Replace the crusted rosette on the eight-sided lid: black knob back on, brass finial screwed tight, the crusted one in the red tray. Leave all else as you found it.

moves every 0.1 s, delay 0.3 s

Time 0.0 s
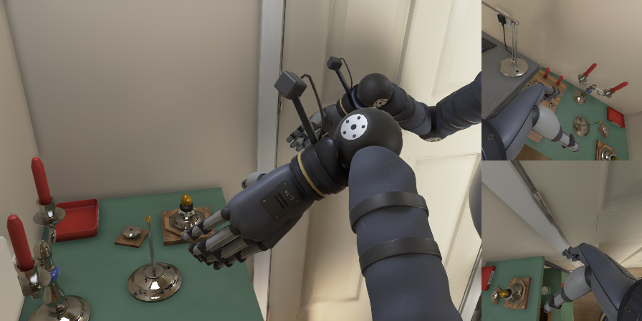C529 R535622491425560473499541591096t515488623i521606624m504606625r487607622l472604602e630623519 L495591373454560565563471572096t515512623i521394624m504394625r487393622l472396602e546593291

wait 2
Li501500500r500511501l500502501
Li502500500m501500500r500542494l502524507
Lm502500500r502564467l506554496
Lr503552448l507562468
Li501500500r502525456l504539454
Ll502512462
hold
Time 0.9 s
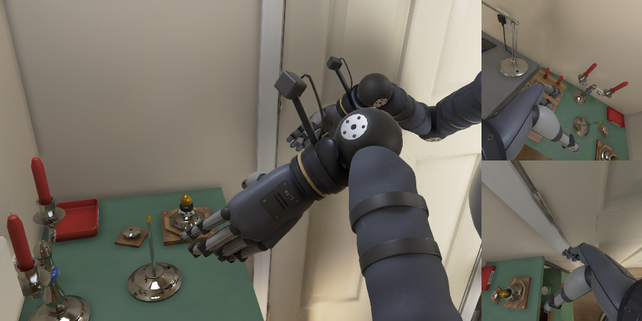C529 R535622491425560473499541591096t515488623i521606624m504606625r487607622l472604602e630623519 L495591373454560565563471572096t515512623i523395624m505394625r488449604l476436606e546593291

Lt500499500i500501500m500501500r500499495l501500494
R501503498499500500500 L502502503499503499500t500491501i500512501m500509500
R502507495497499499500 L505505507497508498500t500489501i500515501m500512500l500500499
R502510492495499499500 L508509511496514498500t500485501i500513500m500512500
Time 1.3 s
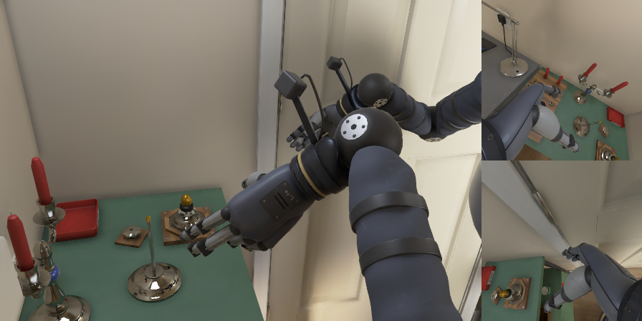C529 R535622491425560473499541591096t515488623i521606624m504606625r487607622l472604602e630623519 L495591373454560565563471572096t515512623i524395624m506394625r490461571l479461561e546593291

R503511491494499499500 L511511515495519498500t500487500i500511500m500512500
R504513489493499498500 L514512516494522498500t500487500i500512500m500512500
R505516488492499498500 L516512516494524499500t500486500i500513500m500512500
R505518486491498498500 L517512515495525500500t500488500i500510500m500512500
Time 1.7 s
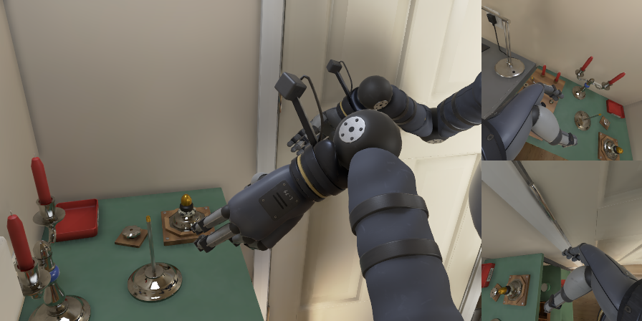C529 R536625488425559469499546589096t515488623i521606624m504606625r487607622l472604602e631625517 L498594376466564569573472563075t515499624i524410625m506406625r490460567l479461560e548592289

R507519485490498498500 L517512513496525502500t500496500i500505500m500505500
R508520484489499498500e514506494 L517511509497525504500t500498500i500502500m500505500
R509521483488500498500e515506494 L517510506498525505500t500501500m500501500e523460479
R509519485489500498500 L515508505499522505500t500491499i500505499m500506499r500500498l500500499e518474487
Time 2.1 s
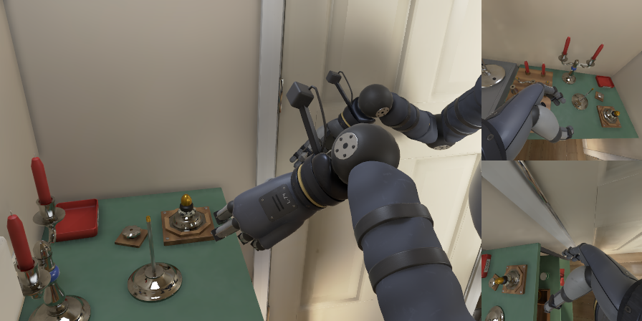C529 R538633482428556460498557582096t515488623i521606624m504606625r487607622l472604602e636628514 L506599383492570571591476535045t515483624i524424625m506421625r490459567l479461560e553589284

R508515488491500498500 L511506503499517506500t500497500i500501500m500502500r500500499l501500500e513509496
R506512490492500498500 L508506500500513506500t501490499i500505500m500505499r500500499l500500499e514529499
R506512489492501498500 L508506497500513506500t500502500i500498500m501499500l500500501
R509515487490501498500 L510507495500515509500i500498500
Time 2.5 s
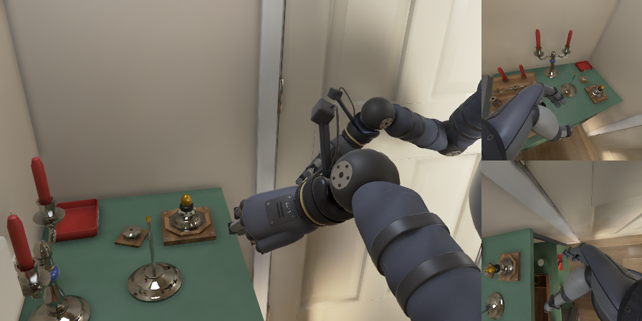C529 R542641475429551450500570572096t515488623i521606624m504606625r487607622l472604602e642630512 L514604386511573568599484502038t515480624i524427625m506426625r490459566l478461559e561582278

R513519485488502498500 L511508492500517512500
R515519485487503498500 L511509489500516514500
R515519486487504498500 L510510486500514515500
R516519486487504497500 L509511483499512516500
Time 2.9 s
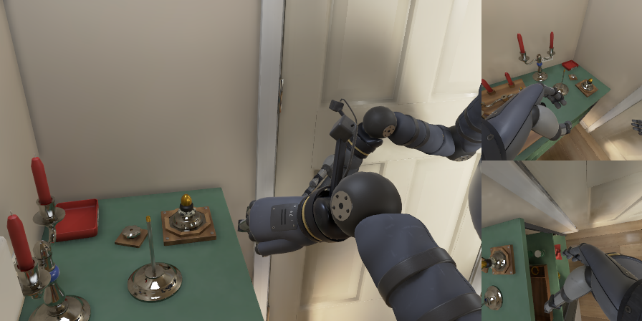C529 R545647469430545444503579561096t515488623i521606624m504606625r487607622l472604602e649633508 L518607384516574565598496480038t515479624i524426625m507426625r490460566l478461560e571598279

R516518487487504497500 L508511480498510518500
R517516489487505498500 L507511477497508518500
R518516490488506498500e527502482 L507511475496506519500
R519516490488507497500e528504475 L508512472494504519500
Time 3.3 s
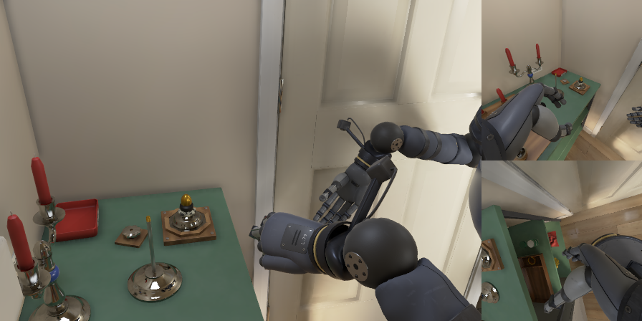C529 R552655462428536440508590544096t515488623i521606624m504606625r487607622l472604602e659634503 L522611377511578562590518461039t515480624i524426625m507426625r490460566l478461560e589611281

R519516491488508496500e528501478 L508512469492502519500
R520515493489508497500e527497482 L509512466491501519500
R520515494490508497500e528497477 L510512464489500519500
R520514496491508497500e527498471 L511510461486499518500
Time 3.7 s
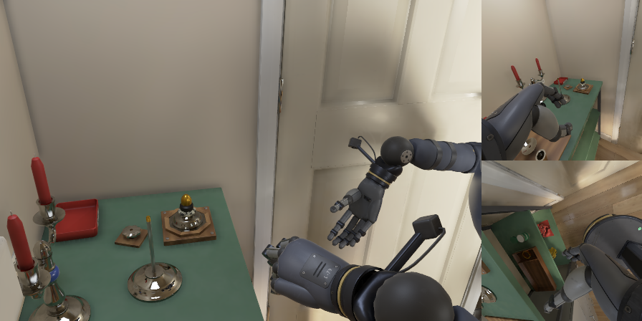C529 R559662458423527442515596524096t515488623i521606624m504606625r487607622l472604602e671635494 L524616365493582556579539453039t515480624i524426625m507426625r490460566l478461560e611617287

R520513496491508497500 L512509459483498518500
R519512497492508496500 L514508457481497517500e538510536
R517511498493508497500 L516505458481497515500e533510538
R515509499495507498500 L516503463481497512500e527502528
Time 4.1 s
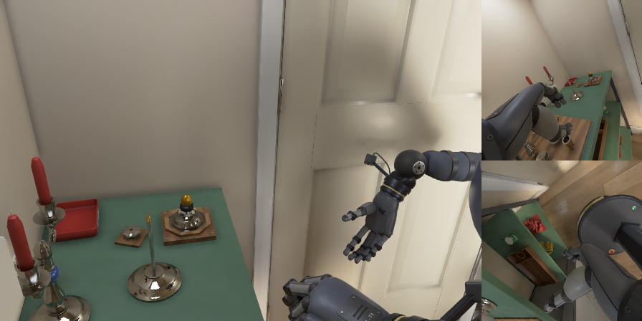C529 R568668456418522448521597507096t515488623i521606624m504606625r487607622l472604602e683633483 L528621348468585541566551445039t515480624i524426625m507426625r490460566l478461560e632619297

R513507499496505498500 L514502468483497510500
R511505500497504498500 L510500475487498507500
R509505500497504498500 L507499483491499504500
R505503500 L503500492
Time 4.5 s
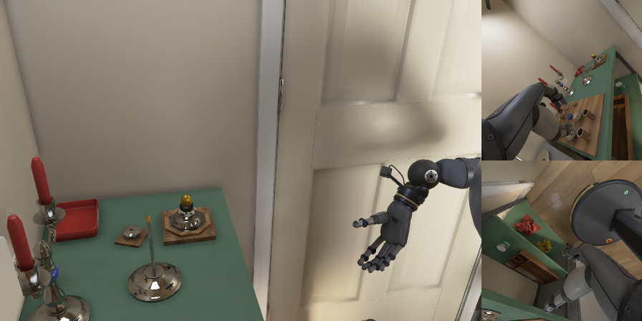C529 R575672455413521455526597495096t515488623i521606624m504606625r487607622l472604602e690629479 L533623329448584515558548435039t515480624i524426625m507426625r490460566l478461560e645621311

L501501498498500500500
R500500500
L500500500500500500500
hold
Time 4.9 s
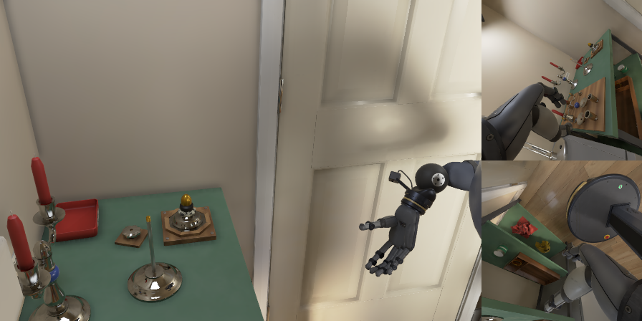C529 R578674455412521458527596491096t515488623i521606624m504606625r487607622l472604602e692628477 L536623323443582506557544430039t515480624i524426625m507426625r490460566l478461560e648620313

L500499500
R500496500e500496499 L500496500e500496500
R500490500e500490499 L500490500e500490500
R500484500e500484500 L500485500e500483500
R500479500e500481500 L500480501e500480499
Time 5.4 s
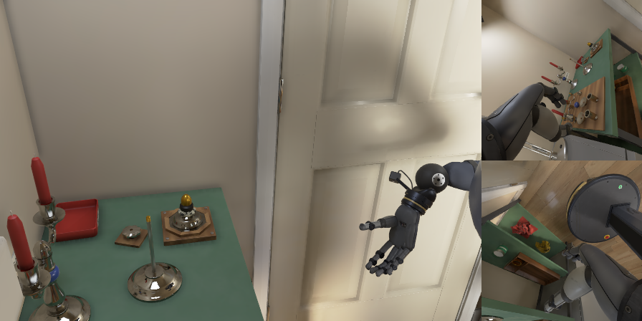C529 R578674455412521458527596491096t515488623i521606624m504606625r487607622l472604602e692627477 L536623323443582505557544430039t515480624i524426625m507426625r490460566l478461560e648620313

R500475500e500479500 L500475501e499478497
R500476500e500479500 L500475500e499478497
R500479500e500480500 L500478500e499479499
R500480500e500480500 L500480500e500481500
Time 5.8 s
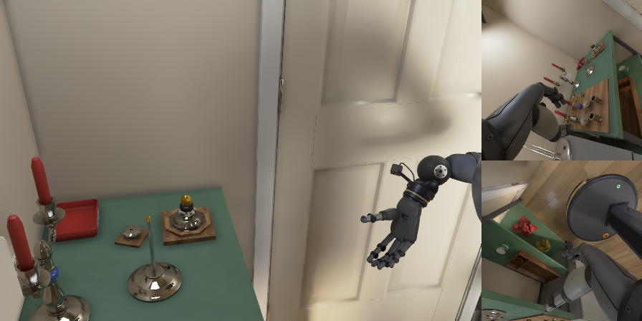C529 R578666455412521458527596491096t515488623i521606624m504606625r487607622l472604602e692619477 L536615323443582505557544430039t515480624i524426625m507426625r490460566l478461560e647611312

R500481500e500480500 L500481500e500481501
R500481500e500480500 L500481500e500481501
R500481500e500480500 L500480500e500480500
R500480500e500480500 L500480500e500480500
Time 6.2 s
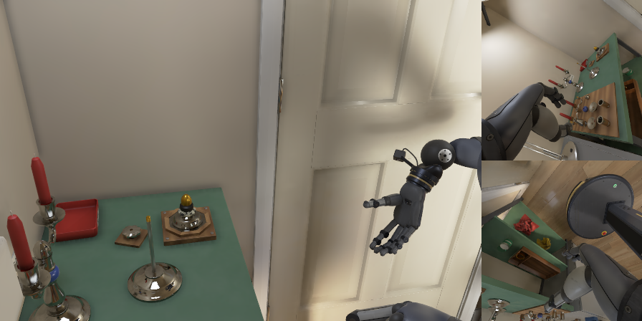C529 R578656455412521458527596491096t515488623i521606624m504606625r487607622l472604602e693610477 L536605323443582505557544430039t515480624i524426625m507426625r490460566l478461560e647602312

R500480500e500480500 L500481500e500480500
R500480500e500480500 L500480500e500480500
R500480500e500480500 L500480500e500480500
R500480500e500480500 L500480500e500480500
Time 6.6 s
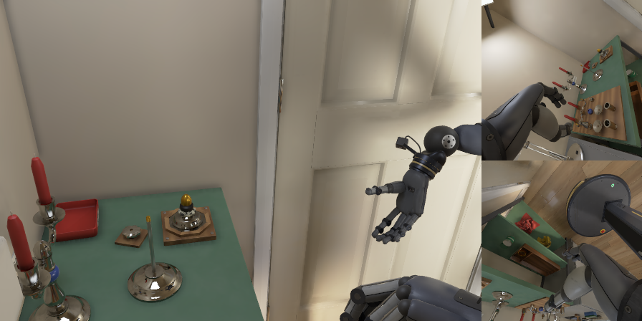C529 R578647455412521458527596491096t515488623i521606624m504606625r487607622l472604602e693602477 L536596323443582505556544430039t515480624i524426625m507426625r490460566l478461560e647593312

R500481500e500480500 L500481500e500481501
R500484500e499480500 L500483500e500481502
R500488500e499482500 L500488500e501484504
R500494500e499490500 L500494500e501491503
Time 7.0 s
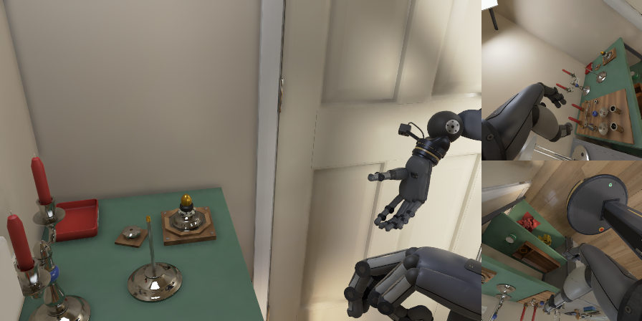C529 R578638455412521458527596491096t515488623i521606624m504606625r487607622l472604602e693593477 L536587323443582505557544430039t515480624i524426625m507426625r490460566l478461560e647585312

hold
hold
hold
R500499500
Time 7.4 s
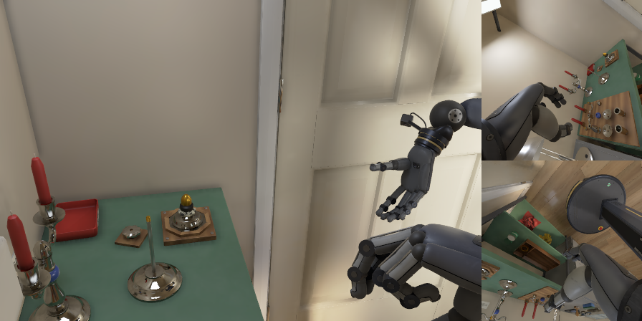C529 R578634455412521458527596491096t515488623i521606624m504606625r487607622l472604602e692588477 L536583323443582505556544430039t515480624i524426625m507426625r490460566l478461560e648580313

hold
B502500495
B507500485
B514500470
L497501502 B521499457
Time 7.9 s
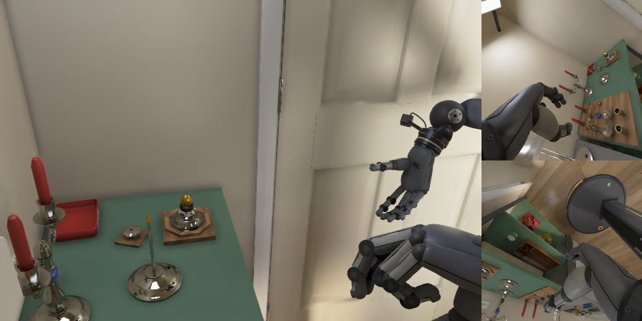C529 R578634455412521458527596491096t515488623i521606624m504606625r487607622l472604602e692588477 L536583323443582505556544430039t515480624i524426625m507426625r490460566l478461560e647580313

R498501502 L496501503 B527499445
R499501502500501500500 B531498438
B533498431
L500499501 B535498428
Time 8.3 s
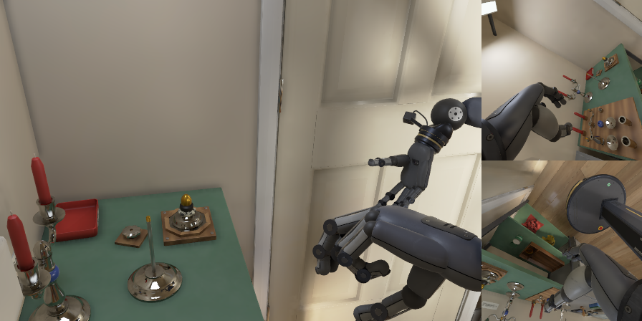C529 R578634463408521467526596488096t515488623i521606624m504606625r487607622l472604602e694588473 L522583336444582511549544425039t515480624i524426625m507426625r490460566l478461560e629580315

B536498427
B535498428
B532498433
B529498441
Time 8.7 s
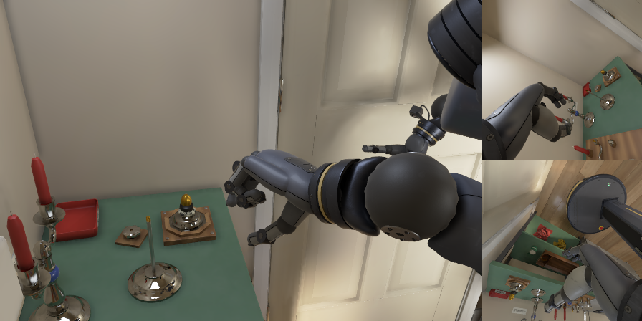C529 R580634480403521488523596483096t515488623i521606624m504606625r487607622l472604602e695588465 L498583368447582523532544416039t515480624i524426625m507426625r490460566l478461560e597580325

B524498450
R501499499 L502499498 B519499462
B512499476
R500499499 B506499490
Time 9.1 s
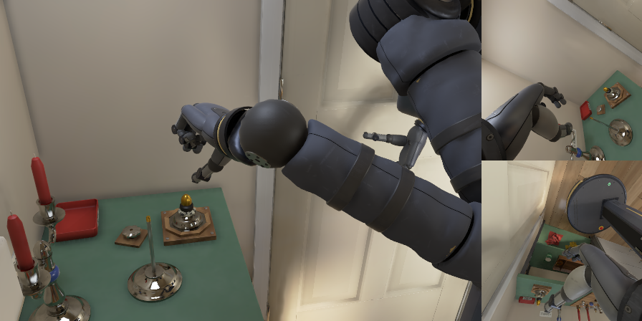C529 R585634496403521508519596479096t515488623i521606624m504606625r487607622l472604602e695588457 L482583402453582533515544411039t515480624i524426625m507426625r490460566l478461560e573580339

L501500497
hold
hold
hold
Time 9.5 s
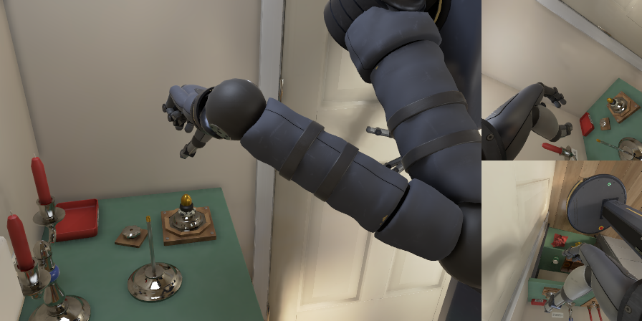C529 R587634501403521514518596477096t515488623i521606624m504606625r487607622l472604602e695588456 L479583413455582535509544411039t515480624i524426625m507425625r490460566l478461560e567580343

R499500501
hold
hold
hold
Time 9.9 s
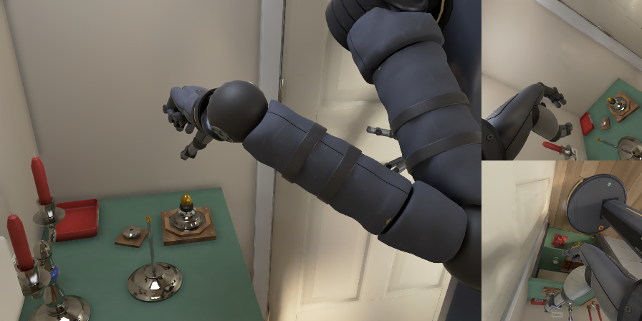C529 R587634500403521514518596478096t515488623i521606624m504606625r487607622l472604602e695588456 L479583412455582535509544411039t515480624i524426625m507425625r490460566l478461560e568580343

Le500504503 B500500500
Le498514512
Le497523520
Le495525523
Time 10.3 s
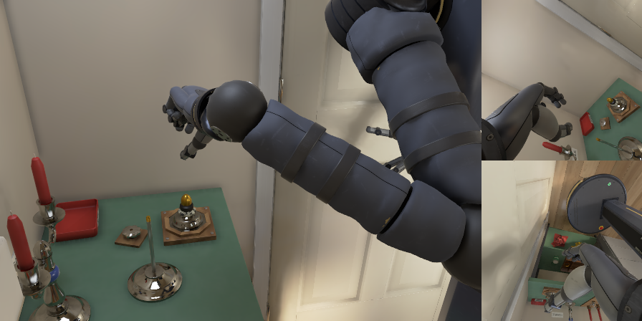C529 R587634500403521514517596478096t515488623i521606624m504606625r487607622l472604602e694588456 L479583412455582536509544411039t515480624i524426625m507425625r490460566l478461560e568581344

Le494524524
L500501502498502500500t500499500l501500500e490518518
L499503507494508501500t501487498i500506499m499506499r500500499l501500498e481507502
L497505512490514502500t500499500i500501500m500501500r500500501l501500500
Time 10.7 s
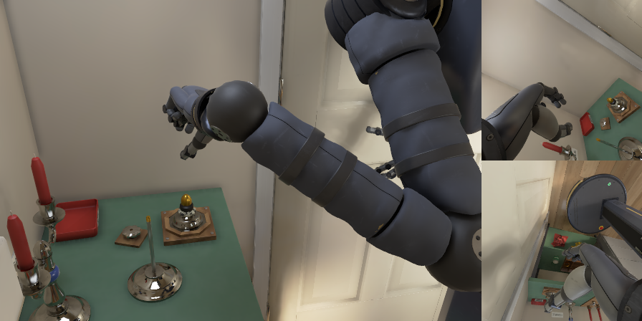C529 R587634501403521514518596478096t515488623i521606624m504606625r487607622l472604602e694588456 L479583413455582536509544411039t515480624i524426625m507425625r490460566l478461560e566591354

L495508518486521503500t501485497i499508499m499507498r500500499l500500499
L495510522483526503500t499504501i500499501m500500501r500500501l500500501
L494512526481531503500t500495500i500503500m500503500r500500499l500500499
L494514528481534503500t499508502i501498501m500498502r500500501l500500501
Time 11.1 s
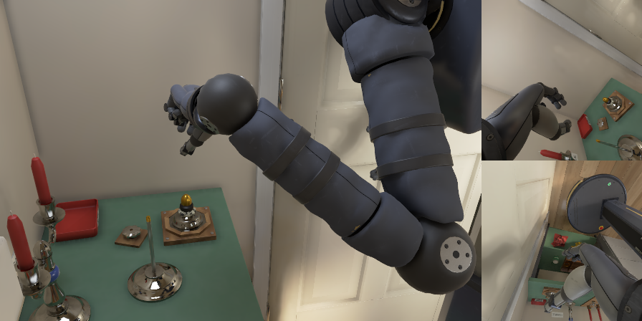C529 R587634501403521514517596478096t515488623i521606624m504606625r487607622l472604602e694588456 L479585416458584533494534406031t515474623i524429625m506428624r490460566l479461559e553591350

L494515529482534503500t500505501
L495515529483535502500e424473510
L495516529483536501500e425469519
L495516527485534500500
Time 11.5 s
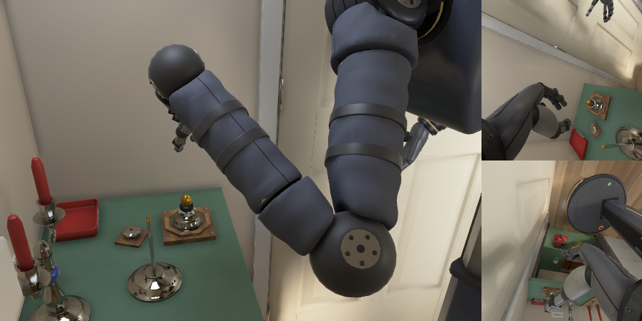C529 R587634500403521514518596478096t515488623i521606624m504606625r487607622l472604602e694588456 L477591428468591526449506414028t515474624i524430625m506430625r490460566l479461559e520581345

L496514521489528500500
L497512517492522499500
L498512516493520499500
L498513515494520499500
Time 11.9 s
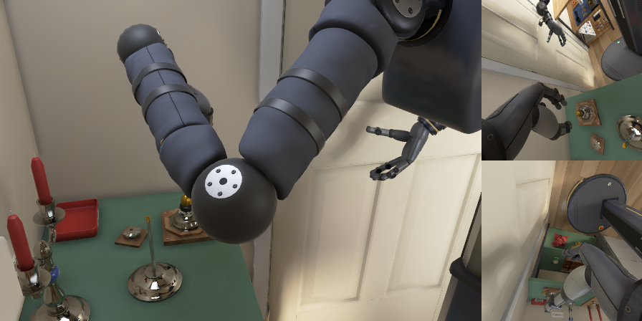C529 R587634501403521514518596478096t515488623i521606624m504606625r487607622l472604602e694588456 L475599439478596517413488452033t515477624i524430626m506429626r490460566l478461560e491565355

L497514515494520498500
L497515516494520498500
L497516517494522498500
L497524521493528497500e492525553
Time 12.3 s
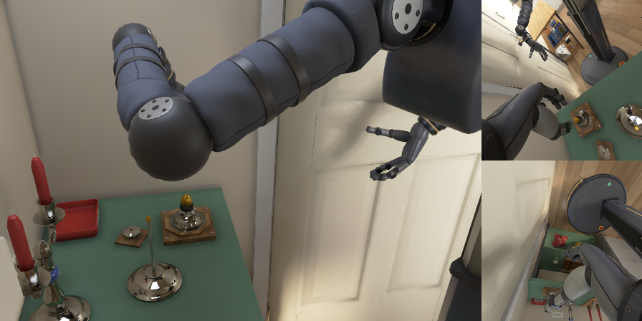C529 R587634500403521514517596478096t515488623i521606624m504606625r487607622l472604602e694588456 L474604446483598513403486482033t515477624i524430626m506429626r490460566l478461560e479560367

L496533526492534496500e489514561
L496540527492534495500e489504559
L496543524494530496500e493500552
L497542516496522497500e497499540
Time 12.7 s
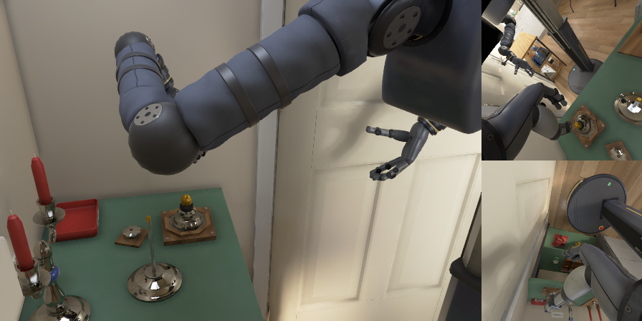C529 R587634500403521514518596478096t515488623i521606624m504606625r487607622l472604602e694588456 L473614454492599507403490522033t515477624i524430626m506429626r490460566l478461560e475569390

L498538508498514498500e500500528
L499531503500507499500e502503517
L500523502500503500500
L500518501
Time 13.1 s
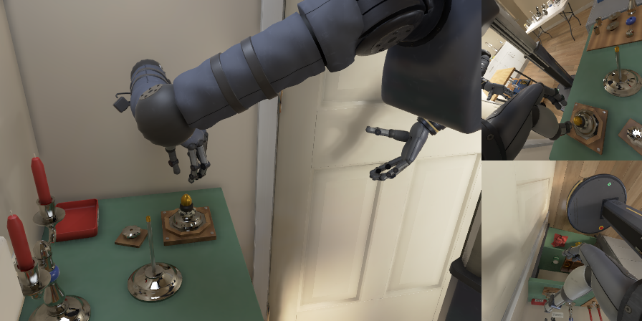C529 R587634501403521514518596478096t515488623i521606624m504606625r487607622l472604602e694588456 L471632463500600500419500559033t515477624i524430626m506429626r490460566l478461560e474569409

L500516500
L501513500
L501510500
hold
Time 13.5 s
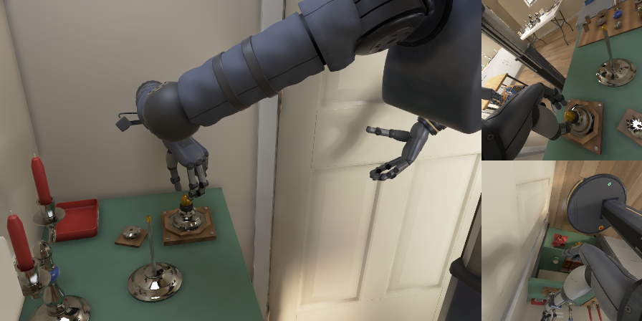C529 R587634501403521514518596478096t515488623i521606624m504606625r487607622l472604602e694588456 L471642463500600500422500562033t515477624i524430626m506429626r490460566l478461560e476572412

L500501500
L500500500
hold
Lt500495500i500505500m500505500
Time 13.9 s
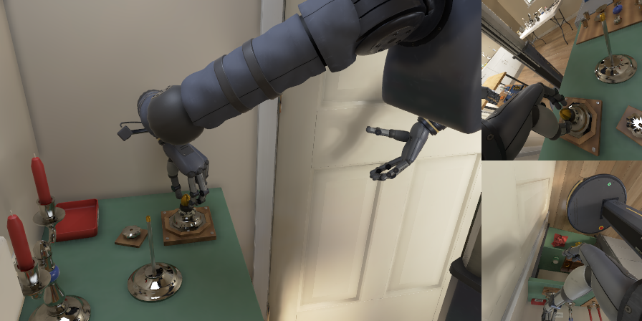C529 R587634501403521514518596478096t515488623i521606624m504606625r487607622l472604602e694588456 L471646463500600500422500562033t515477624i524430626m506429626r490460566l478461560e476573413

L500500501500499500500t500494500i500506500m500506500
L500500501500498500500i500506500m500506500
L500500501500497500500t500495500i500506500m500506500
L500500500500497500500t500496500i500506500m500506500
L500500500500498500500t500501500i499501500m500506500
L500500500500497500500t500499499i499504499m500502499
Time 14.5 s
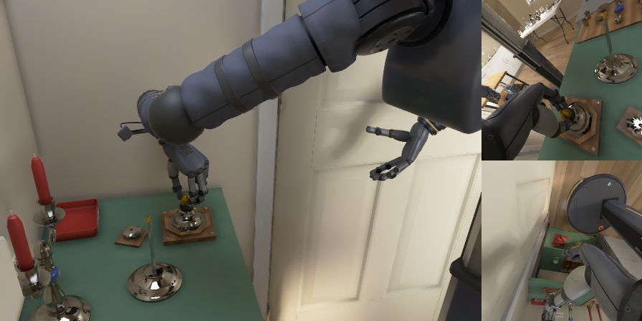C529 R587634501403521514518596478096t515488623i521606624m504606625r487607622l472604602e694588456 L471646464500600500421500561022t515472624i524435626m506435626r490460566l478461560e476573413

L500500500500495500500t501488496i498508497m500505497r500500499l501500498
L499500501500492500500t502478493i498512496m500508495r500500497l501500497
L499500501500488500500m500508496
L500500500501485500500r500500497l501500497
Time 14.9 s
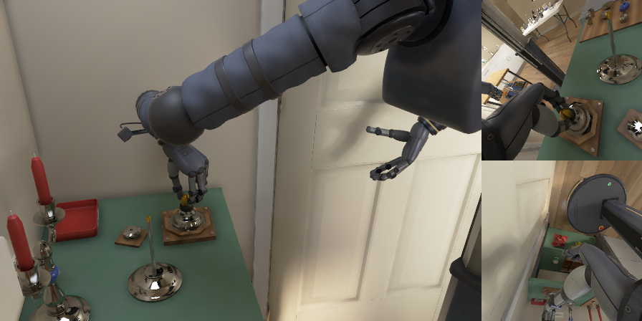C529 R587634501403521514517596478096t515488623i521606624m504606625r487607622l472604602e694588456 L471646464500600500418500557019t515472624i524437626m506439626r490460566l478461560e476573412

L500499500501482500500i498512496m500509496r500500497
L500499500500478500500t504480493l501500497
L500500500500473500500t504479493r500500497
L500500500500469500500i498512496l500500498
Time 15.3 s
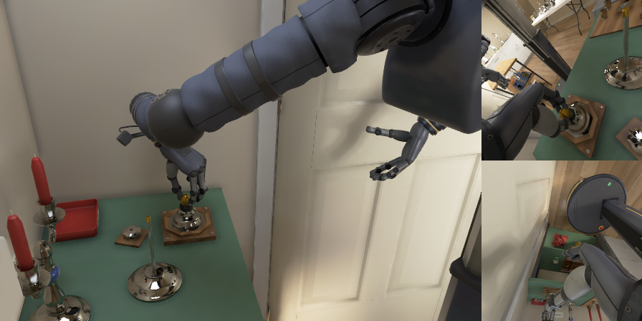C529 R587634501403521514518596478096t515488623i521606624m504606625r487607622l472604602e694588456 L471646464500600500408500540016t514470624i524438626m506440625r490460563l479461557e477574408

L500500500500464500500t504478493i498513496r500499497l500500498e500497470
L500500500500458500500m499510496
L500500500501451500500t505476491i497513495r500499498l500499498
L500500500501446501500t505473490i496514495m499511495r500499498
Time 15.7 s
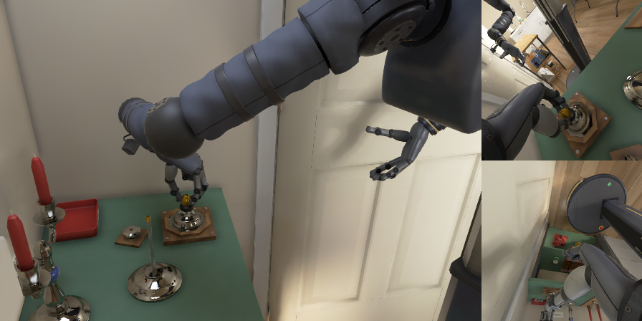C529 R587634501403521514518596478096t515488623i521606624m504606625r487607622l472604602e694588456 L471646464500600500400500498016t514470624i525438626m507440625r490460560l479461554e477574398

L500500500500447500500
L500500500500450500500r499499499l500499499
L500500500500456500500t506473490r499499499
L500500500501464500500
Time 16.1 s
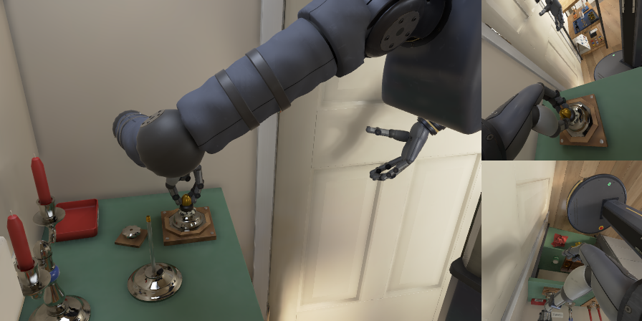C529 R587634500403521514518596478096t515488623i521606624m504606625r487607622l472604602e694588456 L471646464500600500429499430015t514470624i524438626m506440625r490459557l479460552e479570379

L500500500500470500500
L501500500500471500500
L501500500500470500500
L501500501500469500500e518519489
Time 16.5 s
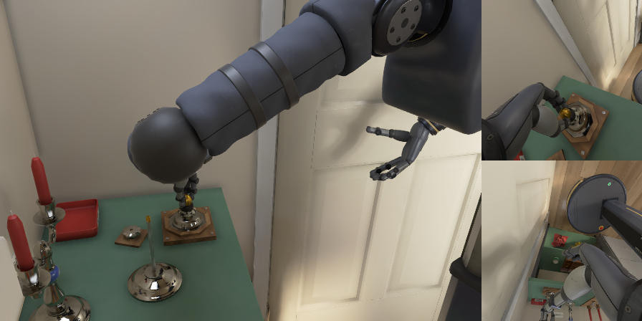C529 R587634501403521514518596478096t515488623i521606624m504606625r487607622l472604602e694588456 L471646463500600500482500402016t515470624i524438626m506440625r490458556l478459551e479564370

L501500501500467500500
L501501500500465500500
L501501500500457500500
L501501500499447500500
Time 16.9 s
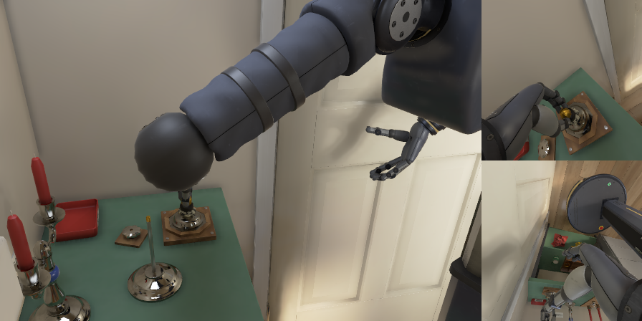C529 R587634501403521514518596478096t515488623i521606624m504606625r487607622l472604602e694588456 L471646463500600500527500404015t515470624i524438626m506440625r490458556l478459551e486570365

L500501500499441500500
L501501500499440500500e548553547
L501501501499440500500
L501501501499440500500
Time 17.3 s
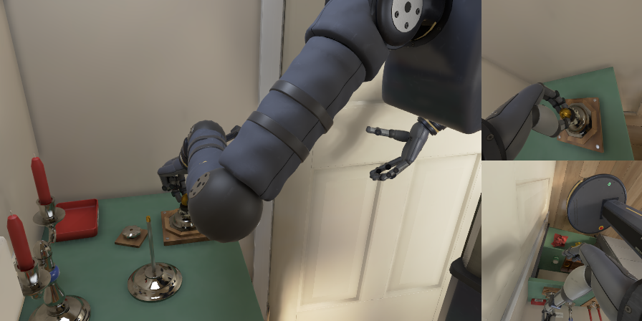C529 R587634500403521514518596478096t515488623i521606624m504606625r487607622l472604602e694588456 L471646463500600500582500443015t515470624i524438626m506440625r490458556l478459551e506593371

L501501501499440499500e526523568
L502501502499444499500
L502501502499463499500
L502501501499486499500
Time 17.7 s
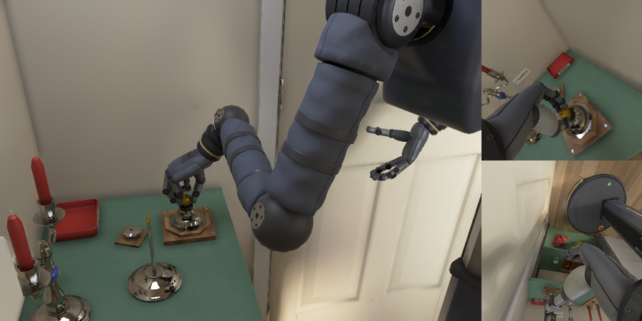C529 R587634500403521514517596478096t515488623i521606624m504606625r487607622l472604602e694588456 L471646463499600501596500529015t515470624i524438626m506440625r490458556l478459551e522608397

hold
hold
hold
L500500501500499499500t504478493i498512496m500509497r500499500l500499500
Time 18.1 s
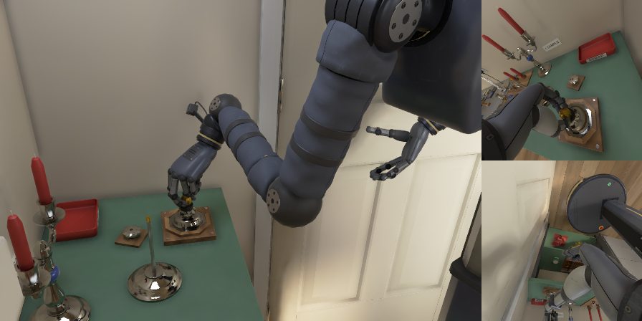C529 R587634501403521514518596478096t515488623i521606624m504606625r487607622l472604602e694588456 L471646463499600500574501567015t515470624i524438626m506440625r490458556l478459551e525609407

L500500501500502500500t501492498i499505499m500503499
L500500501500522500500t500501500i500499500m500499500r500501500l500501500
L500500500500544500500t500502500i500498500m500498500r500501500l500501500e485493450
L500501500500554499500t500503500i500497500m500497500
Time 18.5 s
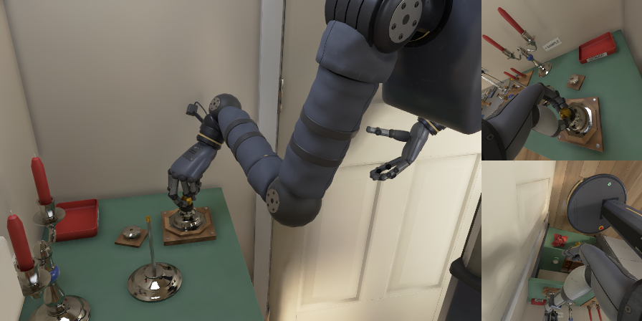C529 R587634501403521514518596478096t515488623i521606624m504606625r487607622l472604602e694588456 L471646463500600500574500567016t515470624i524438626m506440625r490457556l478459551e525609407

L500501500500555499500t500504500i500496500m500496500
L500500500500555500500t500507500i500493499m500492499r500501502l501501502e467468441
L500500500501556500500t500504500i500495499r500501506l501501505
L501500500501556499500m500496500l501501504
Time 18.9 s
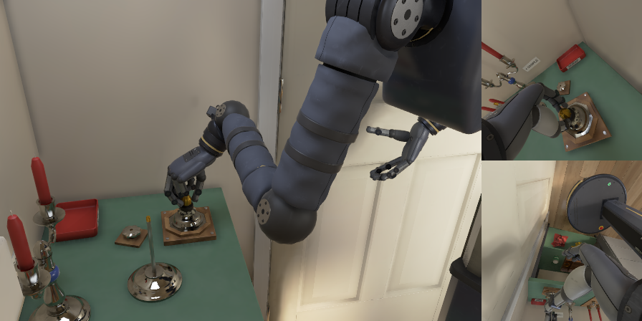C529 R587634500403521514517596478096t515488623i521606624m504606625r487607622l472604602e694588456 L471646463500600499600500509022t515473624i524435626m506436626r490458556l478459551e516604384

L500500500500554499500
L499500500500549499500r500500502l500500502
L499499500501544499500r500500502
L498499500501540499500i500501500r500500502
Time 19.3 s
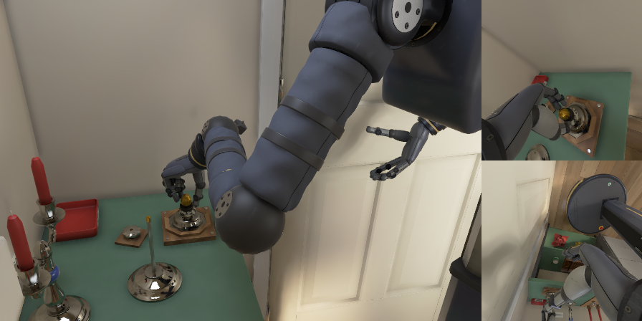C529 R587634501403521514517596478096t515488623i521606624m504606625r487607622l472604602e694588456 L472646463500600499572500431033t514477624i524429625m506429625r490459561l478461555e497584366

L497499500501534500500r500500502l501500502
L497499500501530500500r500500502e476471514
L498500499500529500500r500500502e480478516
L497500499500529500500l500500501
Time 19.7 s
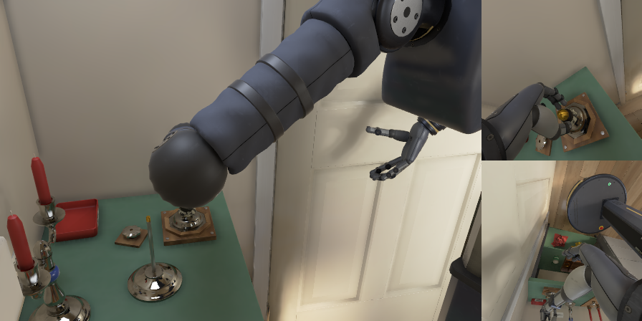C529 R587634501403521514517596478096t515488623i521606624m504606625r487607622l472604602e694588456 L472646463500600499515499401033t514477624i524430625m506430625r490459564l478461557e481565367

L499500500500532499500l500500501
L501499501500535499500
L501499502500539500500
L500500501500546500500
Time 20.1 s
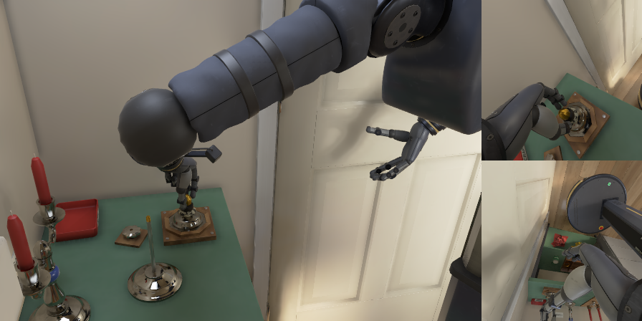C529 R587634501403521514518596478096t515488623i521606624m504606625r487607622l472604602e694588456 L471646463499600499472499404032t514477624i524430625m506430625r490459566l479461559e476561374

L500500501500553500500
L500500501500556500500e495512548
L500500501499556500500
L500500500499556500500
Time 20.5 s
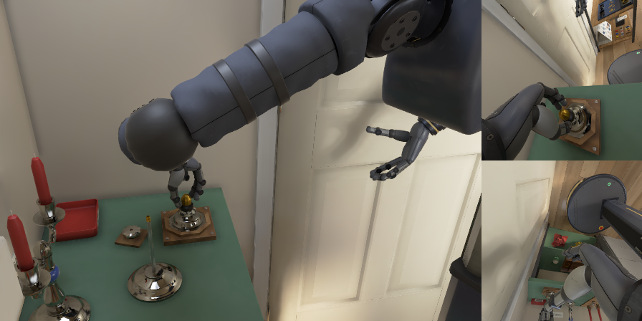C529 R587634500403521514518596478096t515488623i521606624m504606625r487607622l472604602e694588456 L471646463500600500420500440032t514477624i524430625m506430625r490459566l478461559e476569387

L501500500499556501500
L500500500499556501500
L499500500499547501500
L499500500499526501500e499496514
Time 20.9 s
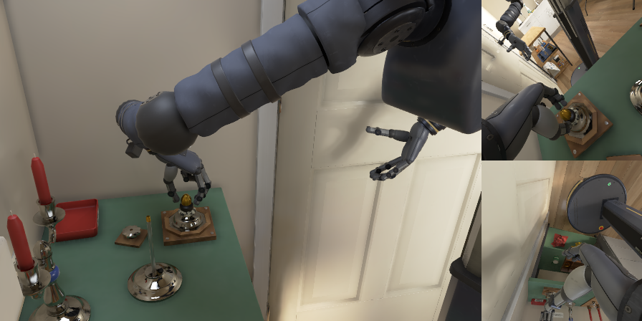C529 R587634501403521514518596478096t515488623i521606624m504606625r487607622l472604602e694588456 L471646463501600501402501520032t514477624i524430625m506430625r490459566l478461559e475571407

hold
hold
hold
L500500500500499500500t501495500i500504500m500505500
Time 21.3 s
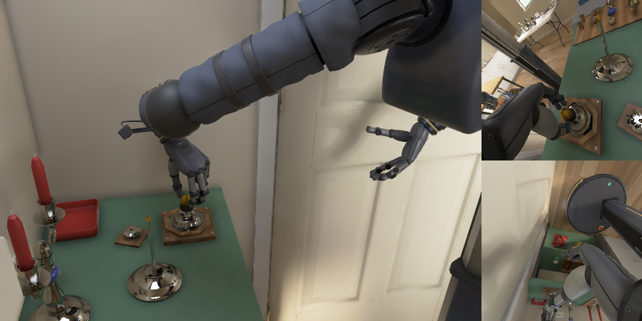C529 R587634501403521514517596478096t515488623i521606624m504606625r487607622l472604602e694588456 L471646464500600500427500568032t514477624i524430625m506430625r490459566l478461559e475570414

L500500500500498500500
L500500500500498500500t500495500i500505500m500505500
L500500500500498500500t500496500i500505500m500505500
L500500500500497500500t500496500i500505500m500505500
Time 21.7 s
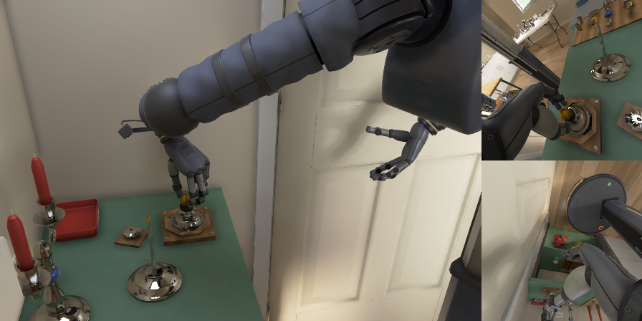C529 R587634501403521514518596478096t515488623i521606624m504606625r487607622l472604602e694588456 L471646463500600500426500568028t515475624i524432625m506432625r490459566l478461559e475570414

L500500499500494500500t500501500i500505500m500505500
L500500499500476500500i499500500m500505500
L500500500500456500500t501497499i499501499m500501499
L499500500501447500500t501491498i499503499m500501499r500500499l500500499
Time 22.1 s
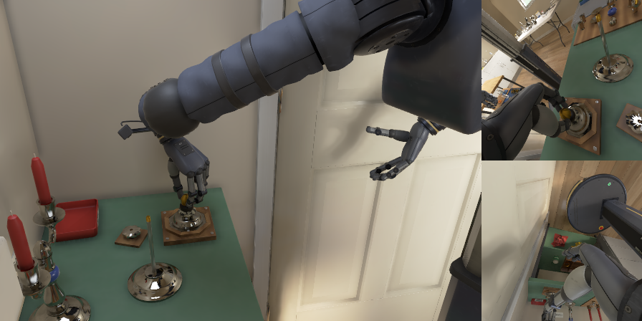C529 R587634501403521514518596478096t515488623i521606624m504606625r487607622l472604602e694588456 L471646463500600500423500564019t515472625i524437626m506438625r490459566l478461559e475570413

L499500499501445500500t502486497i499506499m500503498r500500497l501500497e500497457
L500500499500445500500t502486497i499506499m500504498
L500500499500445500500t502488497i499506498m500505498r500500497
L500500499501445500500t503489497r500500497l501499498
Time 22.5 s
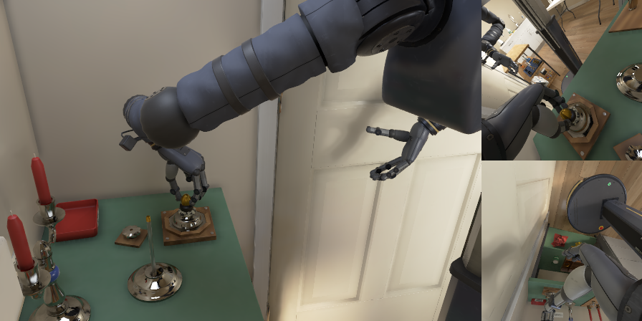C529 R587634501403521514518596478096t515488623i521606624m504606625r487607622l472604602e695588456 L471646464500600500400500505018t514471624i524437625m506439625r490459565l478461559e475571399

L501500499501446500500l501500498e504481456
L501500499501454500500r500500497l500500498
L501500499500462501500r500500497l500500498
L501500500500466501500
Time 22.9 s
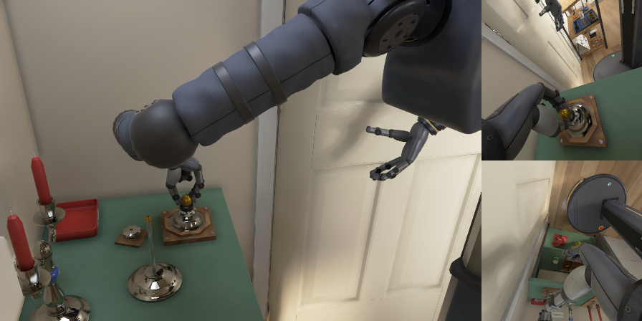C529 R587634501403521514518596478096t515488623i521606624m504606625r487607622l472604602e694588456 L471646463500600499429500430017t514470624i524438625m506439625r490459562l479460556e476565379

L501500500500468500500i499507498r500499497l500499498
L502500499501471500500e507501487
L502500500501472500500e514514485
L502500500500472500500t503489497r500499499l500499499e520524486
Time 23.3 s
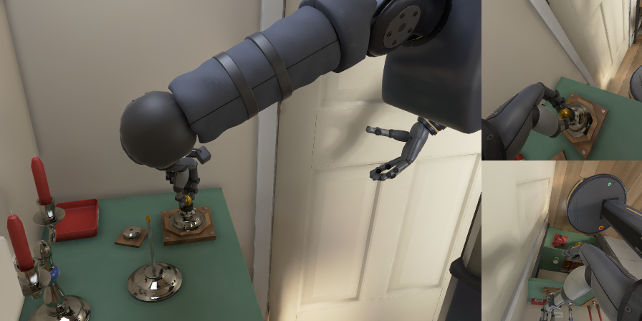C529 R587634501403521514518596478096t515488623i521606624m504606625r487607622l472604602e694588456 L471646463500600499479499402017t514470624i524438625m506439625r490460559l479460553e476559372

L502501500500467500500
L502501500500461500500e534542492
L501500500500456500500t504489497r499499499
L501500500499450500500
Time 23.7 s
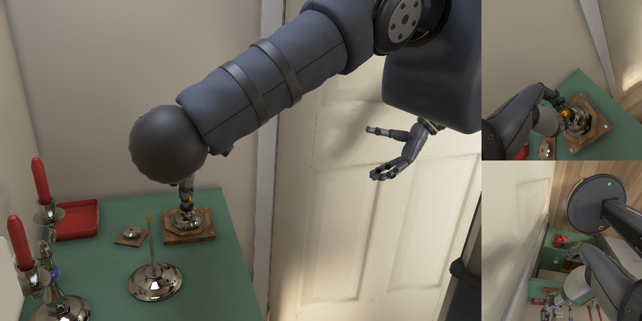C529 R586634500403521514518596478096t515488623i521606624m504606625r487607622l472604602e694588456 L471646463500600500522500402017t514470624i524438625m506439625r490458557l478459552e484568366

L501501500499446501500
L501500500499445501500
L501500500499444500500e541544550
L501500501499444500500
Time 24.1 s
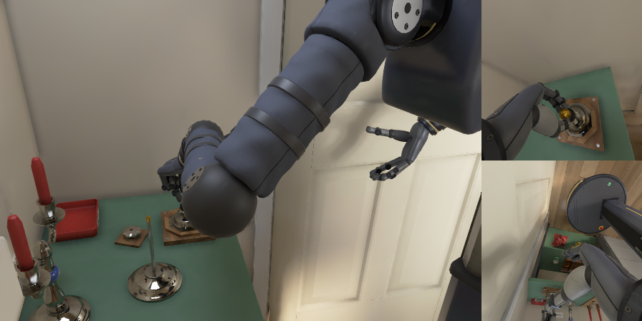C529 R587634500403521514518596478096t515488623i521606624m504606625r487607622l472604602e694588456 L471646463501600500579500439017t514470624i524438625m506439625r490457556l478458551e503591370

L501500501499445500500
L501500501499445500500e523517564
L502500501499451500500
L502500501499472500500
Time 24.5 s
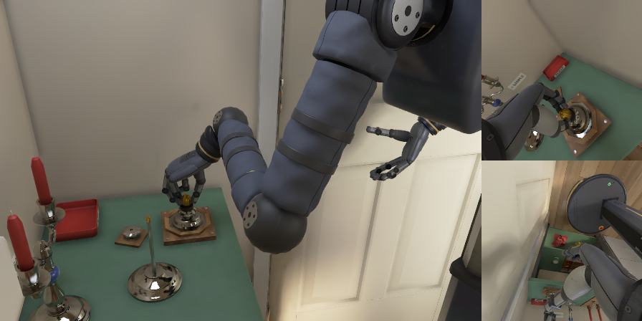C529 R587634501403521514518596478096t515488623i521606624m504606625r487607622l472604602e694588456 L471646463500600501599500517017t515471624i524438625m506440625r490457556l478458551e520606392

L501500501499491499500
hold
L501500501
hold
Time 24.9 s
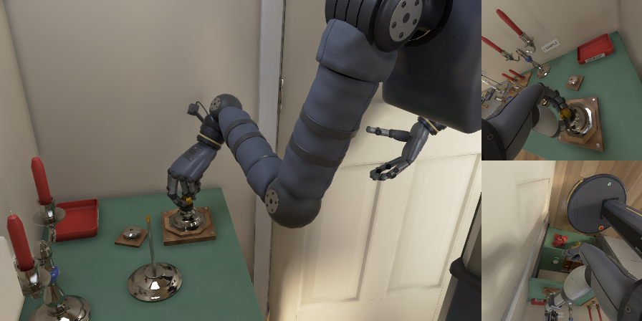C529 R587634501403521514518596478096t515488623i521606624m504606625r487607622l472604602e694588456 L471646463499600500574500567017t515471624i524438625m506440625r490457556l478458551e524609407

hold
hold
L501500502
hold
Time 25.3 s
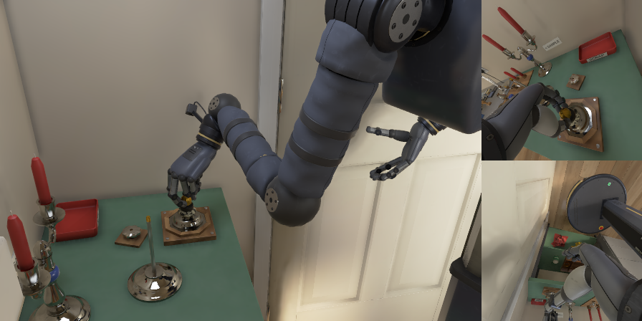C529 R587634501403521514518596478096t515488623i521606624m504606625r487607622l472604602e694588456 L471646463500600500574500567017t515470624i524438625m506439625r490457556l478458551e524609408

hold
L501500501500499500500t503490498
L501500501500502500500t501496499i499503499m500502499
L500500501500522500500t500501500i500499500m500499500
L500500501500544500500t500502500i500498500m500498500e484494449
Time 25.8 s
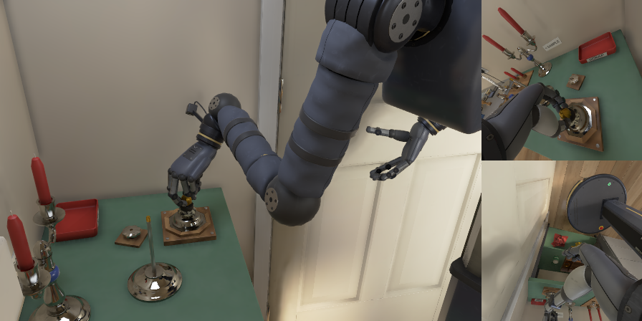C529 R587634500403521514518596478096t515488623i521606624m504606625r487607622l472604602e694588456 L471645463500600500574500567017t515470624i524438625m506439625r490457556l478458551e524609408

L500501500500554499500t500503500i500497500m500497500
L500501499500556499500t500504500i500497500m500496500
L500500500501556500500t500505500i500495500m500493500r500502502l500501502e468468440
L501499501501556500500t500503500r500502506l500501503
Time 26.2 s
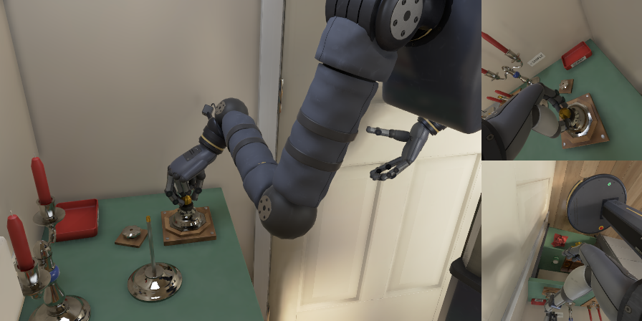C529 R587634500403521514517596478096t515488623i521606624m504606625r487607622l472604602e694588456 L471646463500600499598500519022t515472624i524435625m506436625r490457556l478458551e518606391

L500499500500555499500i500497500m500496500r500500505l501503504
L499500500500554499500r500500503l501501505e451443470
L499500500501549499500r500500502
L499499500501544499500r500500502l500500503
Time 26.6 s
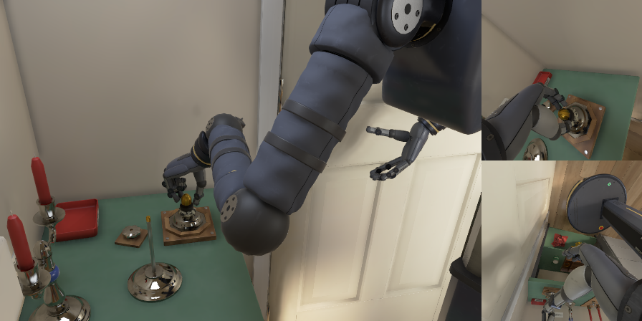C529 R587634501403521514517596478096t515488623i521606624m504606625r487607622l472604602e695588456 L472646464500600499579500439031t515476624i524430625m506430625r490459561l478460554e502589369

L499500500501540499500r500500502
L497499500501534500500r500500502l500500502
L497499500501530500500r500500502e477472514
L497499499500529500500e481480517
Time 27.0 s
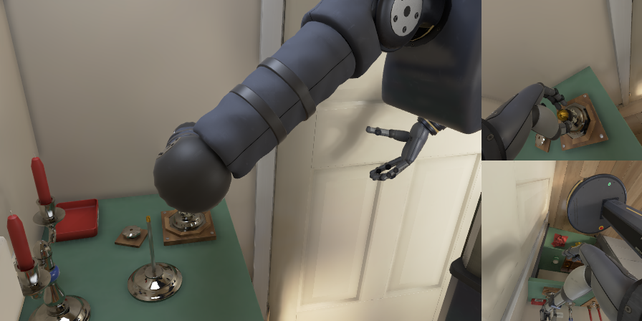C529 R587634501403521514518596478096t515488623i521606624m504606625r487607622l472604602e694588456 L472646464500600499522499402032t515477624i524430625m506430625r490459563l478461558e483567367

L496499499500529500500
L499500500500531499500r500501501l501500500
L501499502500534499500
L501499502500537500500
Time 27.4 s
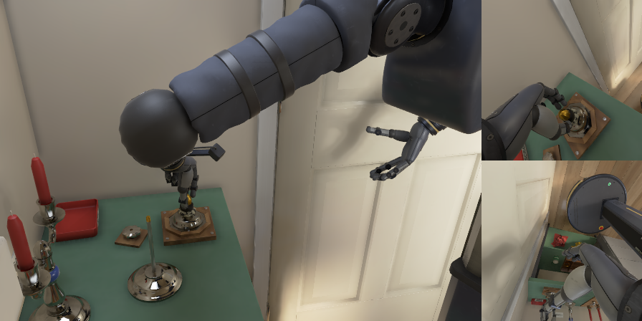C529 R587634501403521514518596478096t515488623i521606624m504606625r487607622l472604602e694588456 L471646463499600499477499403032t515477624i524430625m506430625r490459565l478461560e476559372

L501500501500545500500
L501500501500553500500
L500500501500556500500
L500500500500556500500e495507549
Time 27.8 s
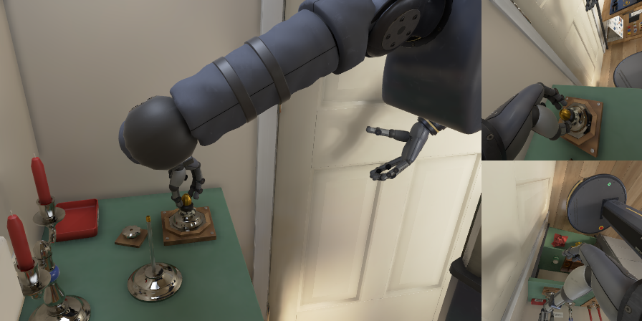C529 R587634500403521514518596478096t515488623i521606624m504606625r487607622l472604602e694588456 L471646463500600500428499431032t515477624i524430625m506430625r490460566l479461560e476566382

L500500500499556500500
L500500500499556501500
L500500500499556501500
L499500500499549501500
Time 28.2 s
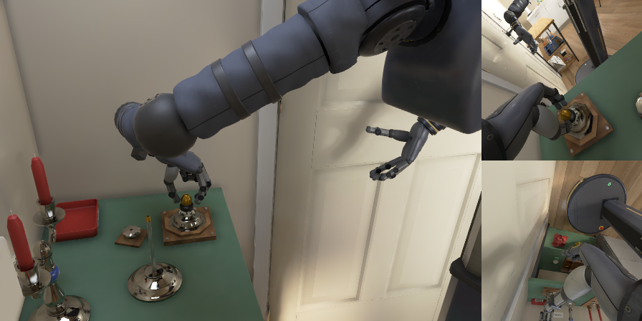C529 R587634501403521514518596478096t515488623i521606624m504606625r487607622l472604602e694588456 L471645464500600501400500508032t515477624i524430625m506430625r490460566l479461560e474570402

L499500500499528501500
hold
hold
hold
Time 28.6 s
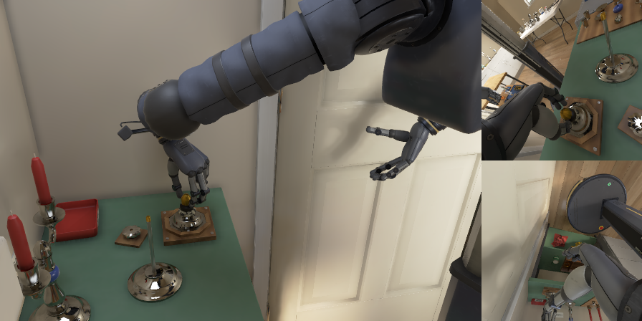C529 R587634501403521514517596478096t515488623i521606624m504606625r487607622l472604602e694588456 L472645464500600500426500568032t515477624i524430625m506430625r490460566l479461560e475570414

L500500500500500500500
Lt500499500i500502500m500502500
L500500500500499500500t500496500i500505500m500505500
Li500505500
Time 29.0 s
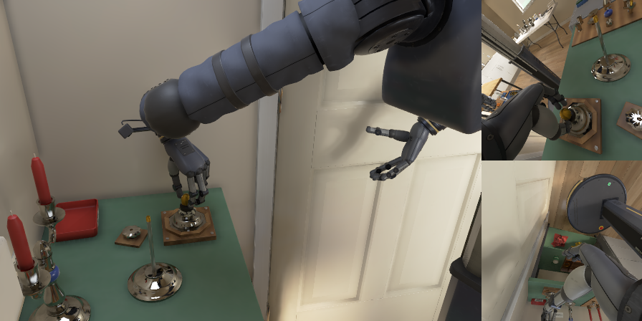C529 R587634500403521514518596478096t515488623i521606624m504606625r487607622l472604602e694588456 L471645464500600500427500568032t515477624i524430625m506430625r490460566l479461560e475570414

L500500500500498500500t500496500i500506500m500505500
L500500500500497500500t500496500i500506500m500505500
L500500500500497500500i500506500m500505500
L500500500500497500500t500501500i499501500m500505500
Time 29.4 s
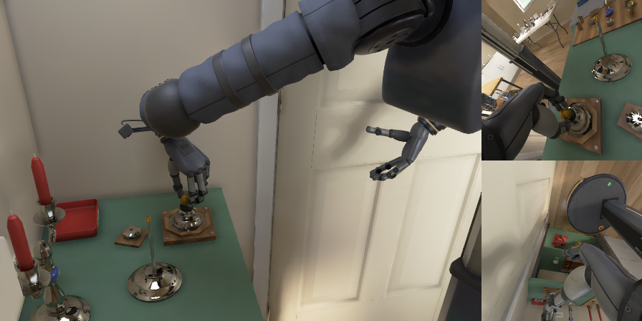C529 R587634501403521514518596478096t515488623i521606624m504606625r487607622l472604602e694588456 L471645464500600500426500567023t515473624i524435626m506435625r490460566l479461560e475571414

L500501500500482500500i499500499m500505500
L500501500500461500500t500499500i499502499m500501500e498499479
L499500500500449500500t500494499i499506499m500502499
L499500499500445500500t501489498i499508499m500503498r500500497l500500498
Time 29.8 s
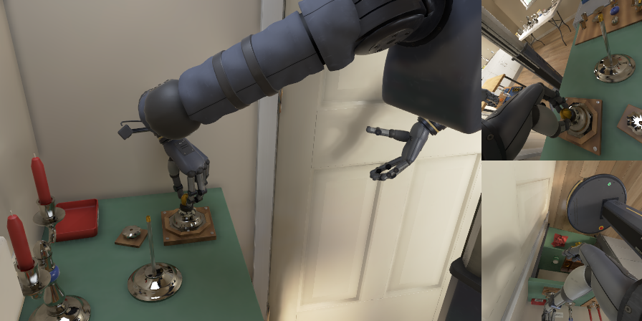C529 R587634501403521514517596478096t515488623i521606624m504606625r487607622l472604602e694588456 L472645464500600500417500556020t515473624i524436626m506440626r490460566l479461560e475571412

L500500499501445500500t502487497i499509498m500505497
L500499499501445500500r500500497l501500497
L500499499500445500500t504488497i499507498r500500497e503486452
L500500499500445500500l501499498
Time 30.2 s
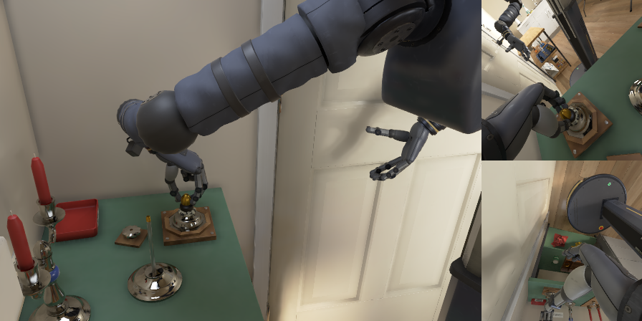C529 R587634501403521514518596478096t515488623i521606624m504606625r487607622l472604602e694588456 L471646464500600500402500480017t513472624i524439626m506441625r490460564l479461558e475570396

L500500499501451500500r500500497l500500498
L501500499501460500500
L501500499500465501500t505488497r500499497l500500498
L501500499500468501500
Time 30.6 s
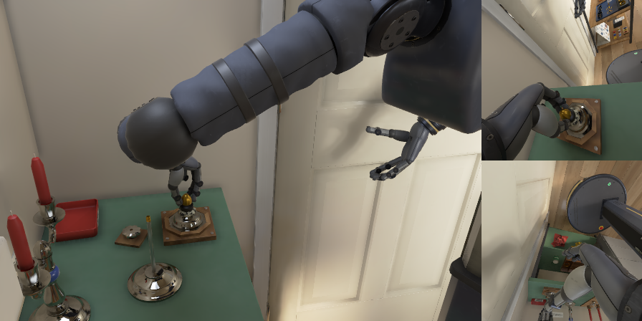C529 R587634501403521514518596478096t515488623i521606624m504606625r487607622l472604602e694588456 L471646464500600499446500416017t513471624i524439626m506440625r490460561l479460555e476564377

L502500499501470500500i498508497r500499497l500499498e504496487
L503500500501472500500e511509487
L503500500500472500500e518521486
L503500500500469500500m500504499r500499499l500499498e525531487
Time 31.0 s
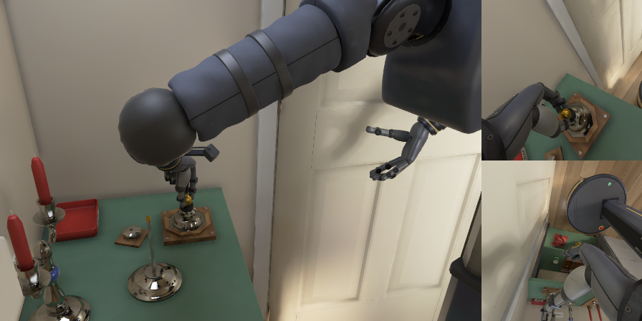C529 R587634501403521514518596478096t515488623i521606624m504606625r487607622l472604602e694588456 L471646464500600500492500400017t514471624i524439626m506440625r490459558l479460553e477560371

L502501500500463500500
L501501500500458501500
L501500500499452501500r500498499
L502500500499447500500
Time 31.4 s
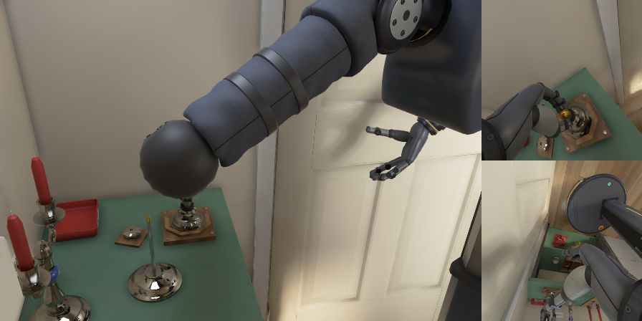C529 R586634500403521514518596478096t515488623i521606624m504606625r487607622l472604602e694588456 L471645464501600500539500408017t514471624i524439626m506440625r490458556l478459551e487571365

L502500500500445501500
L502500501500444501500
L502500501499444500500e536538556
L502500501499445500500
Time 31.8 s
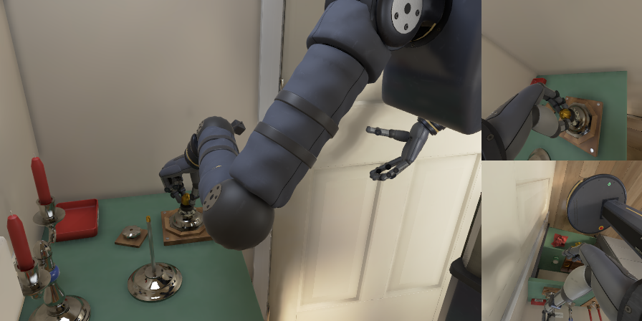C529 R587634500403521514518596478096t515488623i521606624m504606625r487607622l472604602e694588456 L471645463500600501592500460017t514471624i524439626m506440625r490457556l478459551e506594373

L502500502499445500500
L502500502499447500500
L502499502499465500500e509504541
L502499502499487500500
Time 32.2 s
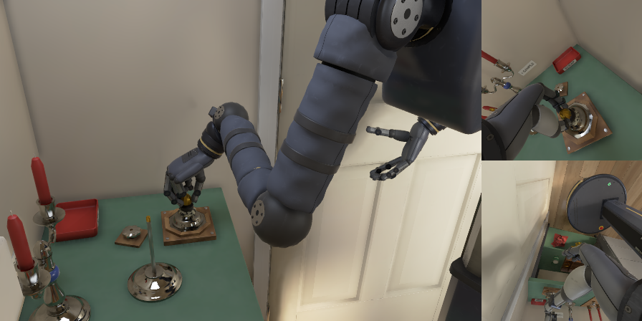C529 R587634500403521514518596478096t515488623i521606624m504606625r487607622l472604602e694588456 L471646463500600501591499541017t515471624i524439626m506440625r490457556l478459551e521608397

hold
hold
hold
L501499502500499500500t503491498i499507498m500503499
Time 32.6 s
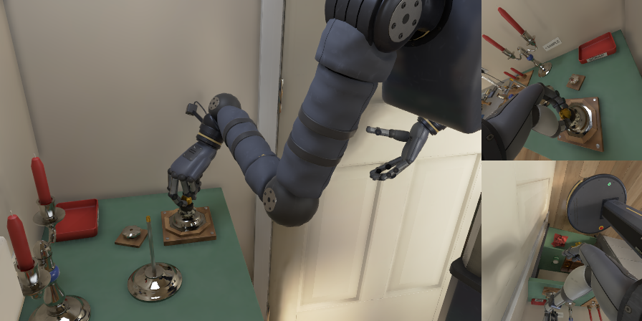C529 R587634501403521514518596478096t515488623i521606624m504606625r487607622l472604602e694588456 L471646463500600500574500567017t515471624i524439626m506440625r490457556l478459551e523609407

L501499502500502500500t501497499i500503499m500501499
L500500501500522500500t500501500i500499500m500499500
L500500500500544500500t500502500i500498500m500498500
L500500500500554500500t500503500i499497500m500497500e478485439
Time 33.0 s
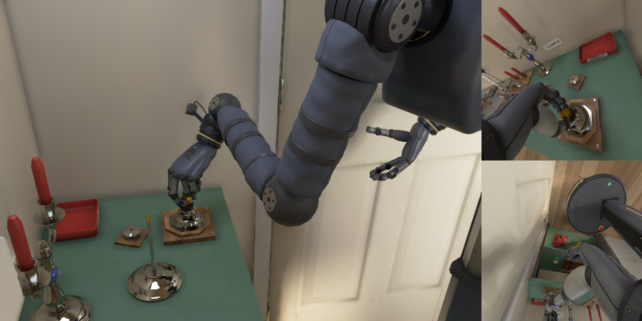C529 R587634501403521514518596478096t515488623i521606624m504606625r487607622l472604602e694588456 L471645463500600500575500566017t515471624i524438626m506440625r490457556l478459551e523609407

L500500500500556500500t500504500i499496500m500496500
L500500500500556499500t500505500i500493499m500491499r500501502l500501501
L500500501500555499500t500503500i500495500r500502506l501502505e461459448
L500499501501555499500t500501500i500497500m500495500r500502504l500501504
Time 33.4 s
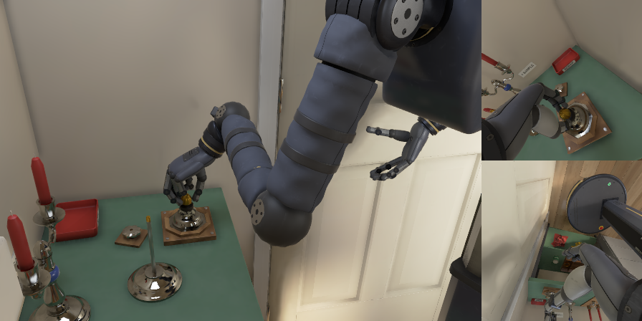C529 R587634500403521514517596478096t515488623i521606624m504606625r487607622l472604602e694588456 L471645463499600499600501498024t515474624i524434626m506436625r490457556l478459551e514603384

L500500500501555499500r500502507l501501506
L499500499501550500500m500501500
L498499500501544500500m500501500r500501505l501501504
L498499500501539499500l500500502
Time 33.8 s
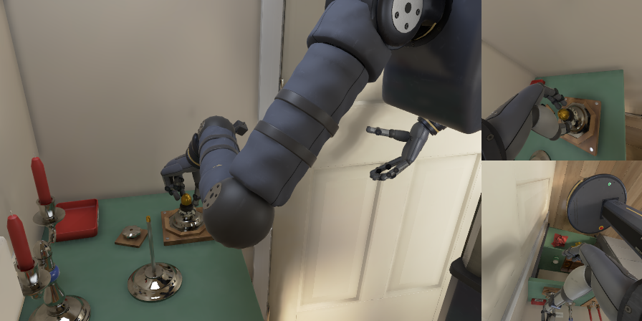C529 R587634501403521514517596478096t515488623i521606624m504606625r487607622l472604602e694588456 L472646464500600499565499424033t515477624i524429626m506429625r490459561l478460555e496583366

L497499500501533499500e469462512
L497499500500528500500e475470515
L497499499500527500500
L497499500500528500500
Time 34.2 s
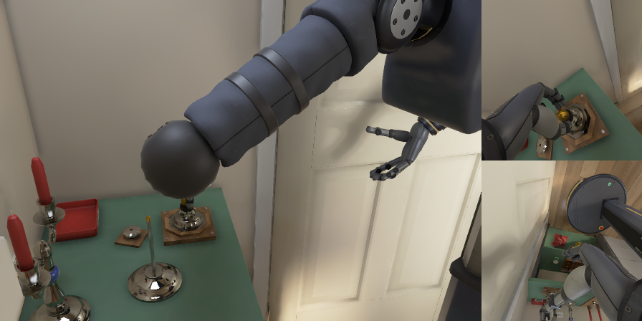C529 R587634501403521514517596478096t515488623i521606624m504606625r487607622l472604602e694588456 L472646464500600500510500401032t515477624i524429626m506430625r490460566l479461559e480563368

L499500501500531500500
L501500501500533499500
L501499501501536499500
L500499501500544500500e497515529
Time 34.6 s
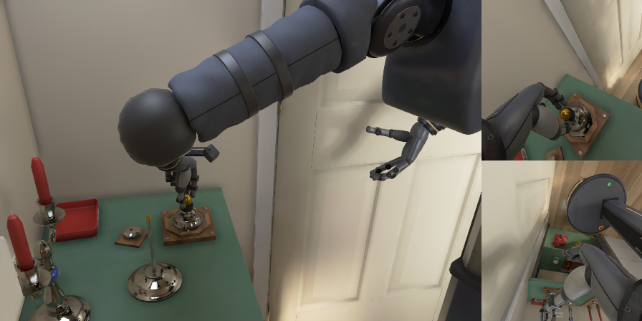C529 R587634500403521514518596478096t515488623i521606624m504606625r487607622l472604602e694588456 L471646463499600499468499405032t515477624i524429626m506430625r490460566l479461559e476561373

L501500501500551500500
L500500501500555500500
L500500501500556500500
L500500500499556501500e496504549
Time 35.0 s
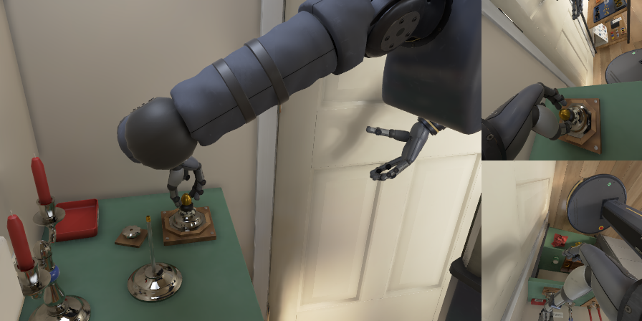C529 R587634500403521514518596478096t515488623i521606624m504606625r487607622l472604602e694588456 L471645463500600500417500444032t515477624i524430626m506430625r490460566l479461559e475567385

L500500500499556501500
L500500500499556501500
L500500500499552501500
L499500500499533501500
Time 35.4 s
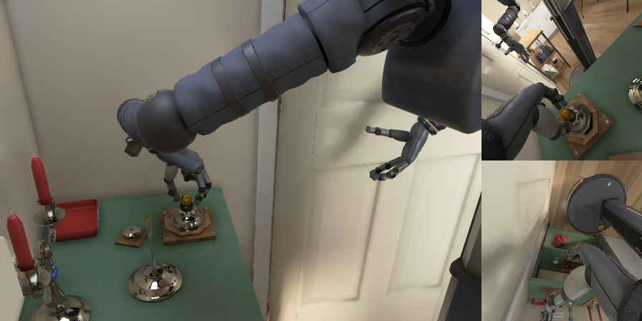C529 R587634501403521514518596478096t515488623i521606624m504606625r487607622l472604602e694588456 L471645464500600501403500524032t515477624i524429626m506430625r490460566l479461559e474570405

hold
hold
hold
hold
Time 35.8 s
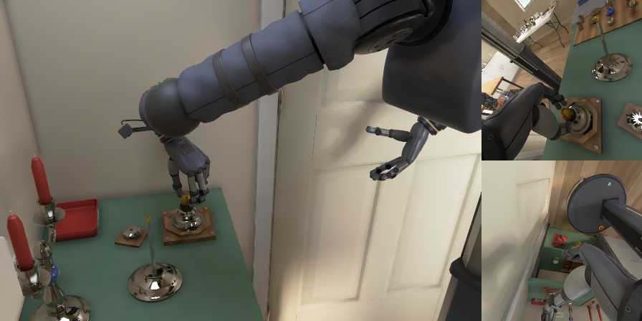C529 R587634501403521514517596478096t515488623i521606624m504606625r487607622l472604602e694588456 L472645464500600500427500568032t515477624i524430626m506430625r490460566l479461559e475570414

hold
L500500500
L500500499
L499500499500501500500
hold
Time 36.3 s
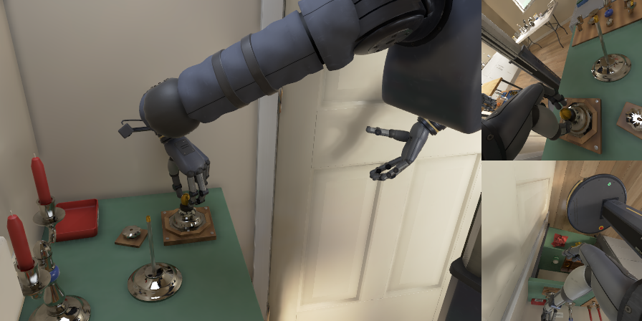C529 R587634501403521514518596478096t515488623i521606624m504606625r487607622l472604602e694588456 L471645464500600500427500568032t515477624i524430626m506430625r490460566l479461559e475570414

L500500500500500500500
Lt500496500i500505500m500504500
L501500500500499500500i500506500
L501500500500498500500t500496500i500506499m500505500
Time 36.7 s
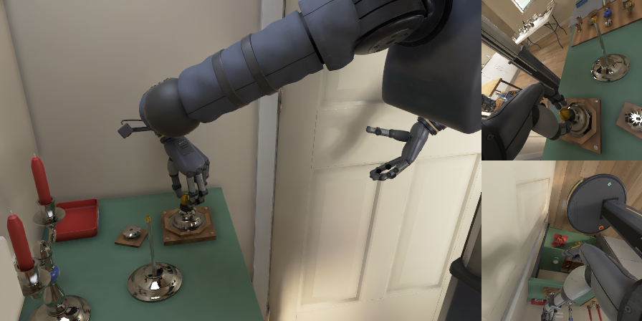C529 R587634501403521514518596478096t515488623i521606624m504606625r487607622l472604602e694588456 L471645463500600500427500568032t515477624i524430626m506430625r490460566l479461559e475570414

L500500500500498500500t500496500i500506499m500505500
L500500500500498500500t500496500i500506500m500505500
L500500500500497500500t500499500i500504500m500505500
L500500500500494500500t500501500i500499500m500505500
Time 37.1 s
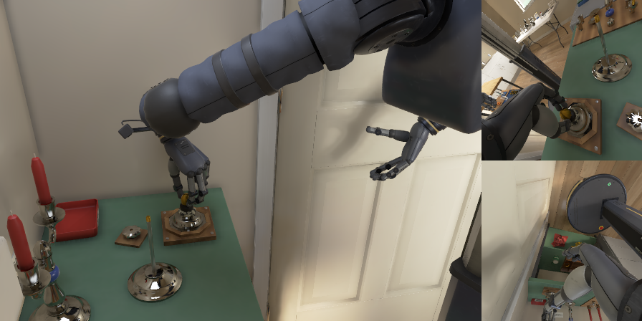C529 R587634501403521514518596478096t515488623i521606624m504606625r487607622l472604602e694588456 L471645463500600500426500567022t515473624i524436625m506435625r490460566l479461559e475570414

L500500500500476500500m500505500
L500500500500456500500t500495499i499504499m500501499e498500474
L499500500500447500500t501491498i499507499m500502498r500499498l500500499
L499500499501445500500t501486497i499509498m500504497r500500497l501500497
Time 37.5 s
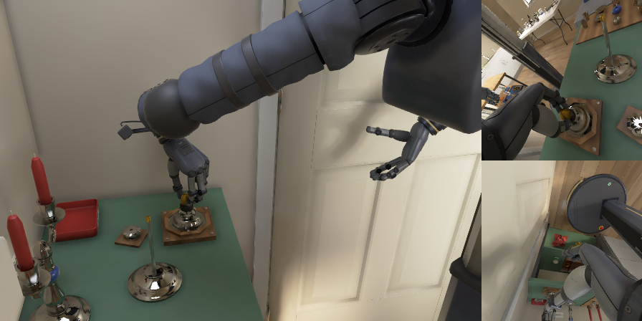C529 R587634501403521514517596478096t515488623i521606624m504606625r487607622l472604602e694588456 L472645464500600500415500553020t515473625i524436626m506440626r490460566l479461559e475571411

L500500499501444500500t503488497i499507498
L500500499500444500500t503488497i499507498r500500497e503489451
L500500499500445500500t505488497r500500497l501500498
L501500498501446500500m500503499l500500498
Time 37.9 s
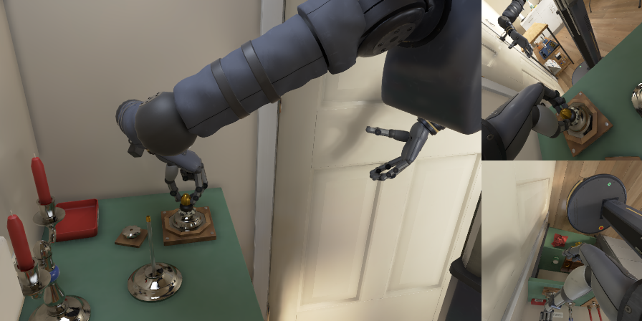C529 R586634501403521514518596478096t515488623i521606624m504606625r487607622l472604602e695588456 L471645464500600500403500474016t513471624i524439626m506441624r491460563l479461557e475570394

L501500498501454500500i498508498r500500497l500500498
L501500498501462500500l500500498
L501501499500466500500r499500497l500499498
L502501499500468500500
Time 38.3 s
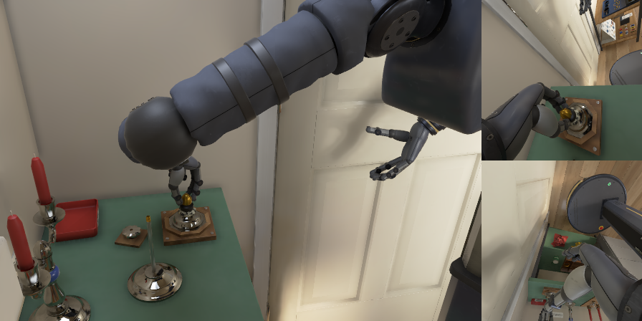C529 R587634501403521514518596478096t515488623i521606624m504606625r487607622l472604602e695588456 L471645464500600499449499414016t513471624i524438626m506440624r491460560l479461555e476563377

L503500499500470500500e506499488
L504500500500472500500t505489497r500499499l500499499e513512486
L503501500501472500500e520524486
L503501500500467500500
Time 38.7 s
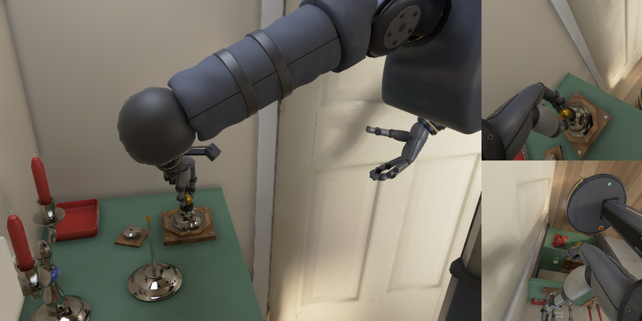C529 R587634501403521514518596478096t515488623i521606624m504606625r487607622l472604602e694588456 L471645463500600499495499400016t514471624i524438626m506440624r490460558l479460553e477559370

L502501500499461500500t505488497i499508497r500499499l500499499e533542491
L501502500500456501500
L501502499500451501500
L502501500500446500500r500498499
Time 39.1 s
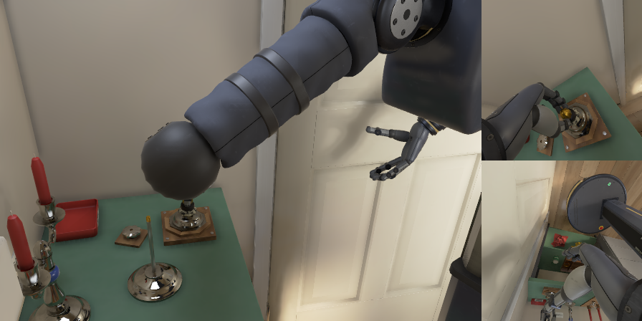C529 R586634500403521514518596478096t515488623i521606624m504606625r487607622l472604602e694588456 L471645464501600500543499410016t514471624i524439626m506441624r490459557l478459552e487572365

L502500501500444500500e546553539
L502500501499444500500
L502501501499445500500
L502500502499445501500t505488497i498509497m500502500e529527562
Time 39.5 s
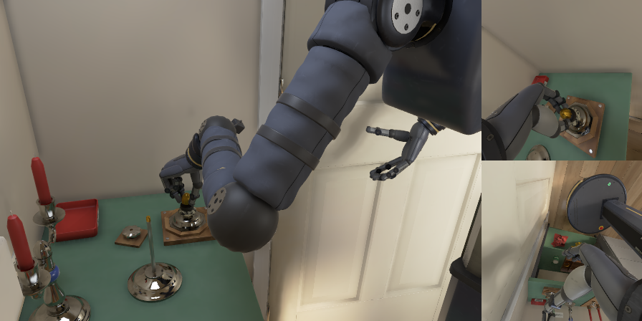C529 R587634500403521514518596478096t515488623i521606624m504606625r487607622l472604602e694588456 L471645463501600501594500466016t514471624i524438626m506441624r490457556l478458551e507595374

L502500502499444500500
L501500502499451500500
L501500503499472500500
L501500502
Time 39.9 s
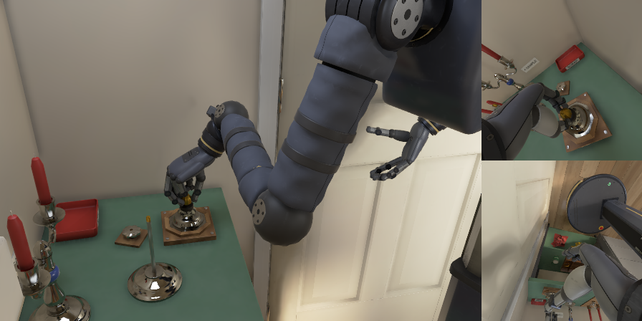C529 R587634500403521514518596478096t515488623i521606624m504606625r487607622l472604602e694588456 L471645463500600501588499547016t515471624i524438626m506441625r490457556l478458551e521608399

hold
hold
hold
L500500502500499500500t503492498i499506498m500501499
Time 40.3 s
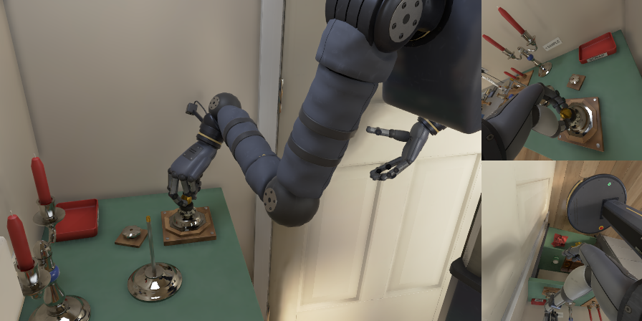C529 R587634500403521514517596478096t515488623i521606624m504606625r487607622l472604602e694588456 L471645463500600500574500567016t515471624i524438626m506441625r490457556l478458551e524609407

L500499502500502500500t501498500i500502500m500501500
L499499502500522500500t500501500i500499500m500499500e491497476
L499500501500544500500t500503500i500498500m500498500
L500501500500554500500t500504500i500497500m500496500e478485439
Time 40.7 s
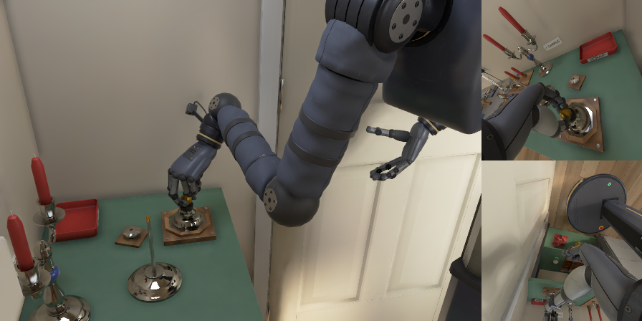C529 R587634501403521514517596478096t515488623i521606624m504606625r487607622l472604602e694588456 L471645463500600500575500566017t515471624i524437626m506440625r490457556l478458551e523609407

L500501500500556500500t500505500i500494500m500493500r500501501l500500501
L500500500500556500500i499494500m500491500r500502504l501502503
L500499500500556499500t500502500l501503504e461457448
L500499500501555499500m500497500r500502506l500501504
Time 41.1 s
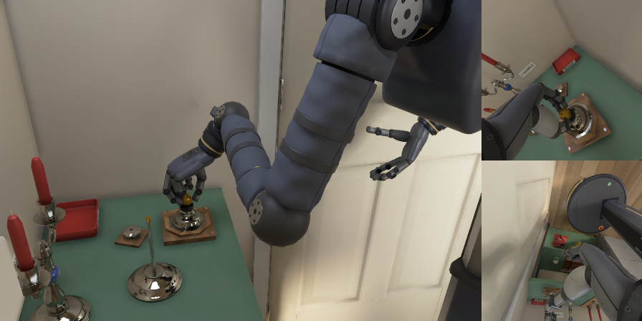C529 R587634500403521514517596478096t515488623i521606624m504606625r487607622l472604602e694588456 L471645463500600499600500498025t515475624i524434626m506436625r490457556l478458551e514602384

L500500500501554499500r500500504l500501502
L500500500501550499500r500500503l500500502
L499499500501544499500r500500502
L498499500501539500500r500500502l501500502
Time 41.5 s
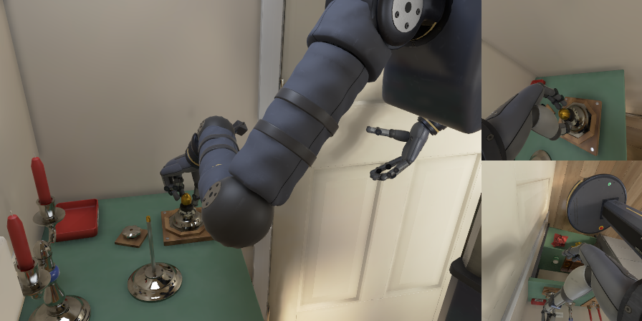C529 R587634500403521514517596478096t515488623i521606624m504606625r487607622l472604602e694588456 L472646463500600499565499424033t515477624i523429626m506429625r490460562l478460556e496582366

L497499500501533500500r500500502e470463512
L497499500500529500500r500500502l500500502e475470516
L497499499500527500500l500500502
L498500500500528500500
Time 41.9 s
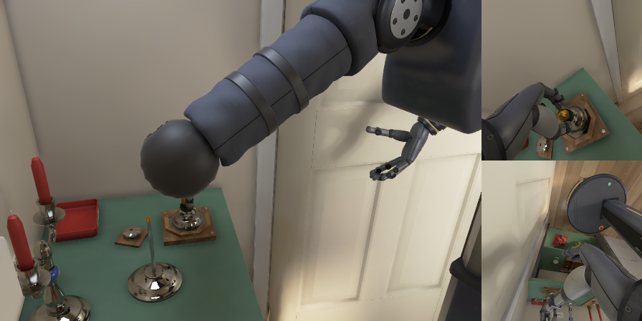C529 R587634501403521514517596478096t515488623i521606624m504606625r487607622l472604602e694588456 L472645463500600500511500401033t515477624i523429626m506430625r490459564l479461558e480563368

L500500500500531499500
L501499501500534499500
L501499502501536500500
L500500502500543500500e496515529
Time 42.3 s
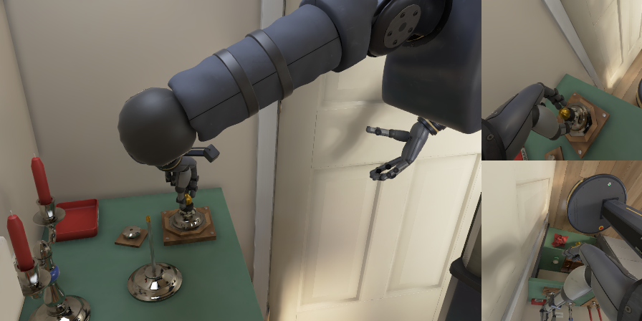C529 R587634500403521514518596478096t515488623i521606624m504606625r487607622l472604602e694588456 L471645463500600499468499405033t515477624i523429626m506430625r490459566l479461559e476560373

L500500500500551500500
L500499501500555500500
L500500500499556500500
L500500501499556500500
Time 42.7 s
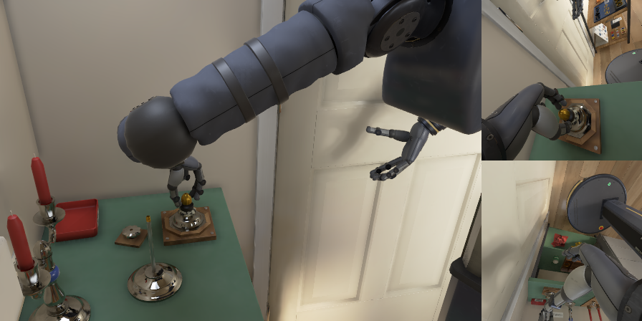C529 R587634500403521514518596478096t515488623i521606624m504606625r487607622l472604602e694588456 L471645463500600500417500444033t515477624i523429626m506430625r490459566l479461559e475567385

L500500500499556501500e498501546
L500500500499556501500
L500500500499552501500
L500500500499533501500
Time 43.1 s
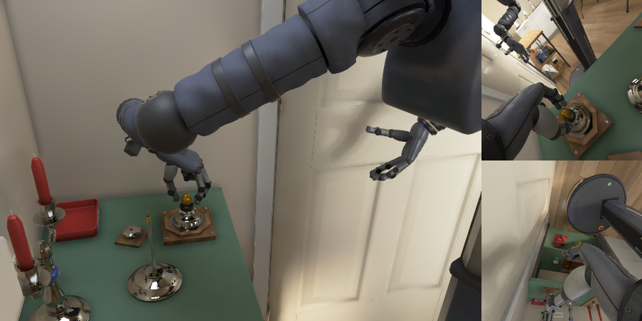C529 R587634501403521514518596478096t515488623i521606624m504606625r487607622l472604602e694588456 L471645464500600501403500524033t515477624i523429626m506430625r490459566l479461559e474570405

hold
L499501499500502500500
L499501499
hold
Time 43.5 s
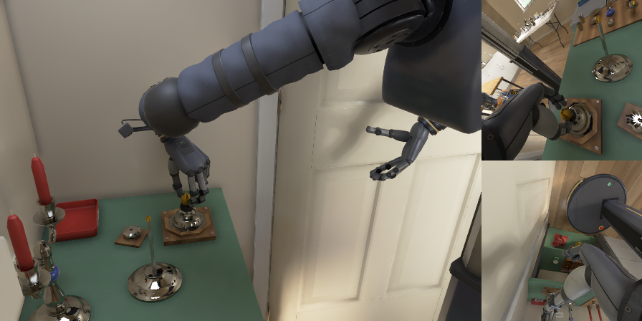C529 R587634501403521514517596478096t515488623i521606624m504606625r487607622l472604602e694588456 L472645464500600500427500568033t515477624i523429626m506430625r490459566l479461559e475570414

Lt500496500i500506499m500504500
L501500501500499500500t500495500i500507499m500505500
L501500501500498500500m500505500
L500500500500497500500t500496500i500504500m500505500
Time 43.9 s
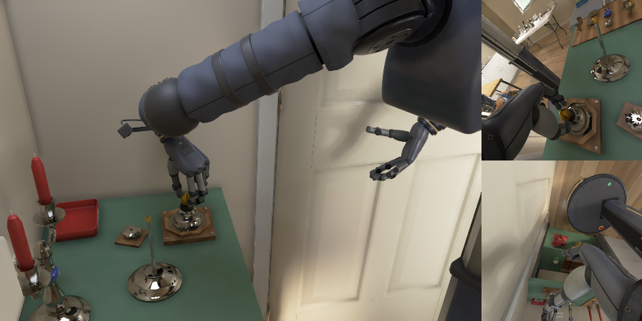C529 R587634501403521514518596478096t515488623i521606624m504606625r487607622l472604602e694588456 L471645463500600500427500568031t515477624i523430626m506430625r490459566l479461559e475570414

L500500500500497500500t500496500i500504500m500505500
L500500500500498500500t500501500m500505500
L500500500500494500500i500499500m500505500
L500500500500476500500t501497500i500501500m500501500
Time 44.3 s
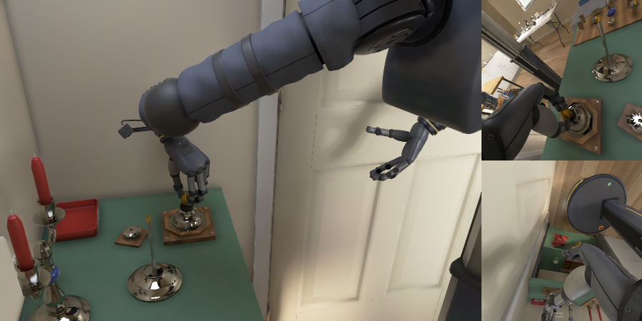C529 R587634501403521514518596478096t515488623i521606624m504606625r487607622l472604602e694588456 L471645464500600500425500566020t515472625i524437625m506437625r490459566l479461559e475570414

L499500500500457500500t501492498i500503499m500502498r500500499l500500499e498499475
L499500499500448500500t501487497i499506498m500503497r500500497l500500497
L499500499501446500500t501487497i499507498m500505498l501500497
L500500499501446500500t502489497r500500497
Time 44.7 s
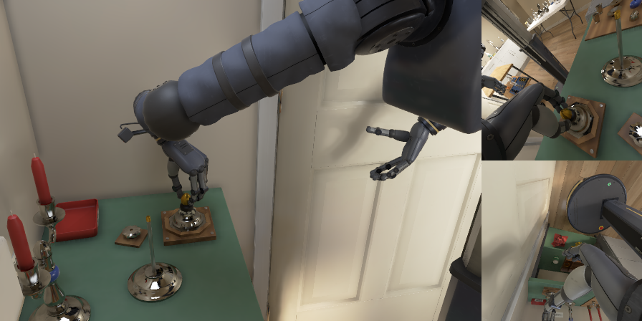C529 R587634501403521514517596478096t515488623i521606624m504606625r487607622l472604602e694588456 L471645464500600500407500536019t515472625i524437626m506439625r490459566l479461559e474570408

L500499499500446500500r500500497l501499498
L500499499500446500500t504489497l500500498e503485453
L500500499501447500500r500500497l500500498
L501499499501454500500r499500497l500500498
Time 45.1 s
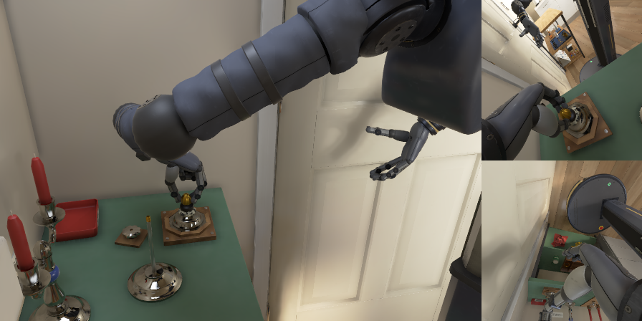C529 R587634500403521514518596478096t515488623i521606624m504606625r487607622l472604602e695588456 L471645464500600499410500457017t513471624i524438625m507440625r491459562l479460556e475569390

L501499499500461500500
L501500499500464501500r500499497l500499498
L502500499500467501500
L502500500501471500500e505497488
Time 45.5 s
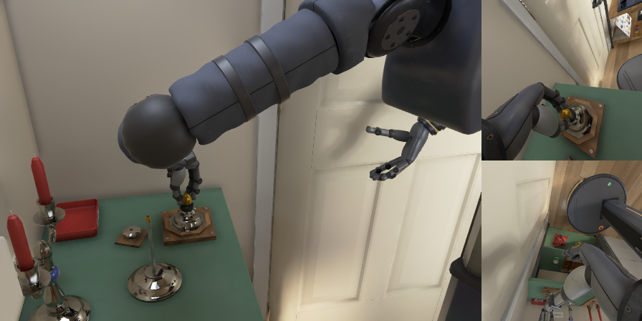C529 R587634500403521514518596478096t515488623i521606624m504606625r487607622l472604602e695588456 L471645464500600499459499409017t514471624i524438625m507440625r490460559l479460553e476562375

L503500500501473500500r499499499l500499499e511510487
L503500500500472500500e519523486
L503500500500467500500e527533486
L502501500500462500500r500499499
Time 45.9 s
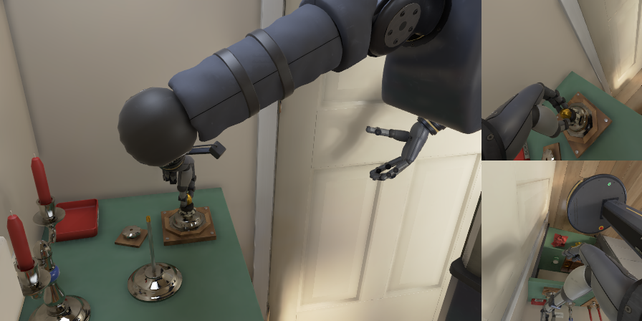C529 R586634501403521514518596478096t515488623i521606624m504606625r487607622l472604602e694588456 L471645463500600500504500400017t514471624i524438625m507440625r490459557l478459552e478560369

L501501500500457501500
L501501500500451501500
L501500500500447501500
L502500501499446500500
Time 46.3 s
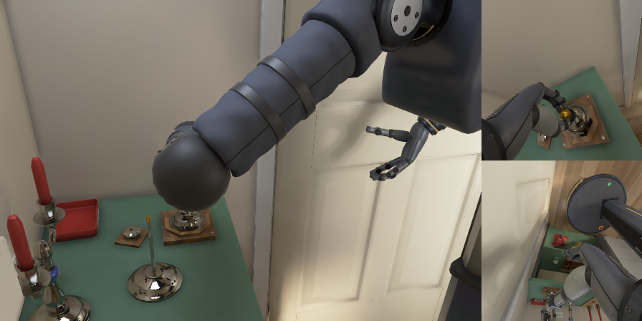C529 R587634500403521514518596478096t515488623i521606624m504606625r487607622l472604602e694588456 L471645463500600500556500417017t514471624i524438625m507440625r490458556l478458551e491576365

L502500501499445500500e539546547
L502500501499445501500
L502500502499446501500t505489497
L501499502499446500500e524520562
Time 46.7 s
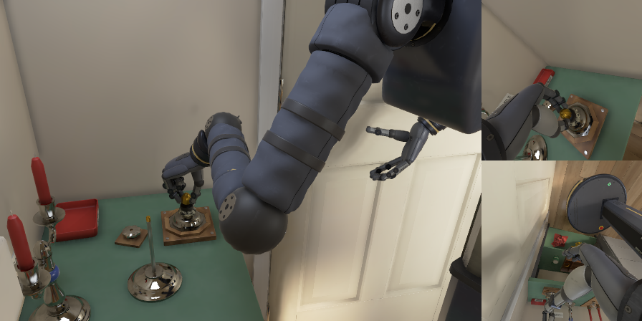C529 R587634500403521514518596478096t515488623i521606624m504606625r487607622l472604602e694588456 L471645463501600501598499483017t514471624i524438625m507440625r490457556l478459551e510599378

L502499502499456500500
L502498502499477500500
L501497501t501490498i498508498
L500497500
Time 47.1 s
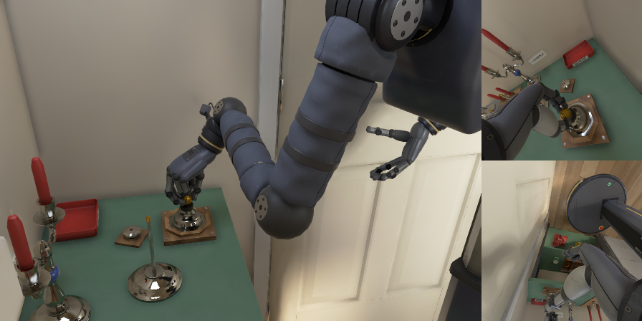C529 R587634501403521514518596478096t515488623i521606624m504606625r487607622l472604602e694588456 L471645463500600500584500555017t516470624i524437626m507440625r490457556l478459551e521608402

L500496501
hold
L501498501
hold
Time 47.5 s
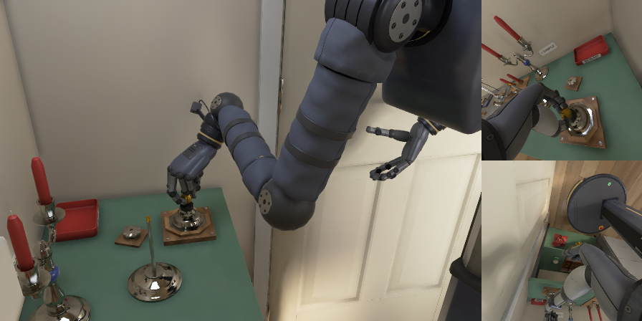C529 R587634500403521514518596478096t515488623i521606624m504606625r487607622l472604602e694588456 L471644463500600500580500560017t516471624i523437626m506440625r490457556l478459551e521608404

Lt500493498i499506498m500501499
hold
hold
hold
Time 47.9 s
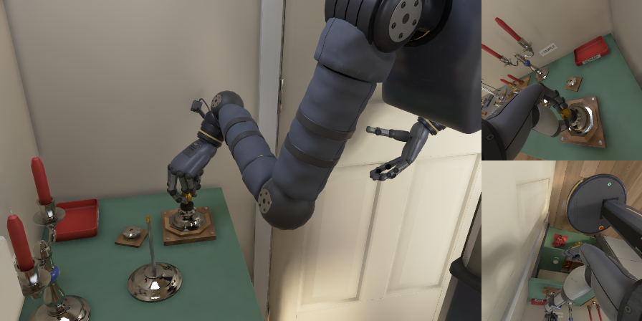C529 R587634501403521514518596478096t515488623i521606624m504606625r487607622l472604602e694588456 L471643463500600500580500560017t516471624i523437626m507440625r490457556l478459551e521608404

hold
L500498500
L500496500
L499495500
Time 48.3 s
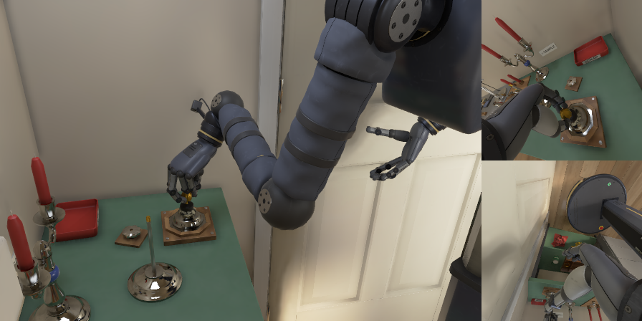C529 R587634501403521514518596478096t515488623i521606624m504606625r487607622l472604602e694588456 L471643463500600500580500559018t515471624i523437625m507440625r490457556l478459551e521608404

L500495498
L503498490500504500500
L507503480500509500500
L511514469500513500500
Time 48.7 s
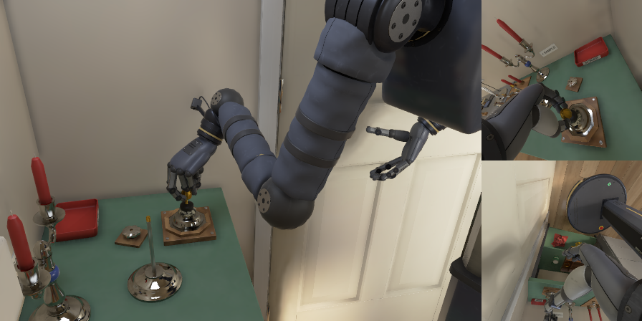C529 R587634501403521514518596478096t515488623i521606624m504606625r487607622l472604602e694588456 L471642463500600500580500559018t515471624i523437625m507440625r490457556l478459551e521608404

L513525462500515500500e510492442
L513531462500515500500e509488442
L512531467500514500500
L508528477500510500500
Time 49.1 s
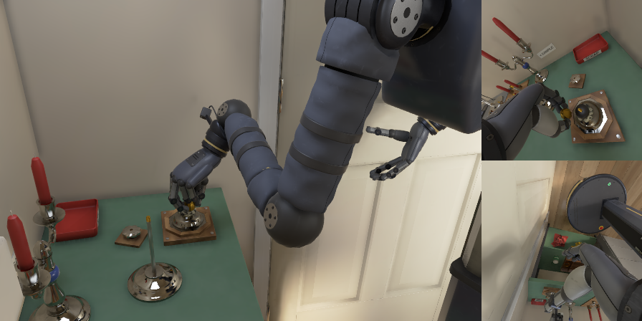C529 R587634501403521514517596478096t515488623i521606624m504606625r487607622l472604602e694588456 L475647451500600500590500544018t515471624i523437625m507440625r490457556l478459551e524606386

L505523486501506500500
L502517494500503500500
L500512498t500492498i500505498
L500506500
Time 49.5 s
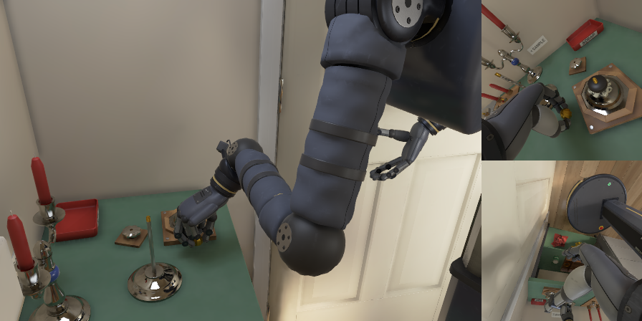C529 R587634501403521514518596478096t515488623i521606624m504606625r487607622l472604602e694588456 L479660440500600500596500529018t515471624i523437625m507440625r490457556l478459551e527602370

hold
hold
Lt501494499i499504499m500501500
L500499500t500498500i500501500
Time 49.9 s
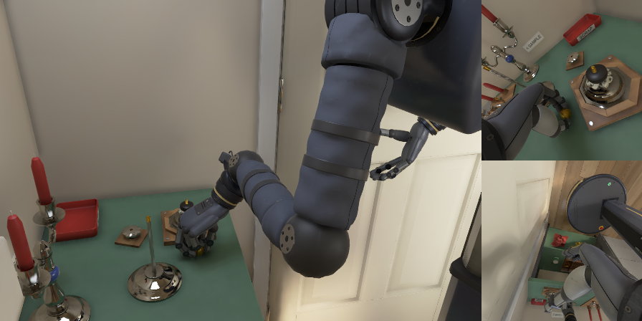C529 R587634501403521514518596478096t515488623i521606624m504606625r487607622l472604602e694588456 L479663439500600500596500529017t514471624i524438625m507439625r490457556l478459551e528602370

L500498500t500501500i500499500m500499500
L500497500t500502500i500498500m500498500
L500494500t500503500i500497500m500496500
L500490501501499500500t500504500i500496500m500495500
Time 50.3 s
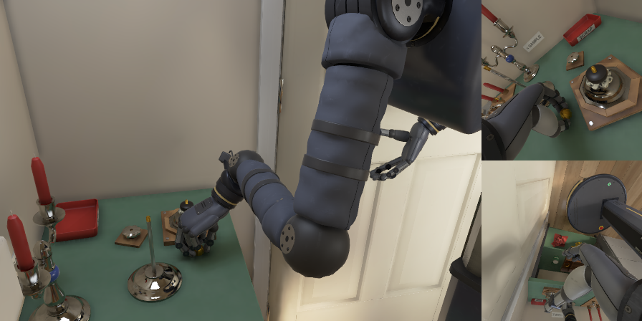C529 R587634501403521514518596478096t515488623i521606624m504606625r487607622l472604602e694588456 L479663440500600500596500529019t514472625i524437625m507439625r490457556l478459551e528602370

L499487505502497502500t501507500i500492500m500490500r500500503l500501502
L497487509504495504500r500501504l501502506e500502505
L497490510504495504500r500502507
L497494508504495503500i500498500r500501504l500501502
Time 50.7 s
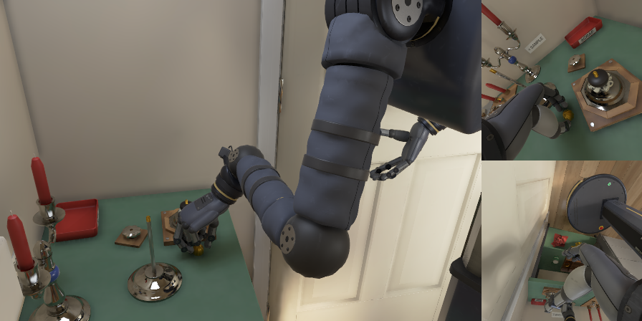C529 R587634500403521514518596478096t515488623i521606624m504606625r487607622l472604602e694588456 L479659440499600501595501531029t514476625i524432625m507433625r490457556l478459552e528602370

L499497505r500499503l500500502
L500499502r500500502l500500502
Lr500500502
hold
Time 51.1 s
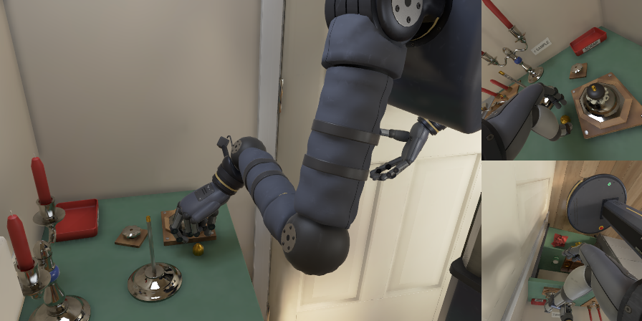C529 R587634501403521514518596478096t515488623i521606624m504606625r487607622l472604602e694588456 L478656444494600507593503537038t515480624i524427625m507427625r490459562l478461556e528603373

Lr500500502l501500501
Lt500503501i499495502m499504498
Lt500513501i497484502m498517487r500501501
Lt500524500i495475500m499525471
Lt501527498i495474497m500524458
Lt501521497i494483496m501511466
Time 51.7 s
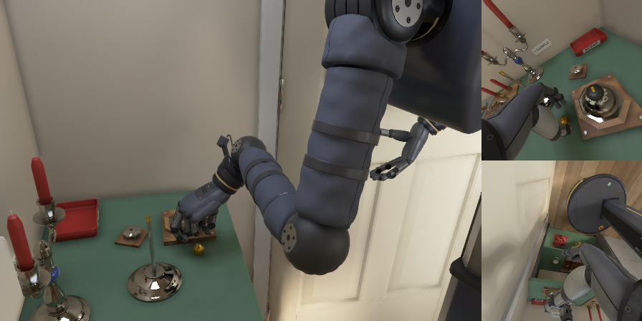C529 R587634501403521514518596478096t515488623i521606624m504606625r487607622l472604602e694588456 L478656444494600507593503537040t515482625i524424626m506430624r490459566l479461559e528603373

Lt500511498m501504482
Lm501502493
Li499499500m500501495
hold
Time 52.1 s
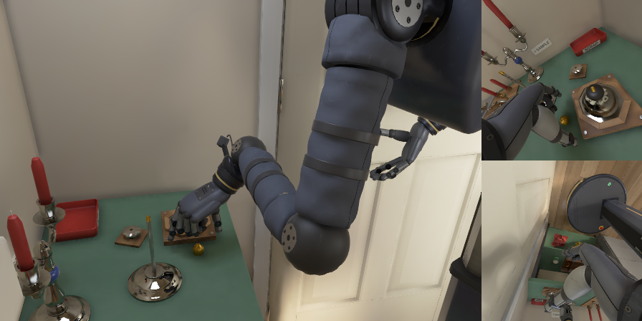C529 R587634501403521514518596478096t515488623i521606624m504606625r487607622l472604602e694588456 L478656444494600507593503537069t515510623i517396624m506456580r490460566l479461559e528603373

Lm500499498
hold
L499499501500499500500t500496501i500504501
L498495506503496502500t500488502i500511502
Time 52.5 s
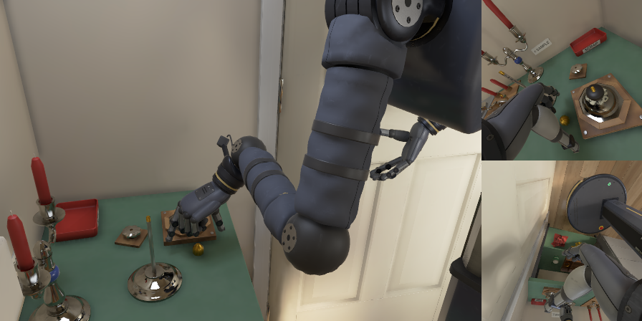C529 R587634501403521514518596478096t515488623i521606624m504606625r487607622l472604602e694588456 L478656444494600507593503537072t515512623i515394624m506457574r490460566l479461559e528603373

L496491512506493504500t500487501i500512501
L494486519509489506500t500487500i500514500
L493482524512486508500t500490500i500511500
L492483527514486508500t500488500i500511500
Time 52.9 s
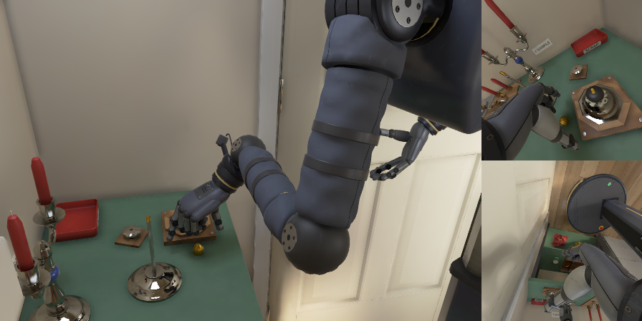C529 R587634500403521514518596478096t515488623i521606624m504606625r487607622l472604602e694588456 L477654446492599509591504541061t515505625i515402625m506456574r490460566l479461559e530605375

L492485526513487507500t500494500i500505500e505508525
L493491520511489505500t500492500i500508500m500500497r500500498l500500498
L495499514509492503500t500501500i500501500m499500500r500500501l500500501
L498506508505496502500t500497500i500505500m500501500r499500500l500501500
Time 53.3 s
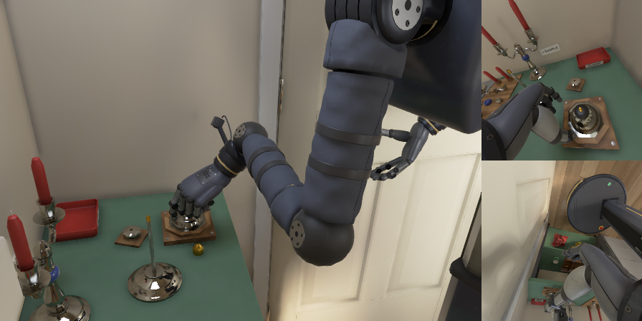C529 R587634501403521514518596478096t515488623i521606624m504606625r487607622l472604602e694588456 L473647457478595524581503558039t515491625i515417625m506456574r490460566l479461559e533609386

L499510502t500499500i500499500m500500502r500500501l500500501
L500510500500500500500t500497500i500503500m501500500
L500508499t500499500i500498500m500500501
L500504500
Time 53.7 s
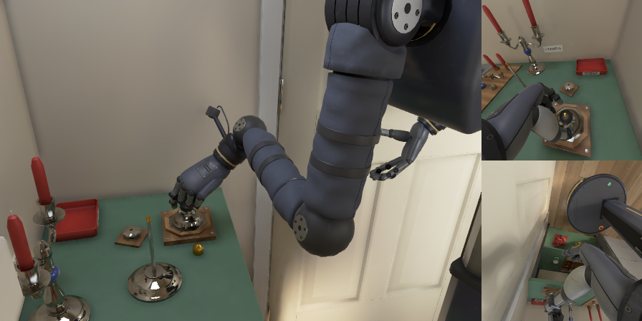C529 R587634501403521514518596478096t515488623i521606624m504606625r487607622l472604602e694588456 L472647463472591532575500566034t515488625i515421625m506457574r490460566l479461559e535610390

Lt500501500
hold
hold
Lt500495500i499505500
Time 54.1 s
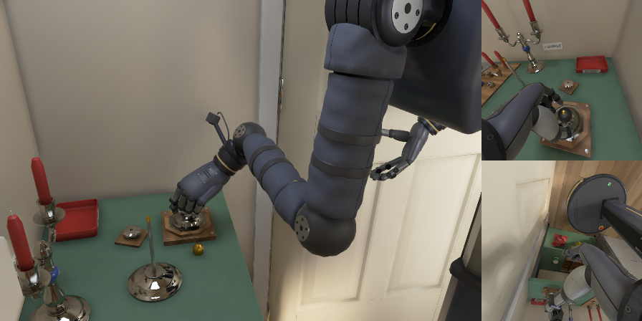C529 R587634501403521514518596478096t515488623i521606624m504606625r487607622l472604602e694588456 L471650463472591531575500567033t515487625i515420625m506457575r490460566l479461559e535610390

hold
Lt500495500i500505500
Lt500495500i500505500
Lt500496500i500505500
Lt500496500i500505500
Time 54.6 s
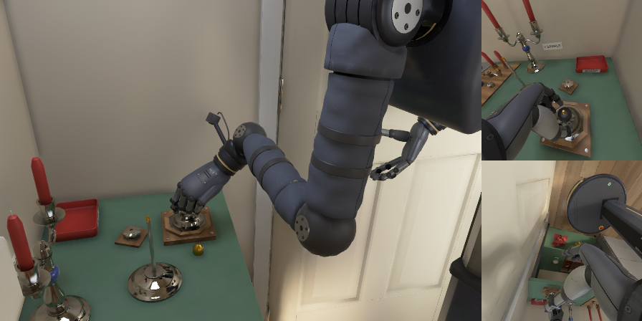C529 R587634501403521514518596478096t515488623i521606624m504606625r487607622l472604602e694588456 L471650463472591531575500566027t515482625i515424625m506457575r490460566l479461559e535610390

Lt500495500i500505500
Lt500495500i500505500
Lt500495500i500506500
Lt500495500i500506500
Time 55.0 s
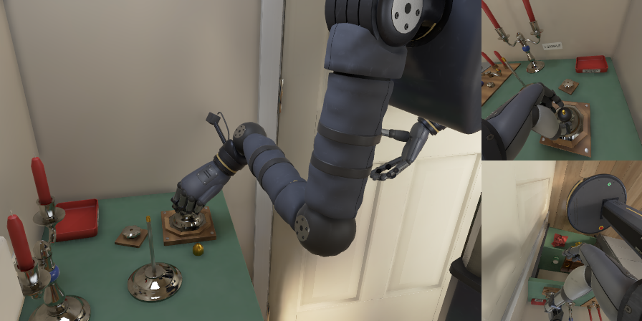C529 R587634501403521514518596478096t515488623i521606624m504606625r487607622l472604602e694588456 L471650463472591531575500566019t515478625i515430626m506457575r490460566l479461559e535610390

Lt500496499i500504499m500500499
Lt500490497i501510497m500500497r500500498l500500498
L500501500t501483495i502516495r500500497l501500497
Lt502482495i503517495m500500497
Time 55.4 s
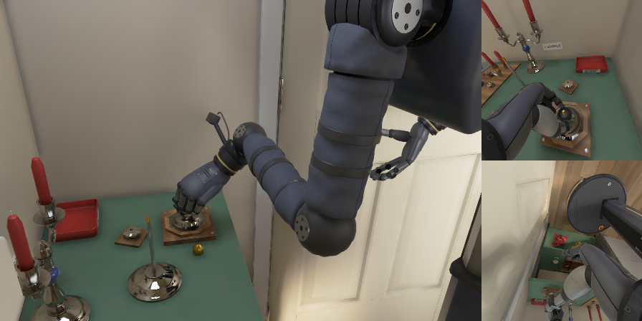C529 R587634501403521514518596478096t515488623i521606624m504606625r487607622l472604602e694588456 L471650463472591531575500566015t515475625i515433626m506457574r490460566l479461559e535610390

L501498500t502482495i503517495m500500497r500500497l501499497
L500495500t501482495m500500497r500500497
L500492500m500500497l500500498
L500490500m500500497r500500497l500500498
L500488500
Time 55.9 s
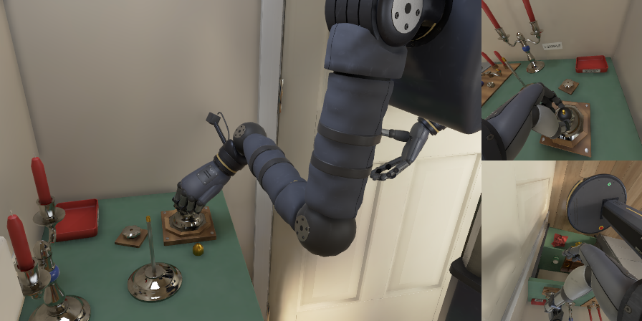C529 R587634501403521514518596478096t515488623i521606624m504606625r487607622l472604602e694588456 L472649463472591531575500566013t515473624i516434625m506457570r490460562l479460556e535610390

L500487500m500500497r500499497l500499498
L496488502e493499502
L487492505m500500497l500499498e488499506
L477500508m500499498r499499499e485499511
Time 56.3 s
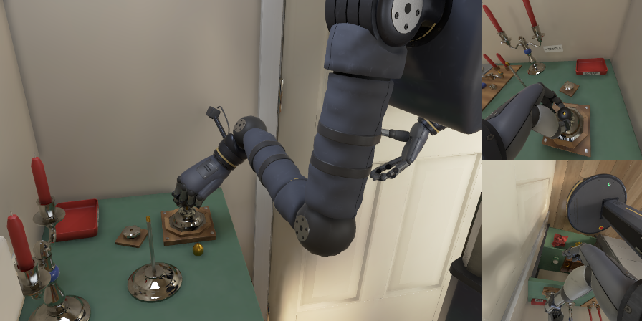C529 R587634501403521514518596478096t515488623i521606624m504606625r487607622l472604602e694588456 L472645463472591532575500566013t515473624i516434625m506457567r490460559l479460553e535610390

L468510511e482499515
L463518513e479498518
L461523514t502482495m500499499r500499499l500499500e479497521
L463525514e480496522
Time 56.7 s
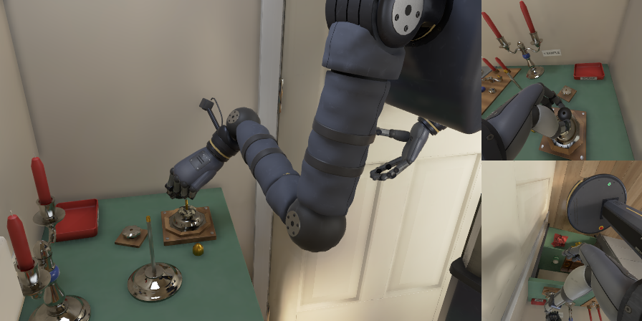C529 R587634501403521514517596478096t515488623i521606624m504606625r487607622l472604602e694588456 L465643466472591531575500566013t515473624i516434625m506456564r490459557l478459551e529609395

L467524512e482495520
L475522509
L484519505
L492516503
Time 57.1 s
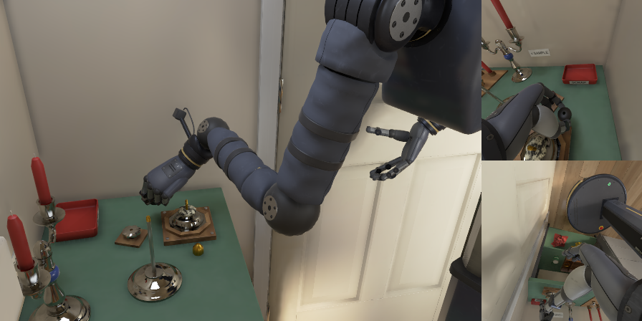C529 R587634501403521514518596478096t515488623i521606624m504606625r487607622l472604602e694588456 L448653472472591531575500566014t515473624i516434625m506455563r490458556l478458551e520608405

L498514501
L500509500
hold
hold
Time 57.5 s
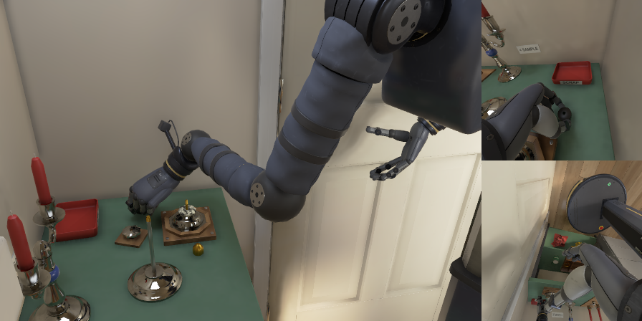C529 R587634501403521514518596478096t515488623i521606624m504606625r487607622l472604602e694588456 L442661474472591531575500567014t515473624i516434625m506455563r490458556l478458551e518607409

L501500500
hold
hold
Lt502487497i502513497
L500499500t500495499i500504499
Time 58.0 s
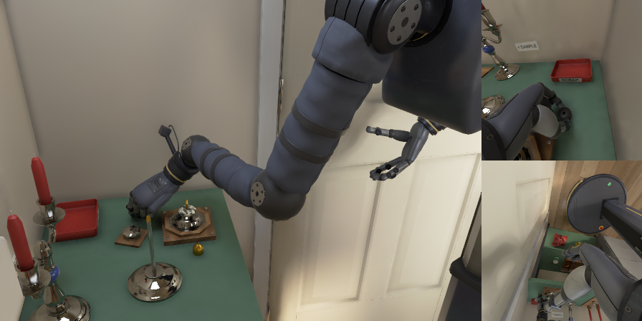C529 R587634501403521514518596478096t515488623i521606624m504606625r487607622l472604602e694588456 L442663474472591531575500566014t515473624i516434625m506455563r490458556l478458551e518607409

L500498500t500501500i500499500
L500498500t500502500i500498500
L500496500t500503500i501497500
L500495500t500504500i500496500
L499494500t500511500i500489500m500501505r500500503l501502503
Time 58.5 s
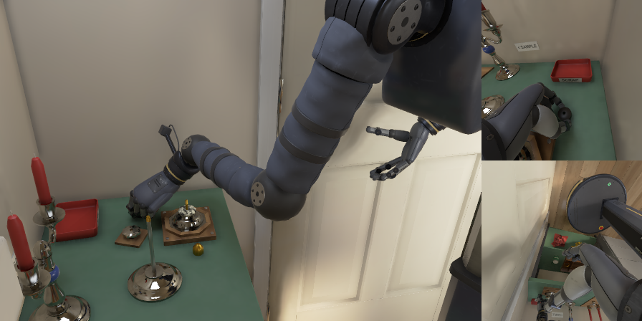C529 R587634501403521514518596478096t515488623i521606624m504606625r487607622l472604602e694588456 L442663474472591532575500566016t515475624i515432626m506455563r490458556l478458551e518607409

L500492499t500513500i500487500m500501506r500501504l500501503
L505486498i500490500m500500506r500502507l500501504
L512483495m500500506l500501502
L522481492i499498500m500500505r500500504l501502504
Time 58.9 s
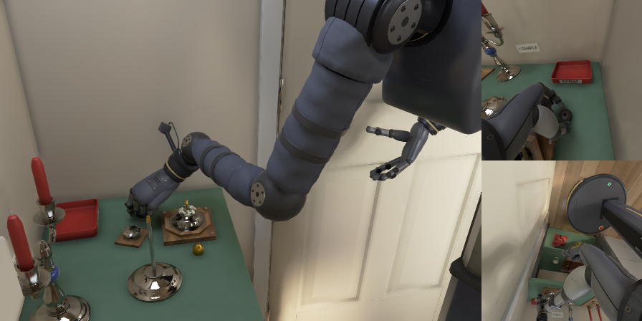C529 R587634501403521514518596478096t515488623i521606624m504606625r487607622l472604602e694588456 L442660474472591531575500566027t515482624i516424626m506456565r490458558l478459553e518607408

L531481489m500501504r500500502e515504479
L537482486r500500502l501501503e518504476
L539484485e522504477
L538487486m500500501r500500501l500500501e522503479
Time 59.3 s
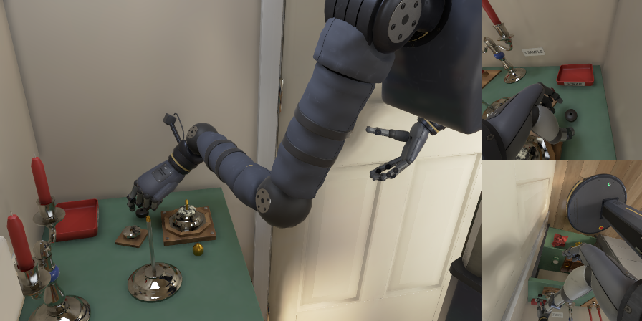C529 R587634501403521514518596478096t515488623i521606624m504606625r487607622l472604602e694588456 L449653471472591532575500566038t515489624i515417626m506456573r490459564l478461557e523608402

L534492488e520501482
L525500491
L516507494
L508512497
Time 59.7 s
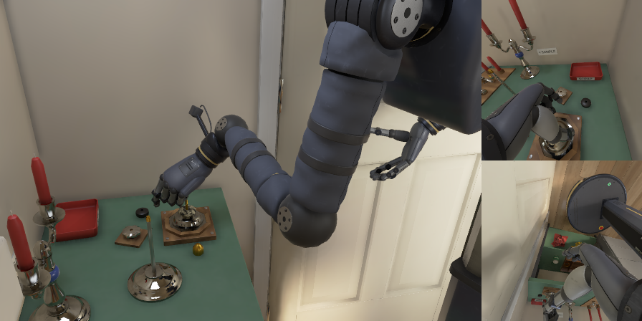C529 R587634501403521514517596478096t515488623i521606624m504606625r487607622l472604602e694588456 L465646465472591532575500566038t515490624i515417626m506457574r490460566l479461559e532610392

L502516499
L500515500
L500511500
L500505500
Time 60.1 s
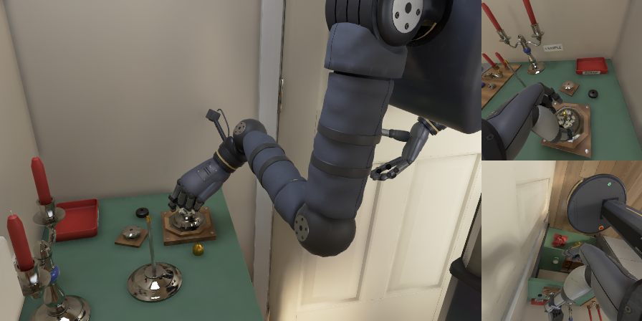C529 R587634501403521514518596478096t515488623i521606624m504606625r487607622l472604602e694588456 L472649462472591531575500566038t515490624i515417626m506457574r490460566l479461559e536610390

hold
L500500500
hold
Lt499496500i500503500
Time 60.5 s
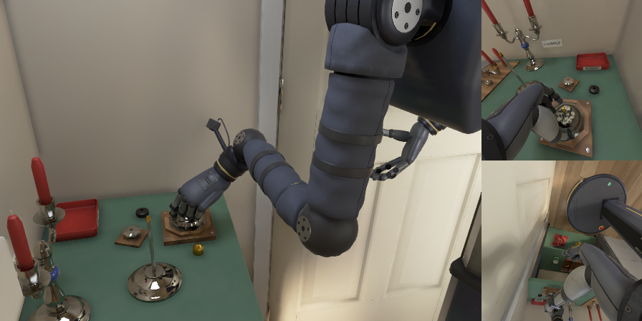C529 R587634501403521514518596478096t515488623i521606624m504606625r487607622l472604602e694588456 L472653462472591531575500566038t515490624i515417626m506457574r490460566l479461559e536610390

Lt499495500
Lt500495500i500504500
Lt500496500i500505500
Lt500496500i500505500
Li500506500
Lt500496500i500507500
Lt500496500i500507500
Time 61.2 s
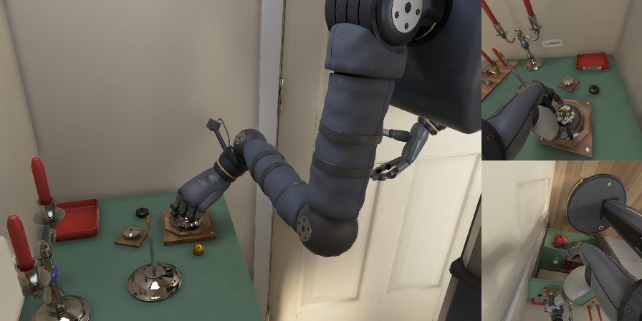C529 R587634501403521514518596478096t515488623i521606624m504606625r487607622l472604602e694588456 L472653462472591531575500566030t515484624i515422626m506457574r490460566l479461559e536610390

Lt500496500i500507500
Lt500498500i500505499
Lt501491498i501510497m500500498r500500499l500499499
Lt501485497i502516496m500500497r500500497l501500497
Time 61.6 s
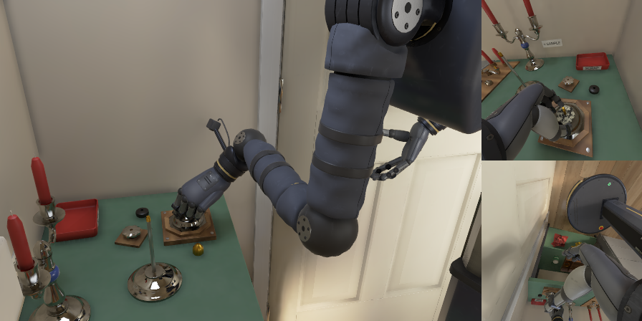C529 R587634501403521514518596478096t515488623i521606624m504606625r487607622l472604602e694588456 L472653462472591531575500566023t515481625i515428626m506457574r490460566l479461559e536610390

L500499500t502482496i503518495m500500497l501499497
L500495500t501482496m500500497r500500497
L500491500i502518495m500500497r500500497l501499498
L500488500m500500497l500500498
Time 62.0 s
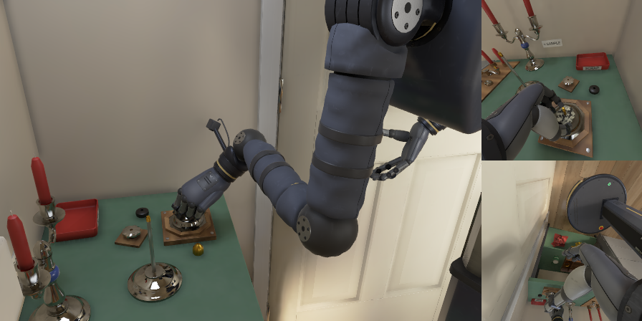C529 R587634501403521514518596478096t515488623i521606624m504606625r487607622l472604602e694588456 L472654462472591531575500566021t515480624i515430625m506456572r490460564l479461557e536610390

L500485500m500500497r500500497l500500498e496500499
L500483500e495499500
L498483501m500500497r500499497l500499498e496499501
L490487501e492499504
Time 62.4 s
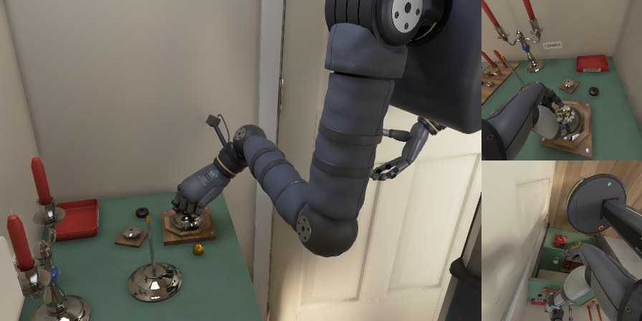C529 R587634501403521514518596478096t515488623i521606624m504606625r487607622l472604602e694588456 L472649462472591531575500567021t515479624i514430625m507456569r490460561l479460554e535610390

L480492500499500499500m500500497r500499498l500499498e486499506
L468498500e480498509
L459503501498500498500m500499498r500499498l500499499e475497512
L454507501498500498500e472495514
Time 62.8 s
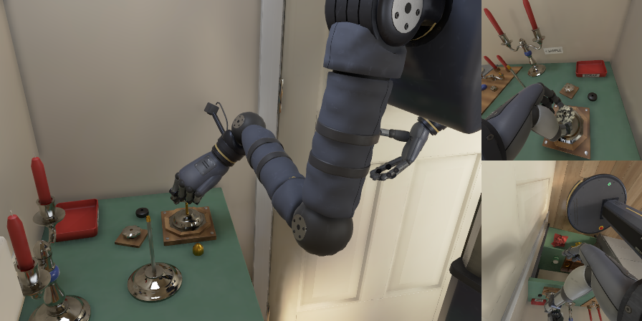C529 R587634501403521514517596478096t515488623i521606624m504606625r487607622l472604602e694588456 L469643463472591531575500566021t515479624i514430625m507456565r490459558l479459552e532609391

L451508502498500498500e470493515
L450509501498500498500
L450509501498500498500
L451510501498500499500
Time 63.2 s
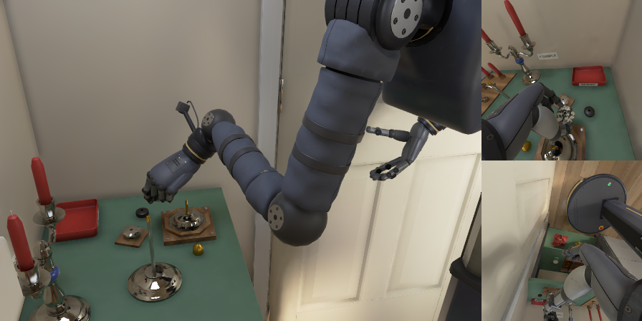C529 R587634501403521514518596478096t515488623i521606624m504606625r487607622l472604602e694588456 L450645463475592529575500567022t515479624i514430625m507455563r490458556l478458551e520607397

L451511502498500499500
L452511501498500498500
L454511501498500498500
L460509501498500499500
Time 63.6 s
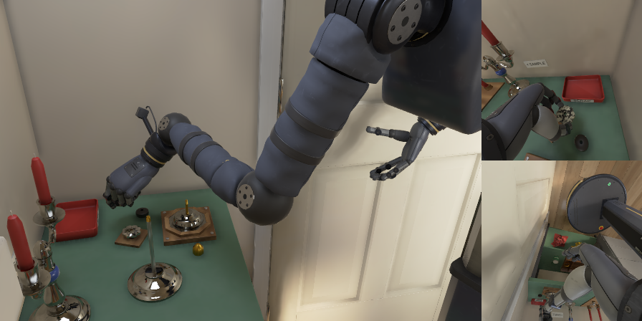C529 R587634501403521514518596478096t515488623i521606624m504606625r487607622l472604602e694588456 L429650464477594526575500566022t515479624i514430625m507455563r490458556l478458551e507602407

L468507501
L477505501499500500500
L485504501
L493502501499500500500
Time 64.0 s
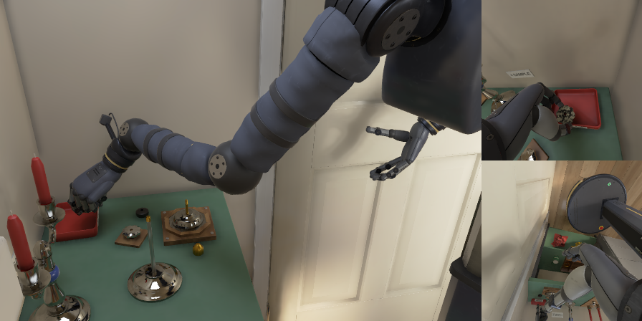C529 R587634501403521514518596478096t515488623i521606624m504606625r487607622l472604602e694588456 L410654465480595523575500567022t515479624i514430625m507455563r490458556l478458551e497594418

L498500500
hold
hold
hold
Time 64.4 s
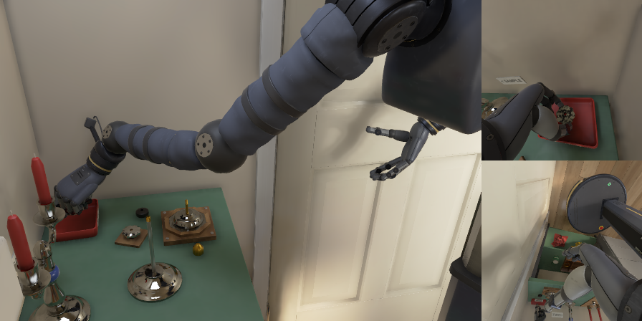C529 R587634501403521514518596478096t515488623i521606624m504606625r487607622l472604602e694588456 L404656465481596522575500567022t515479624i514430625m507455563r490458556l478458551e494591422

hold
L500505500
L501510500
L501511500
L500511500
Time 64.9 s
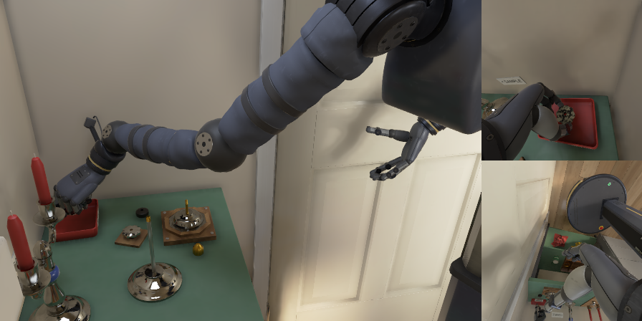C529 R587634501403521514518596478096t515488623i521606624m504606625r487607622l472604602e694588456 L404657465480596522575500567022t515479624i514430625m507455563r490458556l478458551e494590422

L500509500
L500506500t500482496r499499500
hold
hold
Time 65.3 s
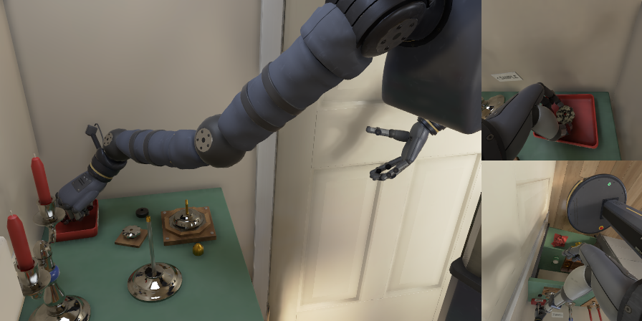C529 R587634501403521514518596478096t515488623i521606624m504606625r487607622l472604602e694588456 L404661465480596522575500567022t515479624i514430625m507455563r490458556l478458551e493589425

L500500500
hold
hold
Lt501487497i503514497
L500499500t500495499i501505499
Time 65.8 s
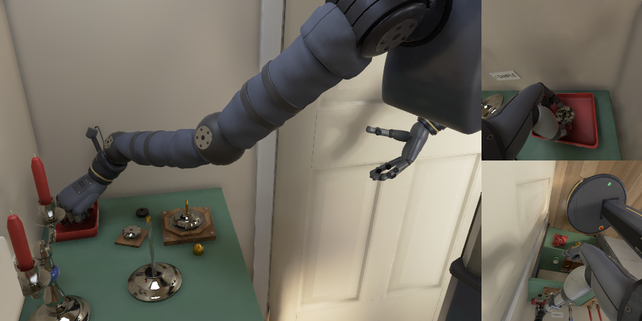C529 R587634501403521514518596478096t515488623i521606624m504606625r487607622l472604602e694588456 L404662465480596522575500567022t514479624i514430625m507455563r490457556l478458551e493589426

L500498500t500501500i500499500
L500497500t500502500i499498500
L500495499t500503500i499497500
L500493499t500504500i500496500
L500491500t500510500i500488500m500501505r500501502l501502502
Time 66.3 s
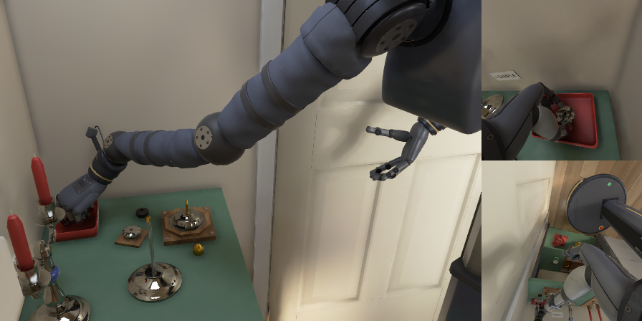C529 R587634501403521514518596478096t515488623i521606624m504606625r487607622l472604602e694588456 L404662465480596522575500567024t514481624i515429625m507455563r490457556l478458551e493589425

L502489500t501508500i501489500m500500506r500502506l500501503
L509488497501499501500m500500506r500501504l501502506
L519488493501497501500m500500506r500501503e512515476
L532491489502494502500m500501505r500500502l500500503
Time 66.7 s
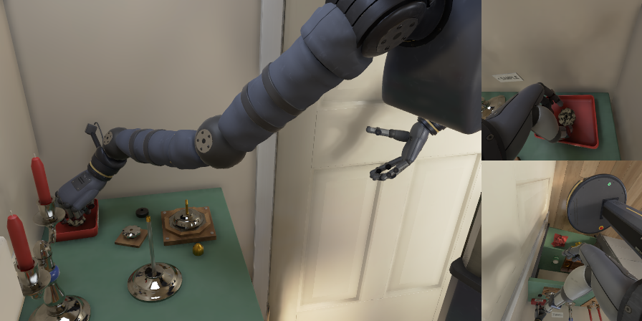C529 R587634501403521514518596478096t515488623i521606624m504606625r487607622l472604602e694588456 L404658465480596522575500567034t514488624i514421626m507456566r490458557l478459552e494591423

L542495486503492504500l500500502
L549500483503491504500r500500502l500500502
L550502483503491504500r500500502
L545504485503491503500r500500502
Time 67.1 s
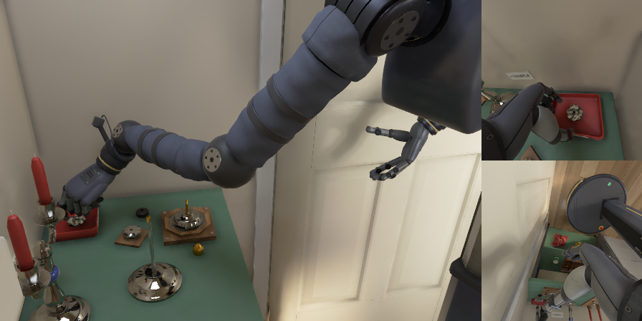C529 R587634501403521514518596478096t515488623i521606624m504606625r487607622l472604602e694588456 L414654461476594523570501571040t515491624i515416625m507457573r490459562l478460557e503599410

L537504487503492503500m500500501r500500502l501500501e527511481
L527504491502495502500e520506485
L518503494502497501500
L509502497r500501501
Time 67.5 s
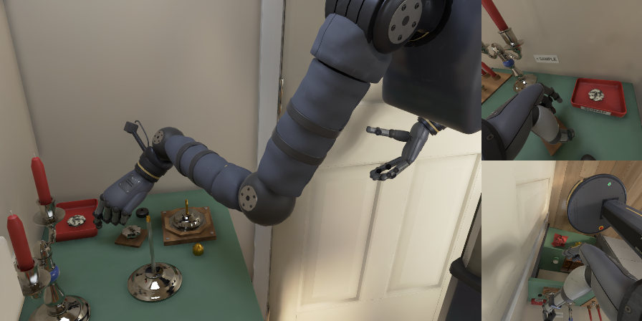C529 R587634501403521514517596478096t515488623i521606624m504606625r487607622l472604602e694588456 L434654454468592523560501580040t515491624i515416625m507457574r490459564l478461559e517607400

hold
L500500500
hold
Lt500495500i500504500
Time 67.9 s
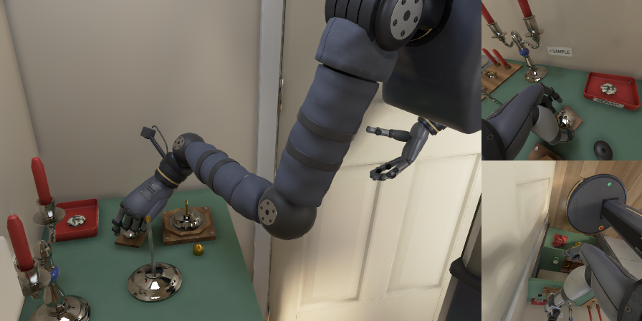C529 R587634501403521514518596478096t515488623i521606624m504606625r487607622l472604602e694588456 L441655452465591524557500582040t515491624i515416625m507457574r490460566l479461560e521608397

L500504500i500505500
L500508500i500505500
L500510501t500496500i500505500
L500509500i500505500
L500507500t500497500i500505500
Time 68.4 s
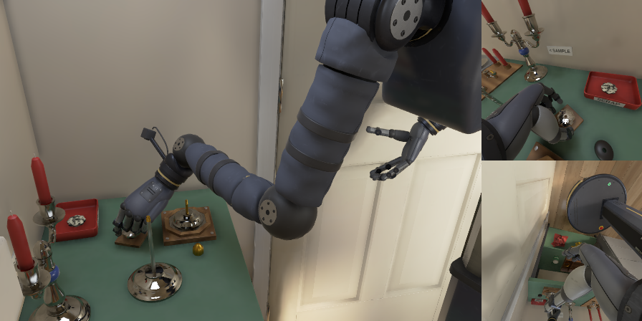C529 R587634501403521514518596478096t515488623i521606624m504606625r487607622l472604602e694588456 L441657452466591524557500582033t515487624i515420625m507457575r490460566l479461560e521608397

L500505500t500496500i500505500
Lt500496500i500505500
Lt501496500i500505500
Lt500496500i500505500
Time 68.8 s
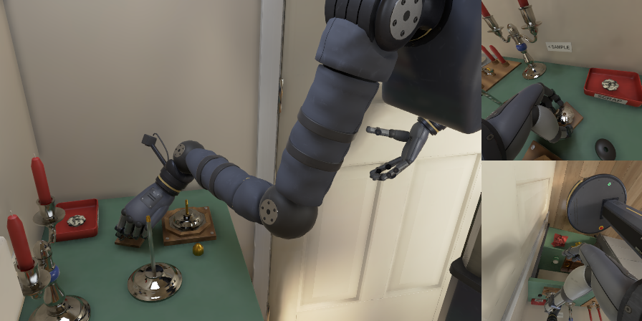C529 R587634501403521514518596478096t515488623i521606624m504606625r487607622l472604602e694588456 L441660452466591524557500582027t515483624i515426625m507457574r490460566l479461560e522608398

Lt501500500i500501500
Lt501492499i501509498m500500498r500500499l500500499
Lt501483496i502517495m500500497r500500497l500500497
Lt501477494i503522493m500500497
Lm500500497r500500497
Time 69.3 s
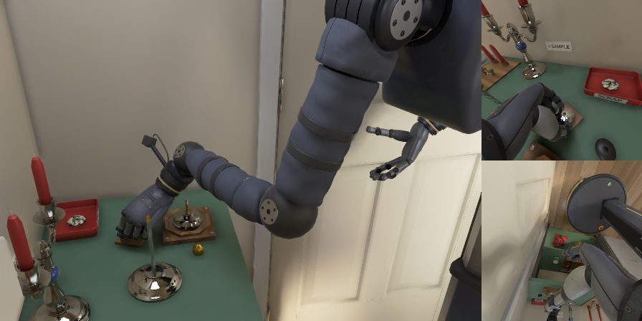C529 R587634501403521514518596478096t515488623i521606624m504606625r487607622l472604602e694588456 L441660452466591524557500582023t515481624i515429626m507457574r490460566l479461560e522608398

L501499500t502477494i503522493m500500497r500500497l501499498
L501495500m500500497l501499498
L501490500m500500497r500500497l501499498
L505485502500501500500m500500497r500499497l500500498
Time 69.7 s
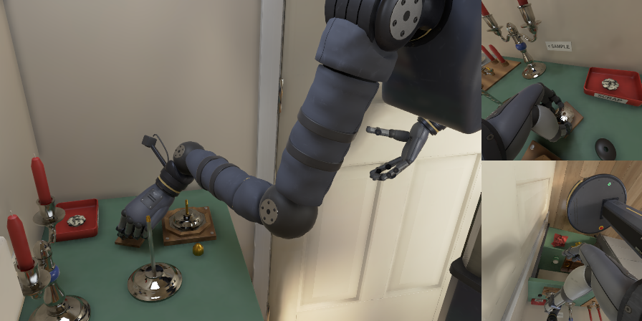C529 R587634501403521514518596478096t515488623i521606624m504606625r487607622l472604602e694588456 L441660452466591524557500582021t515479624i515431625m507457570r490460562l479460556e522608398

L512481504500502500500
L522478508499505500500m500500497r500499497l500500498e507501490
L530477511499507500500
L537478513500508500500
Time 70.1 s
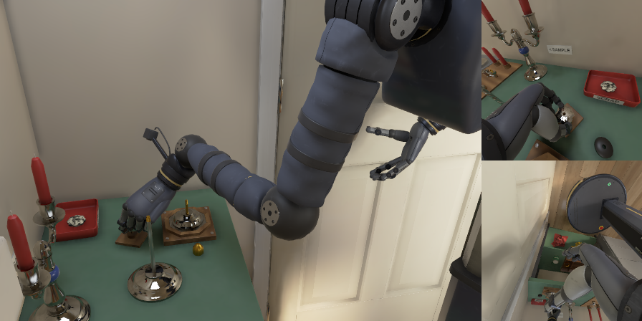C529 R587634501403521514518596478096t515488623i521606624m504606625r487607622l472604602e694588456 L443654453466591525558499581021t515479624i515431625m507457567r490459559l479460554e523608397

L540479514501509500500m500499498r500499499l500499498
L538483514500509500500e513502491
L534488512500508500500e510501493
L525497510500506500500m500499499r500499499
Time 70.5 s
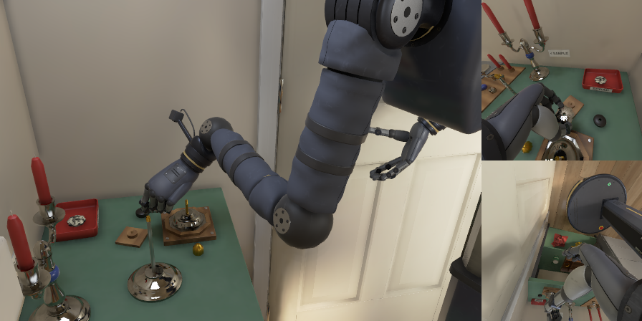C529 R587634501403521514518596478096t515488623i521606624m504606625r487607622l472604602e694588456 L459644458469591529567500574021t515479624i515431625m507456564r490459557l478459552e529609392

L517504507500504500500
L509506504
L503505501
hold
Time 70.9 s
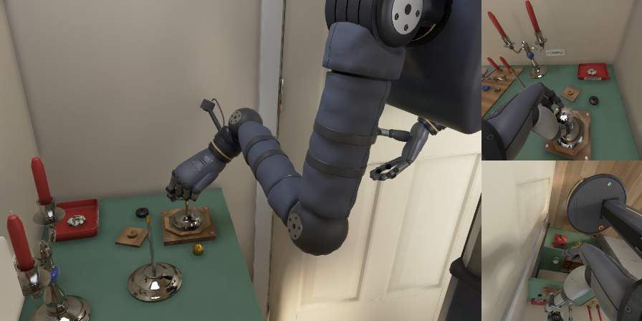C529 R587634501403521514518596478096t515488623i521606624m504606625r487607622l472604602e694588456 L471642462472591531574500567021t515479624i515431625m507455562r490458556l478459551e533610390

hold
hold
hold
hold
L499501499
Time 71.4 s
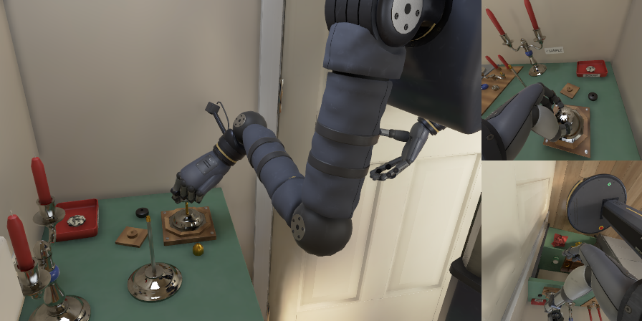C529 R587634501403521514518596478096t515488623i521606624m504606625r487607622l472604602e694588456 L471644463472591531574500567021t515479624i515431625m507455562r490458556l478459551e534610390

L498503499
L499503499
L500503500
L500503500
L500503500
L500504500t501478494r499499500
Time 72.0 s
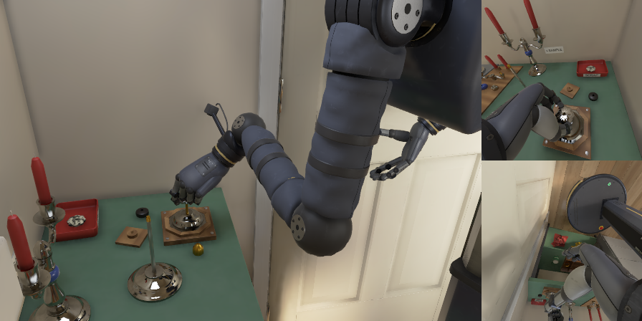C529 R587634501403521514518596478096t515488623i521606624m504606625r487607622l472604602e694588456 L471645462472591531574500567021t515479624i515431625m507455562r490458556l478459551e534610390

L500505500
L500507500
L500508500
L500500500
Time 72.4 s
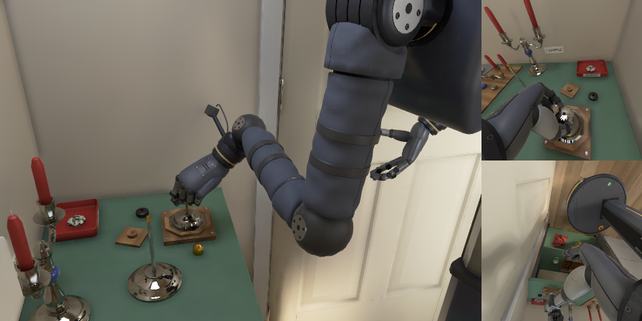C529 R587634500403521514517596478096t515488623i521606624m504606625r487607622l472604602e694588456 L471645462471590532574500567021t515479624i515431625m507455562r490457556l478459551e534610390

hold
L499501501500500500500t500477495
hold
hold
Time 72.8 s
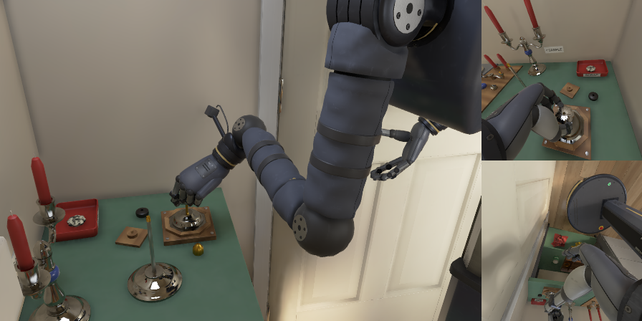C529 R587634500403521514517596478096t515488623i521606624m504606625r487607622l472604602e694588456 L471645462472591531574500567021t515479624i515431625m507455562r490457556l478459551e534610390

hold
L501501500
L501502500
L501504500
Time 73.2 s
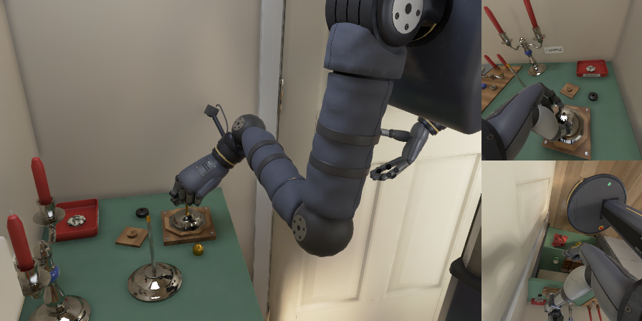C529 R587634500403521514517596478096t515488623i521606624m504606625r487607622l472604602e694588456 L471645462471590532574500567022t515479624i515431625m507455562r490457556l478459551e534610390

L501505500
L501506500
L500507500
L500508500
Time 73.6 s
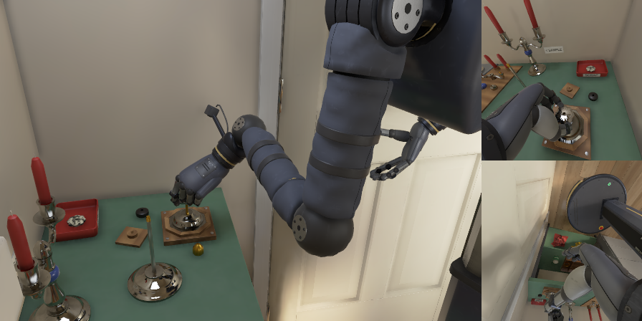C529 R587634500403521514517596478096t515488623i521606624m504606625r487607622l472604602e694588456 L471645462471590532574500567021t515479624i515431625m507455562r490457556l478459551e534610390

L500509500
L499497501t500480494i503518494
Lt502490497i501508498
hold
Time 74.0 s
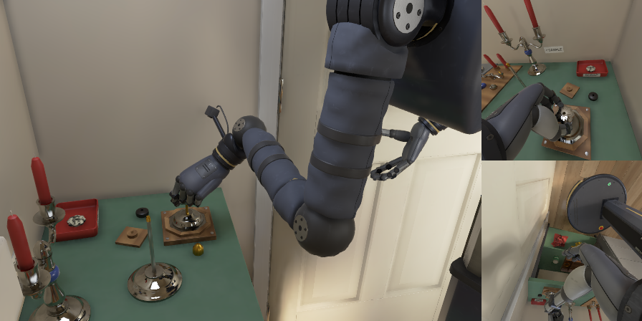C529 R587634500403521514517596478096t515488623i521606624m504606625r487607622l472604602e694588456 L471647462472591531574500567001t515466622i517445621m507455562r490457556l478459551e535610390

Li501507498
Lt502493498i501508497
Lt502492498
L500499500t502491497i501510497
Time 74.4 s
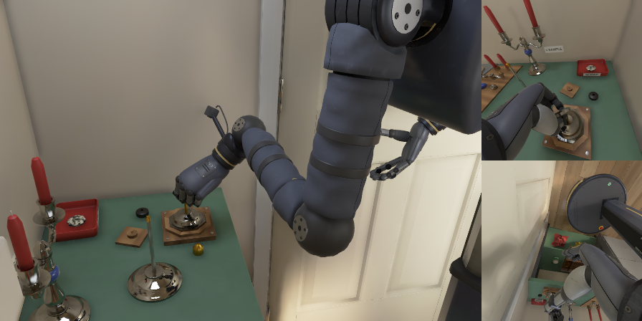C529 R587634500403521514517596478096t515488623i521606624m504606625r487607622l472604602e694588456 L471645462472591532574500567000t515459620i518451620m507455562r490457556l478459551e535610390

L500496500t503490497i502510497
L497493501t503489496i502511496
L489490503t503487496i502512495
L478492505500498500500t503486495i502513494
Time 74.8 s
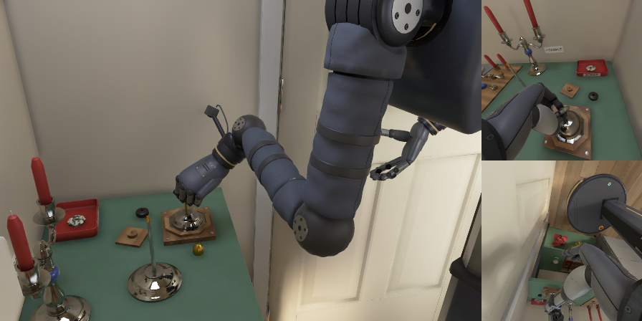C529 R587634501403521514518596478096t515488623i521606624m504606625r487607622l472604602e694588456 L471645462472591532574500567000t515460621i517451621m507455562r490457556l478459551e535610390

L466500508500497500500
L458508511500496500500t503485495
L453513511500495500500e473495525
L453515512500496500500t503485494e471493526
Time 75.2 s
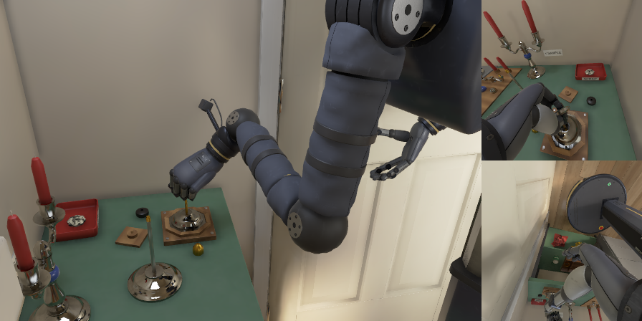C529 R587634500403521514517596478096t515488623i521606624m504606625r487607622l472604602e694588456 L464642464471591531573500568000t515460622i517451622m507455562r490457556l478459551e529610395

L453517511500496500500t503484494i503514494e473491528
L455519510500496500500e475490529
L460520509500496500500e477489528
L469520508500497500500t503483494i503515493e481489524
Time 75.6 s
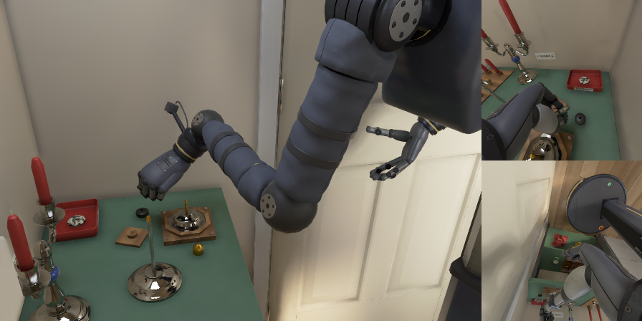C529 R587634501403521514518596478096t515488623i521606624m504606625r487607622l472604602e694588456 L444648469469591529569500573000t515460622i517451622m507455562r490457556l478459551e518607407

L479519505t503483493
L489516502500499501500
L496513501t504482493i503516492
L500510501
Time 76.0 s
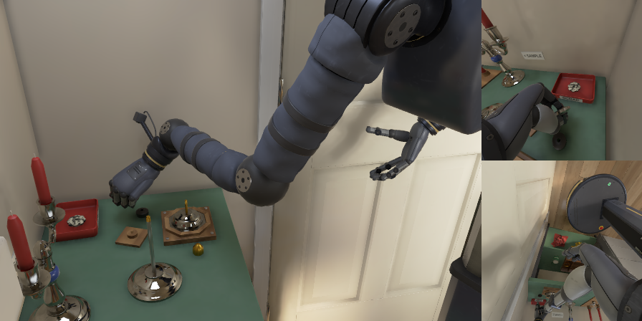C529 R587634501403521514518596478096t515488623i521606624m504606625r487607622l472604602e695588456 L428657473468591527565500576000t514460623i517451623m507454562r490457556l478459551e510602418

L501507500
L501505499
hold
L500501500
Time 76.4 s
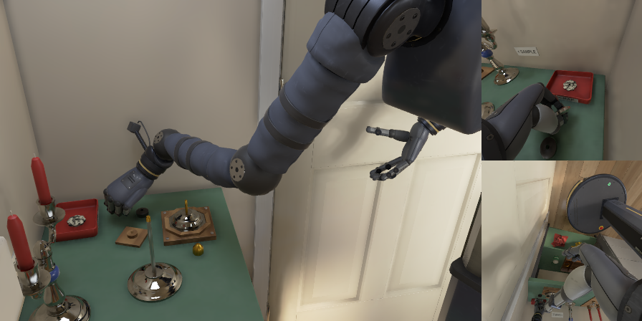C529 R587634501403521514518596478096t515488623i521606624m504606625r487607622l472604602e694588456 L426662474468591527564500577000t514460623i518452623m507454562r490457556l478459551e509601420

L500500500
hold
L500500500499500500500t502489496i501510496
L501500500497499502500t500498499i500502499
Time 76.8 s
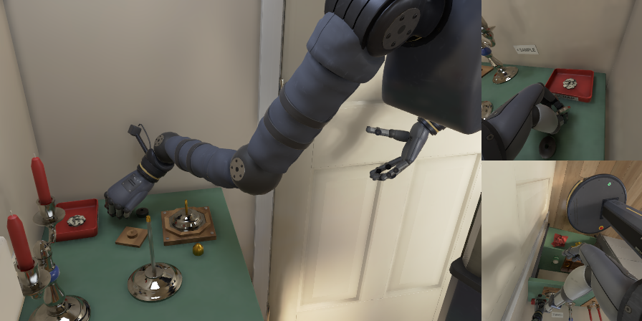C529 R587634501403521514518596478096t515488623i521606624m504606625r487607622l472604602e694588456 L426663474467591527564500577000t514460623i518451623m507454562r490457556l478459551e509601421

L501499501495498504500t500501500i500499500
L501500502494498505500t500502500i500498500
L501500502495499505500t500503500i500497500
Lt501507500i500492500m500500502r500501501l500501501
Lt501519501i499482501r500500503
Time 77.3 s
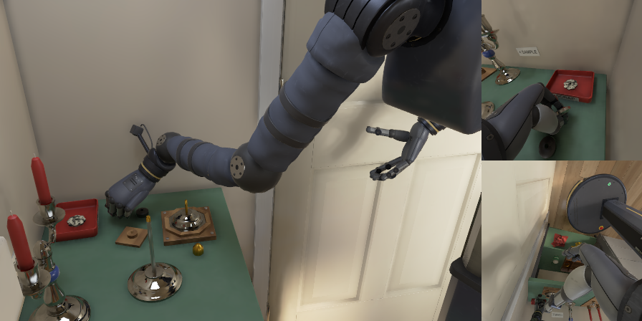C529 R587634501403521514518596478096t515488623i521606624m504606625r487607622l472604602e694588456 L426663474463591521563507578000t514462623i517450624m507455562r490457556l478459551e509601424

L500499499t501531501i498472501m500501507r500502506l500501504
L500499500t500534500i498476501m500502508r500501503
Lt500529498m499501508r501503504l501501506
L501502501t500520497i500495500r501502504
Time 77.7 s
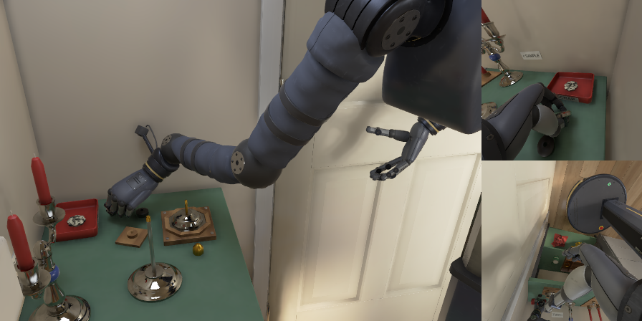C529 R587634501403521514518596478096t515488623i521606624m504606625r487607622l472604602e694588456 L426663474460590518562512578010t515471623i517437624m507455564r490458558l478459552e509601424

L502502502501500498500t499511498m500500503l501501504
L502501502502501497500t499503500r500500502
L501500502503501498500t499498501r499499501
L501499501503501498500t499493501r499499501
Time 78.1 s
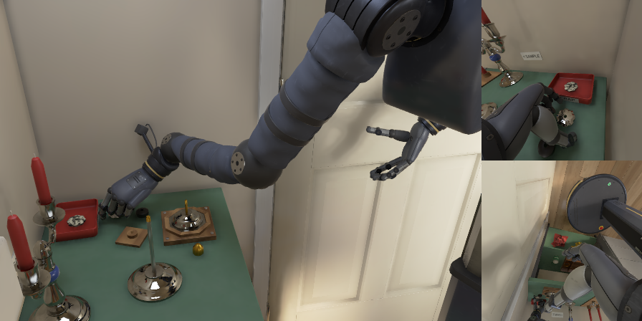C529 R587634501403521514517596478096t515488623i521606624m504606625r487607622l472604602e694588456 L426663474460590519562511578051t518503622i515418625m506456573r491461564l478461558e509601424

L501499501503501498500t499490501
L501500502503501498500t499488502r500500501
L501500502503501498500t499490501
L502500502502500498500t500494501
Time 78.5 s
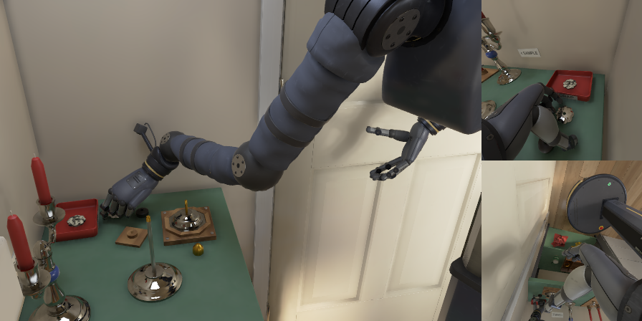C529 R587634501403521514518596478096t515488623i521606624m504606625r487607622l472604602e694588456 L427663475464591523564505577048t516500623i515418625m507456574r490460565l479461559e510601423

L502500502501500498500
L502500502
L502500502t500499500
L502500502
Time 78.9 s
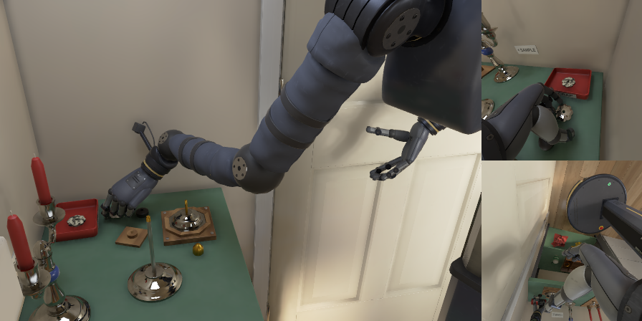C529 R587634501403521514518596478096t515488623i521606624m504606625r487607622l472604602e694588456 L428663476467591527564500577037t515490624i515418625m507456574r490460566l479461559e510602422

hold
hold
L500498500
L500495500
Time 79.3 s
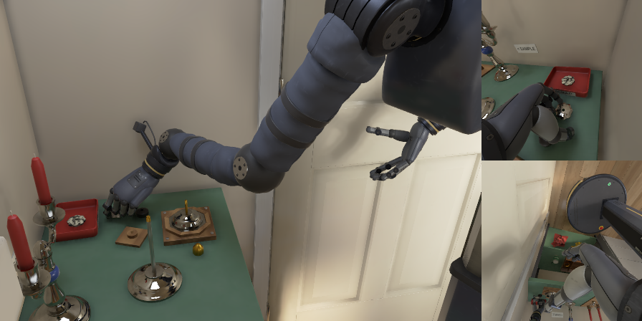C529 R587634501403521514518596478096t515488623i521606624m504606625r487607622l472604602e694588456 L429663477468591527564500577036t515488624i515417625m507456574r490460566l479461559e510602422

L500493500
L500493500500501501500
L500494500497508501500
L499494500493515502500
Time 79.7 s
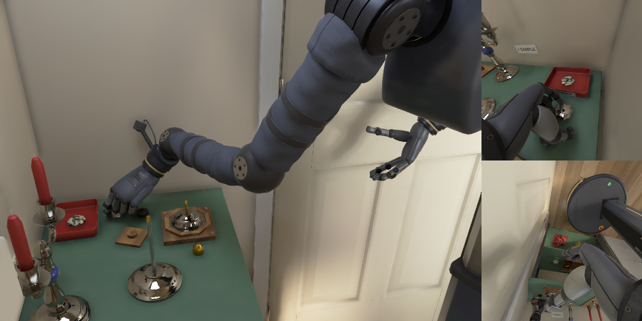C529 R587634501403521514518596478096t515488623i521606624m504606625r487607622l472604602e694588456 L429661477468591527564500577036t515488624i515417625m507456574r490460566l479461559e510602422

L498495500489523503500
L498497500487529503500
L498497500487532503500e488496467
L499497499487534502500
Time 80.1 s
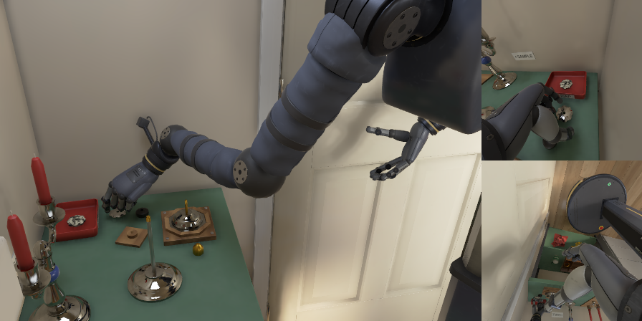C529 R587634501403521514518596478096t515488623i521606624m504606625r487607622l472604602e694588456 L428659477470592525576507565036t515488624i515417625m507456574r490460566l479461559e510603416

L499498499487535501500
L498498500488536501500
L498498500489536501500
L498498501489536500500e470474474
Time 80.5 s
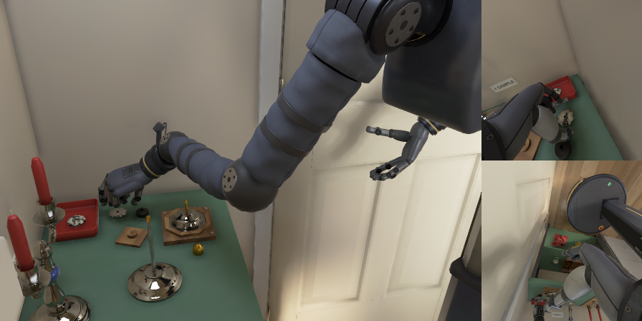C529 R587634501403521514518596478096t515488623i521606624m504606625r487607622l472604602e694588456 L428658477477595519596519518036t515488624i515417625m507456574r490460566l479461559e503600402

L498499500490537499500
L497498500491536498500
L498498500493532498500
L498498500495528498500
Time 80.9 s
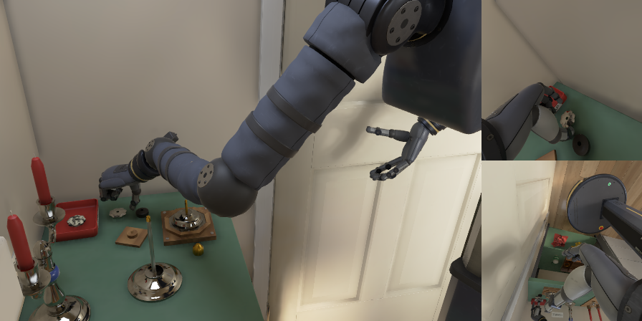C529 R587634501403521514517596478096t515488623i521606624m504606625r487607622l472604602e694588456 L428657477485598512590519462036t515488624i515417625m507456574r490460566l479461559e491589392

L498499500495525498500
L497498499496521498500
L497498499497519498500e487482509
L498498500497518498500
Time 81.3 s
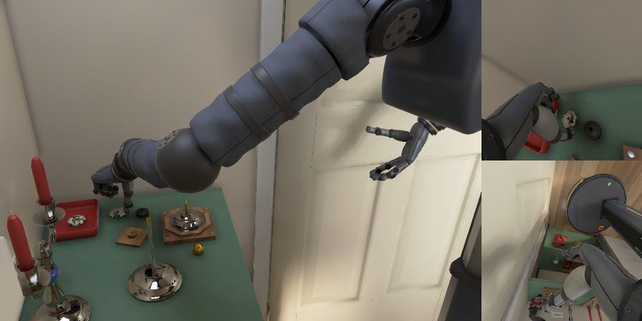C529 R587634501403521514518596478096t515488623i521606624m504606625r487607622l472604602e694588456 L427657476491599507563511423036t515488624i515417625m507456574r490460566l479461559e479576391

L499499501497519498500
L499499501496521497500
L500499501497523497500
L501499502499519498500
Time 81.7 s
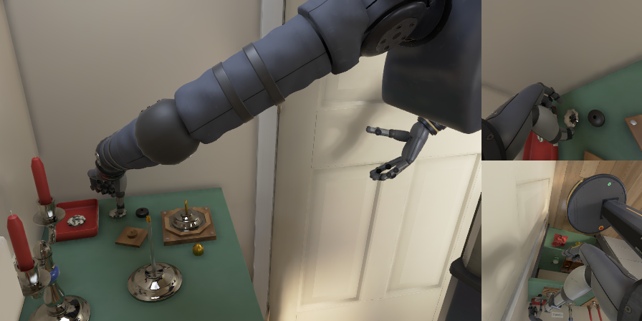C529 R587634501403521514518596478096t515488623i521606624m504606625r487607622l472604602e694588456 L426657476495600503539505408036t515488624i515417625m507456574r490460566l479461559e475571395

L501499501499512498500
L500499500499506499500
hold
hold
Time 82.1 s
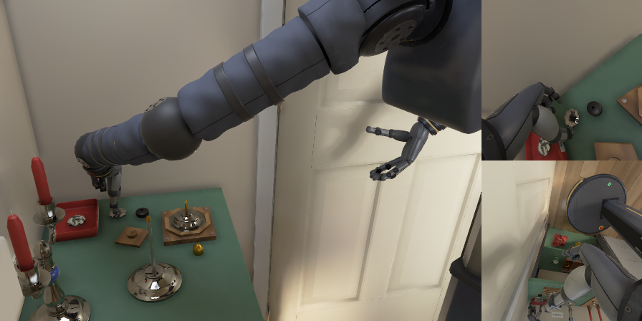C529 R587634501403521514518596478096t515488623i521606624m504606625r487607622l472604602e694588456 L426656476500600501511501401036t515488624i515417625m507456574r490460566l479461559e476573402

hold
Lt500501501i500499501
Lt500507501i500493501
Lt500515500i500484500
Lt500520499i500481498
Lt500517498i500484498
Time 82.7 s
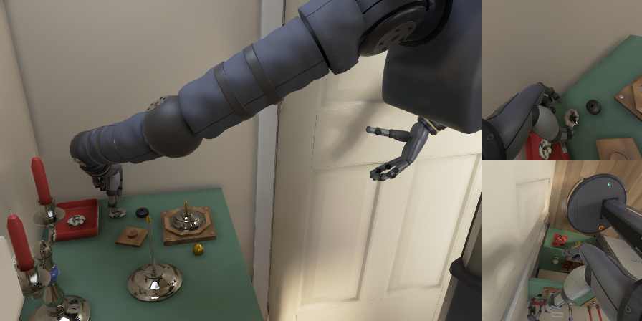C529 R587634501403521514518596478096t515488623i521606624m504606625r487607622l472604602e694588456 L426656476500600500508500400038t515489625i515416626m507456574r490460566l479461559e476573403

Lt500510498
hold
hold
hold
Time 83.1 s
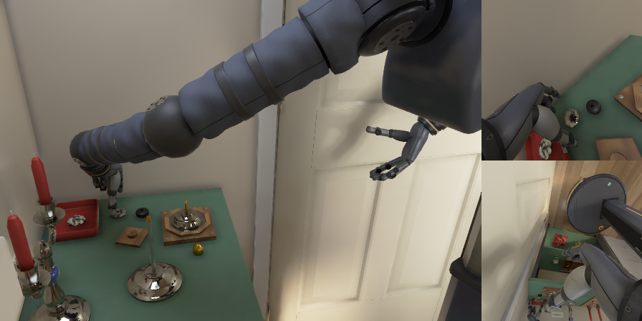C529 R587634501403521514518596478096t515488623i521606624m504606625r487607622l472604602e694588456 L426656476500600500508500400069t515510624i515395624m507456574r490460566l479461559e476573403

hold
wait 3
L500505500t500488501i500508501
L500509500t500484500i500512501
L501511500t500485498i500512501
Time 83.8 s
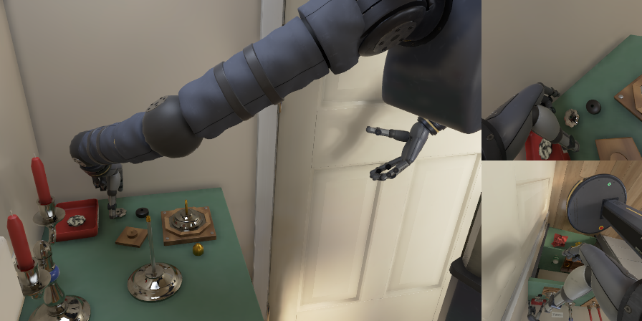C529 R587634501403521514518596478096t515488623i521606624m504606625r487607622l472604602e694588456 L426656476500600500508500400071t515512623i515396624m507456574r490460566l479461559e476573403

L500511500t500488492i500506499
L500510500t501487484i500508490
L500506500i500510486
L500503500t500496491i501510483
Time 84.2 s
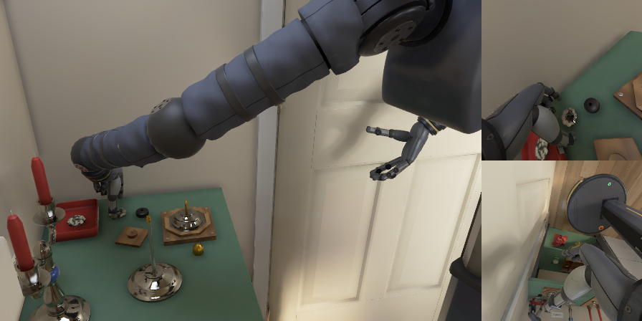C529 R587634501403521514518596478096t515488623i521606624m504606625r487607622l472604602e694588456 L426661476500600500508500400046t515494621i515410626m507456574r490460566l479461559e478576406

Lt499498498i500501500
Lt500494498i500503503m500500498r500499498l500500499
Lt499500500i500500499m499500500r500499500l500500501
Lt500496500i501507494m500500499r500500499l500500499
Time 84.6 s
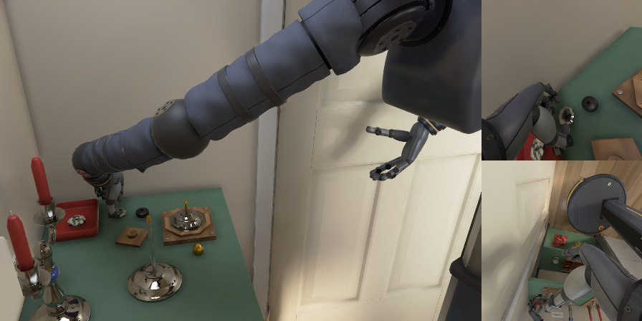C529 R587634501403521514518596478096t515488623i521606624m504606625r487607622l472604602e694588456 L426663476500600500508500400031t516485608i516421611m507456574r490460566l479461559e479577408

Lt500493499i501510492m500500497r500500497l501500498
Lt500501499i499497500m500500501r500500501l501500500
L499501499t500505500i499495498l500500501
L499502499r500500502
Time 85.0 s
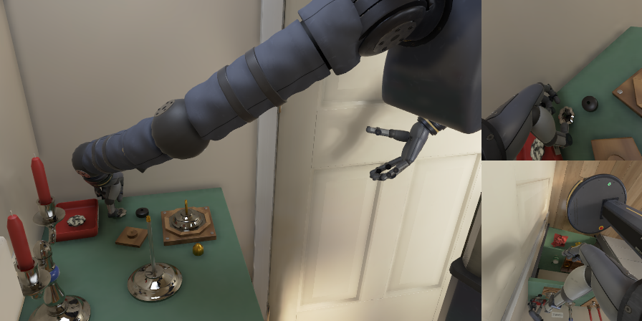C529 R587634501403521514518596478096t515488623i521606624m504606625r487607622l472604602e694588456 L426663476500600500508500400023t516480607i516426609m506456573r490460564l479461558e479577408

L499503500r500500501l500500501
L500503500t500501500i500500499
L501503500
L501504500
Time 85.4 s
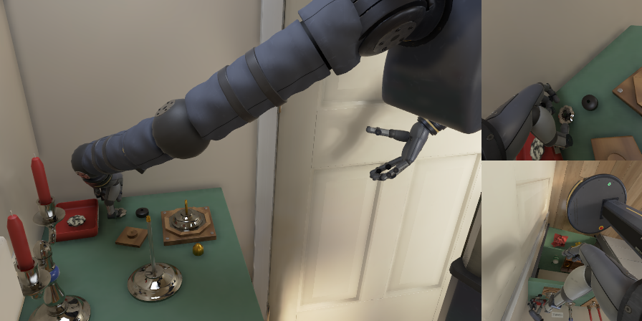C529 R587634501403521514518596478096t515488623i521606624m504606625r487607622l472604602e694588456 L426663476500600500508500400030t516484607i516422608m506457574r490460566l478461559e479577409

L500504500
L500503500
L500503500
L500503500
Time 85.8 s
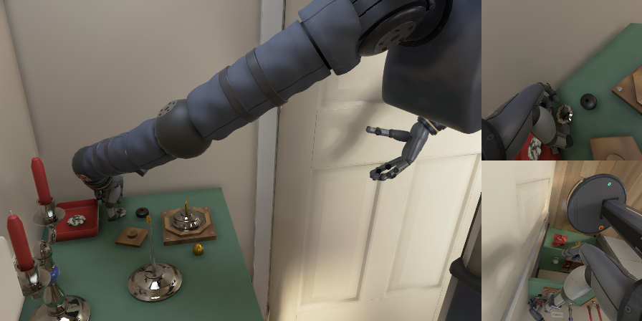C529 R587634501403521514518596478096t515488623i521606624m504606625r487607622l472604602e694588456 L426665476500600500508500400030t516485607i516422607m506457574r490460566l479461560e480578411

L500503500
L500503500
L500503500
L500503500
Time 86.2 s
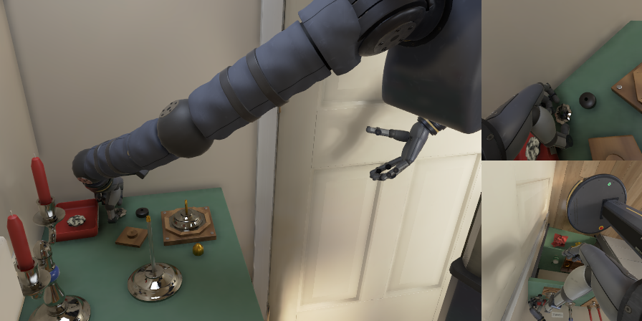C529 R587634501403521514518596478096t515488623i521606624m504606625r487607622l472604602e694588456 L426666476500600500508500400030t516485607i516422607m506457574r490460566l479461560e480578412

L500503500
L500503500
L500504500
hold
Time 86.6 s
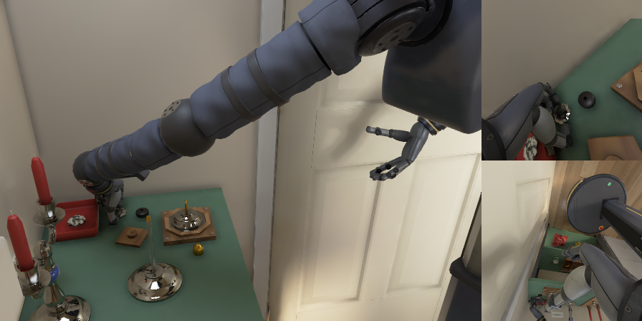C529 R587634501403521514518596478096t515488623i521606624m504606625r487607622l472604602e694588456 L426668476500600500508500400030t516485607i516422607m506457574r490460566l479461560e481579414

L500500500
hold
hold
hold
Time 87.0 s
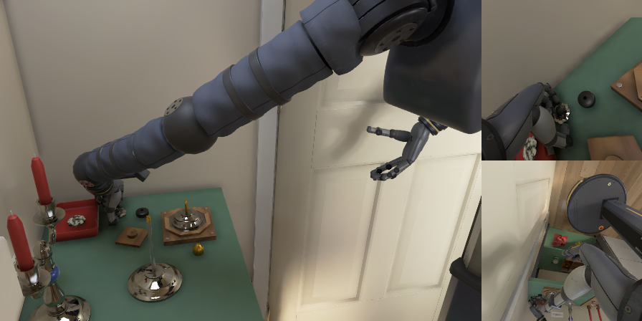C529 R587634501403521514517596478096t515488623i521606624m504606625r487607622l472604602e694588456 L426668476500600500508500400030t516485607i516422607m506457574r490460566l479461560e481579415

hold
hold
Lt501496499i501505500
hold
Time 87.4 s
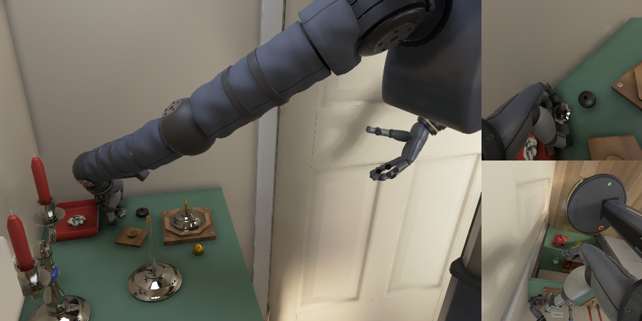C529 R587634501403521514517596478096t515488623i521606624m504606625r487607622l472604602e694588456 L426668476500600500508500400030t516485607i516422607m506457574r490460566l479461560e481579415

Li501505500
Lt500496500i500505500
Lt500496500i500505500
Lt500498500i499500500
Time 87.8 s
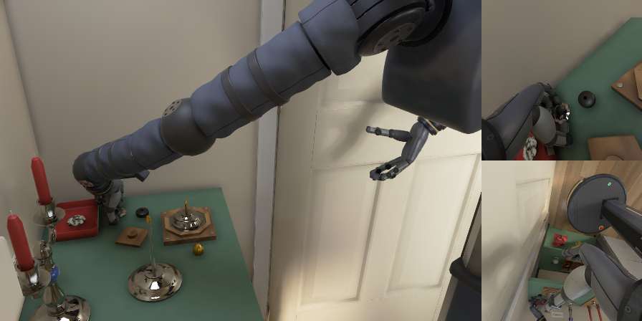C529 R587634501403521514518596478096t515488623i521606624m504606625r487607622l472604602e694588456 L426668476500600500508500400024t517481606i517427607m506457574r490460566l479461560e481579415

L500501500t500500499i500501499m500500499r500500499l500500499
L500502500t500498499i500503498m500500497r500500497l501500497
Li501504499
L500502500t500497500i500505500m500500497r500500497
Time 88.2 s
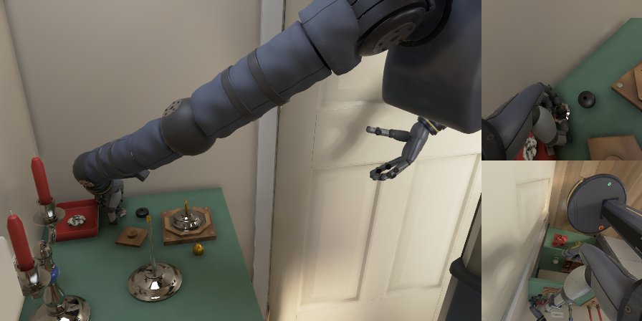C529 R587634501403521514518596478096t515488623i521606624m504606625r487607622l472604602e694588456 L426668476500600500508500400022t516480606i517428607m506457574r490460566l479461560e481579415

Lm500500497r500500497l500500497
Lm500500497
Lm500500497r500500497
Lt500497499m500500497r500500497l500499498
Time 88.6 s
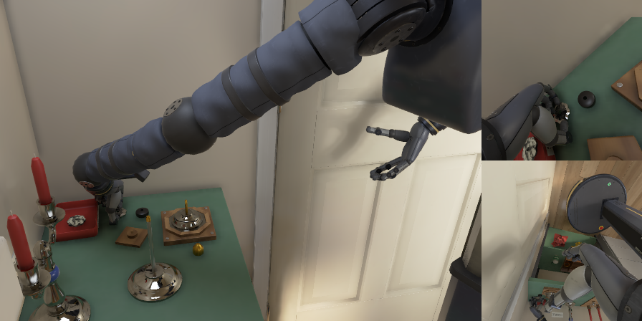C529 R587634501403521514517596478096t515488623i521606624m504606625r487607622l472604602e694588456 L426668476500600500508500400021t516479606i517429607m506456570r490460562l479461556e481579416

hold
Lm500500497r500499498
L500501499
Lm500499498r500499499l500499499
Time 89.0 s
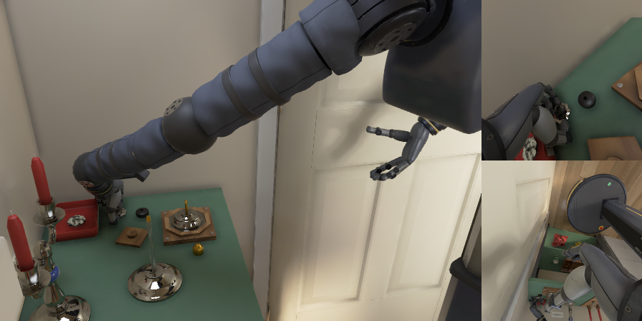C529 R587634500403521514517596478096t515488623i521606624m504606625r487607622l472604602e694588456 L426668476500600500508500400021t516479606i517429607m506456567r490460559l479460553e481579416

L500502500
Li501504499r499499499
hold
L500499500
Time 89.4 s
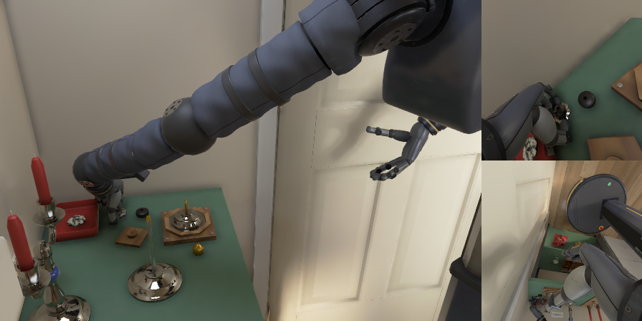C529 R587634500403521514517596478096t515488623i521606624m504606625r487607622l472604602e694588456 L426668476500600500508500400021t516479606i517429608m506456564r490459558l478459552e481579416

L501492500
L502483499
L507474499500498500500
L515472499500496500500
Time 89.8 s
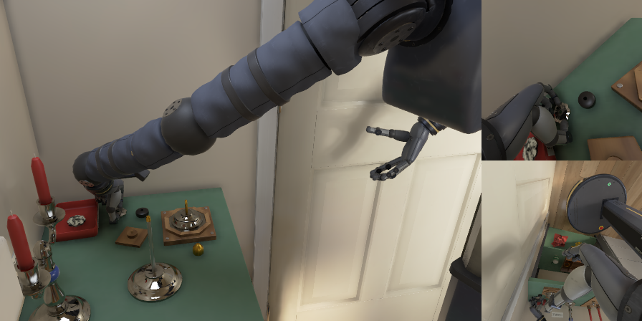C529 R587634501403521514518596478096t515488623i521606624m504606625r487607622l472604602e694588456 L426667476500600500508500400021t516478606i517429608m506455564r490458557l478459552e480578413

L527481499500494500500
L534494500500492500500
L530509501501493499500
L519517501501495499500
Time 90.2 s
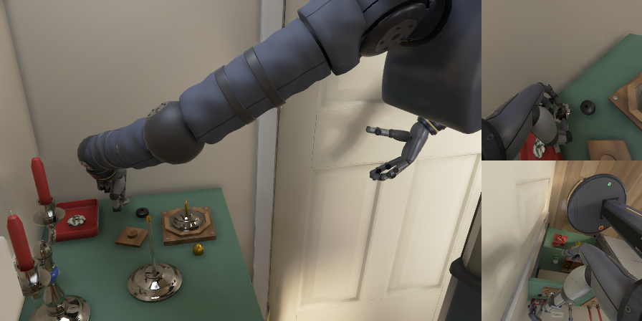C529 R587634500403521514517596478096t515488623i521606624m504606625r487607622l472604602e694588456 L432657475499600499514499401021t517478606i517429608m506455564r490458557l478459552e476573396

L510517501
L503512500
L500506500
L501503499
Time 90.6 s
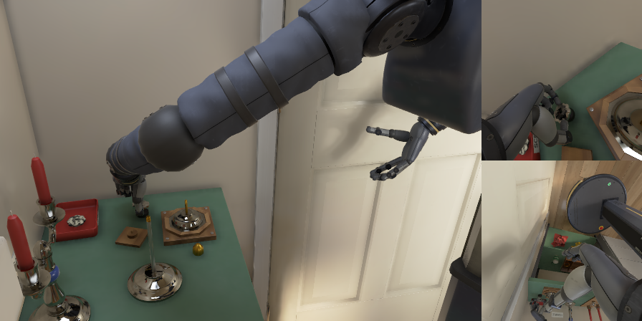C529 R587634501403521514518596478096t515488623i521606624m504606625r487607622l472604602e694588456 L442662475500600500521500402021t517478606i517429608m506455564r490458557l478459552e477573392

hold
hold
hold
hold
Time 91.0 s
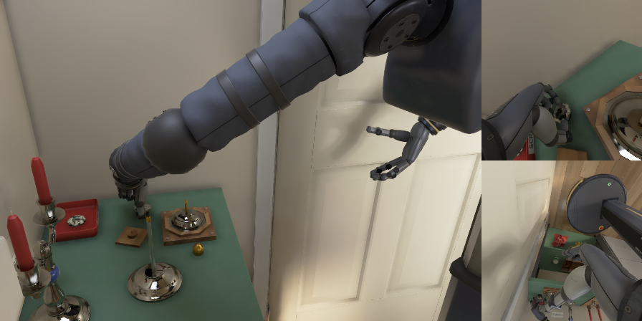C529 R587634500403521514517596478096t515488623i521606624m504606625r487607622l472604602e694588456 L442663475500600500521500402021t517478606i517429608m506455564r490458557l478459552e478574392

hold
L500502499t500499500i500503499
Lt500499500i500501500
L500501500t500501500i500499500
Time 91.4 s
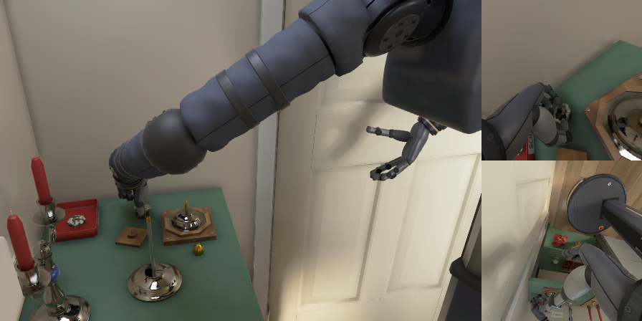C529 R587634501403521514517596478096t515488623i521606624m504606625r487607622l472604602e694588456 L442663475500600500521500402021t517478606i517429607m506455564r490458557l478459552e478574392

L500499500t500503500i500498500
L499497500t498504500i500496500e497494500
L499493500t499505500i499494500m500500501r500500501l500500501
L500488500i499496500m500501505r500501504l501502503
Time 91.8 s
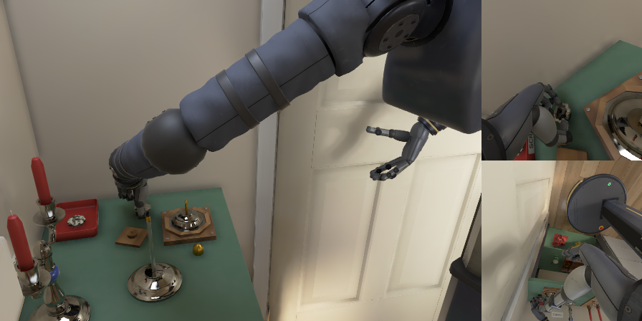C529 R587634501403521514517596478096t515488623i521606624m504606625r487607622l472604602e694588456 L442663475500600500521500402023t517479606i517428607m506455564r490458557l478459552e478574392

L501485499m500500506
L500480500t500501500m500500506l501502503
L500479500m500500505r500500502l501501503
L500486500m500501504r500500502l500500502
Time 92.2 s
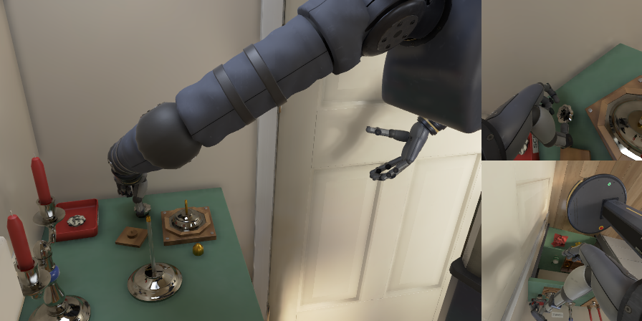C529 R587634501403521514518596478096t515488623i521606624m504606625r487607622l472604602e694588456 L442659475500600500521500402029t516483607i516423607m506456568r490459560l479461555e476570390

Lr500500502l500500502
Lr500500502
Lr500500502l500500502
hold
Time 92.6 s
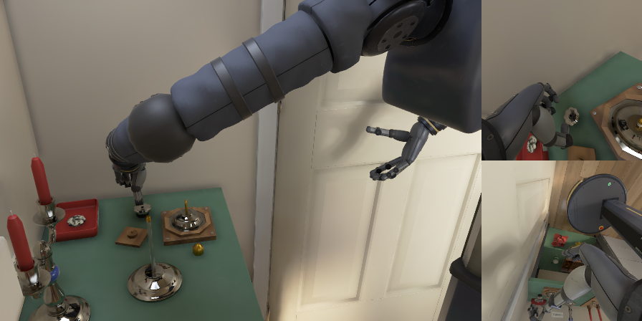C529 R587634501403521514518596478096t515488623i521606624m504606625r487607622l472604602e694588456 L442653475500600500521500402029t516484607i516423607m506457574r490459563l478461558e475567388

Lt501502504i499497506r500500501
Lt503509512i498488514
Lt500518516i499478516r500500501
Lt497524512i500477509
Lt499519505
Lt499511500
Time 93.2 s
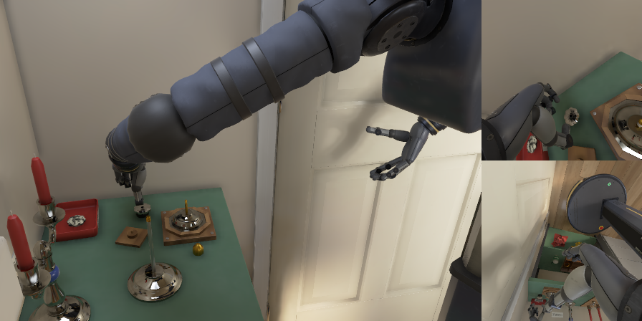C529 R587634501403521514518596478096t515488623i521606624m504606625r487607622l472604602e694588456 L442653475500600500521500402038t518489615i514414618m506457574r490459565l478461559e475567388

Lt500504499
hold
hold
hold
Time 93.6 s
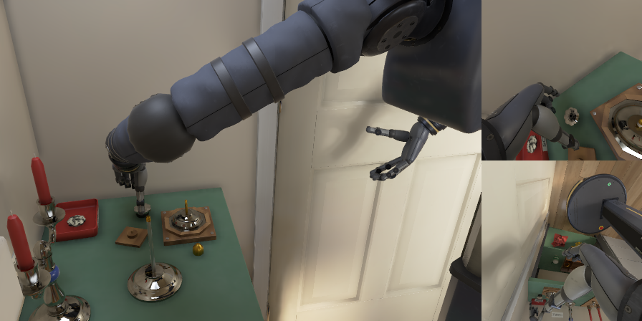C529 R587634501403521514518596478096t515488623i521606624m504606625r487607622l472604602e694588456 L442653475500600500521500402070t516511623i515395623m506457574r490459566l478461559e475567388

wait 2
L500500500500494501500t500491502i500509502
L501500500501488502500t500483502i500518502
L502501500502484502500t500484501i500517501e506508491
L501501500503480503500t500489500i501512500
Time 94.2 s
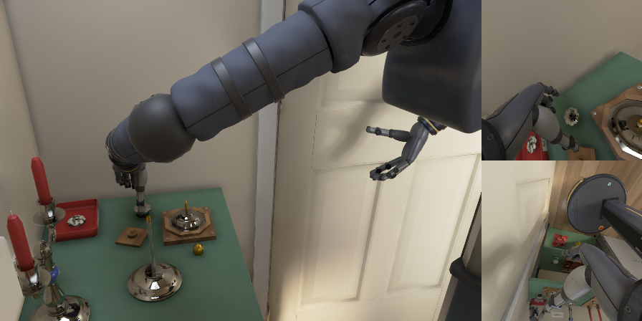C529 R587634501403521514518596478096t515488623i521606624m504606625r487607622l472604602e694588456 L442653475500600500522500402071t515512623i515395623m506457574r490459566l478461559e475567388

L501501500503475503500t500497500
L500500500504473504500t500498500i500503500e523529493
L500501500505472504500t500493500i500506500m500500499r500500499l501499499
L500501499505471504500t500501500i500501500m500500501r500500501l501500500
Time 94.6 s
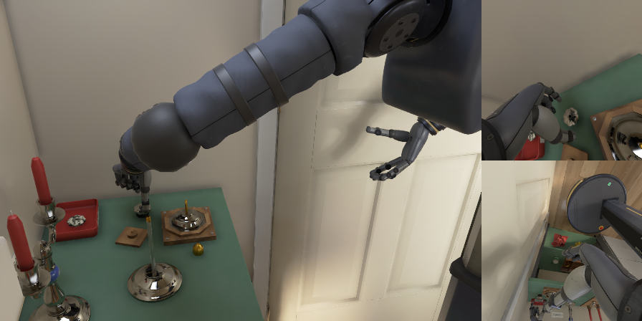C529 R587634501403521514518596478096t515488623i521606624m504606625r487607622l472604602e694588456 L442653475496600502547504412044t515495625i515414625m506457574r490459566l478461559e479573384

L501501499505471503500t500496500i500504500m500500499r500500499l501500499
L501502499506471503500t500500499i500497500m500500501r500500501l500500501
L501502500506472503500
L501502500506472502500e522523517
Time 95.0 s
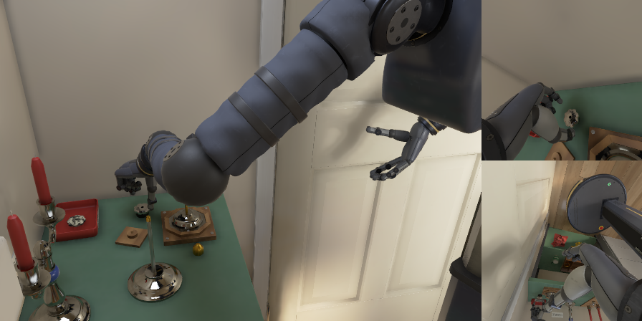C529 R587634501403521514518596478096t515488623i521606624m504606625r487607622l472604602e694588456 L442653475489599507579513440039t515492625i515418625m506457574r490459566l479461559e490586383

L501501500507472502500
L501501500508473502500
L502502500508473501500
L501502500508473501500
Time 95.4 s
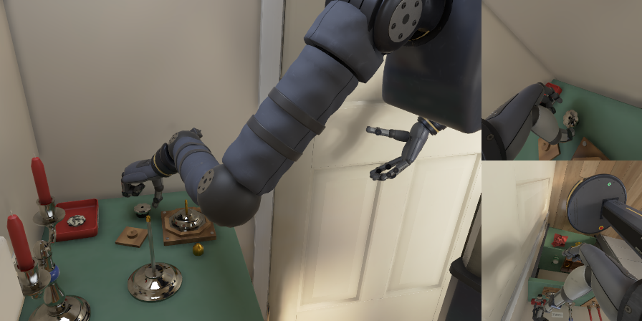C529 R587634501403521514518596478096t515488623i521606624m504606625r487607622l472604602e694588456 L442654475483598511596519480039t515491624i515416625m506457574r490459566l478461560e501597390

L501502500508473501500t500500501
L501501500509473501500e513508526
L501501500510473500500
L501501500510474500500
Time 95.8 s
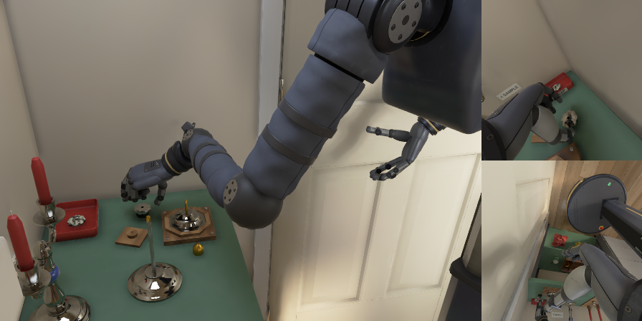C529 R587634501403521514518596478096t515488623i521606624m504606625r487607622l472604602e694588456 L442654475476596515595521523039t515491624i515416625m506457574r490459566l478461560e510603400

L501502499511474500500
L501501499511475500500
L501501499509478499500e503498519
L501501500508482499500
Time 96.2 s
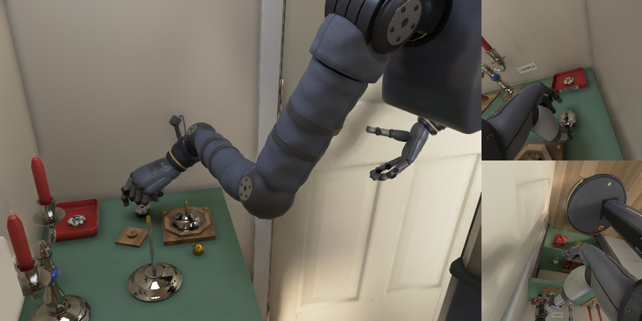C529 R587634501403521514518596478096t515488623i521606624m504606625r487607622l472604602e694588456 L442655475469593518578514561039t515491625i515416625m506457574r490459566l478461560e515606411

L500501500506487499500e499498509
L500501500504492499500
L500500499502496500500
hold
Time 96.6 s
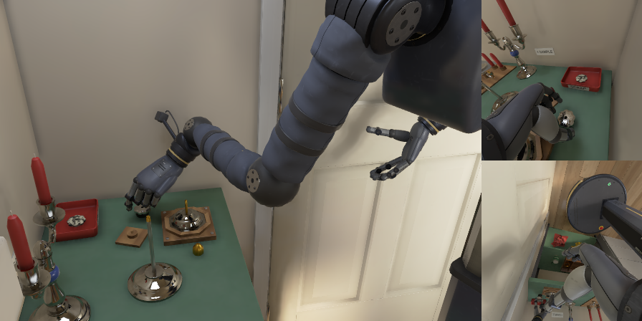C529 R587634501403521514518596478096t515488623i521606624m504606625r487607622l472604602e694588456 L443655475464591521555503583039t515491625i515416625m506457574r490459566l478461560e516605418

hold
L500500501500500500500
hold
L500500500t500498500i500504500
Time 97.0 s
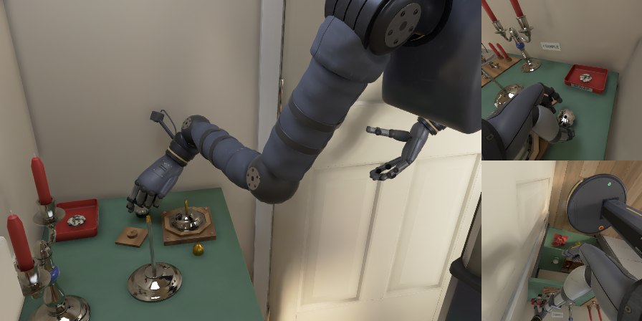C529 R587634501403521514517596478096t515488623i521606624m504606625r487607622l472604602e694588456 L443656474463591521551500586039t515491625i515416625m506457574r490459566l478461560e516605419

L500503500t500497500i500505500
L501507500t500497500i500505500e496498498
L501509500t500497500i500505500e493498497
L499508499t500497500i500505500e494498498
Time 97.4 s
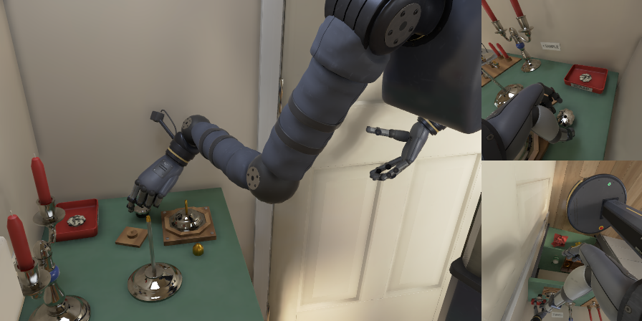C529 R587634501403521514518596478096t515488623i521606624m504606625r487607622l472604602e694588456 L443656475463591521550500586037t515490625i515419625m506457574r490459566l478461560e516605419

L500507500t500497500i500505500e497499500
L500505500t500496500i500505500
Lt500496500i500504500
Lt500496500i500504500
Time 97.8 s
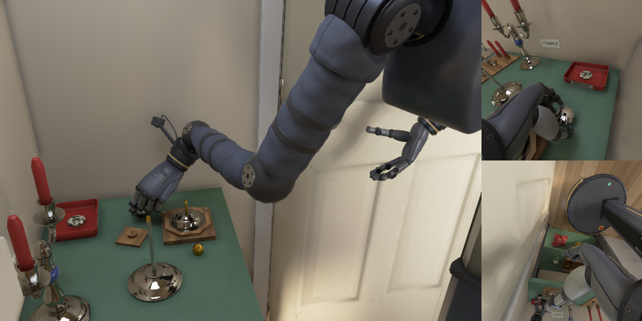C529 R587634501403521514518596478096t515488623i521606624m504606625r487607622l472604602e694588456 L443660475463591521550500586030t515486625i515424625m506457574r490459566l478461560e514604418

Lt500495500i500504500
Lt500495500i500504500
Lt500499500i500501500
Lt500492498i501508498m500500499r500500499l500500499
Lt501483496i502517496m500500497r500500497l501500497
Lt502476494i503522493
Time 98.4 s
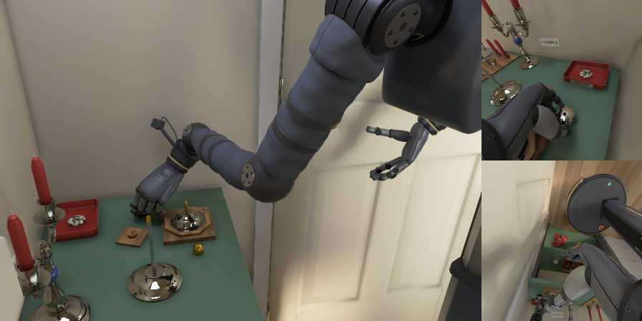C529 R587634501403521514518596478096t515488623i521606624m504606625r487607622l472604602e694588456 L443660475463591521551500586023t515481625i515429626m506457574r490459566l478461560e514604418

Lt502478494m500500497r500500497
L500495500t502477494i503523493m500500497r500500497l501500497
L501490500m500500497
L505485498500501500500m500500497r500500497
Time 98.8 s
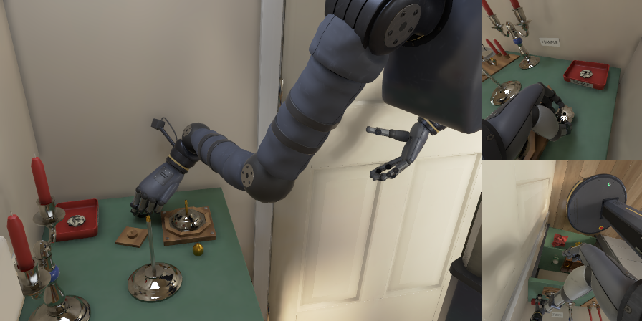C529 R587634501403521514518596478096t515488623i521606624m504606625r487607622l472604602e694588456 L443660474463591521551500586020t515479624i516430625m506457571r490459563l479461557e514604418

L510481496500503500500m500500497r500500497l500500498
L518479492500506500500
L527478488500509500500m500500497r500499497l500499498
L534478486500511500500
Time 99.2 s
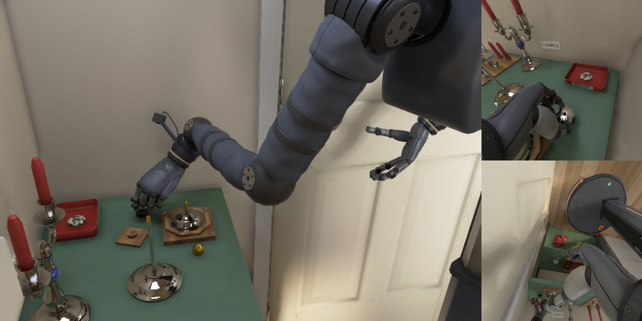C529 R587634501403521514518596478096t515488623i521606624m504606625r487607622l472604602e694588456 L445654474464591522552500585020t515479624i517430625m506457567r490460560l479461554e515605415

L537478484500512500500e512503461
L536482485500511500500m500499498r500499498l500499499e510500462
L532487486500510500500
L525496490500508500500
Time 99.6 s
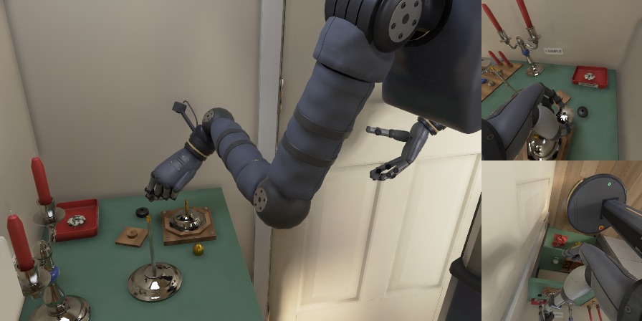C529 R587634501403521514517596478096t515488623i521606624m504606625r487607622l472604602e694588456 L459645468468591527565500576020t515479624i517430625m506457565r490459557l479460552e521607399

L517503493500506500500t503477494m500499499r499498499l500499499
L509506497
L502505499
L500503500
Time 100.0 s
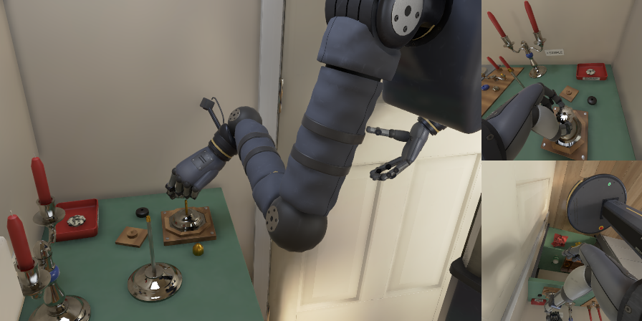C529 R587634501403521514518596478096t515488623i521606624m504606625r487607622l472604602e694588456 L470642463472591531574500567021t515479624i517430625m506456563r490458556l478459551e524607388

hold
hold
L500500499
L500501499
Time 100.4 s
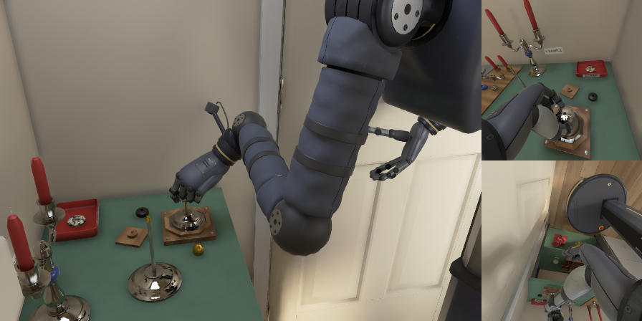C529 R587634501403521514518596478096t515488623i521606624m504606625r487607622l472604602e694588456 L471644463472591531575500567021t516479624i517430625m506455562r490457556l478458551e525607387

hold
L500501500
hold
hold
hold
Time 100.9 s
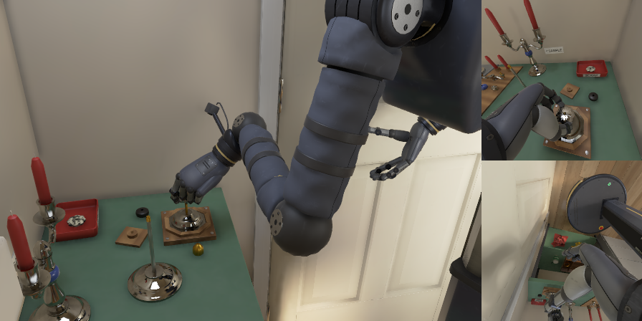C529 R587634501403521514518596478096t515488623i521606624m504606625r487607622l472604602e694588456 L471644462472591531574500567021t516479624i517430625m506455562r490457556l478458551e525607387

L500501500
L500502500
L500502499
L500503499
L500503500t504477494
L500503500
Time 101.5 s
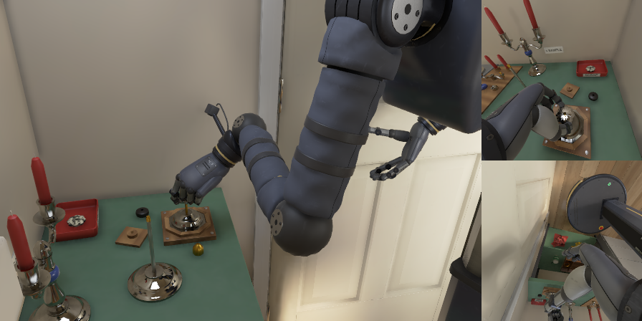C529 R587634501403521514518596478096t515488623i521606624m504606625r487607622l472604602e694588456 L471645462472591531574500567021t516479624i517430625m506455562r490457556l478458551e526607387

L500502500
L500503500
L500503500
L500503500
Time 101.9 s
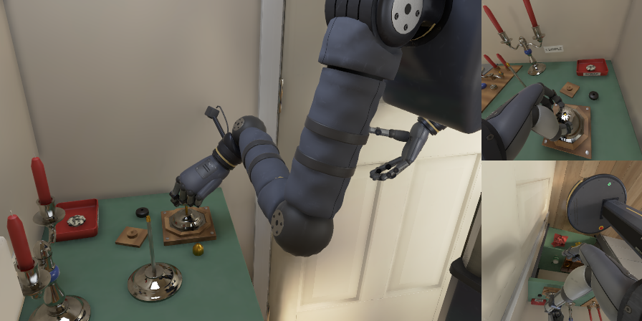C529 R587634501403521514518596478096t515488623i521606624m504606625r487607622l472604602e694588456 L471646462472591531574500567021t517479624i517431625m506455562r490457556l478458551e526607387

L500503500
L501503500
L501503500
L500505500
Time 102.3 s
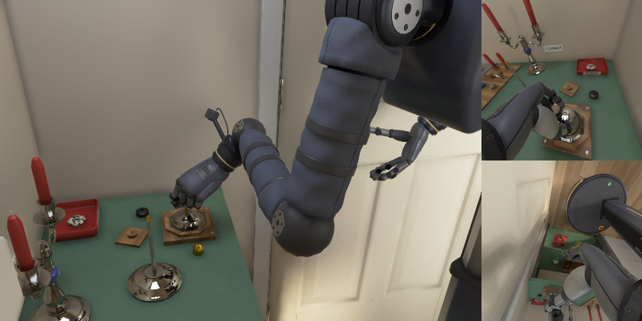C529 R587634501403521514518596478096t515488623i521606624m504606625r487607622l472604602e694588456 L471648462472591531574500567021t518479624i517431625m506455562r490457556l478458551e526607387

L499505500t500477494
L500504500
L500504500
L500504500
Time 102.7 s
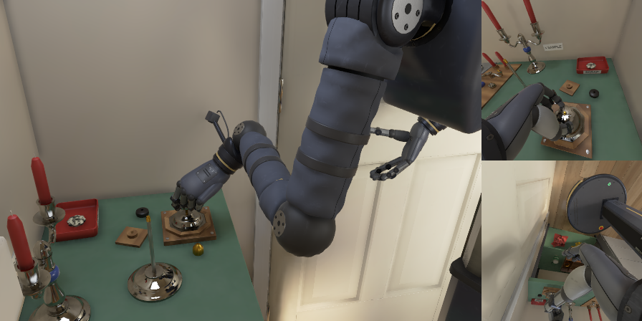C529 R587634501403521514518596478096t515488623i521606624m504606625r487607622l472604602e694588456 L471649462472591531574500567021t518479624i517431625m506455562r490457556l478458551e527607387

L500504500
L500504500e497499499
L500504500
L500504500
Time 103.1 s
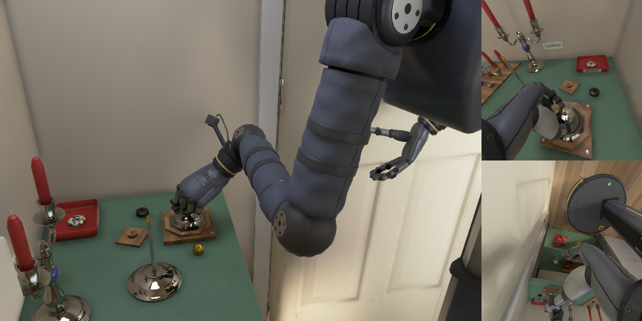C529 R587634501403521514518596478096t515488623i521606624m504606625r487607622l472604602e694588456 L471651462472591531574500567021t516479624i517430625m506455562r490457556l478458551e527607387

L500504500
hold
hold
hold
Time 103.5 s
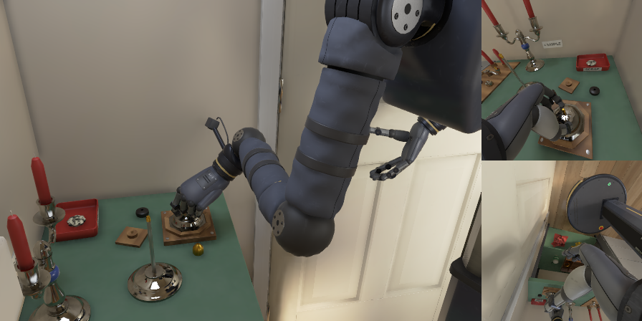C529 R587634501403521514518596478096t515488623i521606624m504606625r487607622l472604602e694588456 L471653462472591531574500567021t516479624i517430625m506455562r490457556l478458551e526607387

L500499500t501488498i500512497
Lt500499500i500501500
L500498500t500502500i500499500
L500497500t500502500i501497500
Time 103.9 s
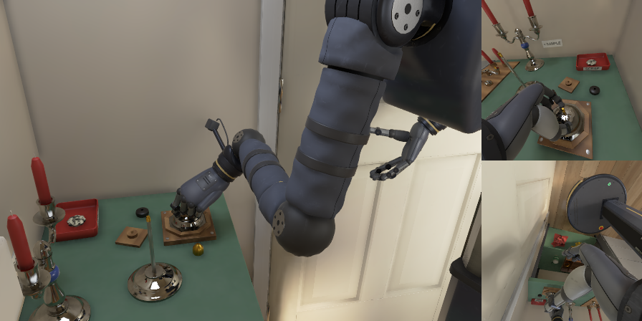C529 R587634501403521514518596478096t515488623i521606624m504606625r487607622l472604602e694588456 L471653462472591531574500567021t516479624i517430625m506455562r490457556l478458551e526607387

L500493500t500503500i501497500
L501489500t500506500i500492500m500501503r500501502l500501501
L501486500t499505500i499493500m500501506r501504504l501503503
L499485500m500500507r500501505l500501504
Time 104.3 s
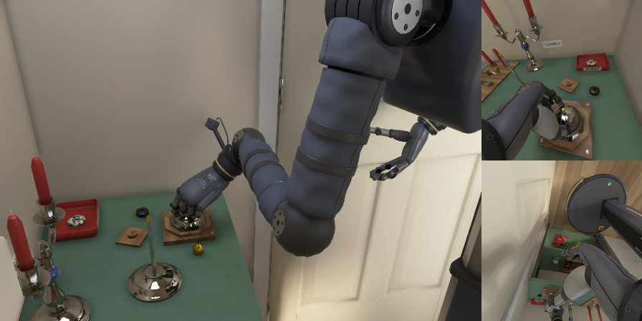C529 R587634501403521514518596478096t515488623i521606624m504606625r487607622l472604602e694588456 L471652462472591531575500567025t516482624i517428625m506455562r490457556l478458551e526607387

L491490503i499498500m500500506r500501503l501501503
L482496507m500500505r500500506l501500506
L472505511m500501504e484498514
L466512514r500501505e481497518
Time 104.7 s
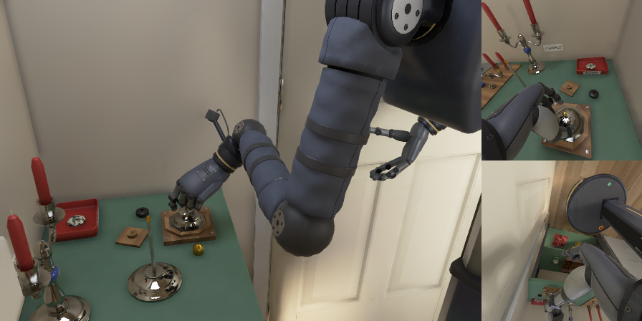C529 R587634501403521514517596478096t515488623i521606624m504606625r487607622l472604602e694588456 L471646462472591531575500567033t516487624i516421625m506456569r490459560l478460554e525607388

L462517515m500500502r500500502e481497521
L462518515
L467516513
L473513511
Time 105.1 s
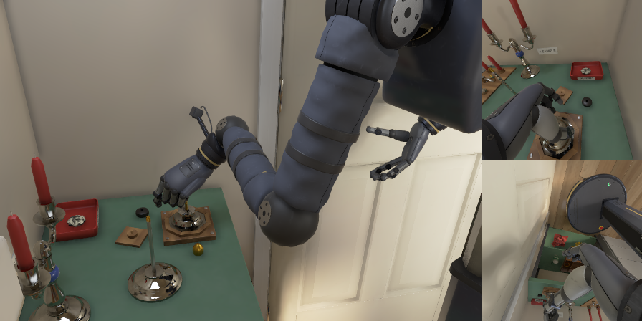C529 R587634501403521514518596478096t515488623i521606624m504606625r487607622l472604602e694588456 L458650468472591531574500567034t515487624i515420625m506457573r490460566l479461559e518606396

L481510507
L487507505
hold
hold
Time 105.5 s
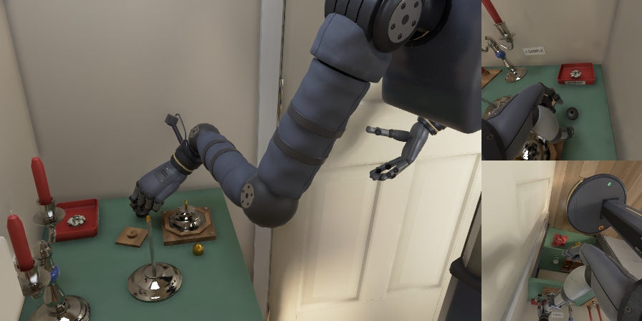C529 R587634501403521514518596478096t515488623i521606624m504606625r487607622l472604602e694588456 L444656474472591531574500567034t515487624i515420625m506456574r490460566l479460559e513605404

L500500500
L500500500
L500501500t500496500i500504500
L500504500t500495500i500505500
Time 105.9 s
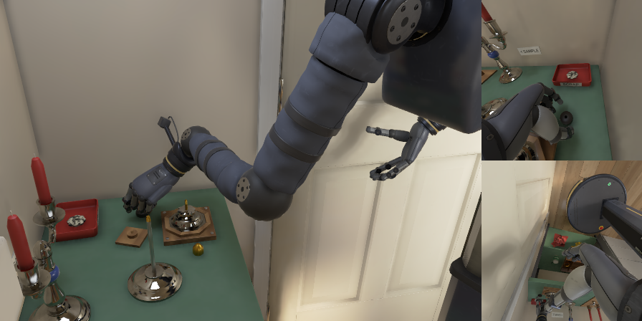C529 R587634501403521514517596478096t515488623i521606624m504606625r487607622l472604602e694588456 L442658474472591531574500567034t515487624i515420625m506456574r490460566l479460559e512604405

L501508500t500495500
L501509501t500496500i500505500
L500509500t499496500i499505500
L500507500t499496500i499505500
L500505500t500496500i500505500
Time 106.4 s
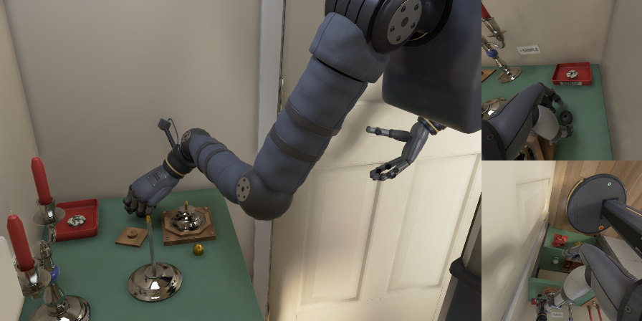C529 R587634501403521514518596478096t515488623i521606624m504606625r487607622l472604602e694588456 L442660475472591531575500567027t516483624i516425625m506456574r490460566l479460559e513605406

Lt500496500i500506500
Lt500495500i500506500
L500500500t500495500i500506500
Lt500499500i500502500
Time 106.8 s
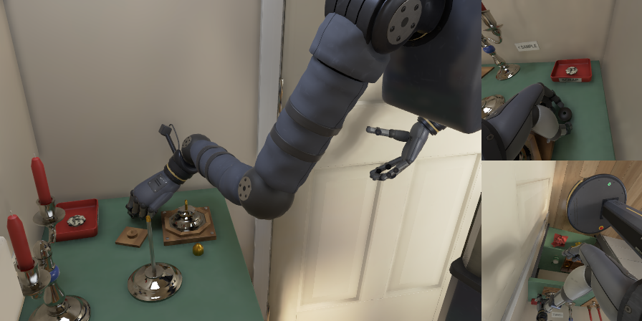C529 R587634501403521514518596478096t515488623i521606624m504606625r487607622l472604602e694588456 L442663475472591531575500567020t515478624i515431626m506456574r490460566l479460559e513605407

Lt500494498i501507498m500500499r500500499
Lt501487497i502514496m500500497r500500497l500500497
Lt502482495i503517494
Lm500500497r500500497
Lt501482495i502517494m500500497r500500497l501500498
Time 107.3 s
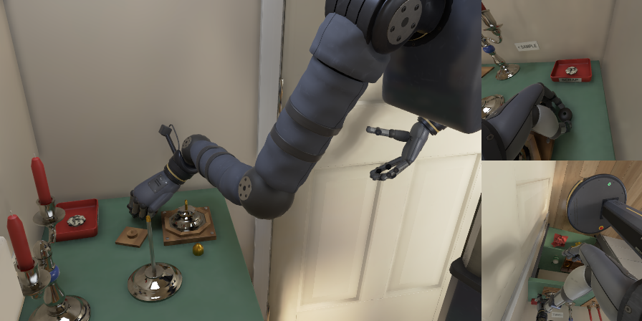C529 R587634501403521514518596478096t515488623i521606624m504606625r487607622l472604602e694588456 L442663475472591531574500567015t515476624i515435625m506456573r490460565l479460559e513605407

L500496500i502517495m500500497l501499498
L501491499m500500497r500500497l501499498
L505485497m500500497r500500497l500500498
L511480495e501500487
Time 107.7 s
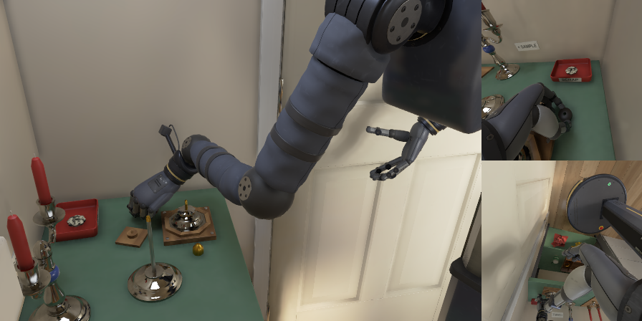C529 R587634501403521514518596478096t515488623i521606624m504606625r487607622l472604602e694588456 L442662475472591531574500567014t515475624i515436625m506456569r490460561l479460555e513605407

L520476492m500500497r500499497l500500498e504501481
L529474489
L536473486m500500497l500499498
L539473485
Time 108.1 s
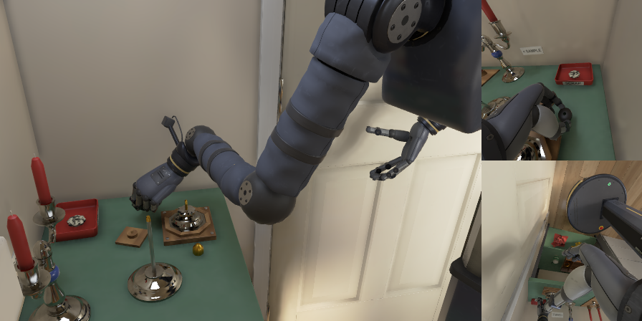C529 R587634501403521514518596478096t515488623i521606624m504606625r487607622l472604602e694588456 L447654473472591531575500567014t515475624i515435626m506456566r490460558l479460553e514605401

L537477486m500499498r499499499l500499499
L533483487e513501483
L526493490e510500486
L518501493
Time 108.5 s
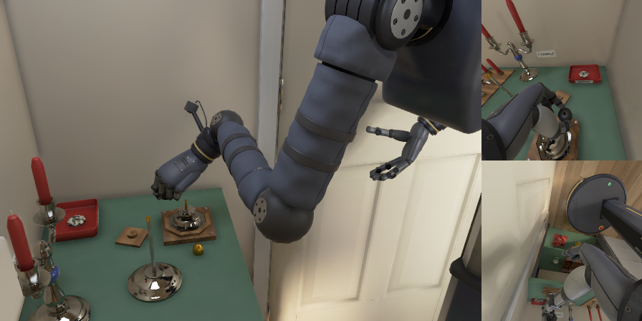C529 R587634501403521514517596478096t515488623i521606624m504606625r487607622l472604602e694588456 L463643466472591532575500567014t515475624i515435626m507456563r490459557l478459551e521607391

L510505497
L503504500
L500503500
hold
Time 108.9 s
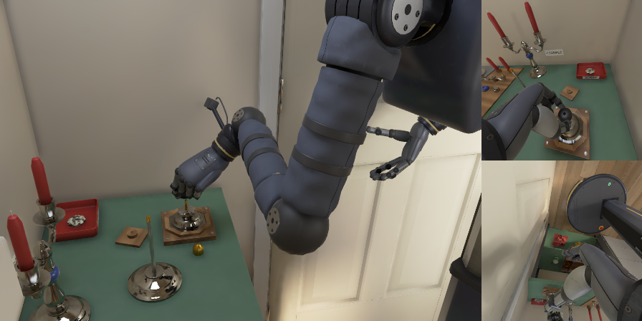C529 R587634501403521514518596478096t515488623i521606624m504606625r487607622l472604602e694588456 L471641463472591531574500567014t515475624i515435626m506455563r490458556l478458551e525607387

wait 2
L499500499
L498501499
hold
L500501500
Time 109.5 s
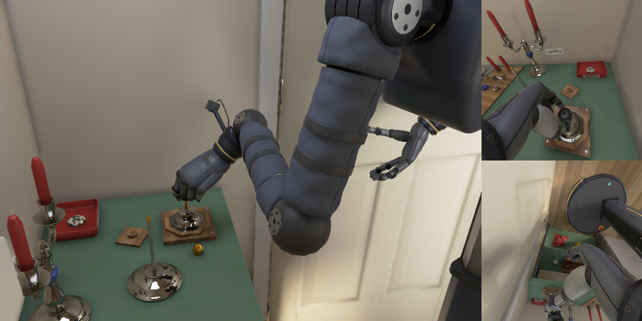C529 R587634501403521514518596478096t515488623i521606624m504606625r487607622l472604602e694588456 L471642463472591531574500567014t515475624i515435626m506455563r490458556l478458551e525607387

hold
hold
hold
L500501500
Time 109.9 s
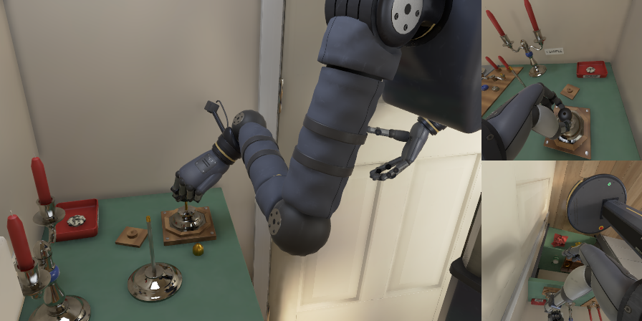C529 R587634501403521514518596478096t515488623i521606624m504606625r487607622l472604602e694588456 L471643462472591531574500567014t515475624i515435626m506455563r490458556l478458551e525607387

L500502500
L500503499
L501503500t502482495r500499500
L500503500
L500503500
L500503500
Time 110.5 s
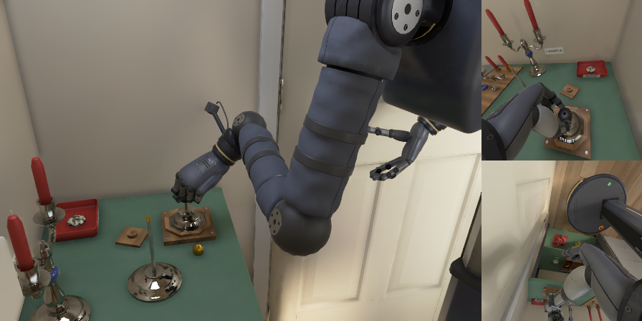C529 R587634501403521514518596478096t515488623i521606624m504606625r487607622l472604602e694588456 L471644462472591531574500567014t515475624i515435626m506455563r490458556l478458551e525607387

L500503500
L500503500
L500503500
L500503500
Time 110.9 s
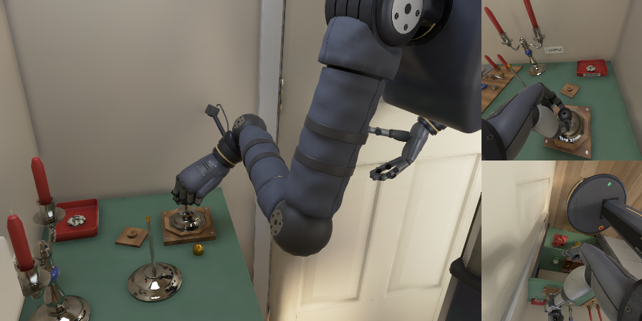C529 R587634501403521514518596478096t515488623i521606624m504606625r487607622l472604602e694588456 L471645462472591531574500567014t515474624i515435626m506455563r490457556l478458551e525607387

L500503500
L500503500
L500504500
L501504500
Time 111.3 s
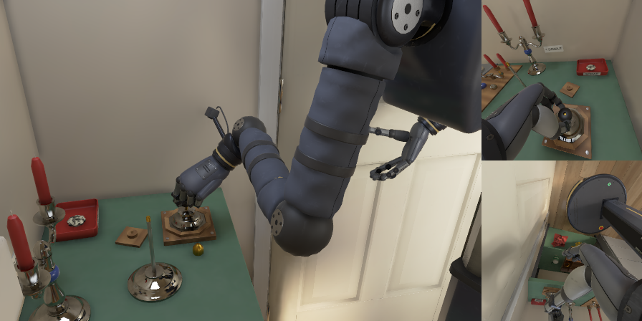C529 R587634501403521514518596478096t515488623i521606624m504606625r487607622l472604602e694588456 L471646462472591531574500567014t515474624i515435626m506455563r490457556l478458551e526607387

L501504500
L500504500
L500504500
L500503500
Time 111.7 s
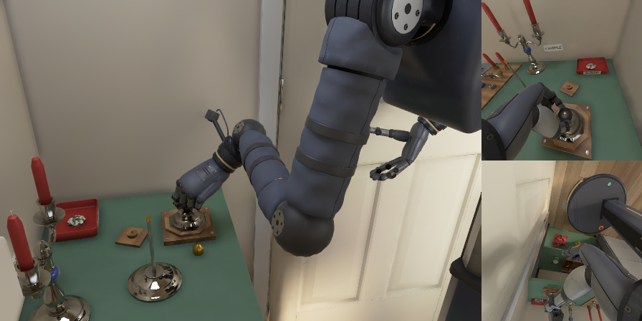C529 R587634501403521514518596478096t515488623i521606624m504606625r487607622l472604602e694588456 L471648462472591531575500567014t515474624i515435626m506455563r490457556l478458551e526607387

hold
hold
hold
Lt501491498i501509497
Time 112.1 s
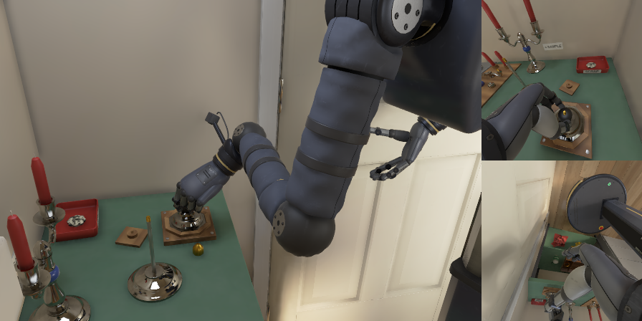C529 R587634501403521514518596478096t515488623i521606624m504606625r487607622l472604602e694588456 L471650462472591531574500567014t515474624i515435626m506455563r490457556l478458551e526607387

L500499500t499500500i500501500
L500498500t500502500i500498500
L500497500t500503500i500497500
L500494500t500503500i500497500
L500490499t500507500i500491500m500501503r500501502l500501501
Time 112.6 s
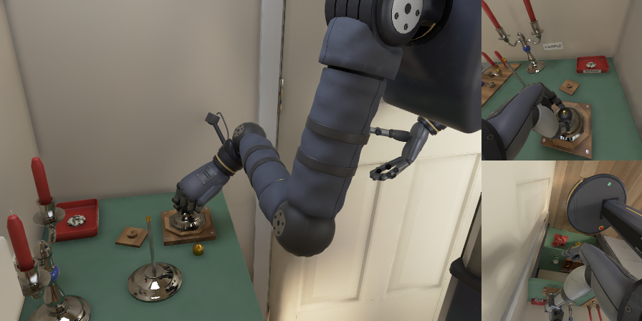C529 R587634501403521514518596478096t515488623i521606624m504606625r487607622l472604602e694588456 L471650462472591531574500567016t515476624i515434626m506455563r490457556l478458551e526607387

L501487495497503499500t500508500i500489500m500501507r500501504l501503503e493497494
L503486491495505498500t500505500i500492500m500502507l501502505e490495490
L503489490494505498500m500501507r500501507
L503494491495505498500t500501500m500500505r500501505
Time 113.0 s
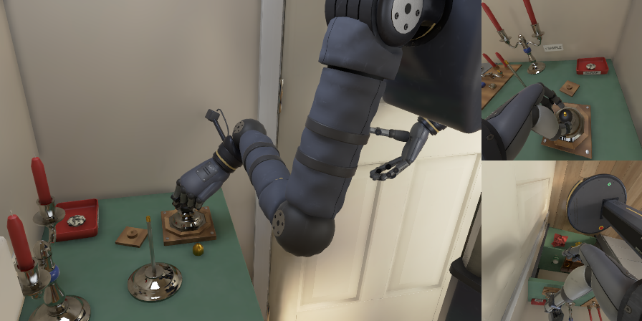C529 R587634501403521514517596478096t515488623i521606624m504606625r487607622l472604602e694588456 L471646462472591531575500566024t515481624i515428626m506456564r490458557l478459552e525607386

L502497495497503499500r500501505l500500502
Lr500500502l500500502
Lm500500501
Lr500500501l500500502
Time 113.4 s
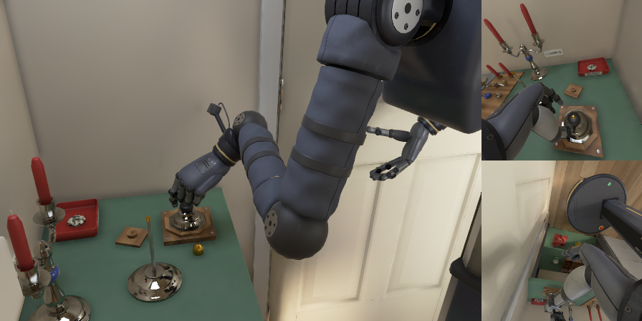C529 R587634501403521514518596478096t515488623i521606624m504606625r487607622l472604602e694588456 L473642458477594526580503560030t515485624i515422626m506457573r490459564l479461556e523605382

hold
Lt500503501i501495501m499500505
Lt500511501i503486501m499495523
Lt500520500i505481500m498472544
Lt500523498i506478498m499448544
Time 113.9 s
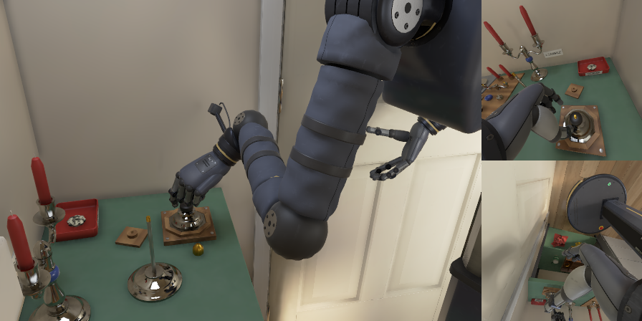C529 R587634501403521514518596478096t515488623i521606624m504606625r487607622l472604602e694588456 L473642458477594525580503560031t515486624i515421626m506457575r490460566l478461559e523605382

Lt500517498i506485498m500448528
Lt500509498m503462508
Lm502482500
hold
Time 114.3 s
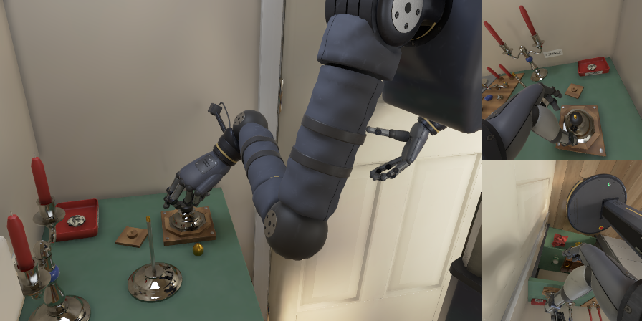C529 R587634501403521514518596478096t515488623i521606624m504606625r487607622l472604602e694588456 L473642458477594525580503560090t515509624i522396625m504412625r490460566l478461559e523605382

hold
hold
Lm500499500
hold
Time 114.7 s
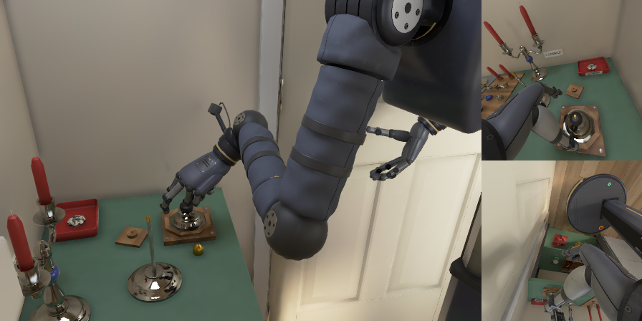C529 R587634501403521514518596478096t515488623i521606624m504606625r487607622l472604602e694588456 L473642458477594525580503560096t515512623i524396625m506394625r490460566l478461559e523605382

L501502497499501499500t500488501i500506500m500507500
L503507491495505498500t500483501i500511500m500512500
L505512484491509496500t500484501i500511500m500512500
L507518477488512493500t500487500i500511500m500512500
L509521474487515492500t500486500i500512500m500512500
L509521474488515491500t500488500i500512500m500512500
L507518477490513492500t500495500i500511500m500512500e489487480
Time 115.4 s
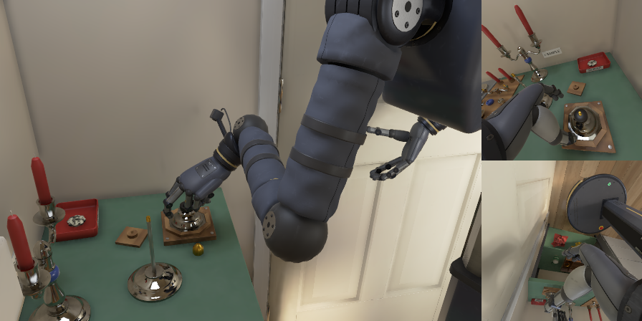C529 R587634501403521514517596478096t515488623i521606624m504606625r487607622l472604602e694588456 L475646452483597518585505552074t515496624i523408625m506406625r490460566l478461559e521603376

L505513483492510494500t500497500i500505500m500505500
L503508490495506496500t500498500i500504500m500505500
L502504496498502498500t500499500i500501500m500501500
L501501499t501494499i500504499m500504499r500500498l501500499
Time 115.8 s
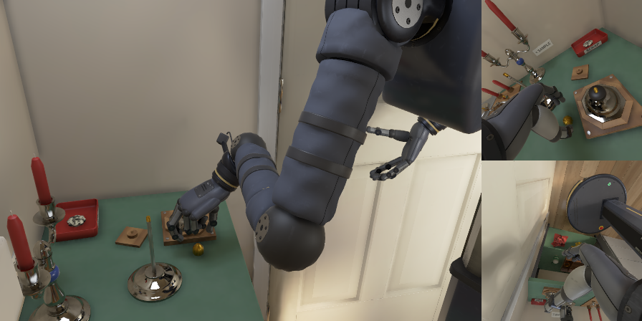C529 R587634500403521514517596478096t515488623i521606624m504606625r487607622l472604602e694588456 L478655441497600503595502532048t515484624i523422625m506420625r490460566l478461559e517597368

Lt501500500i500501500m500501500r500500499l501500500
L500500500500500500500t500494499i500504499m500504499r500500499
L499502501t499497501i500504501m500504501r500500501l500500501
L500507502i500504500
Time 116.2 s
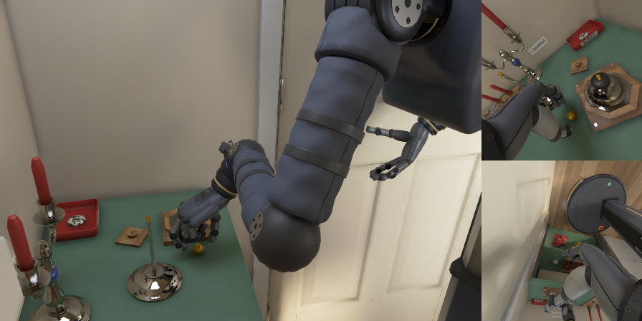C529 R587634501403521514518596478096t515488623i521606624m504606625r487607622l472604602e694588456 L479657439500600500596500529041t515480624i523425625m506424625r490460566l479461559e517597367

L500511503t500498501i500503501m500504501
L500512503t500496500i500505500m500505500
L500510501t500495500i500505500m500506500
L500508500t500495500i500506500m500506500
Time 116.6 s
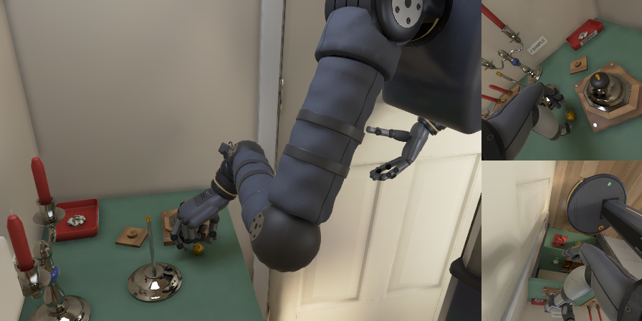C529 R587634501403521514518596478096t515488623i521606624m504606625r487607622l472604602e694588456 L479659440500600500596500529034t515477625i523429625m506428626r490460566l479461559e517598368

L500505500t500495500i500506500m500506500
L500502500t500495500i500505500m500506500
Lt500500499i500501500m500506500
Lt500498499i500502499m500501499
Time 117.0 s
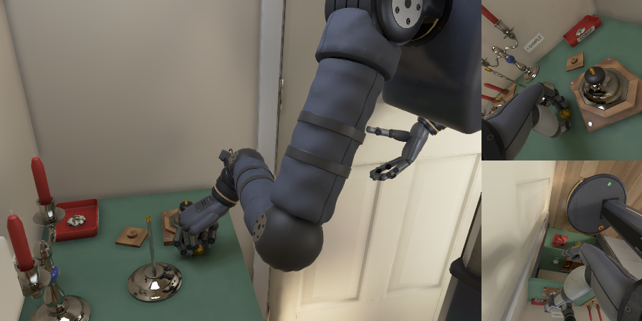C529 R587634501403521514518596478096t515488623i521606624m504606625r487607622l472604602e694588456 L479663440500600500596500529022t515472625i523435626m506435626r490460566l479461560e518599369

Lt501491497i500505498m500503498r500500499l500500499
Lt501483496i499508498m500505497r500500497l501500497
Lt502480495i499509498m500508497
Lr500500497
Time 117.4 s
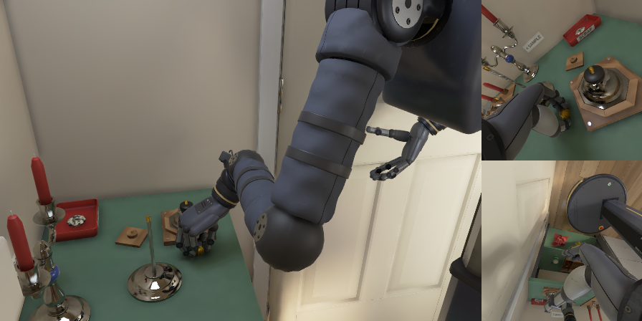C529 R587634501403521514518596478096t515488623i521606624m504606625r487607622l472604602e694588456 L479663440500600500596500529020t515472624i524437626m506438626r490460566l479461559e518599369

Li498510497r500500497l501500497
L500499500
L500495500r500500497
L499489502r500500497l500500498
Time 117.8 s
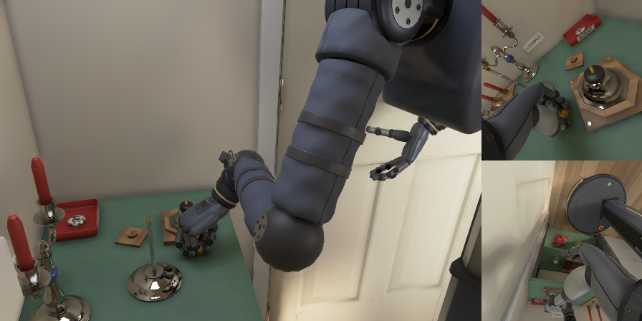C529 R587634501403521514517596478096t515488623i521606624m504606625r487607622l472604602e694588456 L479663440500600500596500529017t515469624i524437626m507438625r490460563l479461557e518599369

L497482508500499500500
L494475516500496500500r500499497l500499498e491503515
L491469526500494500500
L488467534500493500500
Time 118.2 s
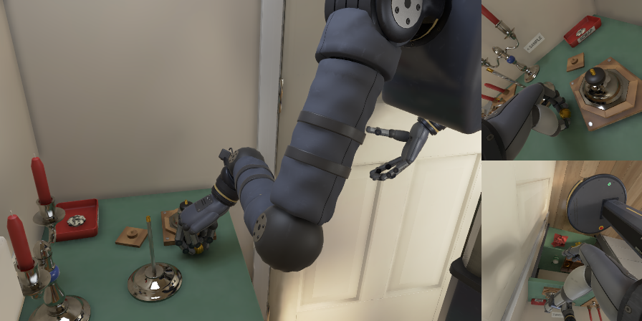C529 R587634501403521514518596478096t515488623i521606624m504606625r487607622l472604602e694588456 L479660441500600500596500529017t515469624i524437626m507438625r490460559l479461554e517599370

L486469536500492500500
L487476533500492500500r499499499l500499499
L490487527500494500500
L494496518500496500500
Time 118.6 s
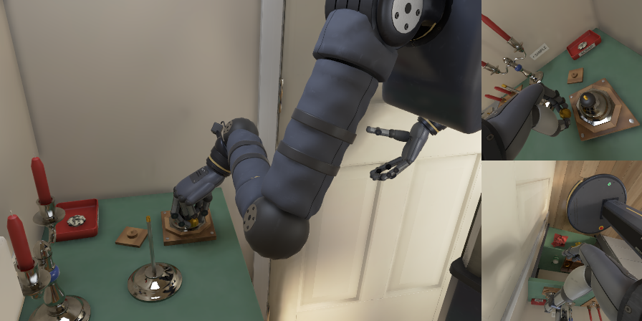C529 R587634501403521514518596478096t515488623i521606624m504606625r487607622l472604602e694588456 L475646453500600500593500538017t515469624i524437626m507438625r490459557l479460552e513602385

L497502508r500499499l500499500
L499503501
L500502499
hold
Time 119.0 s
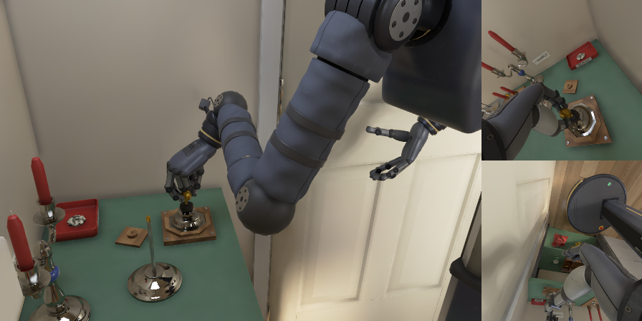C529 R587634501403521514518596478096t515488623i521606624m504606625r487607622l472604602e694588456 L471642463500600500589500545017t515469624i524437626m507438625r490458557l479459551e512604397

hold
hold
L501500500
hold
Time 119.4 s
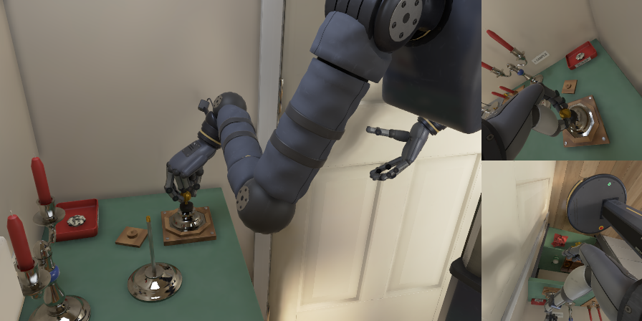C529 R587634501403521514518596478096t515488623i521606624m504606625r487607622l472604602e694588456 L471643463500600500589500545017t515469624i524437626m507438625r490458556l478458551e512604396

L501501500
hold
L500500500
hold
hold
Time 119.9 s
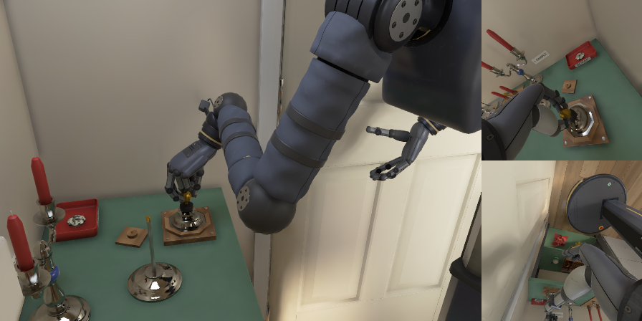C529 R587634501403521514518596478096t515488623i521606624m504606625r487607622l472604602e694588456 L471643463500600500589500545017t515469624i524437626m507438625r490458556l478458551e512604396

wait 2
L500501500
L500502500
L500503500t503483494i498511496r500499500
L500503500
L500503500
L501503500
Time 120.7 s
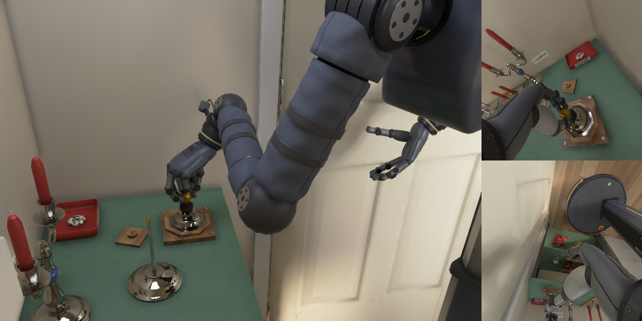C529 R587634501403521514518596478096t515488623i521606624m504606625r487607622l472604602e694588456 L471644463500600500589500545017t515470624i524437626m507438625r490458556l478458551e512604396

L501503500
L500502500
hold
hold
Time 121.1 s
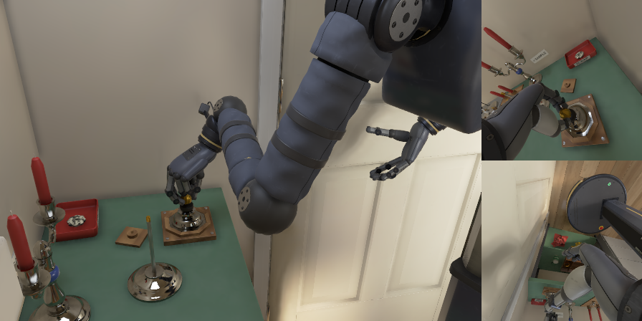C529 R587634501403521514518596478096t515488623i521606624m504606625r487607622l472604602e694588456 L471645463500600500589500545017t515470624i523437626m507439625r490457556l478458551e513604396

L500501501500510500500t502484495i499510497m499506497e492495490
L500501501500522500500t502485496i499509497
L500501500500536500500t502486497m499505498
L500501500500548500500t501487496
L500500500500554500500t501487497i499508498e467461450
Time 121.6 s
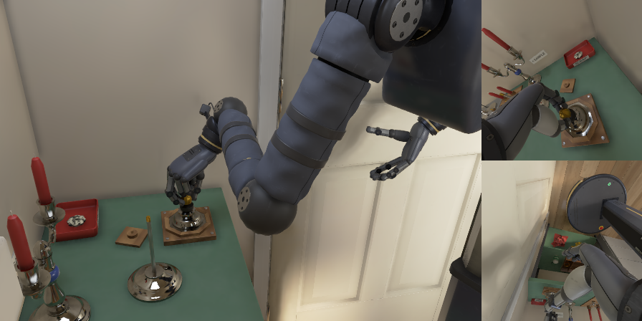C529 R587634501403521514517596478096t515488623i521606624m504606625r487607622l472604602e694588456 L471645463500600500593500536017t515470624i524437626m506439625r490457556l478458551e510602391

L500501500500556499500t500488497m501504499
L500501500500556499500
L501501500500554499500
L501501500500547499500t499489497m500505498
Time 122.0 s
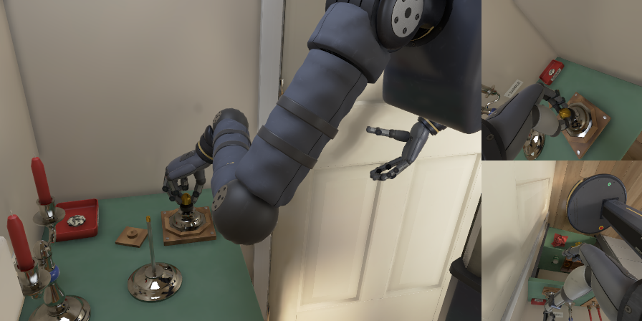C529 R587634500403521514517596478096t515488623i521606624m504606625r487607622l472604602e694588456 L471645463499600499594500465016t516469624i524437626m505439625r490457556l478458551e497587372

L501501500501540499500
L501501500501537499500
L501501500500532499500e478470512
L500501500500527500500
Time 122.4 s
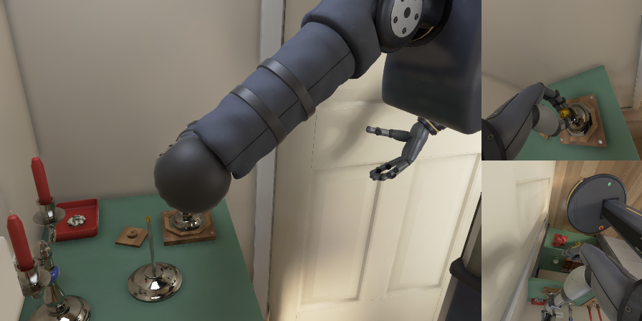C529 R587634500403521514518596478096t515488623i521606624m504606625r487607622l472604602e694588456 L471645463500600499543499410016t515469624i524437626m506438625r490457556l478458551e483566367

L500501499500525500500
L500501499500525500500
L500501499500527499500
L500501500500532499500
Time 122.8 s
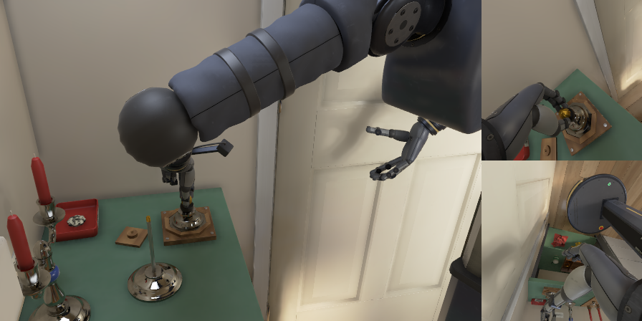C529 R587634501403521514518596478096t515488623i521606624m504606625r487607622l472604602e694588456 L471645463499600499499499400016t515469624i524438626m506438625r490457556l478458551e476557371

L500501500500535499500
L500501500500539500500
L500501500500547500500
L501501500499553500500
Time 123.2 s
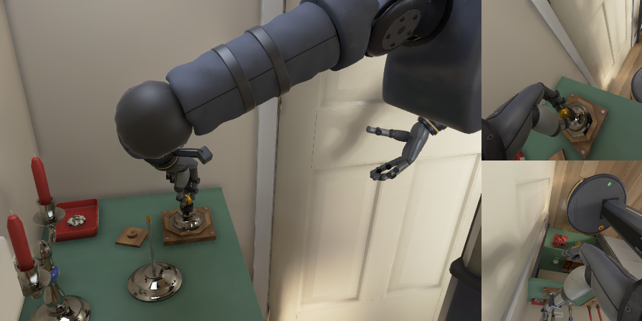C529 R587634501403521514517596478096t515488623i521606624m504606625r487607622l472604602e694588456 L471645463500600500456500410016t515469624i524438626m506438625r490457556l478458551e475560377

L501501500499556500500e495513549
L500501500499556500500
L500501500499556500500
L501501500499556500500e498500546
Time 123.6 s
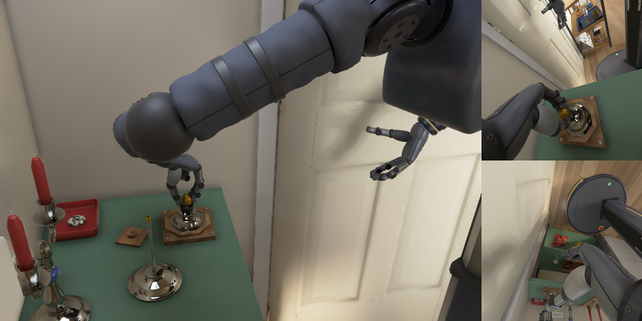C529 R587634501403521514518596478096t515488623i521606624m504606625r487607622l472604602e694588456 L471645463499600500408500461016t515470624i524438626m506438625r490457556l478458551e474567393

L500501500499556500500
L500500500499545500500
L500500500499523500500
Lt500490497i498506498m500503499
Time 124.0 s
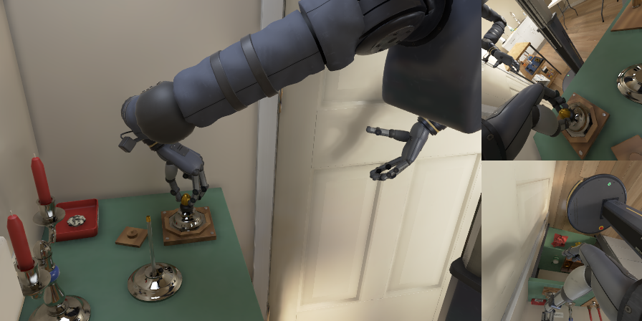C529 R587634501403521514518596478096t515488623i521606624m504606625r487607622l472604602e694588456 L471645463500600501410500543016t515470624i524438626m506439625r490457556l478458551e473568411

Lt500492498i499505498m500502499
hold
Lt500495499i499503499m500502499
L500500500500501500500t500499500i500501500m500501500
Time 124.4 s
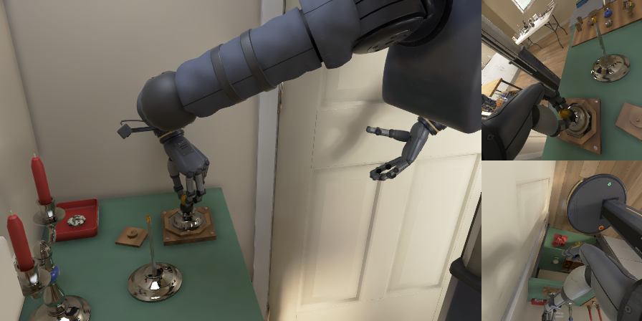C529 R587634501403521514517596478096t515488623i521606624m504606625r487607622l472604602e694588456 L471645463500600500427500568017t515470624i524438626m506439625r490457556l478458551e474568414

L500500500500492500500t500501500i500499500m500499500
L500500500500469501500t500503500i500498500m500498500
L500500499500451501500t500504500i500496500m500496500
L500500499501445500500t500506500i500493500m500493500r500501502l500501501e498498462
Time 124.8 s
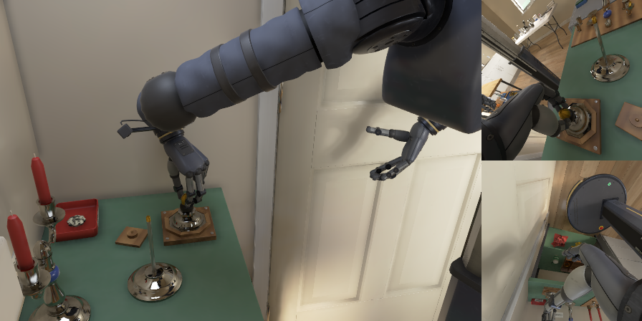C529 R587634501403521514517596478096t515488623i521606624m504606625r487607622l472604602e694588456 L471645463500600500424500565019t515471625i524437626m506437626r490457556l478458551e474568414

L500500499501444500500t500504500i500494500r500502503l500502503
L500499500501443500500r500503504l501503504
L500499500501444500500r500501506l501501505
L500499500501444500500r500501505e503483454
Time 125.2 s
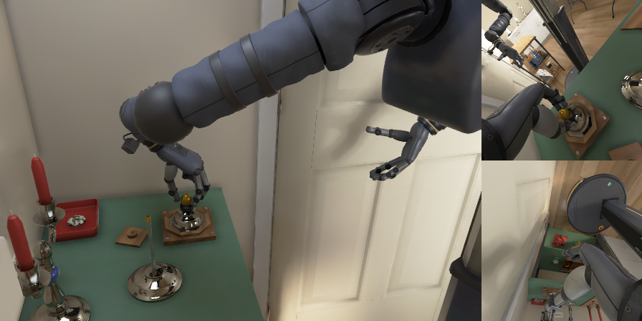C529 R586634501403521514518596478096t515488623i521606624m504606625r487607622l472604602e694588456 L471646463499600499400499492031t515477625i524430626m506431625r490458558l478459552e473568399

L500499500501448500500m501500500r500500504l500500503
L500499500501457500500
L500500500501463500500r500500502l500500502
L501500500501466500500
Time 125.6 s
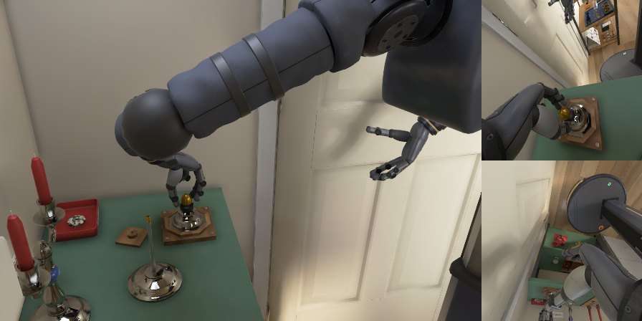C529 R587634500403521514518596478096t515488623i521606624m504606625r487607622l472604602e694588456 L471645463499600499438499422033t515477625i524429626m506430625r490460564l479460557e474561380

L501500500501470500500
L501500500500474500500e504499490
L502500501500475500500e509510489
L501500501500474500500e514518487
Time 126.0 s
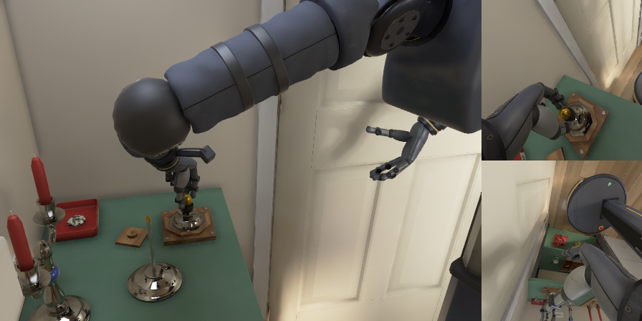C529 R587634501403521514518596478096t515488623i521606624m504606625r487607622l472604602e694588456 L471646463500600500484500401033t515477625i524429626m507430625r490460566l478460559e475556373

L500500500500471500500
L499500500500467500500e522529490
L499499501500464501500
L499500500500458501500
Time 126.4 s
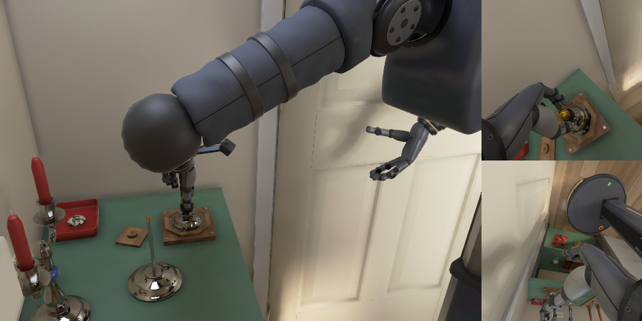C529 R587634501403521514518596478096t515488623i521606624m504606625r487607622l472604602e694588456 L472646463500600499524499403033t515477625i524429626m507430625r490460566l478460559e480562368

L499500500500451501500
L499501500500446501500
L500500500500444500500e538553538
L500500501499443500500
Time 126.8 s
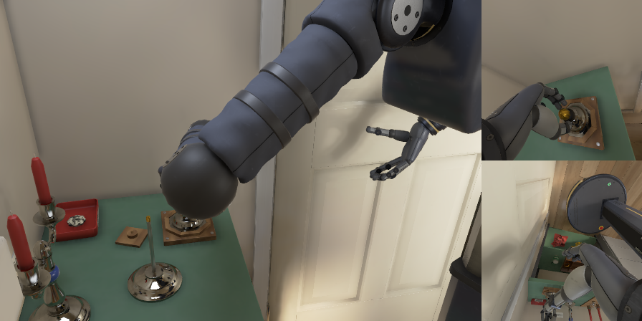C529 R587634500403521514518596478096t515488623i521606624m504606625r487607622l472604602e694588456 L471645463500600500576500435033t515477625i524429626m507430625r490460566l478460559e493581367

L500500502499444500500
L501501502499444500500e527528561
L502501502499445500500
L502500503499460500500
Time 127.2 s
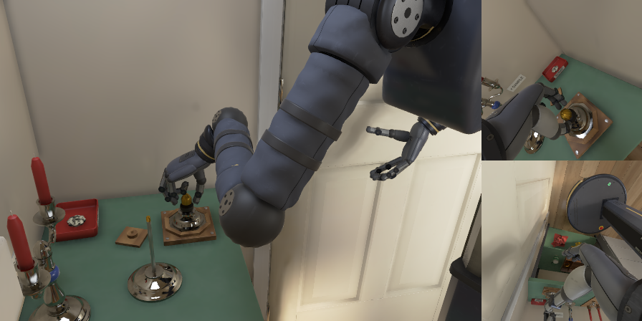C529 R587634501403521514518596478096t515488623i521606624m504606625r487607622l472604602e694588456 L470645463500600501599500515033t515477625i524429626m507430625r490460566l478460559e510601386

L502500503499482499500
hold
hold
Lt500494500i499506500m500505500
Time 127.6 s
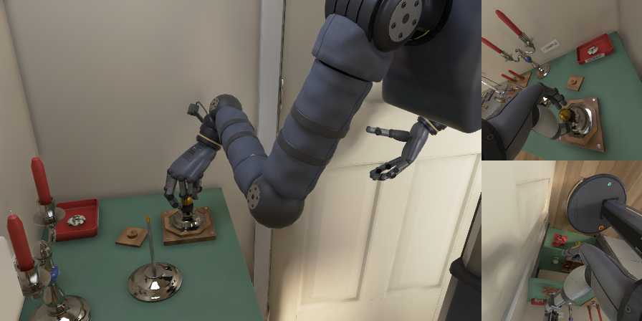C529 R587634501403521514517596478096t515488623i521606624m504606625r487607622l472604602e694588456 L471646463500600500574500567033t515477625i524429626m507430625r490460566l478460559e517606404

L500499502500502500500
L500499502500503500500t500494500i500506500m500506500
L500500500500503500500t500495500i500506500m500506500
L500500499500502500500t500495500i500506500m500506500
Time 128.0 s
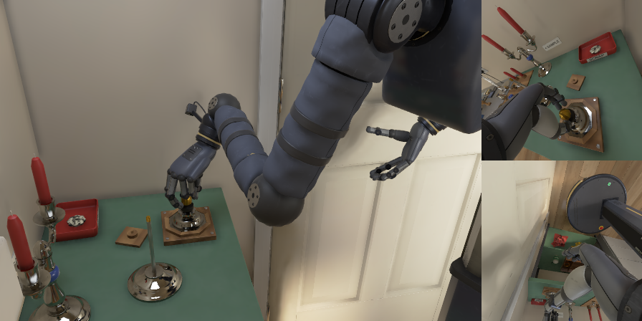C529 R587634501403521514518596478096t515488623i521606624m504606625r487607622l472604602e694588456 L471645463500600500575500566025t515473625i524433626m507433626r490460566l478460559e517606404

L500500500500506500500t500500499i500506500m500500499
L500501500500525500500t501495498i500502499m499502498e489494473
L500501500500544500500t501490497i499504498m499504498r500500498l500500498
L501500499500553500500t501486497i499504498m499507498r500500497
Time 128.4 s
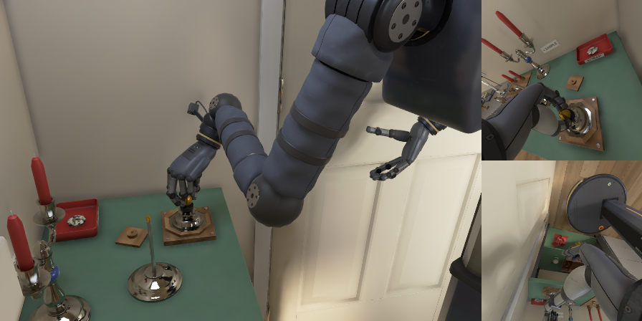C529 R587634501403521514518596478096t515488623i521606624m504606625r487607622l472604602e694588456 L471645463500600500579500562019t515472625i524438626m507437626r490460566l478460559e516606403

L501500499500555500500m500506498l501500497e470469444
L500500499500555500500t499488497r500500497
L500500500500555499500t498489497i499505498r500500497l501499498
L500500500500556499500l501500498
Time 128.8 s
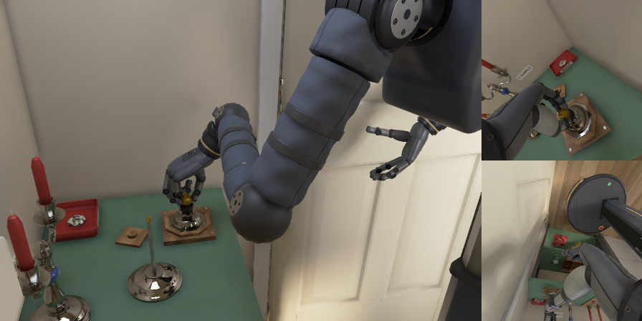C529 R587634500403521514517596478096t515488623i521606624m504606625r487607622l472604602e694588456 L471646463500600500600500493017t517470624i524438625m506437625r490460563l478460557e506597381

L500500500501555499500r500500497l500500498e459442478
L500500500501547499500
L500500500501539499500r500499497l500500498
L500500500501536499500
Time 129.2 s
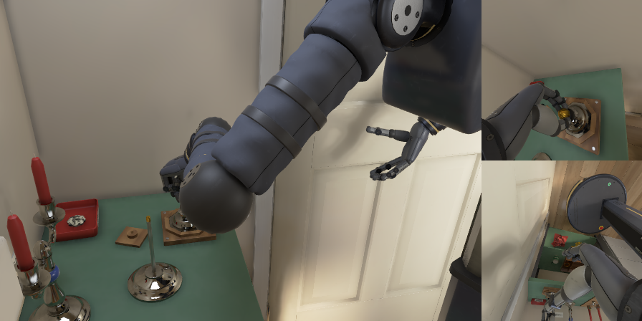C529 R587634500403521514517596478096t515488623i521606624m504606625r487607622l472604602e694588456 L471646463500600499562499422017t516469624i524439625m506437625r490460560l479460555e489576367

L500499500501532500500t498493498i499503500m500505499l500499498
L499499500500527500500r499499499
L499500500500525500500i499503499r499499499
L499500500500525500500t499491498l500499499
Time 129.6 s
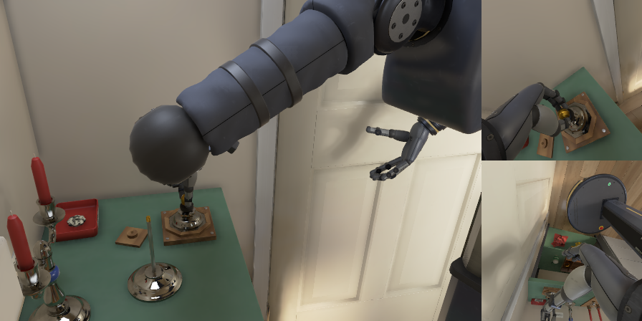C529 R587634501403521514518596478096t515488623i521606624m504606625r487607622l472604602e694588456 L471646463500600499512499401017t515470624i524439625m506437625r491459558l479460553e478560369

L499500500500528500500t499490497i499504498m500505498r500499499
L499500500500533499500t499489497i499505499
L499500500500536499500m500506498r500499499
L500500501500540499500e497515525
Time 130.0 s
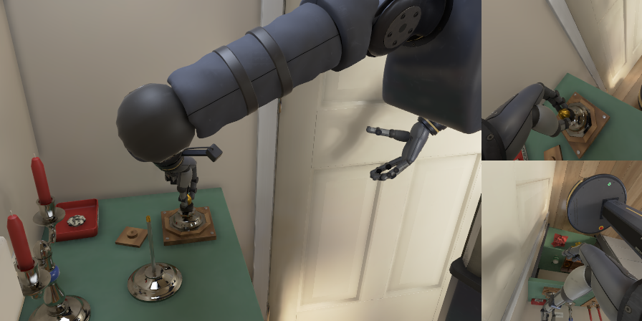C529 R587634501403521514517596478096t515488623i521606624m504606625r487607622l472604602e694588456 L471646463499600499473499404017t515470624i524438625m506437626r490458557l478458551e476559373

L500500501500548500500t498490497i499506498
L500500501500554500500t498489497
L500500501499556500500
L500500501499556500500
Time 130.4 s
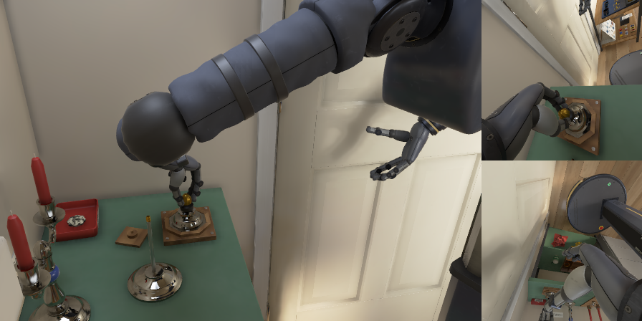C529 R587634500403521514517596478096t515488623i521606624m504606625r487607622l472604602e694588456 L471646463499600500422500437017t515470624i524438626m506437626r490457556l478458551e475565384

L501500501499555500500e497501548
L501500501499555500500
L501500501499556500500
L501500501498544500500
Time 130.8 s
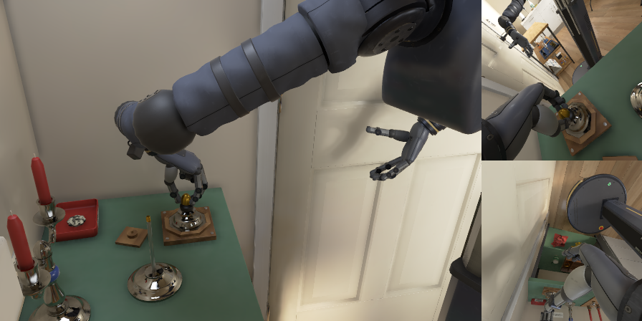C529 R587634501403521514518596478096t515488623i521606624m504606625r487607622l472604602e694588456 L471646463500600501401500514017t515470624i524439625m506438625r490457556l478458551e474569403

L501500501498521500500
L501500500
L501500500500501501500
hold
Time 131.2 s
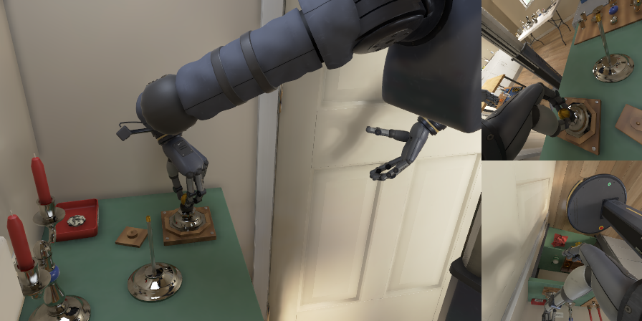C529 R587634501403521514517596478096t515488623i521606624m504606625r487607622l472604602e694588456 L471646463500600500426500568017t515470624i524439625m506437626r490457556l478458551e474569414

hold
hold
L501500501500501500500t499494499i500502500m500503499
L501500500500498500500t499500500i500501500m500501500
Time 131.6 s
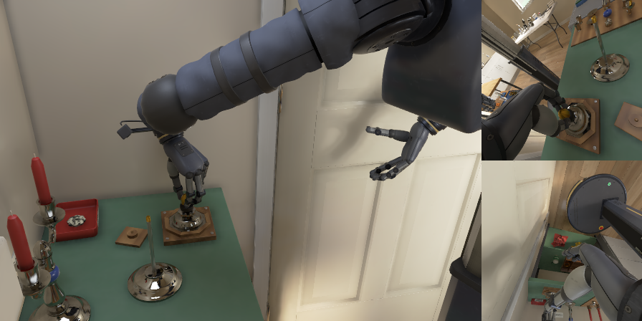C529 R587634500403521514518596478096t515488623i521606624m504606625r487607622l472604602e694588456 L471646463500600500427500568017t515470624i524439625m506437626r490457556l478458551e474569414

L501500500500478500500t500501500i500499500m500498500e497498491
L501500500500456500500t500503500i500497500m500497500
L500500500500446500500t500503500i499496500m500495500
L500500499500445500500t501506500i500493500m500493500r500501502l500501501
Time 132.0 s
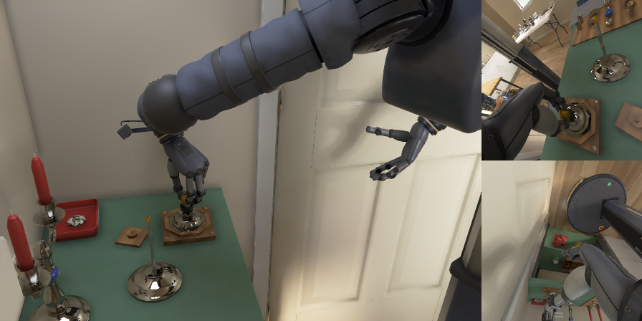C529 R587634501403521514518596478096t515488623i521606624m504606625r487607622l472604602e694588456 L471646463500600500418500558019t514472625i524437626m506437626r490457556l478458551e474568412

L499500498501444500500m500495500r500503503l500501503
L499499499501444500500t501502500r500502506l500501503e502489451
L500499499501444500500r500501504l501502506
L500499500500446500500r500500503l501501504
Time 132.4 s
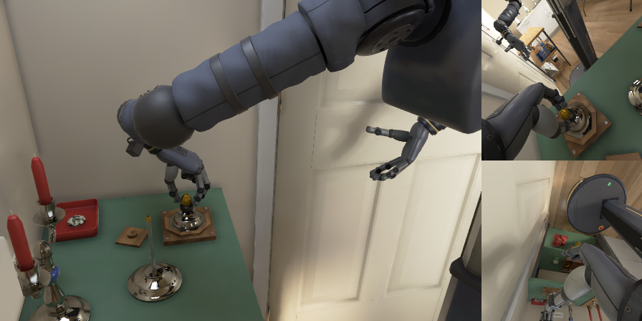C529 R587634501403521514518596478096t515488623i521606624m504606625r487607622l472604602e694588456 L471646463499600499402499479031t515477625i524431626m506430626r490459558l478459552e474568396

L500499500501453500500r500500502l500500503
L500500500501462501500r500500502l500500502
L500501499500466501500r500500502
L500500499500469500500r500500502
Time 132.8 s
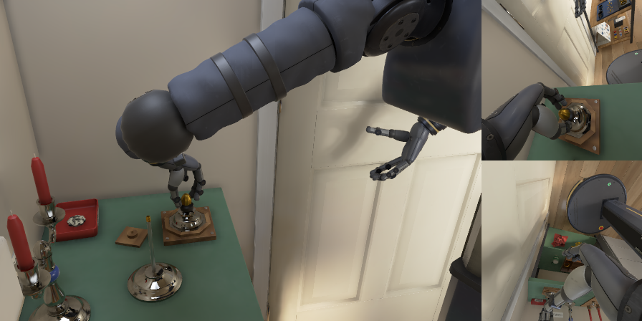C529 R587634500403521514518596478096t515488623i521606624m504606625r487607622l472604602e694588456 L471645463500600499446499416032t515477625i524429626m506429626r490460562l478461557e475561378

L501499500501472500500r500500502l501500501
L501500500501474500500r500500502e507505489
L502500501500474499500e514517486
L501500500500472500500e519524486
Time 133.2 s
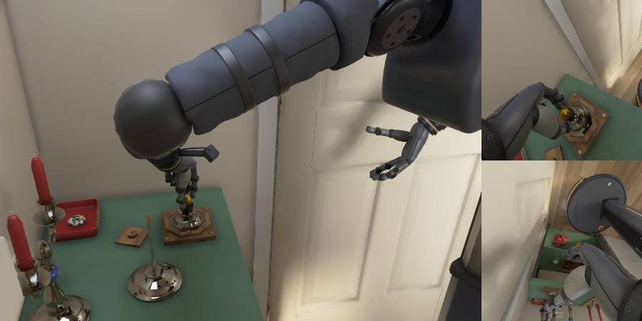C529 R587634501403521514518596478096t515488623i521606624m504606625r487607622l472604602e694588456 L471646463499600499490499401032t515477625i524429626m506429626r490460565l478461559e475556372

L499500500500467501500
L499500500500463501500
L498500501500459501500
L498500501500452500500
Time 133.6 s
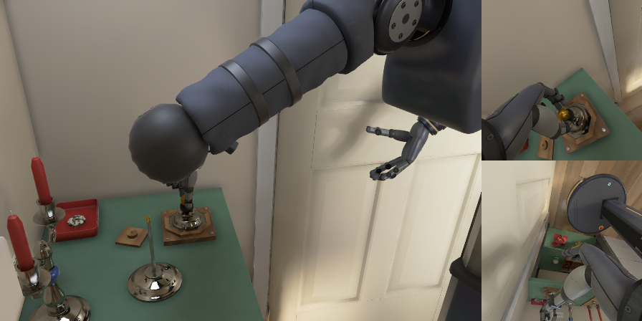C529 R587634500403521514518596478096t515488623i521606624m504606625r487607622l472604602e694588456 L472646463500600500532499405032t515477625i524429626m506429626r490460566l479461559e483566367

L499500500500446500500
L500500500499444501500
L501500501499443501500
L501501501499444500500e533539556
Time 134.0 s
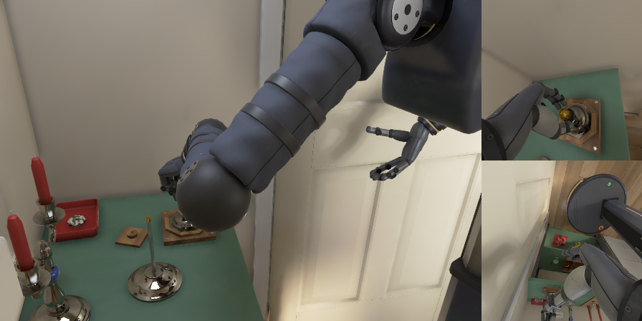C529 R587634500403521514518596478096t515488623i521606624m504606625r487607622l472604602e694588456 L471646463501600501586500449032t515477625i524429626m506429626r490460566l479461559e498586370

L501501502499444500500
L501500502499444500500e522520563
L502500503499455499500
L502499503499478499500
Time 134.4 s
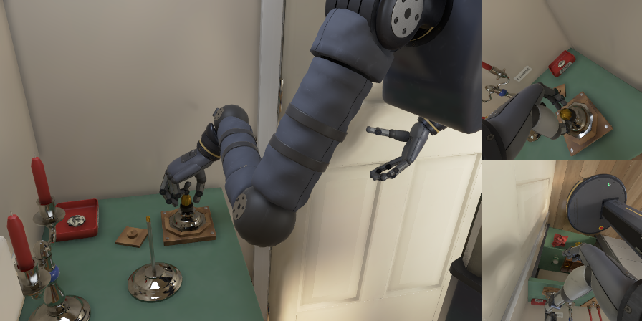C529 R587634501403521514518596478096t515488623i521606624m504606625r487607622l472604602e694588456 L470646463500600501595500532032t515477625i524429626m506429626r490460566l479461559e514604391

L501499502499494500500
hold
hold
L500500501500502500500t500494500i500506500m500506500
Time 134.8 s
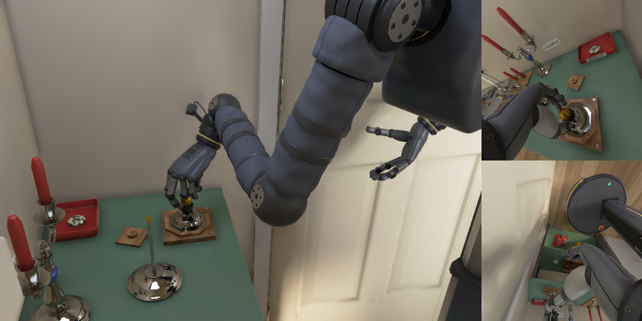C529 R587634501403521514517596478096t515488623i521606624m504606625r487607622l472604602e694588456 L471646463500600500574500567032t515477625i524429626m506429626r490460566l479461559e518607405

L500500502500503500500
Lt500494500i500507500m500506500
L500500500500502500500t500494500i500507500m500506500
L500500499500503500500i500507500m500506500
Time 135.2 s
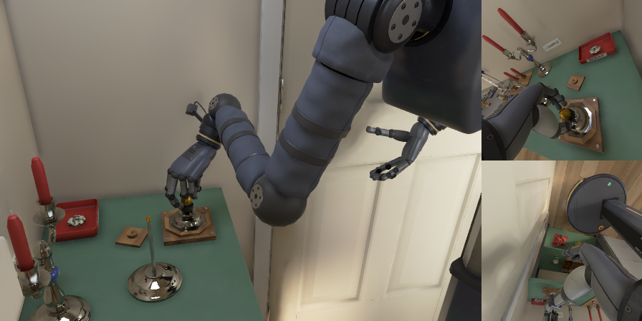C529 R587634501403521514518596478096t515488623i521606624m504606625r487607622l472604602e694588456 L471646463500600500575500566024t515473625i524434626m506434626r490460566l479461559e518607405

L500500500500506500500t500497499i499502499m500502499
L500500500500524500500t500492497i499503498m500502498r500500499l500500499
L500500500500544500500t501488496i499504498m500504497r500500497l500500497e482488452
L500500499500553500500t500487496i499506498m500506497
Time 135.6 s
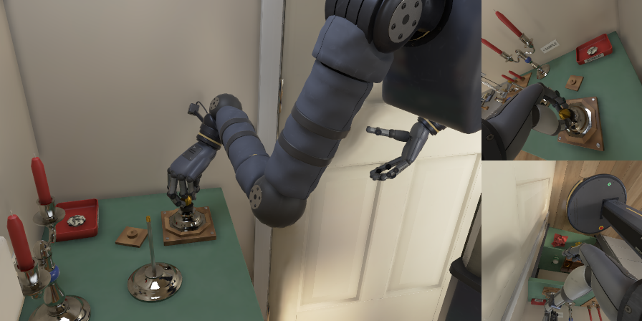C529 R587634501403521514518596478096t515488623i521606624m504606625r487607622l472604602e694588456 L471645463500600500579500562018t515471625i524438626m506437626r490460566l479461559e517607403

L500500499500555499500r500500497
L500500500500555499500r500500497l501499498e466461447
L500499500500555500500m500505498l501499498
L500499500501556500500r500500497l501499498
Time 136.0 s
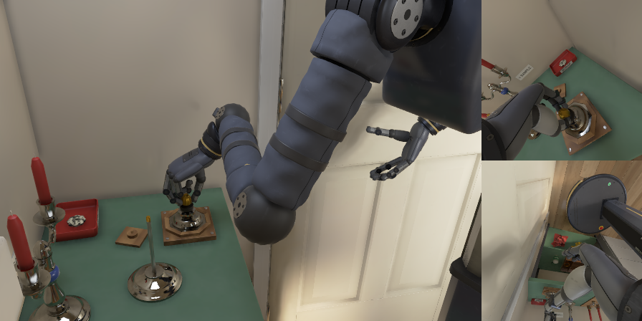C529 R587634500403521514517596478096t515488623i521606624m504606625r487607622l472604602e694588456 L471646463500600499600500493017t516469624i524438625m506437625r490460563l479461557e508599381

L500500500501554499500r500500497l500500498
L500499500501547499500
L500499501501541499500r500499497l500500498
L500500501500537499500
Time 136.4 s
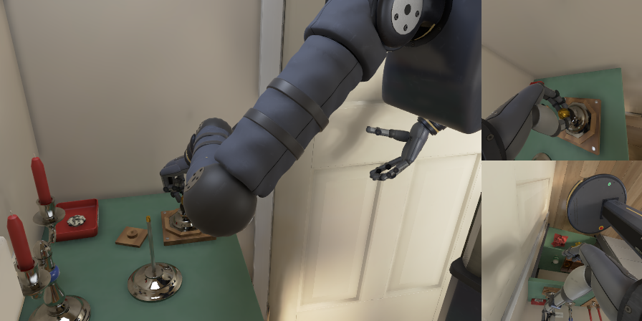C529 R587634500403521514518596478096t515488623i521606624m504606625r487607622l472604602e694588456 L471646463499600499562500422016t516469624i524438625m506437625r490460560l479460554e491577366

L499499500500532499500e476469512
L499499500501527500500r499499499l500499499
L499500500501525500500
L499500500500526500500
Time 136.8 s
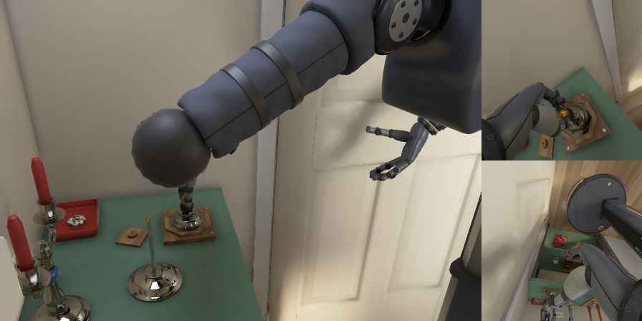C529 R587634500403521514518596478096t515488623i521606624m504606625r487607622l472604602e694588456 L471646463500600499510499401017t515469624i524439625m506437625r490459557l479460552e478561369

L499500500500530500500t499489497r500498499l500499499
L500500501500535499500
L500499501500537499500
L500499501500543499500
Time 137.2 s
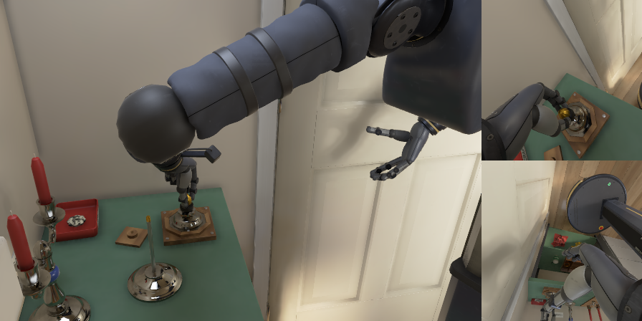C529 R587634500403521514517596478096t515488623i521606624m504606625r487607622l472604602e695588456 L471646463499600500471499404016t516469624i524438625m506437625r490458556l478458551e476559373

L500500501500551500500
L501500501499555500500e495515547
L501500501499556500500
L501499501499556500500
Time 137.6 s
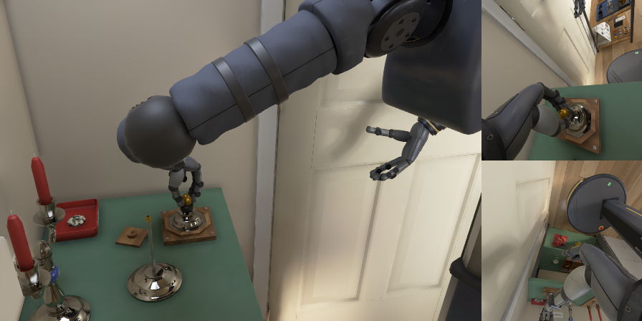C529 R587634500403521514518596478096t515488623i521606624m504606625r487607622l472604602e694588456 L471646463499600501419500442016t516469624i524438625m506437625r490457556l478458551e475567385

L501499501499556500500e498501547
L501500501499556500500
L501499501498554500500
L501499501498537500500t497489497
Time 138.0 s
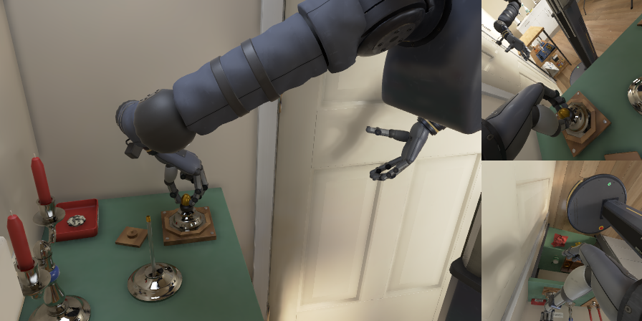C529 R587634501403521514518596478096t515488623i521606624m504606625r487607622l472604602e694588456 L471646463500600501402499521017t516469624i524438625m506437625r490457556l478458551e474569405

hold
L502500500499503500500
hold
L501500500t499490498i499505499m500505499
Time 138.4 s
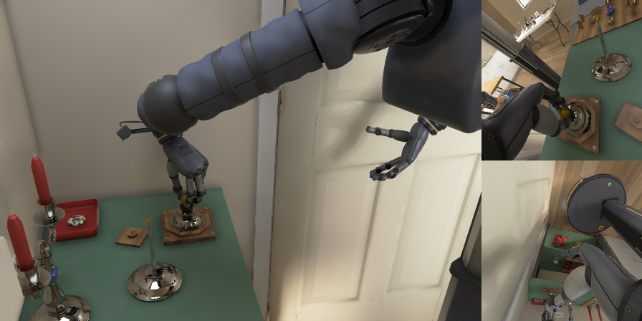C529 R587634501403521514517596478096t515488623i521606624m504606625r487607622l472604602e694588456 L471646463500600500426500568017t515469624i524438625m506437625r490457556l478458551e474569414

L501500500500501500500t500496499i500502499m500502499
Lt500501500i500499500m500499500
L501500500500483500500t500502500i500498500m500498500e498498492
L501500500500459500500t499503500i500497500m500497500
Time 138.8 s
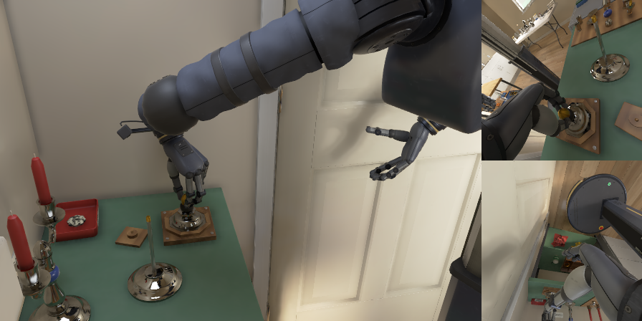C529 R587634501403521514518596478096t515488623i521606624m504606625r487607622l472604602e694588456 L471646463500600500427500568017t515470625i524438625m506437625r490457556l478458551e475569414

L500500499500447500500t500503500i500496500m500495500
L500499499500444500500t500505500i500494500m500495500r500501504l501502502
L500499499500444500500l500501503
L499499499500444500500r500502507l501502506e501490452
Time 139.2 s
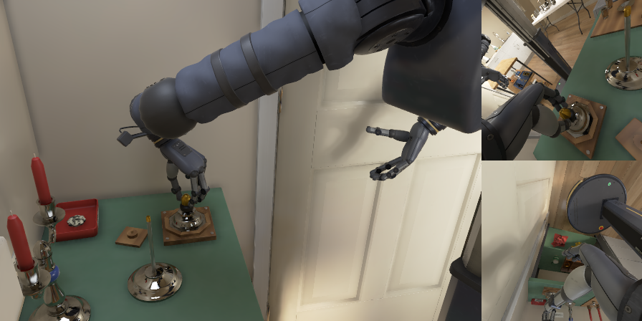C529 R587634501403521514518596478096t515488623i521606624m504606625r487607622l472604602e694588456 L471646464500600500403500526024t515473625i524435625m506434625r490457556l478458551e474569406

L499500500501444501500t500501500l500501504
L500500500501444501500i499500500r500500503
L500499499501451500500r500500502l500500502
L500499499501460500500r500500502
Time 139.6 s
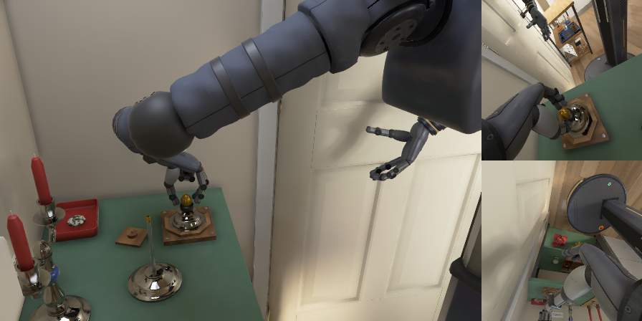C529 R587634501403521514518596478096t515488623i521606624m504606625r487607622l472604602e694588456 L471646463499600499417499445032t515477625i524430626m506430625r490459562l479460556e474566387

L500500500501464500500
L500500500500467500500r500500502l500500501
L501499500500471500500r500501501
L501499501501473500500e508505489
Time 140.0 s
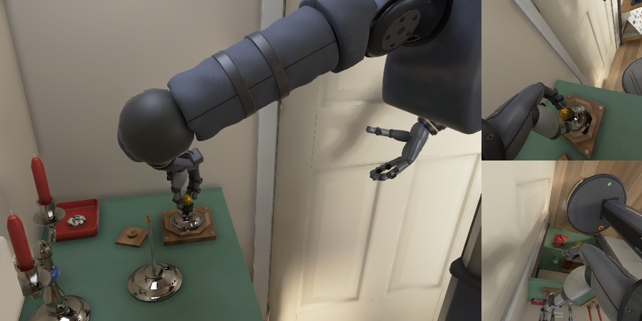C529 R587634500403521514518596478096t515488623i521606624m504606625r487607622l472604602e694588456 L471646463500600499468499405032t515477625i523430625m506430625r490459565l478460558e475559374

L502500501501474500500l501500501e515518486
L501501500500472500500e520525486
L499500500499467500500
L499500500500463501500l500501500
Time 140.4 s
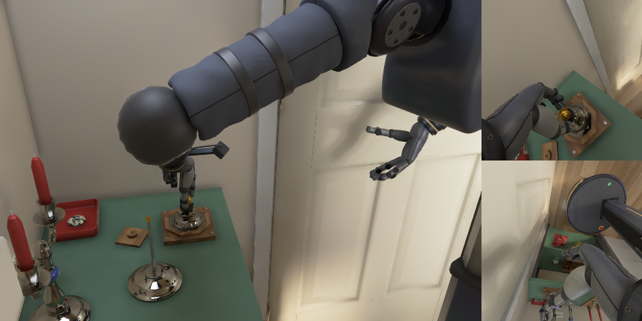C529 R587634501403521514518596478096t515488623i521606624m504606625r487607622l472604602e694588456 L472646463500600500509500400032t515477625i523430625m506430625r490460566l478460559e478561369

L499500500500459501500
L499500500500451501500
L499500500499446501500
L499500500499444500500
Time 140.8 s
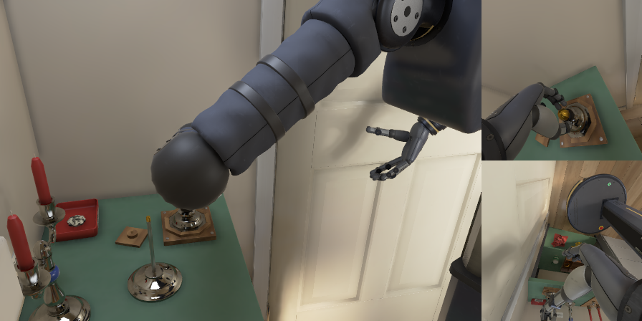C529 R587634501403521514518596478096t515488623i521606624m504606625r487607622l472604602e694588456 L471646463501600500559500419032t515477625i523430625m506430625r490460566l479461559e490576366

L500500501499444500500
L501500502499444500500e532537557
L501500502499444500500
L501500502499444500500
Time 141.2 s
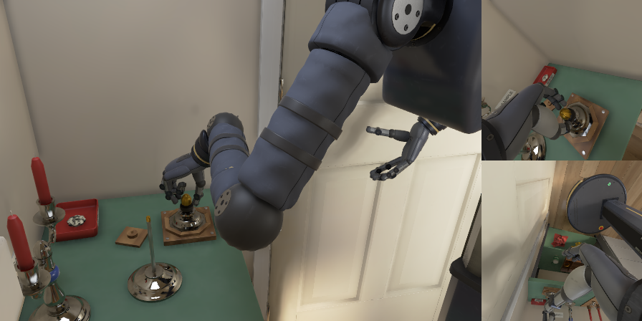C529 R587634501403521514518596478096t515488623i521606624m504606625r487607622l472604602e694588456 L471646463500600501599500489032t515477625i523430625m506430625r490460566l479461559e509598379

L502500502499455500500
L502500503499477500500
hold
hold
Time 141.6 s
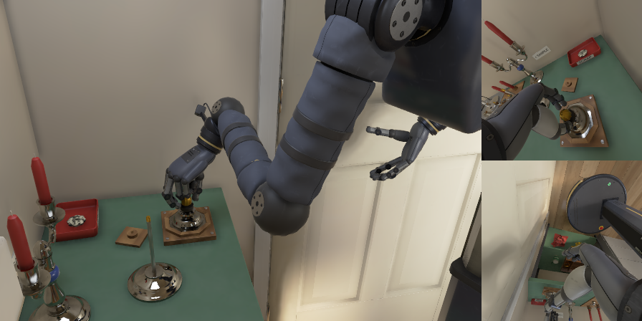C529 R587634501403521514518596478096t515488623i521606624m504606625r487607622l472604602e694588456 L471646463500600501578500563032t515477625i523430625m506430625r490460566l479461559e520607403

hold
L500500501499501500500t500494500i500505500m500505500
L500500501499502500500
L500499500500503500500t500494500i500505500m500505500
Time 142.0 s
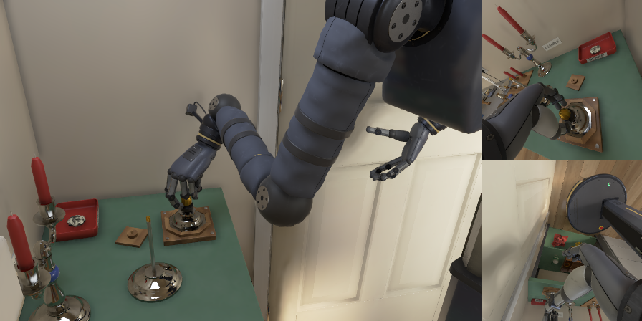C529 R587634500403521514518596478096t515488623i521606624m504606625r487607622l472604602e694588456 L471646463500600500574500567032t515477625i523430625m506430625r490460566l479461559e520608406

Lt500495500i500506500m500505500
L500500500500502500500t500497500i500505500m500505500
L500500500500506500500t500500499m500505500e495498492
L500500500500525500500t500495499i500502499m500501499
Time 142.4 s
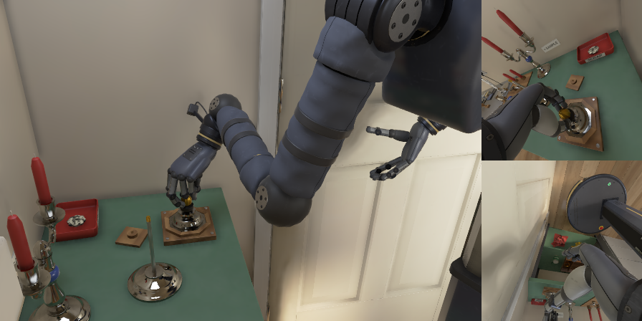C529 R587634501403521514518596478096t515488623i521606624m504606625r487607622l472604602e694588456 L471646463500600500576500565021t515472625i523436626m506436625r490460566l479461559e520607405

L500501500500544499500t501490497i500504498m500502498r500499499l500499499
L501500500500553499500t501486496i499505498m500504497r500500497l501500497e476481442
L500500500501555500500t501488497l501499497
L500500500501555500500t500488497i499506498m500506498r500500497
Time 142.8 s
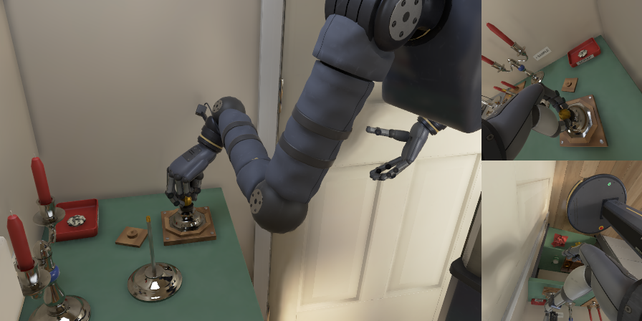C529 R587634501403521514517596478096t515488623i521606624m504606625r487607622l472604602e694588456 L471646463500600499594500534018t515471625i524438625m506438625r490460566l478461559e516605394

L500499500500555500500m500505498r500500497l501499498e461454453
L500500500500555499500l500500498
L500500501500554499500r500500497l500500498
L500500501501547499500
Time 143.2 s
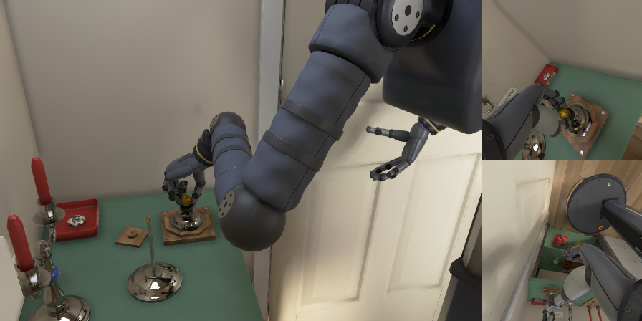C529 R587634500403521514517596478096t515488623i521606624m504606625r487607622l472604602e694588456 L471646463499600499588500453017t516469624i524438625m506438625r490460562l479460556e501590371

L500499501501540499500r500499497l500499498
L501499501501536499500
L500500501501532499500e474465512
L500500500501528499500i499505499r500499498l500499498
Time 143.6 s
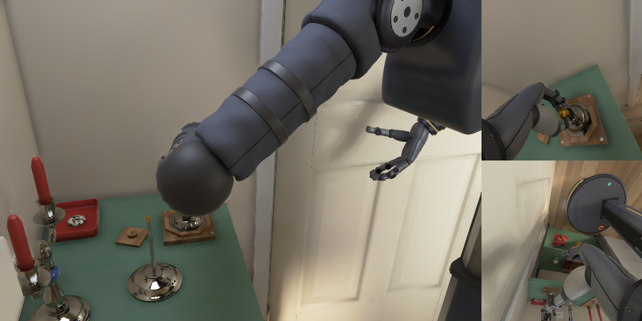C529 R587634500403521514518596478096t515488623i521606624m504606625r487607622l472604602e695588456 L471646463500600499535499406016t515469624i524438625m506437625r490460559l479460554e484569366

L500500500500526500500e486484514
L500500500500526500500
L500500500500529500500r499498499
L501500500500533499500
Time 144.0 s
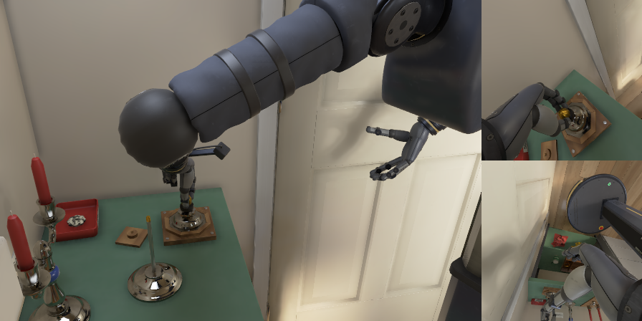C529 R587634500403521514518596478096t515488623i521606624m504606625r487607622l472604602e694588456 L471646463500600499491499400017t515470624i524438625m506438625r490459557l478458551e476557372

L501500501500536499500
L501500501500542499500
L501500501500550500500
L501500501500554500500e495514544
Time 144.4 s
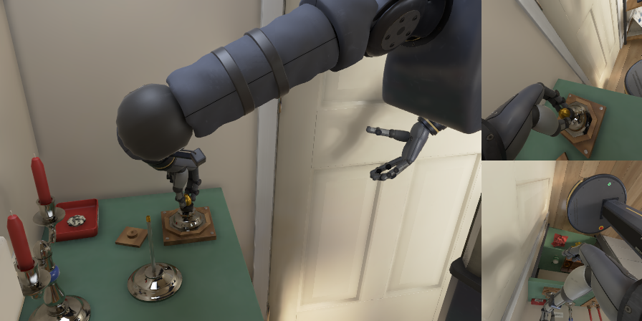C529 R587634500403521514518596478096t515488623i521606624m504606625r487607622l472604602e694588456 L471646463500600500447499415016t516469624i524438625m506438625r490457556l478458551e475561378

L501500501499555500500
L501500500499556500500
L501500500499556500500
L501500500499556500500
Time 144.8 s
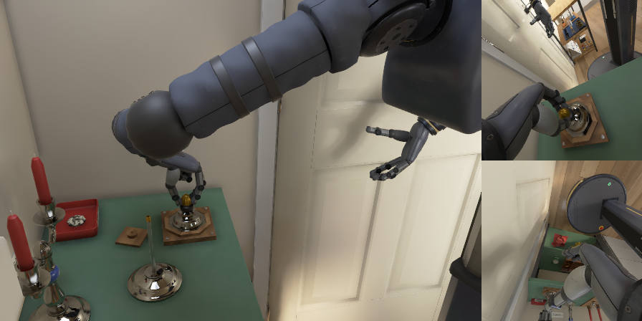C529 R587634501403521514518596478096t515488623i521606624m504606625r487607622l472604602e694588456 L471646463500600500403500477016t516469624i524438625m506438625r490457556l478458551e473567395

L501500500499555500500e501498535
L501500500499539501500t498489497i499506498
L501500500499517501500
hold
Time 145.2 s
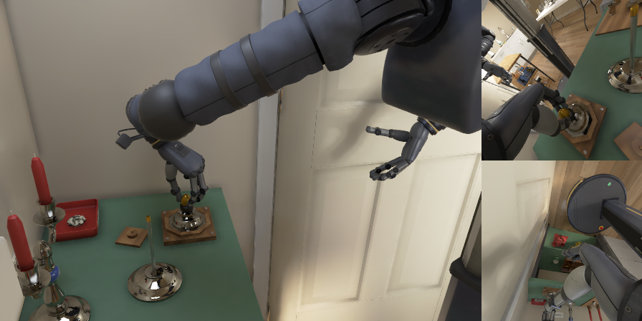C529 R587634501403521514518596478096t515488623i521606624m504606625r487607622l472604602e694588456 L471646463501600501418500557016t516469624i524438625m506438625r490457556l478458551e474569412

hold
hold
hold
L502499500
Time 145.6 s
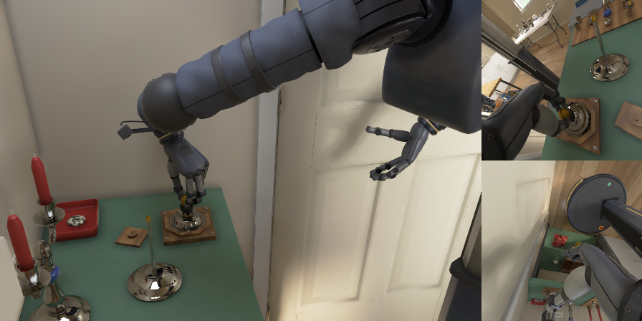C529 R587634500403521514518596478096t515488623i521606624m504606625r487607622l472604602e694588456 L471646463500600500427500568016t515469624i524438625m506438625r490457556l478458551e474568415

hold
hold
L502500500500501500500t500490497
L502500500500498500500t500495499i499502500m500502500
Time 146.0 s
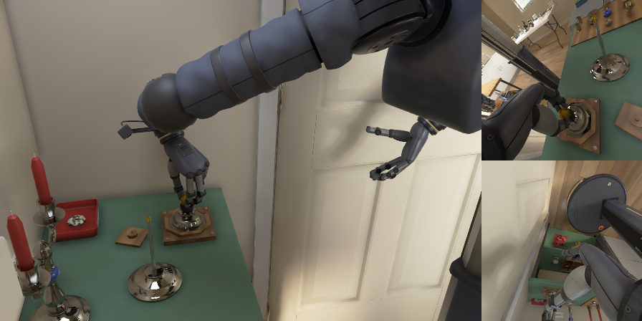C529 R587634501403521514518596478096t515488623i521606624m504606625r487607622l472604602e694588456 L471646463500600500427500568016t515470624i524438625m506438625r490457556l478458551e474568414

L502500500500478500500t500501500i500499500m500499500
L501500500500456500500t500501500i500498500m500498500
L500500500500446500500t500502500i500497500m500496500
L500500499500444500500t500502500i500496500m500495500e499496458
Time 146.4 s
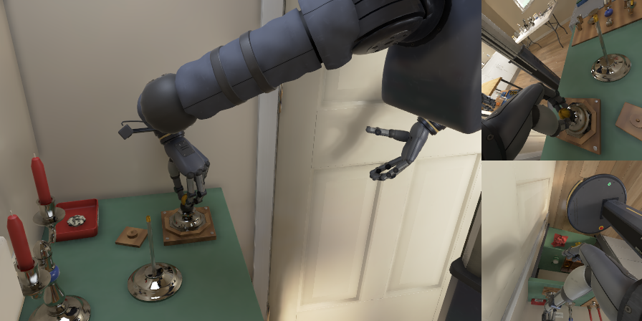C529 R587634501403521514518596478096t515488623i521606624m504606625r487607622l472604602e694588456 L471646463499600500419500558018t515471625i524437626m506438625r490457556l478458551e474569413

L499500498501444500500t501505499i500494500m500494500r500501502l500501501
L499499499501444500500r500502506l501502505
L499499499501444500500r500501504l500501504
L499499499501445500500t500501500r500503504l500501503
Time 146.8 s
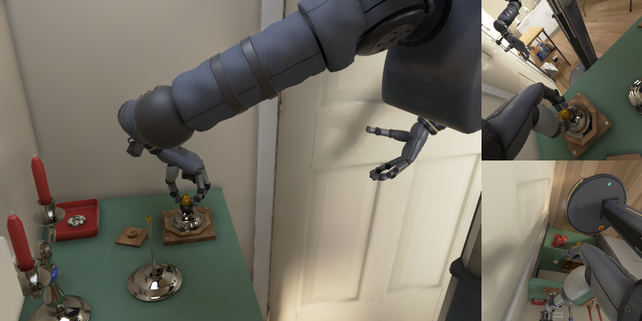C529 R587634501403521514518596478096t515488623i521606624m504606625r487607622l472604602e694588456 L471646464500600499402500480027t514475625i524433625m506432625r490457556l478458551e474568396

L499499499501453500500t500499500r500502504l501502503e502480466
L500500500501461501500l501502503
L500500500500465501500
L500500500500469500500r500500502l500500502
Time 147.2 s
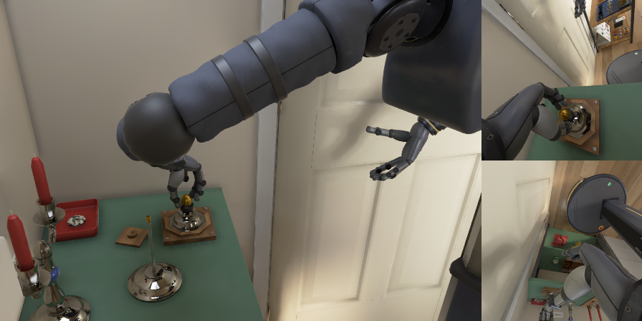C529 R587634500403521514517596478096t515488623i521606624m504606625r487607622l472604602e694588456 L471646463500600499445500416032t515478624i524430625m506430625r490461562l478461556e475562378

L500500500501472500500r500499501e504497489
L501500500501474500500r500499501e509507488
L502500500500474500500r500499501l500499501e514516487
L501500500500472500500e519524487
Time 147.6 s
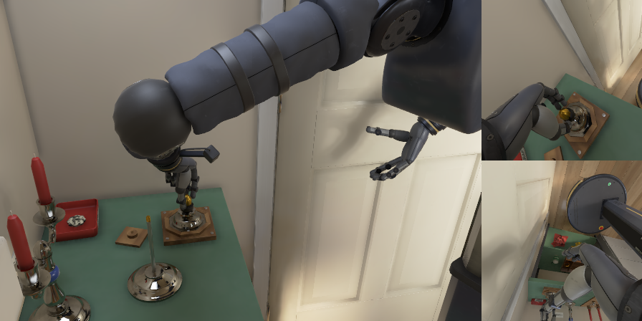C529 R587634501403521514518596478096t515488623i521606624m504606625r487607622l472604602e694588456 L471646463500600500490499401032t515477624i524430625m506430625r490461565l478462559e475557372

L499500500500467500500
L499500500500464500500
L499500500500459501500
L499500500499451501500
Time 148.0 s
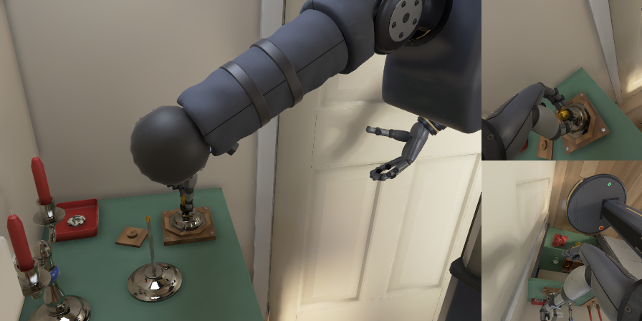C529 R587634501403521514518596478096t515488623i521606624m504606625r487607622l472604602e694588456 L472646463501600500533500405032t515477624i524430625m506430625r490460566l478461560e483566366

L499500500499446501500
L500500500500444501500
L501500501500444500500e538547548
L501500502499444500500
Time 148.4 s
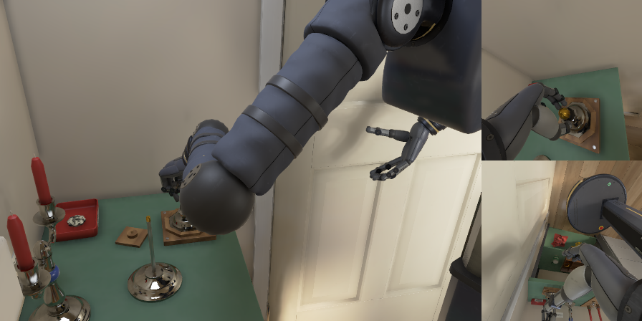C529 R587634500403521514518596478096t515488623i521606624m504606625r487607622l472604602e694588456 L471646463500600500586500449032t515477624i524430625m506430625r490460566l478461560e499587370

L501500502499444500500
L502500502499444500500e522519564
L502500503499455500500
L502499503499478500500
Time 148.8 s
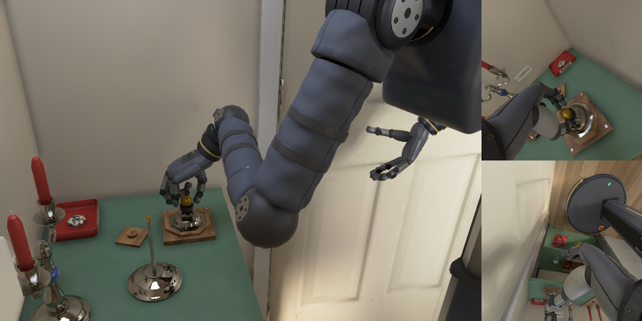C529 R587634501403521514518596478096t515488623i521606624m504606625r487607622l472604602e694588456 L471646462500600501595500531032t515477624i524430625m506430625r490460566l478461560e515605391

L501500502499494499500
hold
hold
hold
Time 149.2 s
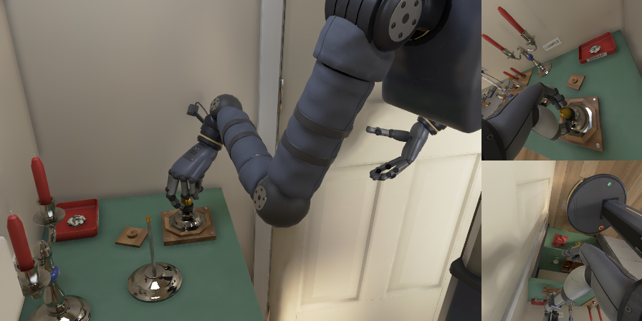C529 R587634501403521514517596478096t515488623i521606624m504606625r487607622l472604602e694588456 L471646463500600500574500567032t515477624i524430625m506430625r490460566l478461560e519607405

hold
L499499501
hold
hold
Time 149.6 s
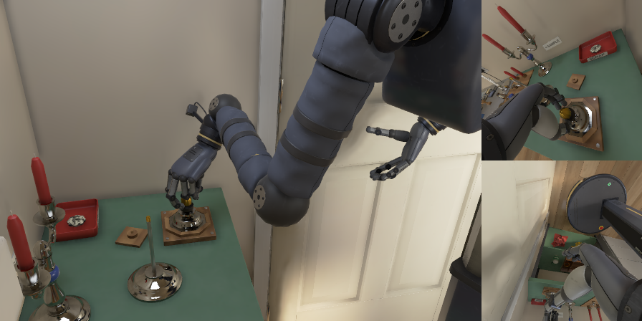C529 R587634501403521514518596478096t515488623i521606624m504606625r487607622l472604602e694588456 L472646463500600500574500567032t515477624i524430625m506430625r490460566l478461560e519607405

hold
L500500501500501500500t500498500i500503500m501503500
L500500501500502500500t500496500i500505500m501504500
L500500500500503500500m500504500
Lt500497500i499505500m500504500
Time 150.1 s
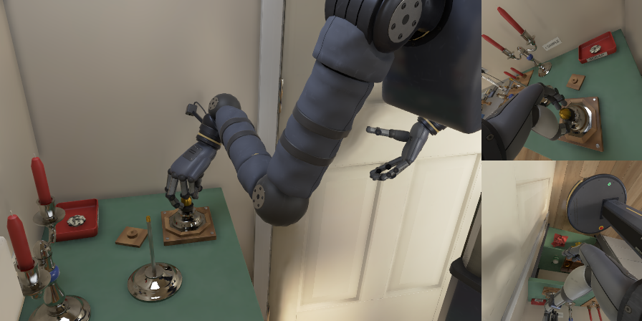C529 R587634501403521514518596478096t515488623i521606624m504606625r487607622l472604602e694588456 L471646463500600500574500567031t515477624i524430625m506430625r490460566l478461560e519607405

L500500499500502500500t500497500i500505500m500504500
L500500500500506500500t500497500i500503500m500504500
L500500500500524500500t500497500i500500499m500504500
L500500500500542500500t500501500i499502499m499500500
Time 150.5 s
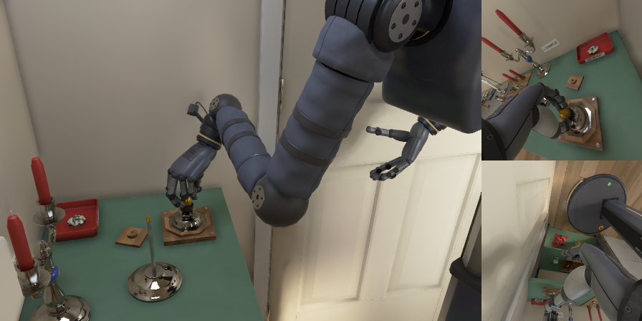C529 R587634501403521514518596478096t515488623i521606624m504606625r487607622l472604602e694588456 L471646463500600500576500565022t515473624i524436626m506435625r490460566l478461560e518607404

L500500499500551500500t500494499i499505499m500503499r500500499l501500499e476481444
L500500500501553500500t501487496i499508498m500505497r500500497l501500497
L500501500501552499500t501485496i499509498m500507497
L500500501500552499500t501484495r500500497e464457455
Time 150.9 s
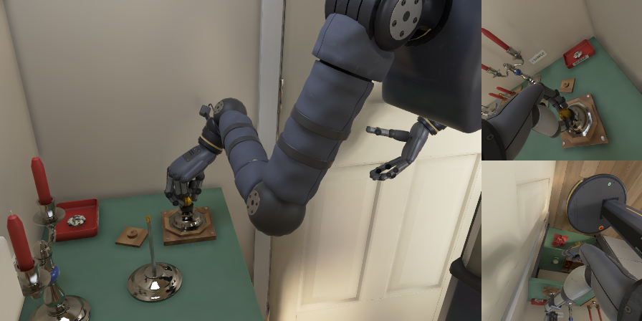C529 R587634501403521514517596478096t515488623i521606624m504606625r487607622l472604602e694588456 L471646463500600499597500525020t515472624i524437625m506437625r490460566l478461560e512602388

L500500501500553500500t501483495i498510497m500507497r500500497l501499497
L500501501501552499500t501482494m500508497
L500501501501549499500r500500497
L501500500500545499500r500499497l500500498
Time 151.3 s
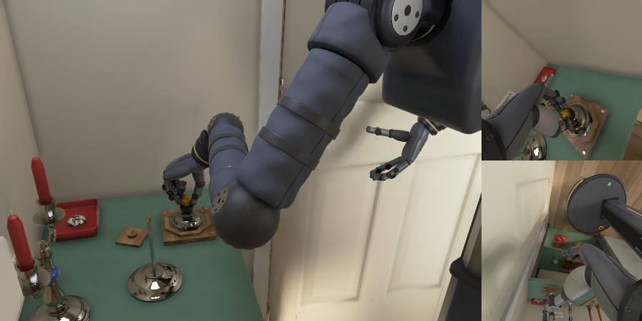C529 R587634500403521514517596478096t515488623i521606624m504606625r487607622l472604602e694588456 L471646463500600499585500448017t515470624i524438625m506438625r490460563l479461557e497585369

L500500500500539499500
L500500501501532499500t503483495r500499497l500500498
L500500500501527500500t503485496i499508498m500506498l500499498e482478513
L500500500500525500500t502483494i499509497m499507497r500499498
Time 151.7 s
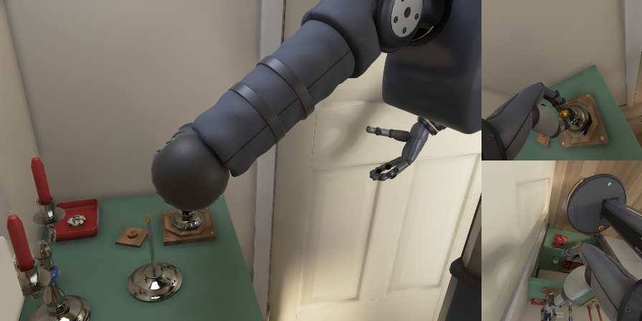C529 R587634500403521514518596478096t515488623i521606624m504606625r487607622l472604602e694588456 L471646463500600499530499405017t514470624i524439625m506438625r490459559l479460554e481565367

L500500500500519499500t501488496i499507498m500504498
Lt500488497r499499499l500499499
L501500501500503500500r499499499
Lt500486496
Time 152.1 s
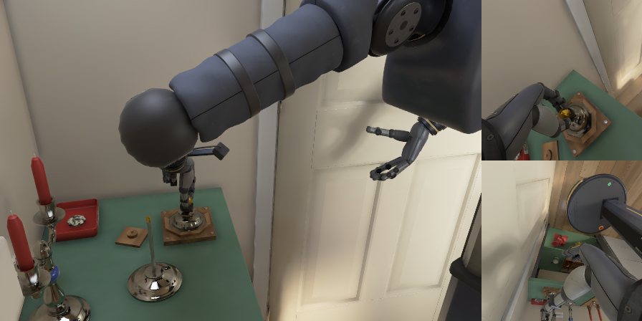C529 R587634501403521514518596478096t515488623i521606624m504606625r487607622l472604602e694588456 L471646463499600499491499400017t516470624i524438625m506438625r490458557l479459551e476558372

Lt500483495i498509497m500505498
L500500500500506500500t501481494i498510497m499507498r500499500
L500500500500515500500
L500500500500521500500t500480494i499511497m500508498
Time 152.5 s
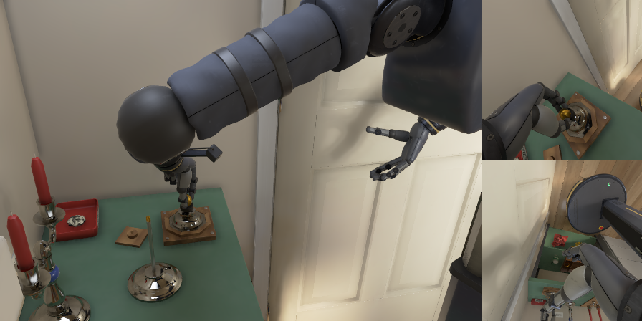C529 R587634500403521514518596478096t515488623i521606624m504606625r487607622l472604602e694588456 L471646463500600500486500401018t516471624i524438625m506438624r490458556l478458551e476559372

L500500501500523500500t499487496i499509497m500504498
L501500501500524500500
L501500500500523500500m500504498
L500500500500523500500t499484496m500504499
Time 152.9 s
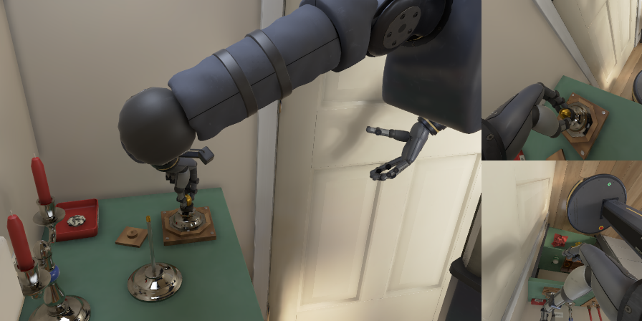C529 R587634501403521514518596478096t515488623i521606624m504606625r487607622l472604602e694588456 L471646463500600500464500407017t517471624i524438626m506439625r490457556l478458551e476561375

L500500501500523500500t499484495i499509497
L500500501500517500500t499483495i499510497m500505499
L500500501500508500500t498482494i498511497m500505498
Lt497481494m500506498
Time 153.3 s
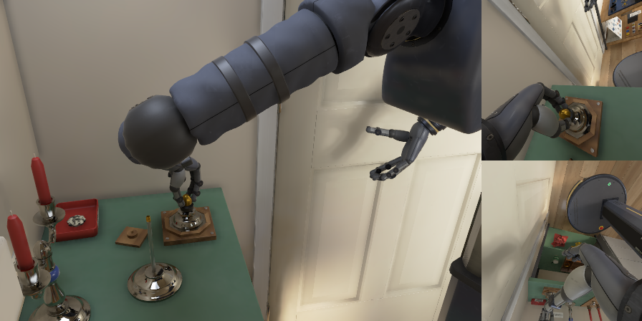C529 R587634501403521514518596478096t515488623i521606624m504606625r487607622l472604602e694588456 L471646463500600500434500425016t517470624i524439625m506439625r490457556l478458551e476566381

hold
Lt497482494i498510496m500505498
Lt498491498i499505499m500502499
L500499500t501500500i500499500m500499500
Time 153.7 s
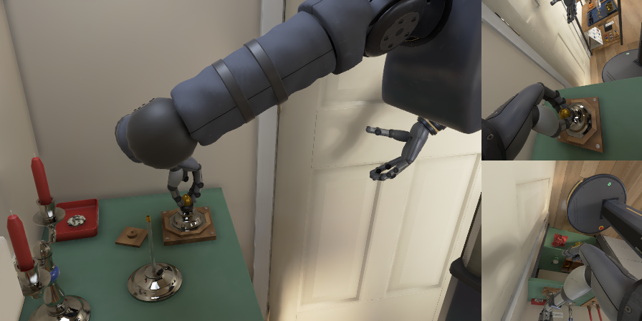C529 R587634500403521514518596478096t515488623i521606624m504606625r487607622l472604602e694588456 L471646463500600500426500433016t518470624i524439625m506440625r490457556l478458551e476566383

Lt500502500i500498500m500498500
L500499500t500503500i500497500m500497500
L500496500t499503500i500497500m500496500
L500493500t499508500i500490500m500490500r500502502l500501502
L500491500t498513500i500484499m500484500r500503504l500501503
L500489500t498510500m501487500r500502507l501502506
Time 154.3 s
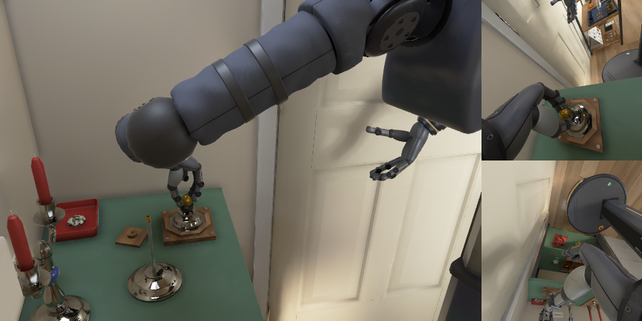C529 R587634501403521514518596478096t515488623i521606624m504606625r487607622l472604602e694588456 L471645464500600500426500433021t518474624i524436626m505437625r490457556l478458551e475566382

L501487499500495500500i500492500l500501504
L503486497500487500500t499502500i500498500r500501504
L506486495500479500500m500499500r500500502l500500502
L508485493500472500500r500500502
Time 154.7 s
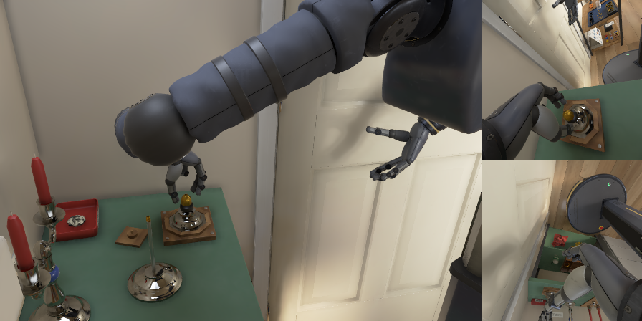C529 R587634501403521514518596478096t515488623i521606624m504606625r487607622l472604602e694588456 L471641464500600500426500432048t516485624i524421625m506422625r490460561l478460555e475563380

L509486493500470500500r500500502
L509488494500471500500r500500502l501500501
L509489494500473500500l501500501
L508490494500474499500
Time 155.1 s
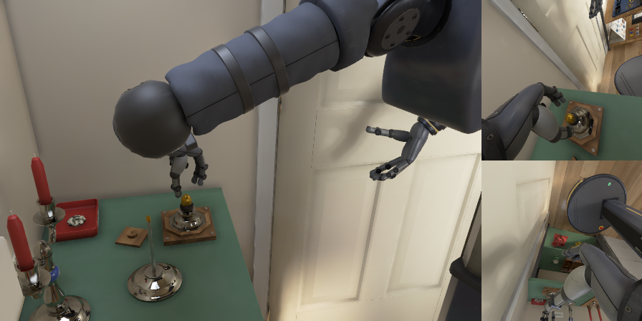C529 R587634500403521514518596478096t515488623i521606624m504606625r487607622l472604602e694588456 L474635461499600500454499411050t516486624i524421625m506421625r490460565l478460558e475553370

L507491495500475499500l500501501
L507491495500476500500
L507491496500476500500e504496492
L507491496500476500500e504499493
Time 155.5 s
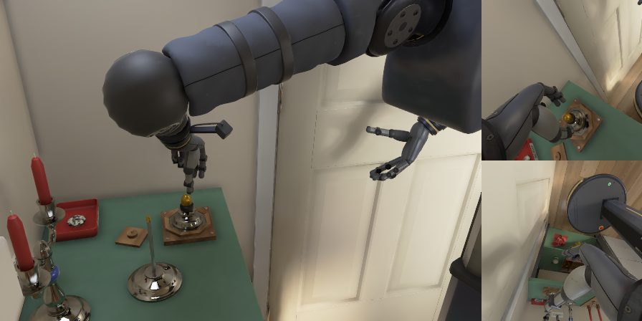C529 R587634501403521514518596478096t515488623i521606624m504606625r487607622l472604602e694588456 L477630458500600499492499400050t516486624i524421625m506421625r490460566l479460559e475544364

L505492496501479500500e504501495
L502494497501485500500e502500498
L502497498500491500500
hold
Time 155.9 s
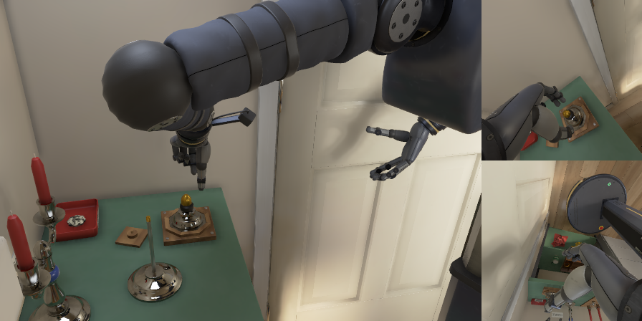C529 R587634501403521514518596478096t515488623i521606624m504606625r487607622l472604602e694588456 L480626456500600500527500404050t516486624i524421625m506421625r490460566l478461559e477543361

hold
hold
hold
hold
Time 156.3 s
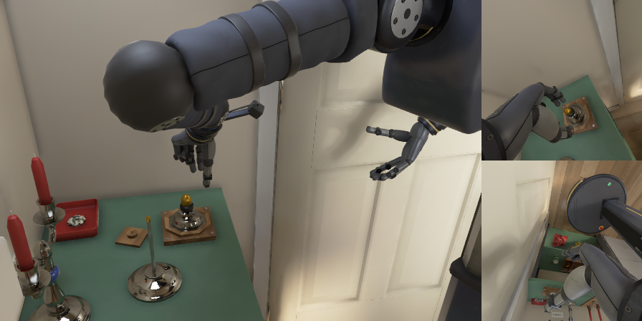C529 R587634501403521514518596478096t515488623i521606624m504606625r487607622l472604602e694588456 L481625456500600500538500407050t516486624i524421625m506421625r490460566l478461559e477543361

L500501499
hold
hold
hold
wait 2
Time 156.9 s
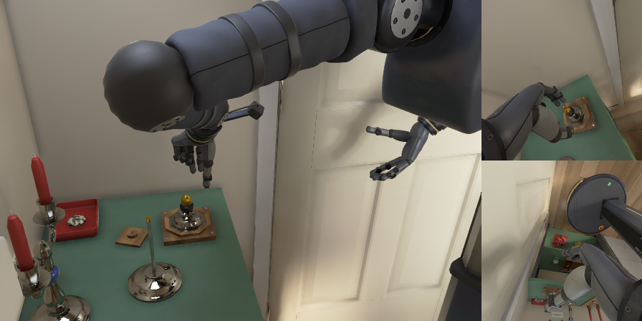C529 R587634501403521514518596478096t515488623i521606624m504606625r487607622l472604602e694588456 L481625455500600500538500407050t516486624i524421625m506421625r490460566l478461559e477542361

hold
hold
hold
hold
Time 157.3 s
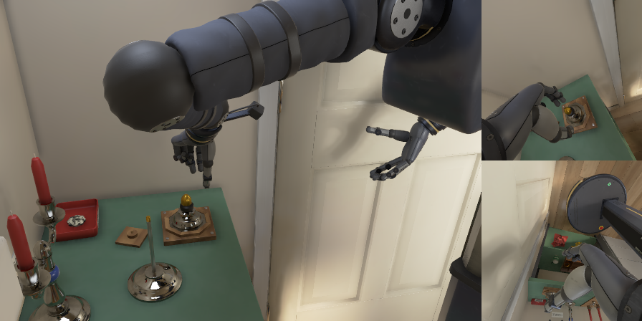C529 R587634501403521514518596478096t515488623i521606624m504606625r487607622l472604602e694588456 L481625455500600500538500407050t516486624i524421625m506421625r490460566l478461559e477542361

hold
hold
hold
hold
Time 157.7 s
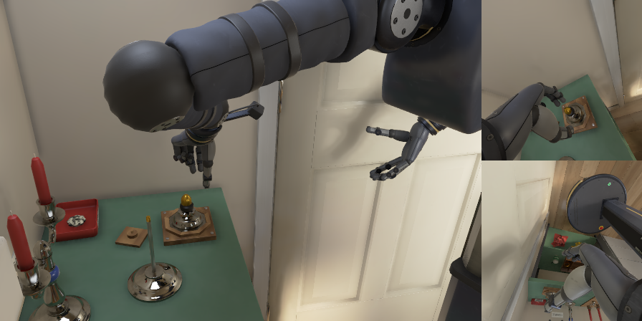C529 R587634501403521514518596478096t515488623i521606624m504606625r487607622l472604602e694588456 L481625455500600500538500407050t516486624i524421625m506421625r490460566l478461559e477542361

done
